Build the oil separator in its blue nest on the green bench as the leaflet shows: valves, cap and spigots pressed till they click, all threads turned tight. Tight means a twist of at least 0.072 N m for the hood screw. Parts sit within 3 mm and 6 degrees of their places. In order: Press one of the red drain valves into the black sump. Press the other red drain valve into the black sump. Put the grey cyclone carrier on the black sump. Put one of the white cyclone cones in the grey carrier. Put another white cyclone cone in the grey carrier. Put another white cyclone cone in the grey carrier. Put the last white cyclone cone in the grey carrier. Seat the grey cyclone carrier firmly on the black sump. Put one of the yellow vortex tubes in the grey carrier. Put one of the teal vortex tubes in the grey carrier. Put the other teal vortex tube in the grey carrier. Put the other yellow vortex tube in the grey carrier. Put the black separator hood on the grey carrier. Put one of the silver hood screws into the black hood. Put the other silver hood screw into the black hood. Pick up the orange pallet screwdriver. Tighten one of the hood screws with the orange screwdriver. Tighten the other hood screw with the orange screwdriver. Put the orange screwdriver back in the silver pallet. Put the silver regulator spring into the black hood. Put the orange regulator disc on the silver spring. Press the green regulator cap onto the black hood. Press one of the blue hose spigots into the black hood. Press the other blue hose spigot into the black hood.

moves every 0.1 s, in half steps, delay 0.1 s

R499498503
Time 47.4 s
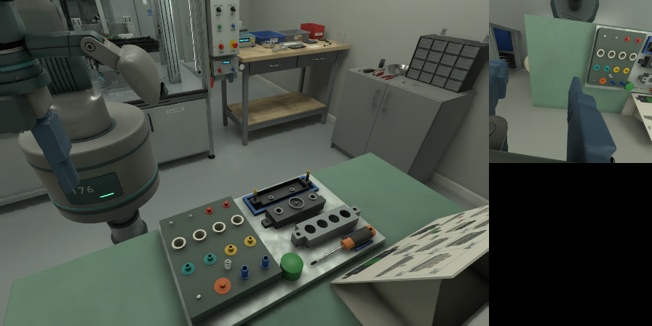C536 R436562318500600501596500529090e397450390

B499502500
B498508500
B496516500
B493524500
B491532500
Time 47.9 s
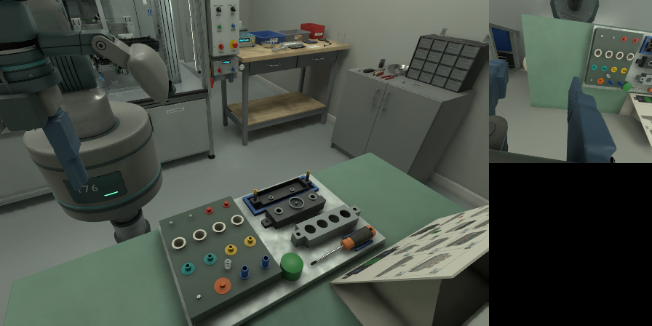C536 R440562320500600501596500529090e400450392

B489539500
B487545500
R501498502 B485551500
B483557500
B482561500
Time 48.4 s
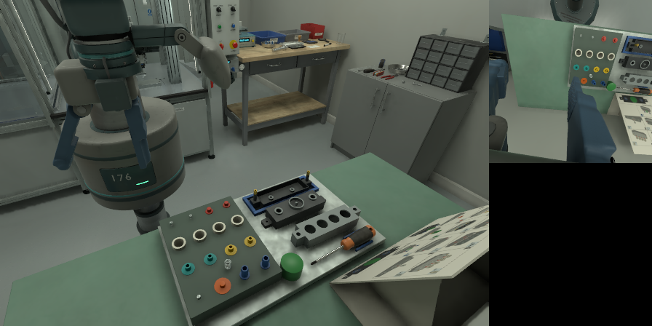C536 R460562334500600501596500529090e419450405

B482564500
B481567500
B480569500
B480570500
B481569500
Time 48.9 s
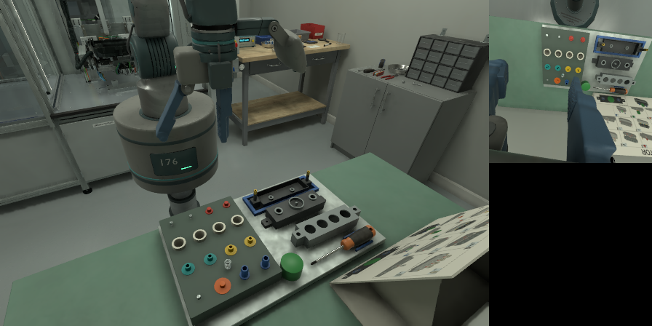C536 R491562354500600501596500529090e449450424

B481568499
B481565499
B482562500
B483558500
B484553500
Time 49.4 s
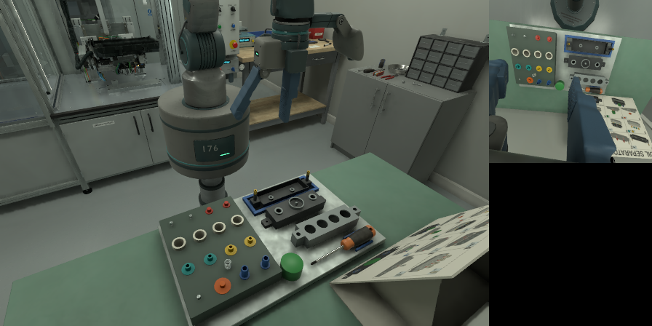C536 R522562374499600501596500529090e480450444

B486548500
B488542500
B490534500
B493526500
B495519500
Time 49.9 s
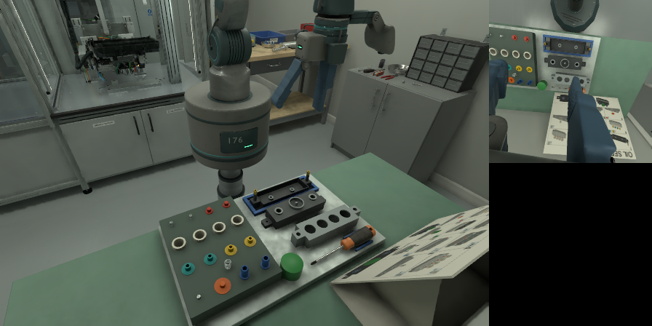C536 R542562387499600501596501529090e501450458

B497511500
hold
hold
hold
hold
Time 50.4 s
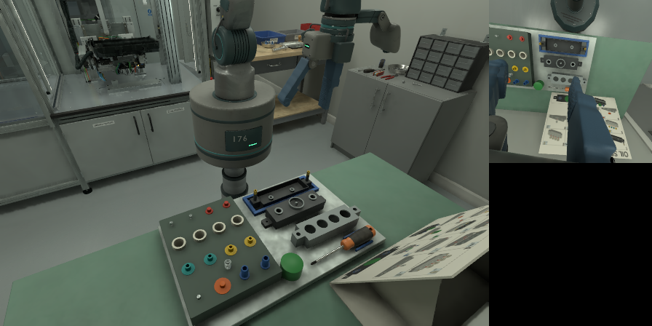C536 R545562388500600501596500529090e506450461

hold
hold
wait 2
R499506503e501508497
R499520503e501524497
R499536503e503538497
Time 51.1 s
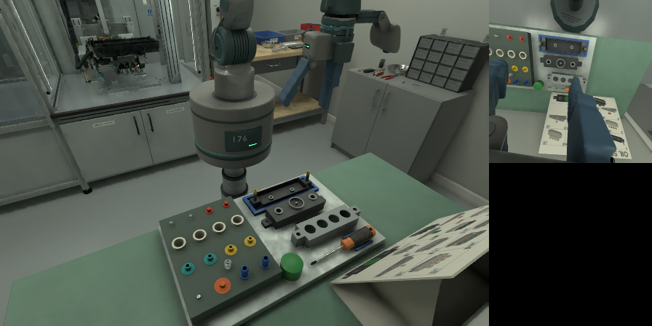C536 R545562388500600501596500529090e506450461

R498544501e502544495
R498544501e502544495
R496536502e499542498
R497520503e498532501
hold
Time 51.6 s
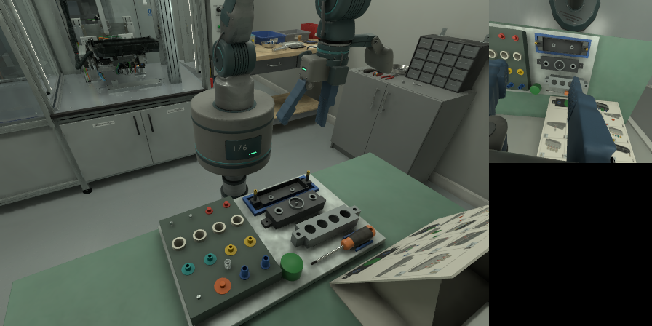C536 R545574388499600501596500529090e506461460

hold
hold
hold
hold
R487506500500500500460
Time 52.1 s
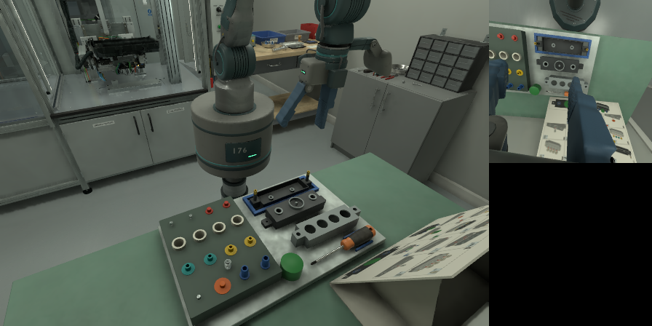C536 R545575388499600501596500529090e506463461

R474518497501498497460
R455534492502498495460
R438546489501496493460
R428554487502494490465
R423558485503494488500
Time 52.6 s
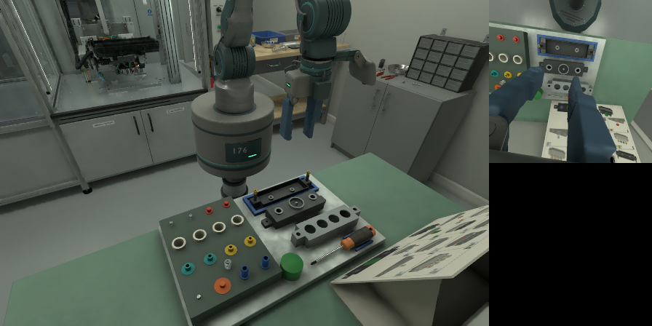C536 R537582387503600502595497530036e504463458

R421562486505492487500
R421562486505492487500
R421560486505492487500
R422560488505490487500
R422562488505490487500
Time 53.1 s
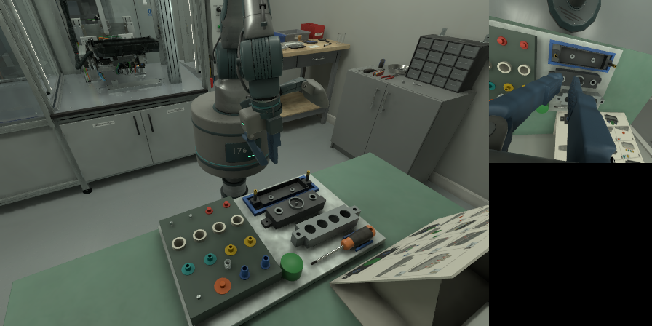C536 R516598382516598508591482536015e497468445

R423562487505492487500
R423562487506494489500
R426560488504494489500
R437558492503494492500
R451552494
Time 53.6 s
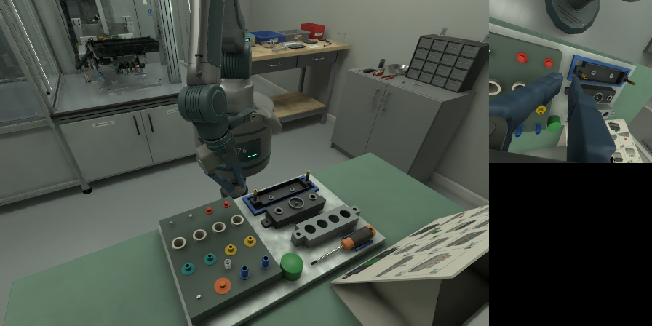C536 R495616378529595514585468542015e484479427

R475542498500498500500
R495528503
R502512504
R502502504
hold
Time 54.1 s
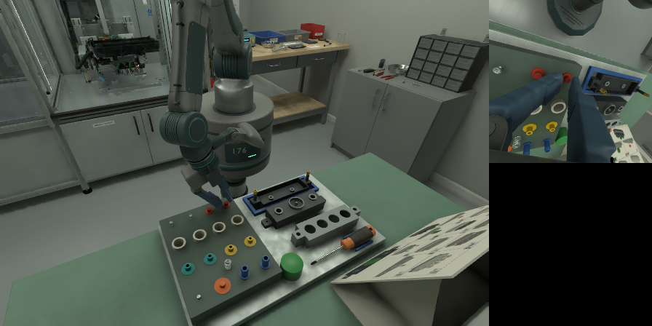C536 R489626378530594516583466543015e479485419

hold
hold
hold
R503496503
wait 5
R502496504
hold
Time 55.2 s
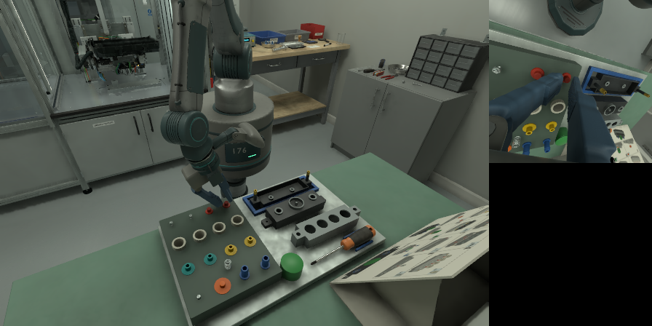C536 R489626378530594516584466543015e479485419

hold
hold
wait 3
R504510505
R508520507502502499500
R508524507
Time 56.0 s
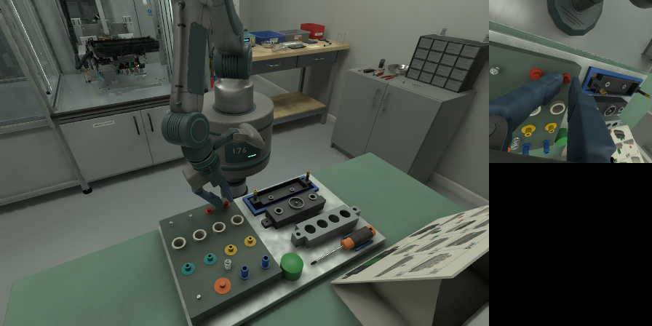C536 R489627378530594516584466543015e479486419

R505518506
R504510505
hold
R501498502
hold
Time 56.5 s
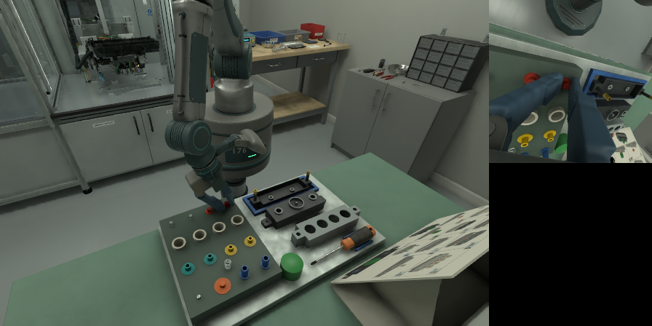C536 R490631379531594517584465542015e479488416

R501498502500500500491
hold
hold
hold
R501496502
R501484502
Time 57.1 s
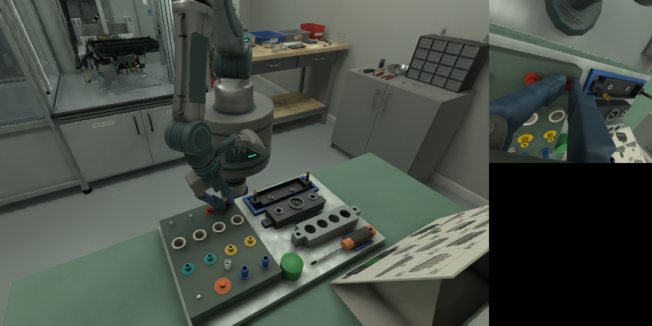C536 R490631379531594517584465542009e479488416

R506468504
R526452514
R549448526502498499500
R571456535503498497500
R588472543504500494500
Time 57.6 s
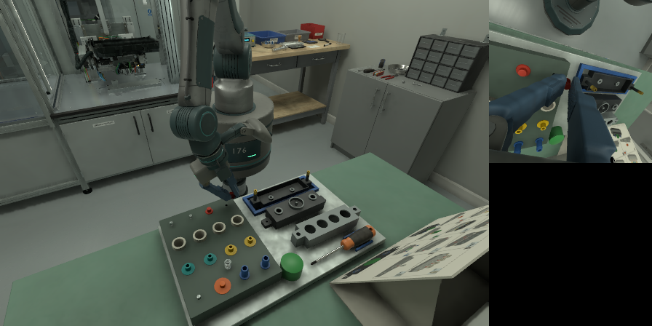C536 R495622381530594517584465542009e483482422

R596488546503500492500
R596496546503500492500
R596502546505500491500
R596508546504500489500
R593518545504500489500
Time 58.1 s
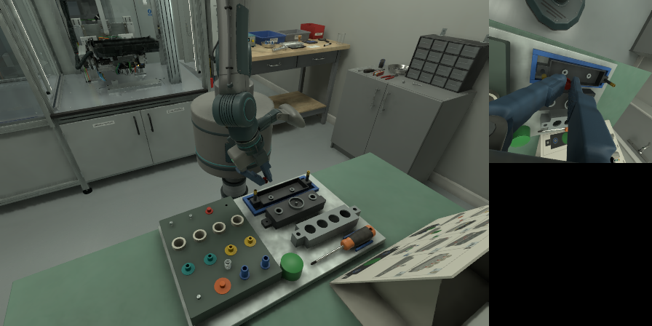C536 R520619392535592520582460541009e495478428

R588528543503500492500
R571540533502500495500
R551548525
R526542514
R510530507
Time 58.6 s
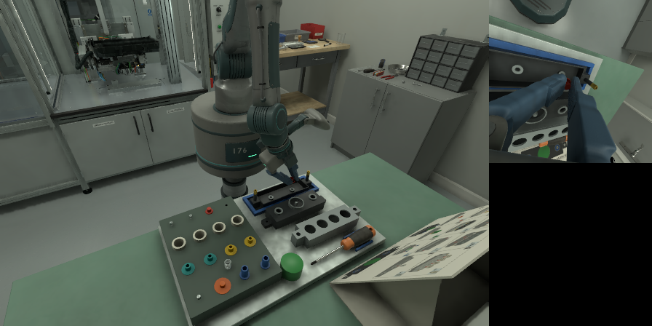C536 R540628402539589522580455541009e507482423

R499514503
R498504501
hold
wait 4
R498498501
R498498501499500498500
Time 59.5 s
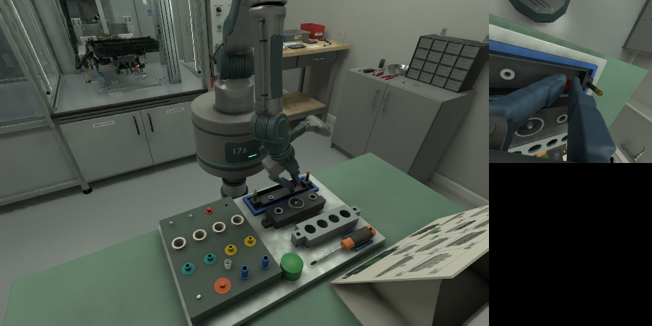C536 R542632402540589522579455541009e508485420

hold
hold
R499498503
hold
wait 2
R499506503498500505500
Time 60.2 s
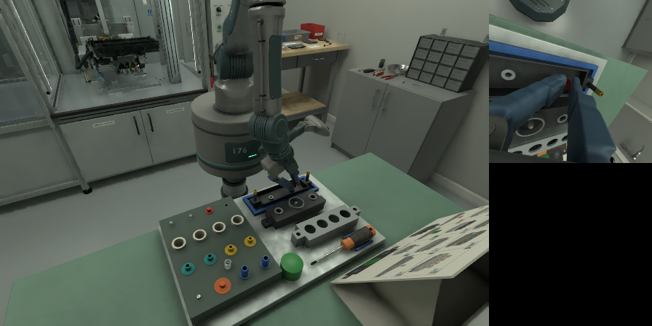C536 R541632402540589522579454541009e508485420

R500512504497500508500
R500514504496500506500
R499512503497500503500
R498506501
hold
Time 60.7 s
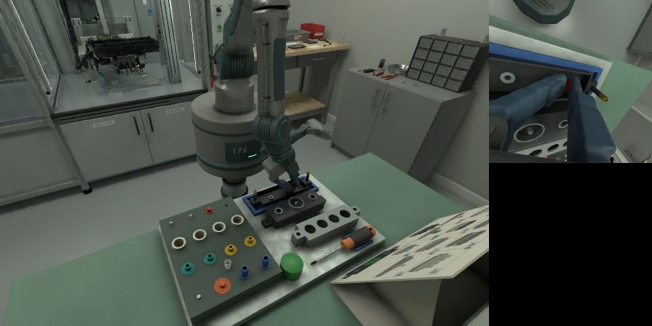C536 R541635402536591520581459542009e510486419

hold
hold
R499504503
R499510503
R501510502
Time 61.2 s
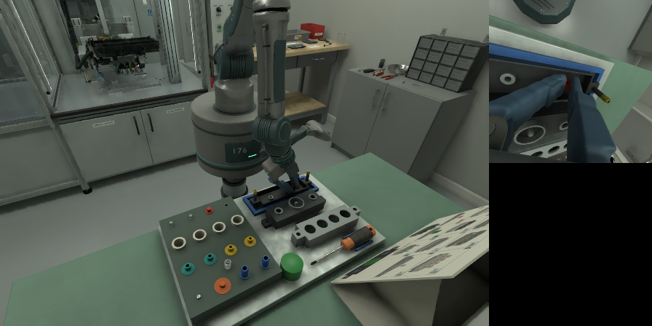C536 R541636402536591520581459541009e510487419

R501512502
hold
hold
R499506503501500502510
R499498503501500502506
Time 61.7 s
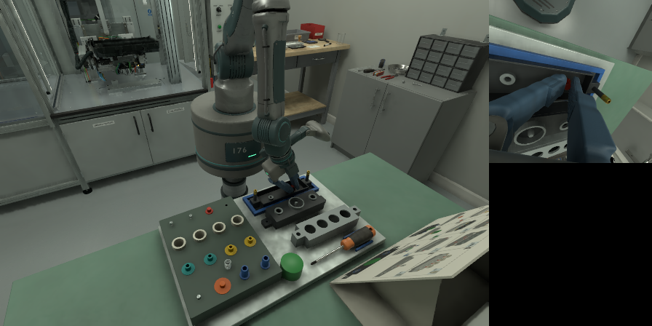C536 R541636402537591520581458541009e510487418

R499484503498500501500
R496466502
R482438495500494500500
R463422486500486500500
R434434471498466501500
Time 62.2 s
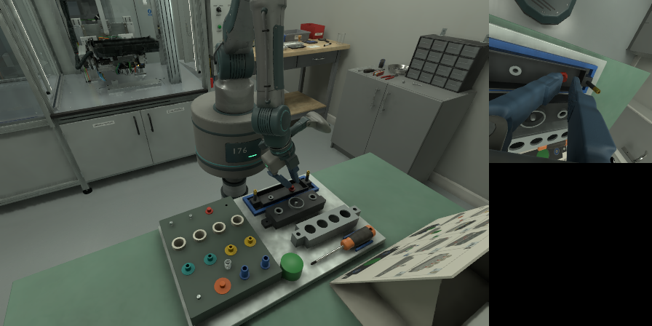C536 R539627401535591521580459544015e508482424

R412456462499446503500
R402478455500432504500
R403490457500426504500
R407498461497424503500
R411500464497424503500
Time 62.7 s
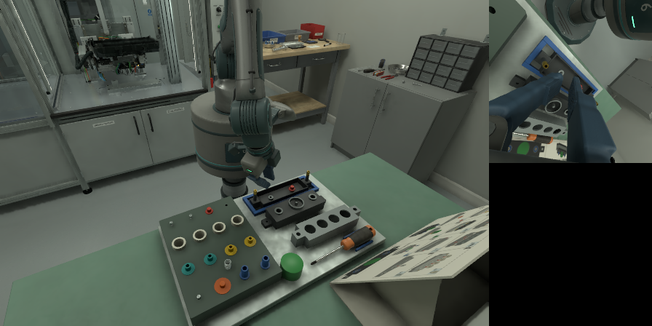C536 R516619391520592534545460580015e498481424

R413502463497424503500
R409506461495424504500
R405506456495424503500
R401506453496428502500
R407510455496438502500
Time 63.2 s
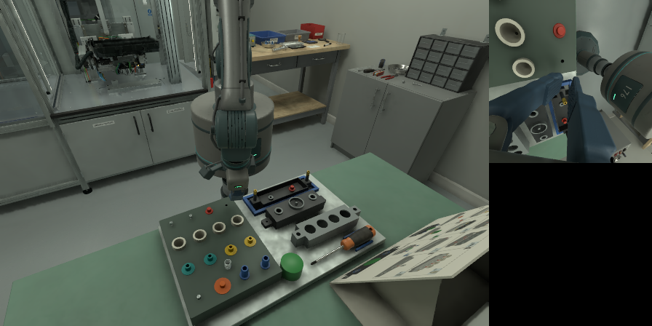C536 R492620380495593536483464592015e494486418

R417516463497454503500
R444520480497472503500
R470520492
R489512501499496503500
R496502502
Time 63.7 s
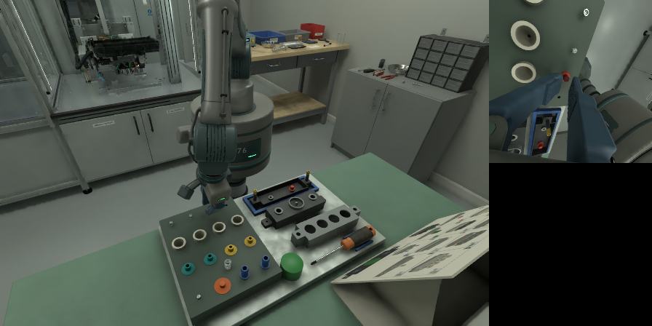C536 R476625373485594532458465584015e489491413

hold
hold
hold
hold
R502498504
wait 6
R501508506
R500518509498498501500
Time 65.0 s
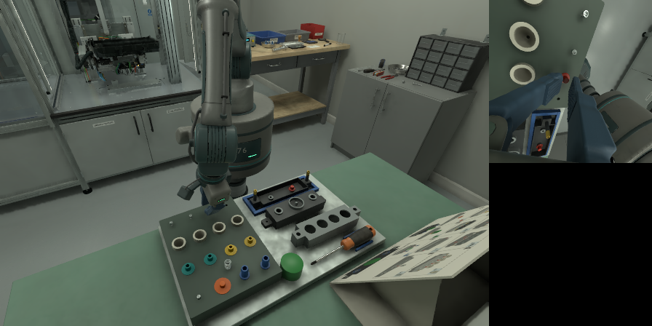C536 R476625373484594531457465583015e489491413

R499522507
R500518504
R500510504
R499502503
hold
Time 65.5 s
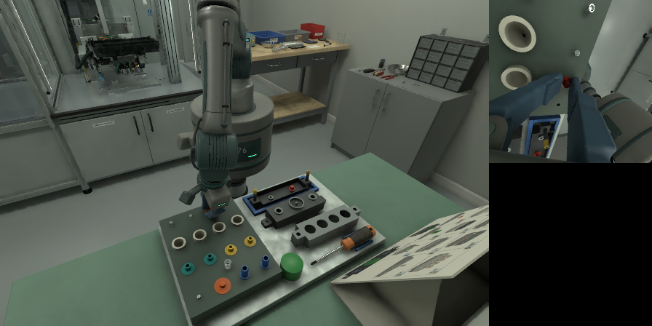C536 R476630374483594531457465583015e489493411

hold
R502498504500500500491
hold
hold
hold
hold
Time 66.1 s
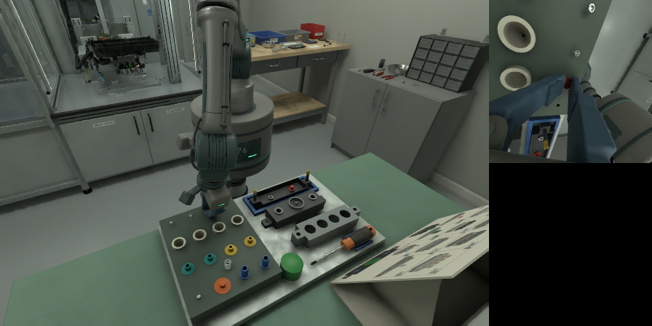C536 R475631374484594531457465583010e489493411

hold
R501494502
R503482503
R509468505500498500500
R529456515500482500500
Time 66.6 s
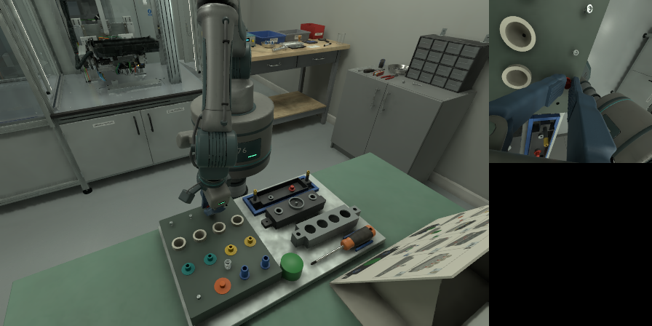C536 R476628374483594531457465583009e489492411

R552452527503464501500
R567460531503446503500
R567474531504436505500
R561486527504432505500
R557490524504432505500
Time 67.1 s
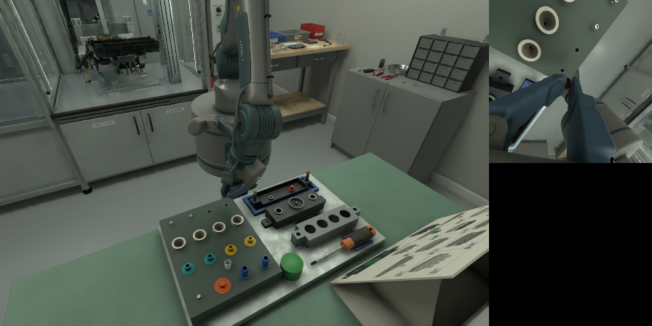C536 R490619380469592523426462556009e500483421

R557492524503432503500
R557492522502432504500
R557496522500432504500
R559502523500432504500
R563514526499432503500
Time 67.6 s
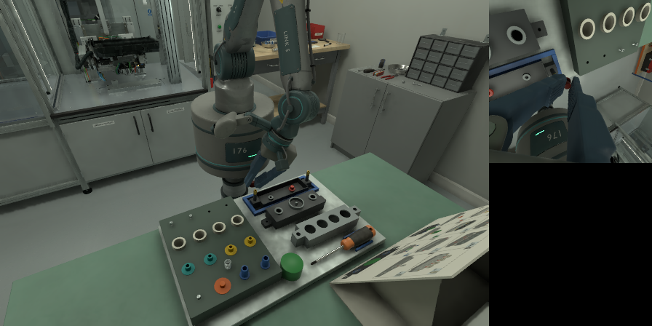C536 R505618386457590501410457500009e513479430

R565526527499434503500
R555544523499448503500
R539556517498466501500
R519550509499484498500
R506534504
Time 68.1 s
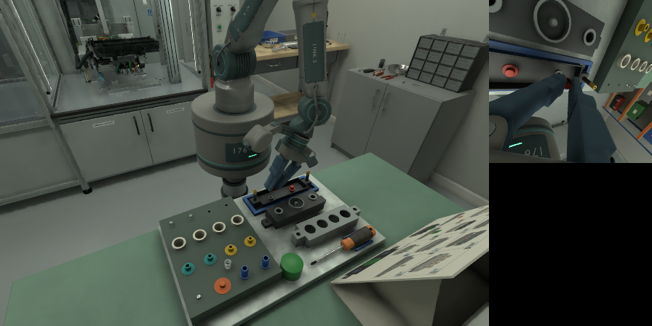C536 R519629391459589480421454460009e527482433

R498514501
hold
R496498502
R497498503500500500500
R498498501
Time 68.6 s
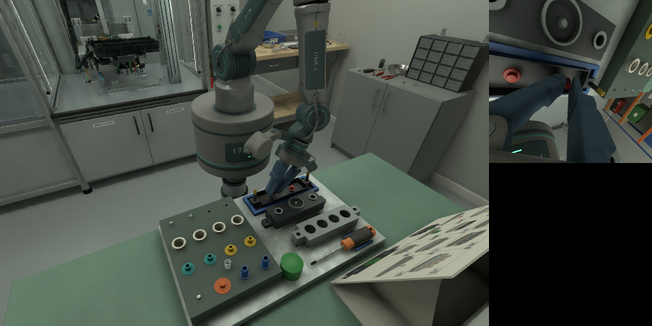C536 R519632391460589480421455459009e529484430

hold
hold
hold
hold
R499498503
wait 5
R496498500
hold
hold
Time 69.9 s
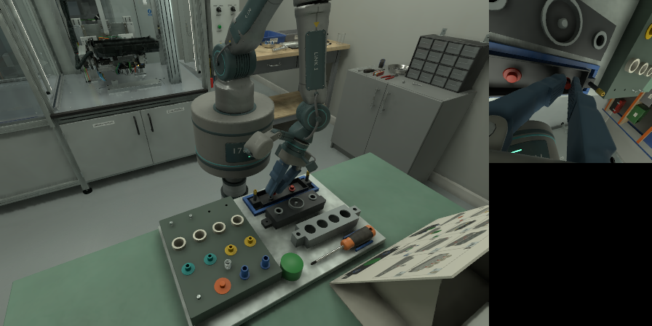C536 R519632391460589480421455459009e529484430

hold
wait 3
R496506500501498497500
R494512501502498495500
R494514501502500495500
R496512502
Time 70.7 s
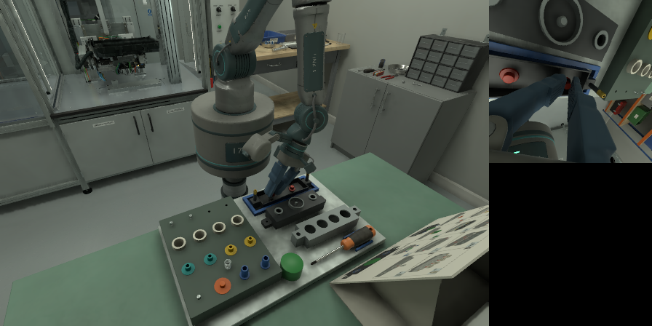C536 R519634391461590480420457458009e528485429

R498508501
hold
hold
hold
R498502501
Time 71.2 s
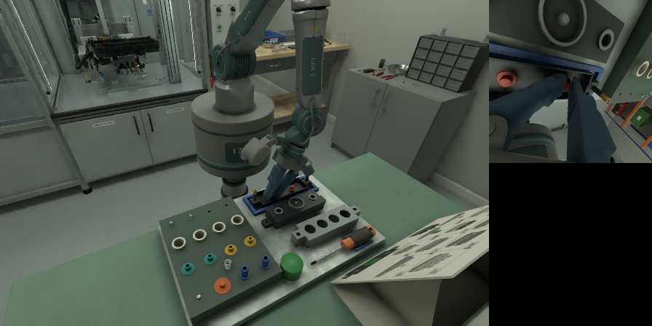C536 R519636391462591481420458458009e528486427

R498508501
R498510501
R498512501
hold
hold
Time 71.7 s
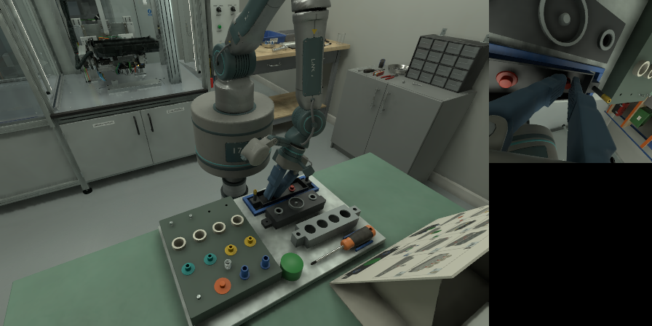C536 R519636391462590481420457458009e529487427

R498504501502500499510
R498498501502500499509
R496484502
R498466501499500498500
R506442495499506498500
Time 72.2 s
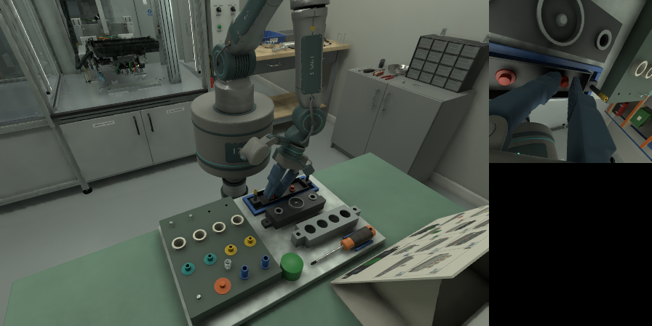C536 R518634391462591482419458458018e528486428

R516428486501516497500
R528446476504538489500
R539476469506560484500
R540494468505568482500
R538498472502570481500
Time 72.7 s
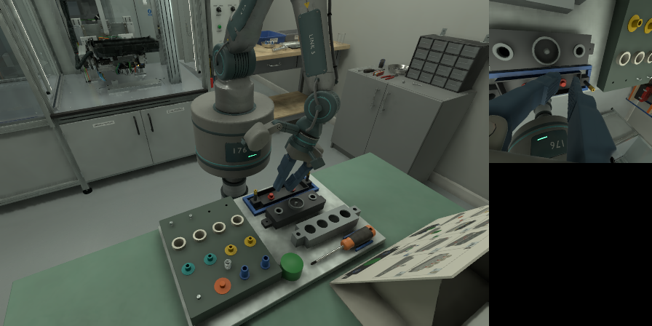C536 R526623385467594495407466486018e523480432

R533498476498570481500
R532498474495570480500
R532500474493568481500
R533502471492568482500
R534502469490568483500
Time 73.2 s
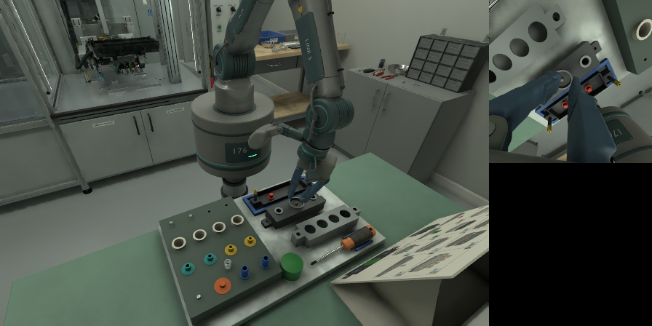C536 R535623377485599508414483548018e521484426

R535502466489568485500
R537506465488562488500
R537510465487552491500
R526516475490534493500
R514518487496516495500
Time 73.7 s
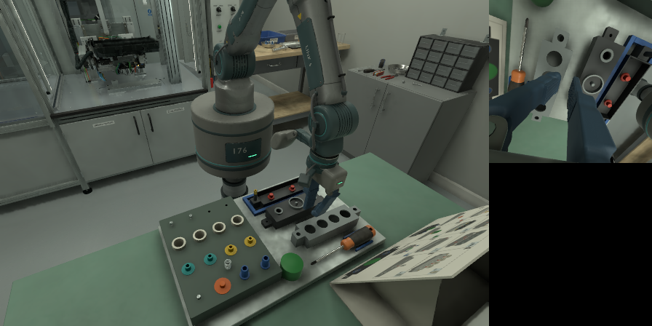C536 R545625368498600501453498588018e521487423

R505512496
hold
hold
hold
R499498503500500500540
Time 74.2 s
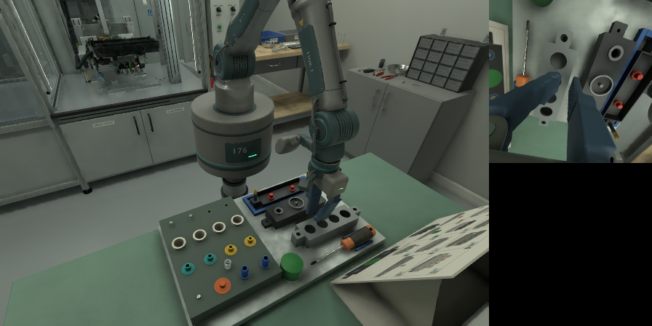C536 R546628366500600501456499590018e522489421

R499498503500500500540
R498498501500500500540
R498496501500500500539
hold
hold
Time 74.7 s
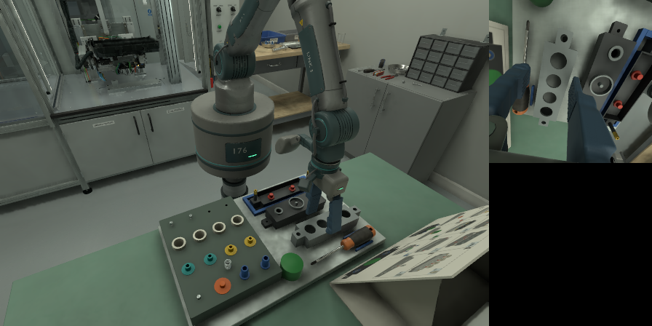C536 R546628366500600501456499590065e522489421

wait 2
R499508503
R498518501
R500528500
R500532500
R498528501
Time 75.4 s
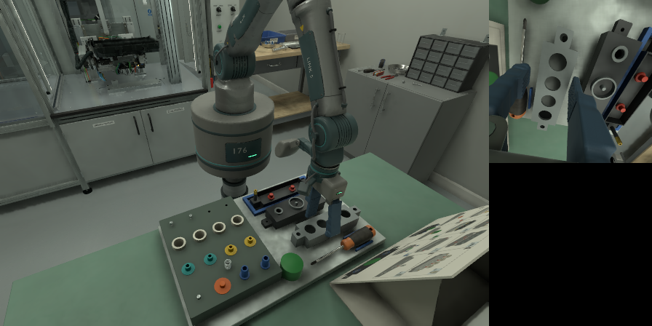C536 R546632366499600501456499590065e523491419

R498518501
R498508501
hold
hold
hold
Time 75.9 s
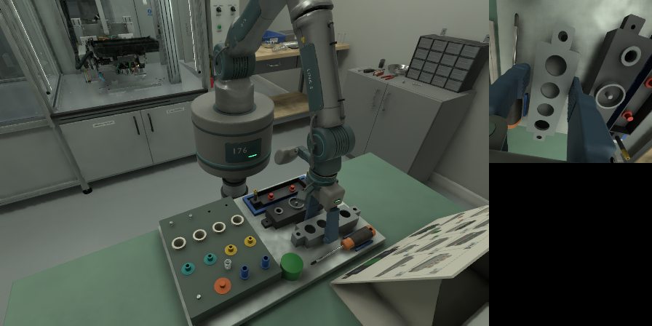C536 R546637366500600501456499590065e524494416

R499496503498500501460
R499496503498500501460
R501498502500500500460
hold
R498498501500500500490
R498498501500500500490
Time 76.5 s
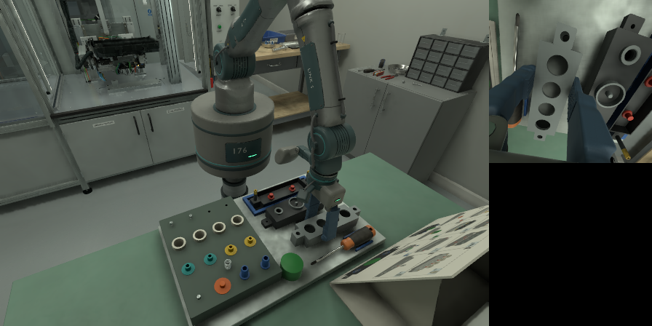C536 R546636366499600500456499590055e524494417

R498492501500500500490
R497478503
R493458508
R486436517
R475428531
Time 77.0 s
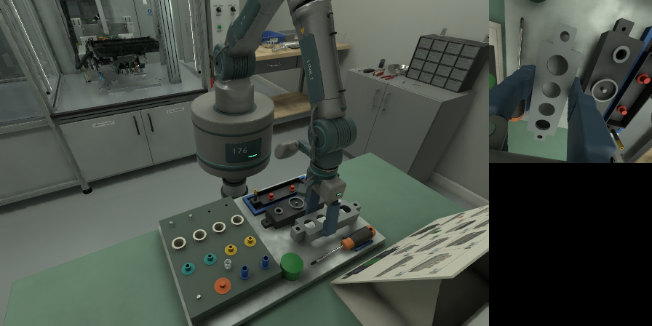C536 R545631367499600500456499590055e523491419

R460434552500498500500
R447450566
R441466573502498499500
R439480577
R438486580503498501500
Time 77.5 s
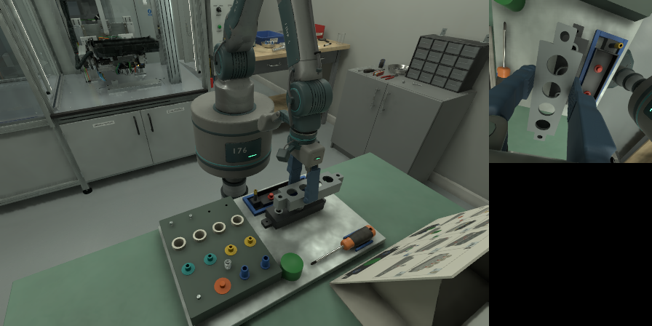C536 R533618382500600500455500589055e514477433

R441492573
R450498563
R465506547
R479514527
R491514513
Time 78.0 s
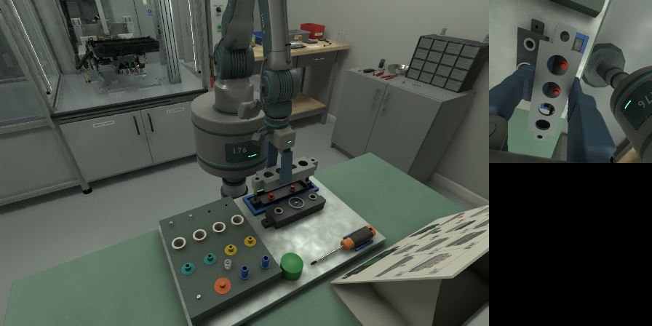C536 R521618398500600500454499589055e507470442

hold
hold
hold
hold
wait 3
R501504502
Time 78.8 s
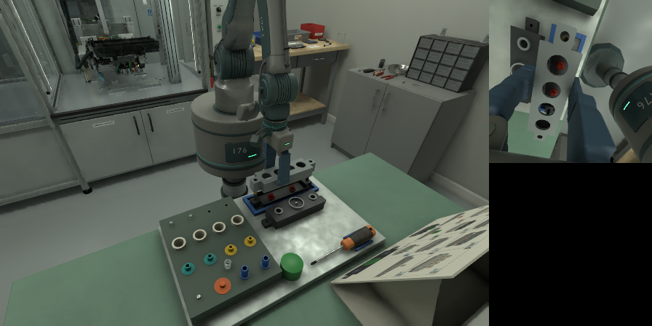C536 R520619399499600501454499589055e507471441

R501510502497498499500
R501512502
R499510503
R499506503
hold
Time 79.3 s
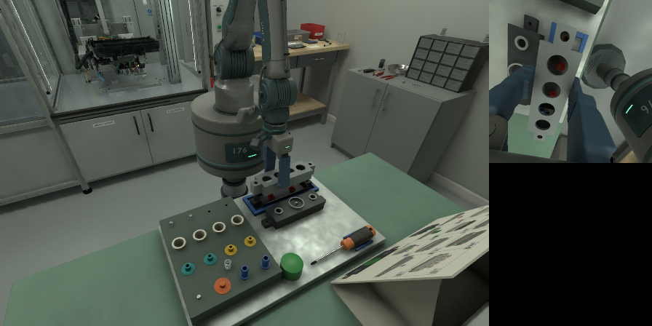C536 R520622399499600500453500588055e508472439

hold
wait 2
R501506502
R501516502
R500524500
R498524501500500500500
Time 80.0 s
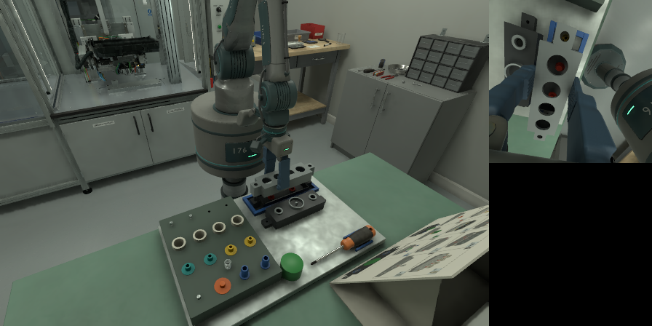C536 R520624399499600500453500588055e508473437

R499522503
R499518503
hold
R501500502
hold
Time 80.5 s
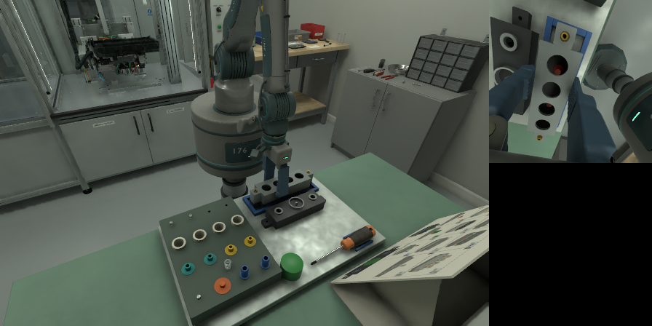C536 R520630399499600500453500588055e510477432

hold
R498498501
hold
R498498501500500500510
R499498503500500500505
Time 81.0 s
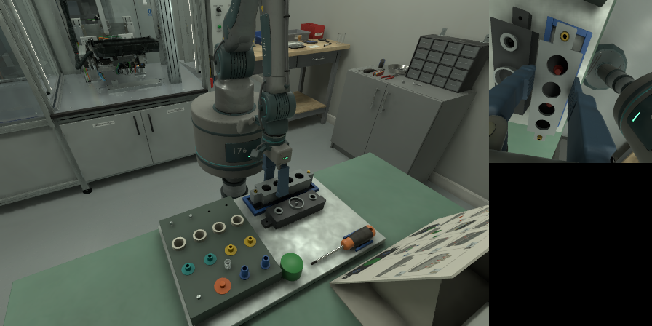C536 R520630399499600500453500588055e510477432

hold
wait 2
R499498503
R498490505
R498476505
R498452501
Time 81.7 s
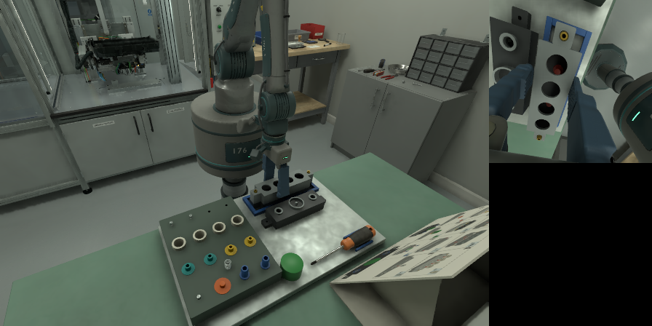C536 R520630399499600500453499588061e510476432

R497428497
R481434478501500502500
R459466449503500503500
R441496424505500502500
R435510418505502502500
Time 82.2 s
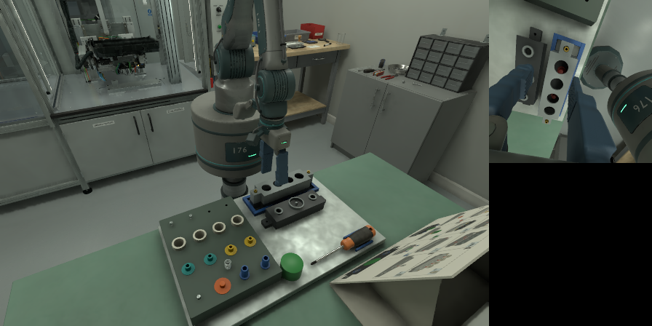C536 R516617394499600501453499588061e504470440

R434512420506502504500
R437514421504500505500
R441516426504500505500
R448520436
R461522454502500504500
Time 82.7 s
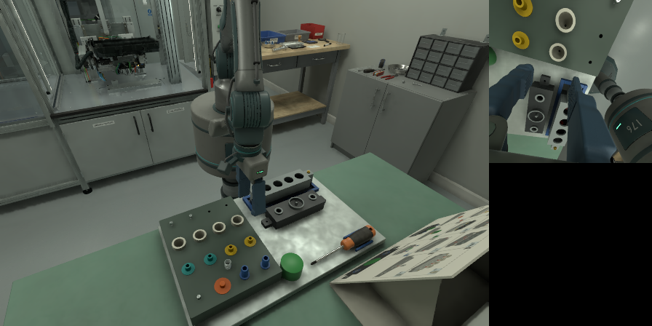C536 R499620373497600507454492588061e497480425

R478522477
R492516493
R500508500
hold
hold
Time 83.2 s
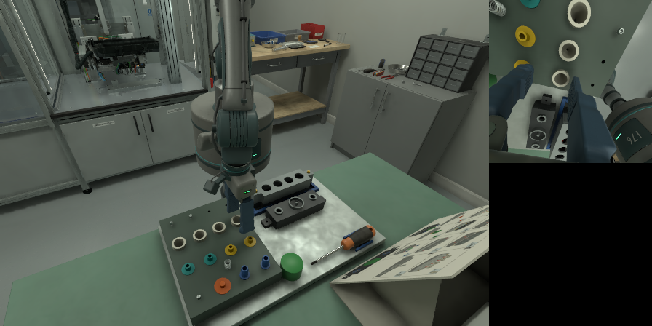C536 R494626366495600509454490588061e494485418

hold
hold
hold
R502496504
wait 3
R501498502500500500478
hold
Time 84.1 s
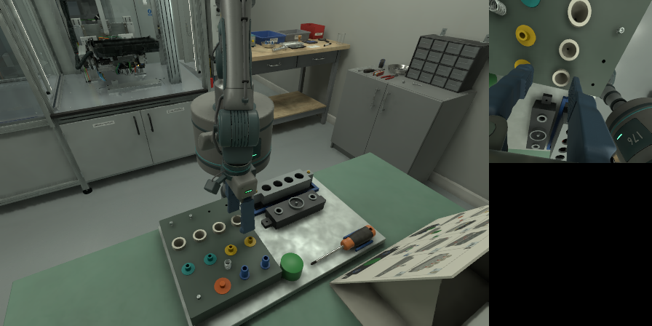C536 R494625366495600508454491588061e495485418

hold
hold
hold
hold
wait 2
R500508504
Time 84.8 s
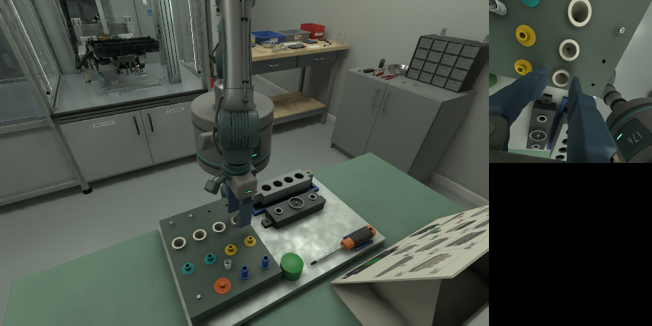C536 R494625366495600508454490588039e495485418

R500520504
R502526504
R503522501
hold
R501500502
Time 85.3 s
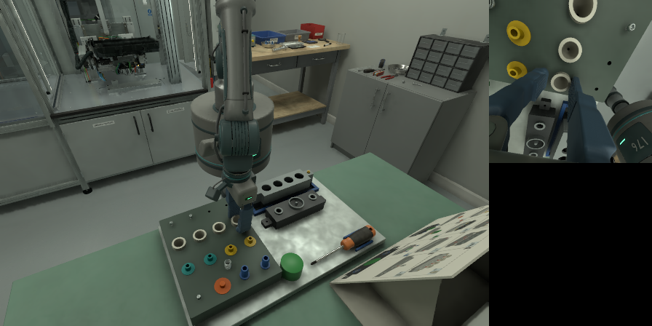C536 R494631366495600509454490588039e495488415

hold
hold
R501498502500502500489
hold
hold
hold
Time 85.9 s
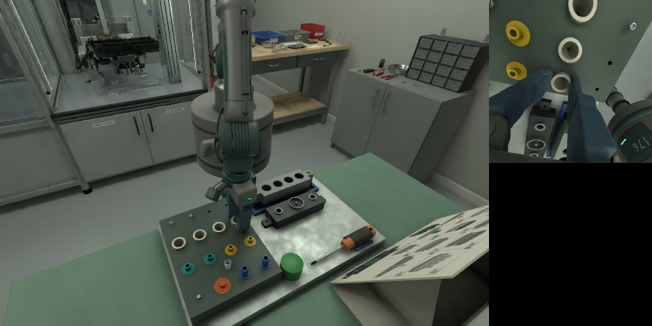C536 R494631366495600509455490589032e495488415

R501496502
R501484502498500501494
R501466502
R502440504
R507426510
R531434530
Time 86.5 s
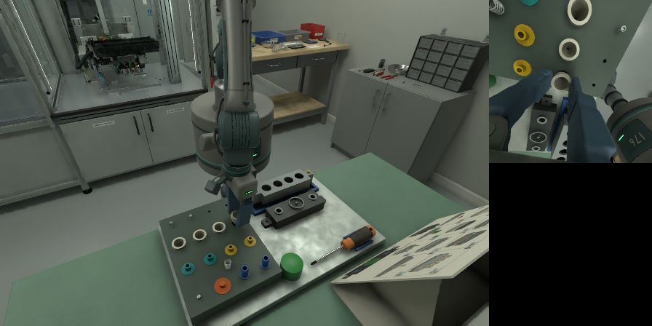C536 R494624366495600507455491589032e495484419

R557452553502500499500
R574472565
R578486568
R578492568
R578494569
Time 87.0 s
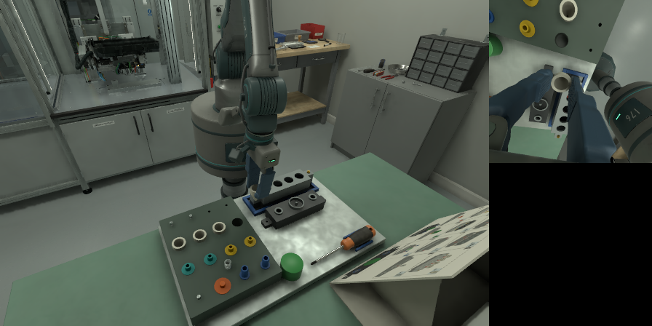C536 R509613378495600507455491589032e502475432

R578496569
R578496569
R578496569
R578498568
R568502561
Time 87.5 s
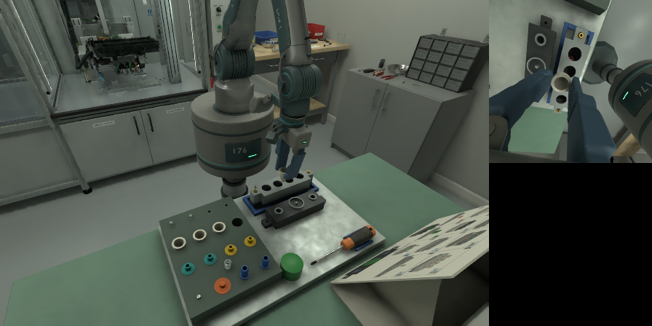C536 R529612396494600508455491589032e511471443

R554508550501500497500
R535514532
R516518517
R505512506
hold
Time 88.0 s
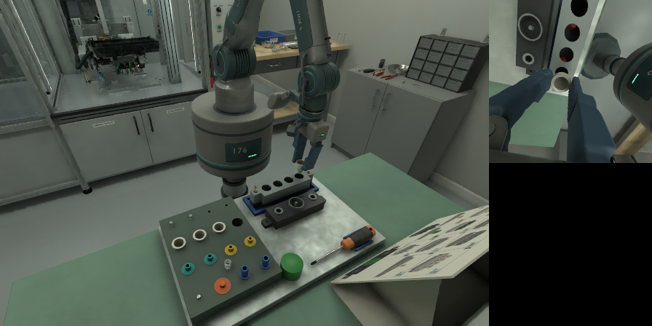C536 R542615407495600508455491589032e518471446

hold
hold
hold
hold
R496498500
hold
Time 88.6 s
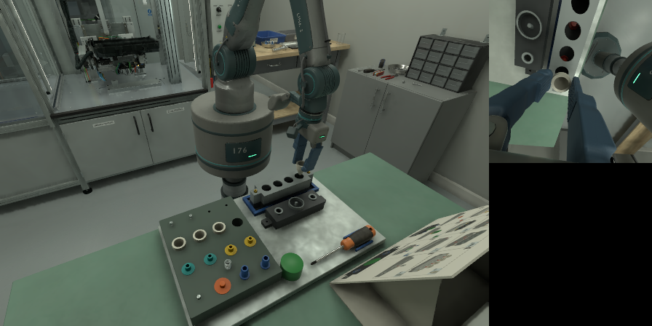C536 R542616407495600508455491589032e518471445

hold
R498498501
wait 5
R498510501
R498520501
R498530501
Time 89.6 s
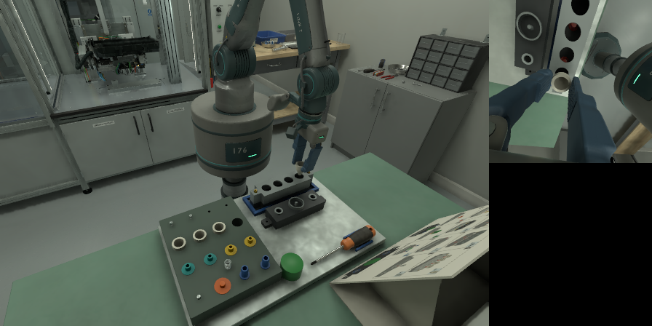C536 R542617407495600508455491589032e518472445

R497532503
R497528503
R498518501
R498508501
hold
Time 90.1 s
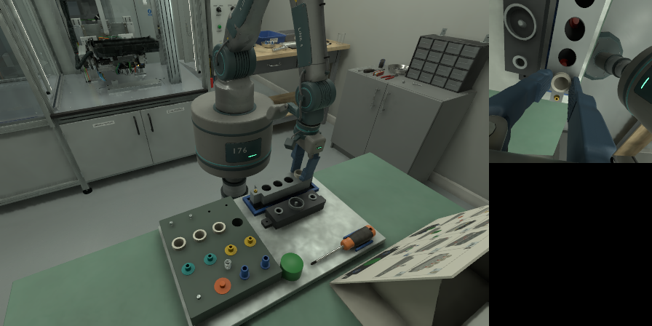C536 R542625407495600508455491589032e522476439

R499498503
hold
R498498501500500500510
R498498501500500500507
hold
hold
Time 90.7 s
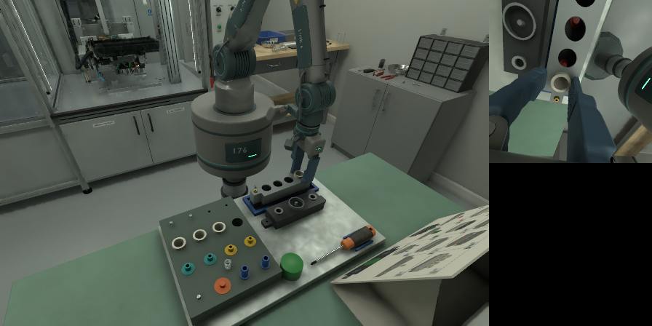C536 R542625407495600508455491589042e522476439

R499496503
R498482501
R495468498
R471466480
R447472461
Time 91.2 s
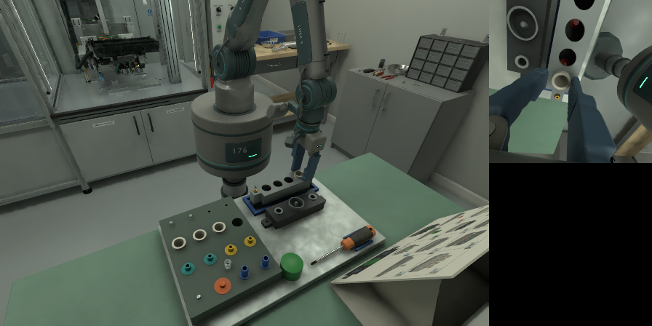C536 R541622407495600508455491589039e520474441

R426484444
R418496437
R414502434
R414504434
R414504434
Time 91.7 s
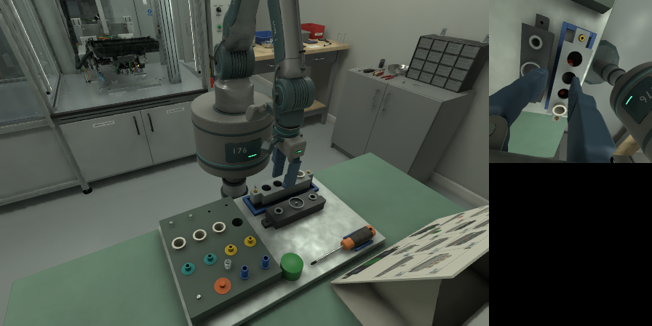C536 R523619392496600509455491589039e509474435

R415504436
R415504436
R414504434
R416504433
R417506435
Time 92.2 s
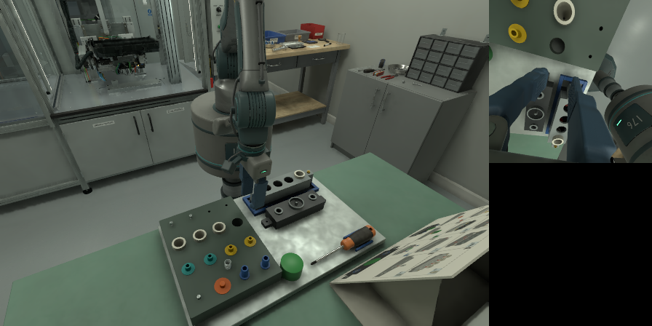C536 R501620374496600509455491589039e498479425

R426510444
R439514453
R462518469
R481520487
R495512498
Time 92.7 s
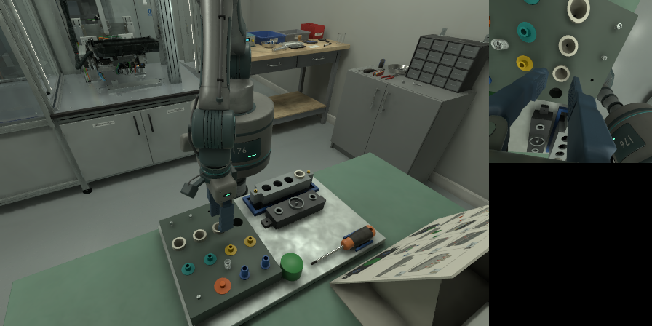C536 R483624360496600509455491589039e488487417

hold
hold
hold
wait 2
R503496503
hold
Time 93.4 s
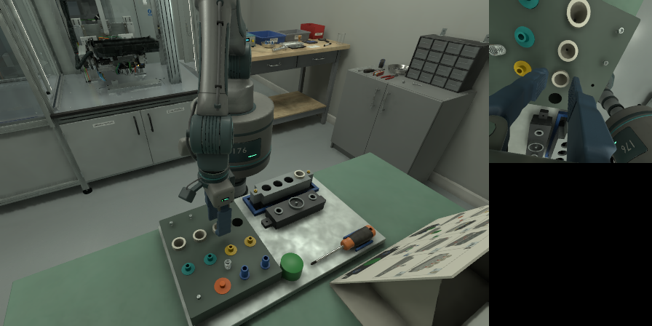C536 R482626360496600508455491589039e488488416

hold
hold
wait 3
R502508504500498500500
R500520504
R502524504
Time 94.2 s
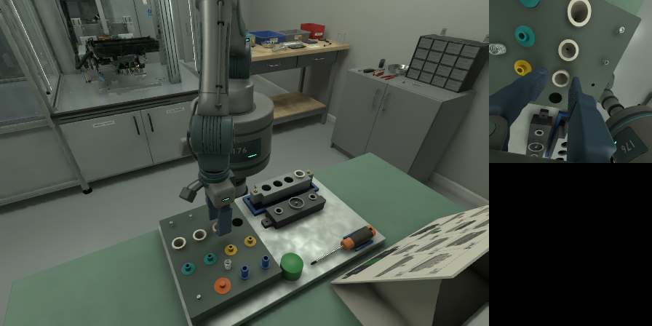C536 R482626360496600508454491588039e488488415

R503520501
R503512501
R501502502
hold
hold
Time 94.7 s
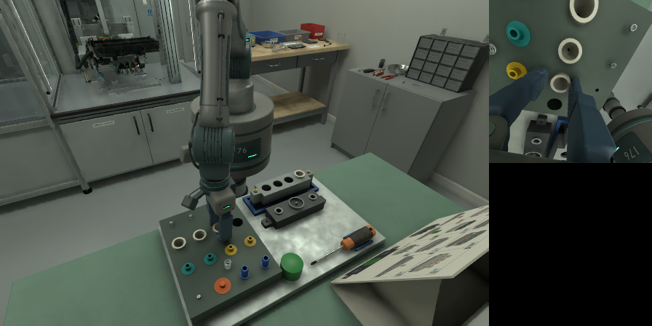C536 R482631360496600508454491588039e488491413

R501498502500500500488
hold
hold
hold
R502494504
R502482504500500500494
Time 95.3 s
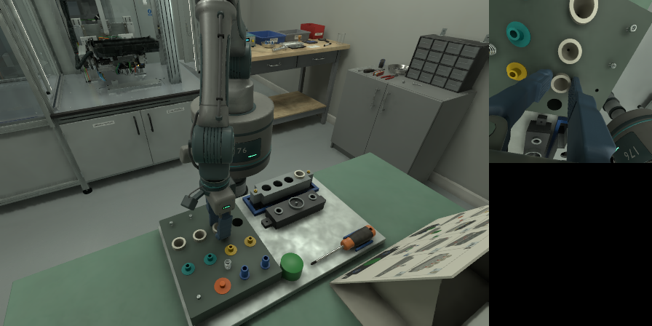C536 R482631360496600508454491588032e488491413

R501464502
R501436502
R506420508
R533430529
R561456551
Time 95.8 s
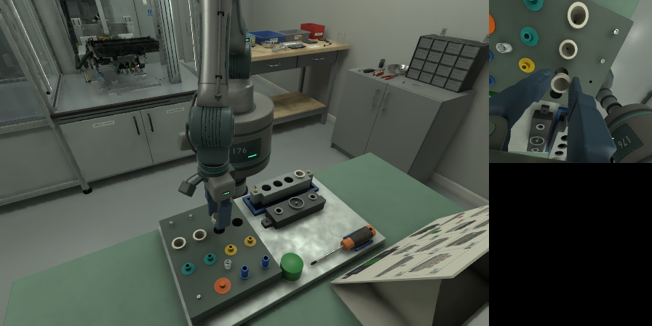C536 R483619360496600508454491588032e489484419

R579478565
R581490570
R582496572
R582496572
R584494571
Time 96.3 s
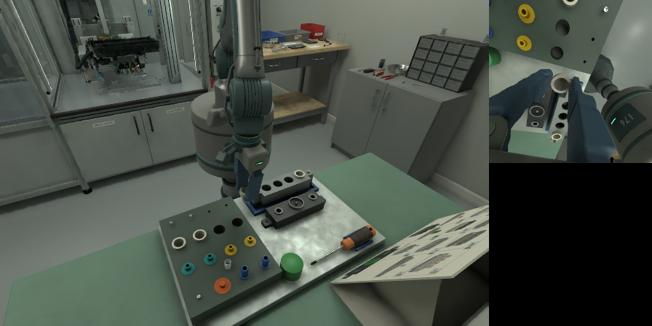C536 R502613376495600508454491588032e498475431

R584494571499500498500
R584496571
R580498569
R572502561
R560508554
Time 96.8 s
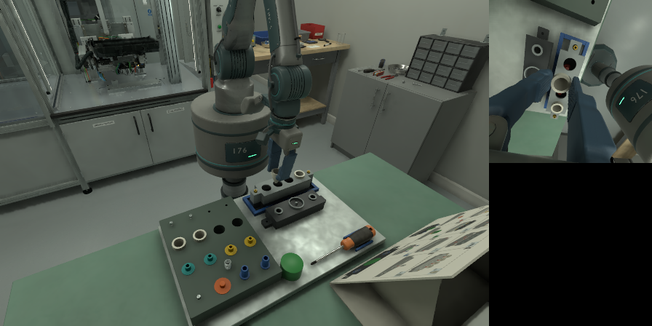C536 R524613395495600507454492588032e508470442

R538514535
R519518518
R507512506
R501504502
hold
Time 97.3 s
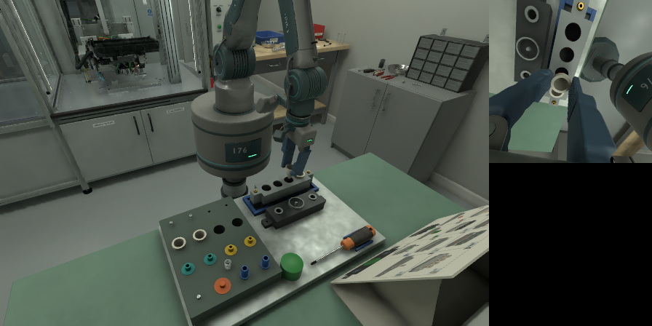C536 R533616402495600507454491588032e514471443

hold
hold
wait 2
R496498502
hold
hold
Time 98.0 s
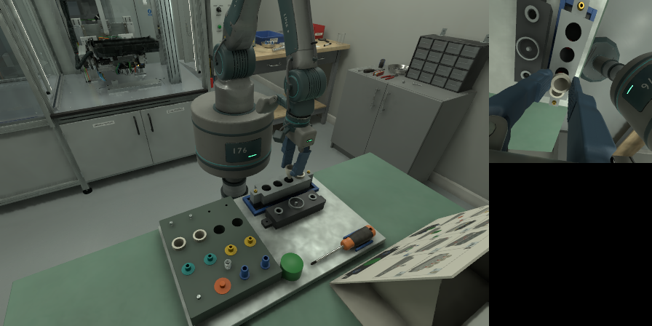C536 R533616402495600507454491588032e514471443

hold
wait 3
R498508501500502500500
R498520501
R498530501
R498532501
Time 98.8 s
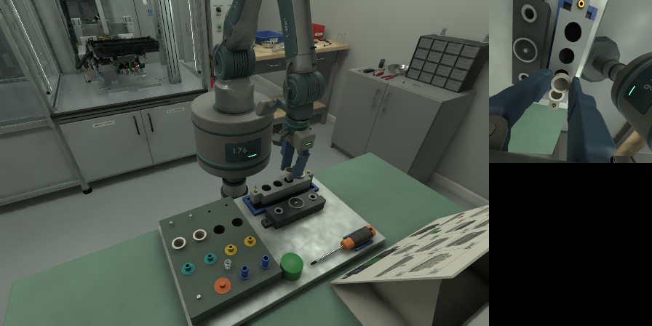C536 R533619402495600508455491589032e514472441

R498526501500500500500
R499518503
R499508503
hold
hold
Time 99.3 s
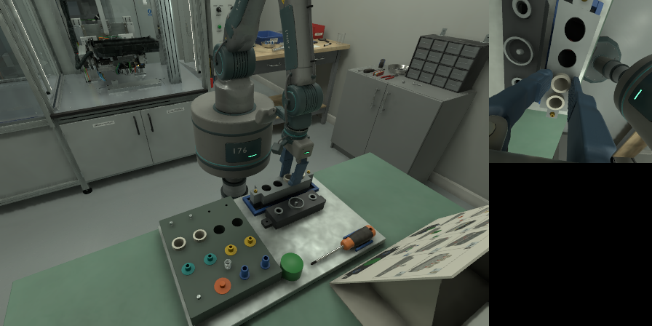C536 R533625402495600508455491589032e517476436

R498498501500500500510
R498498501500500500507
hold
hold
R499496503
R499482503
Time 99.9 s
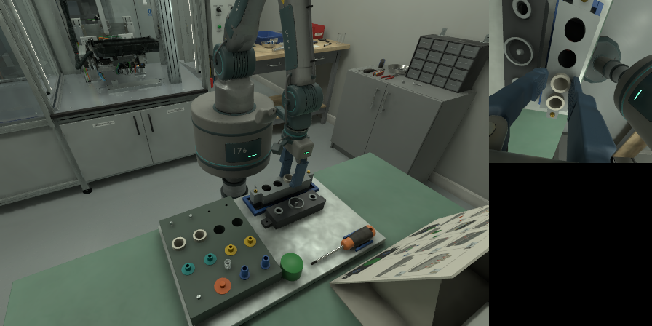C536 R532625402495600508455491589039e517476436

R495468498
R471464480
R443472458
R422486441
R414496434
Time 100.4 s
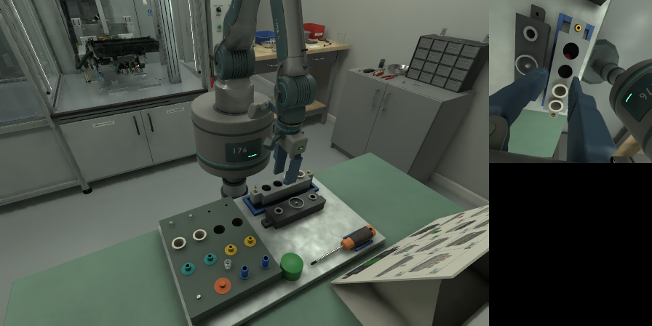C536 R525618396496600508455491589039e511473438

R412502435
R412504435
R412504433
R412504433
R412504435
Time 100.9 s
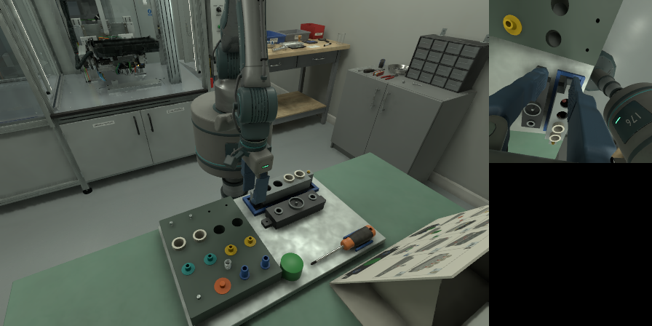C536 R502619378496600508455491589039e499477429

R414504434
R414506434
R414506434
R422510441
R435514451
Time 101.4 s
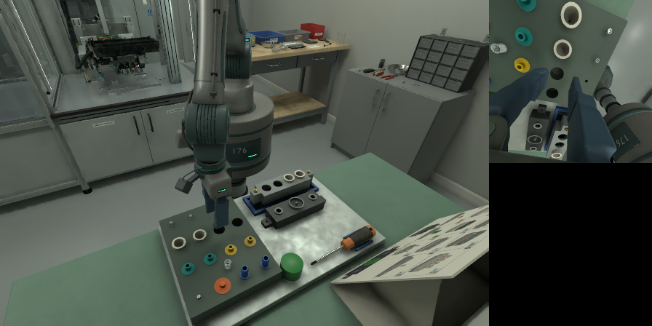C536 R479621360496600509455491589039e487485419

R459518468
R481518487
R495512498
hold
hold
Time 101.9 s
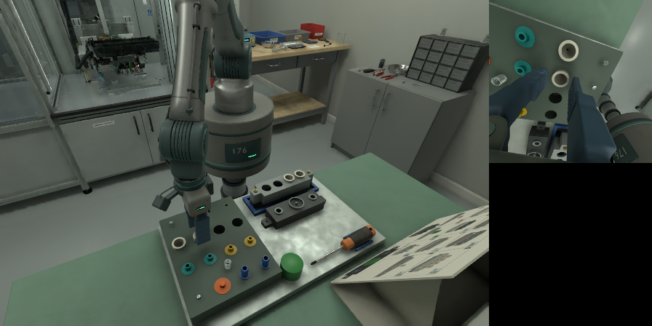C536 R471626354496600508455491589039e482491413

hold
hold
hold
hold
R503496503
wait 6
R502510504
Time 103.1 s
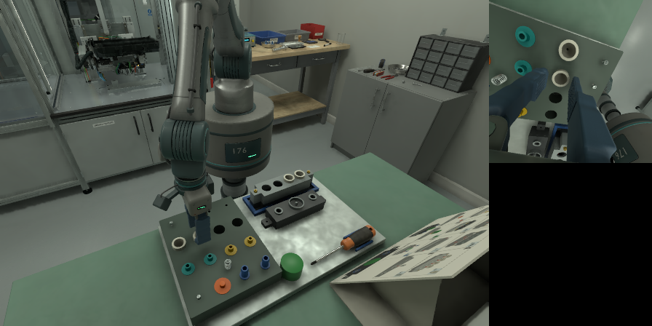C536 R471625354496600508455491589039e482491413

R503520505
R502524504
R503520501500498500500
R502512499
hold
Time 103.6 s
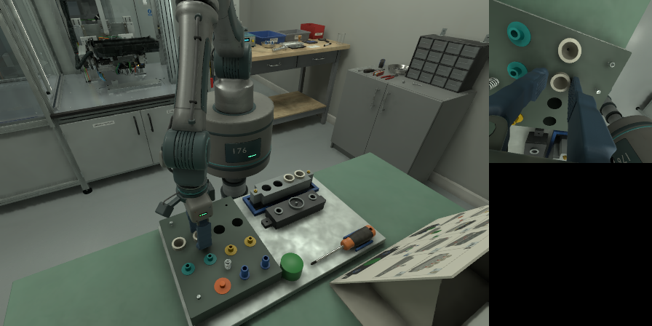C536 R471631354496600508454491588039e482494411

hold
R502498504500500500488
hold
hold
hold
R501494502
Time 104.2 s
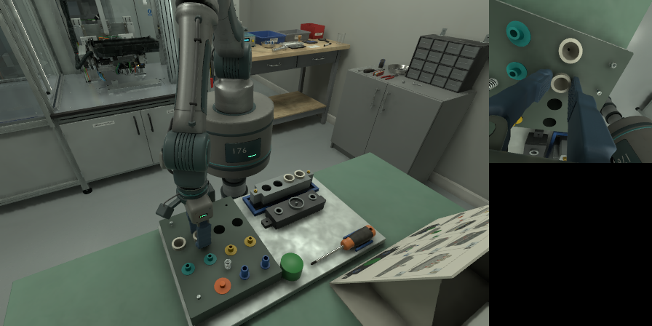C536 R471631354496600508454491588032e482494410

R501480502500500500494
R501462502
R502434504
R509416509
R537430532
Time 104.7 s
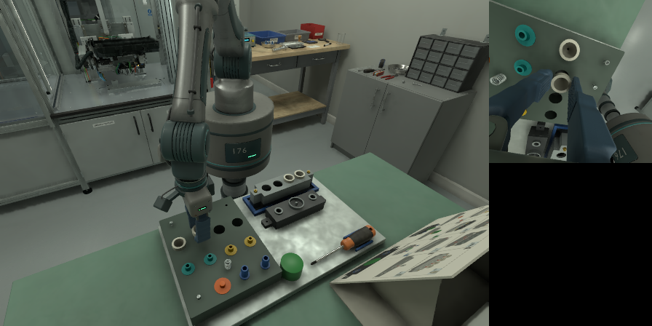C536 R471624354496600508454491588032e482490414

R565460556
R582482568
R586490571
R585494573
R585494573
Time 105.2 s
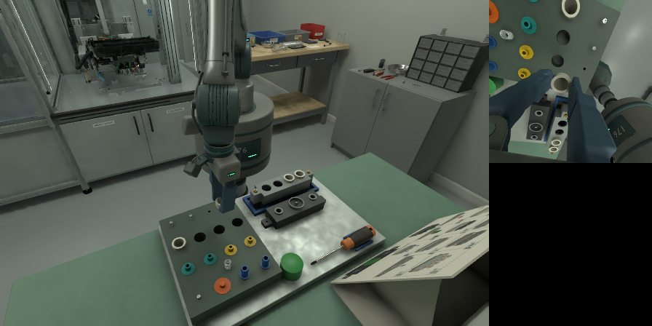C536 R487614367495600508454491588032e491478426

R586494572
R586496572
R586496572
R584496571
R576500564
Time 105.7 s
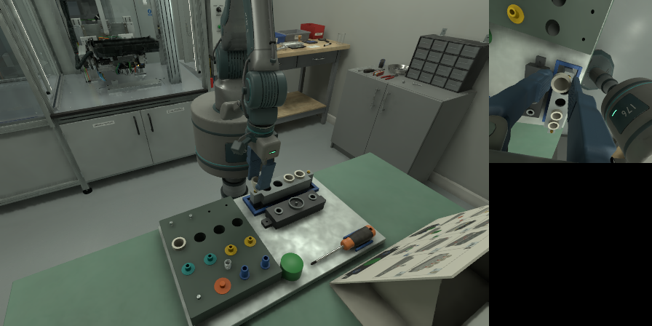C536 R510613386495600508454491588032e502472437

R565508554
R543514535
R522518519
R508512507
hold
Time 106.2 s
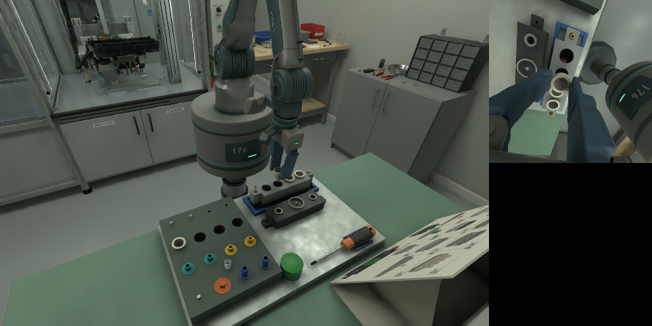C536 R524615398495600508454490588032e509471441

hold
hold
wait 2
R498500501
R496500502
hold
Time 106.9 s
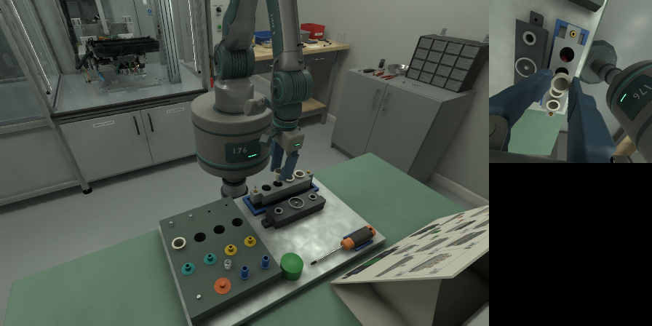C536 R524616398495600508454490588032e509471440

hold
hold
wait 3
R498508501
R498520501500502500500
R498528501
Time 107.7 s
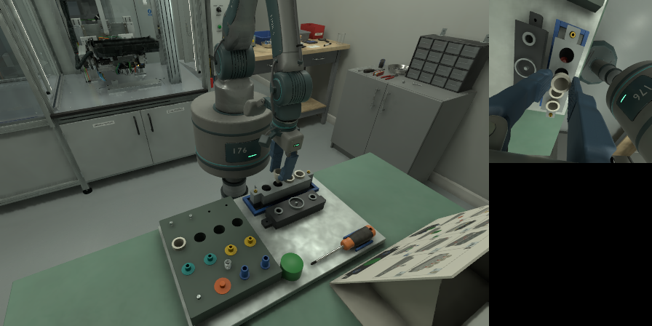C536 R524617398495600508454490588032e509472440

R501530502
R499526503
R499520503
R499510503
hold
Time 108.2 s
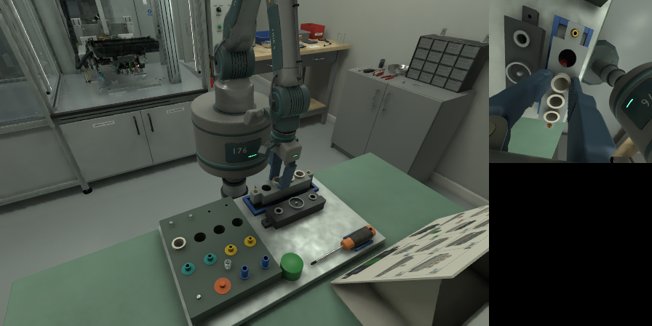C536 R524625398495600509455490589032e511476434

hold
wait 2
R498498501500500500510
R499498503500500500507
hold
hold
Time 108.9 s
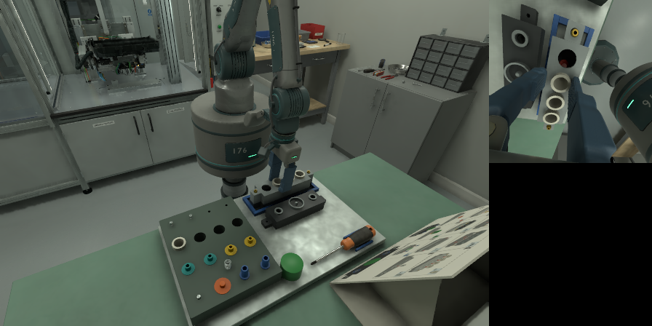C536 R524625398495600509455490589042e512476433

R500488500
R500472500
R482464489
R452468467
R429480447
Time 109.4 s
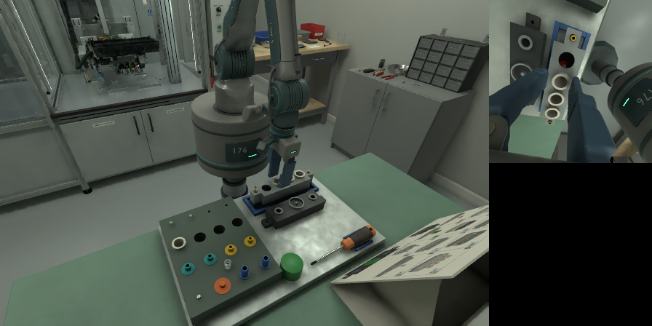C536 R521620396495600508455490589039e510474436

R415492436
R409502432498500501500
R409504432
R409504432
R409504432
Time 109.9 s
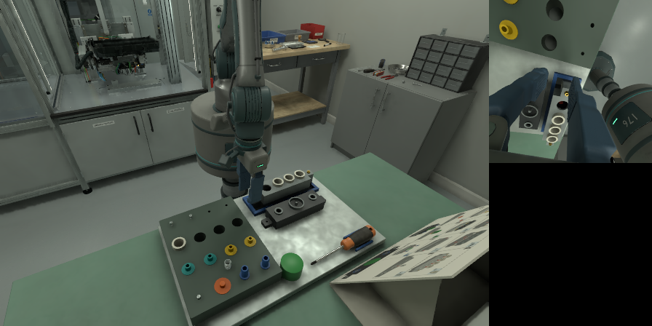C536 R499619378497600509455491589039e498477429

R409504432
R410504434
R412504433
R411504431
R415508436
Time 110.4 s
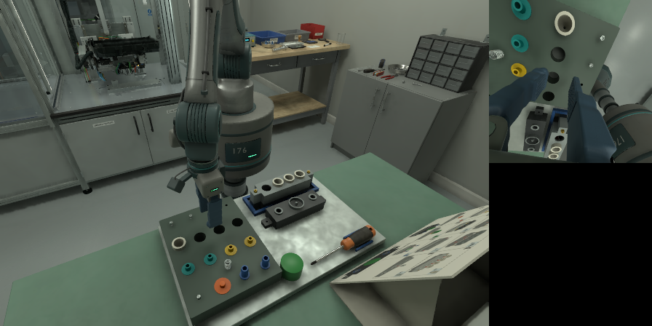C536 R475620360497600509455491589039e485485419

R423512443
R443516458
R468518478
R488516492
hold
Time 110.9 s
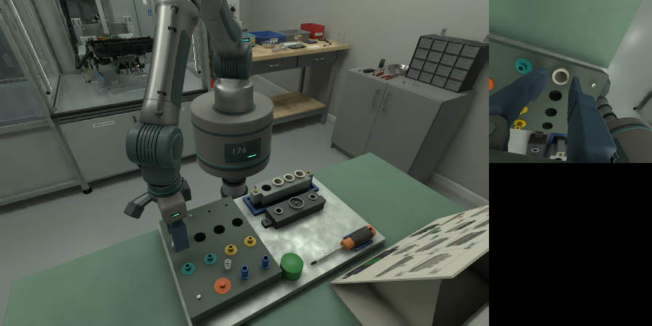C536 R459625348496600509455491589039e476494411

hold
hold
R501498502
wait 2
R503496503
hold
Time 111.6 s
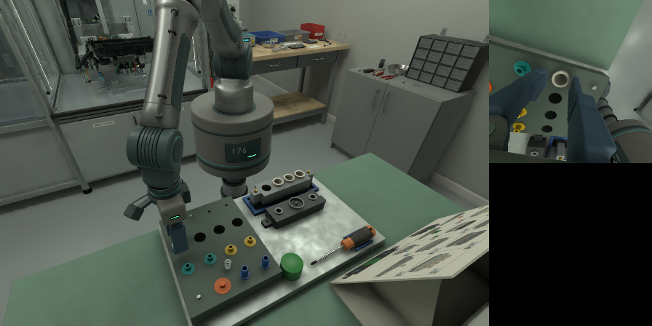C536 R459626348496600508455491589039e476495410

hold
hold
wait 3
R500510504
R500520504
R501524502
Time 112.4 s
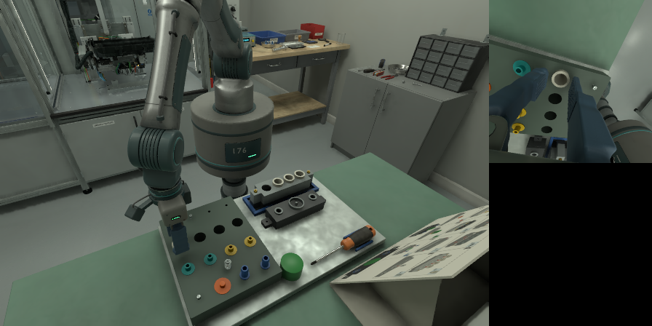C536 R459627348496600508455491589039e476495410

R503520501
R503512501
hold
hold
hold
R502496504500500500488
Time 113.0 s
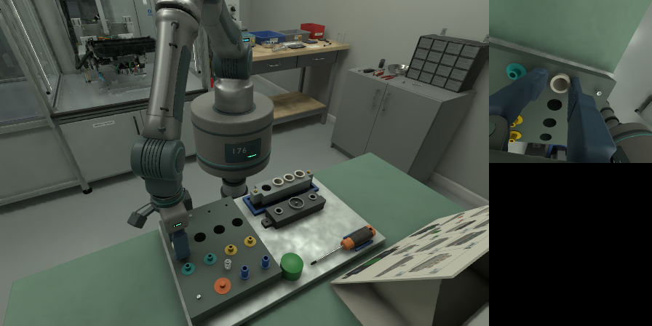C536 R459631348496600508455491589039e475498408

hold
hold
hold
R501488502
R501472502500500500494
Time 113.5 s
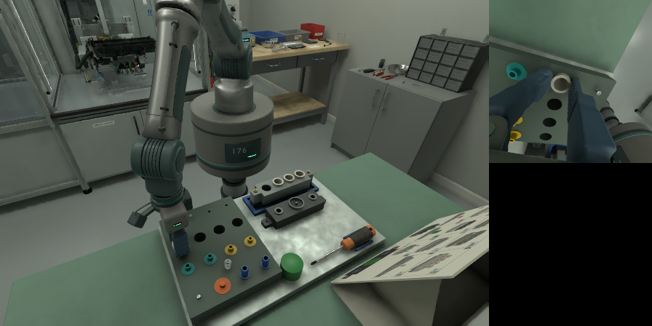C536 R459631348496600508455491589032e475498408

R502446504
R504420505
R524420520
R557446546
R579476567
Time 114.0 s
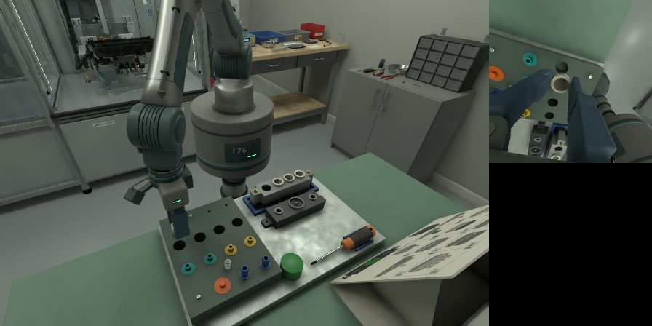C536 R463616351496600508455491589032e478490415

R589488573
R589494573
R587494574
R587496574
R589496573
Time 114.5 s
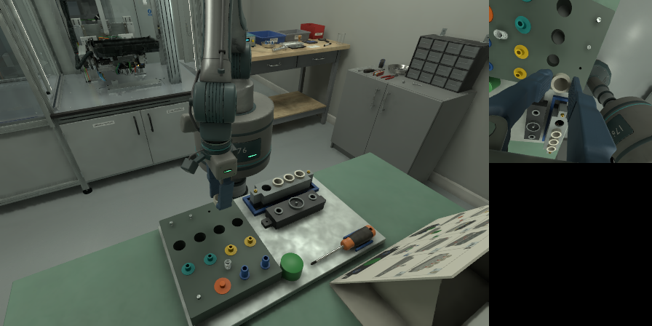C536 R486613369495600508455491589032e489478427

R589496573
R589494573
R586498571
R576504564
R558510548
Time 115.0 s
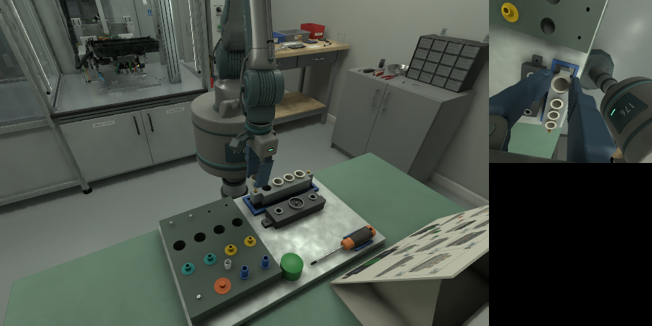C536 R508613388495600508455491589032e500472437

R533516529
R515516513
hold
hold
R499498503
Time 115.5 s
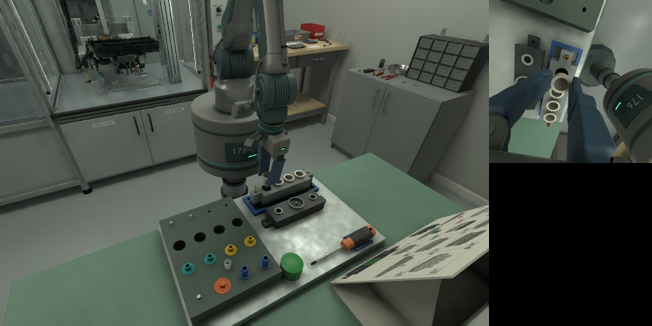C536 R515616393496600508455491589032e505472438

hold
hold
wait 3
R501508502
R501520502
R500530500
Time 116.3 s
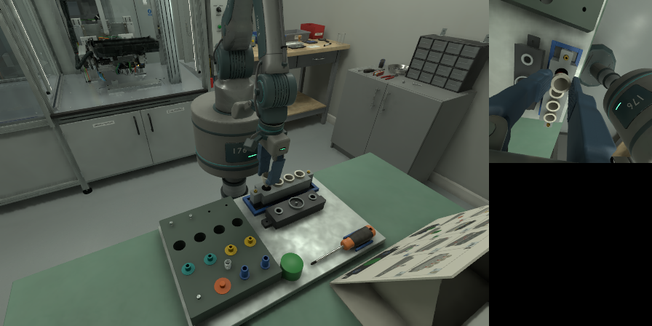C536 R515617393496600508455491589032e505472437

R498532501
R499526503
R499518503
R501510502
hold
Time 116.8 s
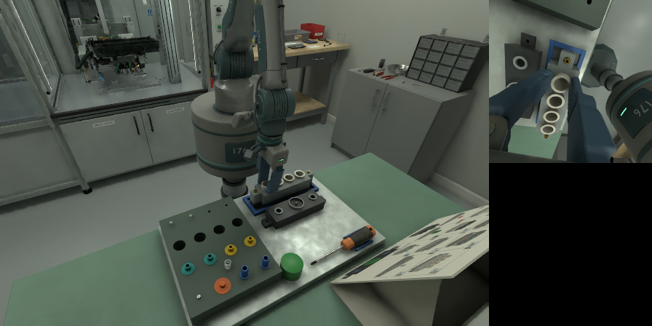C536 R515625393496600508455491589032e506476431

hold
R499498503500500500510
R499498503500500500505
hold
hold
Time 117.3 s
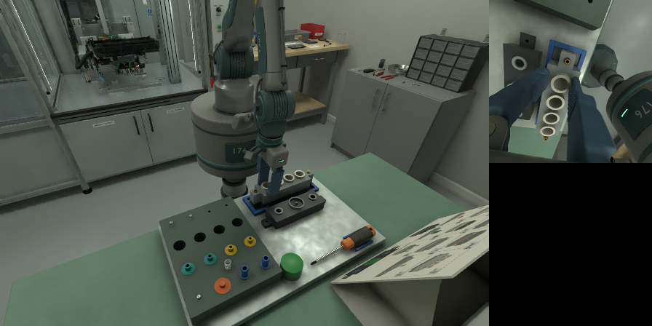C536 R515625393496600508455491589037e507477431

R498494501
R500484500
R497474495
R493470470503500501500
R486474441505500502500
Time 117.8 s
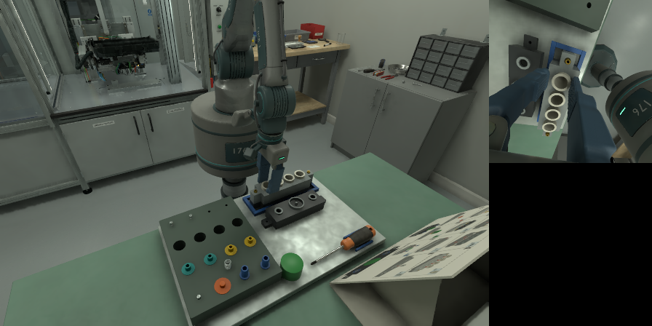C536 R515622392496600508455490589037e506475433

R481484416507500506500
R477494403507500506500
R477504398510500507500
R476500405510500507500
R476498410510500507500
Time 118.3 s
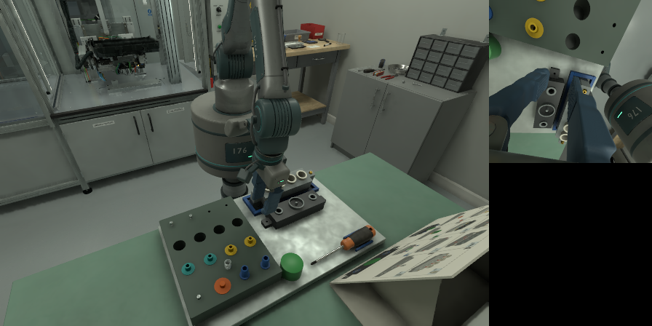C536 R509619369491598518455480587037e504483422

R475502412510500507500
R477512422507500506500
R483520440
R489522467
R495520489498500501500
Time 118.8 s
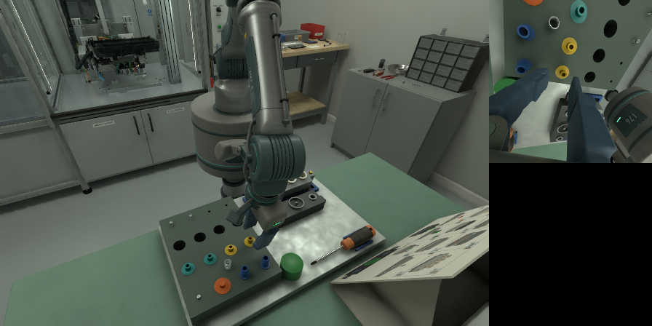C536 R504622348487596525456472585037e503499406

R498512501
hold
hold
hold
R501498502500500500481
hold
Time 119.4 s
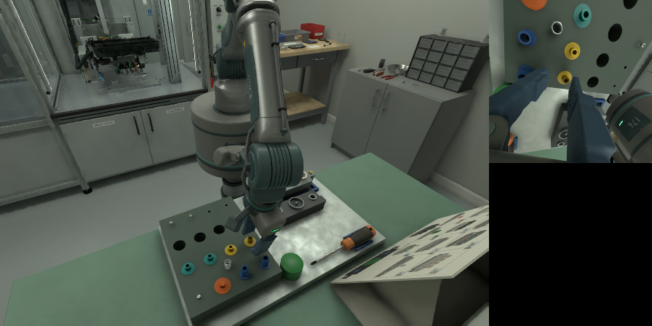C536 R503625348487596525456472585037e502502405

hold
hold
hold
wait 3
R499510507
R498522510
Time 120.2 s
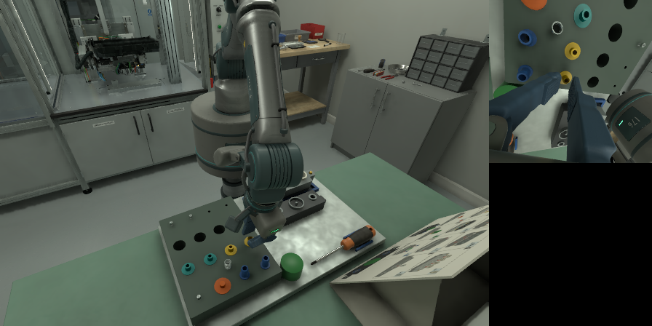C536 R503625347487596525456472585018e502502404

R497526508
R498522505
R500512504
hold
hold
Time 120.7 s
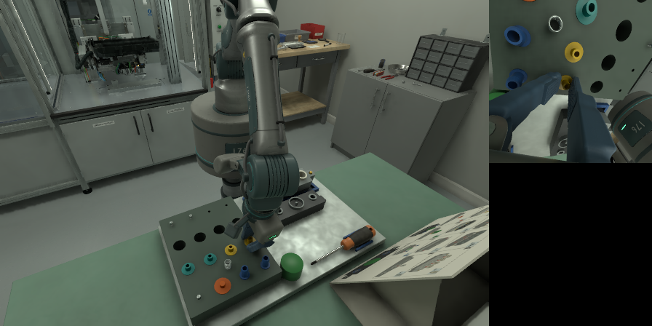C536 R503631349487596525456472585018e502504403

R501498502
hold
R501498502500500500489
hold
hold
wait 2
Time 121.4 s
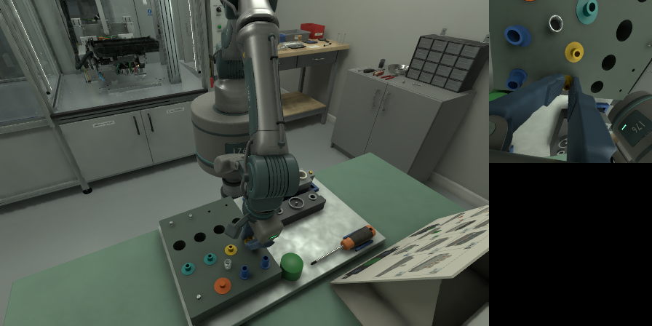C536 R503631349487596525456472585011e502504403

hold
R499490503
R499474503
R511460519
R533456548
R551462573501500502500
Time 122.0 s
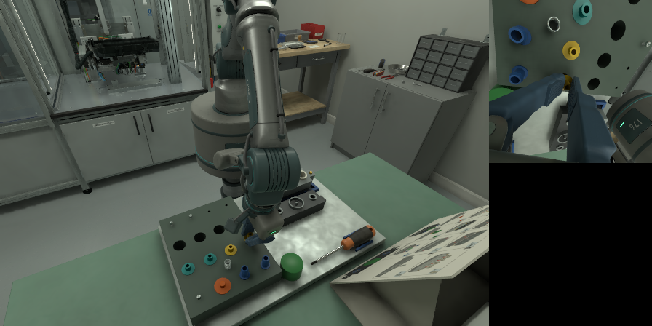C536 R503626350487596525456472585011e503501405

R561472589503500503500
R565480593505500502500
R565482593
R565482593504500500500
R566482595507500501500
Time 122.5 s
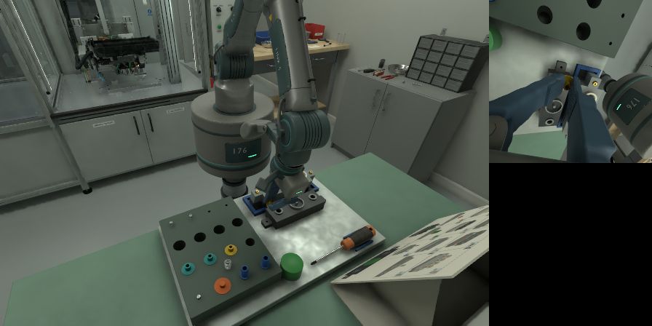C536 R519620372485595526456470585011e511488418

R566482595507500501500
R565484593
R561486589504500500500
R556492582
R542502562504502500500
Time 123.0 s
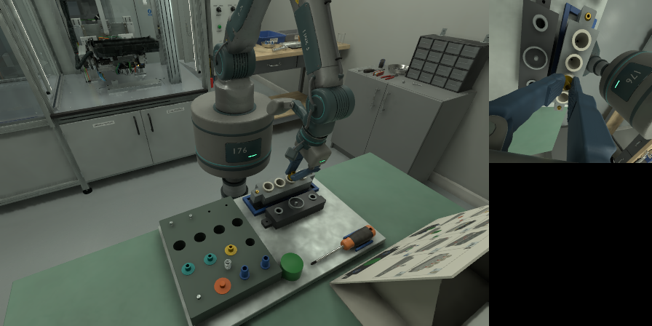C536 R536616396483594529457467584011e520480431

R524512537
R510514517
R503508505
hold
hold
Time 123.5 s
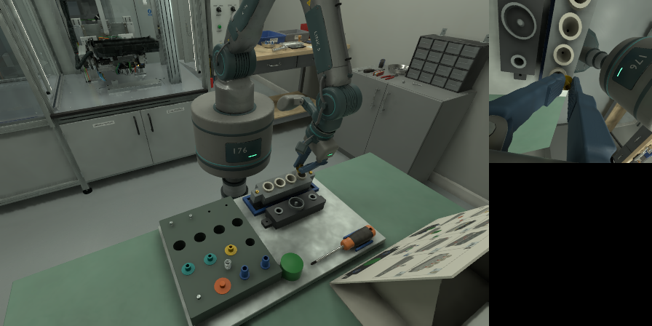C536 R543618405483594531457465583011e525480433

hold
hold
R496496502
hold
R496498502
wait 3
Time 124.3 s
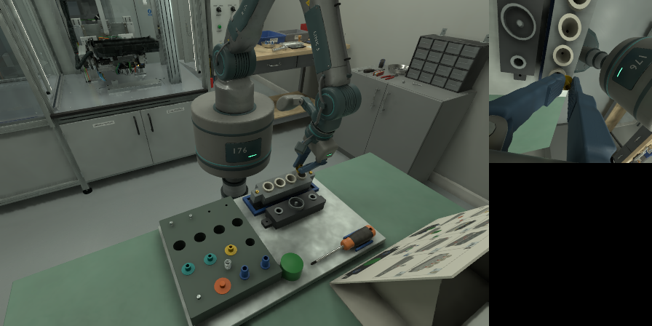C536 R542618405483594531457465583011e524480433

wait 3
R498506501499500498500
R498514501
R498520501
R499526503
R497528503
hold
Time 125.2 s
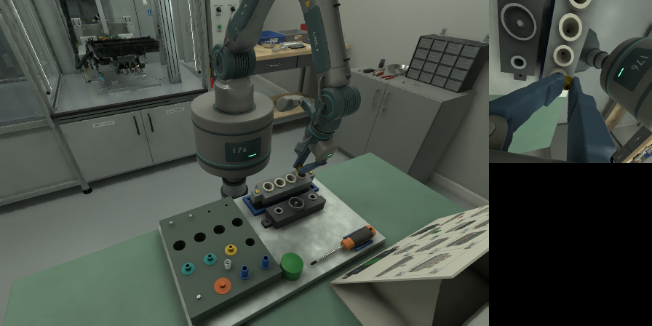C536 R542618405484594531457465583011e525481432

hold
R497520503
R497514503
R497508503
R497504503
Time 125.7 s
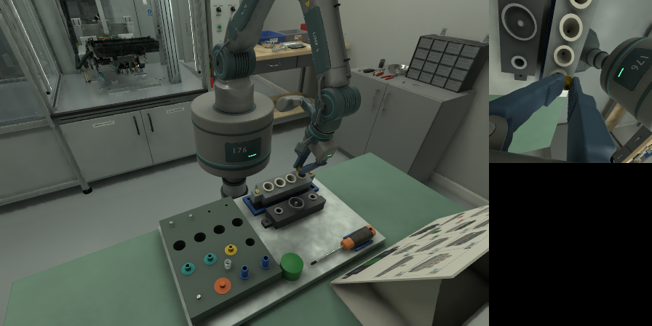C536 R542618405484594531457465583011e524481433

hold
hold
hold
hold
hold
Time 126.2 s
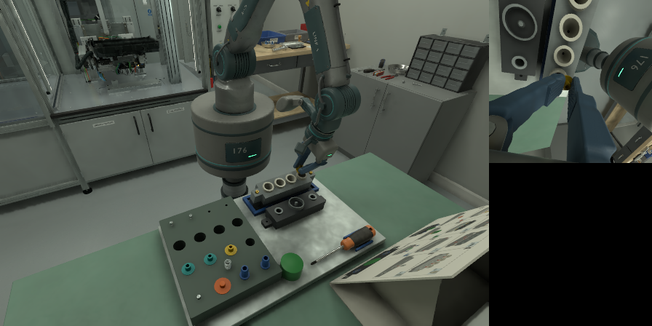C536 R542618405484594530457466584011e524480433

R498510505497500499500
R496518506
R496524506497500499500
R496530506499500498500
R495532504
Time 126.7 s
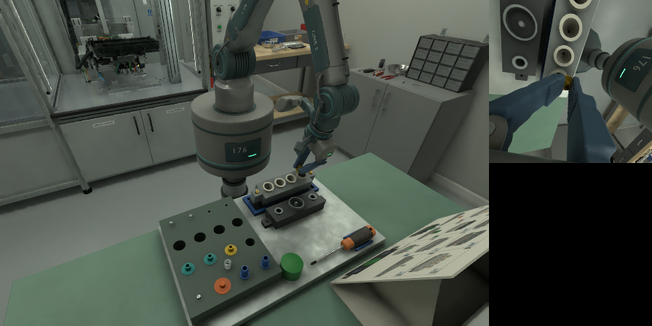C536 R542618405485595528457468584011e524480433

hold
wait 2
R496524506
R496518506
R496512506
R496508506
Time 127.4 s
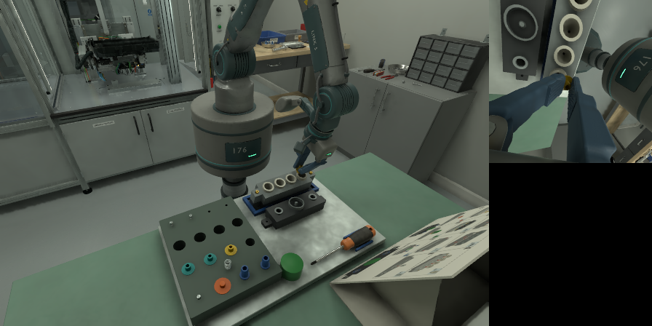C536 R542618405485595529457468584011e524480433

hold
R496508506
hold
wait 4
R498514505
R498522505
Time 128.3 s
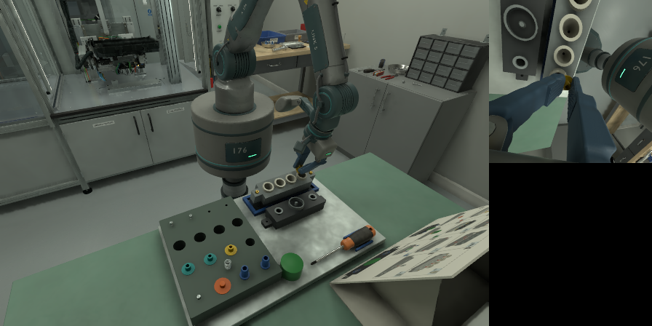C536 R542618405485595528457468584011e524479434

R498528505
R498534505499500498500
R498536505
hold
hold
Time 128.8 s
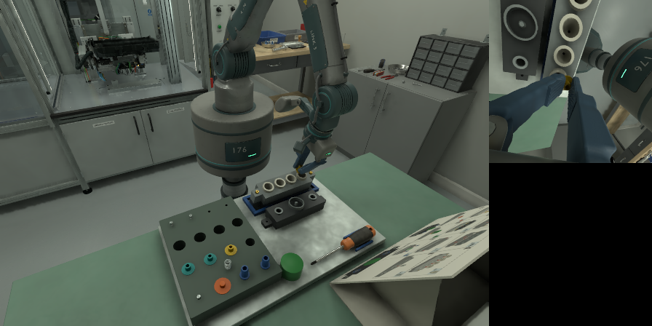C536 R542619405486595528457469584011e524480433

R498528505
R498522505
R498516505
R496512506
hold
R496512506
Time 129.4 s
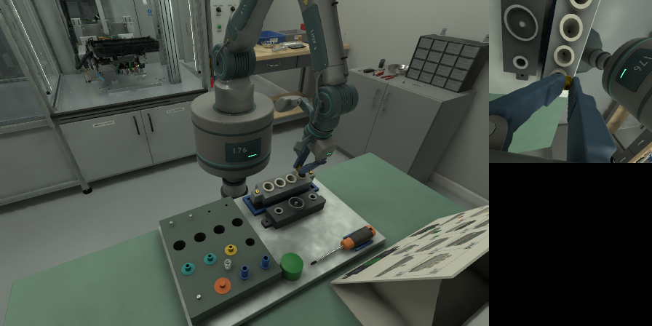C536 R542618405486595528457468584011e524480434

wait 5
R497518508
R497526508
R497532508
R497538508
hold
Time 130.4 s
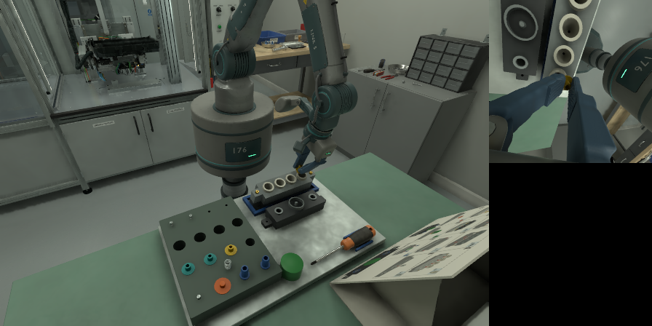C536 R542619405486595528457469585011e524479434

hold
R496532506
R496526506
R496520506
R496516506
R496514506
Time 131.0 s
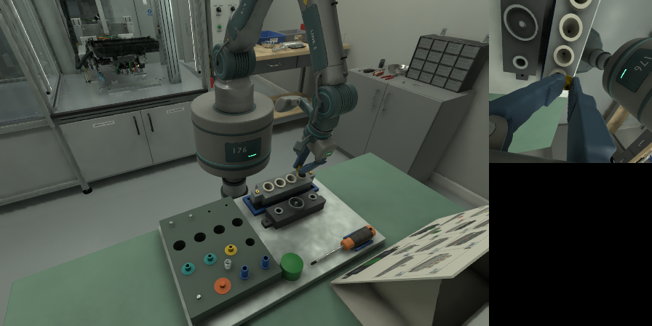C536 R542619405486595528457469584011e524480434

hold
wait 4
R496522506
R496530506
R496536506
R496542506
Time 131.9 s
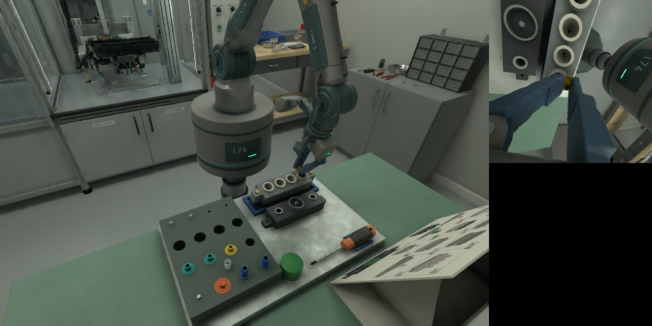C536 R542619405486595528457469585011e524480434

hold
hold
R496536506
R496530506
R496524506
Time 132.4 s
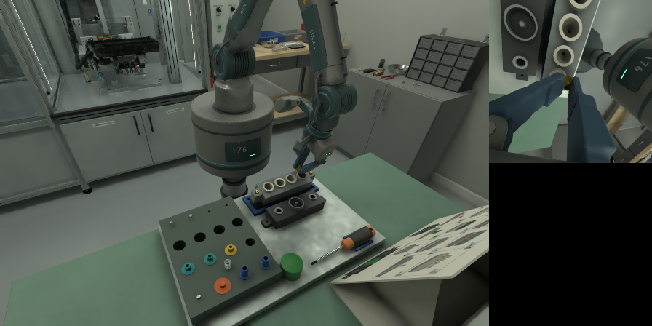C536 R542619405486595528457469585011e524480433

R496520506
R496518506
hold
hold
hold
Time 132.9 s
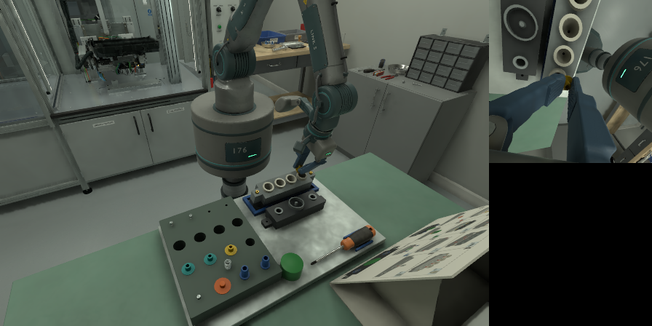C536 R542618405486595528457469584011e524480434

hold
hold
R499526507
R499532507
R499540507
R499546507
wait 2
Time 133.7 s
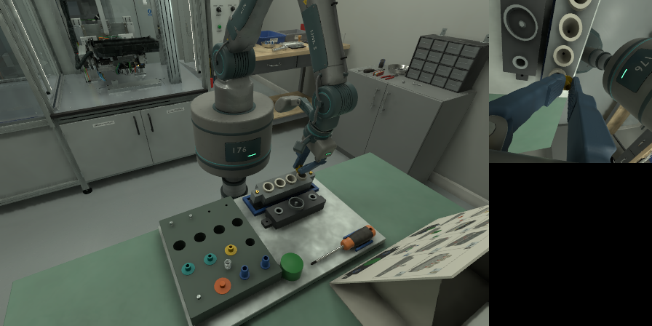C536 R542619405486595528457469585011e524480433

R497540508
R497532508
R497528508
R496522506
hold
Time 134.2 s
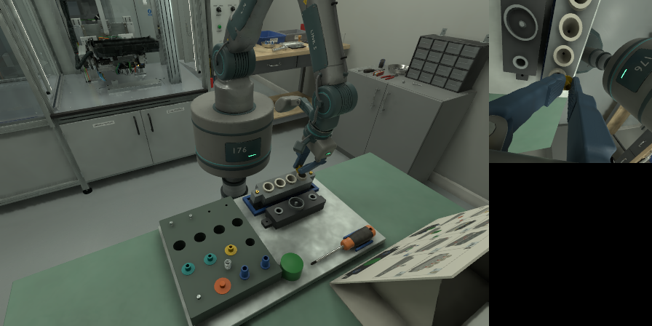C536 R542619405486595528457469585011e524480434

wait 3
R497522508
hold
hold
R497510508
R496498506
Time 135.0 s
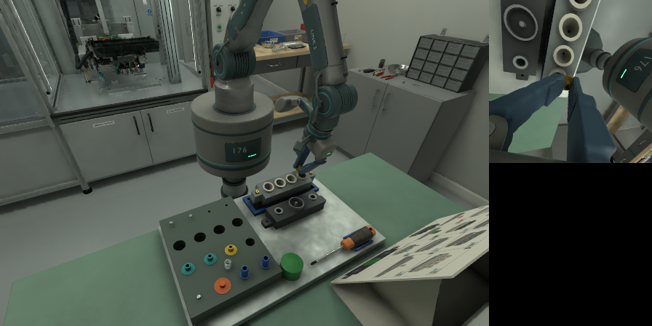C536 R542619405486595528457469585011e524479434

R496482506
R493470499
R475472470
R454484438
R439500416501500502500
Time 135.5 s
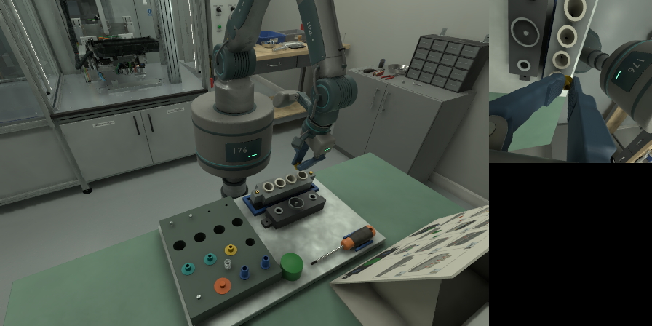C536 R539614401486595528457469584011e521477436

R434512409
R434516409
R435516411
R435516411
R434516409
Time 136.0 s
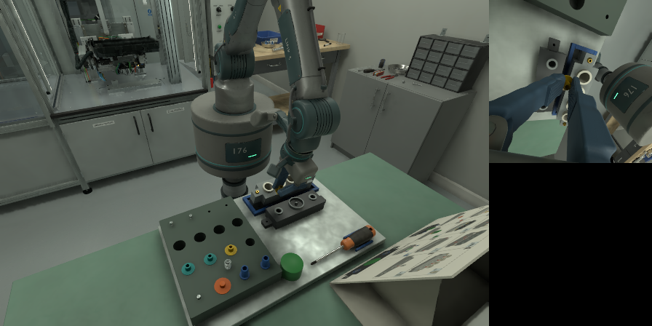C536 R522617377486595529457467584011e513485422

R434516409
R436518413
R443520420
R453522431
R468524455
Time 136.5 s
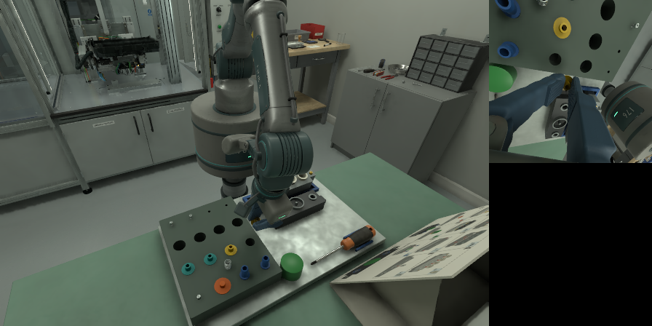C536 R506622354486594529457467584011e505498408

R484524479
R497514495
hold
hold
hold
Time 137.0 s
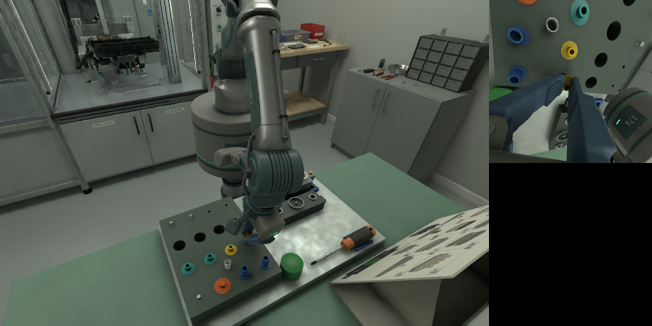C536 R502626349485595528457468584011e503504403

hold
hold
hold
R502498504
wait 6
R502506499
R501514497
R502518499
R501516502
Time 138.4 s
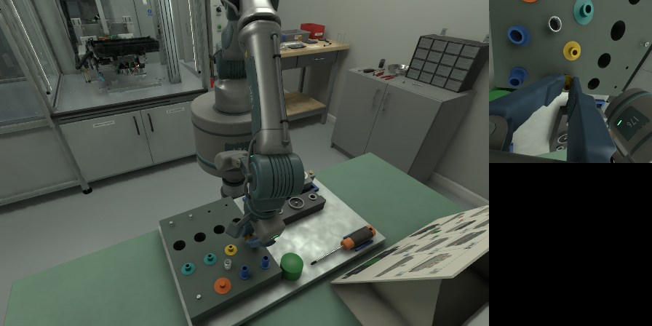C536 R503629349485595529457468584011e503505402

hold
hold
hold
hold
R501498502500500500510
R501498502500500500503
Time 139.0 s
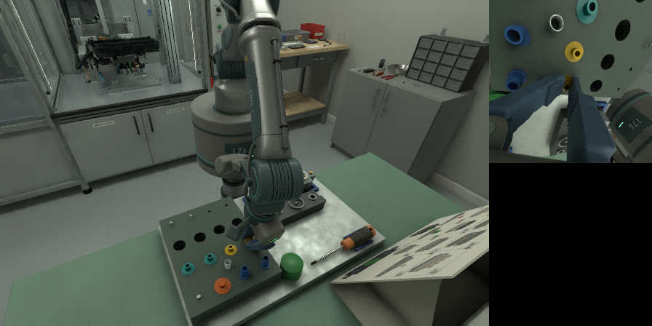C536 R503631349485595528457468584011e503506402

hold
hold
R501496502
R499480503
R502464508
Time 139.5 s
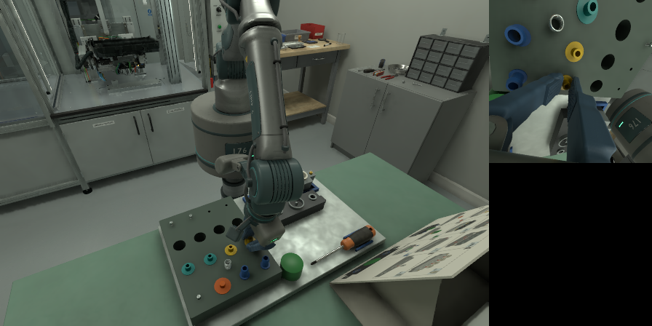C536 R503630349485595529457468584014e503506402

R516454534
R532456565497500499500
R544464585495500498500
R549474596494500496500
R551480602494500496500
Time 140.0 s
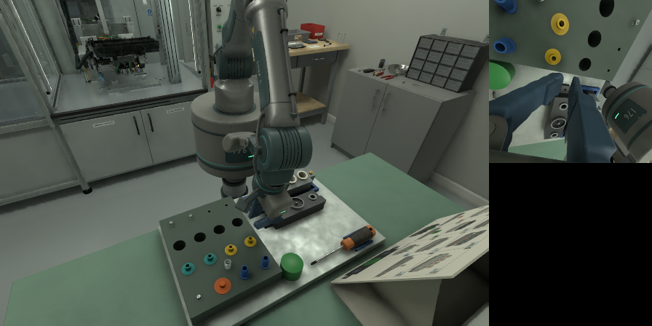C536 R509621360486596526456470585014e505493411

R551480602494500496500
R551480602496500495500
R551482600496500495500
R545488594497500497500
R540496583
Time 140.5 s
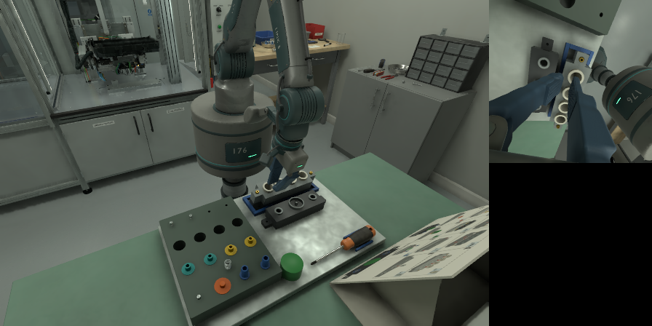C536 R522616387489597520455478587014e511478430

R526506556501500497500
R512514530
R501512513
hold
hold
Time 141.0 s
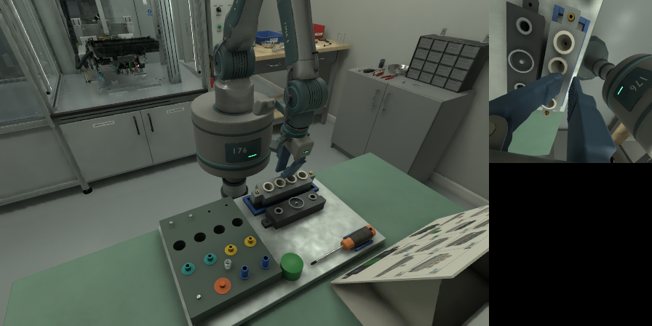C536 R528618399490598518455479587014e514475435

hold
hold
hold
R496498502
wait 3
R499498503500500500540
R499498503500500500540
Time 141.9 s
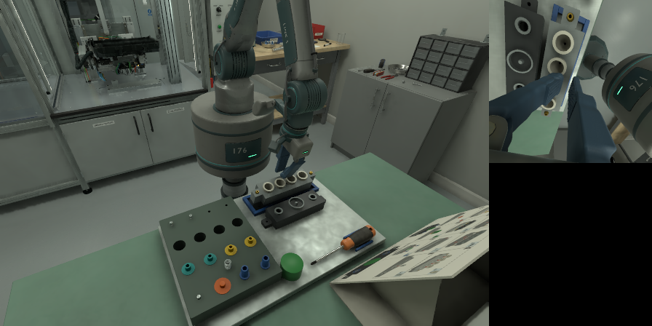C536 R528618399490598519455479587014e514475435

R499498503500500500540
R498498501500500500540
R498498501500500500520
hold
hold
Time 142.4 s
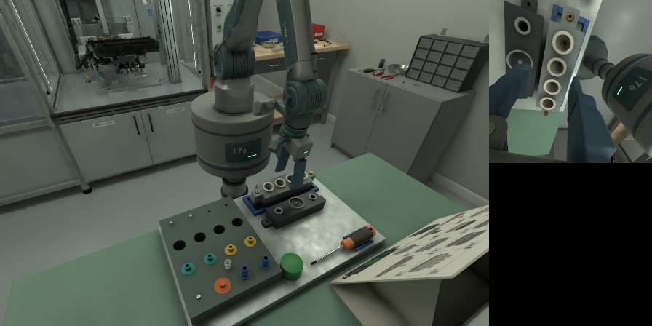C536 R528618399490598519455478587063e514475435

hold
R500506504
R498518505
R497530508
R494534507497500499500
R496528506
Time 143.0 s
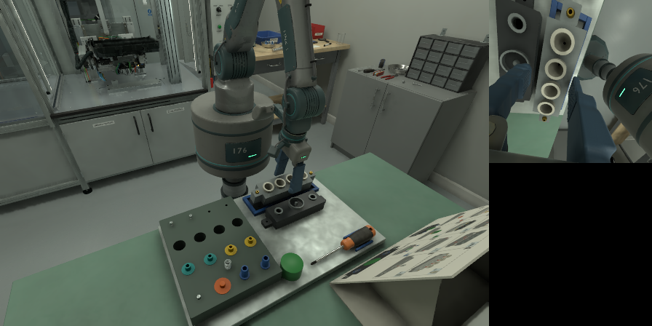C536 R528623401490598519455478587063e515477433

R498518505
R499510503
R499502503
hold
hold
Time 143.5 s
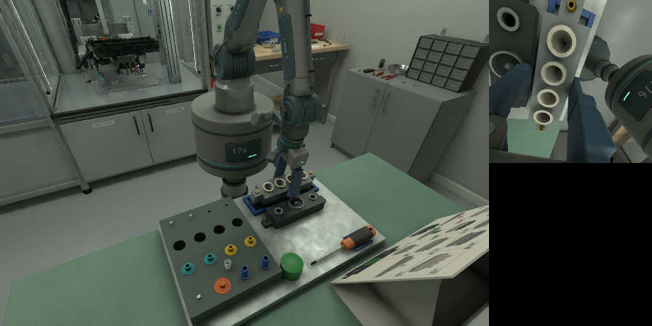C536 R527627401490598518455479587063e516480430

R498498501500500500460
R500498500500500500460
R500498500500500500460
R498498501500500500460
R498498501497500499490
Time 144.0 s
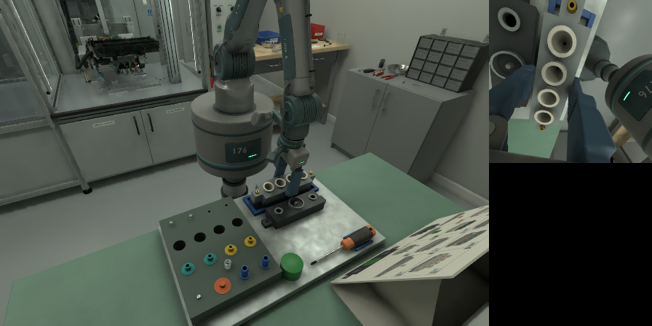C536 R527627401490598518455479587056e516480430

R499498503497500499490
R499498503495500498490
R498498505494500496500
R498498505492500497500
R498500505492500497500
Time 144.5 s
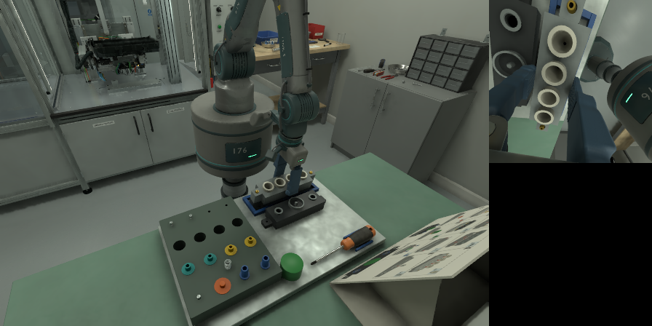C536 R527627401492599514455484588055e516478431

R498502505492500497500
R496504506492500497500
R498506505495500498500
R497506503497500497500
R497506503497500499500
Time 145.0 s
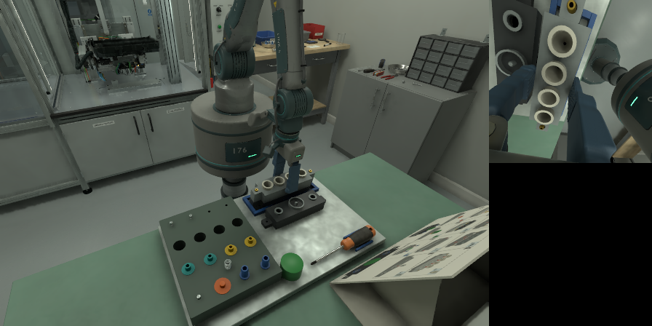C536 R527627402496600508454491588055e514476434

hold
hold
R499504503
R498500501
R500498500
hold
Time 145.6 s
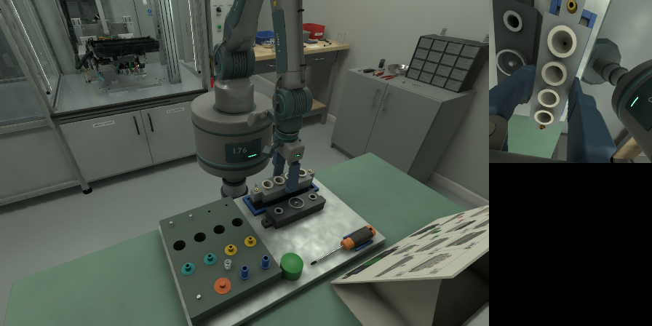C536 R527627402496600507454492589055e514476434

hold
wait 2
R500498500
hold
R499498498
hold
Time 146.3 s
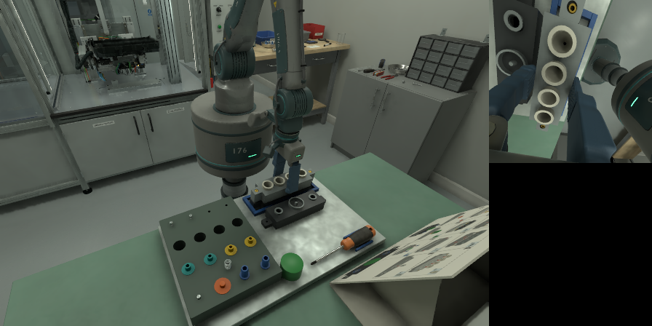C536 R527627401496600507454491588055e514476434

R500500500
R500502500
hold
hold
hold
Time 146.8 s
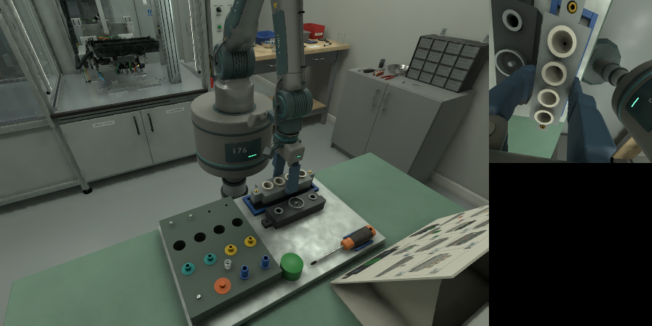C536 R527628402496600508454491588055e515477433

R500498500495502498500
R499500503494502496500
R497502503492502497500
R497502503492500497500
R498504505492500497500
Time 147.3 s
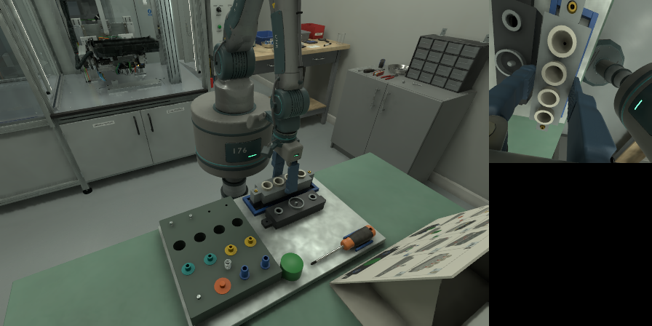C536 R527629402498600503454496589055e514476434

R498504505494500496500
R498504505
R499502503497500499500
hold
hold
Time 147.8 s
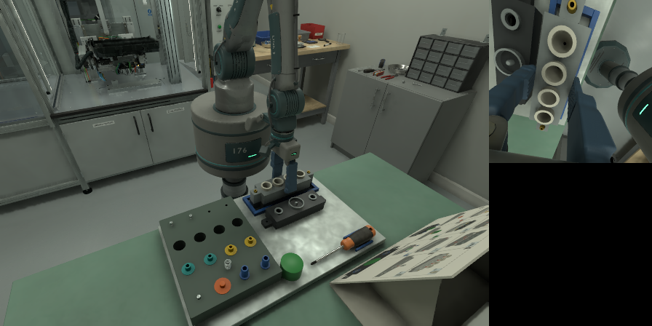C536 R527630403500600499454501589055e514476434

R498500501500500500510
R498500501500500500504
hold
hold
hold
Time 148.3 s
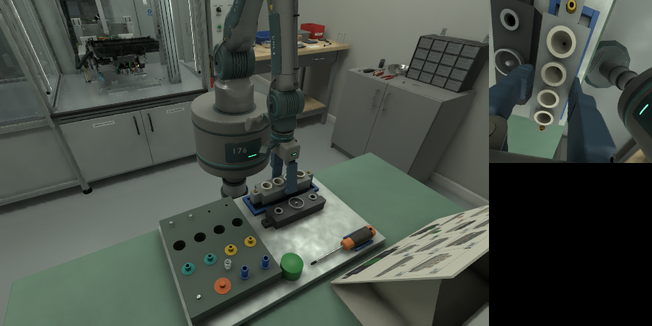C536 R527630402500600499454501589060e514476434

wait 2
R498496505
R498494505
R497482503
R499466503
R497440499
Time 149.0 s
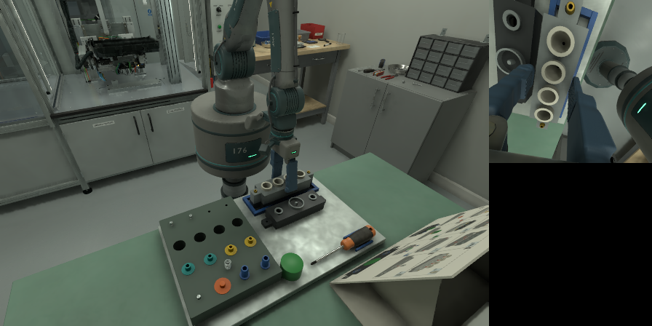C536 R527628403500600499454501589060e513475435

R496422491
R484428461503500503500
R475446428509500505500
R468462407511500506500
R466468403511500506500
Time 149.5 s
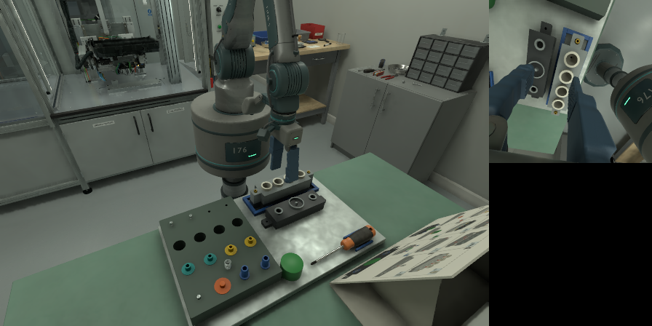C536 R523611392498600503454497589060e507469444

R465470406512500508500
R466470408512500508500
R466474408512502508500
R465478406512500508500
R463492407510500508500
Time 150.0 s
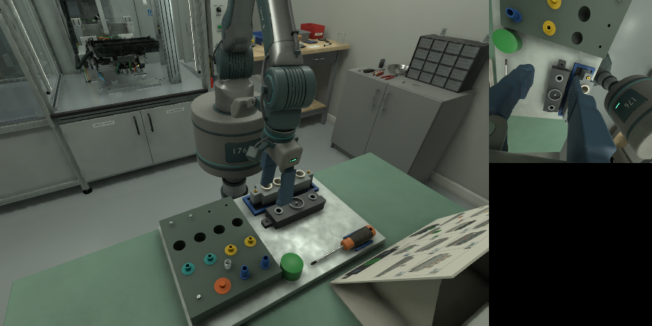C536 R514604366492598516455482587060e504477429

R462510409510500508500
R465542428510500507500
R468568449506500504500
R478578477502500504500
R488574497
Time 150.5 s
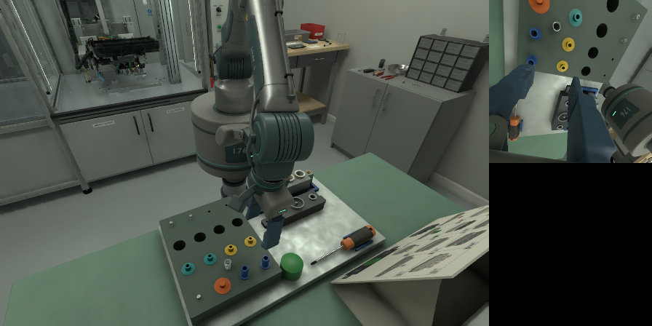C536 R505614347487596526456471585060e503495409

R494556507
R497536508
R497524508
hold
hold
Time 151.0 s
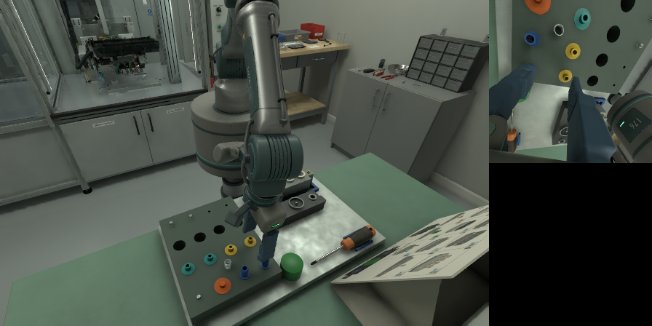C536 R504622347488597522456475586059e502500406

hold
R498518510509500505460
hold
hold
hold
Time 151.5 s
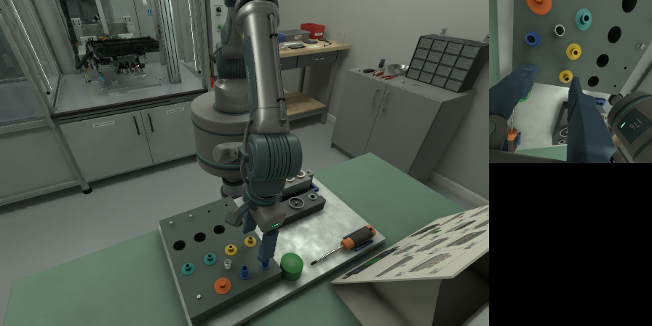C536 R504622346488597520455477586054e502500406

hold
hold
hold
hold
R501498502
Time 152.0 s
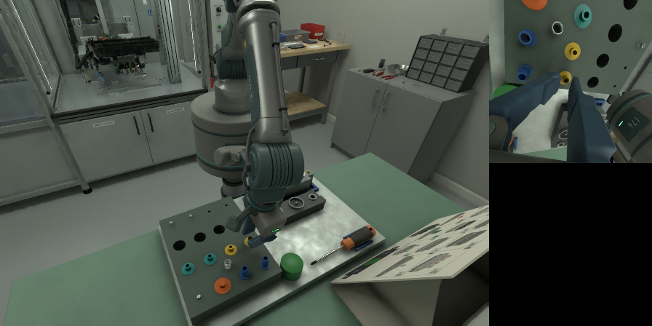C536 R503625347486596525456472585018e503502405

hold
hold
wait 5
R501510506
R500522509
R498526510
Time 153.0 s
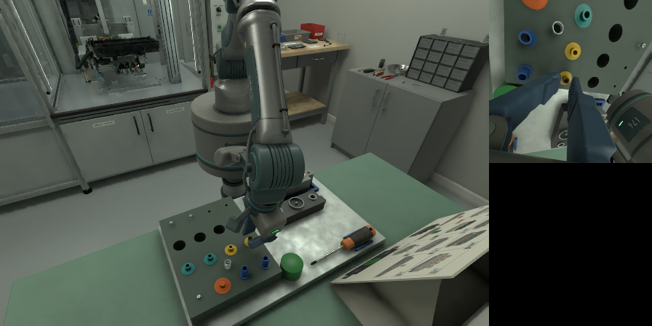C536 R503626348486596525456472585018e503502404

R498522505
hold
R499502503
hold
hold
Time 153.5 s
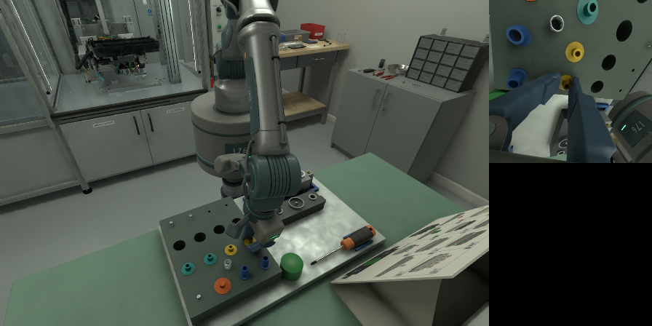C536 R503631348486596525456472585018e503504403

R502498504500500500489
hold
hold
hold
R501496502
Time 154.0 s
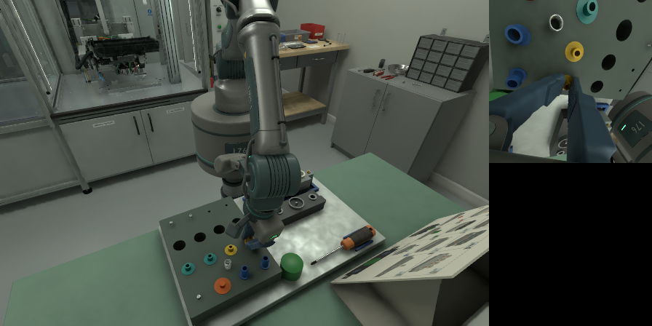C536 R503631349486596525456472585011e503504403

R501482502
R503464507
R522456534
R542458562
R557468581503500501500
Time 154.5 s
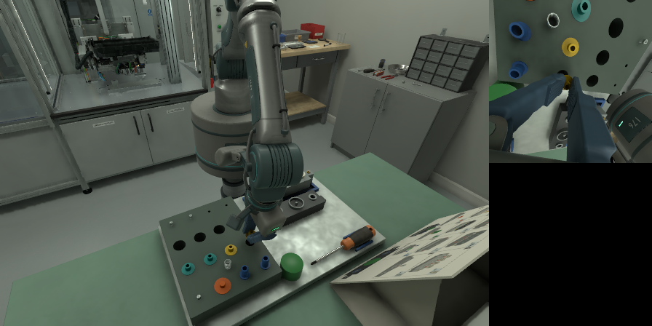C536 R505625351487596525456472585011e503499406

R563476590505500502500
R565482593
R564482596505500502500
R564482596507502501500
R566482595
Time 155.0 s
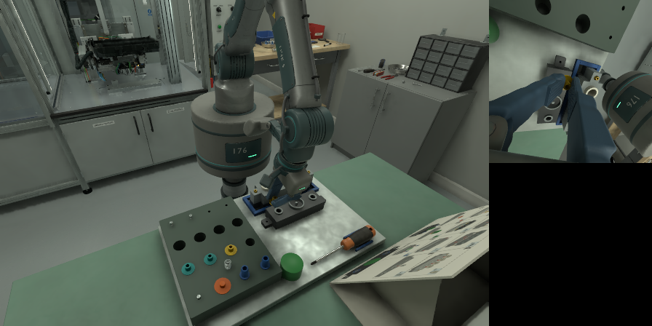C536 R521619374484595526456469585011e512487419

R565484593504500500500
R563484594504500500500
R557490586504500500500
R550496574504500500500
R534506550
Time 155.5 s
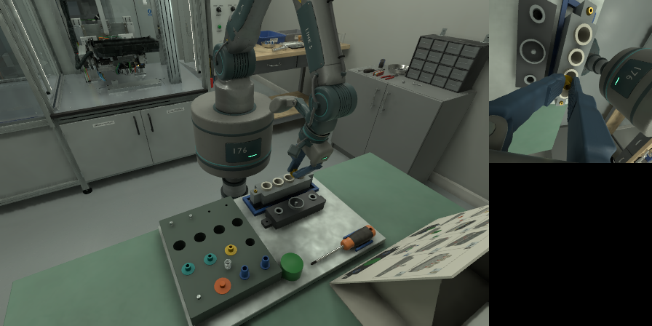C536 R538615399483594529457466584011e521480432

R519514527
R505512511
R499504503
hold
hold
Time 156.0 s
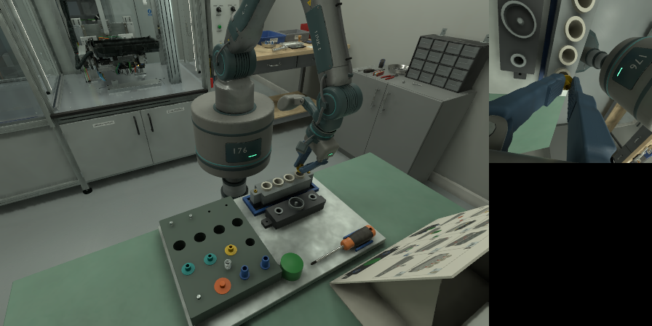C536 R543618406483594531457465583011e525480434

hold
hold
hold
R496498500
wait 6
R499506503
R499514503
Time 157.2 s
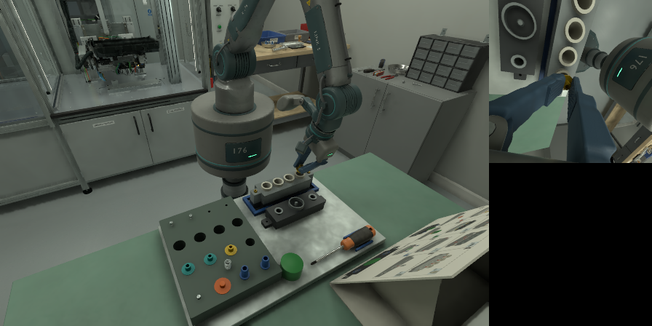C536 R543618405483594531457465583011e525480433

R499518503499500498500
R498514501
R496508502
hold
hold
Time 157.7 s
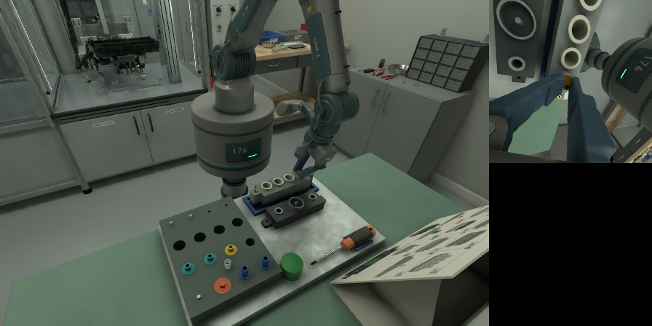C536 R542622405484594530457466583011e526482431

hold
R498496501500500500510
R498496501500500500503
hold
hold
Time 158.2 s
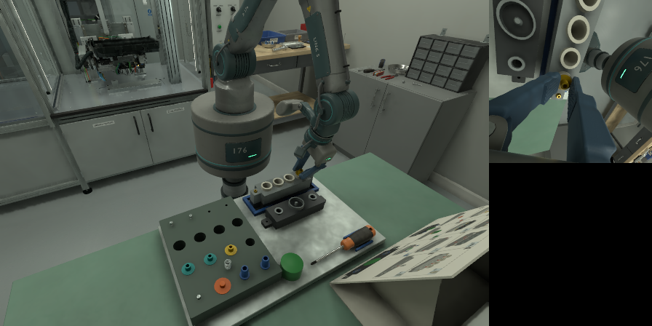C536 R542621405484594530457466583020e526482431

R500494500
R499478503
R490462493
R474454477500502500500
R457464454498504501500
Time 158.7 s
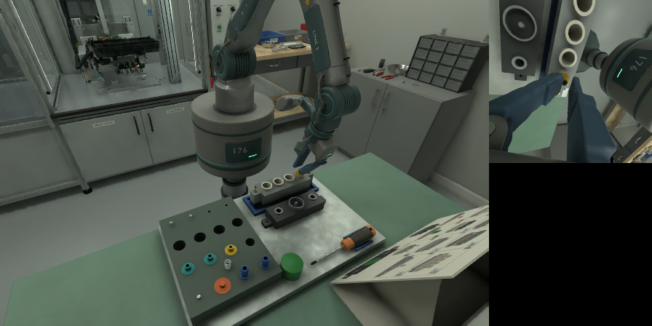C536 R541617404484594530457466584014e524480433

R439484436497504499500
R432500425499506498500
R429508423498508501500
R429508423498510501500
R430508424496510500500
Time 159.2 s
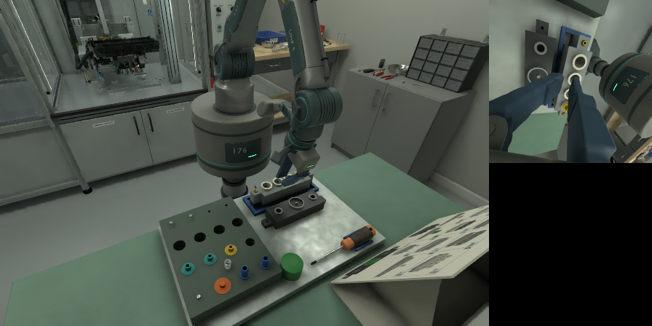C536 R525615386486594530462467586014e514481427

R430508424496510500500
R430508424496510500500
R431508422496510500500
R431508422496510500500
R432508424496510500500
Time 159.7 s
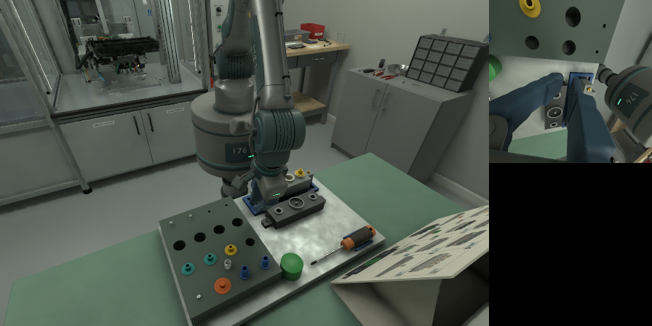C536 R507617365491595529470469590014e504489415

R432508424496510502500
R432508424496508502500
R432510425496508500500
R437510430496506500500
R444514440496504502500
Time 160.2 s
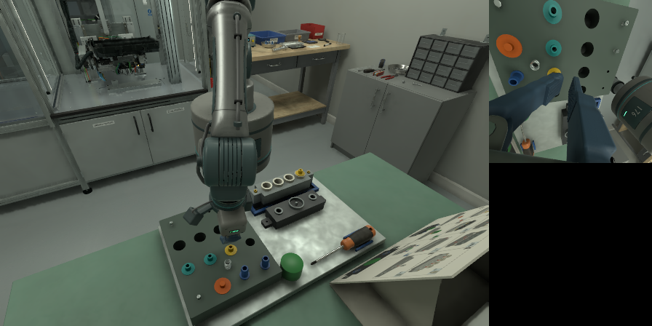C536 R488620344494596528478471593014e493501404

R460518457496504502500
R479520479498502501500
R493516494
hold
hold
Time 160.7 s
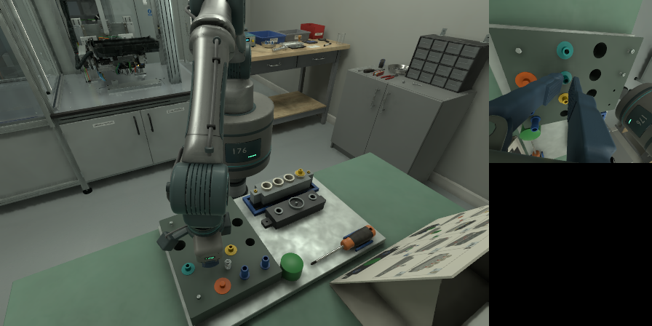C536 R480625336494596528480471594014e488511398

hold
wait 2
R503496503
R504496505
hold
hold
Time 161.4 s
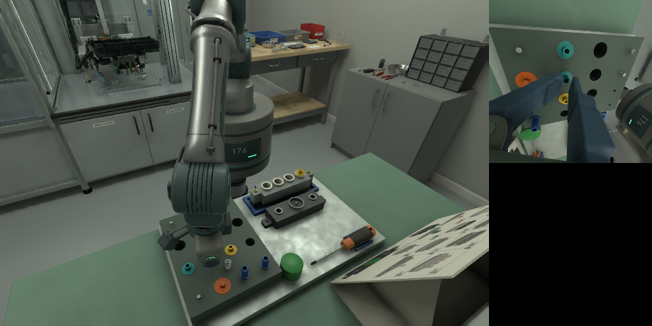C536 R481625336494596527480472594014e488511398

hold
R501498502500500500503
hold
hold
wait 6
R501508506
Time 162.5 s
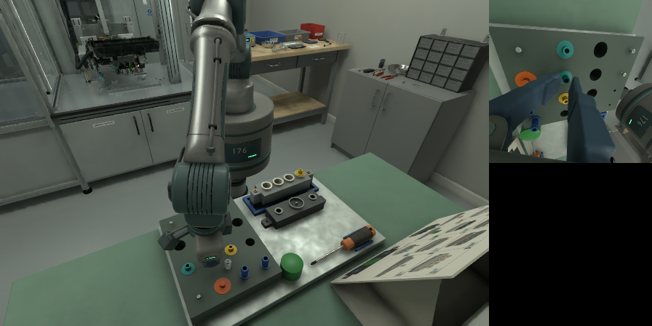C536 R481625336494596528480472594017e488511398

R500520509
R498524510
R499522507
hold
R502502504
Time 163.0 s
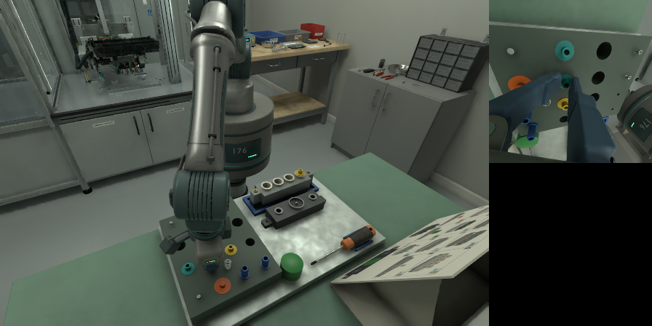C536 R480630337494596527480472594017e488513397

hold
hold
R502498504498500501490
hold
R501496502500500500500
hold
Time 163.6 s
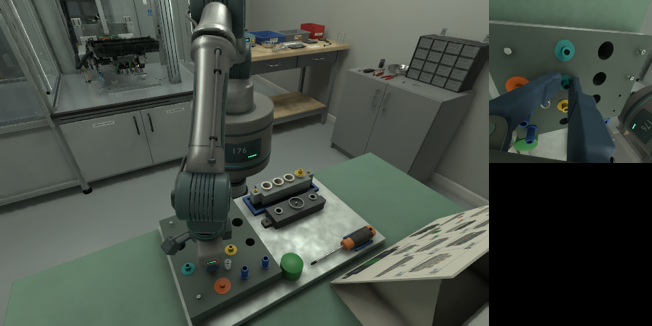C536 R480631337494596527480472594017e488512397

R501498502
hold
R502490504
R502476504
R508458512
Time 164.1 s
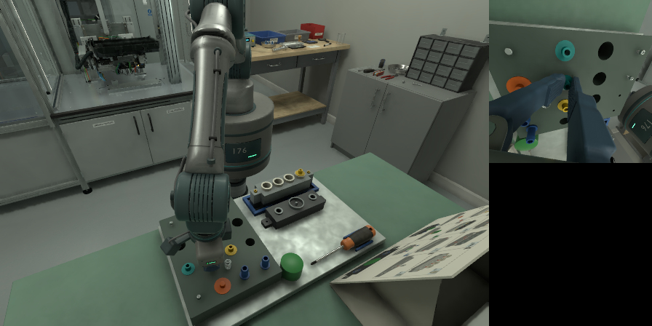C536 R480630337494596527480472594011e488513397

R522444527500498500500
R540444548501496502500
R558460568503494501500
R567478579504492500500
R569486583504490500500
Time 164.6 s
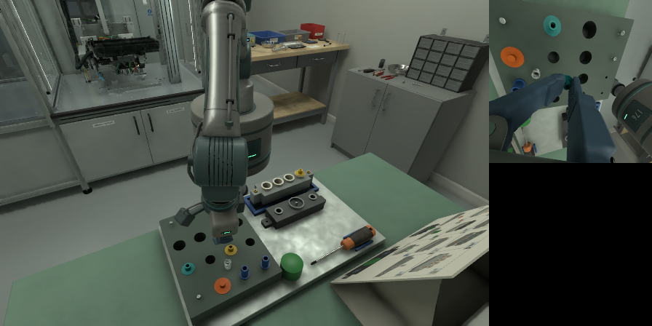C536 R488619346492596527477472593011e492500405

R567490583504490500500
R567490583504490500500
R567490583504488500500
R569490583504488500500
R569492583504488500500
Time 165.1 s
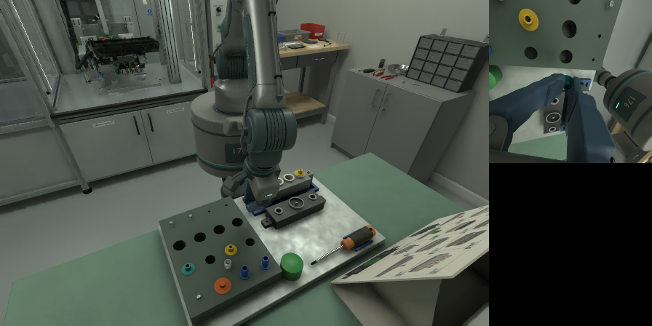C536 R506616368489595529468469590011e503488416

R569492583504488500500
R567492583504490500500
R567492583504492500500
R563494579504494500500
R556500569504494498500
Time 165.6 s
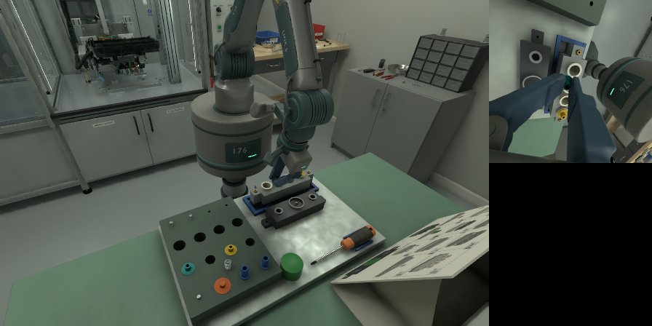C536 R524615390484594530460466585011e513481427

R542508549
R524516528502498499500
R509514514
R500506504
hold
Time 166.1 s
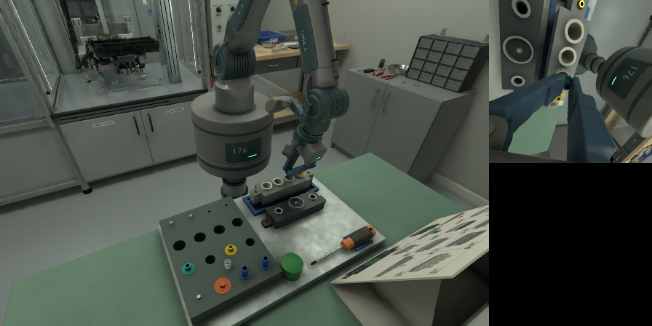C536 R534617401483594531457465583011e520480431

R498498501
hold
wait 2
R496498502
hold
hold
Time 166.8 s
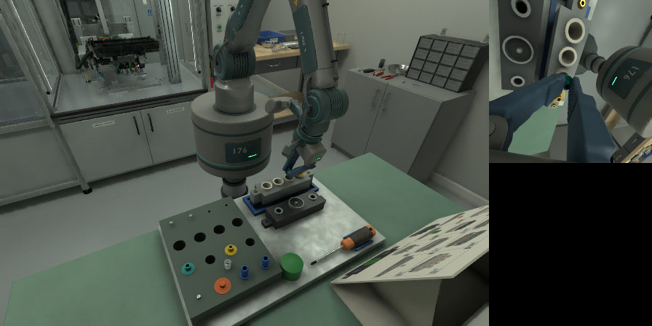C536 R534618401483594531457465583011e520480431

R498498501
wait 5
R499506503
R499514503
R499518503
R499516503
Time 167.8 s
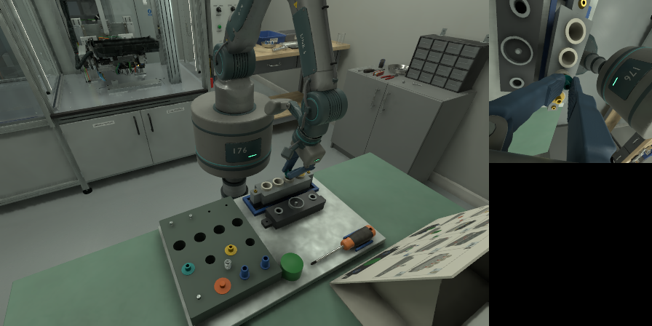C536 R533619401483594531457465583011e520481430

R499508503500500500500
hold
hold
R498498501500500500510
R498498501500500500503
hold
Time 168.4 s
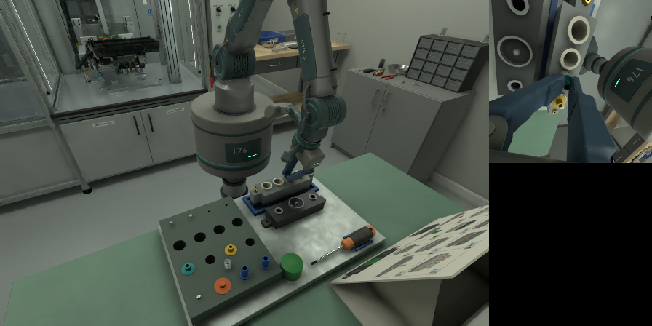C536 R533622401483593531457465583011e521482428

hold
R499496503
R499482503
R496468500
R481458482
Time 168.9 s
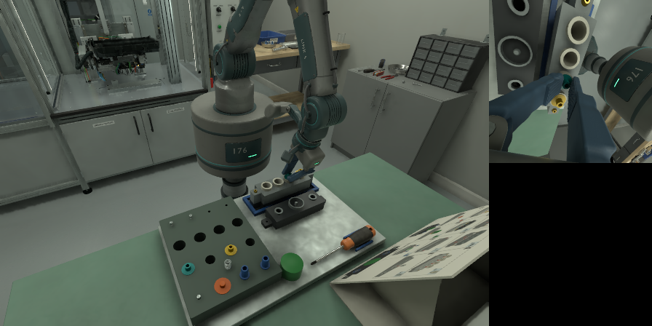C536 R533621401483593531457464583014e520482429

R465458463
R446474441
R433494427499500498500
R426506422497500499500
R426508422
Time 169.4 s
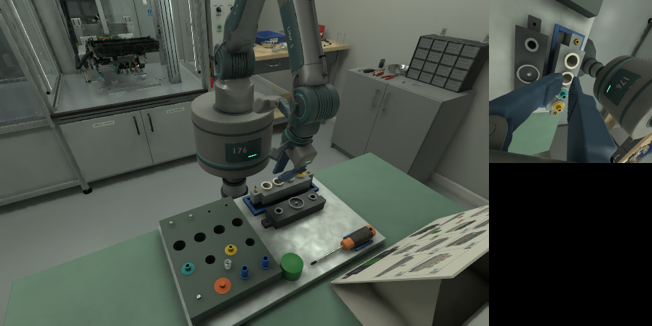C536 R523613389484594531457465583014e513481427

R427508424496500500500
R427508424
R429508423496500500500
R428508421496500500500
R428508421494498501500
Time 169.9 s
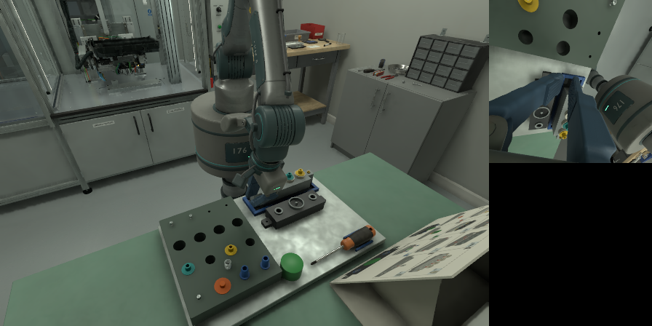C536 R504616368486594530457467584014e503488416

R429508423494498501500
R430508424496500500500
R429508423496500500500
R431510422496500500500
R432510424496500500500
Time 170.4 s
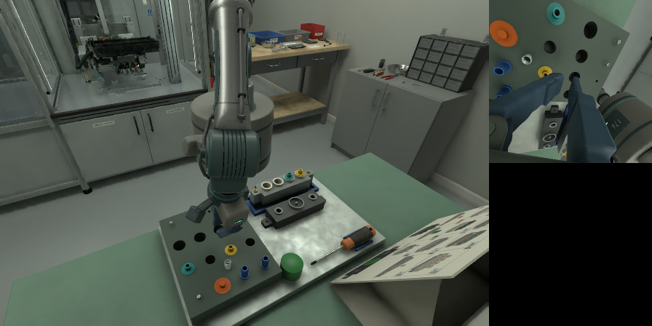C536 R484619346487595527456470585014e492499405

R438512434
R449516447
R467520467
R483520486
R495512498
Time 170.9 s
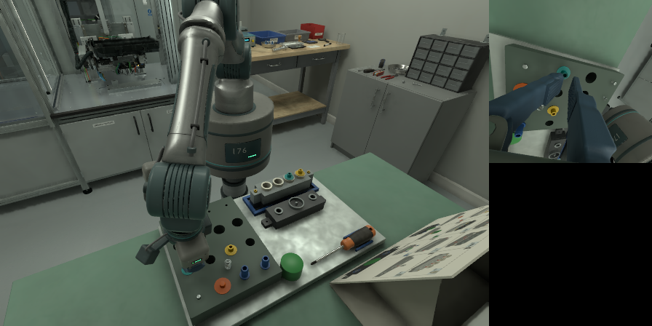C536 R469623330487596526456471585014e484514397

R501502502
hold
hold
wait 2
R503496503
R504496505
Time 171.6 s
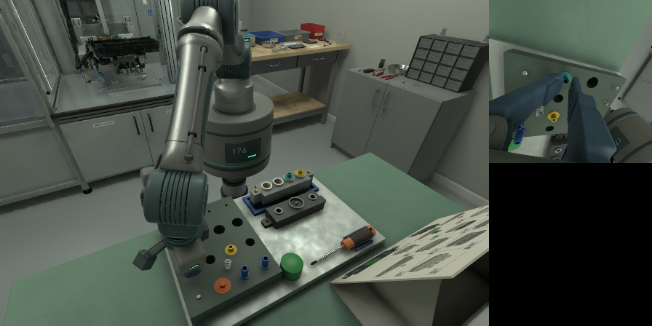C536 R468625330487596525456471585014e484515396

hold
hold
hold
R501498502497500499503
hold
R502496504500500500500
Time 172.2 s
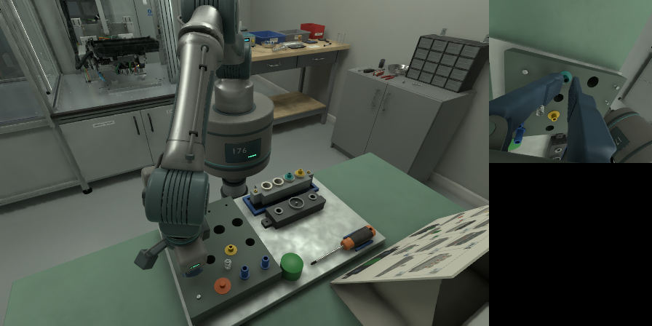C536 R469625330487596525456472585015e484515396

hold
hold
hold
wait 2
R500508504
R499520507
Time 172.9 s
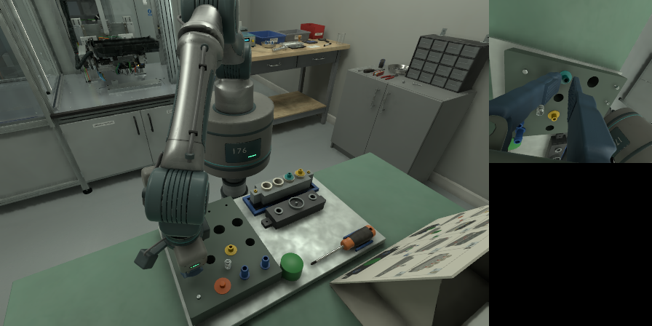C536 R469625330487596525456472585017e484515396

R497526508
R499522507
R500512504
hold
hold
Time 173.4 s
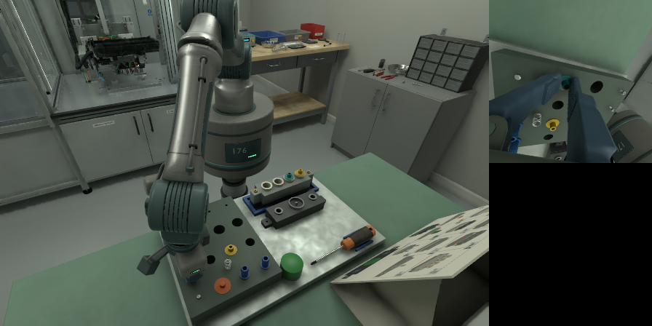C536 R468631331487596525456472585017e484517395

hold
R502498504500500500490
hold
hold
hold
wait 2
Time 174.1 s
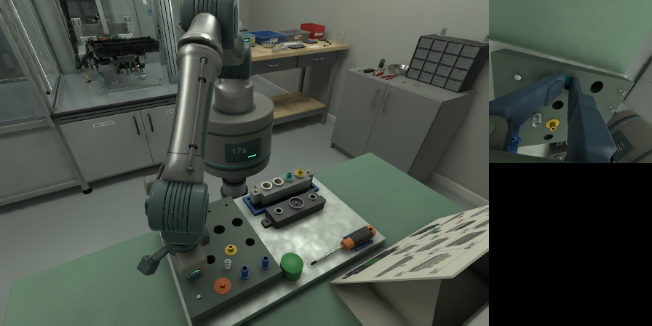C536 R468631331487596525456472585011e484517395

R501490502
R501474502
R514462516
R534458540
R553464562503500501500
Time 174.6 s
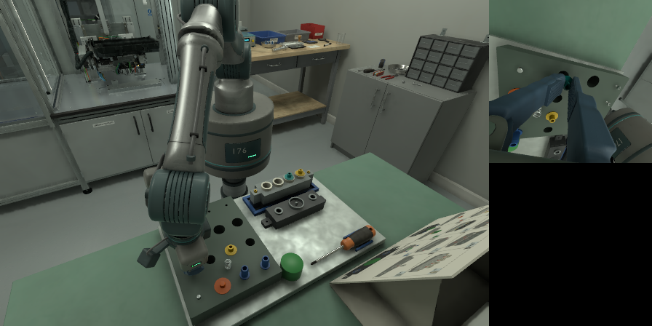C536 R470626333487596525456472585011e484514397

R563472574
R568482581503500501500
R569486583503500501500
R572486584504500500500
R572486584504500500500
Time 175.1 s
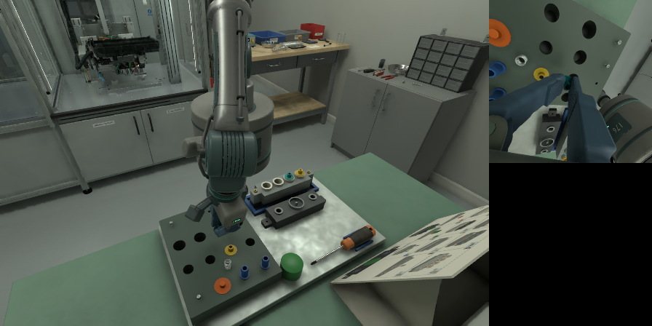C536 R487620352486596526456471585011e493497407

R571486582504500500500
R569486583505500502500
R571486582
R571486582504500500500
R569486583
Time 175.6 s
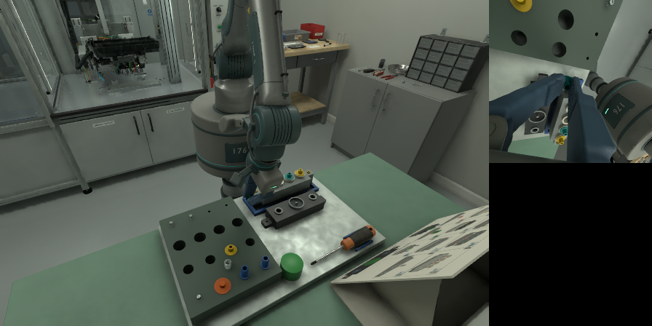C536 R506617374484595528457468584011e503486418

R569486583504500500500
R567490577
R560496567
R543504551
R525512530
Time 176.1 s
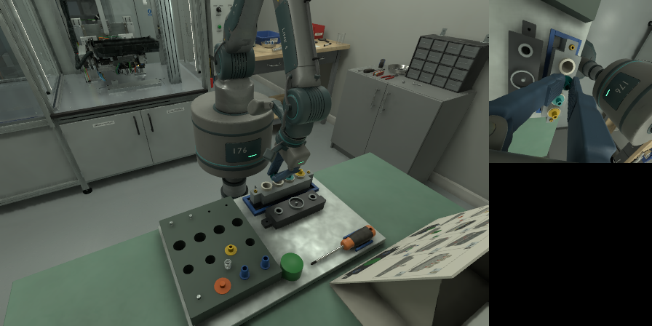C536 R522615394483594529457466584011e513479429

R510514513
R503508505
hold
hold
hold
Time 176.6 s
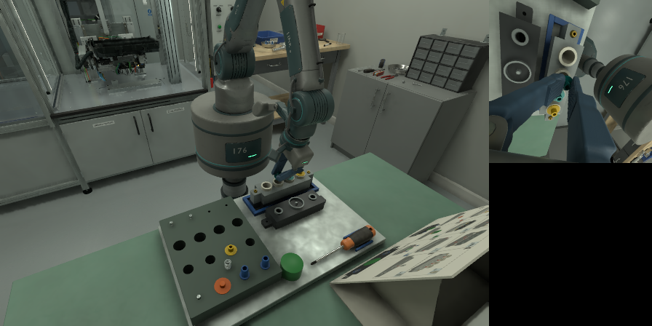C536 R525618396484594530457466583011e515480429

R498498501
hold
R496498500
hold
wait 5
R500508500
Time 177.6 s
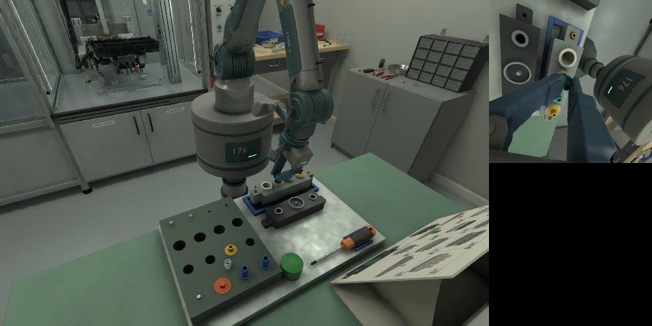C536 R524618396484594530457466583011e515480429

R501516502
R499518503
R499514503
R499508503
hold
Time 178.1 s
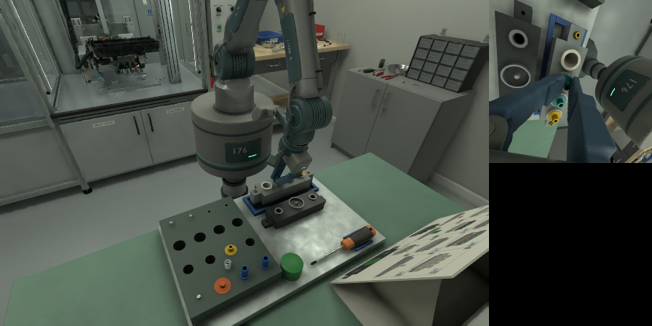C536 R524622396484594530457466583011e516482426

hold
hold
R498498501
R498498501500502500510
R498498501500502500503
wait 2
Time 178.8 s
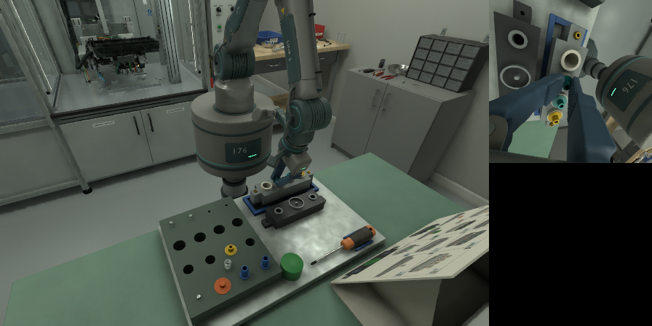C536 R524622396484594530458466584015e516482426

R499496503
R499482503
R497470497
R484464474499498498500
R467470447499494498500
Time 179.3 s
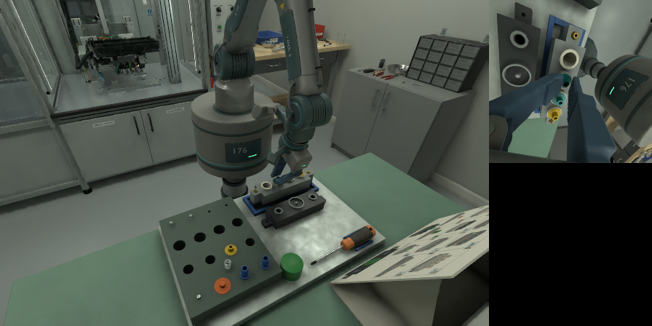C536 R524619396484594530457466584014e515481428

R454486424499492498500
R447502414497490499500
R445508409496486500500
R443510410496484500500
R445510409496484500500
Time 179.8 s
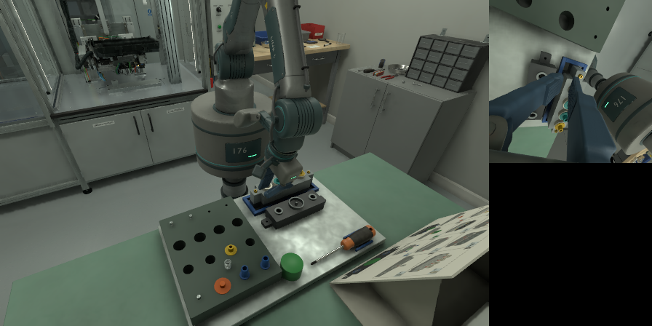C536 R513616376483595528450468580014e508485421

R445510409495484498500
R445510409495484498500
R446512412496486500500
R450514422496490500500
R459518435496492500500
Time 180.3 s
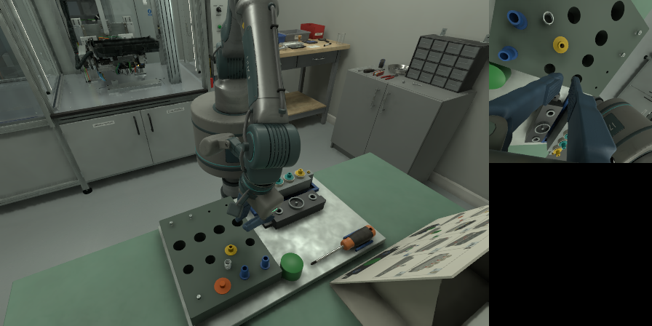C536 R498620351482595523439470573014e501496408

R473520460
R488520484
R497512497
hold
hold
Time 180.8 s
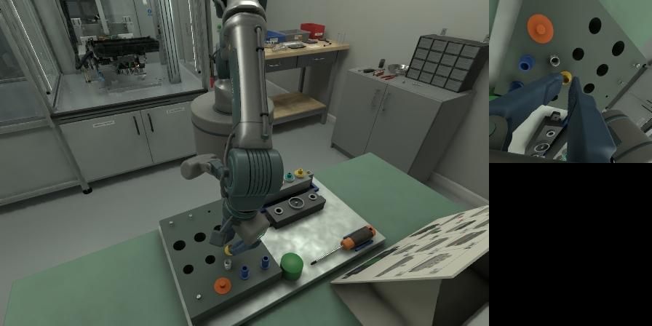C536 R491625341481596521436472571014e498504403

hold
hold
R502498504
R504496505
hold
hold
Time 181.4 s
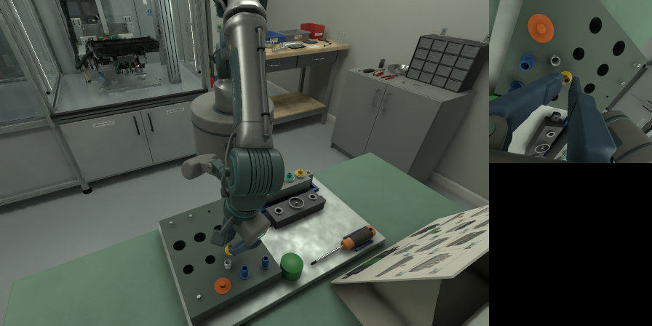C536 R492625341481596521436472571014e498504403

R499498503
hold
R501498502500498500503
hold
hold
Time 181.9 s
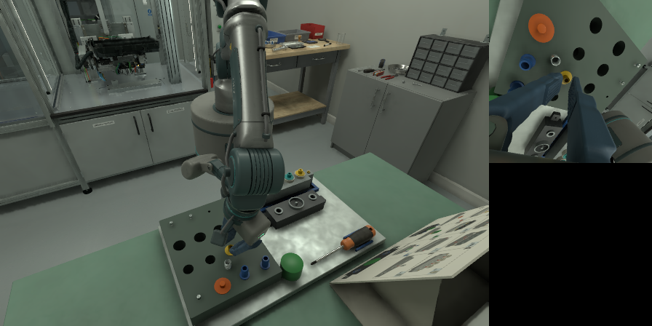C536 R492625341481596521435472571017e498504403

hold
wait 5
R496510506
R495522509
R495526509
R498522505
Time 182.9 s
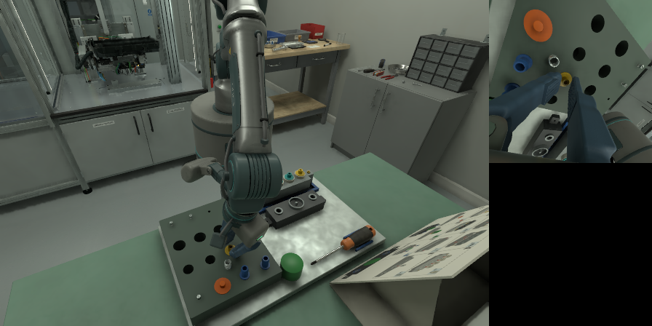C536 R491628342481596521435472571017e498505402

R499512503
hold
hold
R501498502500500500491
hold
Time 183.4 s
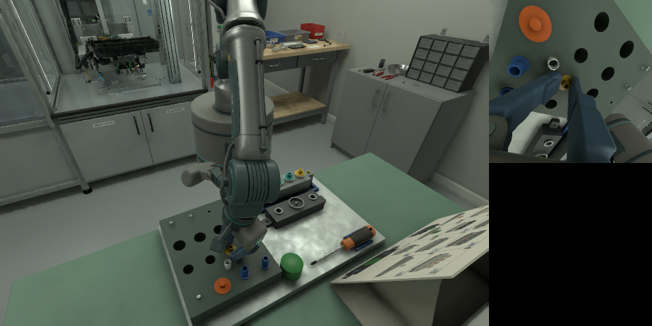C536 R491631342481596521435472571017e498506401

hold
hold
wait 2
R501498502498500501490
hold
hold
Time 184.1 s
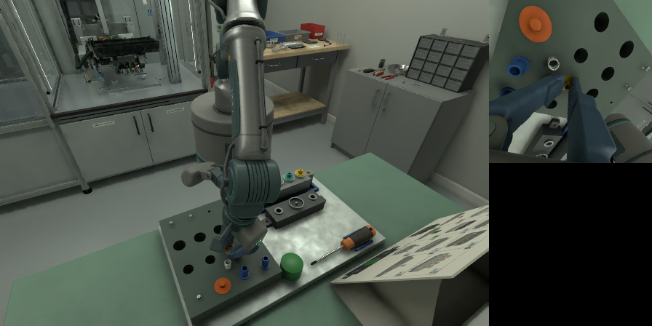C536 R491631342481596521435472571011e498506401

hold
R501496502
R502482504
R504466509
R516456534500504500500
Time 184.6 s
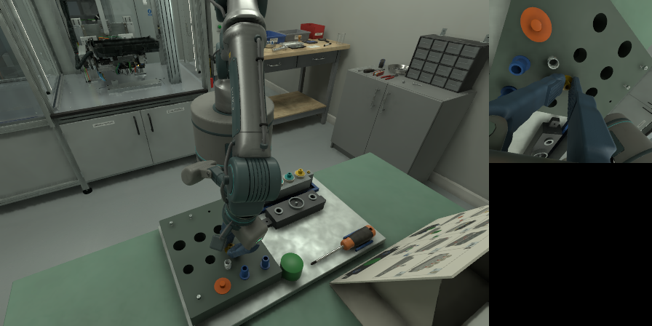C536 R491629342481596520435472571011e498505402

R532456565503508501500
R544462585503512503500
R548472595505514502500
R551478600505518502500
R551480600507520501500
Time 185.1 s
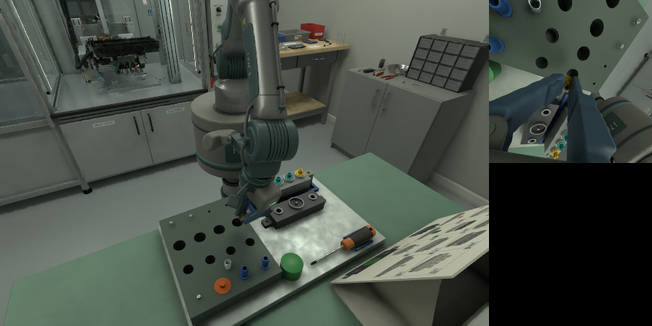C536 R500620361481595523443470576011e502492412

R551480602507520501500
R551480600507518501500
R546484591505514502500
R538494577504510500500
R526506552
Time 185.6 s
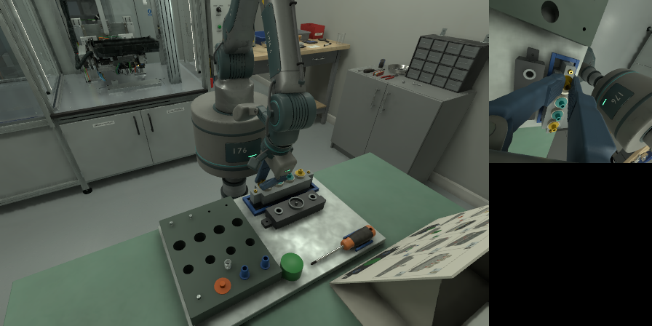C536 R513615386483594529456466583011e508481425

R513514529
R505510511502502499500
hold
R499498503
hold
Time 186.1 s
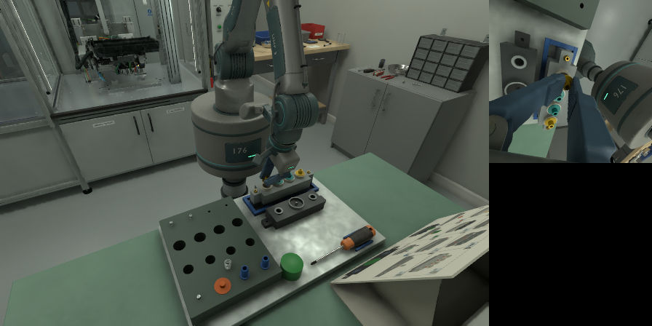C536 R516618391484594531458465584011e510481426

hold
hold
R498498501
hold
R498500501
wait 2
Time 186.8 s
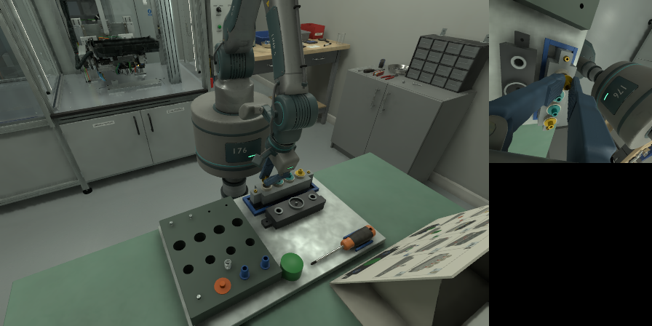C536 R516618391484594531457465583011e510481426

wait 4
R499504503
R499512503
R499518503
R501516502497500499500
hold
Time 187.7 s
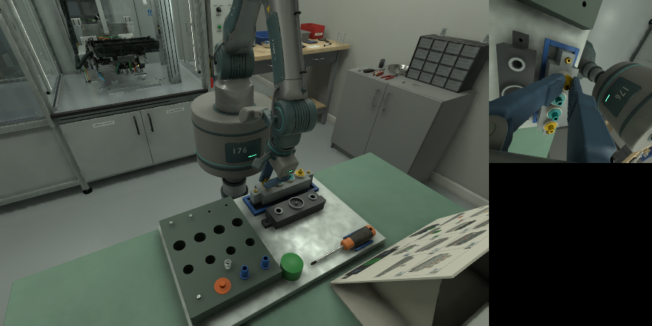C536 R516621392484594531457465583011e510482424

R499500503
hold
hold
R500498500500500500510
R501498502500500500503
hold
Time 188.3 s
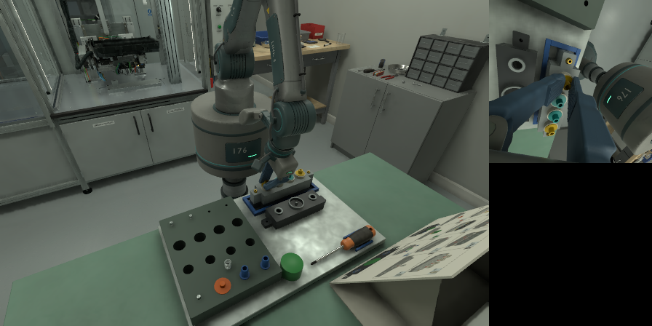C536 R516622391485594530457466584011e510483424

R499498503
R498494501
R500480500
R508468498497500499500
R540464486486498493500
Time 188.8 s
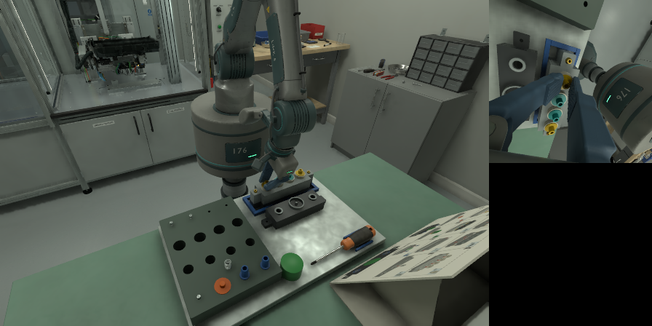C536 R516620391485594530457466584014e510482425

R572472471474498488500
R586490467468500484500
R576510469471500485500
R546522481482500489500
R519526493
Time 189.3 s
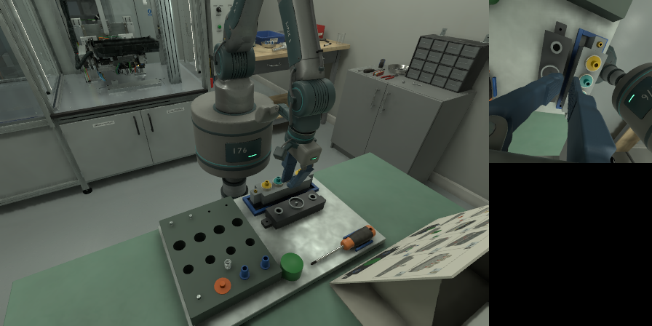C536 R532616384494599510454488588014e514477432

R504518500
R501506502497500499500
hold
R497496503500500500500
hold
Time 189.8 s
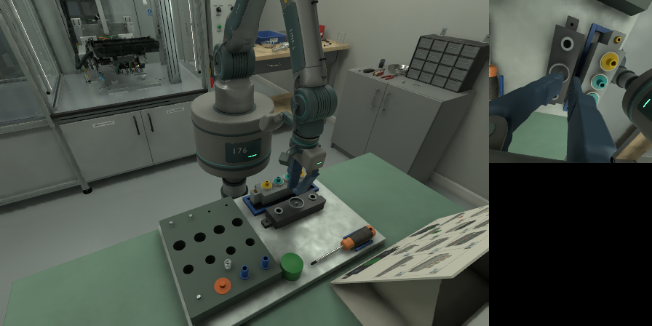C536 R535621383496600506454493589014e516479431

R498498501
R498498501500500500537
hold
hold
hold
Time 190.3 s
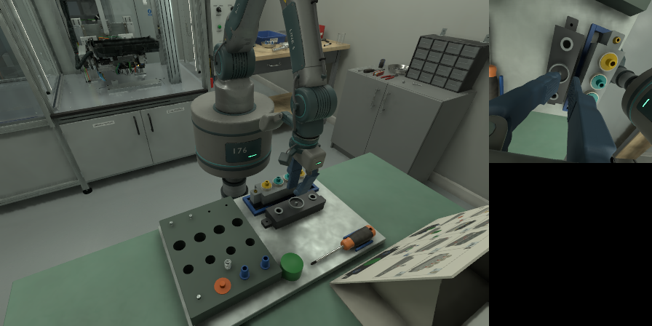C536 R535620383496600506454492589028e516479431

hold
hold
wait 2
R499510503
R499524503
R497538503
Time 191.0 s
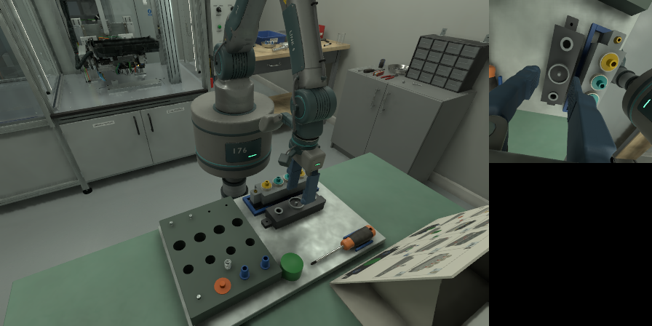C536 R535622384496600507454492589051e516479430

R497542503
R499536503
R500524500
R500510500
hold
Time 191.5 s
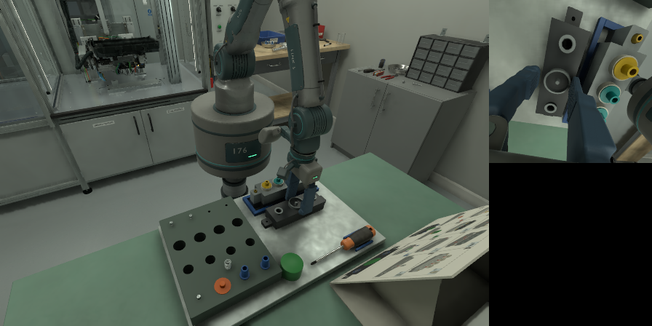C536 R535631383496600507454492589051e518485424

R499498503
hold
R499498503500500500460
R498498501500500500460
R498498501500500500460
R499498503500500500460
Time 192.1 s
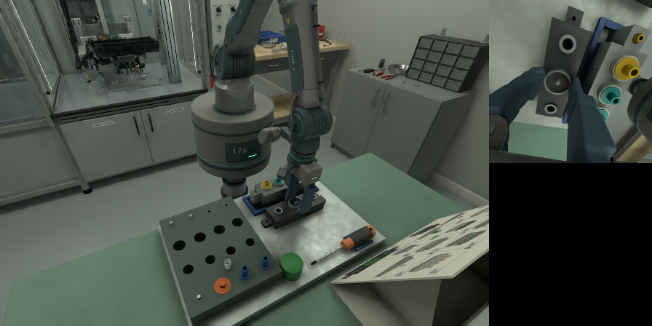C536 R535632383496600506454492589043e519485424

R499496503500500500490
R499484503500500500490
R499468503500500500490
R498446505
R495424509
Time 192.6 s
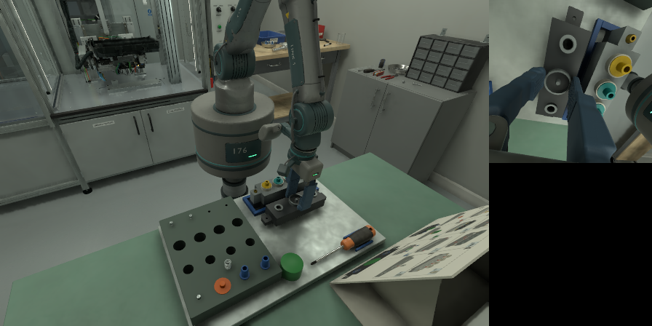C536 R535627384496600507454492589043e518483426

R490412520
R486412535
R479424554
R473444565500500500500
R472480564
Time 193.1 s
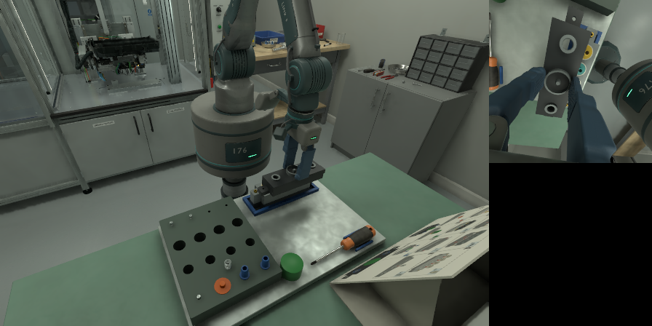C536 R531607393496600506454493589043e511470443

R478510552
R489524529
R496522511
R499512503
hold
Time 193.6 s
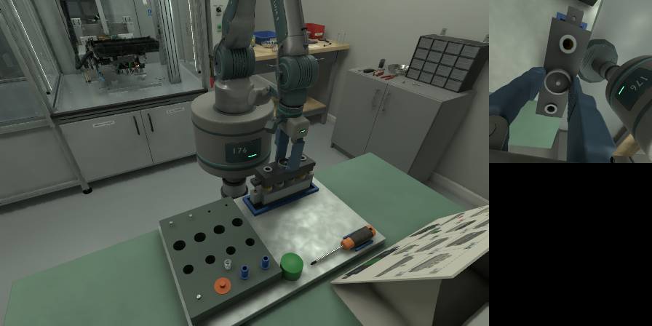C536 R527610401496600507454492589043e508467448

hold
hold
hold
hold
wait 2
R498512501
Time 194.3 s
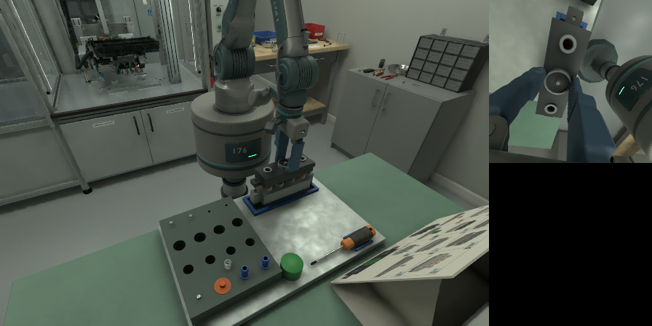C536 R528610401496600506454492589043e509468448

R498528501
R500532500
R500524500
R499510503
hold
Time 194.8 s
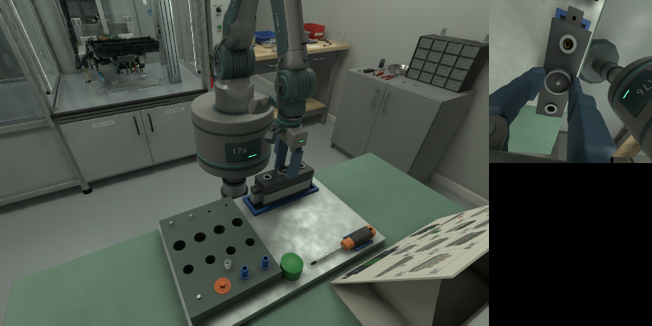C536 R528617401496600507454492589043e511471443

hold
hold
R498500501
R498502501
hold
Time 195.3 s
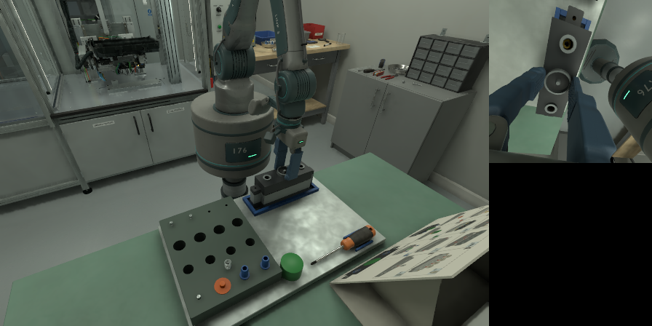C536 R527617401496600506454492589043e511471442

hold
R499498503500500500510
R499498503500500500505
hold
hold
hold
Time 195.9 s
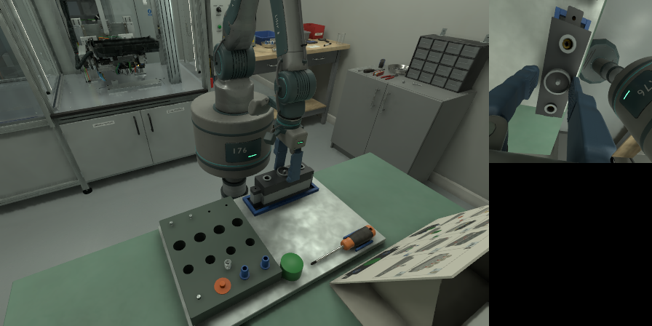C536 R527617401496600507454492589048e511471442

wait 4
R499498503
R497490503
R497474503
R488462497499508503500
R466460483497522508500
R447472472493540514500
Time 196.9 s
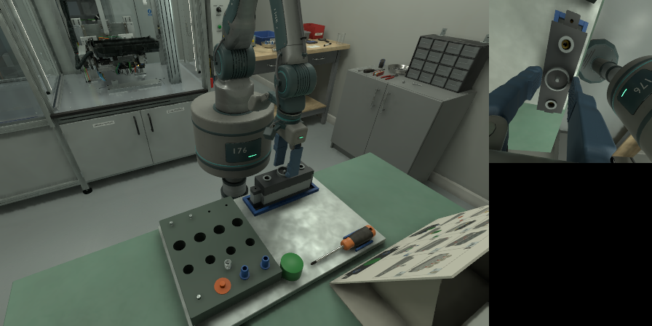C536 R526613401495600506456492589048e509469446

R440490466494556520500
R441504468494564525500
R445508472497566526500
R450508477499566527500
R453508480502566528500
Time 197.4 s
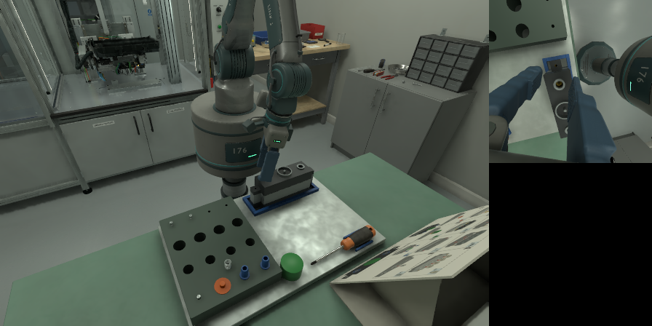C536 R512610393481598508506493600048e507470441

R457508483506566528500
R458506484509566524500
R460504485513566523500
R463504486515566522500
R465506487517566518500
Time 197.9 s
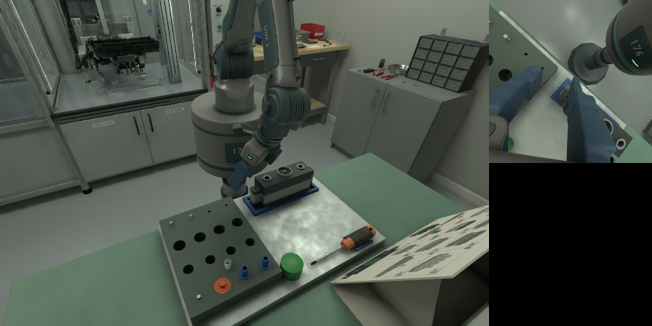C536 R500612388470590532565495576048e506480426

R466506489520566515500
R466504489522564514500
R467504486523564511500
R471504485523566507500
R471504485524566504500
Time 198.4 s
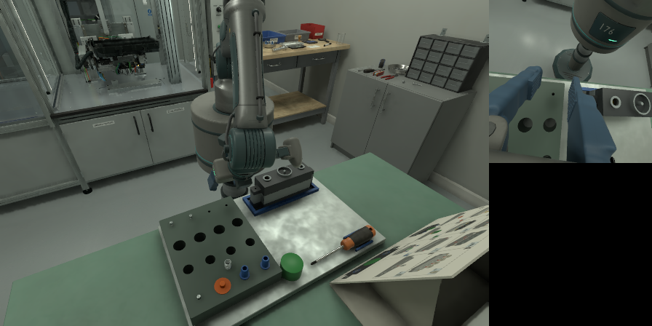C536 R492614384487577562597497523048e496495409

R471504485524566500500
R472504482525566497500
R471504480525566493500
R469504477524564491500
R466504474523566487500
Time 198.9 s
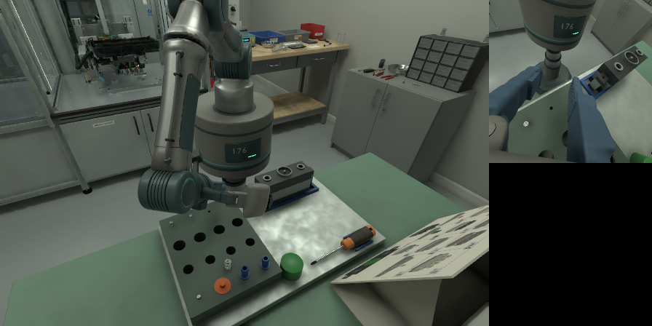C536 R484615378532560574592499461048e476512399

R462506471520566486500
R459510468517562484500
R458514467514556483500
R465520472509542487500
R479522483504524494500
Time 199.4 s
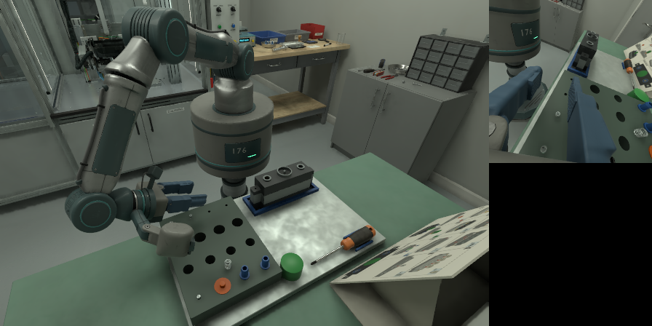C536 R473618369576540551556501417048e452527399

R494518496501510497500
R501508502
R501500502
hold
hold
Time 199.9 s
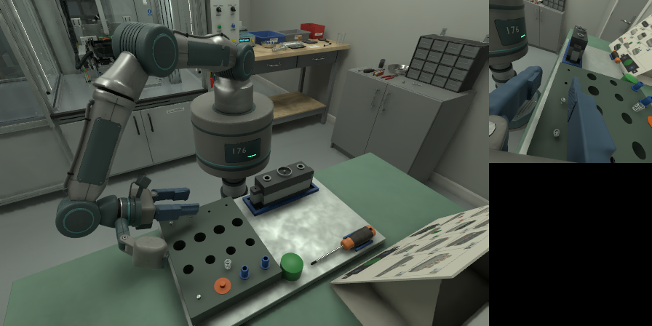C536 R470622367583536543546501411048e447532400

hold
hold
R503496503
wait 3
R502498504500500500466
hold
hold
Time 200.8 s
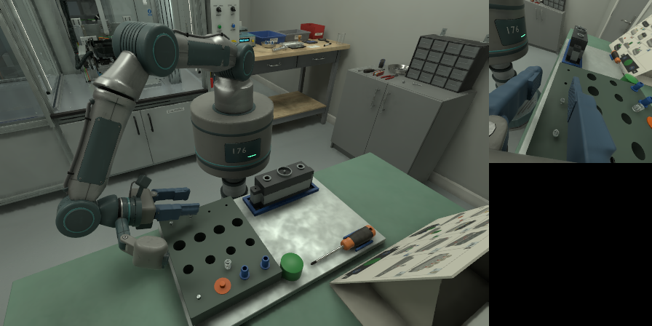C536 R470622367583537543546501411048e448532400

hold
hold
hold
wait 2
R501508502
R503518501
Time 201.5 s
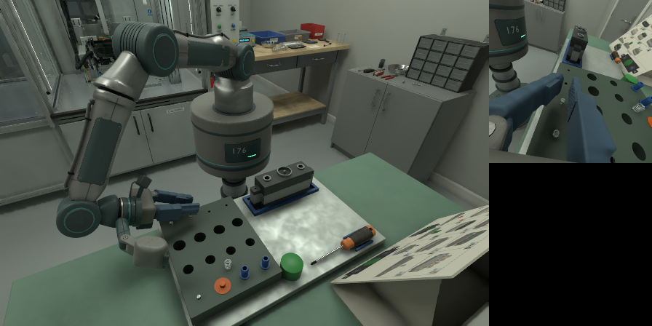C536 R470622367583536543546501411014e448532400

R503522503499500498500
R503520505
hold
hold
R502498504
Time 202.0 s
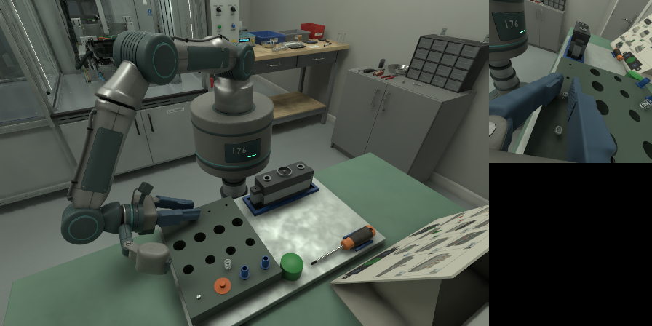C536 R470627367583536543546500411014e447536399

hold
hold
hold
R501496502500500500494
hold
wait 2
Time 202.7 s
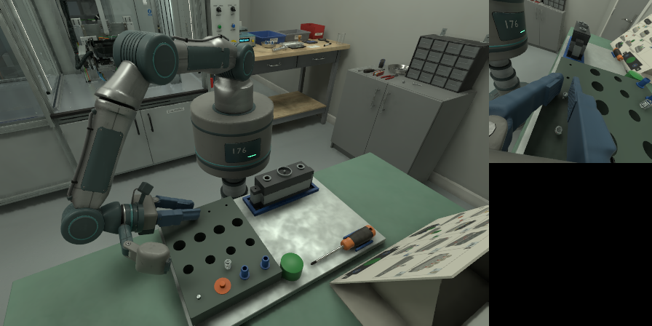C536 R470627367583536543546500411011e447536399

hold
hold
R502498504496500506500
R502498504491500518500
R502498504486500526500
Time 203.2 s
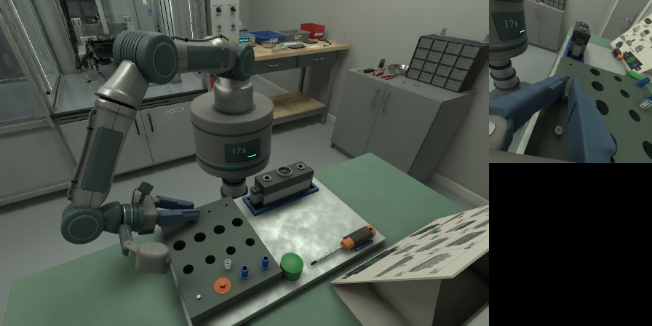C536 R470627367582537543546500411008e447535399

R501498502485500529500
R501498502485500529500
R501500502484500532500
R501498502488500526500
hold
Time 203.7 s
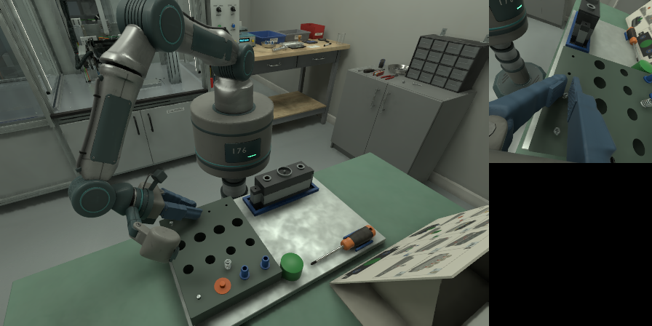C536 R470628367570562536546500411008e453518403

R500492500497500503500
R499488503
R505478506
R513470509
R534464517
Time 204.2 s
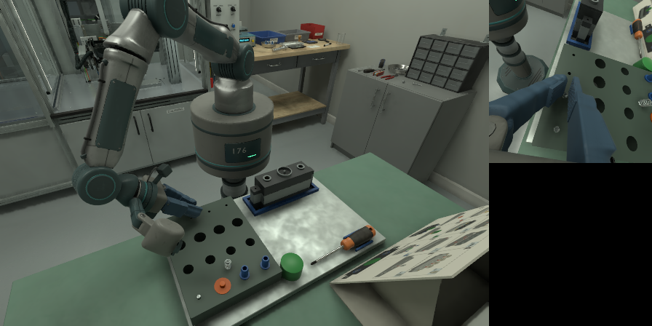C536 R471626367566567534546500411008e455513405

R560460530
R581460542498500501500
R593460548
R595462549498500501500
R597464548497498503500
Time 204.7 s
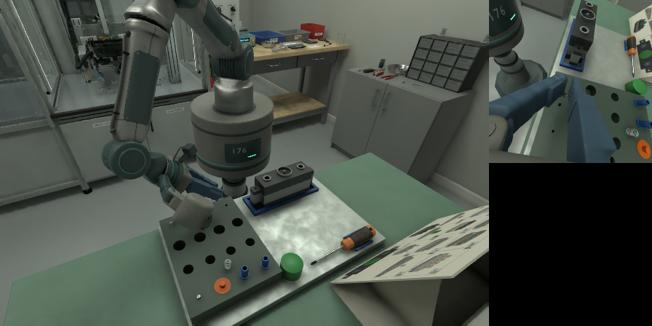C536 R487616375565568533546499411008e465498411

R597462548
R598462550496500502500
R595464549
R595464549496500500500
R597466548
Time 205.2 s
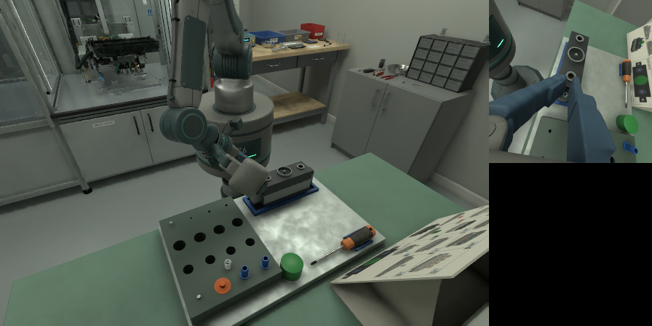C536 R513607388563571531546498411008e481483421

R600470550498500501500
R600478550498500501500
R602486550496500502500
R600500549
R597520548497500499500
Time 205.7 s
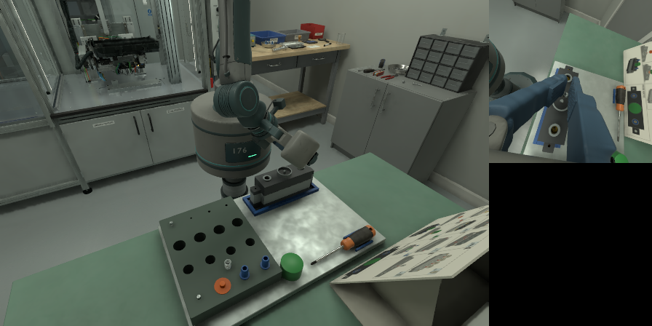C536 R539601400562573529546497411008e495474433

R580542540
R555562528
R529564515499502498500
R511548506
R502526504
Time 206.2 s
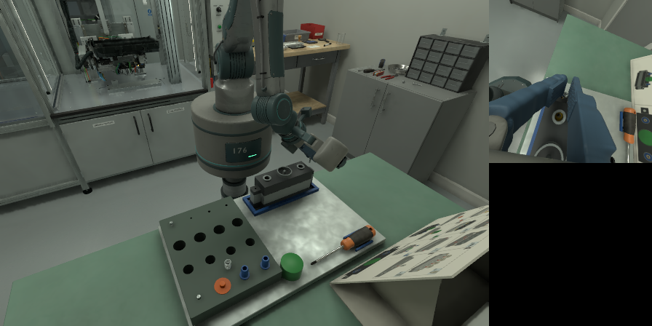C536 R557613409562573529546496411008e507479428

R499510503
hold
hold
R500498500
hold
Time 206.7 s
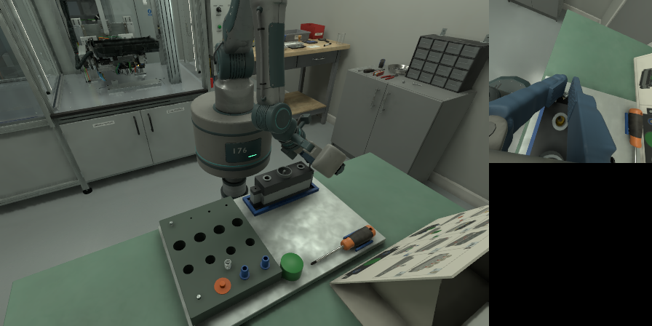C536 R557617409562573528546495411008e508481425

hold
R498498501
R497498499
hold
hold
hold
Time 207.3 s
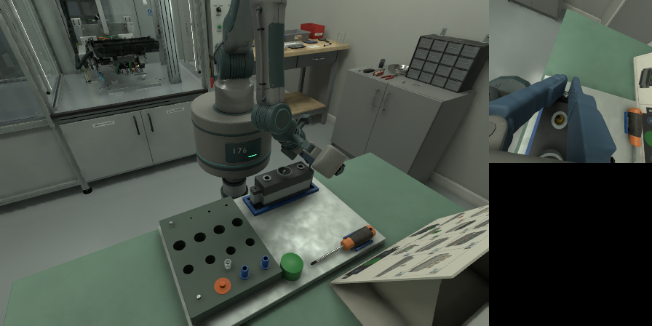C536 R557617409562573528546495411008e508481425

hold
R499498503
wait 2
R499502503
R499506503
R499508503
R501506502497500499500
hold
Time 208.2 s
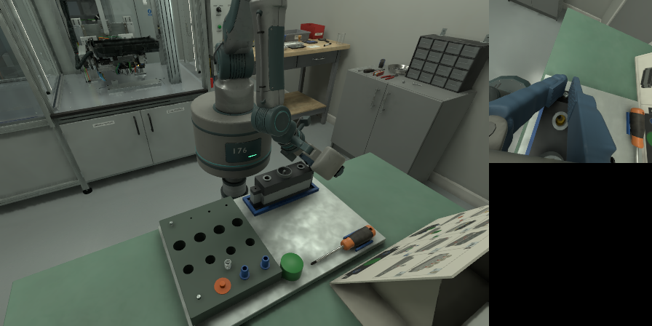C536 R557619409562573528546495411008e508482424

hold
hold
hold
R498498501500500500506
hold
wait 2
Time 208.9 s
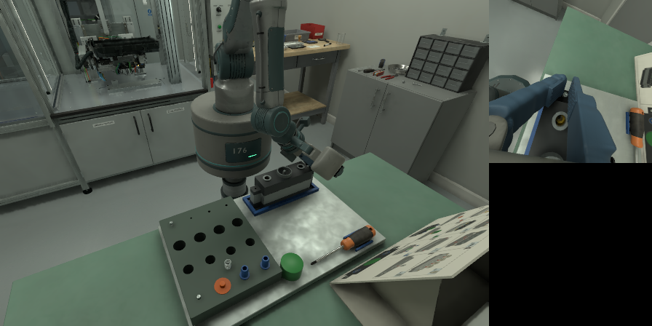C536 R557619409562573527546494411014e508482423

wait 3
R501498502
R500494500
R500480500
R496464500500498500500
R474450492502490499500
R450442481503480497500
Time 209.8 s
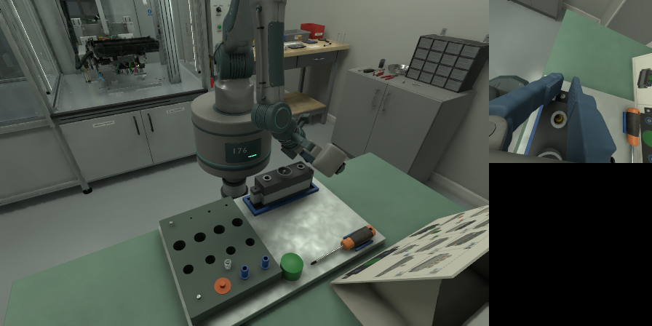C536 R557615409562573528546494412014e507480426

R425456471505462496500
R408476468506444495500
R403494468508432494500
R405502471509428496500
R411506475510426498500
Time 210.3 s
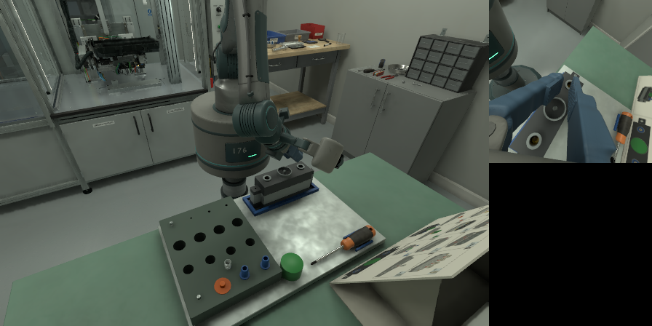C536 R538606401549569553577494436014e499483421

R416506475511426499500
R421506477512426501500
R423506476512426501500
R425508475512426501500
R427508475511426504500
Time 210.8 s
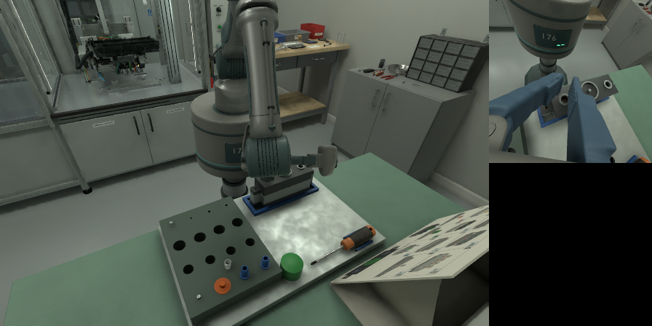C536 R515608394505562578600496497014e503498407

R427506475510426507500
R427506472510426507500
R428506469508426507500
R428506467509426509500
R427506466507426510500
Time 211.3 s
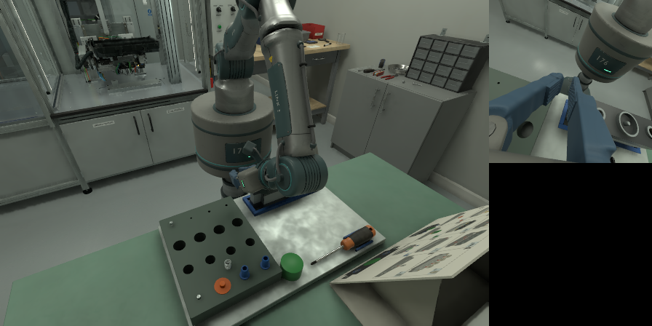C536 R495610386452555568581497559014e512504404

R428508463505426511500
R427506461503424512500
R426506459502424510500
R423506456501426511500
R420508456499426512500
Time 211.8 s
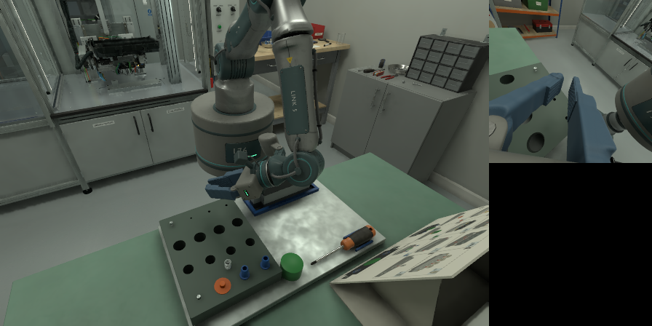C536 R476612375414546524526499597014e516501408

R416510451499428512500
R413516450498430510500
R420524456499442507500
R434532467498456505500
R459534479499474503500
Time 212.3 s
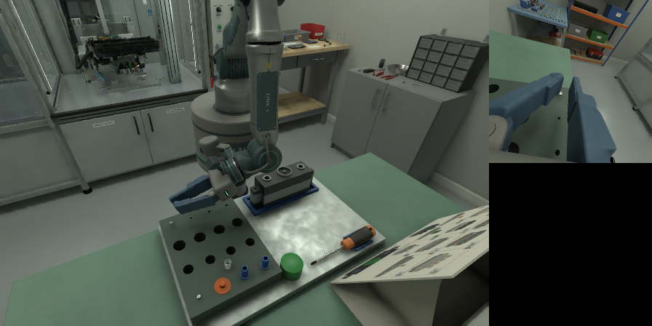C536 R454616362413538468465500594014e506500407

R481530493501488502500
R496516500
hold
hold
hold
hold
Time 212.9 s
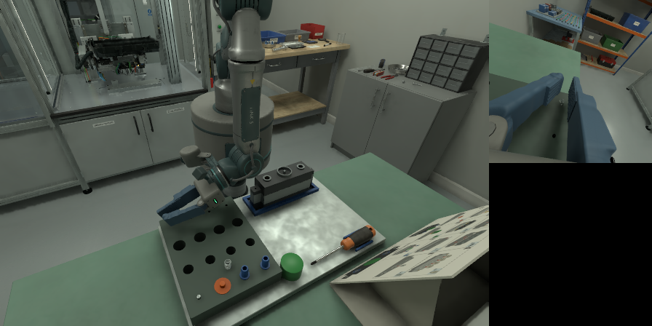C536 R448622359417537458454499589014e500505402

R502498504
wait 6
R502508504497500499500
R502520504
R500524500
R502518499
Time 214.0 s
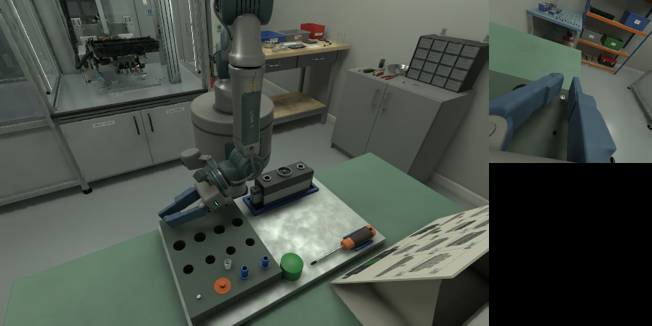C536 R448625359417537457454500589014e501507401

R501510502
hold
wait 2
R501496502500500500494
hold
R501498502
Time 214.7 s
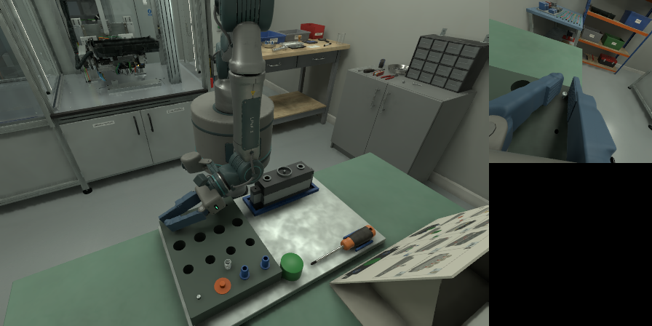C536 R448627359417537457454500589014e501510399

hold
hold
hold
R501498502502500495500
R501498502509500485500
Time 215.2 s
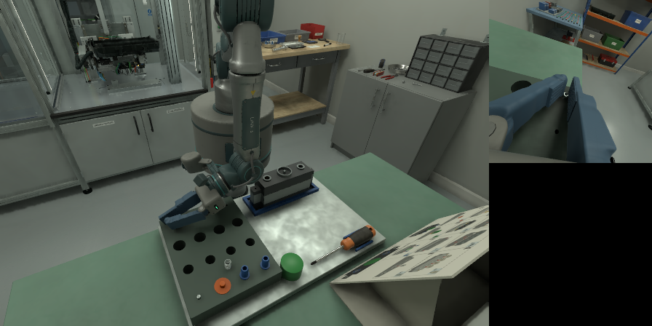C536 R448627359417537457454500589008e501510399

R498498501513500476500
R499498503515500471500
R499500503514500469500
R501500502516500468500
R501498502512500474500
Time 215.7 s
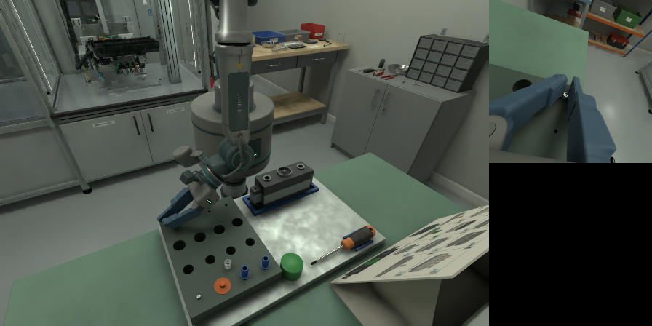C536 R448628358429560463454500589008e495499406

hold
R502492504
R503486503
R506478504500500500500
R513472509
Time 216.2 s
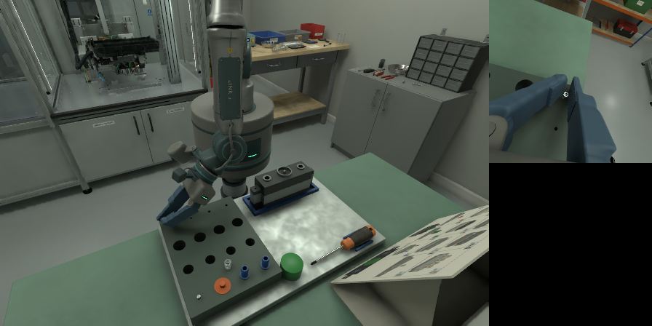C536 R448626358434567466454500589008e491493410

R535470519502500499500
R565472532
R589474540504500498500
R599478547505500497500
R602480550505500497500
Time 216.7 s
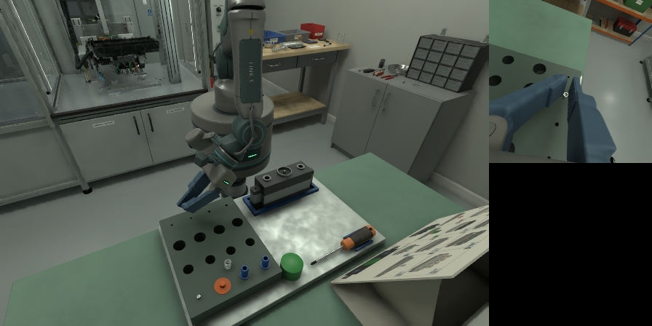C536 R463620365435568467454499589008e500486417

R602482550505500496500
R602482550506500495500
R601482548507500497500
R598486545505502497500
R588492543505502496500
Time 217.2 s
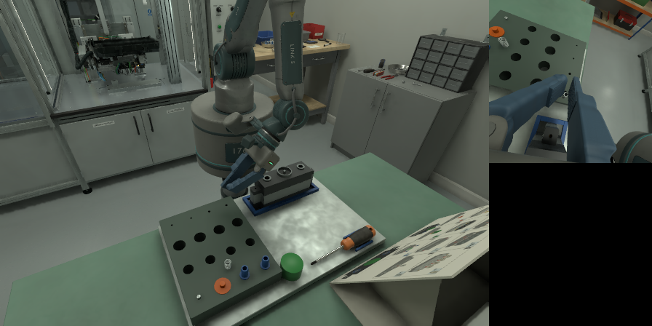C536 R490615378436571470454496589008e516481428

R566502533
R540512519
R517516508502500499500
hold
hold
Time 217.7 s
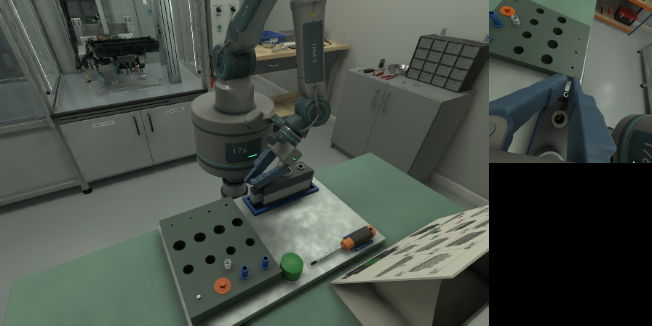C536 R503617384437572472454494589008e526482432

hold
hold
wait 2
R497498499
hold
hold
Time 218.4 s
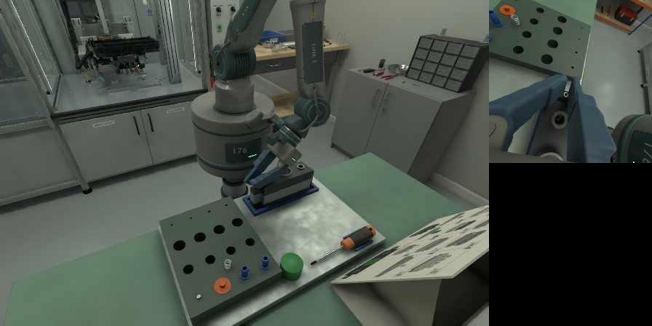C536 R503617383437573472454494589008e526482432

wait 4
R498502501503500501500
R496506502503500503500
R496508502
R498506501503500501500
hold
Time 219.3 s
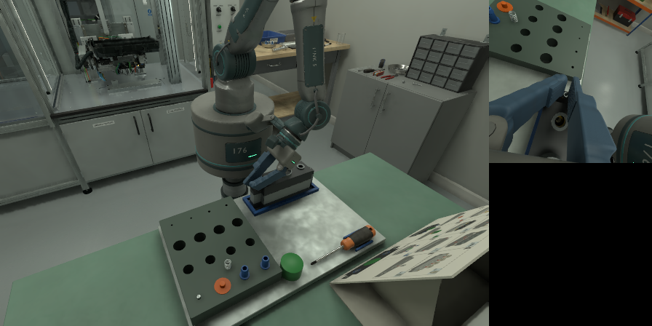C536 R503619383436572474454492589008e526483430

R499500503500500500500
R499498503
hold
R498498501500500500534
hold
hold
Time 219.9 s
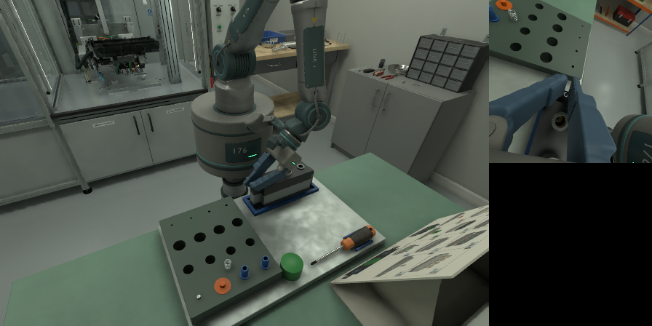C536 R503619383436572474454491589008e526483430

hold
hold
hold
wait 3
R499496503
R497494503
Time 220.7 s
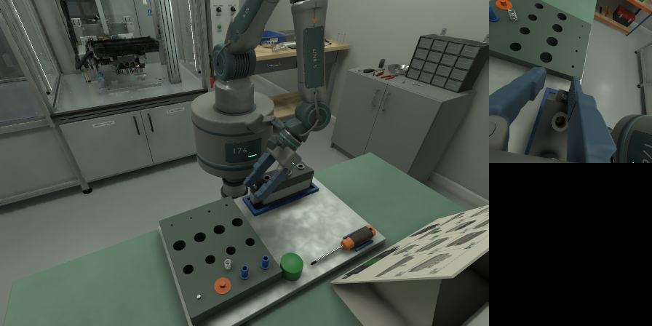C536 R503619383436572474454491589042e526484430

R497480503
R501466502
R520454495498500501500
R543452484495500504500
R571476474492500512500
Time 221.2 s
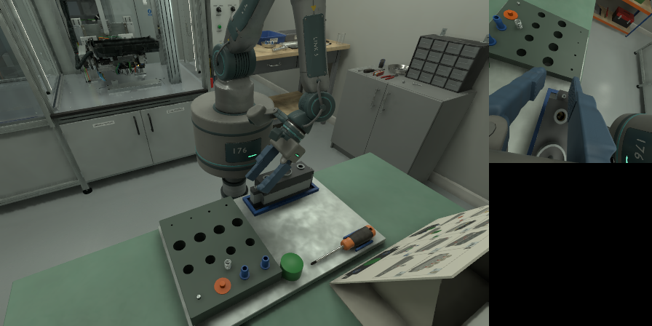C536 R506611383436572473454492589042e525480434

R592504466489498518500
R601518462484498523500
R600518465481498526500
R597518466479498527500
R598518464478498528500
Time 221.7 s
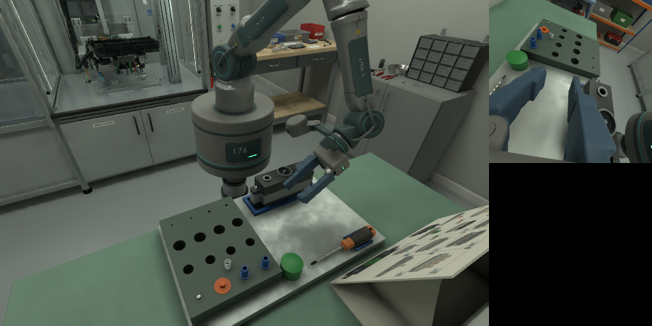C536 R531613373423554465455494589042e544493431

R597518462479498530500
R597518462480498529500
R597518462481496526500
R595520463485496525500
R586522467487496519500
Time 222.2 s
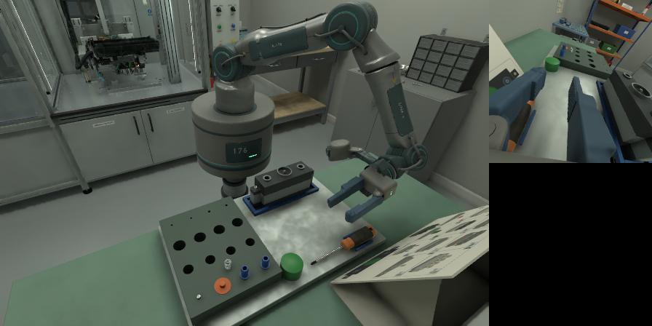C536 R558618363413526457456498590042e566524428

R573524473489496514500
R545524483493496508500
R520522491497498503500
R504512494
hold
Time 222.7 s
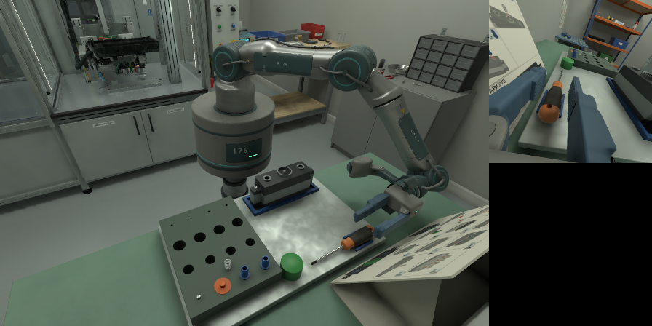C536 R572625358412515456455499589042e573549428

hold
hold
hold
R496498502
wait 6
R496496502
hold
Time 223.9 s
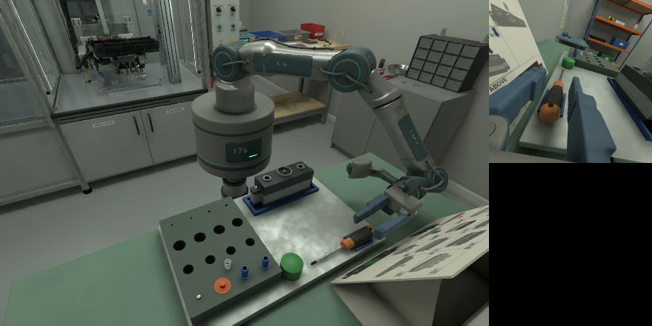C536 R572625357412515455455499589042e574550428

hold
hold
R498514501
R498528501
R497534499
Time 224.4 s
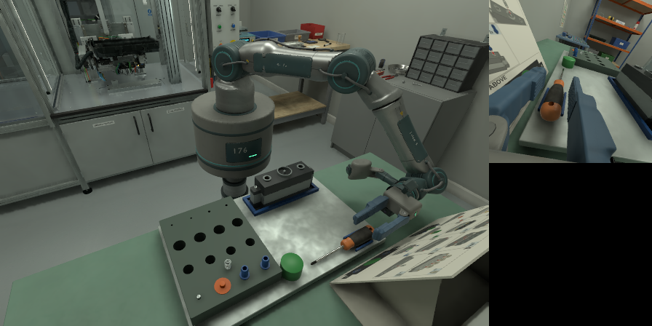C536 R572628357412516455455499589042e574551427

R499528498498498501500
R497516499
hold
hold
R498498501500500500460
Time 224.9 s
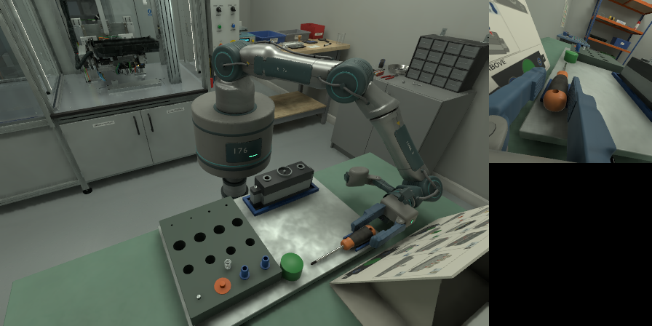C536 R572633357412515455454500589042e574557427

R498498501500500500460
R496498502500500500460
R497496503
R497496503500500500490
R498496501500500500490
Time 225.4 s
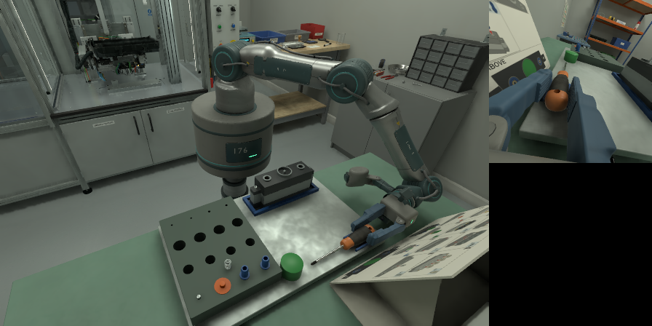C536 R572633357412514455454500589032e574558427

R498496501500500500490
R496496502
R496494502
R496480502
R495462504501498497500
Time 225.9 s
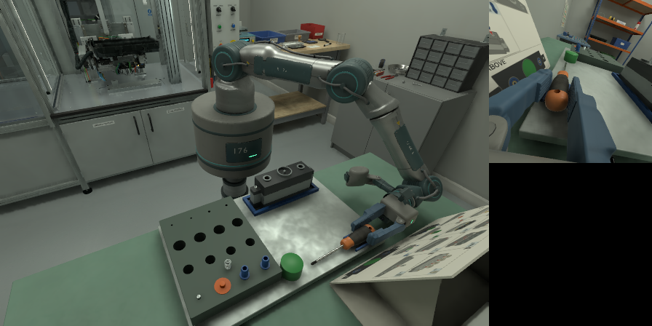C536 R572633357412514455454499589032e574557427

R490440516506490489500
R482424528510480480500
R477422537520468471500
R476434540527462468500
R476440544532458465500
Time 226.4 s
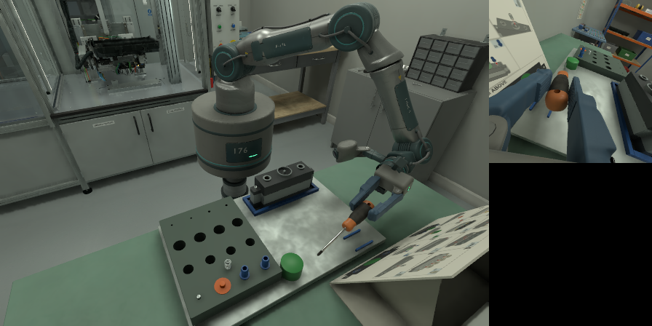C536 R569617362427533441437499578032e570525433

R477444546540452464500
R475444551548448465500
R475448551550448470500
R477452550551450476500
R480456547549454482500
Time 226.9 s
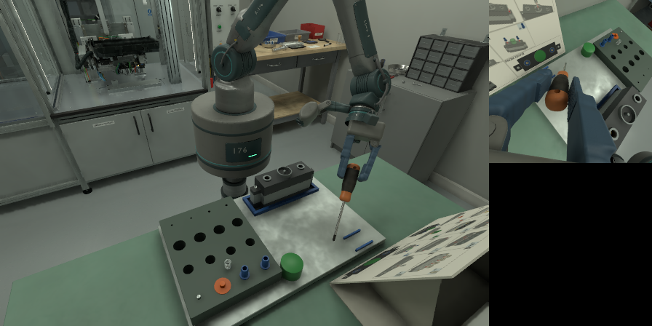C536 R563603375473575439408499539032e541480448

R481458540543460489500
R483462534537466494500
R484466532533468496500
R482466533534468497500
R478460539538464500500
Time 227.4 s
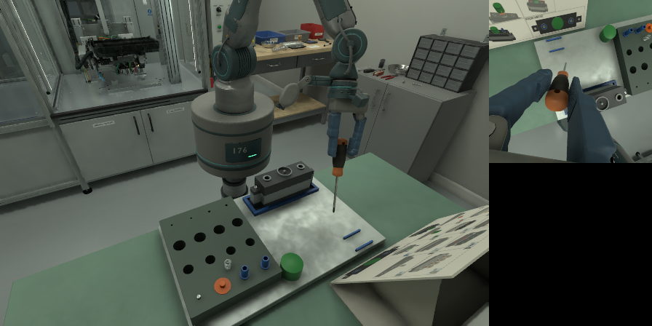C536 R558593386497594466400499505032e517466458

R475454547541462503500
R473448552544460504500
R470446558541462508500
R467448557535468508500
R474470545523480507500
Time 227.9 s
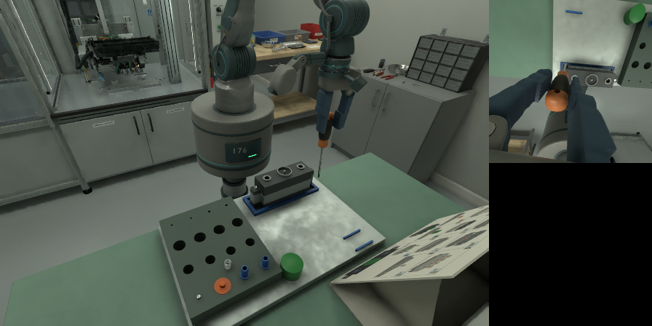C536 R551581399499600500405499470032e508462463

R486492526512492503500
R492504512
hold
hold
hold
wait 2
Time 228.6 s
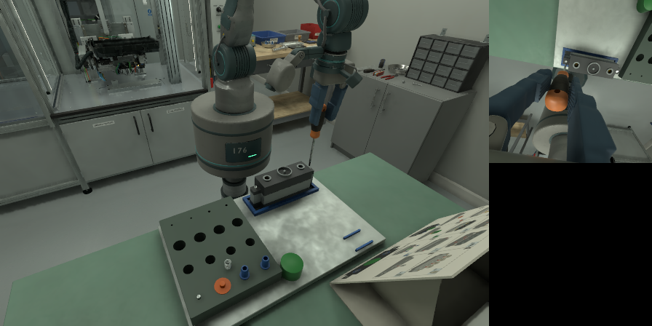C536 R548579403497600508407500464032e507462465

hold
R501500502
R503504501
R503506501500498500500
R500506500
R498506501
R497506503500508500500
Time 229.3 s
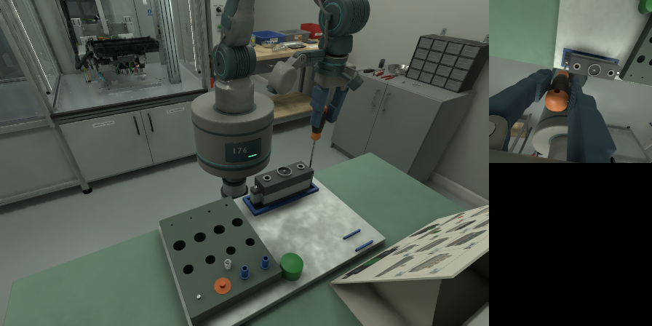C536 R549581403497600508407500463032e508462463

R493504508500546500500
R487502515499588498500
R486502517501608497500
R491500519502610499500
R498500521503610501500
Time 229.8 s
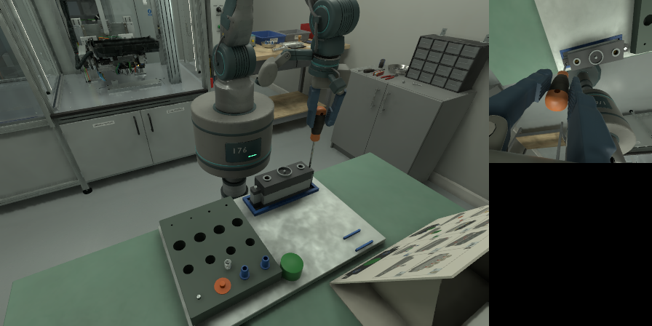C536 R547582405502600508401501516032e505461465

R501500522502610499500
R506500522502610499500
R509500520502610499500
R512500516502608499500
R513500514501608497500
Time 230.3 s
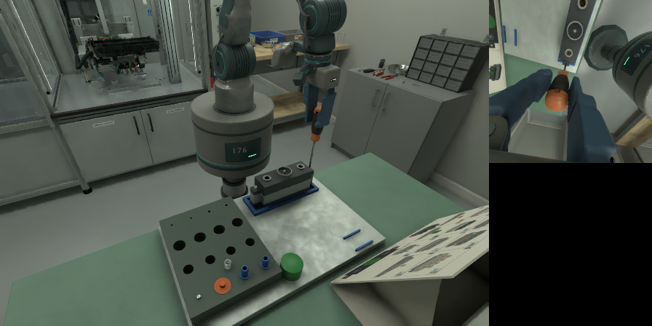C536 R548582410507600503464500593032e502460472

R516500510501610497500
R519500507501610497500
R519500502501610497500
R520500500500608496500
R518500496500608496500
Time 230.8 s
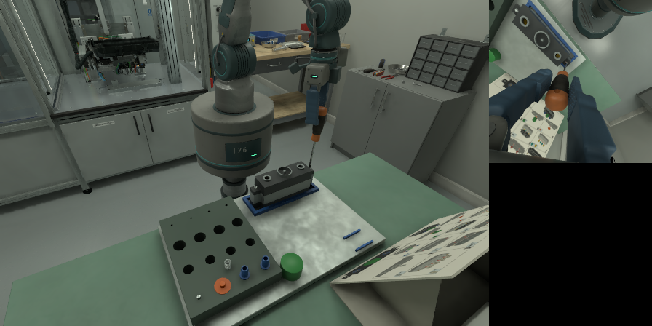C536 R552582412505600495562501579032e502460474

R516500492500610496500
R514500487500610496500
R511500486500610496500
R506500484498608496500
R503500483498608496500
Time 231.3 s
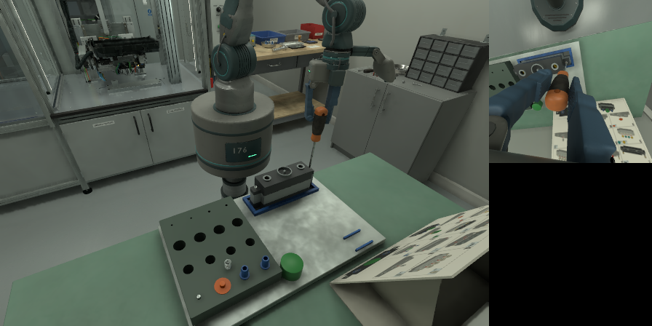C536 R556582409498600492599501487032e507461471

R499500483498610496500
R494500483498610496500
R491500485497610499500
R487500486497610499500
R483500488497610499500
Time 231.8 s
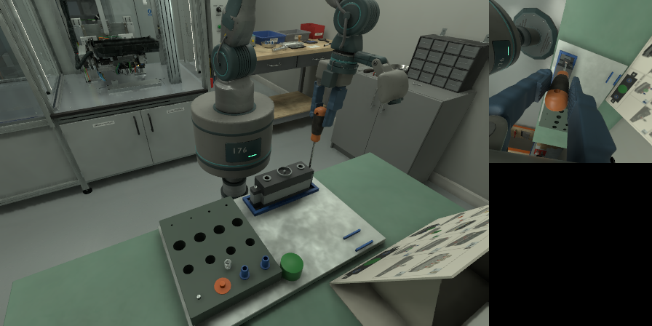C536 R556582404492600497541501409032e511463465

R481500491499610498500
R480500496500610500500
R482500499500602500500
R488500503500564500500
hold
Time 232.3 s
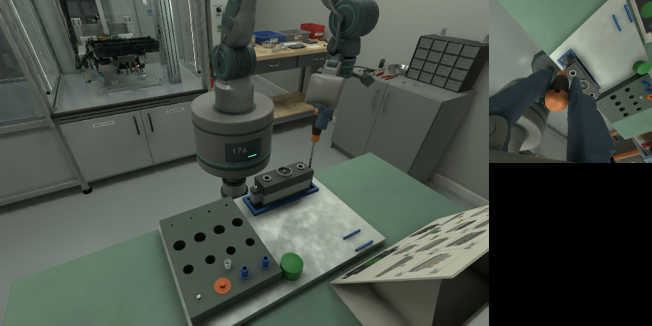C536 R552582402493600505444501417032e510463462

hold
R499500503500500500500
hold
hold
R499494503500490500500
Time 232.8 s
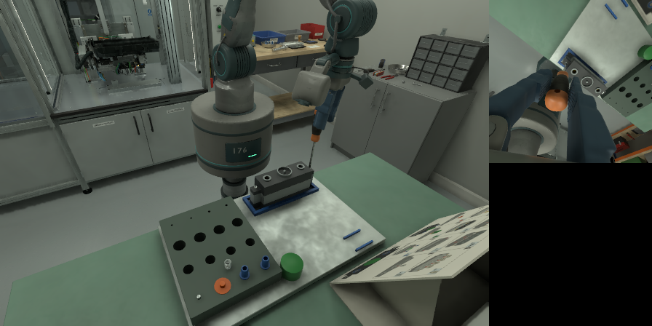C536 R551582402493600506436500424032e510463462

R503490503500474500500
R508488503500438500500
R512490503500404500500
R516494506500390500500
R517496512499388498500
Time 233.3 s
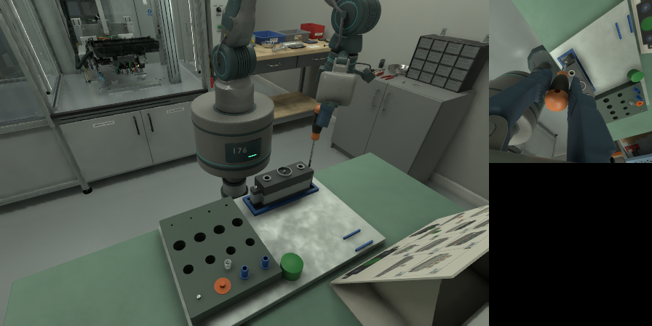C536 R553581402491600502474500403032e510463463

R512496516499386498500
R508496518499386498500
R505496520500386500500
R501498522500386500500
R498496521502386499500
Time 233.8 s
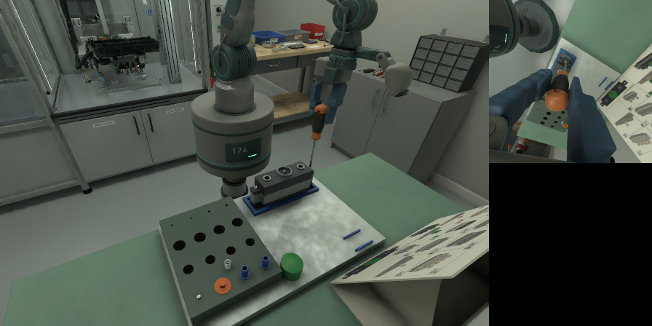C536 R557581406494600493572500431032e509461468

R492496521502386499500
R489496518500386500500
R484498518500386500500
R482498513501386502500
R480498509501386502500
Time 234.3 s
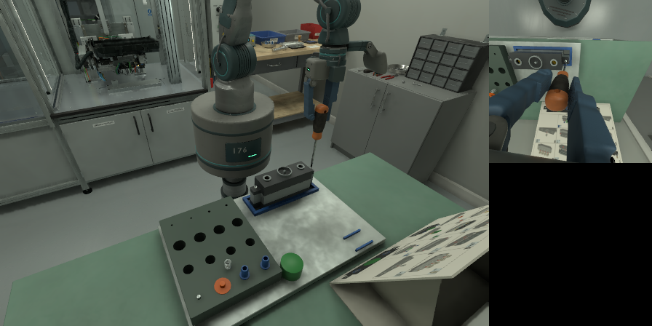C536 R555580411503600491595499530032e503460475

R478498506500386500500
R477496502498386501500
R478498499499386503500
R480498494499386503500
R482498489499384503500
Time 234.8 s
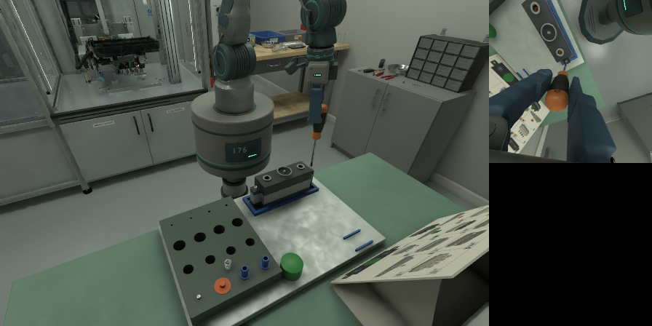C536 R550580412509600499519500598032e500459475

R485496487499384503500
R489498485498386501500
R494498483498394501500
R495498489498434501500
R497498497498476501500
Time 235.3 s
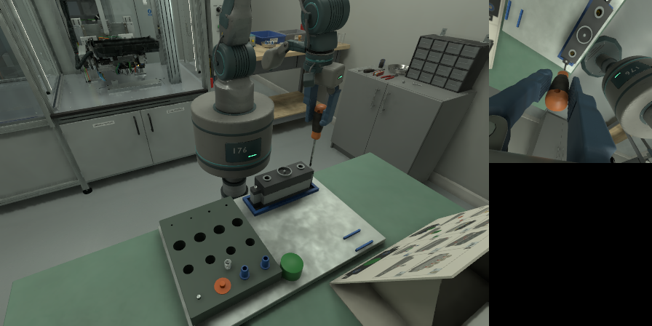C536 R547580408506600507424499565032e503460469

hold
R499496503
hold
hold
R498498501500498500500
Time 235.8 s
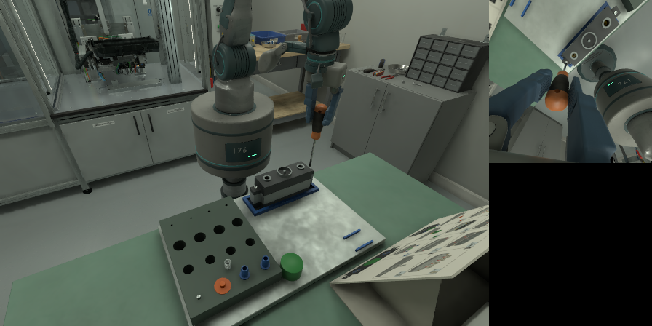C536 R547580407504600507418500557032e503461468

R501498502
hold
hold
hold
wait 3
R496502502
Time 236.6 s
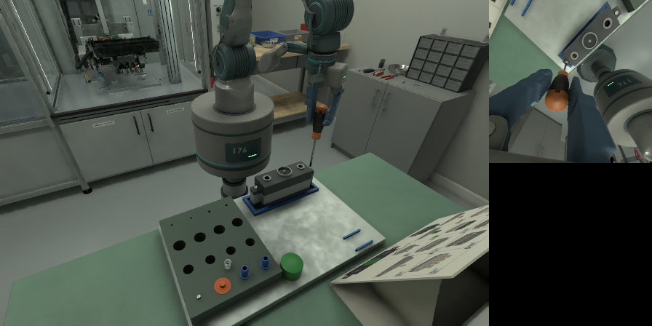C536 R547581407504600507417499556032e504461468

R495504503
R495508503
R497508503498508501500
R499504512498550501500
R500502520498592501500
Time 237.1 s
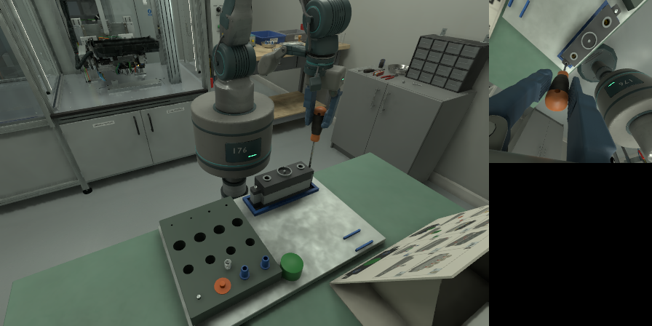C536 R547582408505600507421500561032e504461468

R506502522500612500500
R511502519502616499500
R516502515502618499500
R517502512501618497500
R519502509501614497500
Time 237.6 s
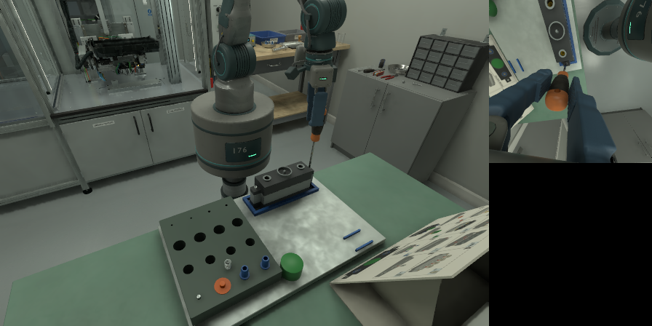C536 R549582412507600498514501599032e501460474

R520502504501612497500
R520502500500614496500
R518502496498616496500
R516502492498616496500
R514502487500616496500
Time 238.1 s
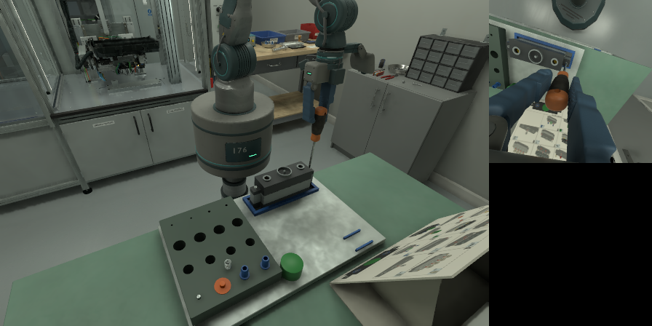C536 R555582412501600492594502535032e504460474

R510502484498616496500
R506502484498618496500
R501502482498618496500
R496502482498618496500
R492502482499618498500
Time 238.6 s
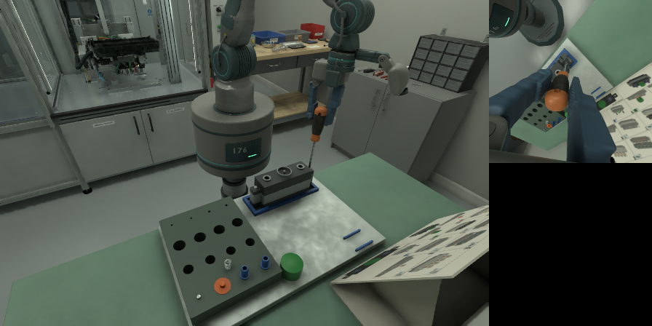C536 R557582407494600495574501433032e509462468

R488502484499618498500
R485502487498618501500
R482502491498618501500
R480502496500616500500
R478502499500612500500
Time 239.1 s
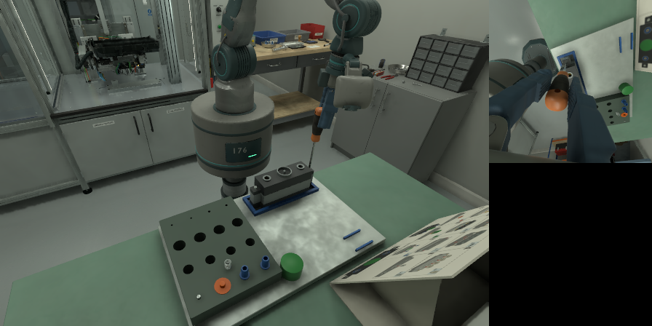C536 R553582403492600502475500403032e511463463

R486502502500574500500
R495502503500528500500
hold
hold
R500496504500492500500
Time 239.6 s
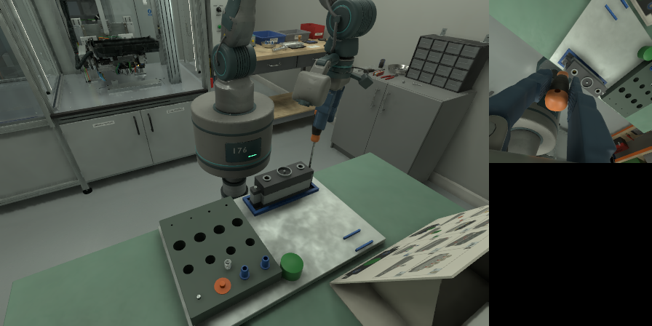C536 R551582402494600505436500423032e510463462

R502490504500476500500
R509488505500440500500
R515490504500406500500
R517494508500390500500
R515496513500388500500
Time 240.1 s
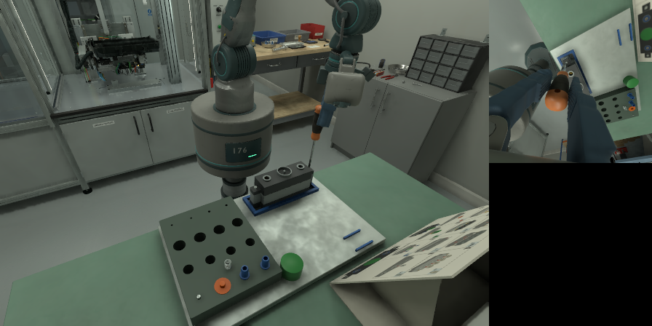C536 R554581403491600501484500401032e510463463

R512496516500386500500
R509496520502386499500
R505496520502386499500
R500498520501386497500
R495498522499386498500
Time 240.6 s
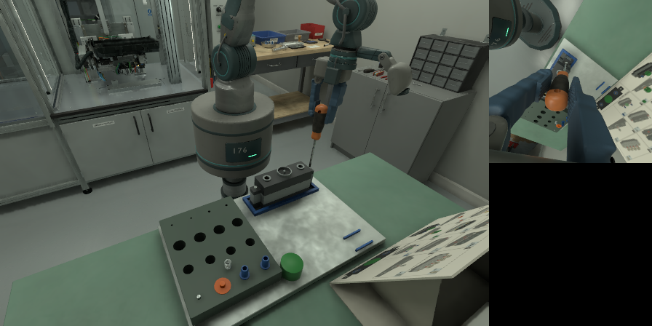C536 R557581407494600494579501439032e509462468

R490496522500386500500
R487496519501386502500
R483498516501386502500
R482498513501386502500
R478498510501386502500
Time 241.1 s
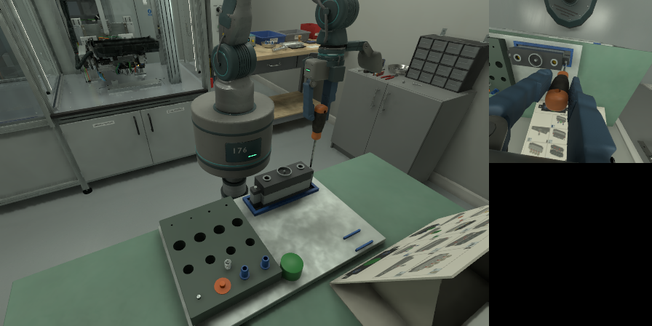C536 R554581412503600492592500540032e503460475

R478496504501386502500
R478496501501384502500
R479498497501384502500
R479498492499386503500
R482498489498386501500
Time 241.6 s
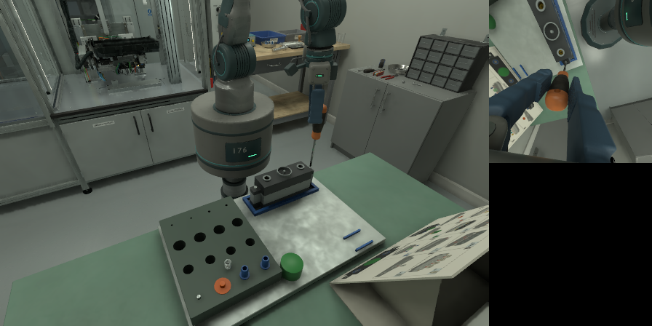C536 R549581412508600500508500600032e500459475

R485498487498386501500
R490498483499386503500
R494498483499392503500
R497498488498432501500
hold
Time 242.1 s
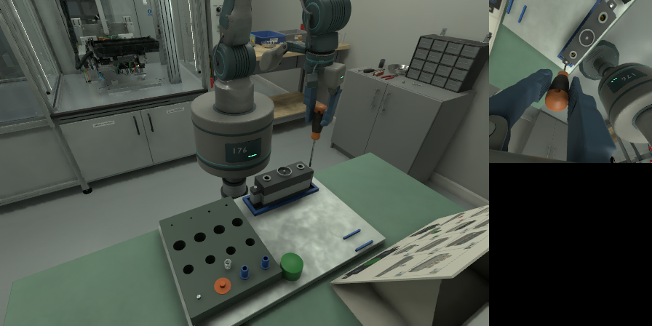C536 R547581407505600507420500559032e503460469

R497496503
R497496503500500500500
hold
hold
hold
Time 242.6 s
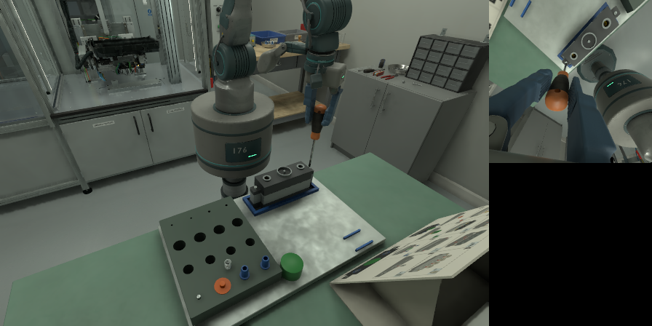C536 R546581407504600507417500556032e503461469

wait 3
R499500503
R499504503497498499500
R499508503
R497508503498508501500
R500504509500550500500
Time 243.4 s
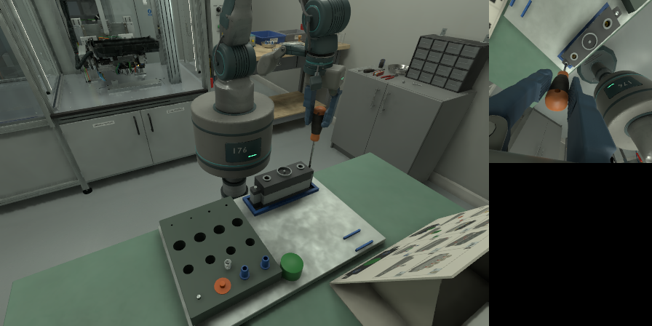C536 R546582408504600506417500556032e503461469

R502502519500592500500
R506502522500612500500
R509502520502616499500
R514502516502618499500
R517502514501618497500
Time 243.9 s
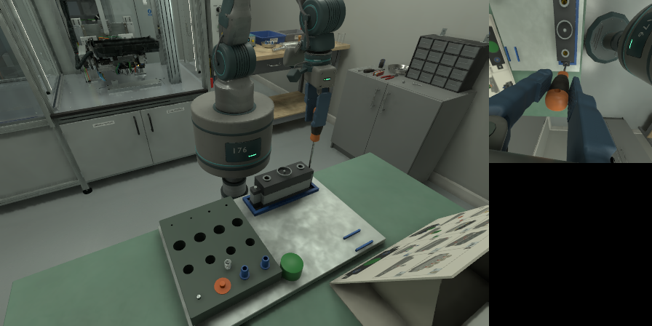C536 R548582412507600499492501600032e501460473

R518502509501616497500
R520502504502616495500
R520502500502618495500
R518502496500618496500
R516502492500616496500
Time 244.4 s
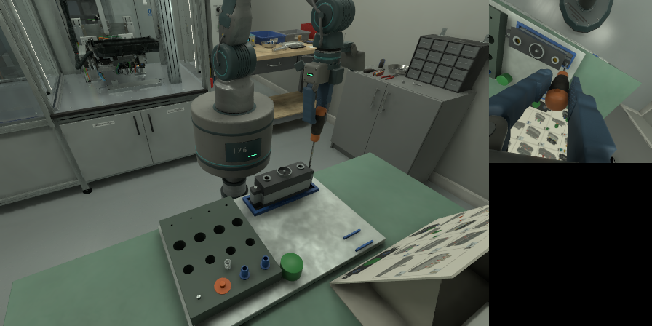C536 R554582412502600493585502552032e503460474

R515502489500616496500
R510502484500616496500
R505502482500616496500
R501502482498618496500
R498502481499618498500
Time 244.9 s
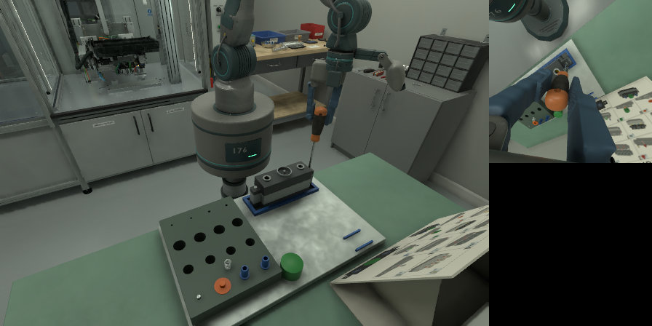C536 R557582408495600494586501449032e508461469

R492502482499618498500
R488502484499618498500
R483502488499618498500
R481502491500618500500
R480502496500618500500
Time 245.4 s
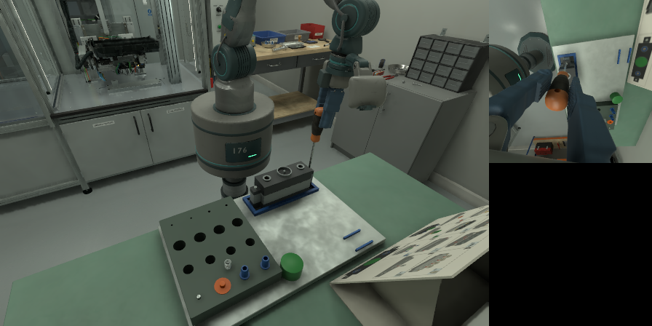C536 R554582403493600501494501400032e511463464

R480502500500610500500
R486502504500568500500
R495502504500526500500
hold
R499502503
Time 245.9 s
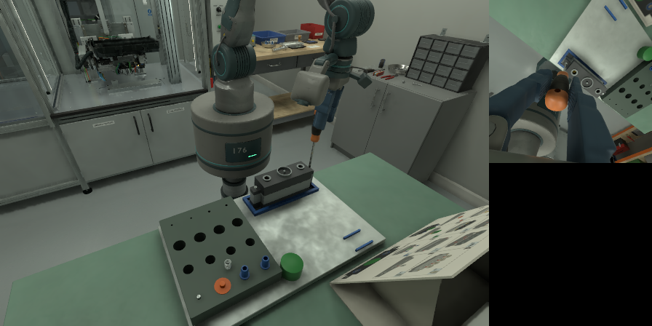C536 R551582403494600504436500423032e509463463

R499502503502498499500
R499496503502490499500
R502490504500476500500
R509488505500440500500
R514490507500406500500
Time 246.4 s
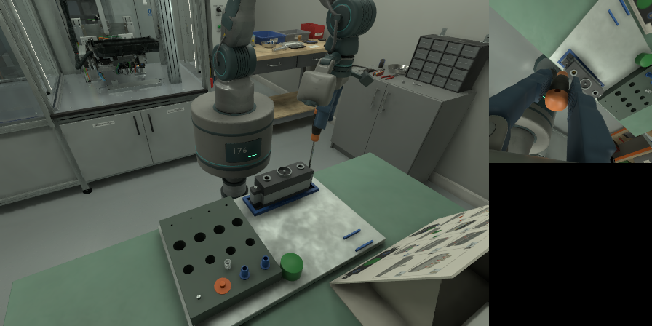C536 R552581403494600504447500415032e509463463

R517494508500390500500
R517496512500386500500
R512496516499386498500
R507496521501386497500
R503496521502388499500
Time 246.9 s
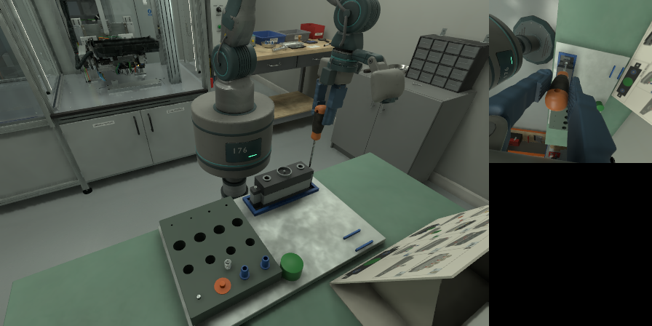C536 R556581405493600496547500412032e510462466

R501498522500388500500
R497498521500386500500
R490496522500386500500
R487496519500386500500
R483498516500386500500
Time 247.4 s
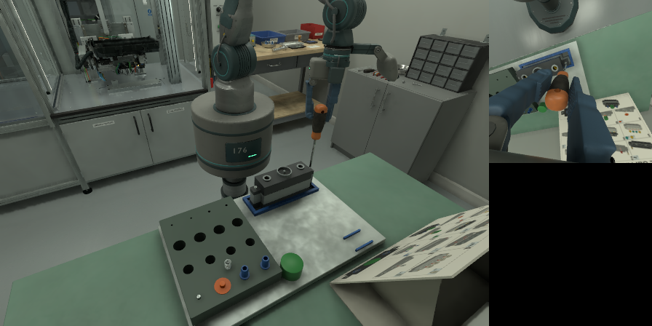C536 R556581411500600492600500498032e505460472

R479498512501386502500
R477496508501386502500
R478496504501384502500
R478498501499384503500
R479498497499386503500
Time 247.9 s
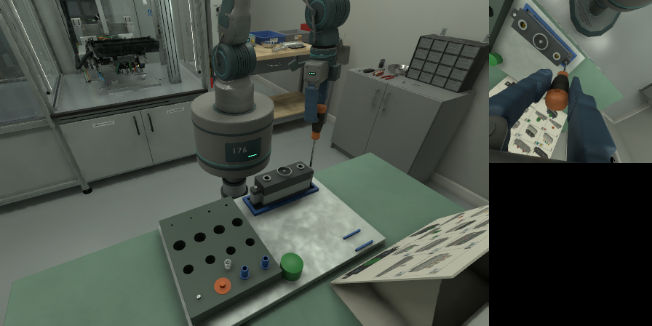C536 R551581413507600496549500587032e501459476

R480498494499386503500
R482498489498386501500
R484498485498386501500
R490496483498384501500
R494498483499392503500
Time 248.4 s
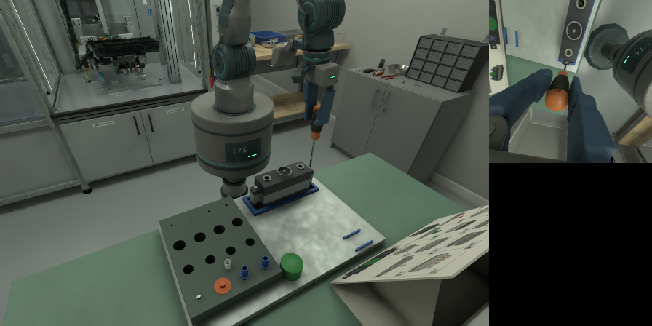C536 R547581410507600504447501585032e501460473

R497498488498434501500
R498498496498476501500
hold
hold
hold
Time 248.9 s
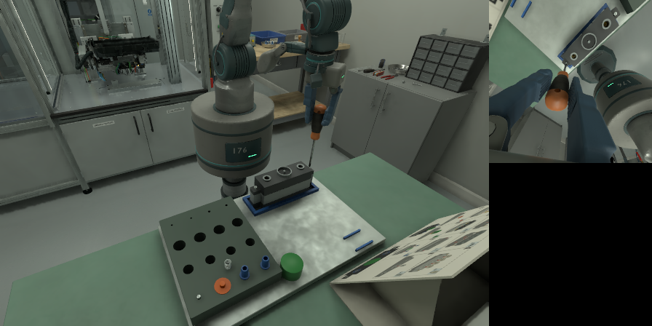C536 R546581408504600506417500556032e503460469

hold
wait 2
R499500503
R498504501498500501500
R498508501
R499508503498506501500
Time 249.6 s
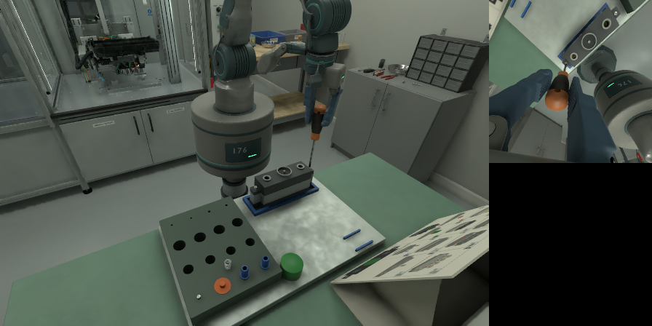C536 R546581407504600506417500556032e503461469

R501504511500548500500
R500502520499592498500
R506502522499614498500
R509502520500616500500
R514502516502616499500
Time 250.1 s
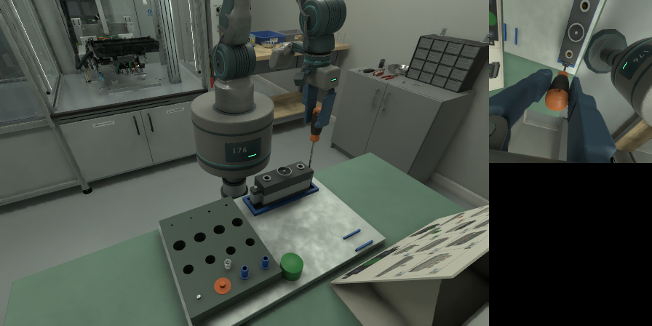C536 R547582410506600501460501592032e502460472

R517502512501618497500
R519502509501618497500
R520502504500616496500
R520502500500616496500
R518502496500618496500
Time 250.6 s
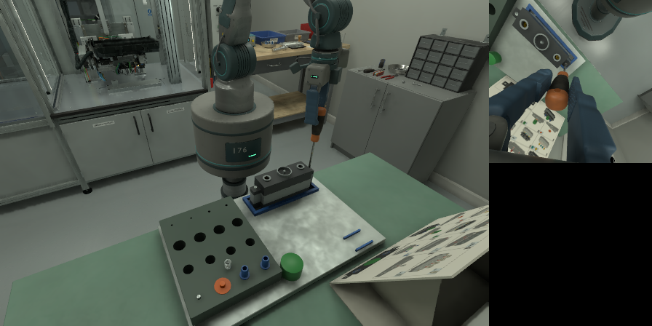C536 R552583413503600495563502578032e503460474

R516502492500618496500
R513502490500616496500
R509502485500616496500
R506502484500618496500
R502502481499618498500
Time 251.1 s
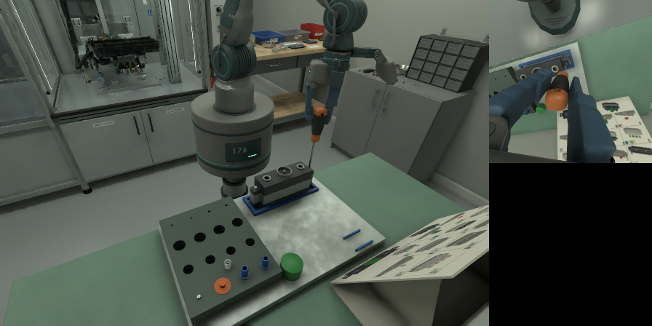C536 R556583409497600494598502480032e507461470

R498502481499618498500
R492502482499618498500
R486502484499618498500
R483502488499618498500
R482502491497618499500
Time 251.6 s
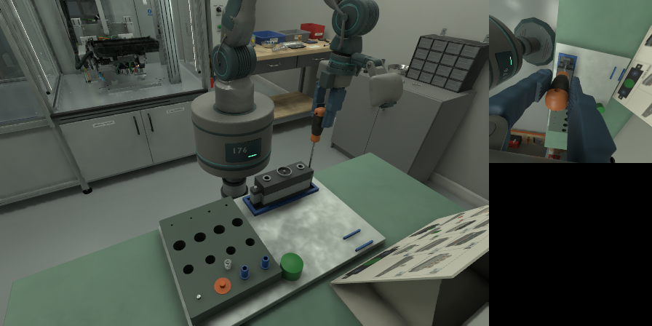C536 R555583404494600500527501404032e511463464

R480502496500618500500
R480502500500610500500
R486502502500568500500
R495502504500524500500
hold
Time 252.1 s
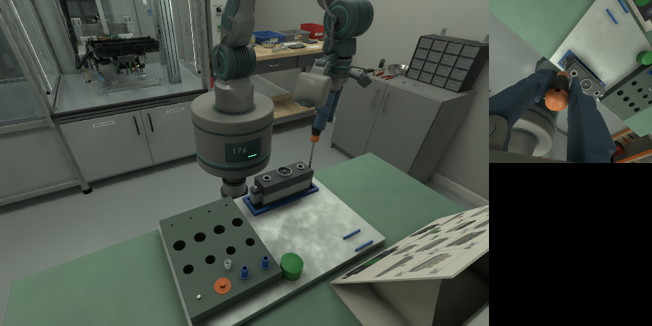C536 R551583402496600504438501422032e509463463

hold
R499496503500492500500
R502490504500476500500
R509488505500440500500
R513490505500406500500
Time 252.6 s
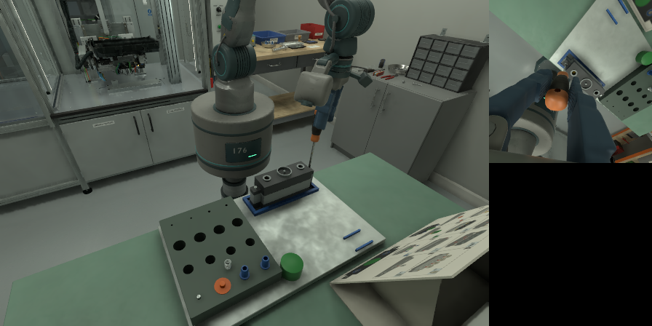C536 R552582402495600504443500418032e509463463

R517494508500390500500
R517496512499386498500
R513496518499386498500
R507496521500388500500
R503496521500386500500
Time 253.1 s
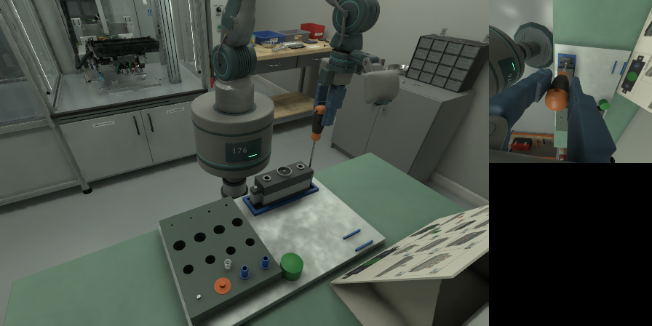C536 R556581405494600498537500407032e510462466

R498498521502386499500
R497496521502386499500
R492498521500386500500
R487498519500386500500
R483496516500386500500
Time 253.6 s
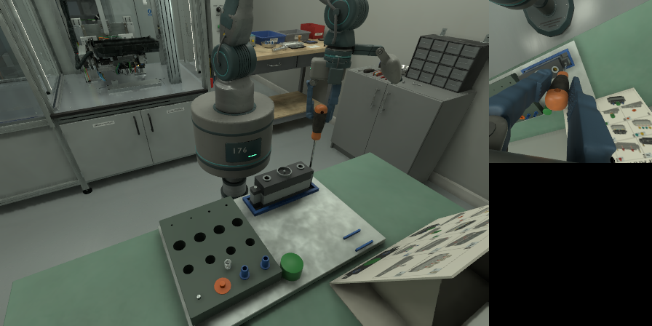C536 R556581410499600493599500488032e506460472

R482496513501386502500
R479498507501386502500
R478498504501386502500
R477496502498386501500
R477496498498386501500
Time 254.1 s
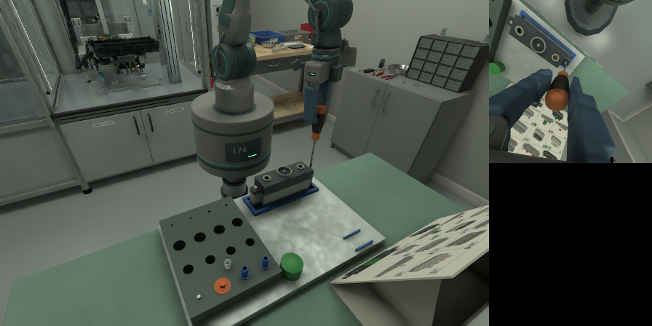C536 R552581413506600496558500581032e501459475

R479498492499386503500
R483498488499384503500
R486498484499384503500
R490498483498386501500
R494498483498394501500
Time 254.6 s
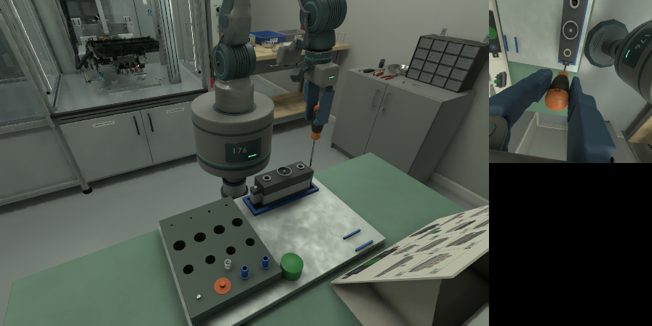C536 R547581410506600503456500590032e501460472

R498498490498434501500
R499498498498476501500
hold
hold
hold
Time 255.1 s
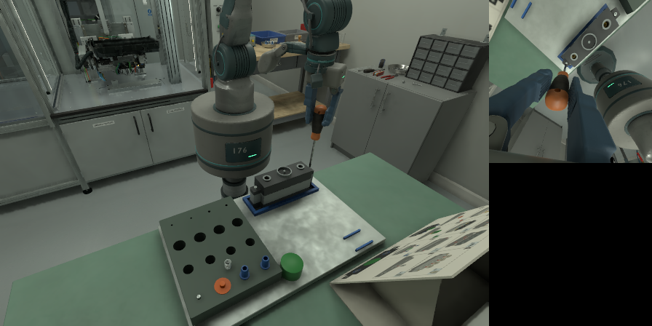C536 R547581407504600505417500556032e503460469

hold
R498496501500498500500
hold
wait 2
R496502502498500501500
R496506502497498499500
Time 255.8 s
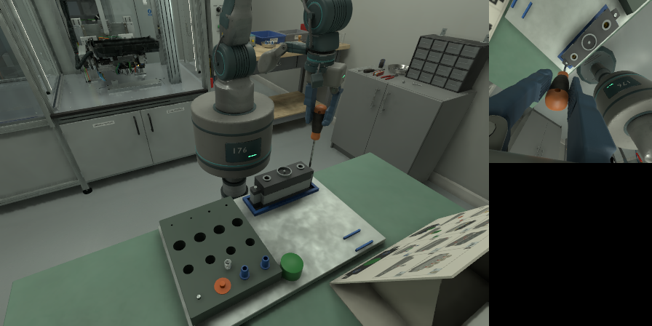C536 R547581407504600505417500556032e503460469

R497508503497498499500
R497508503498508501500
R499506512500548500500
R499502518500592500500
R506502522500614500500
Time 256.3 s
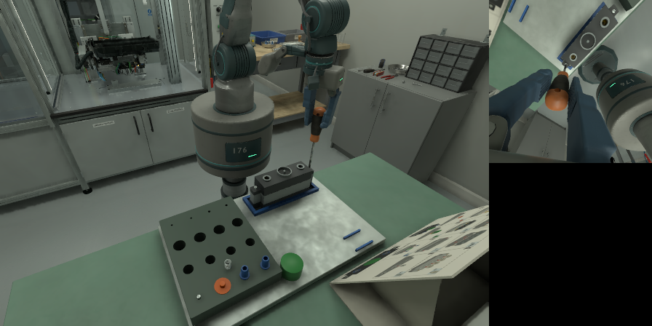C536 R546583408504600504425501567032e503460470

R509502520500618500500
R514502516502618499500
R517502512502616499500
R519502509501616497500
R520502504500618496500
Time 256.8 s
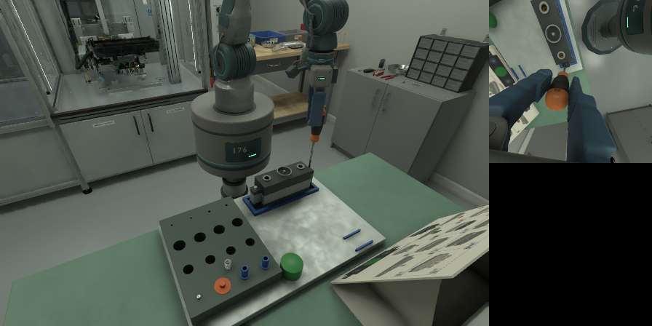C536 R549583412504600498523501597032e502460474

R518502501500618496500
R517502494500616496500
R515502491501616497500
R514502487499618498500
R509502485499618498500
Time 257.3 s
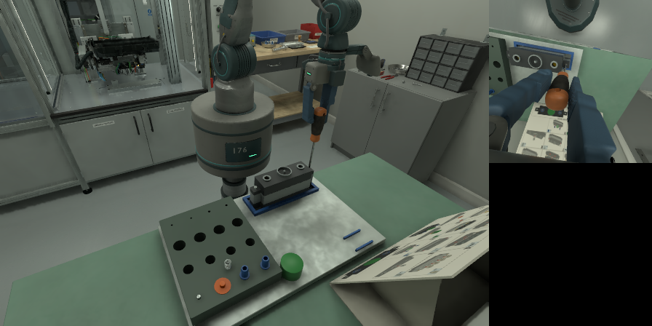C536 R555583411500600495597502524032e505460471

R504502485497618497500
R499502483497618499500
R496502482499618498500
R492502482499618498500
R486504484500618500500
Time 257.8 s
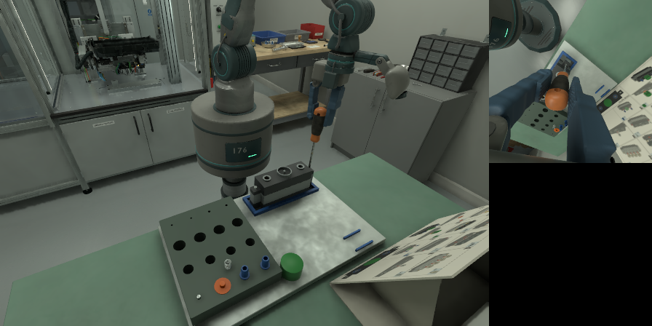C536 R556583406495600498566501425032e510462466

R483504486500618500500
R480504490500618500500
R479504497500618500500
R478504501501610502500
R486504504501568502500
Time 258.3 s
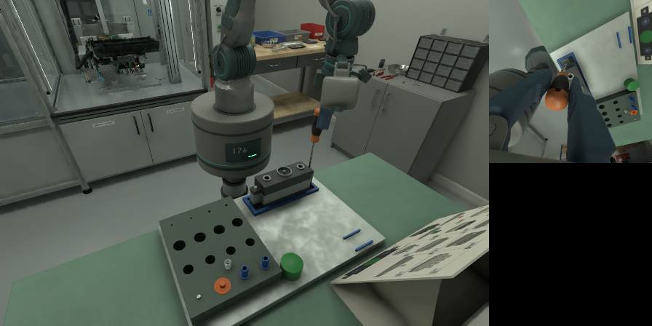C536 R553583402496600503463501407032e509463463

R493504503501524502500
R497504503501504502500
hold
R497502503
R499496503501492502500
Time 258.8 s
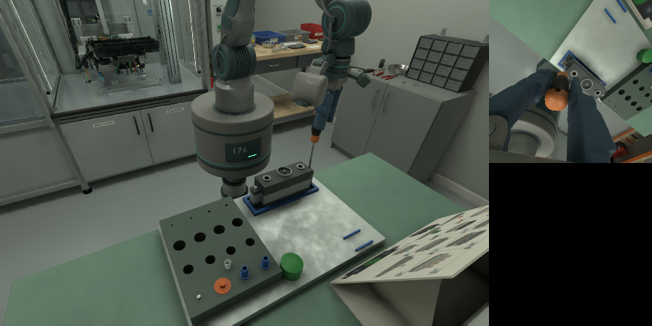C536 R551583402497600504437501422032e509463463

R502490504501478502500
R508488503500444500500
R513490505500412500500
R515494509500398500500
R514496511500396500500
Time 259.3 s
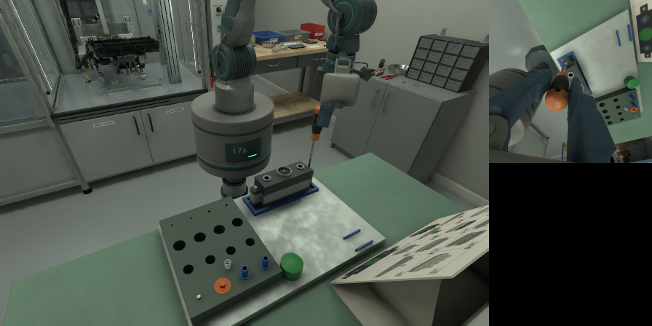C536 R553581403494600502481501402032e509463464

R511496515499396498500
R508496518501396497500
R505496520501396497500
R503498521500396500500
R498498521500396500500
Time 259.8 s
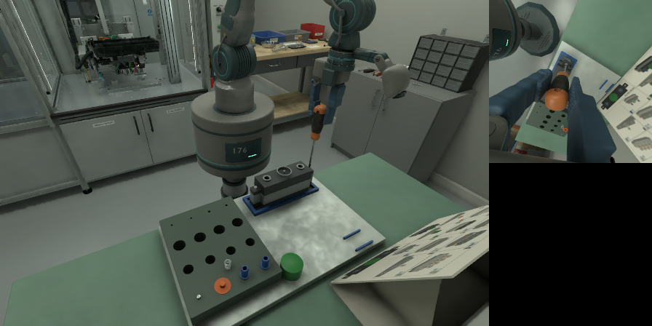C536 R556581407496600497571501430032e509462468

R494496520500396500500
R491496518500394500500
R488496517500394500500
R484498514501396502500
R482498513501396502500
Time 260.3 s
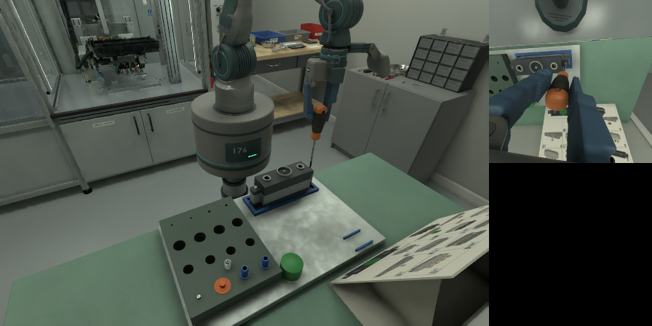C536 R555581411501600494598500521032e504460473

R479498507501396502500
R480498505501402502500
R486496502501438502500
R494496501
hold
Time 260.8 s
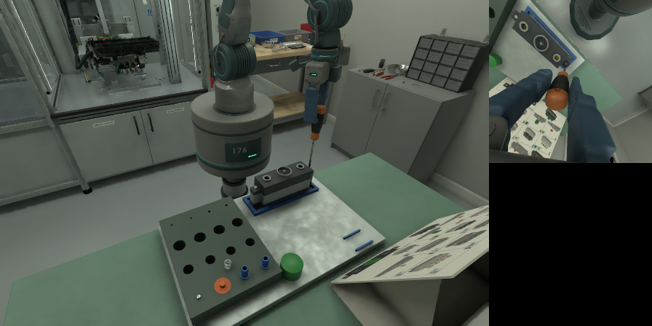C536 R551581413504600497556500583032e502459475

R499498503498500501500
hold
R499498503499498498500
hold
hold
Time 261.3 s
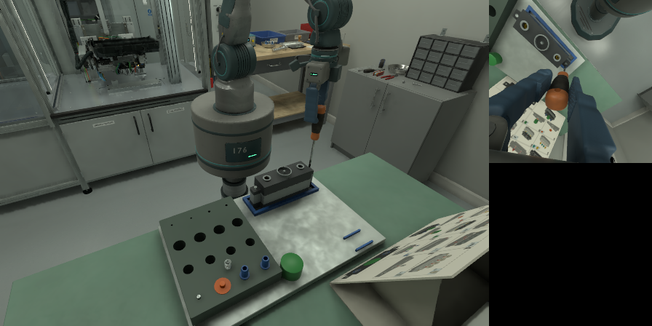C536 R551581413504600496555501583032e502459475

hold
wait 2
R497500499501500502500
R499504498502502504500
R499508498
R501508502500508500500
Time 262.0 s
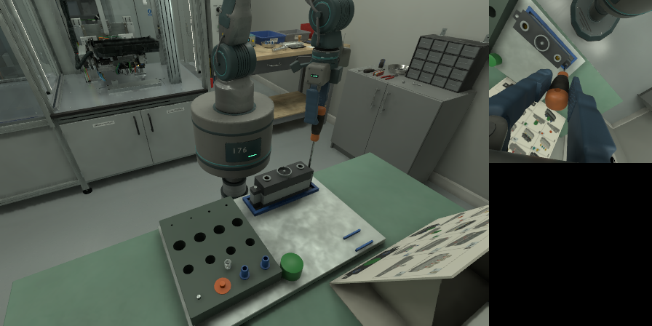C536 R551582412502600497556501583032e502460474

R505504502500544500500
R512502501501584502500
R516502497501604502500
R513502494500606500500
R509502491499606498500
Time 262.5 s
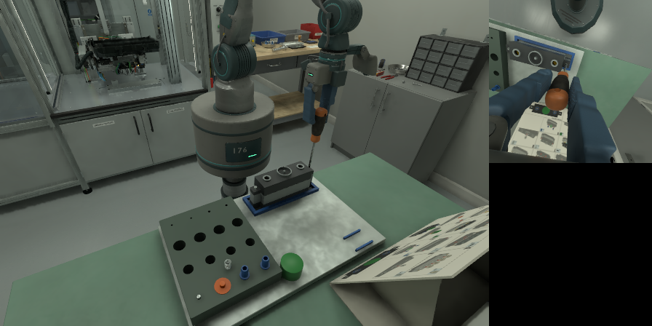C536 R555583411499600496594502535032e505460471

R506502489499608498500
R504502485499608498500
R501502484499608498500
R499502483499608498500
R495502485499608498500
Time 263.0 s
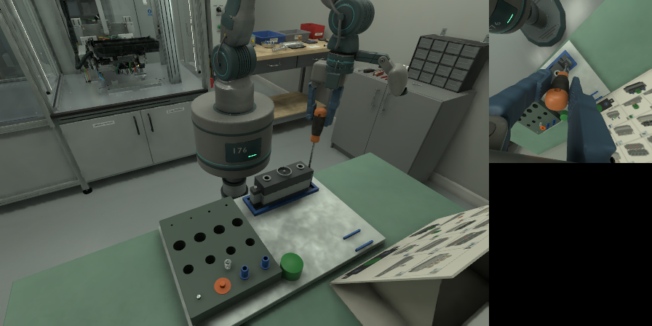C536 R556583407495600498580502440032e509462467

R491502486499608498500
R489500490499602498500
R491502495500564500500
R496502500500524500500
hold
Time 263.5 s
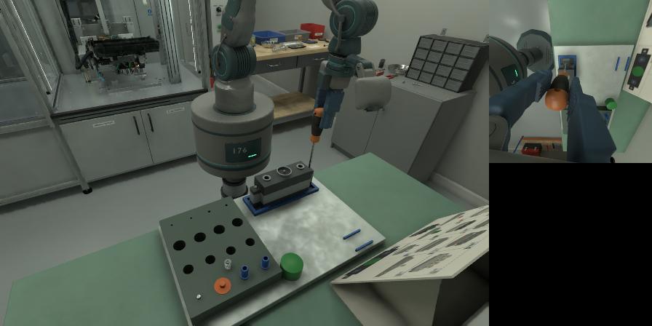C536 R555583404495600501515502401032e510463464

hold
R497494503500490500500
R495486504500480500500
R495472504500484500500
R494460501500492500500
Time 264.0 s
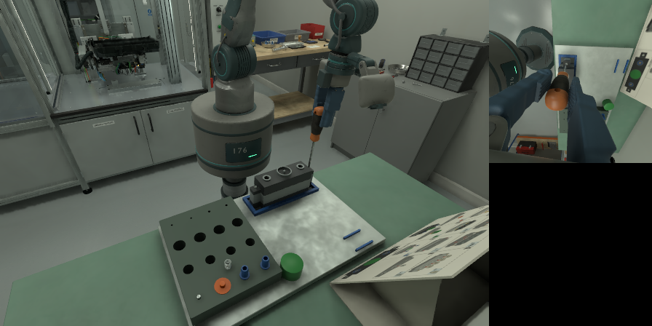C536 R555581404494600501524502403032e510462465

R480450494500478500500
R463448486500456500500
R454458482502432499500
R451474481500414500500
R456486481500406500500
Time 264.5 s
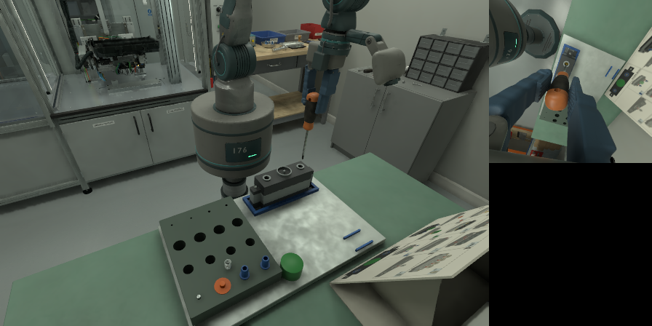C536 R547570401495600499560502420032e504460470

R460488485500404500500
R463490486500404500500
R464492488500404500500
R464494488500404500500
R465494487500406500500
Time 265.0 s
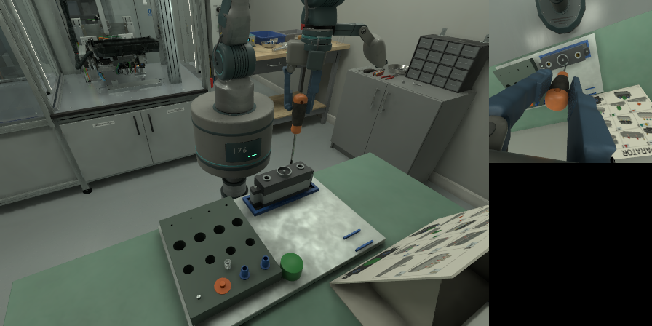C536 R537568396499600496600501497032e499459473

R468496488499406503500
R469496490499404503500
R469496490501404502500
R469496490501404502500
R468498488501404502500
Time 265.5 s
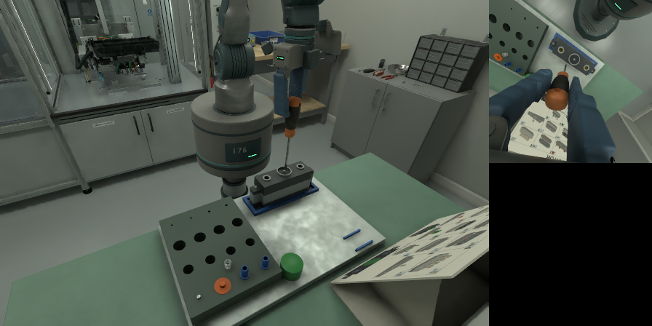C536 R529568393503600497565500576032e497459474

R468498488498406501500
R468498488498406501500
R467498491499404503500
R465498490501404502500
R465500490501404502500
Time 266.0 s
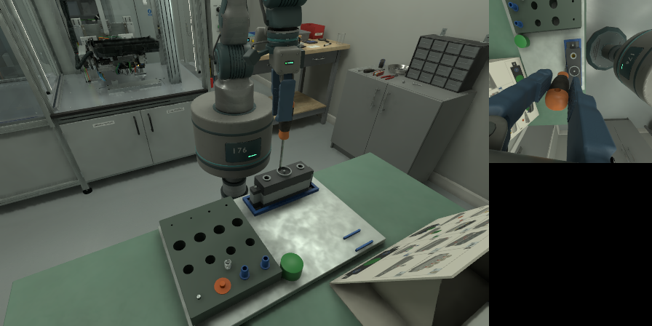C536 R521568389504600500481500598032e496460471

R464502488498404501500
R461506487498406501500
R458510486498406501500
R458516484498406501500
R458526486499418503500
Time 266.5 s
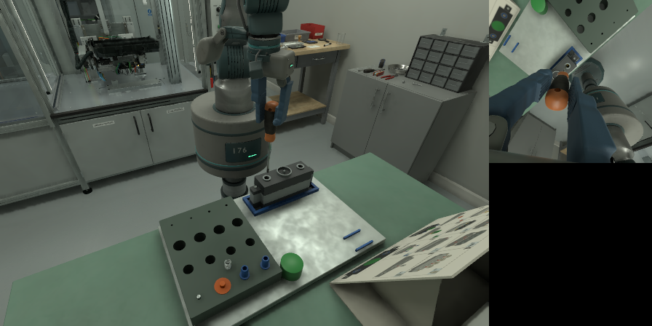C536 R510570385503600504411501546032e495460466

R464534488499436503500
R477534493498464501500
R490528498
R497516503
hold
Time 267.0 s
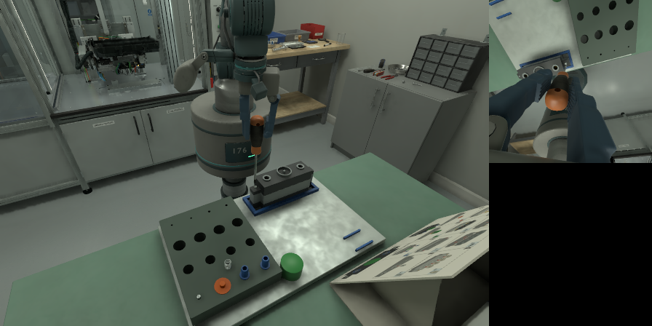C536 R504579383501600505400501509032e495462459

hold
hold
R501496502
R501496502500498500500
hold
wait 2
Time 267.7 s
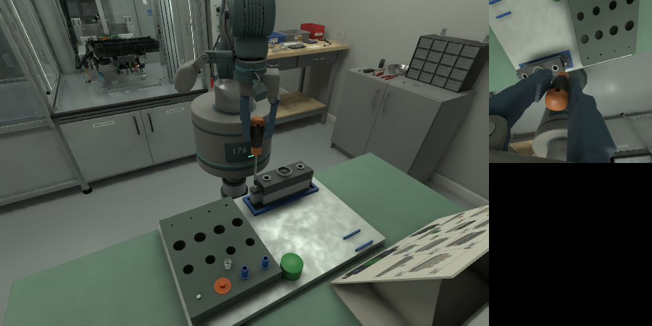C536 R504579383501600505400500509032e495462459

hold
hold
hold
R502498504
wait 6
R500502504499500498500
R501508506
R500510504
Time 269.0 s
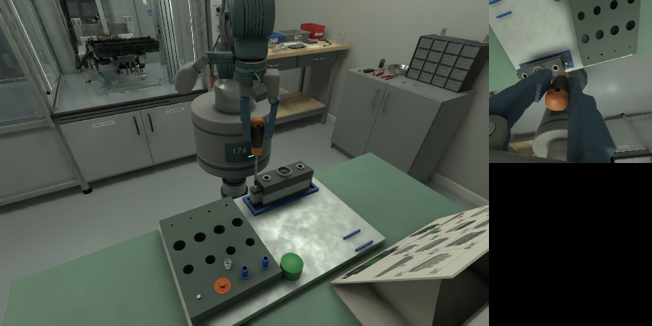C536 R504580383502600504400501509032e495462459

R501508502
R501506502
R500506504497508499500
R496504511499546498500
R495504518500588500500
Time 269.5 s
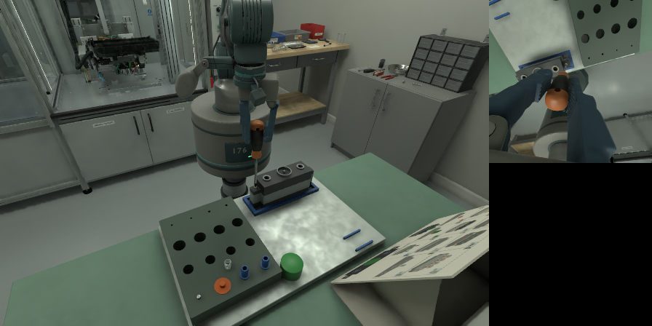C536 R504582384502600504401502515032e495462459

R497504521502608499500
R499504522502610499500
R505502520502610499500
R509502520502612499500
R512502516502612499500
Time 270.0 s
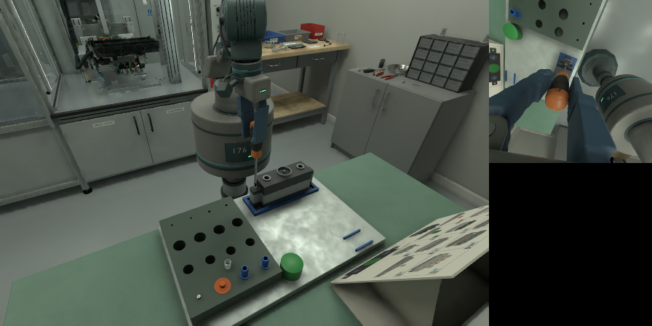C536 R504582388505600500458502591032e494461464

R514502516501610497500
R517502512501610497500
R519502509501610497500
R519500502501610497500
R519500498500610496500
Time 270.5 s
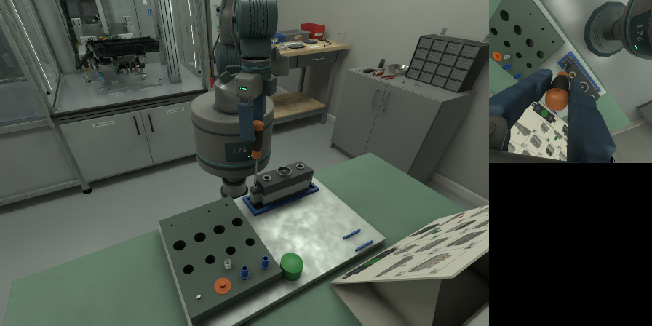C536 R508582391502600496557502582032e495460468

R517500494500610496500
R516502492500610496500
R513502490498610496500
R509502487499610498500
R506502484499610498500
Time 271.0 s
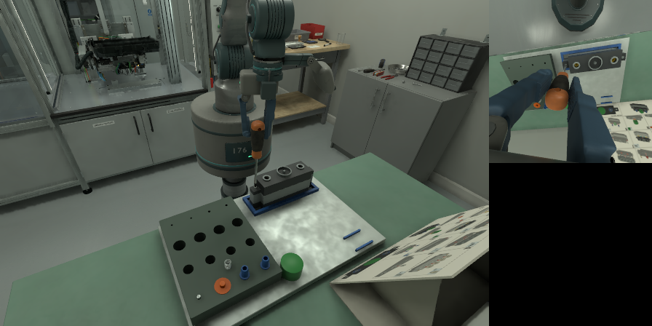C536 R513582389499600495600501494032e496460466

R503502483499610498500
R499502483499610498500
R495502485499610498500
R490502487499612498500
R488502488499612498500
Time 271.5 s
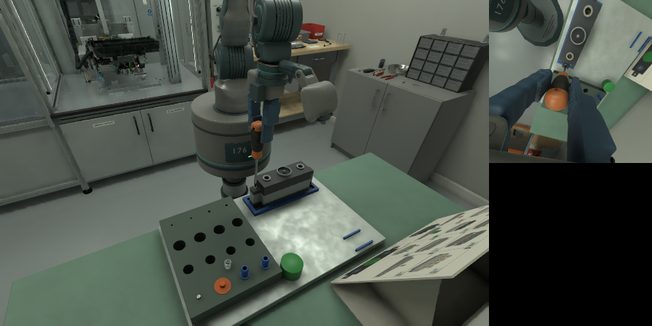C536 R513582383496600499546501411032e498462460

R484502490500610500500
R481502493500610500500
R479502498500610500500
R479502503500610500500
R481502507502610499500
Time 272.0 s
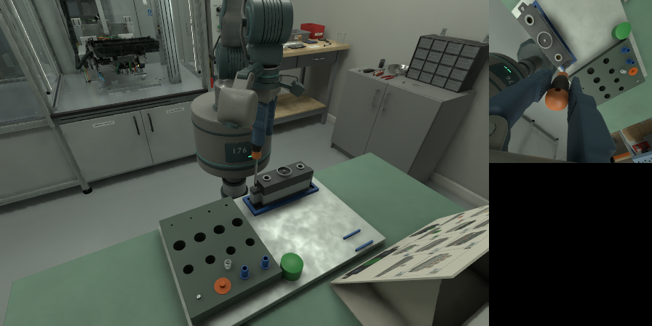C536 R509582381498600502447500415032e497463457

R484502508503604501500
R490502507503566501500
R496502506
hold
hold
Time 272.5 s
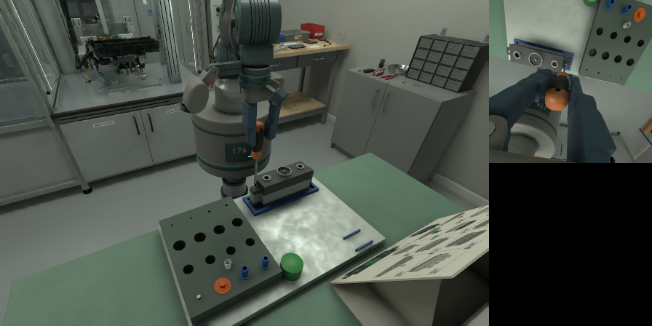C536 R506582381500600503408501460032e496463457

R502496504500492500500
R503492503500476500500
R511488499501440502500
R514490498501404502500
R520494500500388500500
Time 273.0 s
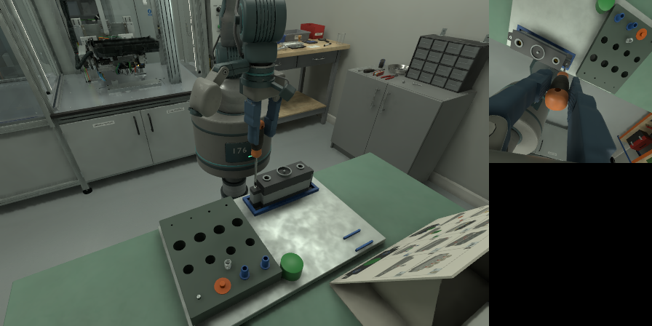C536 R507581381498600503426501433032e496463457

R520496504500388500500
R518496509497388499500
R517498514497386499500
R515498517498386501500
R511496519500386500500
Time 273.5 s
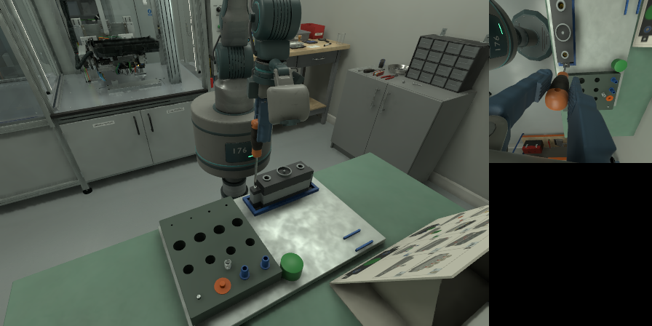C536 R512581383496600499523500403032e498462460

R507496519500386500500
R501498522500386500500
R497498521500386500500
R493498523501386502500
R490496520499386503500
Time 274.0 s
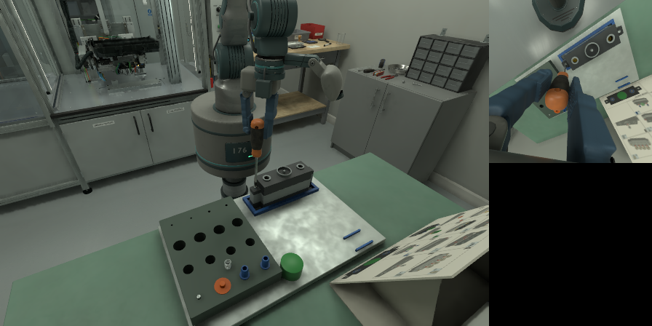C536 R513581388499600495597500474032e497461466

R486496517499386503500
R483496515501386502500
R481498511501386502500
R480498505501386502500
R480498500499386503500
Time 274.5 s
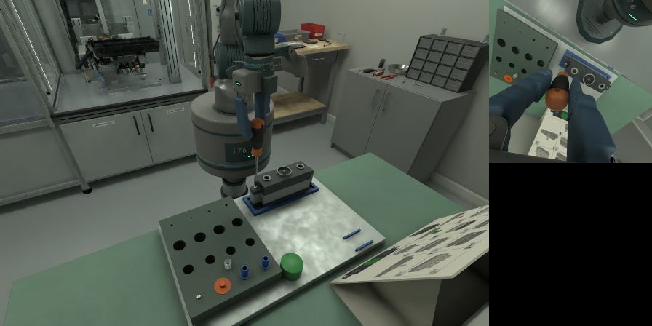C536 R509580391504600496569500572032e495460470

R480498496499386503500
R481498493499386503500
R484498490499384503500
R488498488497392503500
R492498493499434503500
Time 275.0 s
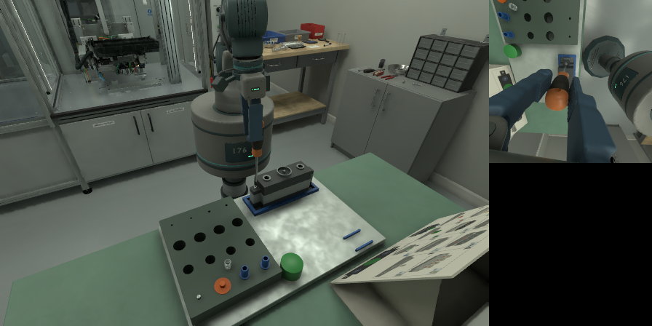C536 R504581389506600501469501595032e494460466

R497496499498476501500
hold
hold
hold
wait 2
R498502501
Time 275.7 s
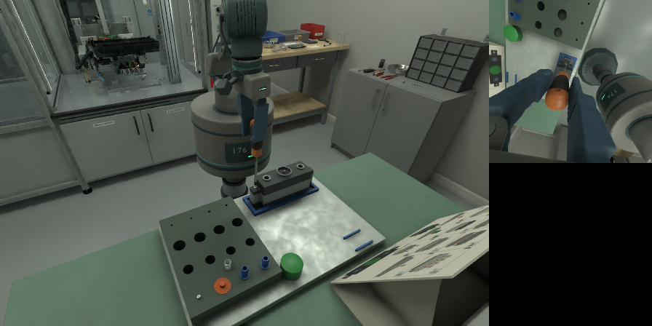C536 R504580388505600501451501587032e494461465

R498506501
R498508501
R500506504500508500500
R504504509500548500500
R509502515502592499500
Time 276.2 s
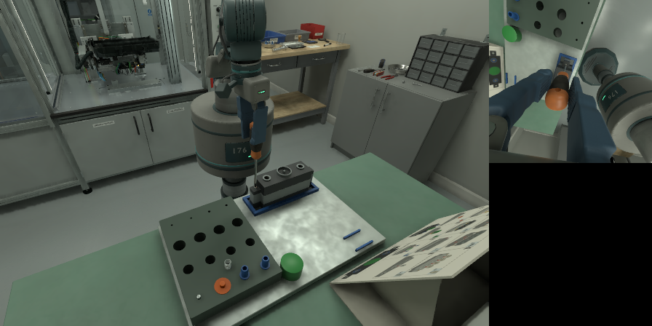C536 R503582388505600501453501588032e494461463

R514502516502612499500
R517502514502616499500
R519502509502618499500
R520502504501618497500
R520502500501616497500
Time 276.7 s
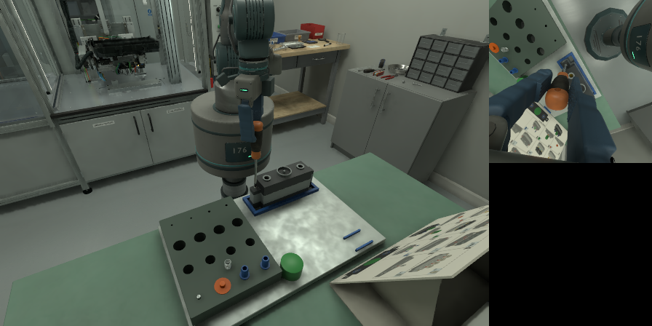C536 R507582391503600497547501588032e494460467

R520502495501616497500
R517502490501618497500
R514502487501618497500
R509502485501618497500
R506502484499616498500
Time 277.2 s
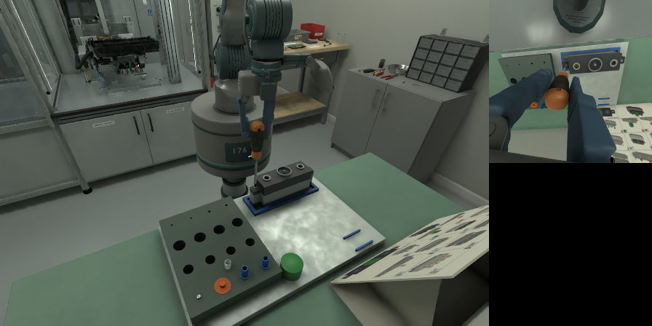C536 R512582388500600497600500498032e496461465

R501502484499616498500
R497502484499618498500
R492502484500618500500
R489502485502618499500
R483502488502618499500
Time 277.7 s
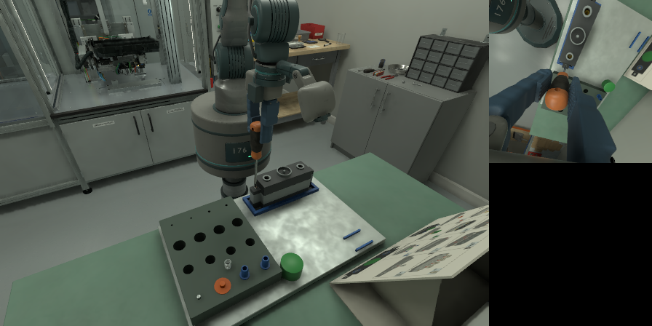C536 R512582383498600500545501411032e498462459

R481502493500618500500
R481502498501618502500
R480502500503618501500
R480502505503618501500
R482502508503610501500
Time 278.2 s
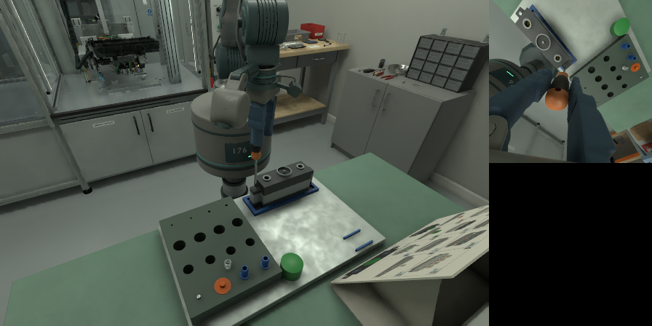C536 R508582380500600502441502419032e496463456

R489502510503568501500
R496502506503524501500
hold
hold
R502496504500492500500
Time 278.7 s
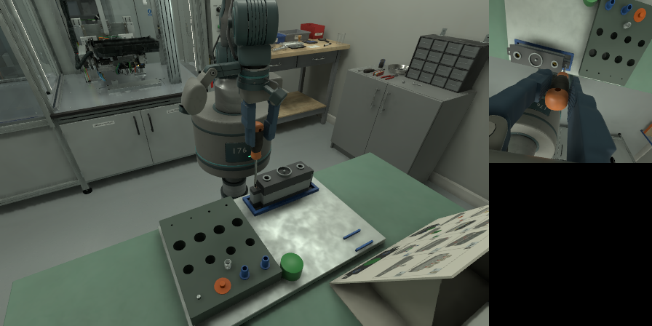C536 R505582381501600503408502460032e495463456

R503490503500476500500
R511488499500440500500
R516490497498404501500
R520496500498388501500
R520496506497388499500
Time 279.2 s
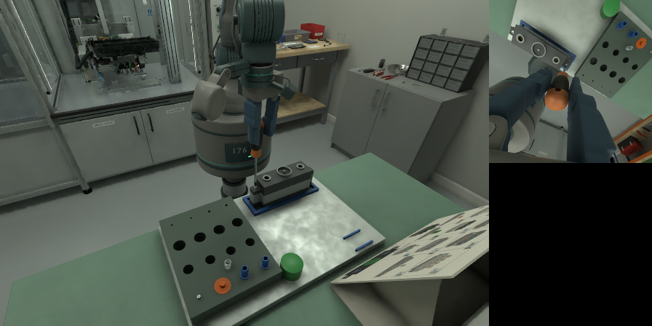C536 R507581381499600503434502425032e496463457

R518496511497388499500
R516496515497386499500
R514498516497386499500
R511498519499386498500
R507496521500386500500
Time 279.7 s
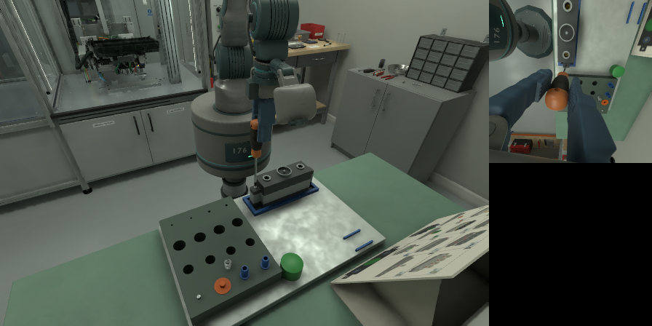C536 R512581383498600499533500406032e497462460

R504496522498386501500
R497498521498386501500
R492498521500386500500
R489498518500386500500
R486496517498386501500
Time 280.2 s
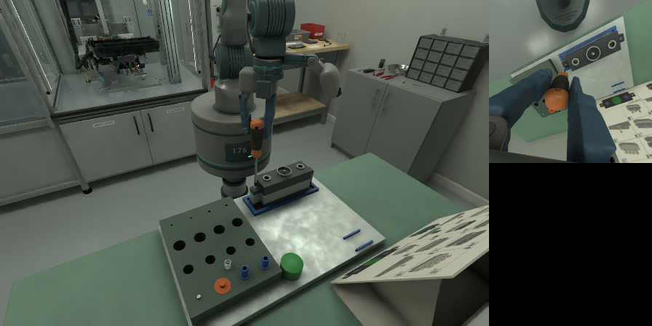C536 R512581388500600496599499485032e496461466

R483496515498386501500
R481498511499386503500
R480498505499386503500
R480498500499386503500
R479498498498386501500
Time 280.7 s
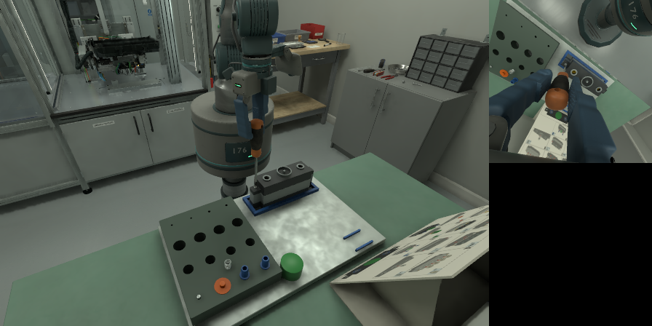C536 R508581391504600497561500579032e494460469

R480498496498386501500
R484496490497386503500
R489496485497392503500
R494498492498432501500
hold
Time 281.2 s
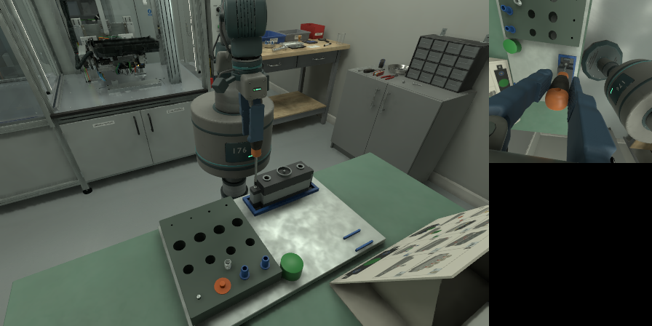C536 R504580388505600501461501592032e494461465

R499498503498498501500
hold
hold
R501496502500498500500
hold
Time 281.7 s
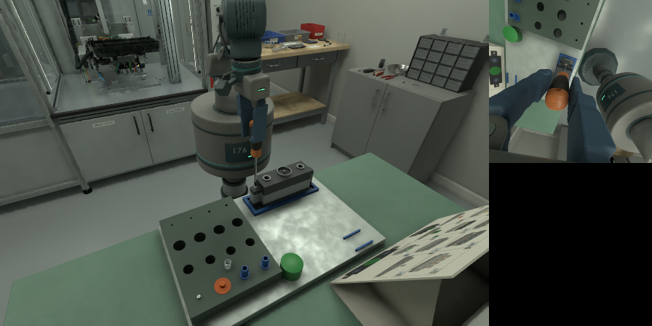C536 R503581388505600501452501588032e494461464

hold
hold
R499502503
R499506503497498499500
R501508502
R502506504500508500500
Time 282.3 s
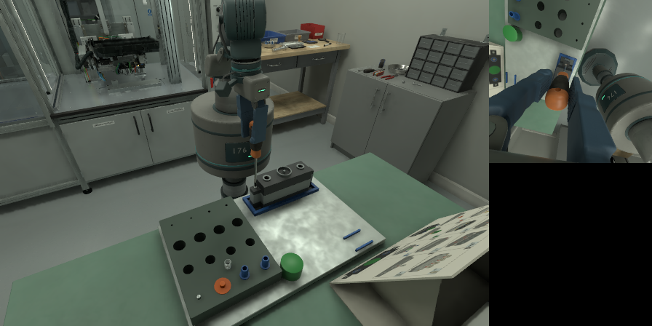C536 R503581388505600501450502587032e494461464

R505504511500548500500
R509504515502592499500
R515502517502612499500
R517502514502616499500
R519502509504618498500
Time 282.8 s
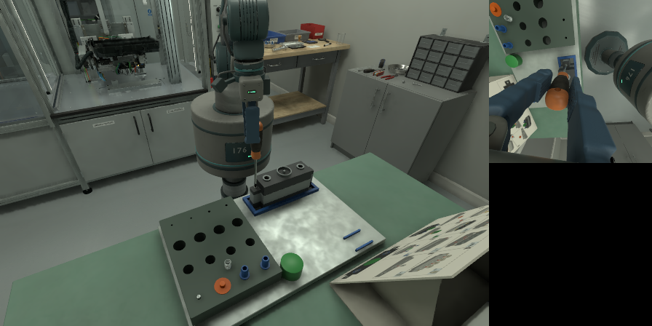C536 R505582390504600498504502600032e494460466

R520502504503618497500
R520502500503616497500
R520502495501616497500
R518502492501618497500
R514502487501618497500
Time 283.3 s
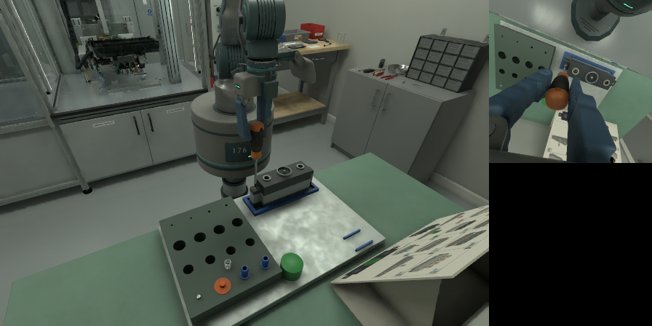C536 R511582390501600497591500542032e496460466

R509502485501616497500
R506504484501616497500
R501504484499618498500
R497504484500618500500
R492504484502618499500
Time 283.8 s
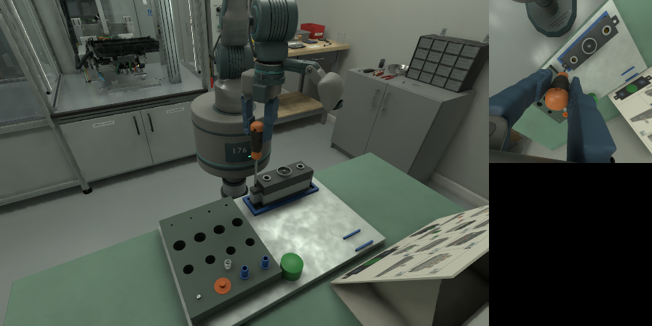C536 R513582385499600499579500439032e497462461

R489504485502618499500
R484504490500616500500
R481504493502616499500
R480504496503618501500
R480504500503618501500
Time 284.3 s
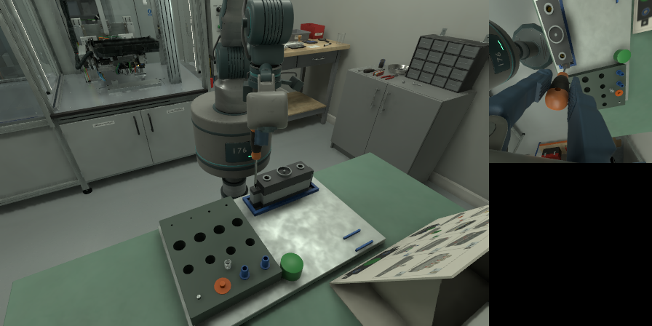C536 R510582381500600502482501402032e497463457

R481504507503618501500
R481502511503610501500
R489502510503568501500
R496502506503524501500
hold
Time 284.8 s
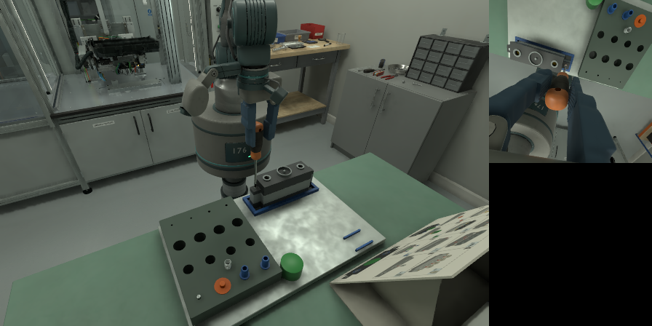C536 R505582381502600502410503457032e495463457

hold
R503496505500492500500
R504490505500476500500
R509488500500440500500
R516490497500406500500
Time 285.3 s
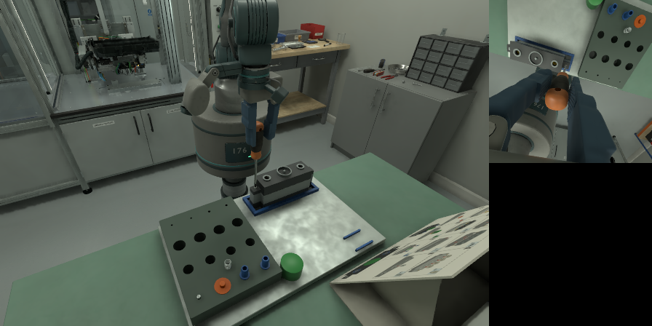C536 R506582381501600502413502451032e495463457

R520496500498390501500
R520498504497386499500
R518496511497386499500
R517496514497386499500
R514496516497386499500
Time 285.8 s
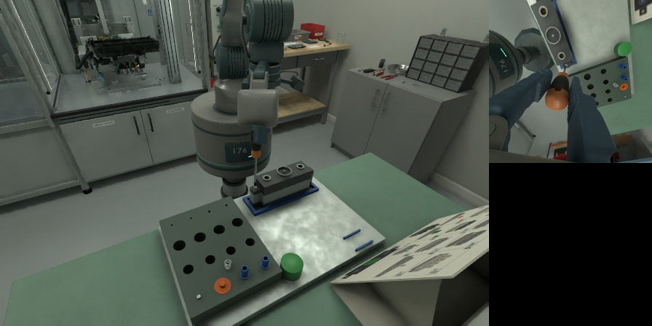C536 R510581381498600502492502400032e497463458

R511498519497386499500
R507496521497386499500
R502496523500386500500
R497496521500386500500
R494498520498386501500
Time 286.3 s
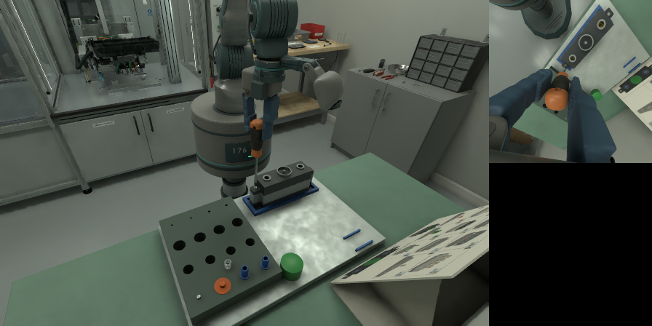C536 R513581386499600498584499446032e497461463

R490498520498386501500
R486498517498386501500
R483498515498386501500
R480498509499386503500
R478496506499386503500
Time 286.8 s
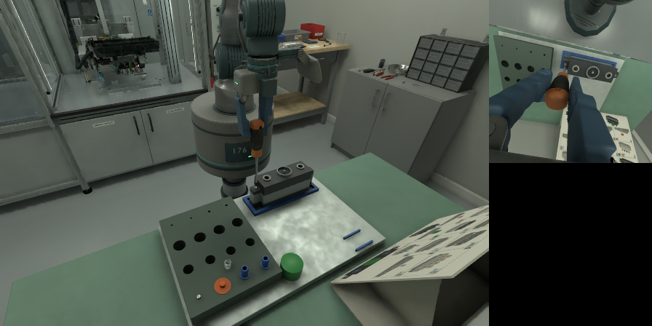C536 R510581390503600496588499548032e495460468

R478496501499386503500
R479498498499386503500
R482498495498386501500
R486498489498386501500
R489498485496394502500
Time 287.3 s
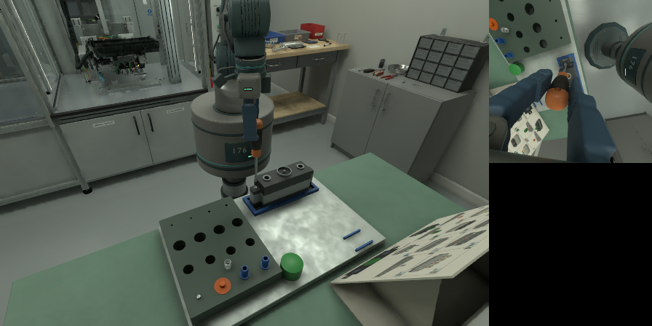C536 R505581390505600500500500600032e494460467

R494498492496434502500
R497496499498476501500
hold
hold
hold
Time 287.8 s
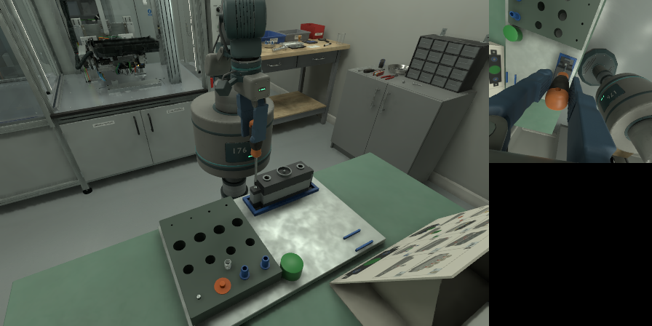C536 R503581388505600501451501587032e494461464

hold
R499498503500498500500
hold
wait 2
R502500504498500501500
R500506504496500502500
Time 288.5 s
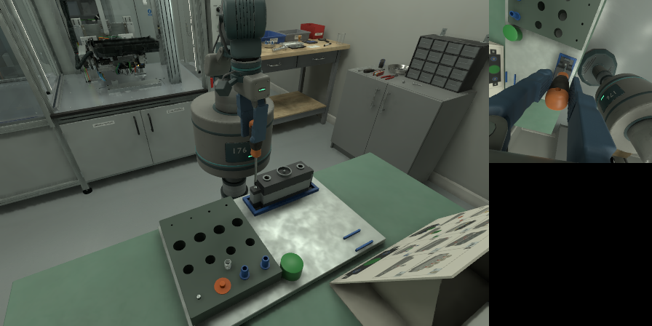C536 R503581388505600501450501587032e494461464

R500508504
R502508504500508500500
R504504509500548500500
R508502516502592499500
R515502517502614499500
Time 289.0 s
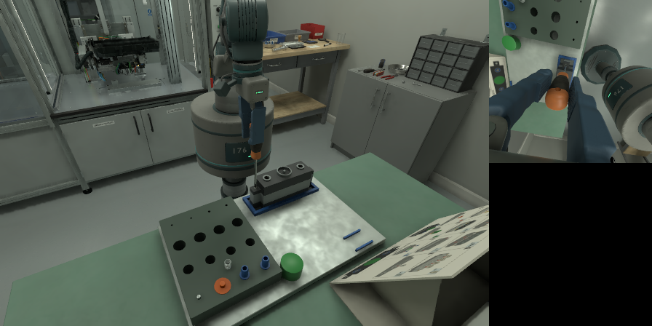C536 R504582389504600499472502596032e494461465

R517502514502616499500
R519502509504616498500
R520502504503618497500
R519502498503618497500
R520502495501616497500
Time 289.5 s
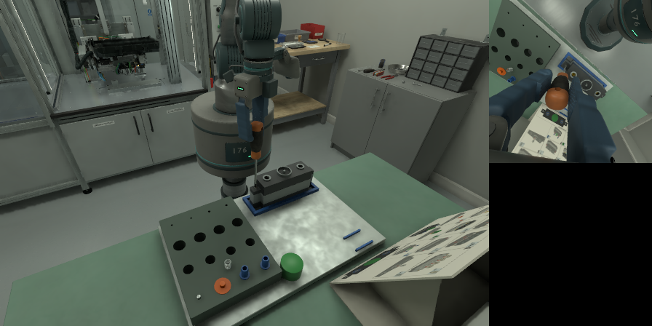C536 R509582391501600497573501569032e495460467

R517504490501616497500
R514504487501618497500
R509504485501618497500
R506504484499618498500
R501504484499618498500
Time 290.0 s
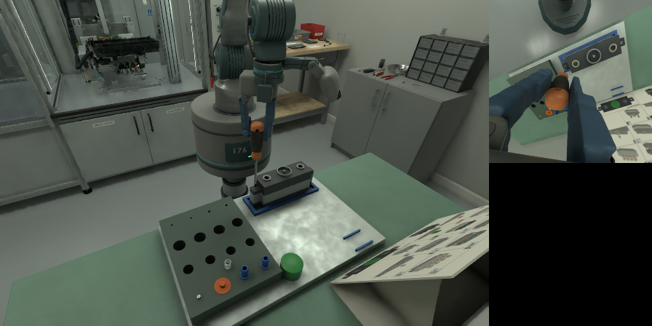C536 R513582387499600499595500468032e497461463

R496504482501616497500
R492504482502616499500
R489504485502618499500
R484504490500618500500
R481504493500618500500
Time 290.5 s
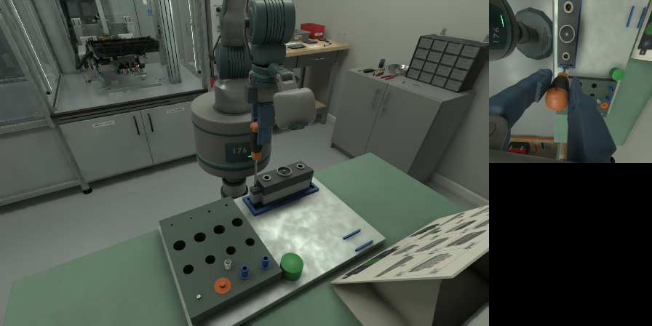C536 R511582382500600501515501401032e497463458

R480504496503618501500
R479504498503618501500
R478504506503618501500
R481504511503610501500
R489504510503568501500
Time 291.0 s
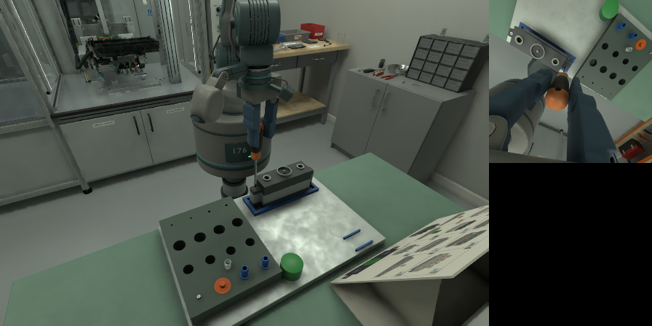C536 R506582381502600501419502441032e496463457

R496504506503526501500
hold
hold
R502496504500490500500
R503490503500476500500
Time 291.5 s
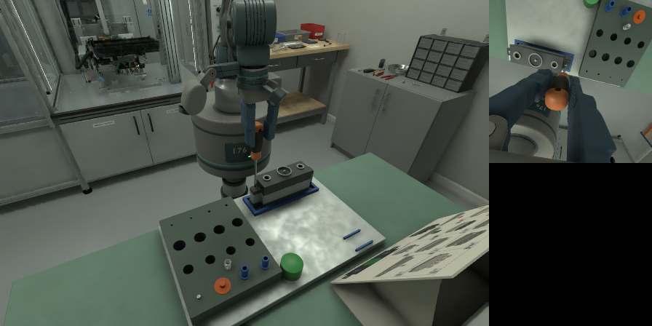C536 R505582381502600502409503458032e495463457

R509488500498440501500
R517490499498404501500
R521494502498388501500
R521498503497388499500
R519498509497388499500
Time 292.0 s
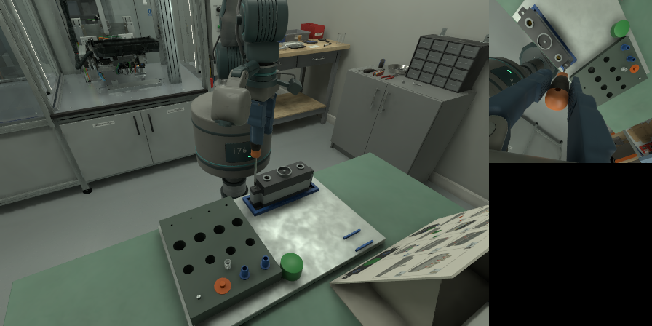C536 R509581381500600502461502408032e496463457

R517496514497386499500
R513496518497386499500
R509496520498386501500
R506498522498386501500
R504498522498386501500
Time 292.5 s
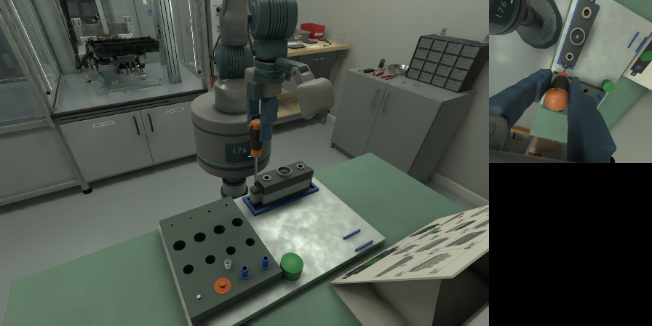C536 R513581384499600499563500422032e497462461

R497498521500386500500
R492496521500386500500
R489498518498386501500
R486496517498386501500
R483498515499386503500
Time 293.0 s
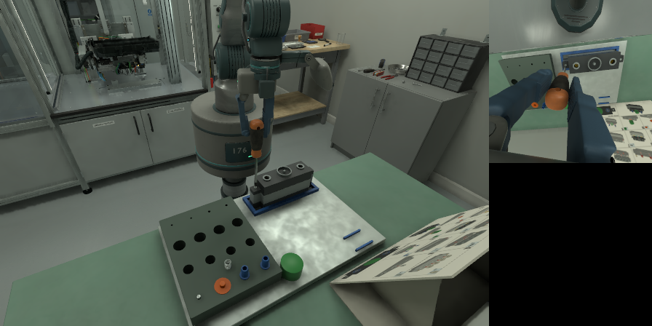C536 R511581390501600497598499518032e496460467

R481498511499386503500
R480498505499386503500
R478496501499386503500
R479496497499386503500
R481498493496386502500
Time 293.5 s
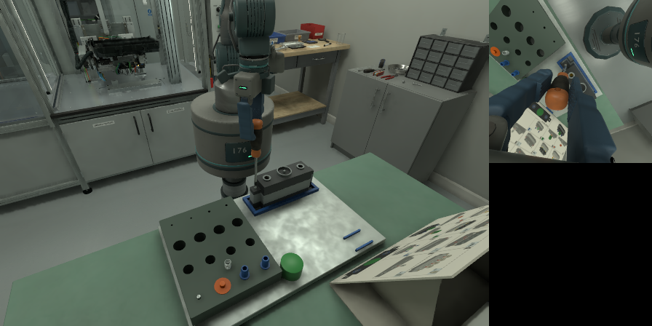C536 R506581391504600498532500595032e494460468

R486498489496386502500
R488498488496392502500
R494498492499432503500
hold
R501496502498498501500
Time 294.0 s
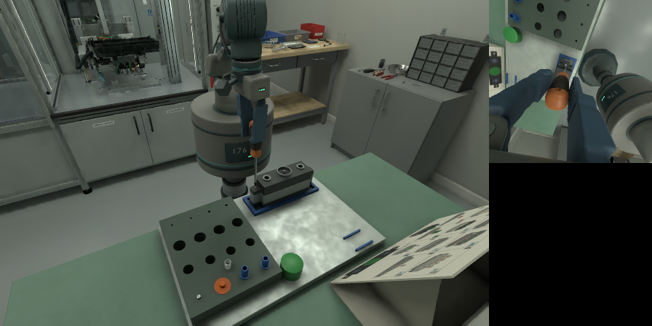C536 R503581388504600500451501587032e494461465

hold
hold
R499498503500498500500
hold
hold
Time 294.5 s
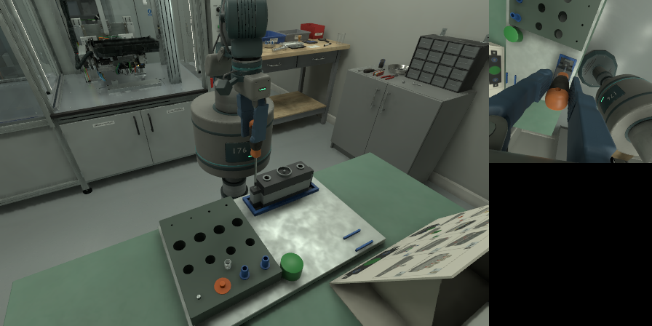C536 R503581388504600500450502587032e494461465

R502502504
R501506502
R501508502
R502508504500508500500
R505504511500548500500
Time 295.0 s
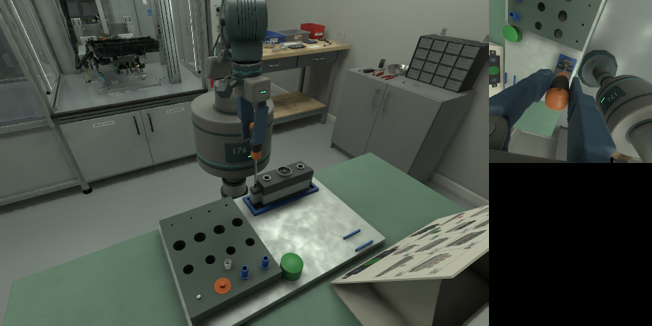C536 R503582388504600500450502587032e494461464

R508502518500592500500
R515502517502614499500
R517502512504618498500
R519502507503618497500
R520502504503616497500
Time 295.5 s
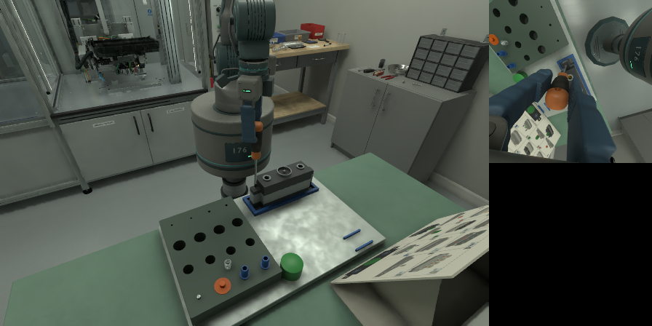C536 R507583391502600498537502593032e494460467

R520502500501616497500
R520502495501618497500
R518502492501618497500
R514504487501618497500
R510504484501618497500
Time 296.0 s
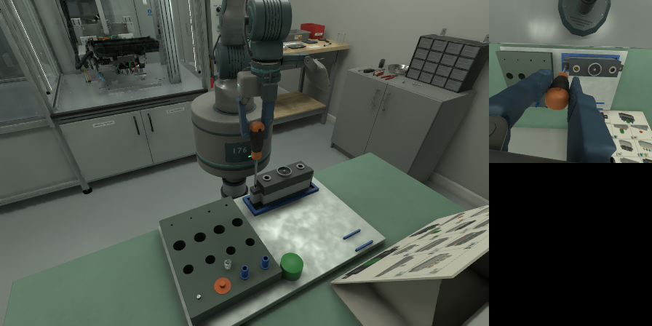C536 R512583389499600498599501511032e496461465

R506504484501618497500
R501504484499616498500
R497504484499616498500
R492504484502618499500
R488504484502618499500
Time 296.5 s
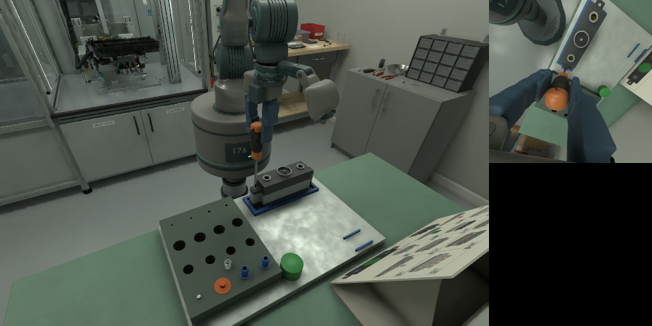C536 R513582384499600500556500417032e497462460

R483504488502618499500
R481504493502618499500
R480504496503618501500
R480504500503618501500
R480504505503618501500
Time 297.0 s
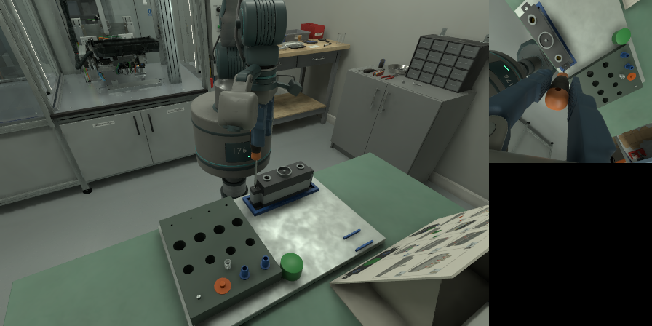C536 R508583380501600502451502413032e496463457

R481504511503610501500
R489504510503570501500
R496504506503526501500
hold
hold
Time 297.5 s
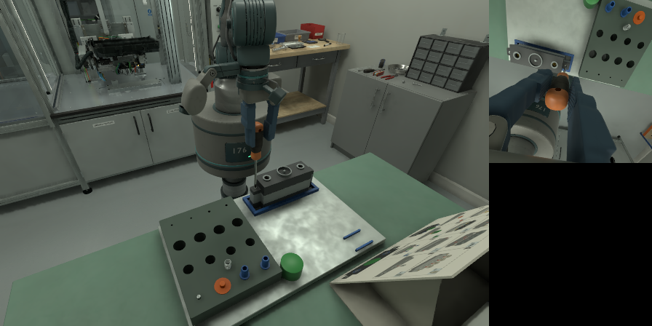C536 R505583381502600502409503459032e495463457

R502496504500492500500
R503492503500476500500
R509488500500444500500
R514490498498412501500
R520494500498398501500
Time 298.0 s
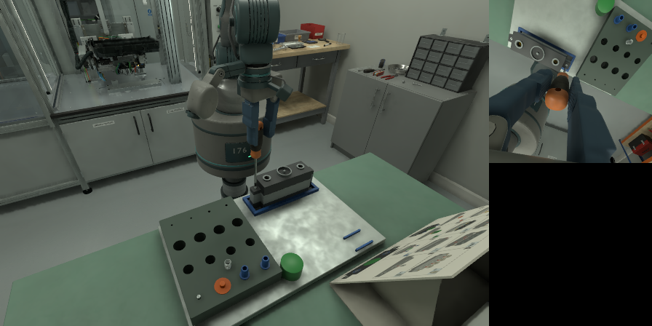C536 R507581381501600502425502434032e495463457

R520496504497396499500
R517496508497396499500
R517496512497396499500
R516498515497396499500
R512498516498396501500
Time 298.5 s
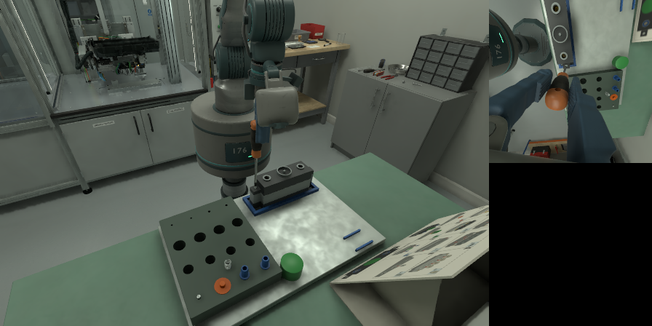C536 R511581382499600501514501401032e497462459

R507496519498396501500
R505496520500396500500
R501498522500396500500
R497498521500396500500
R492498521500396500500
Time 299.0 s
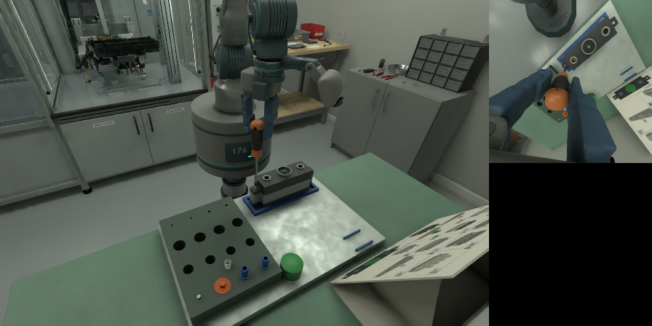C536 R513581387500600498590500457032e497461463

R491498518498396501500
R486496513498394501500
R485496511499402503500
R490498507501440502500
R495498504501478502500
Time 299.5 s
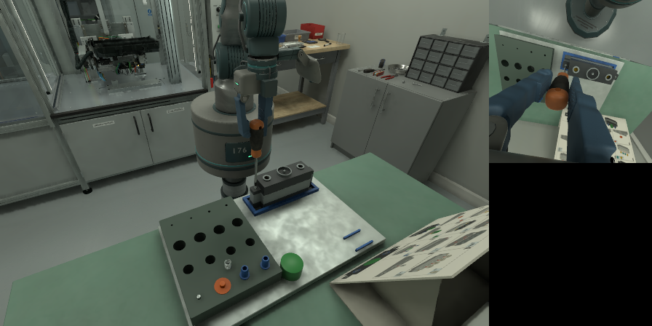C536 R510581390501600497589500546032e495460467

hold
hold
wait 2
R501498502500498500500
hold
hold
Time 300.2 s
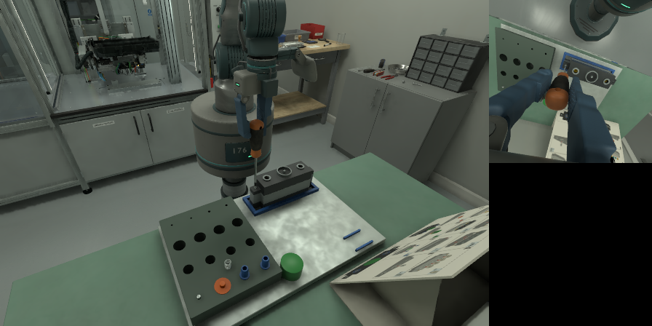C536 R510581390501600498587500550032e495460467

hold
R503500501499500503500
R506504499500500504500
R506508499
R504508498500506500500
R505504497500544500500
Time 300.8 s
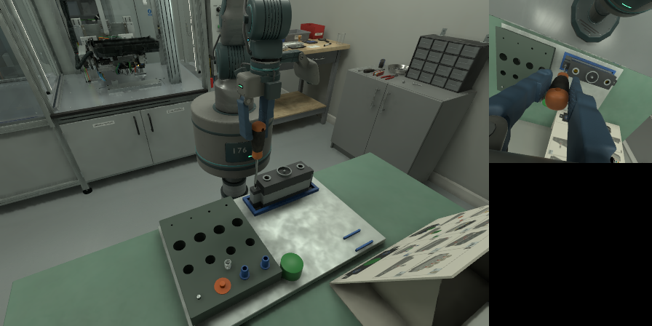C536 R511582390499600498587502550032e496461466

R511502495500584500500
R514502491500604500500
R510502489499608498500
R507502486499608498500
R504502485499608498500
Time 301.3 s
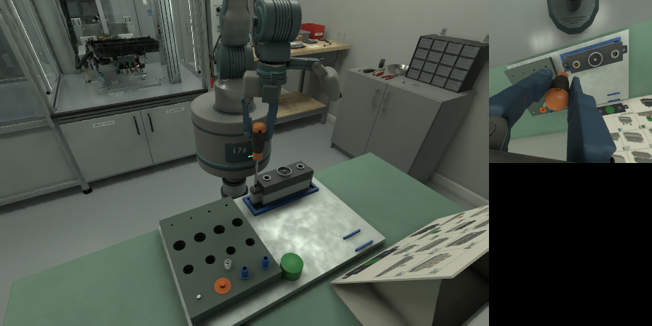C536 R514583387496600499598503481032e498462462

R500502485499608498500
R495502485499608498500
R491502486499608498500
R488502488499608498500
R486502493497608499500
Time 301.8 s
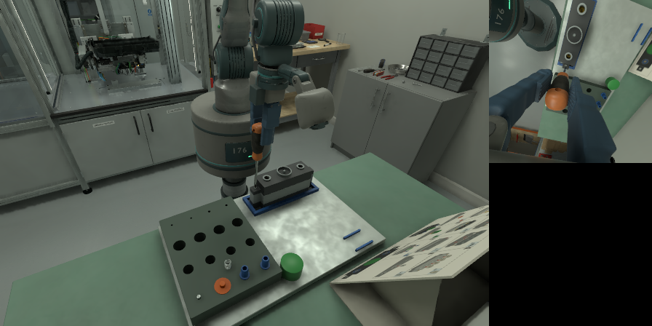C536 R513583382497600502537503407032e498463457

R485502496497600499500
R491502500500564500500
R498502501500524500500
hold
hold
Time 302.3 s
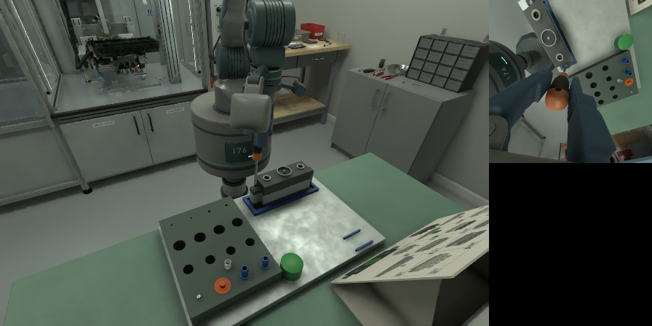C536 R510583380498600503471502404032e498464455

R496502502499524498500
R492502502499546498500
R490502502499556498500
R493502503500552500500
R495502504500532500500
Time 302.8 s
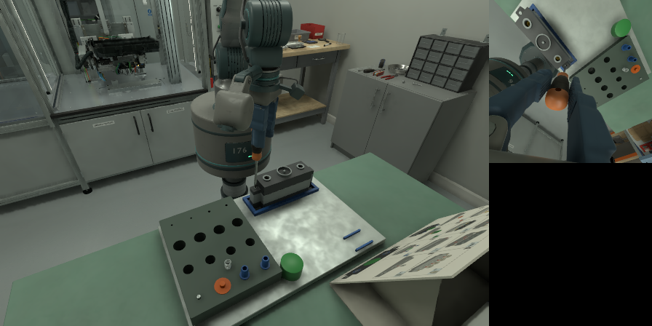C536 R509583380499600503447502415032e497464455

R500502504500512500500
R500502504
hold
hold
R500494504500492500500
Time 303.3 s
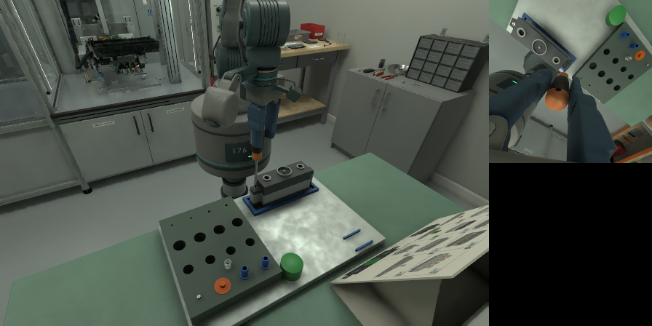C536 R508583380499600503436501423032e497463455

R503486505500482500500
R502472504502486499500
R503460503502492499500
R521452497500484500500
R543450489500468500500
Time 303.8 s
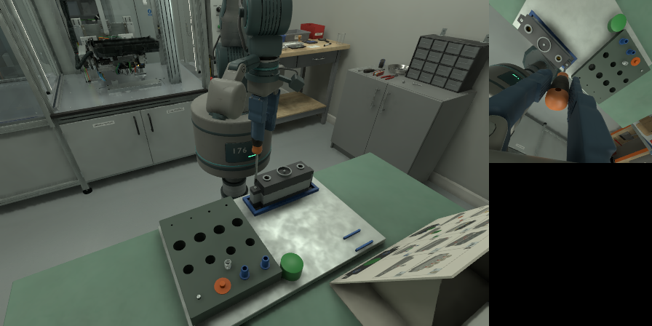C536 R509577380499600504445502417032e497463458

R555472486500446500500
R557498485499426498500
R551514485501418497500
R545516488500416496500
R540516490500416496500
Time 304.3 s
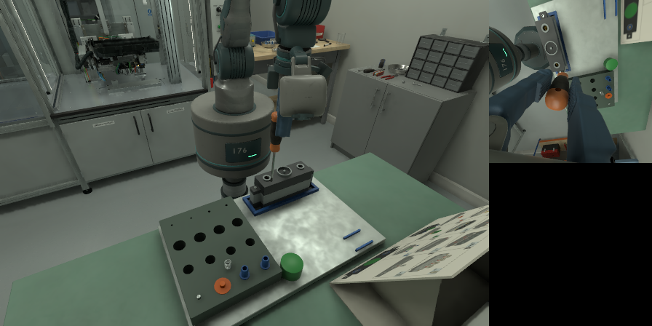C536 R523574376497600503502503400032e501464455

R538516491500416496500
R535518490502416495500
R535518490502416495500
R534518493505416496500
R533518496506416495500
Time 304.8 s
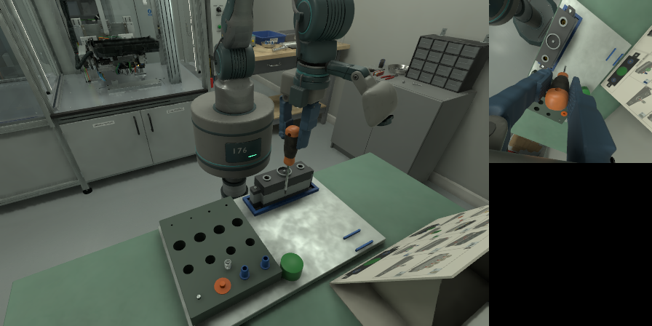C536 R533579373499600503573503432032e505467449

R532518494508418494500
R530518493509418496500
R528518494510416498500
R531520495513416499500
R531520495516418501500
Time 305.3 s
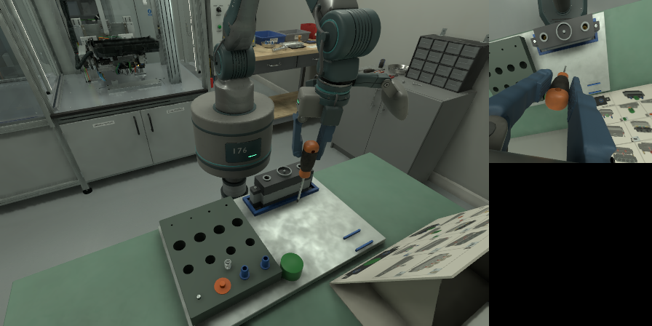C536 R542585371497599511600502504032e511472441

R528522494518418505500
R528522494517418508500
R528522494518420511500
R528524494517422518500
R529526491517422523500
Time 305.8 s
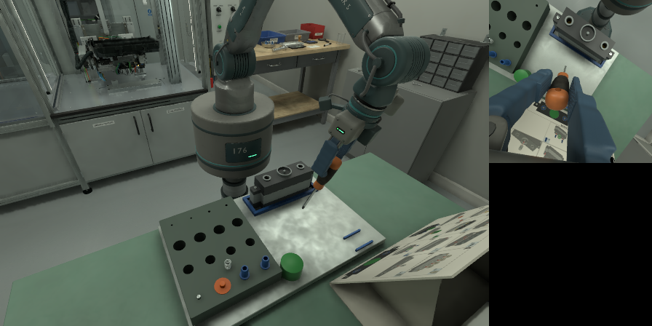C536 R550591368478596519569501572032e522482430

R528526489515422528500
R527528487514424535500
R529532487510428541500
R532534483504432547500
R534538482497436554500
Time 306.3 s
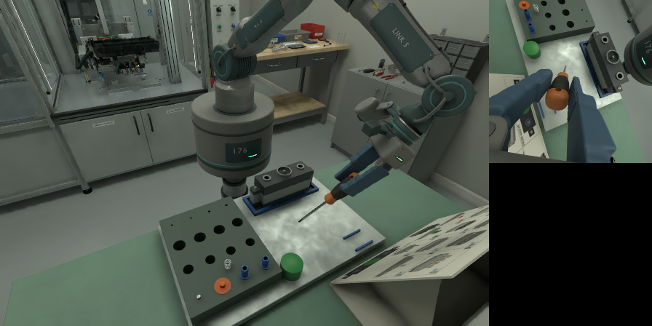C536 R558600364441581503505500600032e542497425

R535542481490442560500
R536550479484450565500
R536558479476458568500
R535570481473470565500
R531578486472480559500
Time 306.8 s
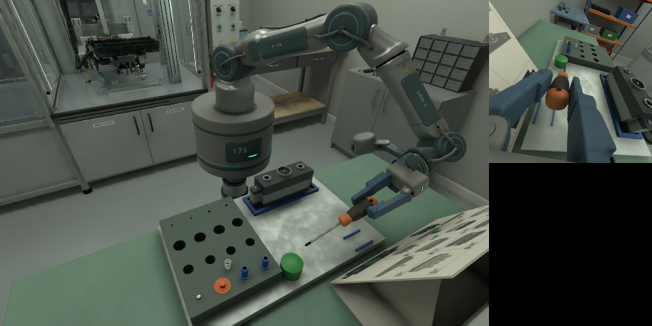C536 R569614358414534462459499591032e566524428

R516578492480490538500
R505570497491494515500
R498548501
R496532502499498498500
R496516502
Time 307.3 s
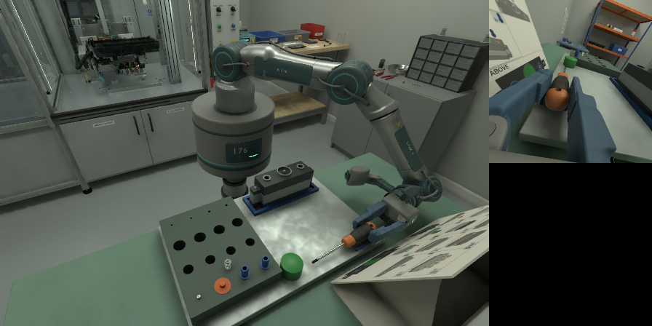C536 R573631357412509453453499588032e574558428

hold
hold
R498498501500500500510
R498498501500500500508
hold
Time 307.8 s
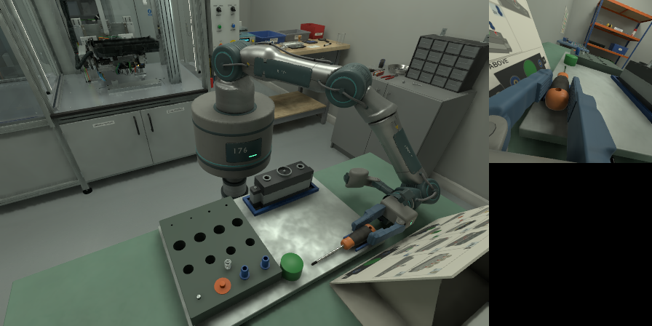C536 R573633357412509453453499588033e574561428

hold
hold
hold
hold
R495496504
R495488504
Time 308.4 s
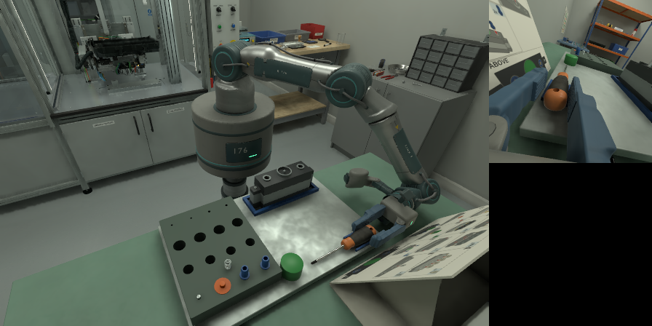C536 R573633357412509453453499588040e574561428

R497474503
R496452500
R491428500501502497500
R471424494503510492500
R433450485509528482500
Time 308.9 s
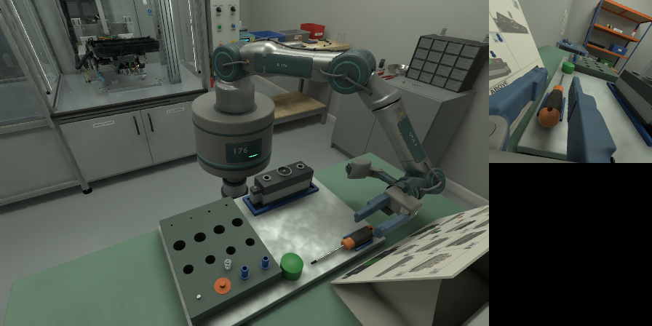C536 R572621357412510454454499589040e574551428

R404478478514544474500
R399492476517554466500
R409498480515556460500
R420500484509558458500
R428498487505558458500
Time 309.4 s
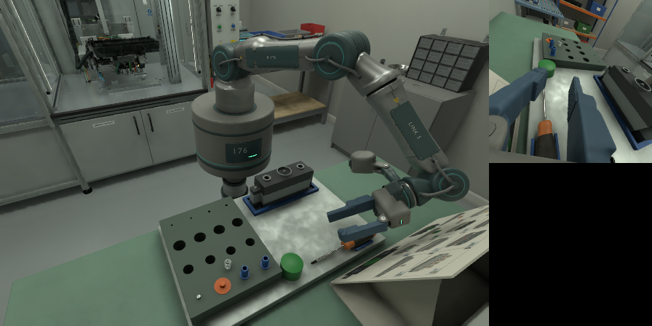C536 R549618351408540497494495600040e559538414

R431500488502558457500
R434500486498558457500
R438498485493558457500
R442498485489558457500
R441498483485558458500
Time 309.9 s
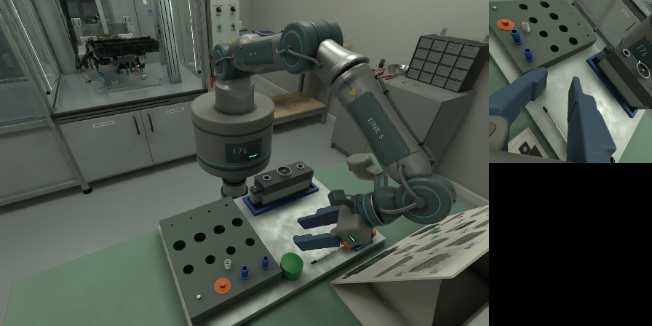C536 R532618347441571538544488589040e536530401

R441496481482558460500
R439496478480558461500
R438496476474556463500
R435496473471556467500
R430494468469558470500
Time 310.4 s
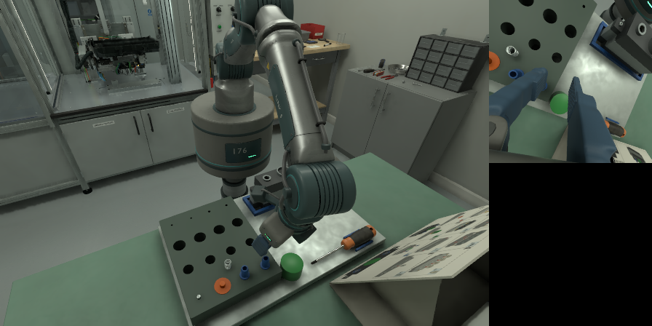C536 R516618341493591540579480558040e509515397

R420494464466558474500
R418500465468552478500
R421508468473542484500
R440518475481528491500
R470522487489514496500
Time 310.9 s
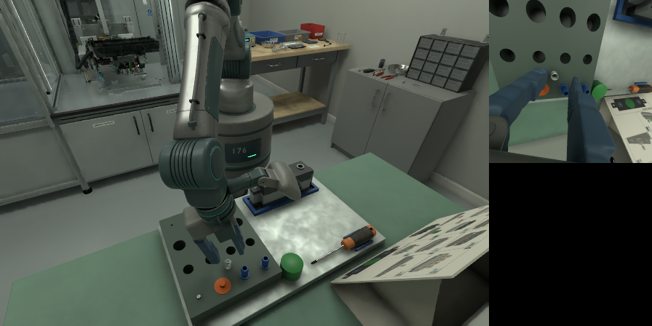C536 R495620332525596510594473523040e486503403

R492520497
R501510502498500501500
hold
hold
hold
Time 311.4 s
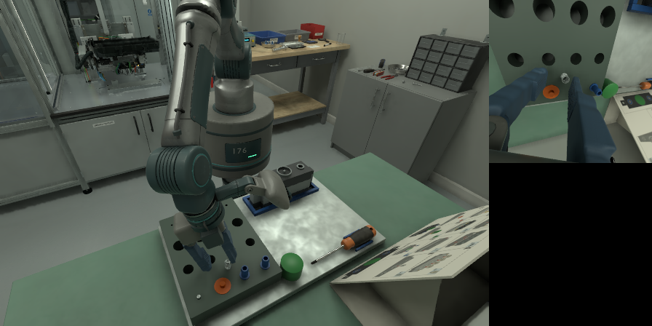C536 R492623330526596506594473520040e483504403

hold
hold
R503496503
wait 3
R502498504500500500481
hold
hold
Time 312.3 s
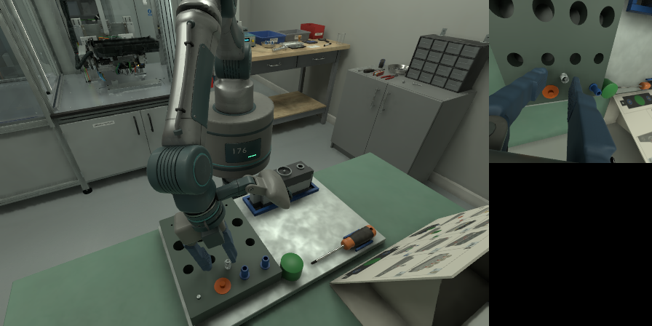C536 R493623331526596506594473520038e483504403

R501496502
hold
hold
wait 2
R506510504
R508524503
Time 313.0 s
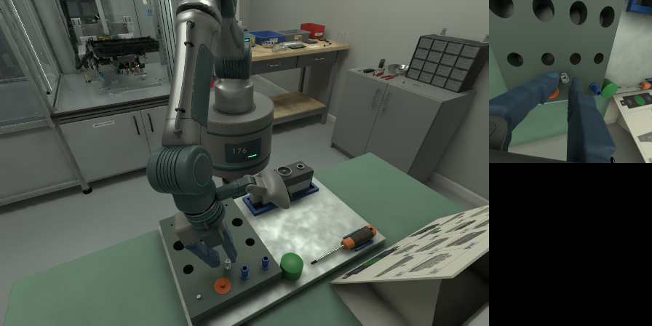C536 R493623330526596506594473520021e483504403

R508530503
R505524502
R503512503
hold
hold
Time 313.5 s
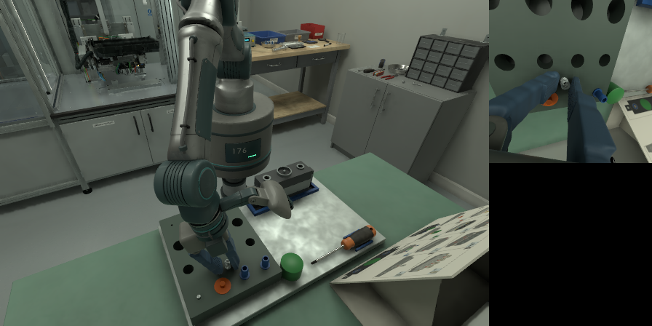C536 R494630331526596507594473520021e484507401

R502496504500500500490
hold
hold
hold
R501494502
R501482502500500500496
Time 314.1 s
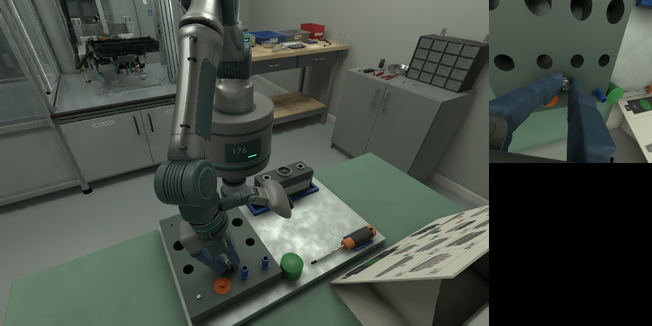C536 R494630331526596507594473520014e484507401

R503468507
R519456531
R536454558500504500500
R547460582500506500500
R551470591500508500500
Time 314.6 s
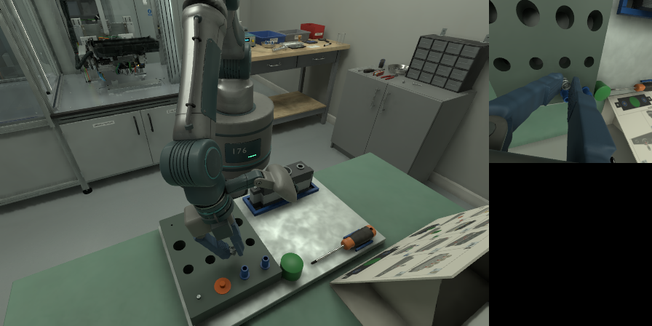C536 R498622336526596506594473519014e486498406

R554474594500510500500
R554476594502510499500
R554476594502510499500
R554476594500512500500
R554474594500510500500
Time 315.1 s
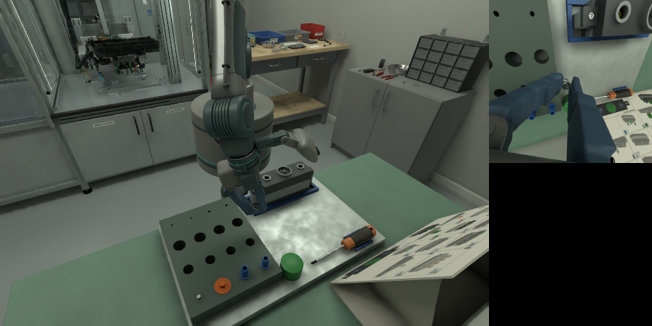C536 R512615361527596503596473511014e493482422

R554474594502510499500
R554476594502510499500
R554478592499508498500
R548484586499506498500
R541492574502504499500
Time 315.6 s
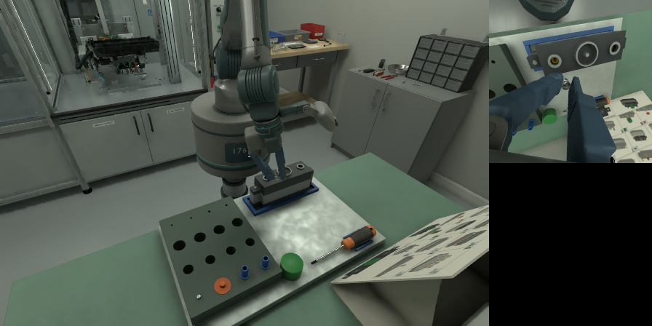C536 R526609385526597500597474502014e500470441

R527504549502502499500
R514512525
R504510509
hold
R499498503
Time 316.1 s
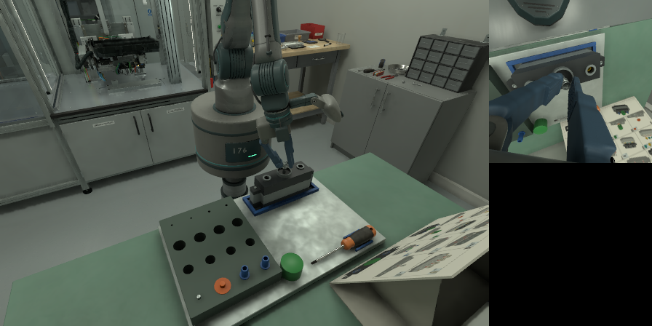C536 R533611397526596500596474499014e503468446

hold
hold
hold
R500498500
R499498498
hold
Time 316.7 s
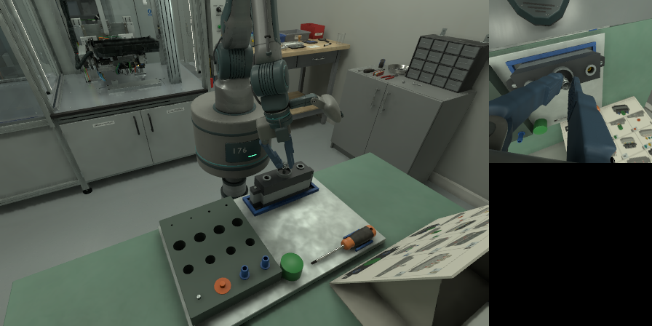C536 R533611397526596500596474500014e503468446

hold
R499498503
hold
R499498503
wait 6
R499506503500502500500
R499512503502502499500
R501516502
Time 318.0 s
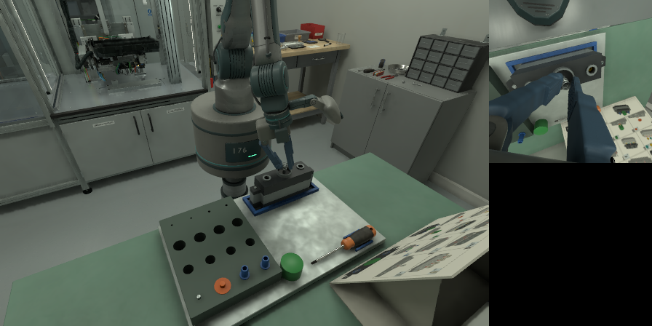C536 R532612397527596500596473499014e503468445

R501514502
hold
hold
hold
R499498503
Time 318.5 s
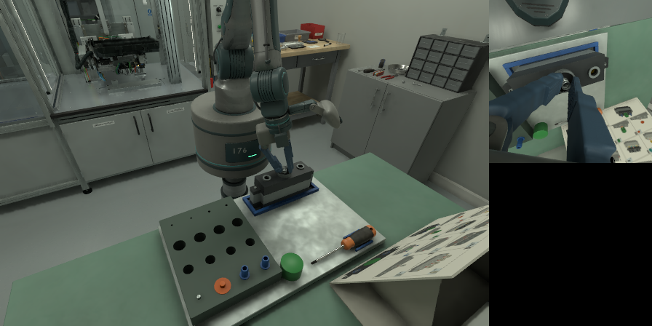C536 R533614397527596500596473498014e503469442

R499498503499500498510
R499498503499500498503
hold
hold
R498496501
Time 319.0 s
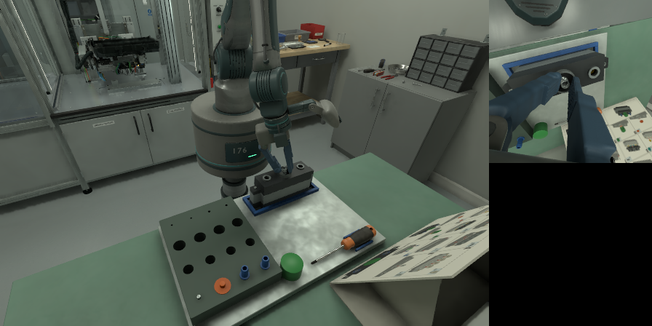C536 R533614397528596500596472499017e503469442

R498482501
R496470495501502502500
R481472469508512503500
R464482437519524502500
R452498416529536500500
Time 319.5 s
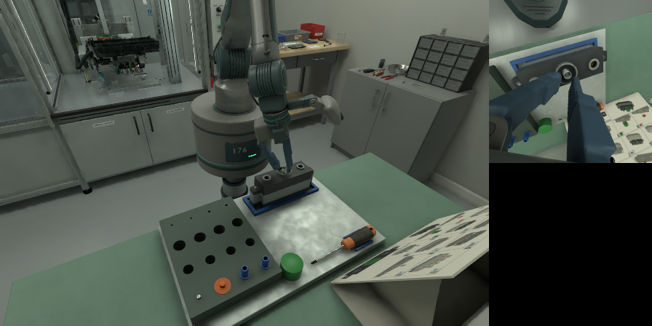C536 R530609392526596502596474492017e502468444

R449510413537548498500
R451514419540554495500
R458512423541556492500
R462510427540556486500
R465508428537556481500
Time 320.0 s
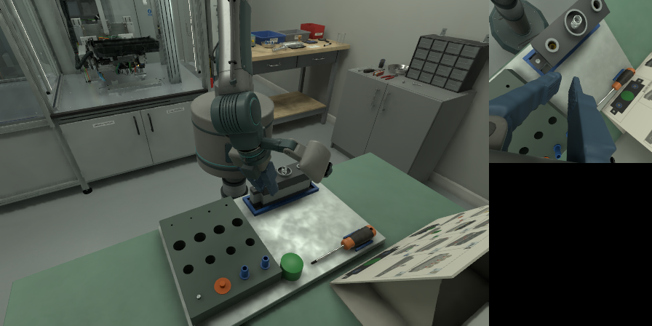C536 R518612369536590522579482442017e494482422

R465508430535558475500
R467508429530558470500
R469506428526558466500
R469506424523558463500
R468506420517558461500
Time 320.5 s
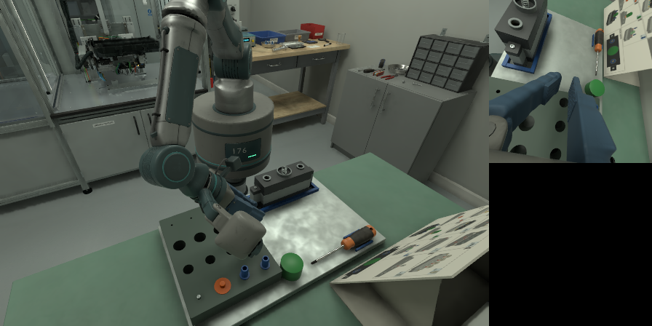C536 R508614349570569519533492406017e478501405

R465506415514558458500
R460506408508556459500
R455510404504554461500
R457514412500546467500
R464518426497534475500
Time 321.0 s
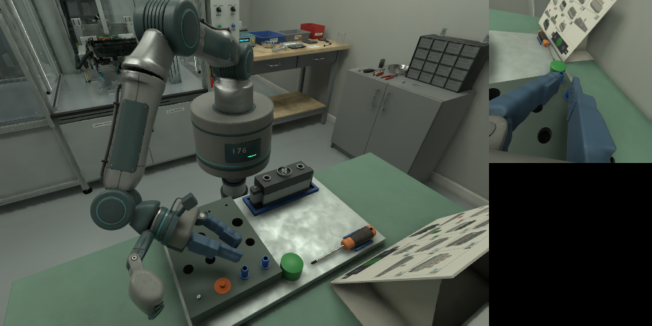C536 R497617325591539484482500402017e461521398

R479520450496520486500
R491520476497510495500
R499512494
hold
R503498503498502501500
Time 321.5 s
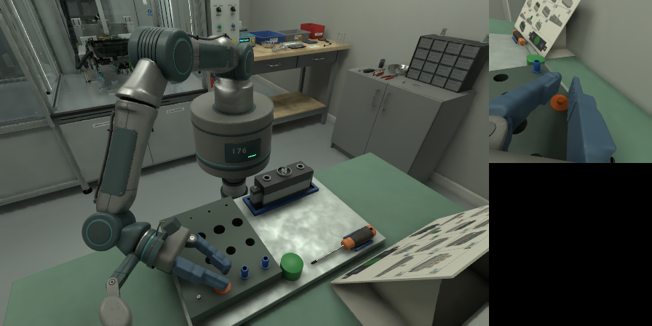C536 R493622315591530472470501405017e457534395

hold
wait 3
R502496504
hold
R502496504
hold
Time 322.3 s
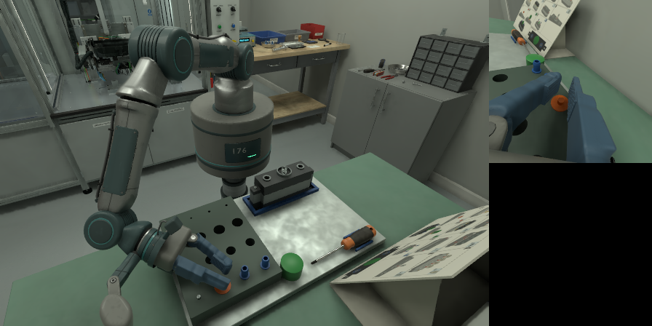C536 R493622316591530471469501405017e457533395

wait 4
R503508503
R505518502499498498500
R503522503
R502518504
R503508505
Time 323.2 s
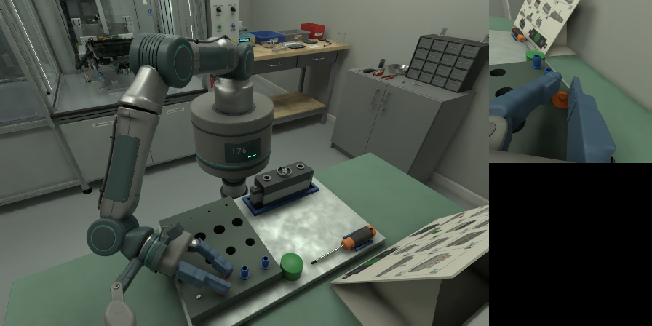C536 R493626315591529472470501404017e457537394

hold
R502496504
hold
R501498502500500500491
hold
hold
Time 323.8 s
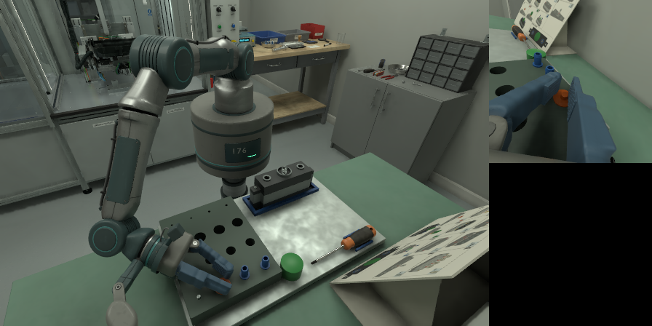C536 R493627316591529472470501405014e457538394

hold
hold
R502496504500500500497
hold
R501490502
R501482502
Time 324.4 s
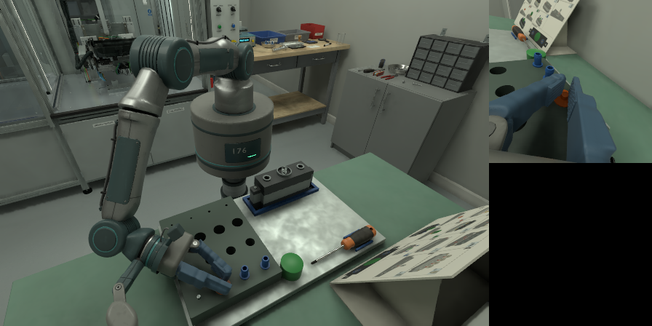C536 R494627316591529472470501405010e457538394

R502472504
R504464509
R517456532500498500500
R532454560500494500500
R544460585500488500500
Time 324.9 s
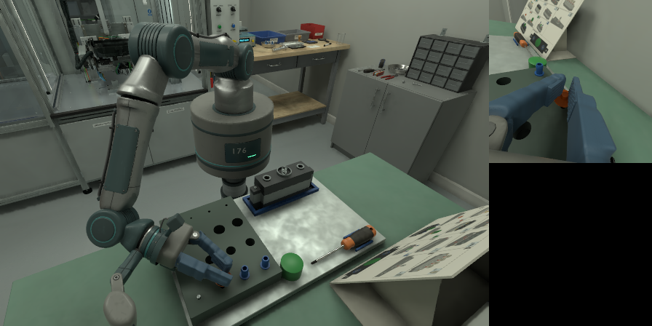C536 R495620318592529472471501404010e458530396

R549470596500484500500
R552476599500480500500
R553478601500476500500
R554476603500474500500
R552476604500474500500
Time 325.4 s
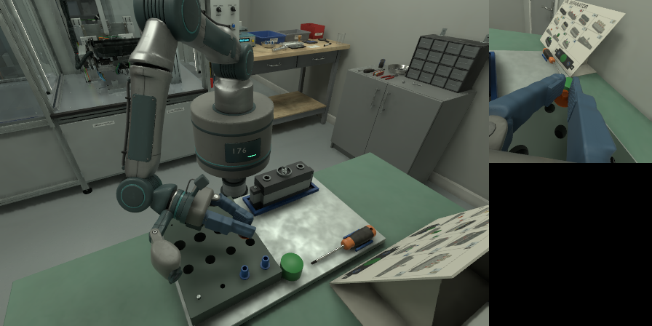C536 R507612342594529485484501401010e463513401

R552476604500474500500
R552478604500474500500
R552478604500474500500
R552478604500476500500
R551476602500478500500
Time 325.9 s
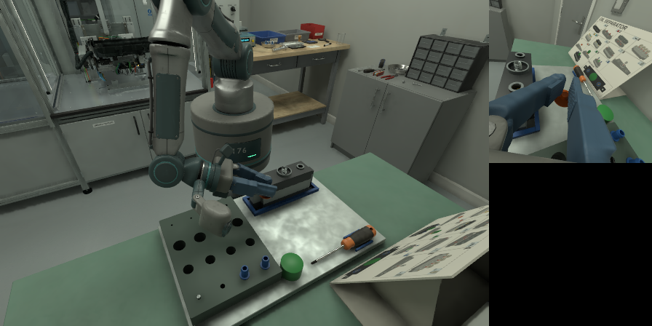C536 R521606369595529505505500400010e470502406

R551478600500480500500
R547484593500484500500
R541492578500488500500
R526504552
R513514529502496499500
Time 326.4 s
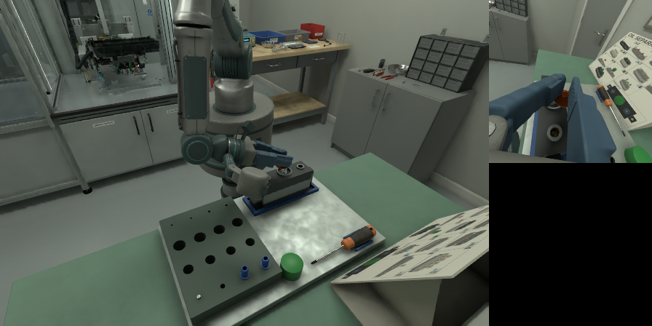C536 R533602393594530518519500402010e478493412

R506512513
R503504505500498500500
hold
hold
hold
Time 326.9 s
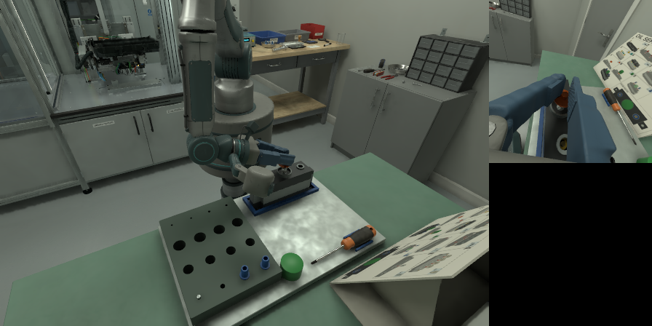C536 R535605396593529520521500402010e479495410

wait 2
R503504501
R503512501
R503514501
R501512502
R502506504
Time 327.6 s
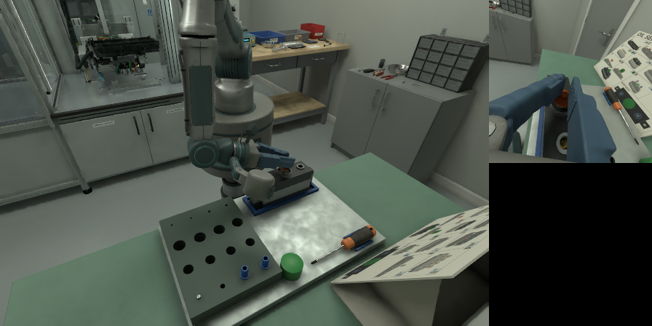C536 R535607396593529520521500402010e479496409

hold
hold
hold
R501498502500500500540
R501498502500500500540
R501498502500500500540
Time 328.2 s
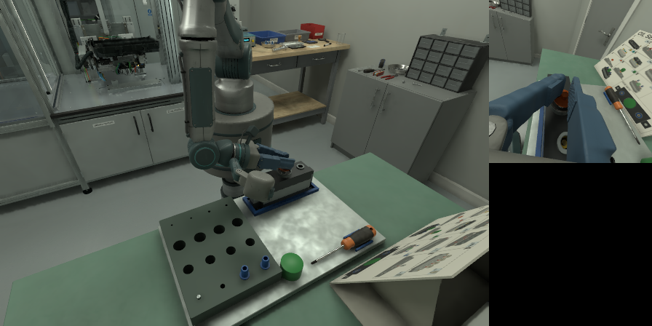C536 R535608396593529520521500402011e479497408

R502498504500500500540
R502498504500500500522
hold
R501498502
hold
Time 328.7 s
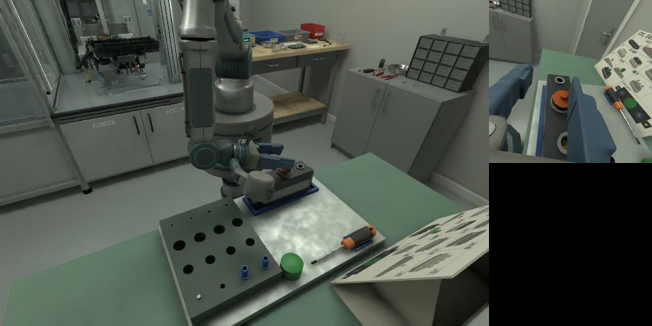C536 R535608396593529521521500402061e479497408

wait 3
R503498501
R502488499
R503474501
R500468491497492503500
R498474472496476511500
R498488457493458519500
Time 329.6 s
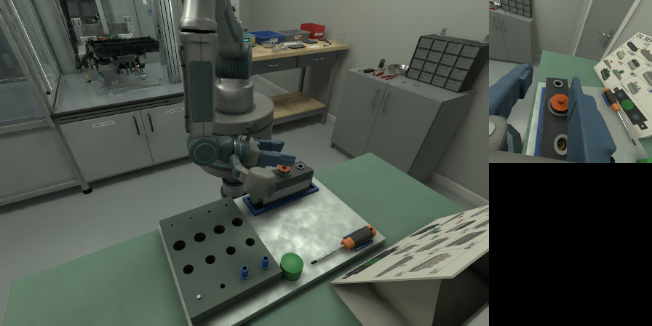C536 R535604395593530522523500403061e480494410

R496506453489444523500
R494518459485438525500
R492520464482438524500
R492518468479438521500
R490518469476436520500
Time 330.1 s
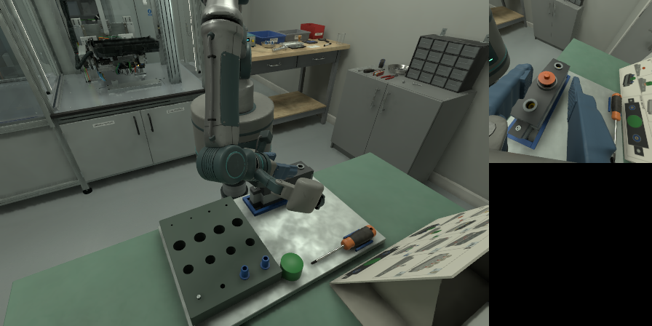C536 R533606383564551558567500426061e492499406

R490518469473436517500
R492516468471436513500
R492514468471436509500
R491514467470436507500
R491516467470436503500
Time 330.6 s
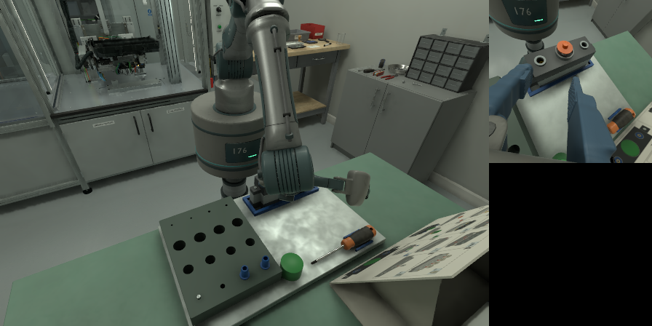C536 R530611374516573567597499477061e507504404

R493516466469436499500
R494514463470436496500
R495512460470436492500
R495514460471436489500
R495514460474436486500
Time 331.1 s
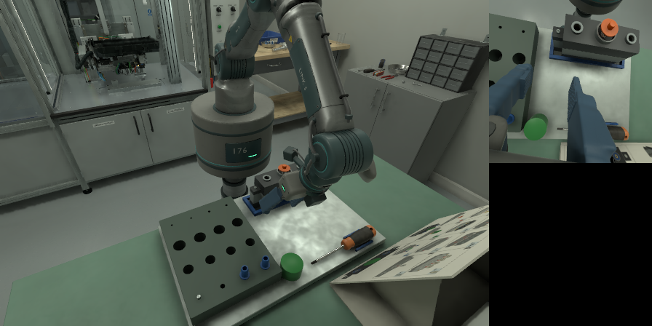C536 R529615363484589544593499537061e516501408

R499512459475438483500
R500514456477438480500
R499514454480436476500
R500518452482436475500
R501520451485442476500
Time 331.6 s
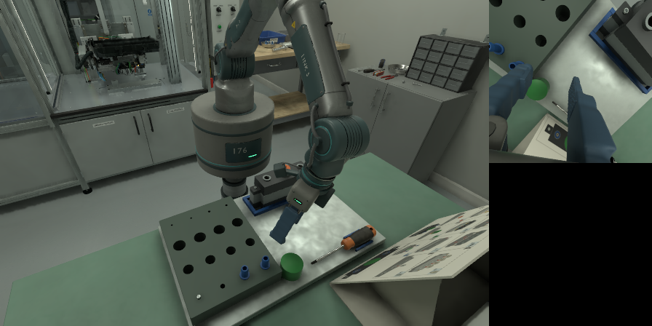C536 R528620351484598513556499583061e516495413

R501524453490448478500
R499526461494460483500
R500524476497478488500
R500518491497492495500
hold
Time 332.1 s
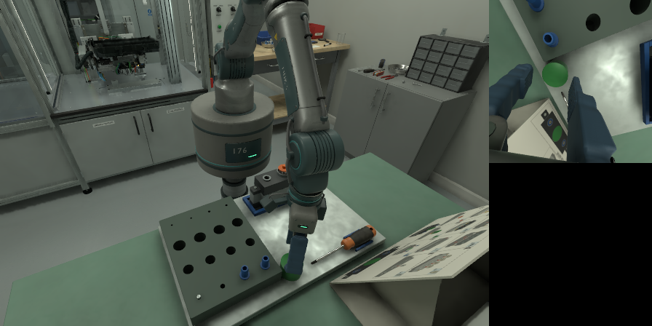C536 R529627340499600501517499599061e512499409

hold
hold
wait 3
R498498501
hold
hold
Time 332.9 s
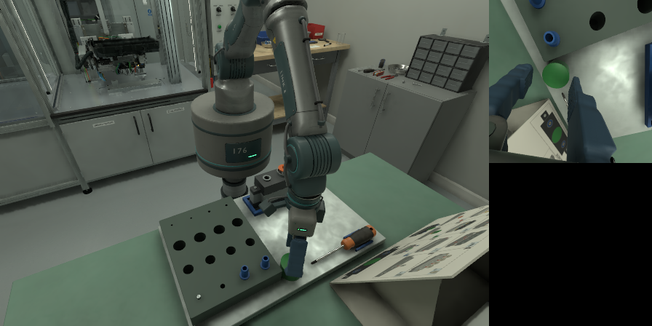C536 R528628340499600500516500599061e512499408

R499498503
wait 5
R501506502
R501516502
R501528502
R498532501
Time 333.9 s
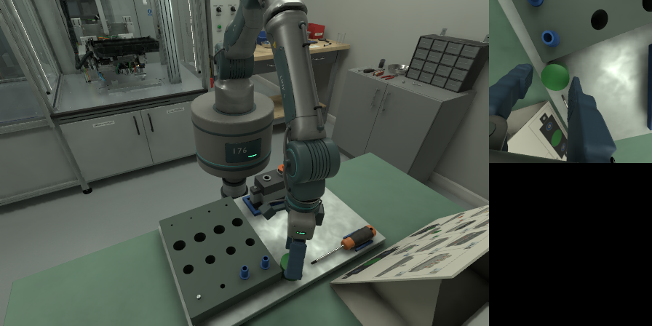C536 R528631340499600500516500599061e512500407

R498528501
R500518500500500500500
R500508500
hold
hold
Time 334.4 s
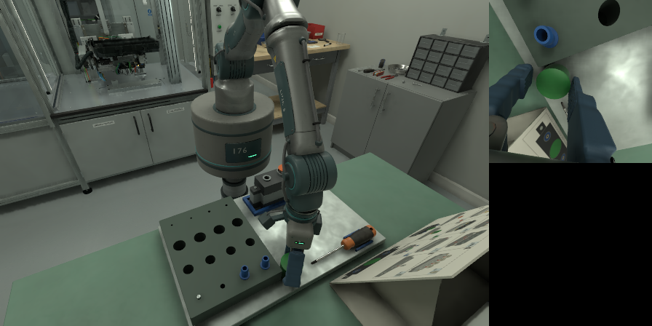C536 R528637339499600501516499599061e513504405

hold
R499496503500500500460
R499496503500500500460
R501498502500500500460
R501498502
R501498502500500500460
R499498503500500500490
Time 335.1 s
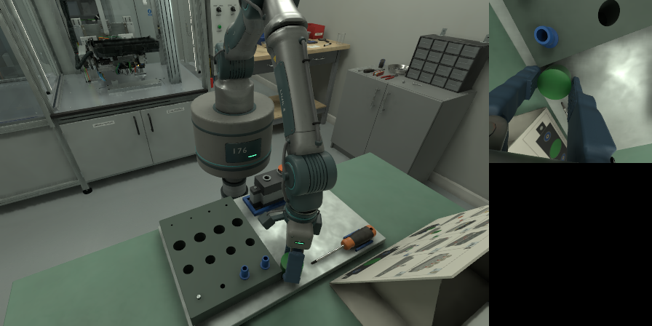C536 R528637339499600501516499599050e513505404

R499490503500500500490
R499476503500500500490
R501452506
R501428511
R500422533500496500500
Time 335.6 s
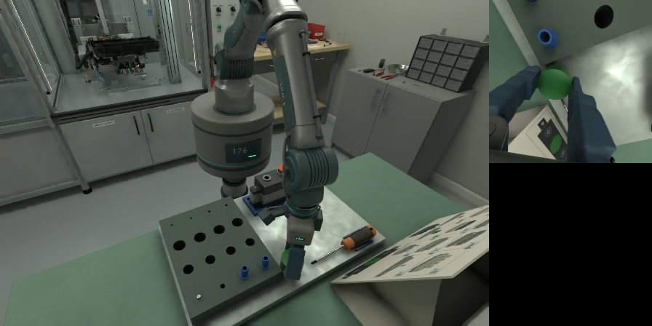C536 R528632339499600501517499599050e512501407

R500436566500492500500
R501450592500488500500
R501456601502484499500
R501460601503482501500
R500462599503480501500
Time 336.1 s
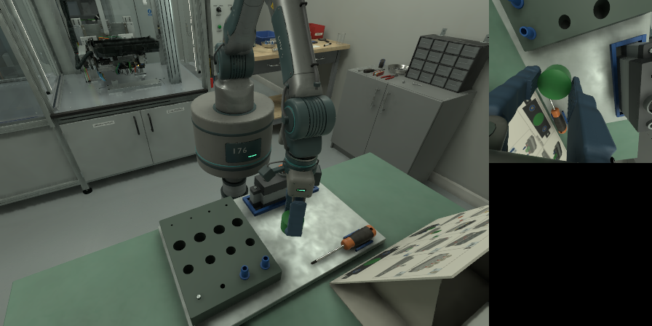C536 R528616357500600500508500600050e510484422

R501462601502480499500
R499460602502480499500
R499462602502482499500
R501464601503482501500
R500472595501486502500
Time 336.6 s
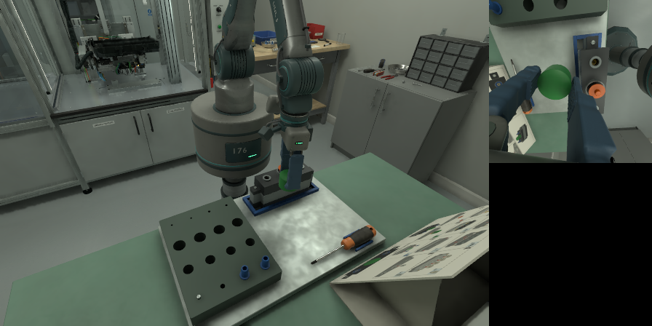C536 R528606384500600499490501599050e507470443

R500484586500490500500
R499500564502494499500
R499514536
R500516513
hold
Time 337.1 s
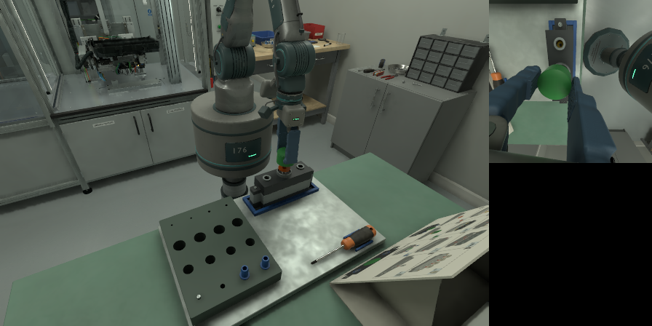C536 R528604403500600499482500598050e506464456

hold
hold
R499498503
hold
R501498502500498500500
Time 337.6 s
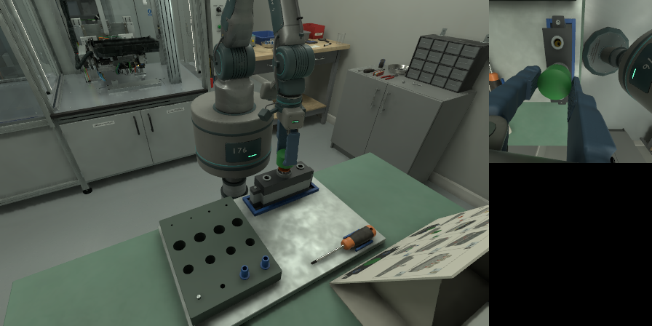C536 R529605403500600500482500598050e506464455

hold
hold
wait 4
R498508501
R497520499
R497528499
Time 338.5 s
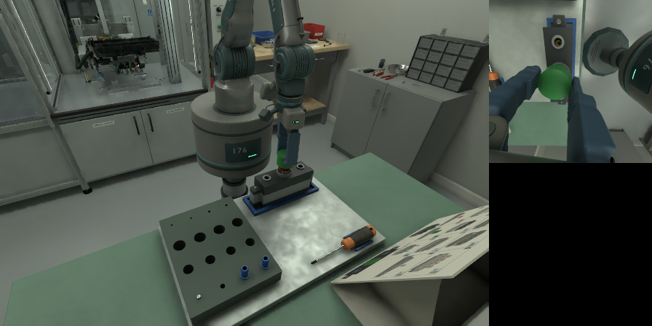C536 R529606403500600500481500598050e506465454

R498528501
R499524503
R499516503
R499508503
hold
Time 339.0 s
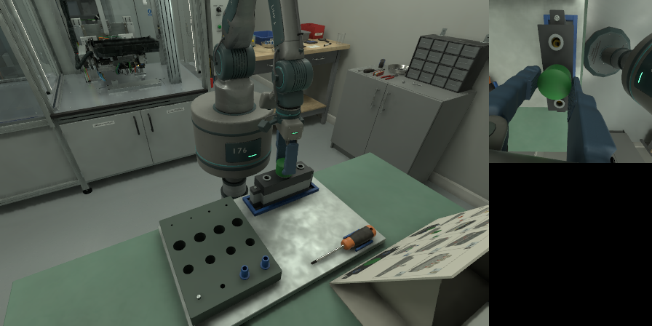C536 R529613402500600500481500598050e509468448

hold
hold
R499500503
R498504501
R498508501
R499510503
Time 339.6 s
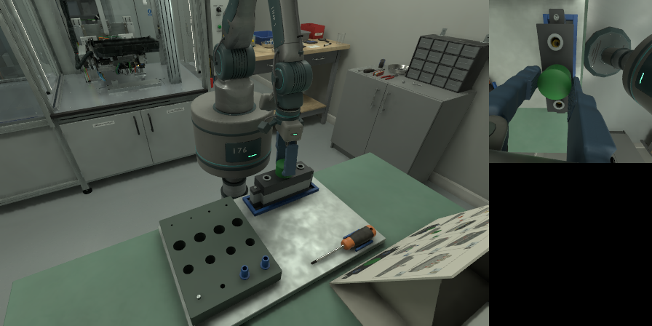C536 R529614403500600500481500598050e509468448

R500508500500502500500
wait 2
R498504501500500500510
R498500501500500500506
hold
R499498503
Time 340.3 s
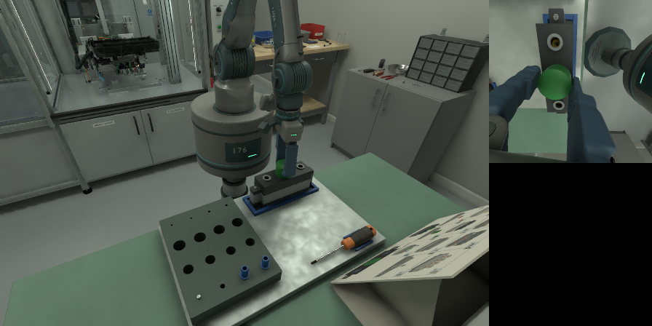C536 R529614403500600500481500598056e509468447

hold
R500494504
R498482505
R497466503
R498442501
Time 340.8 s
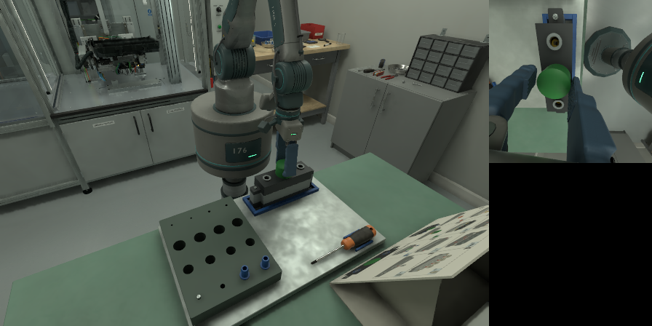C536 R529613403500600500481500598056e509467449

R497426493
R488448459500498500500
R480484423500494500500
R474510402501492502500
R474518400500490500500
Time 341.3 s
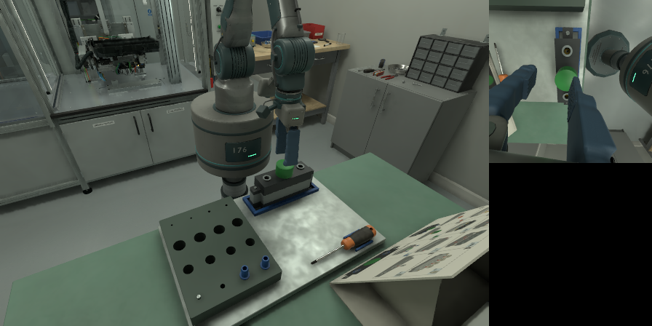C536 R526601395500600500479500598056e504465453

R473520404500488500500
R473522404498486501500
R473522404498486501500
R473522404498486501500
R473522404498486501500
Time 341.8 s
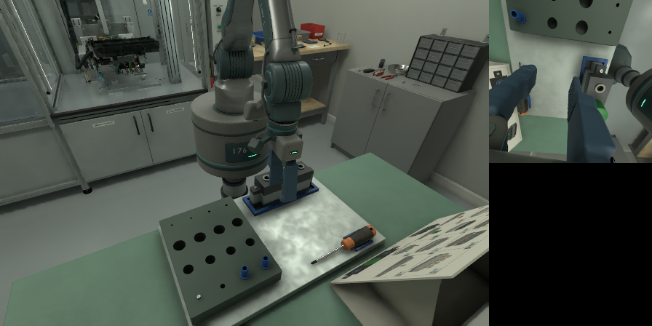C536 R520607368500600501468499595056e504475433

R475524403496486502500
R476526405496488502500
R476528410498490501500
R479532422497492499500
R484536437497494499500
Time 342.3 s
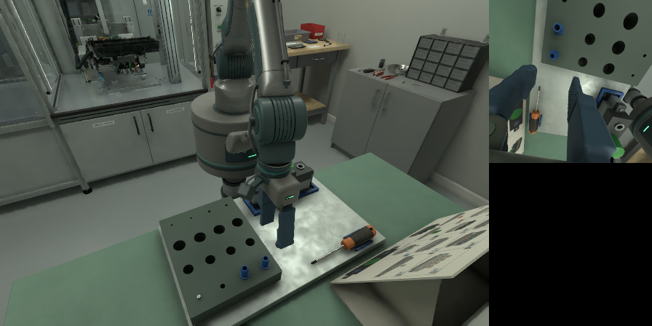C536 R513614342499600502457498590056e502489415

R490534465
R496526486
R499512498
R501502502498500501500
hold
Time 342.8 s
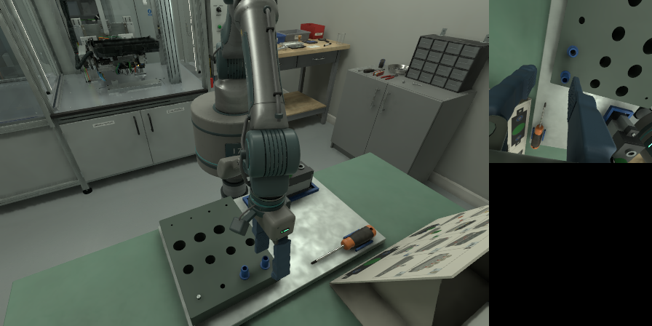C536 R510622333500600501454499589056e501498407

hold
R501498502498500501466
hold
R501496502500500500500
hold
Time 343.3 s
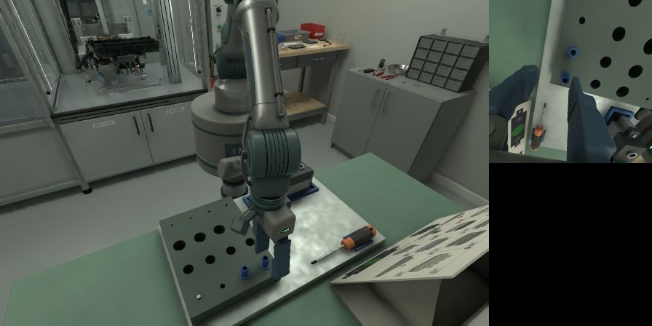C536 R510622333499600500454500589046e502498407

hold
hold
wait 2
R502506504
R502516504
R503528501
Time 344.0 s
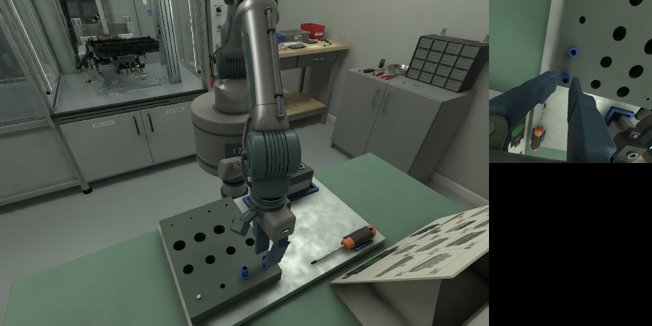C536 R511623333500600500454499589022e502498407

R502534499
R502530499
R500518500
R501508502
hold
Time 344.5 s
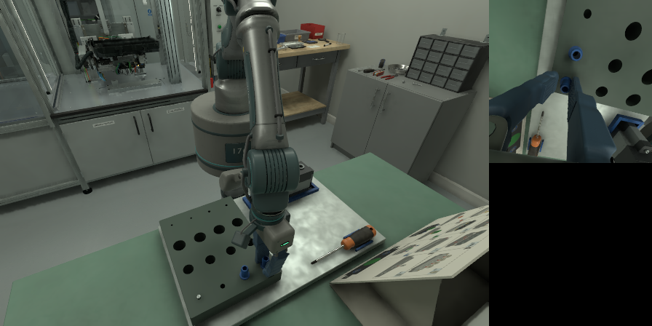C536 R511630332500600501454499589022e502503404

hold
hold
R502498504500500500486
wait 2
R499498503
R499496503
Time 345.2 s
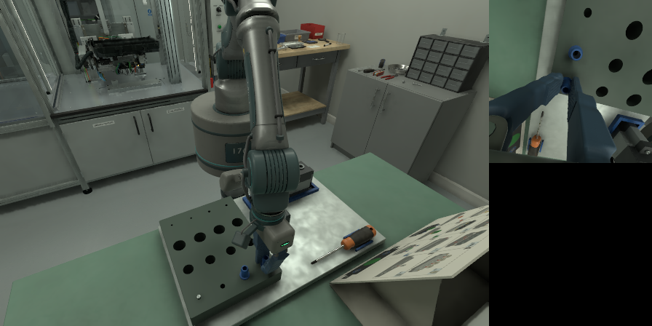C536 R511631332500600501454499589014e502503404

R499482503
R503466505
R509446520
R517436541
R528440564
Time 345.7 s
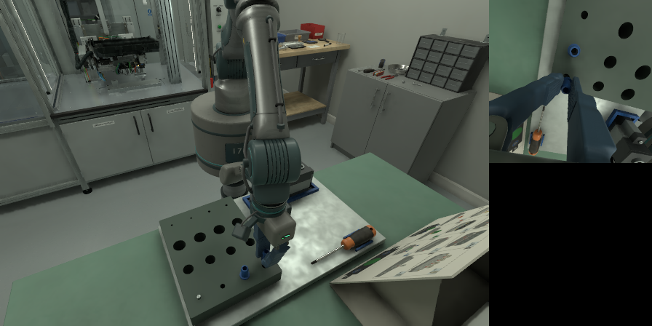C536 R512625334500600500454499589014e502498407

R537454584
R541464593
R542468595
R541470598
R541472598
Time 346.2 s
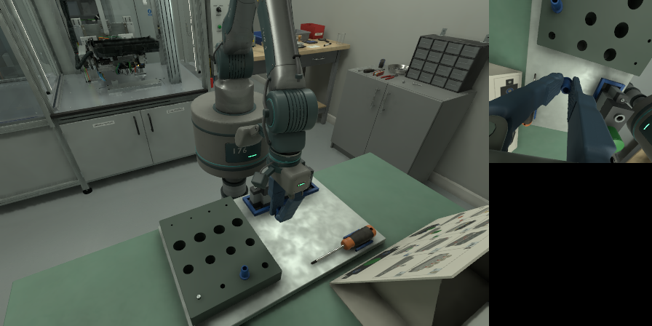C536 R521613355499600500455500589014e506482423

R541472598
R542472595504500500500
R540474596
R541478598
R542486600
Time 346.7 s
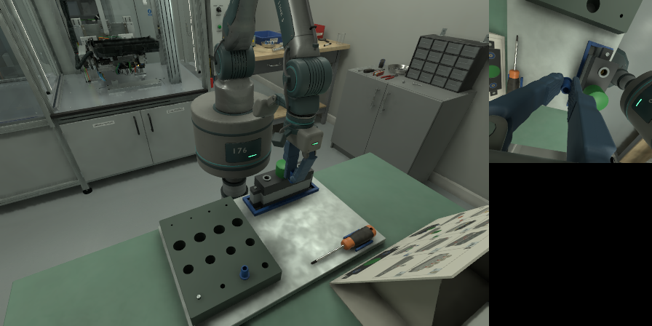C536 R532606381499600501455499589014e509471441

R542494595
R536510583
R528526564
R515532537
R505528515
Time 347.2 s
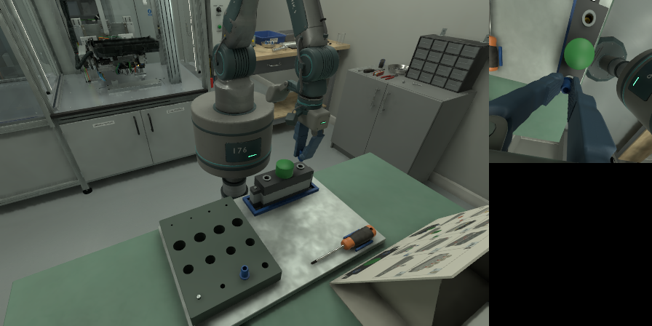C536 R542607403499600501455499589014e513467452

R500516504
hold
hold
hold
hold
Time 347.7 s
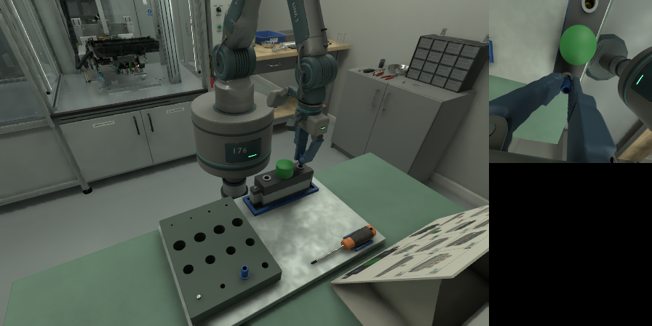C536 R543611405499600501454498589014e515468450

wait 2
R497504499
R496512500
R496514500498500501500
R498512501
R499506503
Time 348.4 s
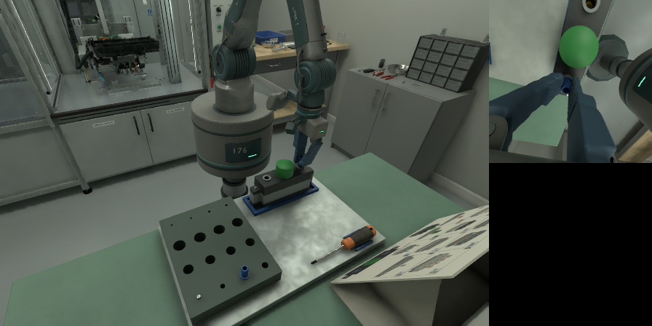C536 R542613405499600501455498589014e516469449

hold
hold
R498498501
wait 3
R497498499
hold
hold
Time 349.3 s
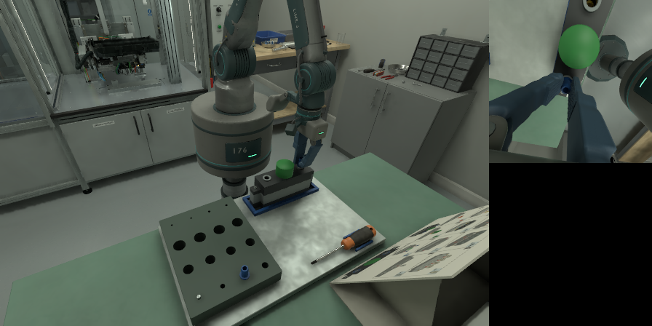C536 R542614405499600501454498589014e516469448

R496504502
R496512502
R498514501
R498518501500500500500
hold
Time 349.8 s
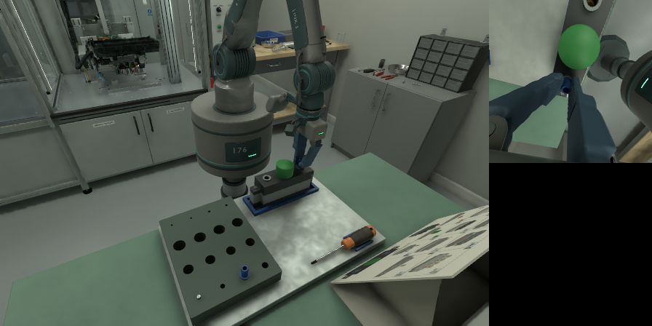C536 R542615405499600500454499589014e516470447

R496518500
hold
hold
R496508502501500502510
R496502502501500502508
R496500502
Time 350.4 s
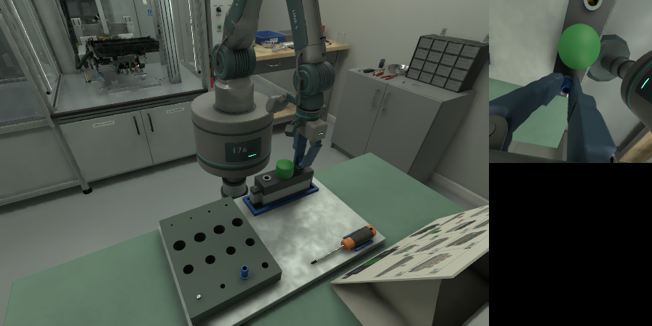C536 R542615405499600501454499589014e516470447

hold
R496498502
R495496503
R495484504
R497466503
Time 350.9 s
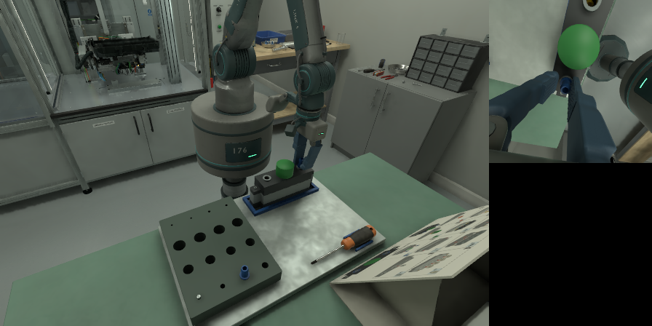C536 R542615405499600501454499589022e516470447

R497438499
R491424491
R474448459
R457486425
R448512407
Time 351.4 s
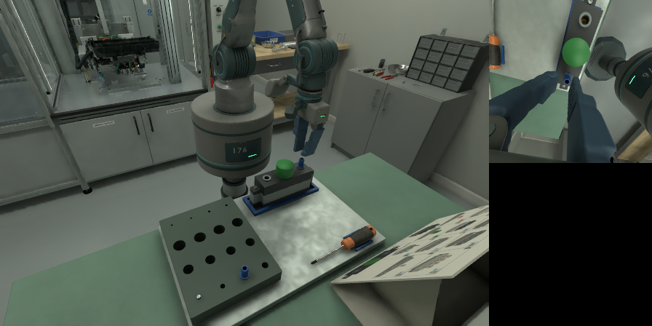C536 R540601401499600500454499589022e510465455

R448518407
R447520410
R447520410
R447522410
R449522409
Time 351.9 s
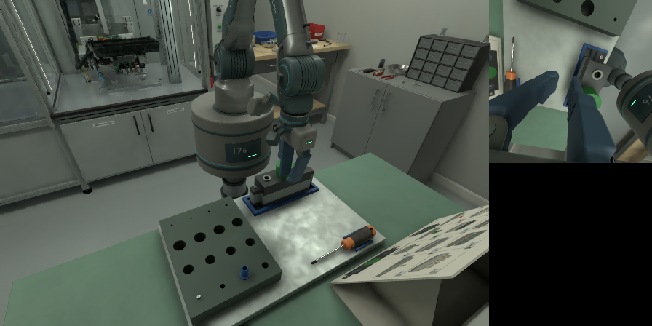C536 R526606376499600502454498589022e507472438

R447522410
R447520410496500500500
R449520409
R449520409
R449522409
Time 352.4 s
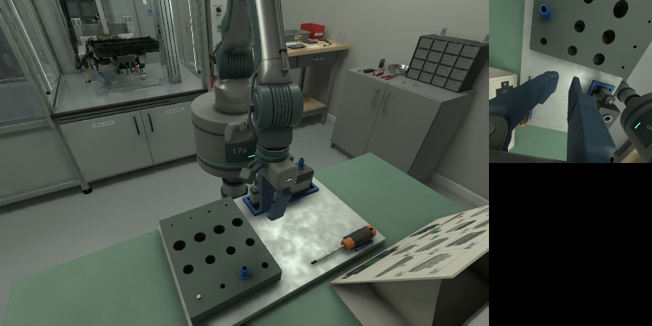C536 R512612352500600501454499589022e502483421

R451522413
R457524421
R465526435
R477526460
R490522483
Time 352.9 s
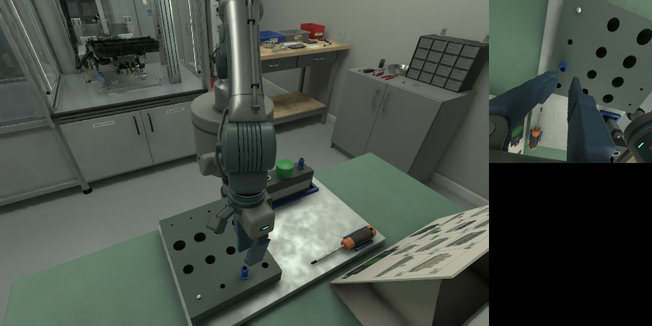C536 R500619329500600501454499589022e496498407

R498512496
hold
hold
hold
R501498502
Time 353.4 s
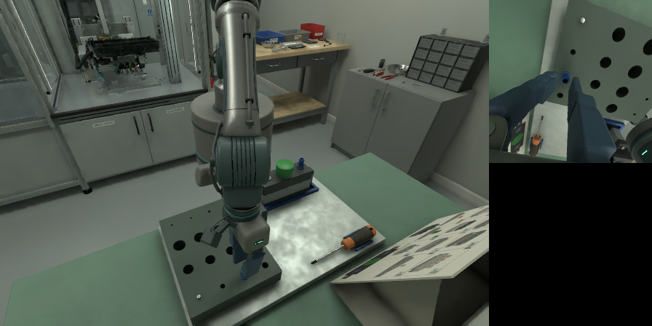C536 R499622327499600500454500589022e496501404

R502498504
R503498503
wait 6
R502506504
R502516504
R501526502
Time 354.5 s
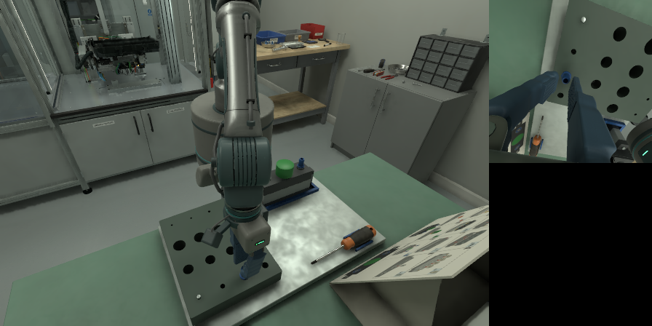C536 R499623327499600500454500589022e496501404

R501532502
R501528502
R503518501
R502506499
hold
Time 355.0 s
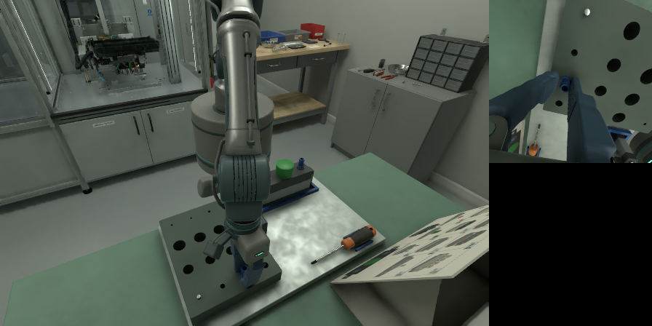C536 R499630327499600500454499589022e496506401

hold
hold
hold
R502498504500500500487
hold
hold
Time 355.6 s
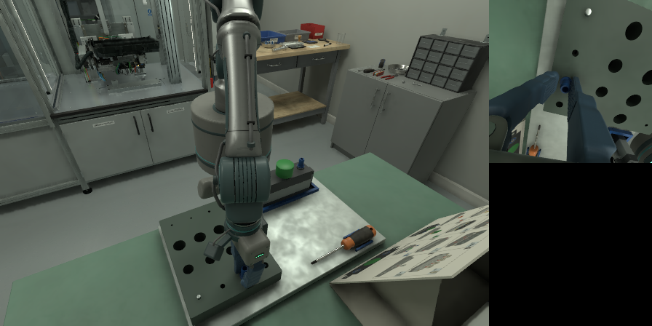C536 R499631327499600500454500589016e496506401

hold
R501494502
R501480502
R502464508
R509454538
R517452569
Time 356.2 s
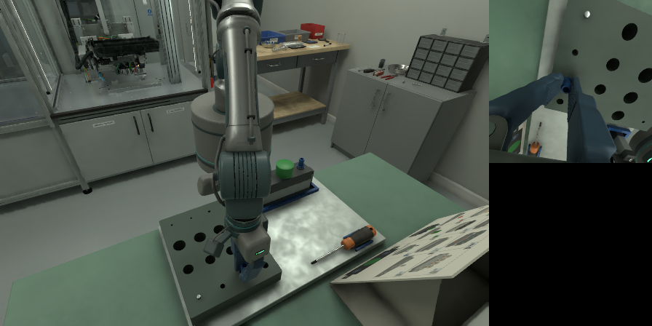C536 R499627327499600500454500589014e496504403

R525458592
R527466602
R527470606
R527472606504500500500
R528472608
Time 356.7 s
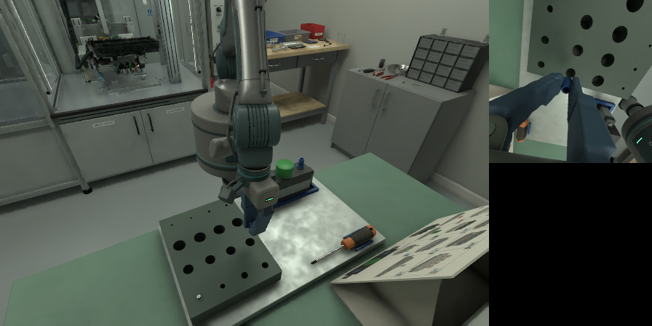C536 R505617350499600499454501589014e499485418

R526472609
R526472609503500501500
R527472606
R525478597
R522488585
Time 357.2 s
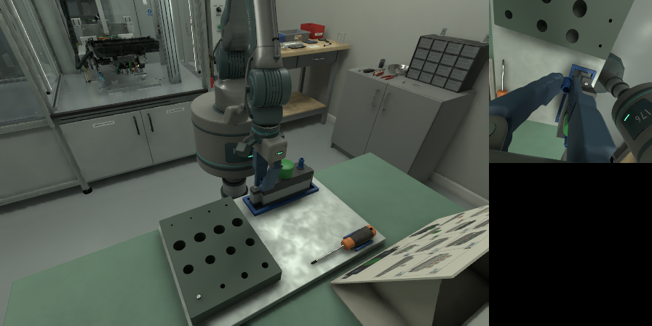C536 R512610378499600500454499589014e502472438

R513502558
R507512530
R502510510
hold
R500498504
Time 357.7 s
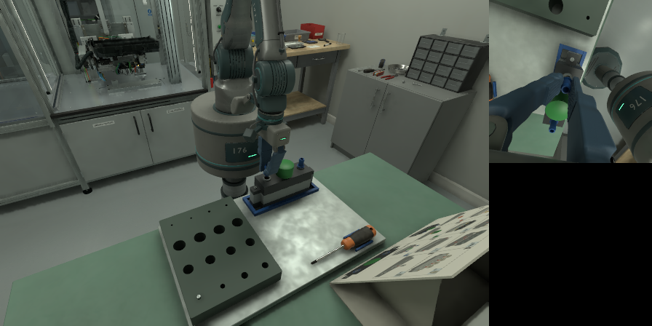C536 R516611391499600501454498589014e503469444

hold
hold
hold
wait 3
R500506500
R500512500
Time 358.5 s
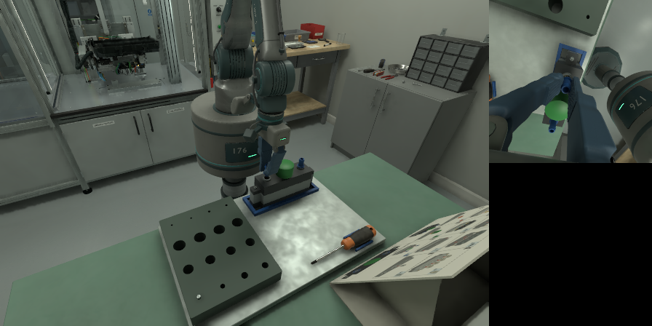C536 R516611391499600501454498589014e503469444

R500516500
R499512503
R499506503
R499506503
hold
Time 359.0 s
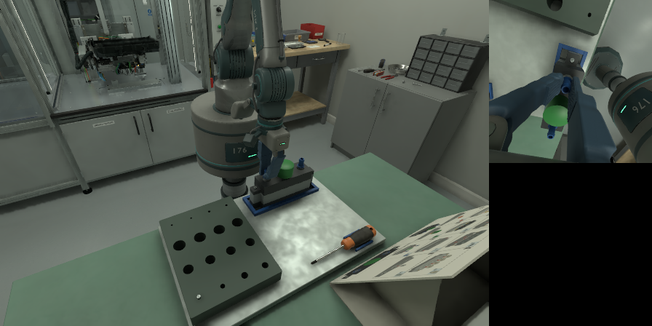C536 R516614391499600501454498589014e504470441

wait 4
R498496501
hold
hold
R498498501
hold
R498502501
R498508501
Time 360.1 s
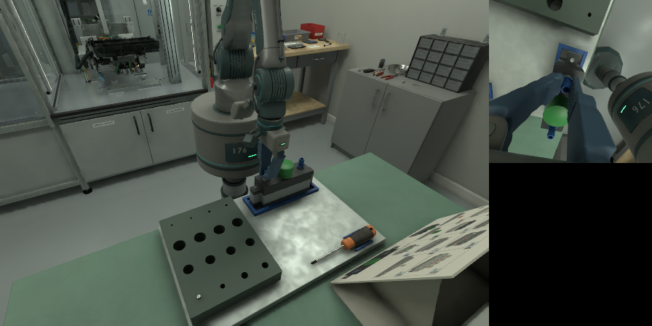C536 R516614391499600501454498589014e503470441

R498512501
R498516501
R498518501
R498518501
hold
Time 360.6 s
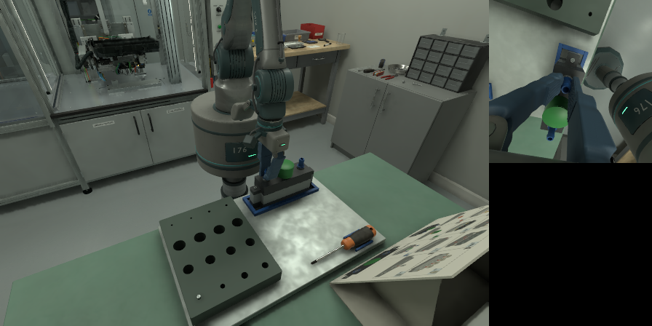C536 R516615391499600501454499589014e504471440

hold
R498508501500500500510
R498500501500500500509
hold
R496498502
hold
R497496503
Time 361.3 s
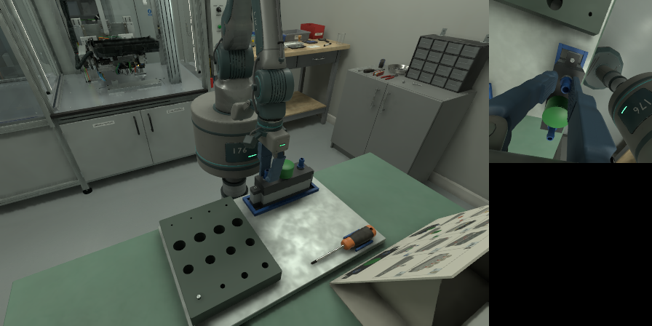C536 R516615391499600501454499589023e504470441

R498486505
R497472503
R497448503
R495428503
R484416503
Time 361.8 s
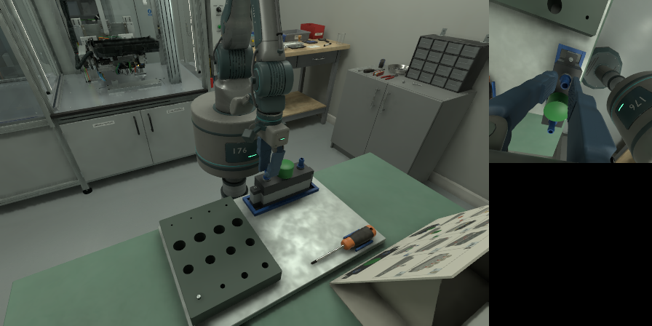C536 R515609391499600501454499589023e502468446

R475414503502498499500
R470424503
R472440502
R481470502500500500500
R490494502
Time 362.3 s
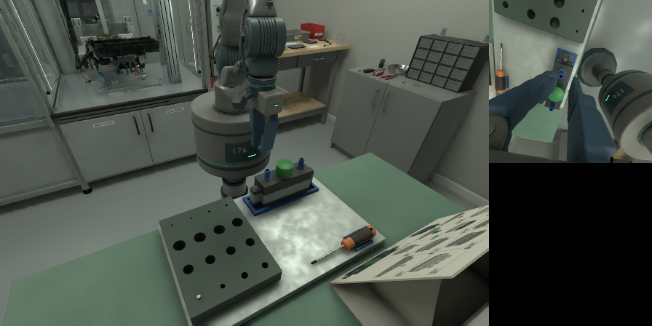C536 R509589392500600501453499588023e496462461

R495502503
hold
R499498503
hold
hold
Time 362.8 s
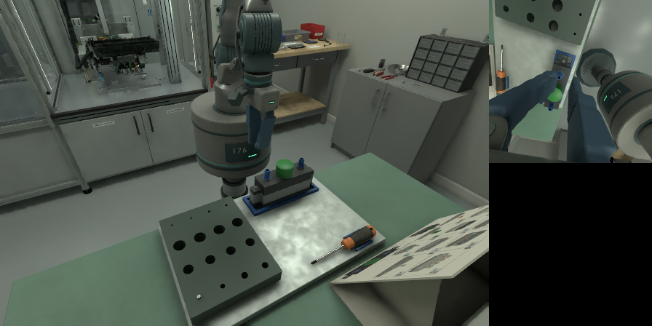C536 R508589392500600501453499588023e496462462

hold
hold
hold
hold
hold
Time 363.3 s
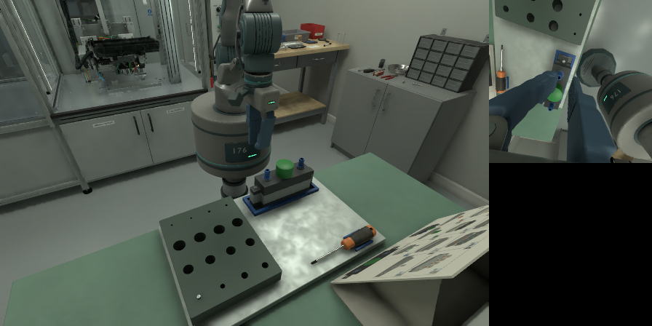C536 R508589392500600501453499588023e496462462

done
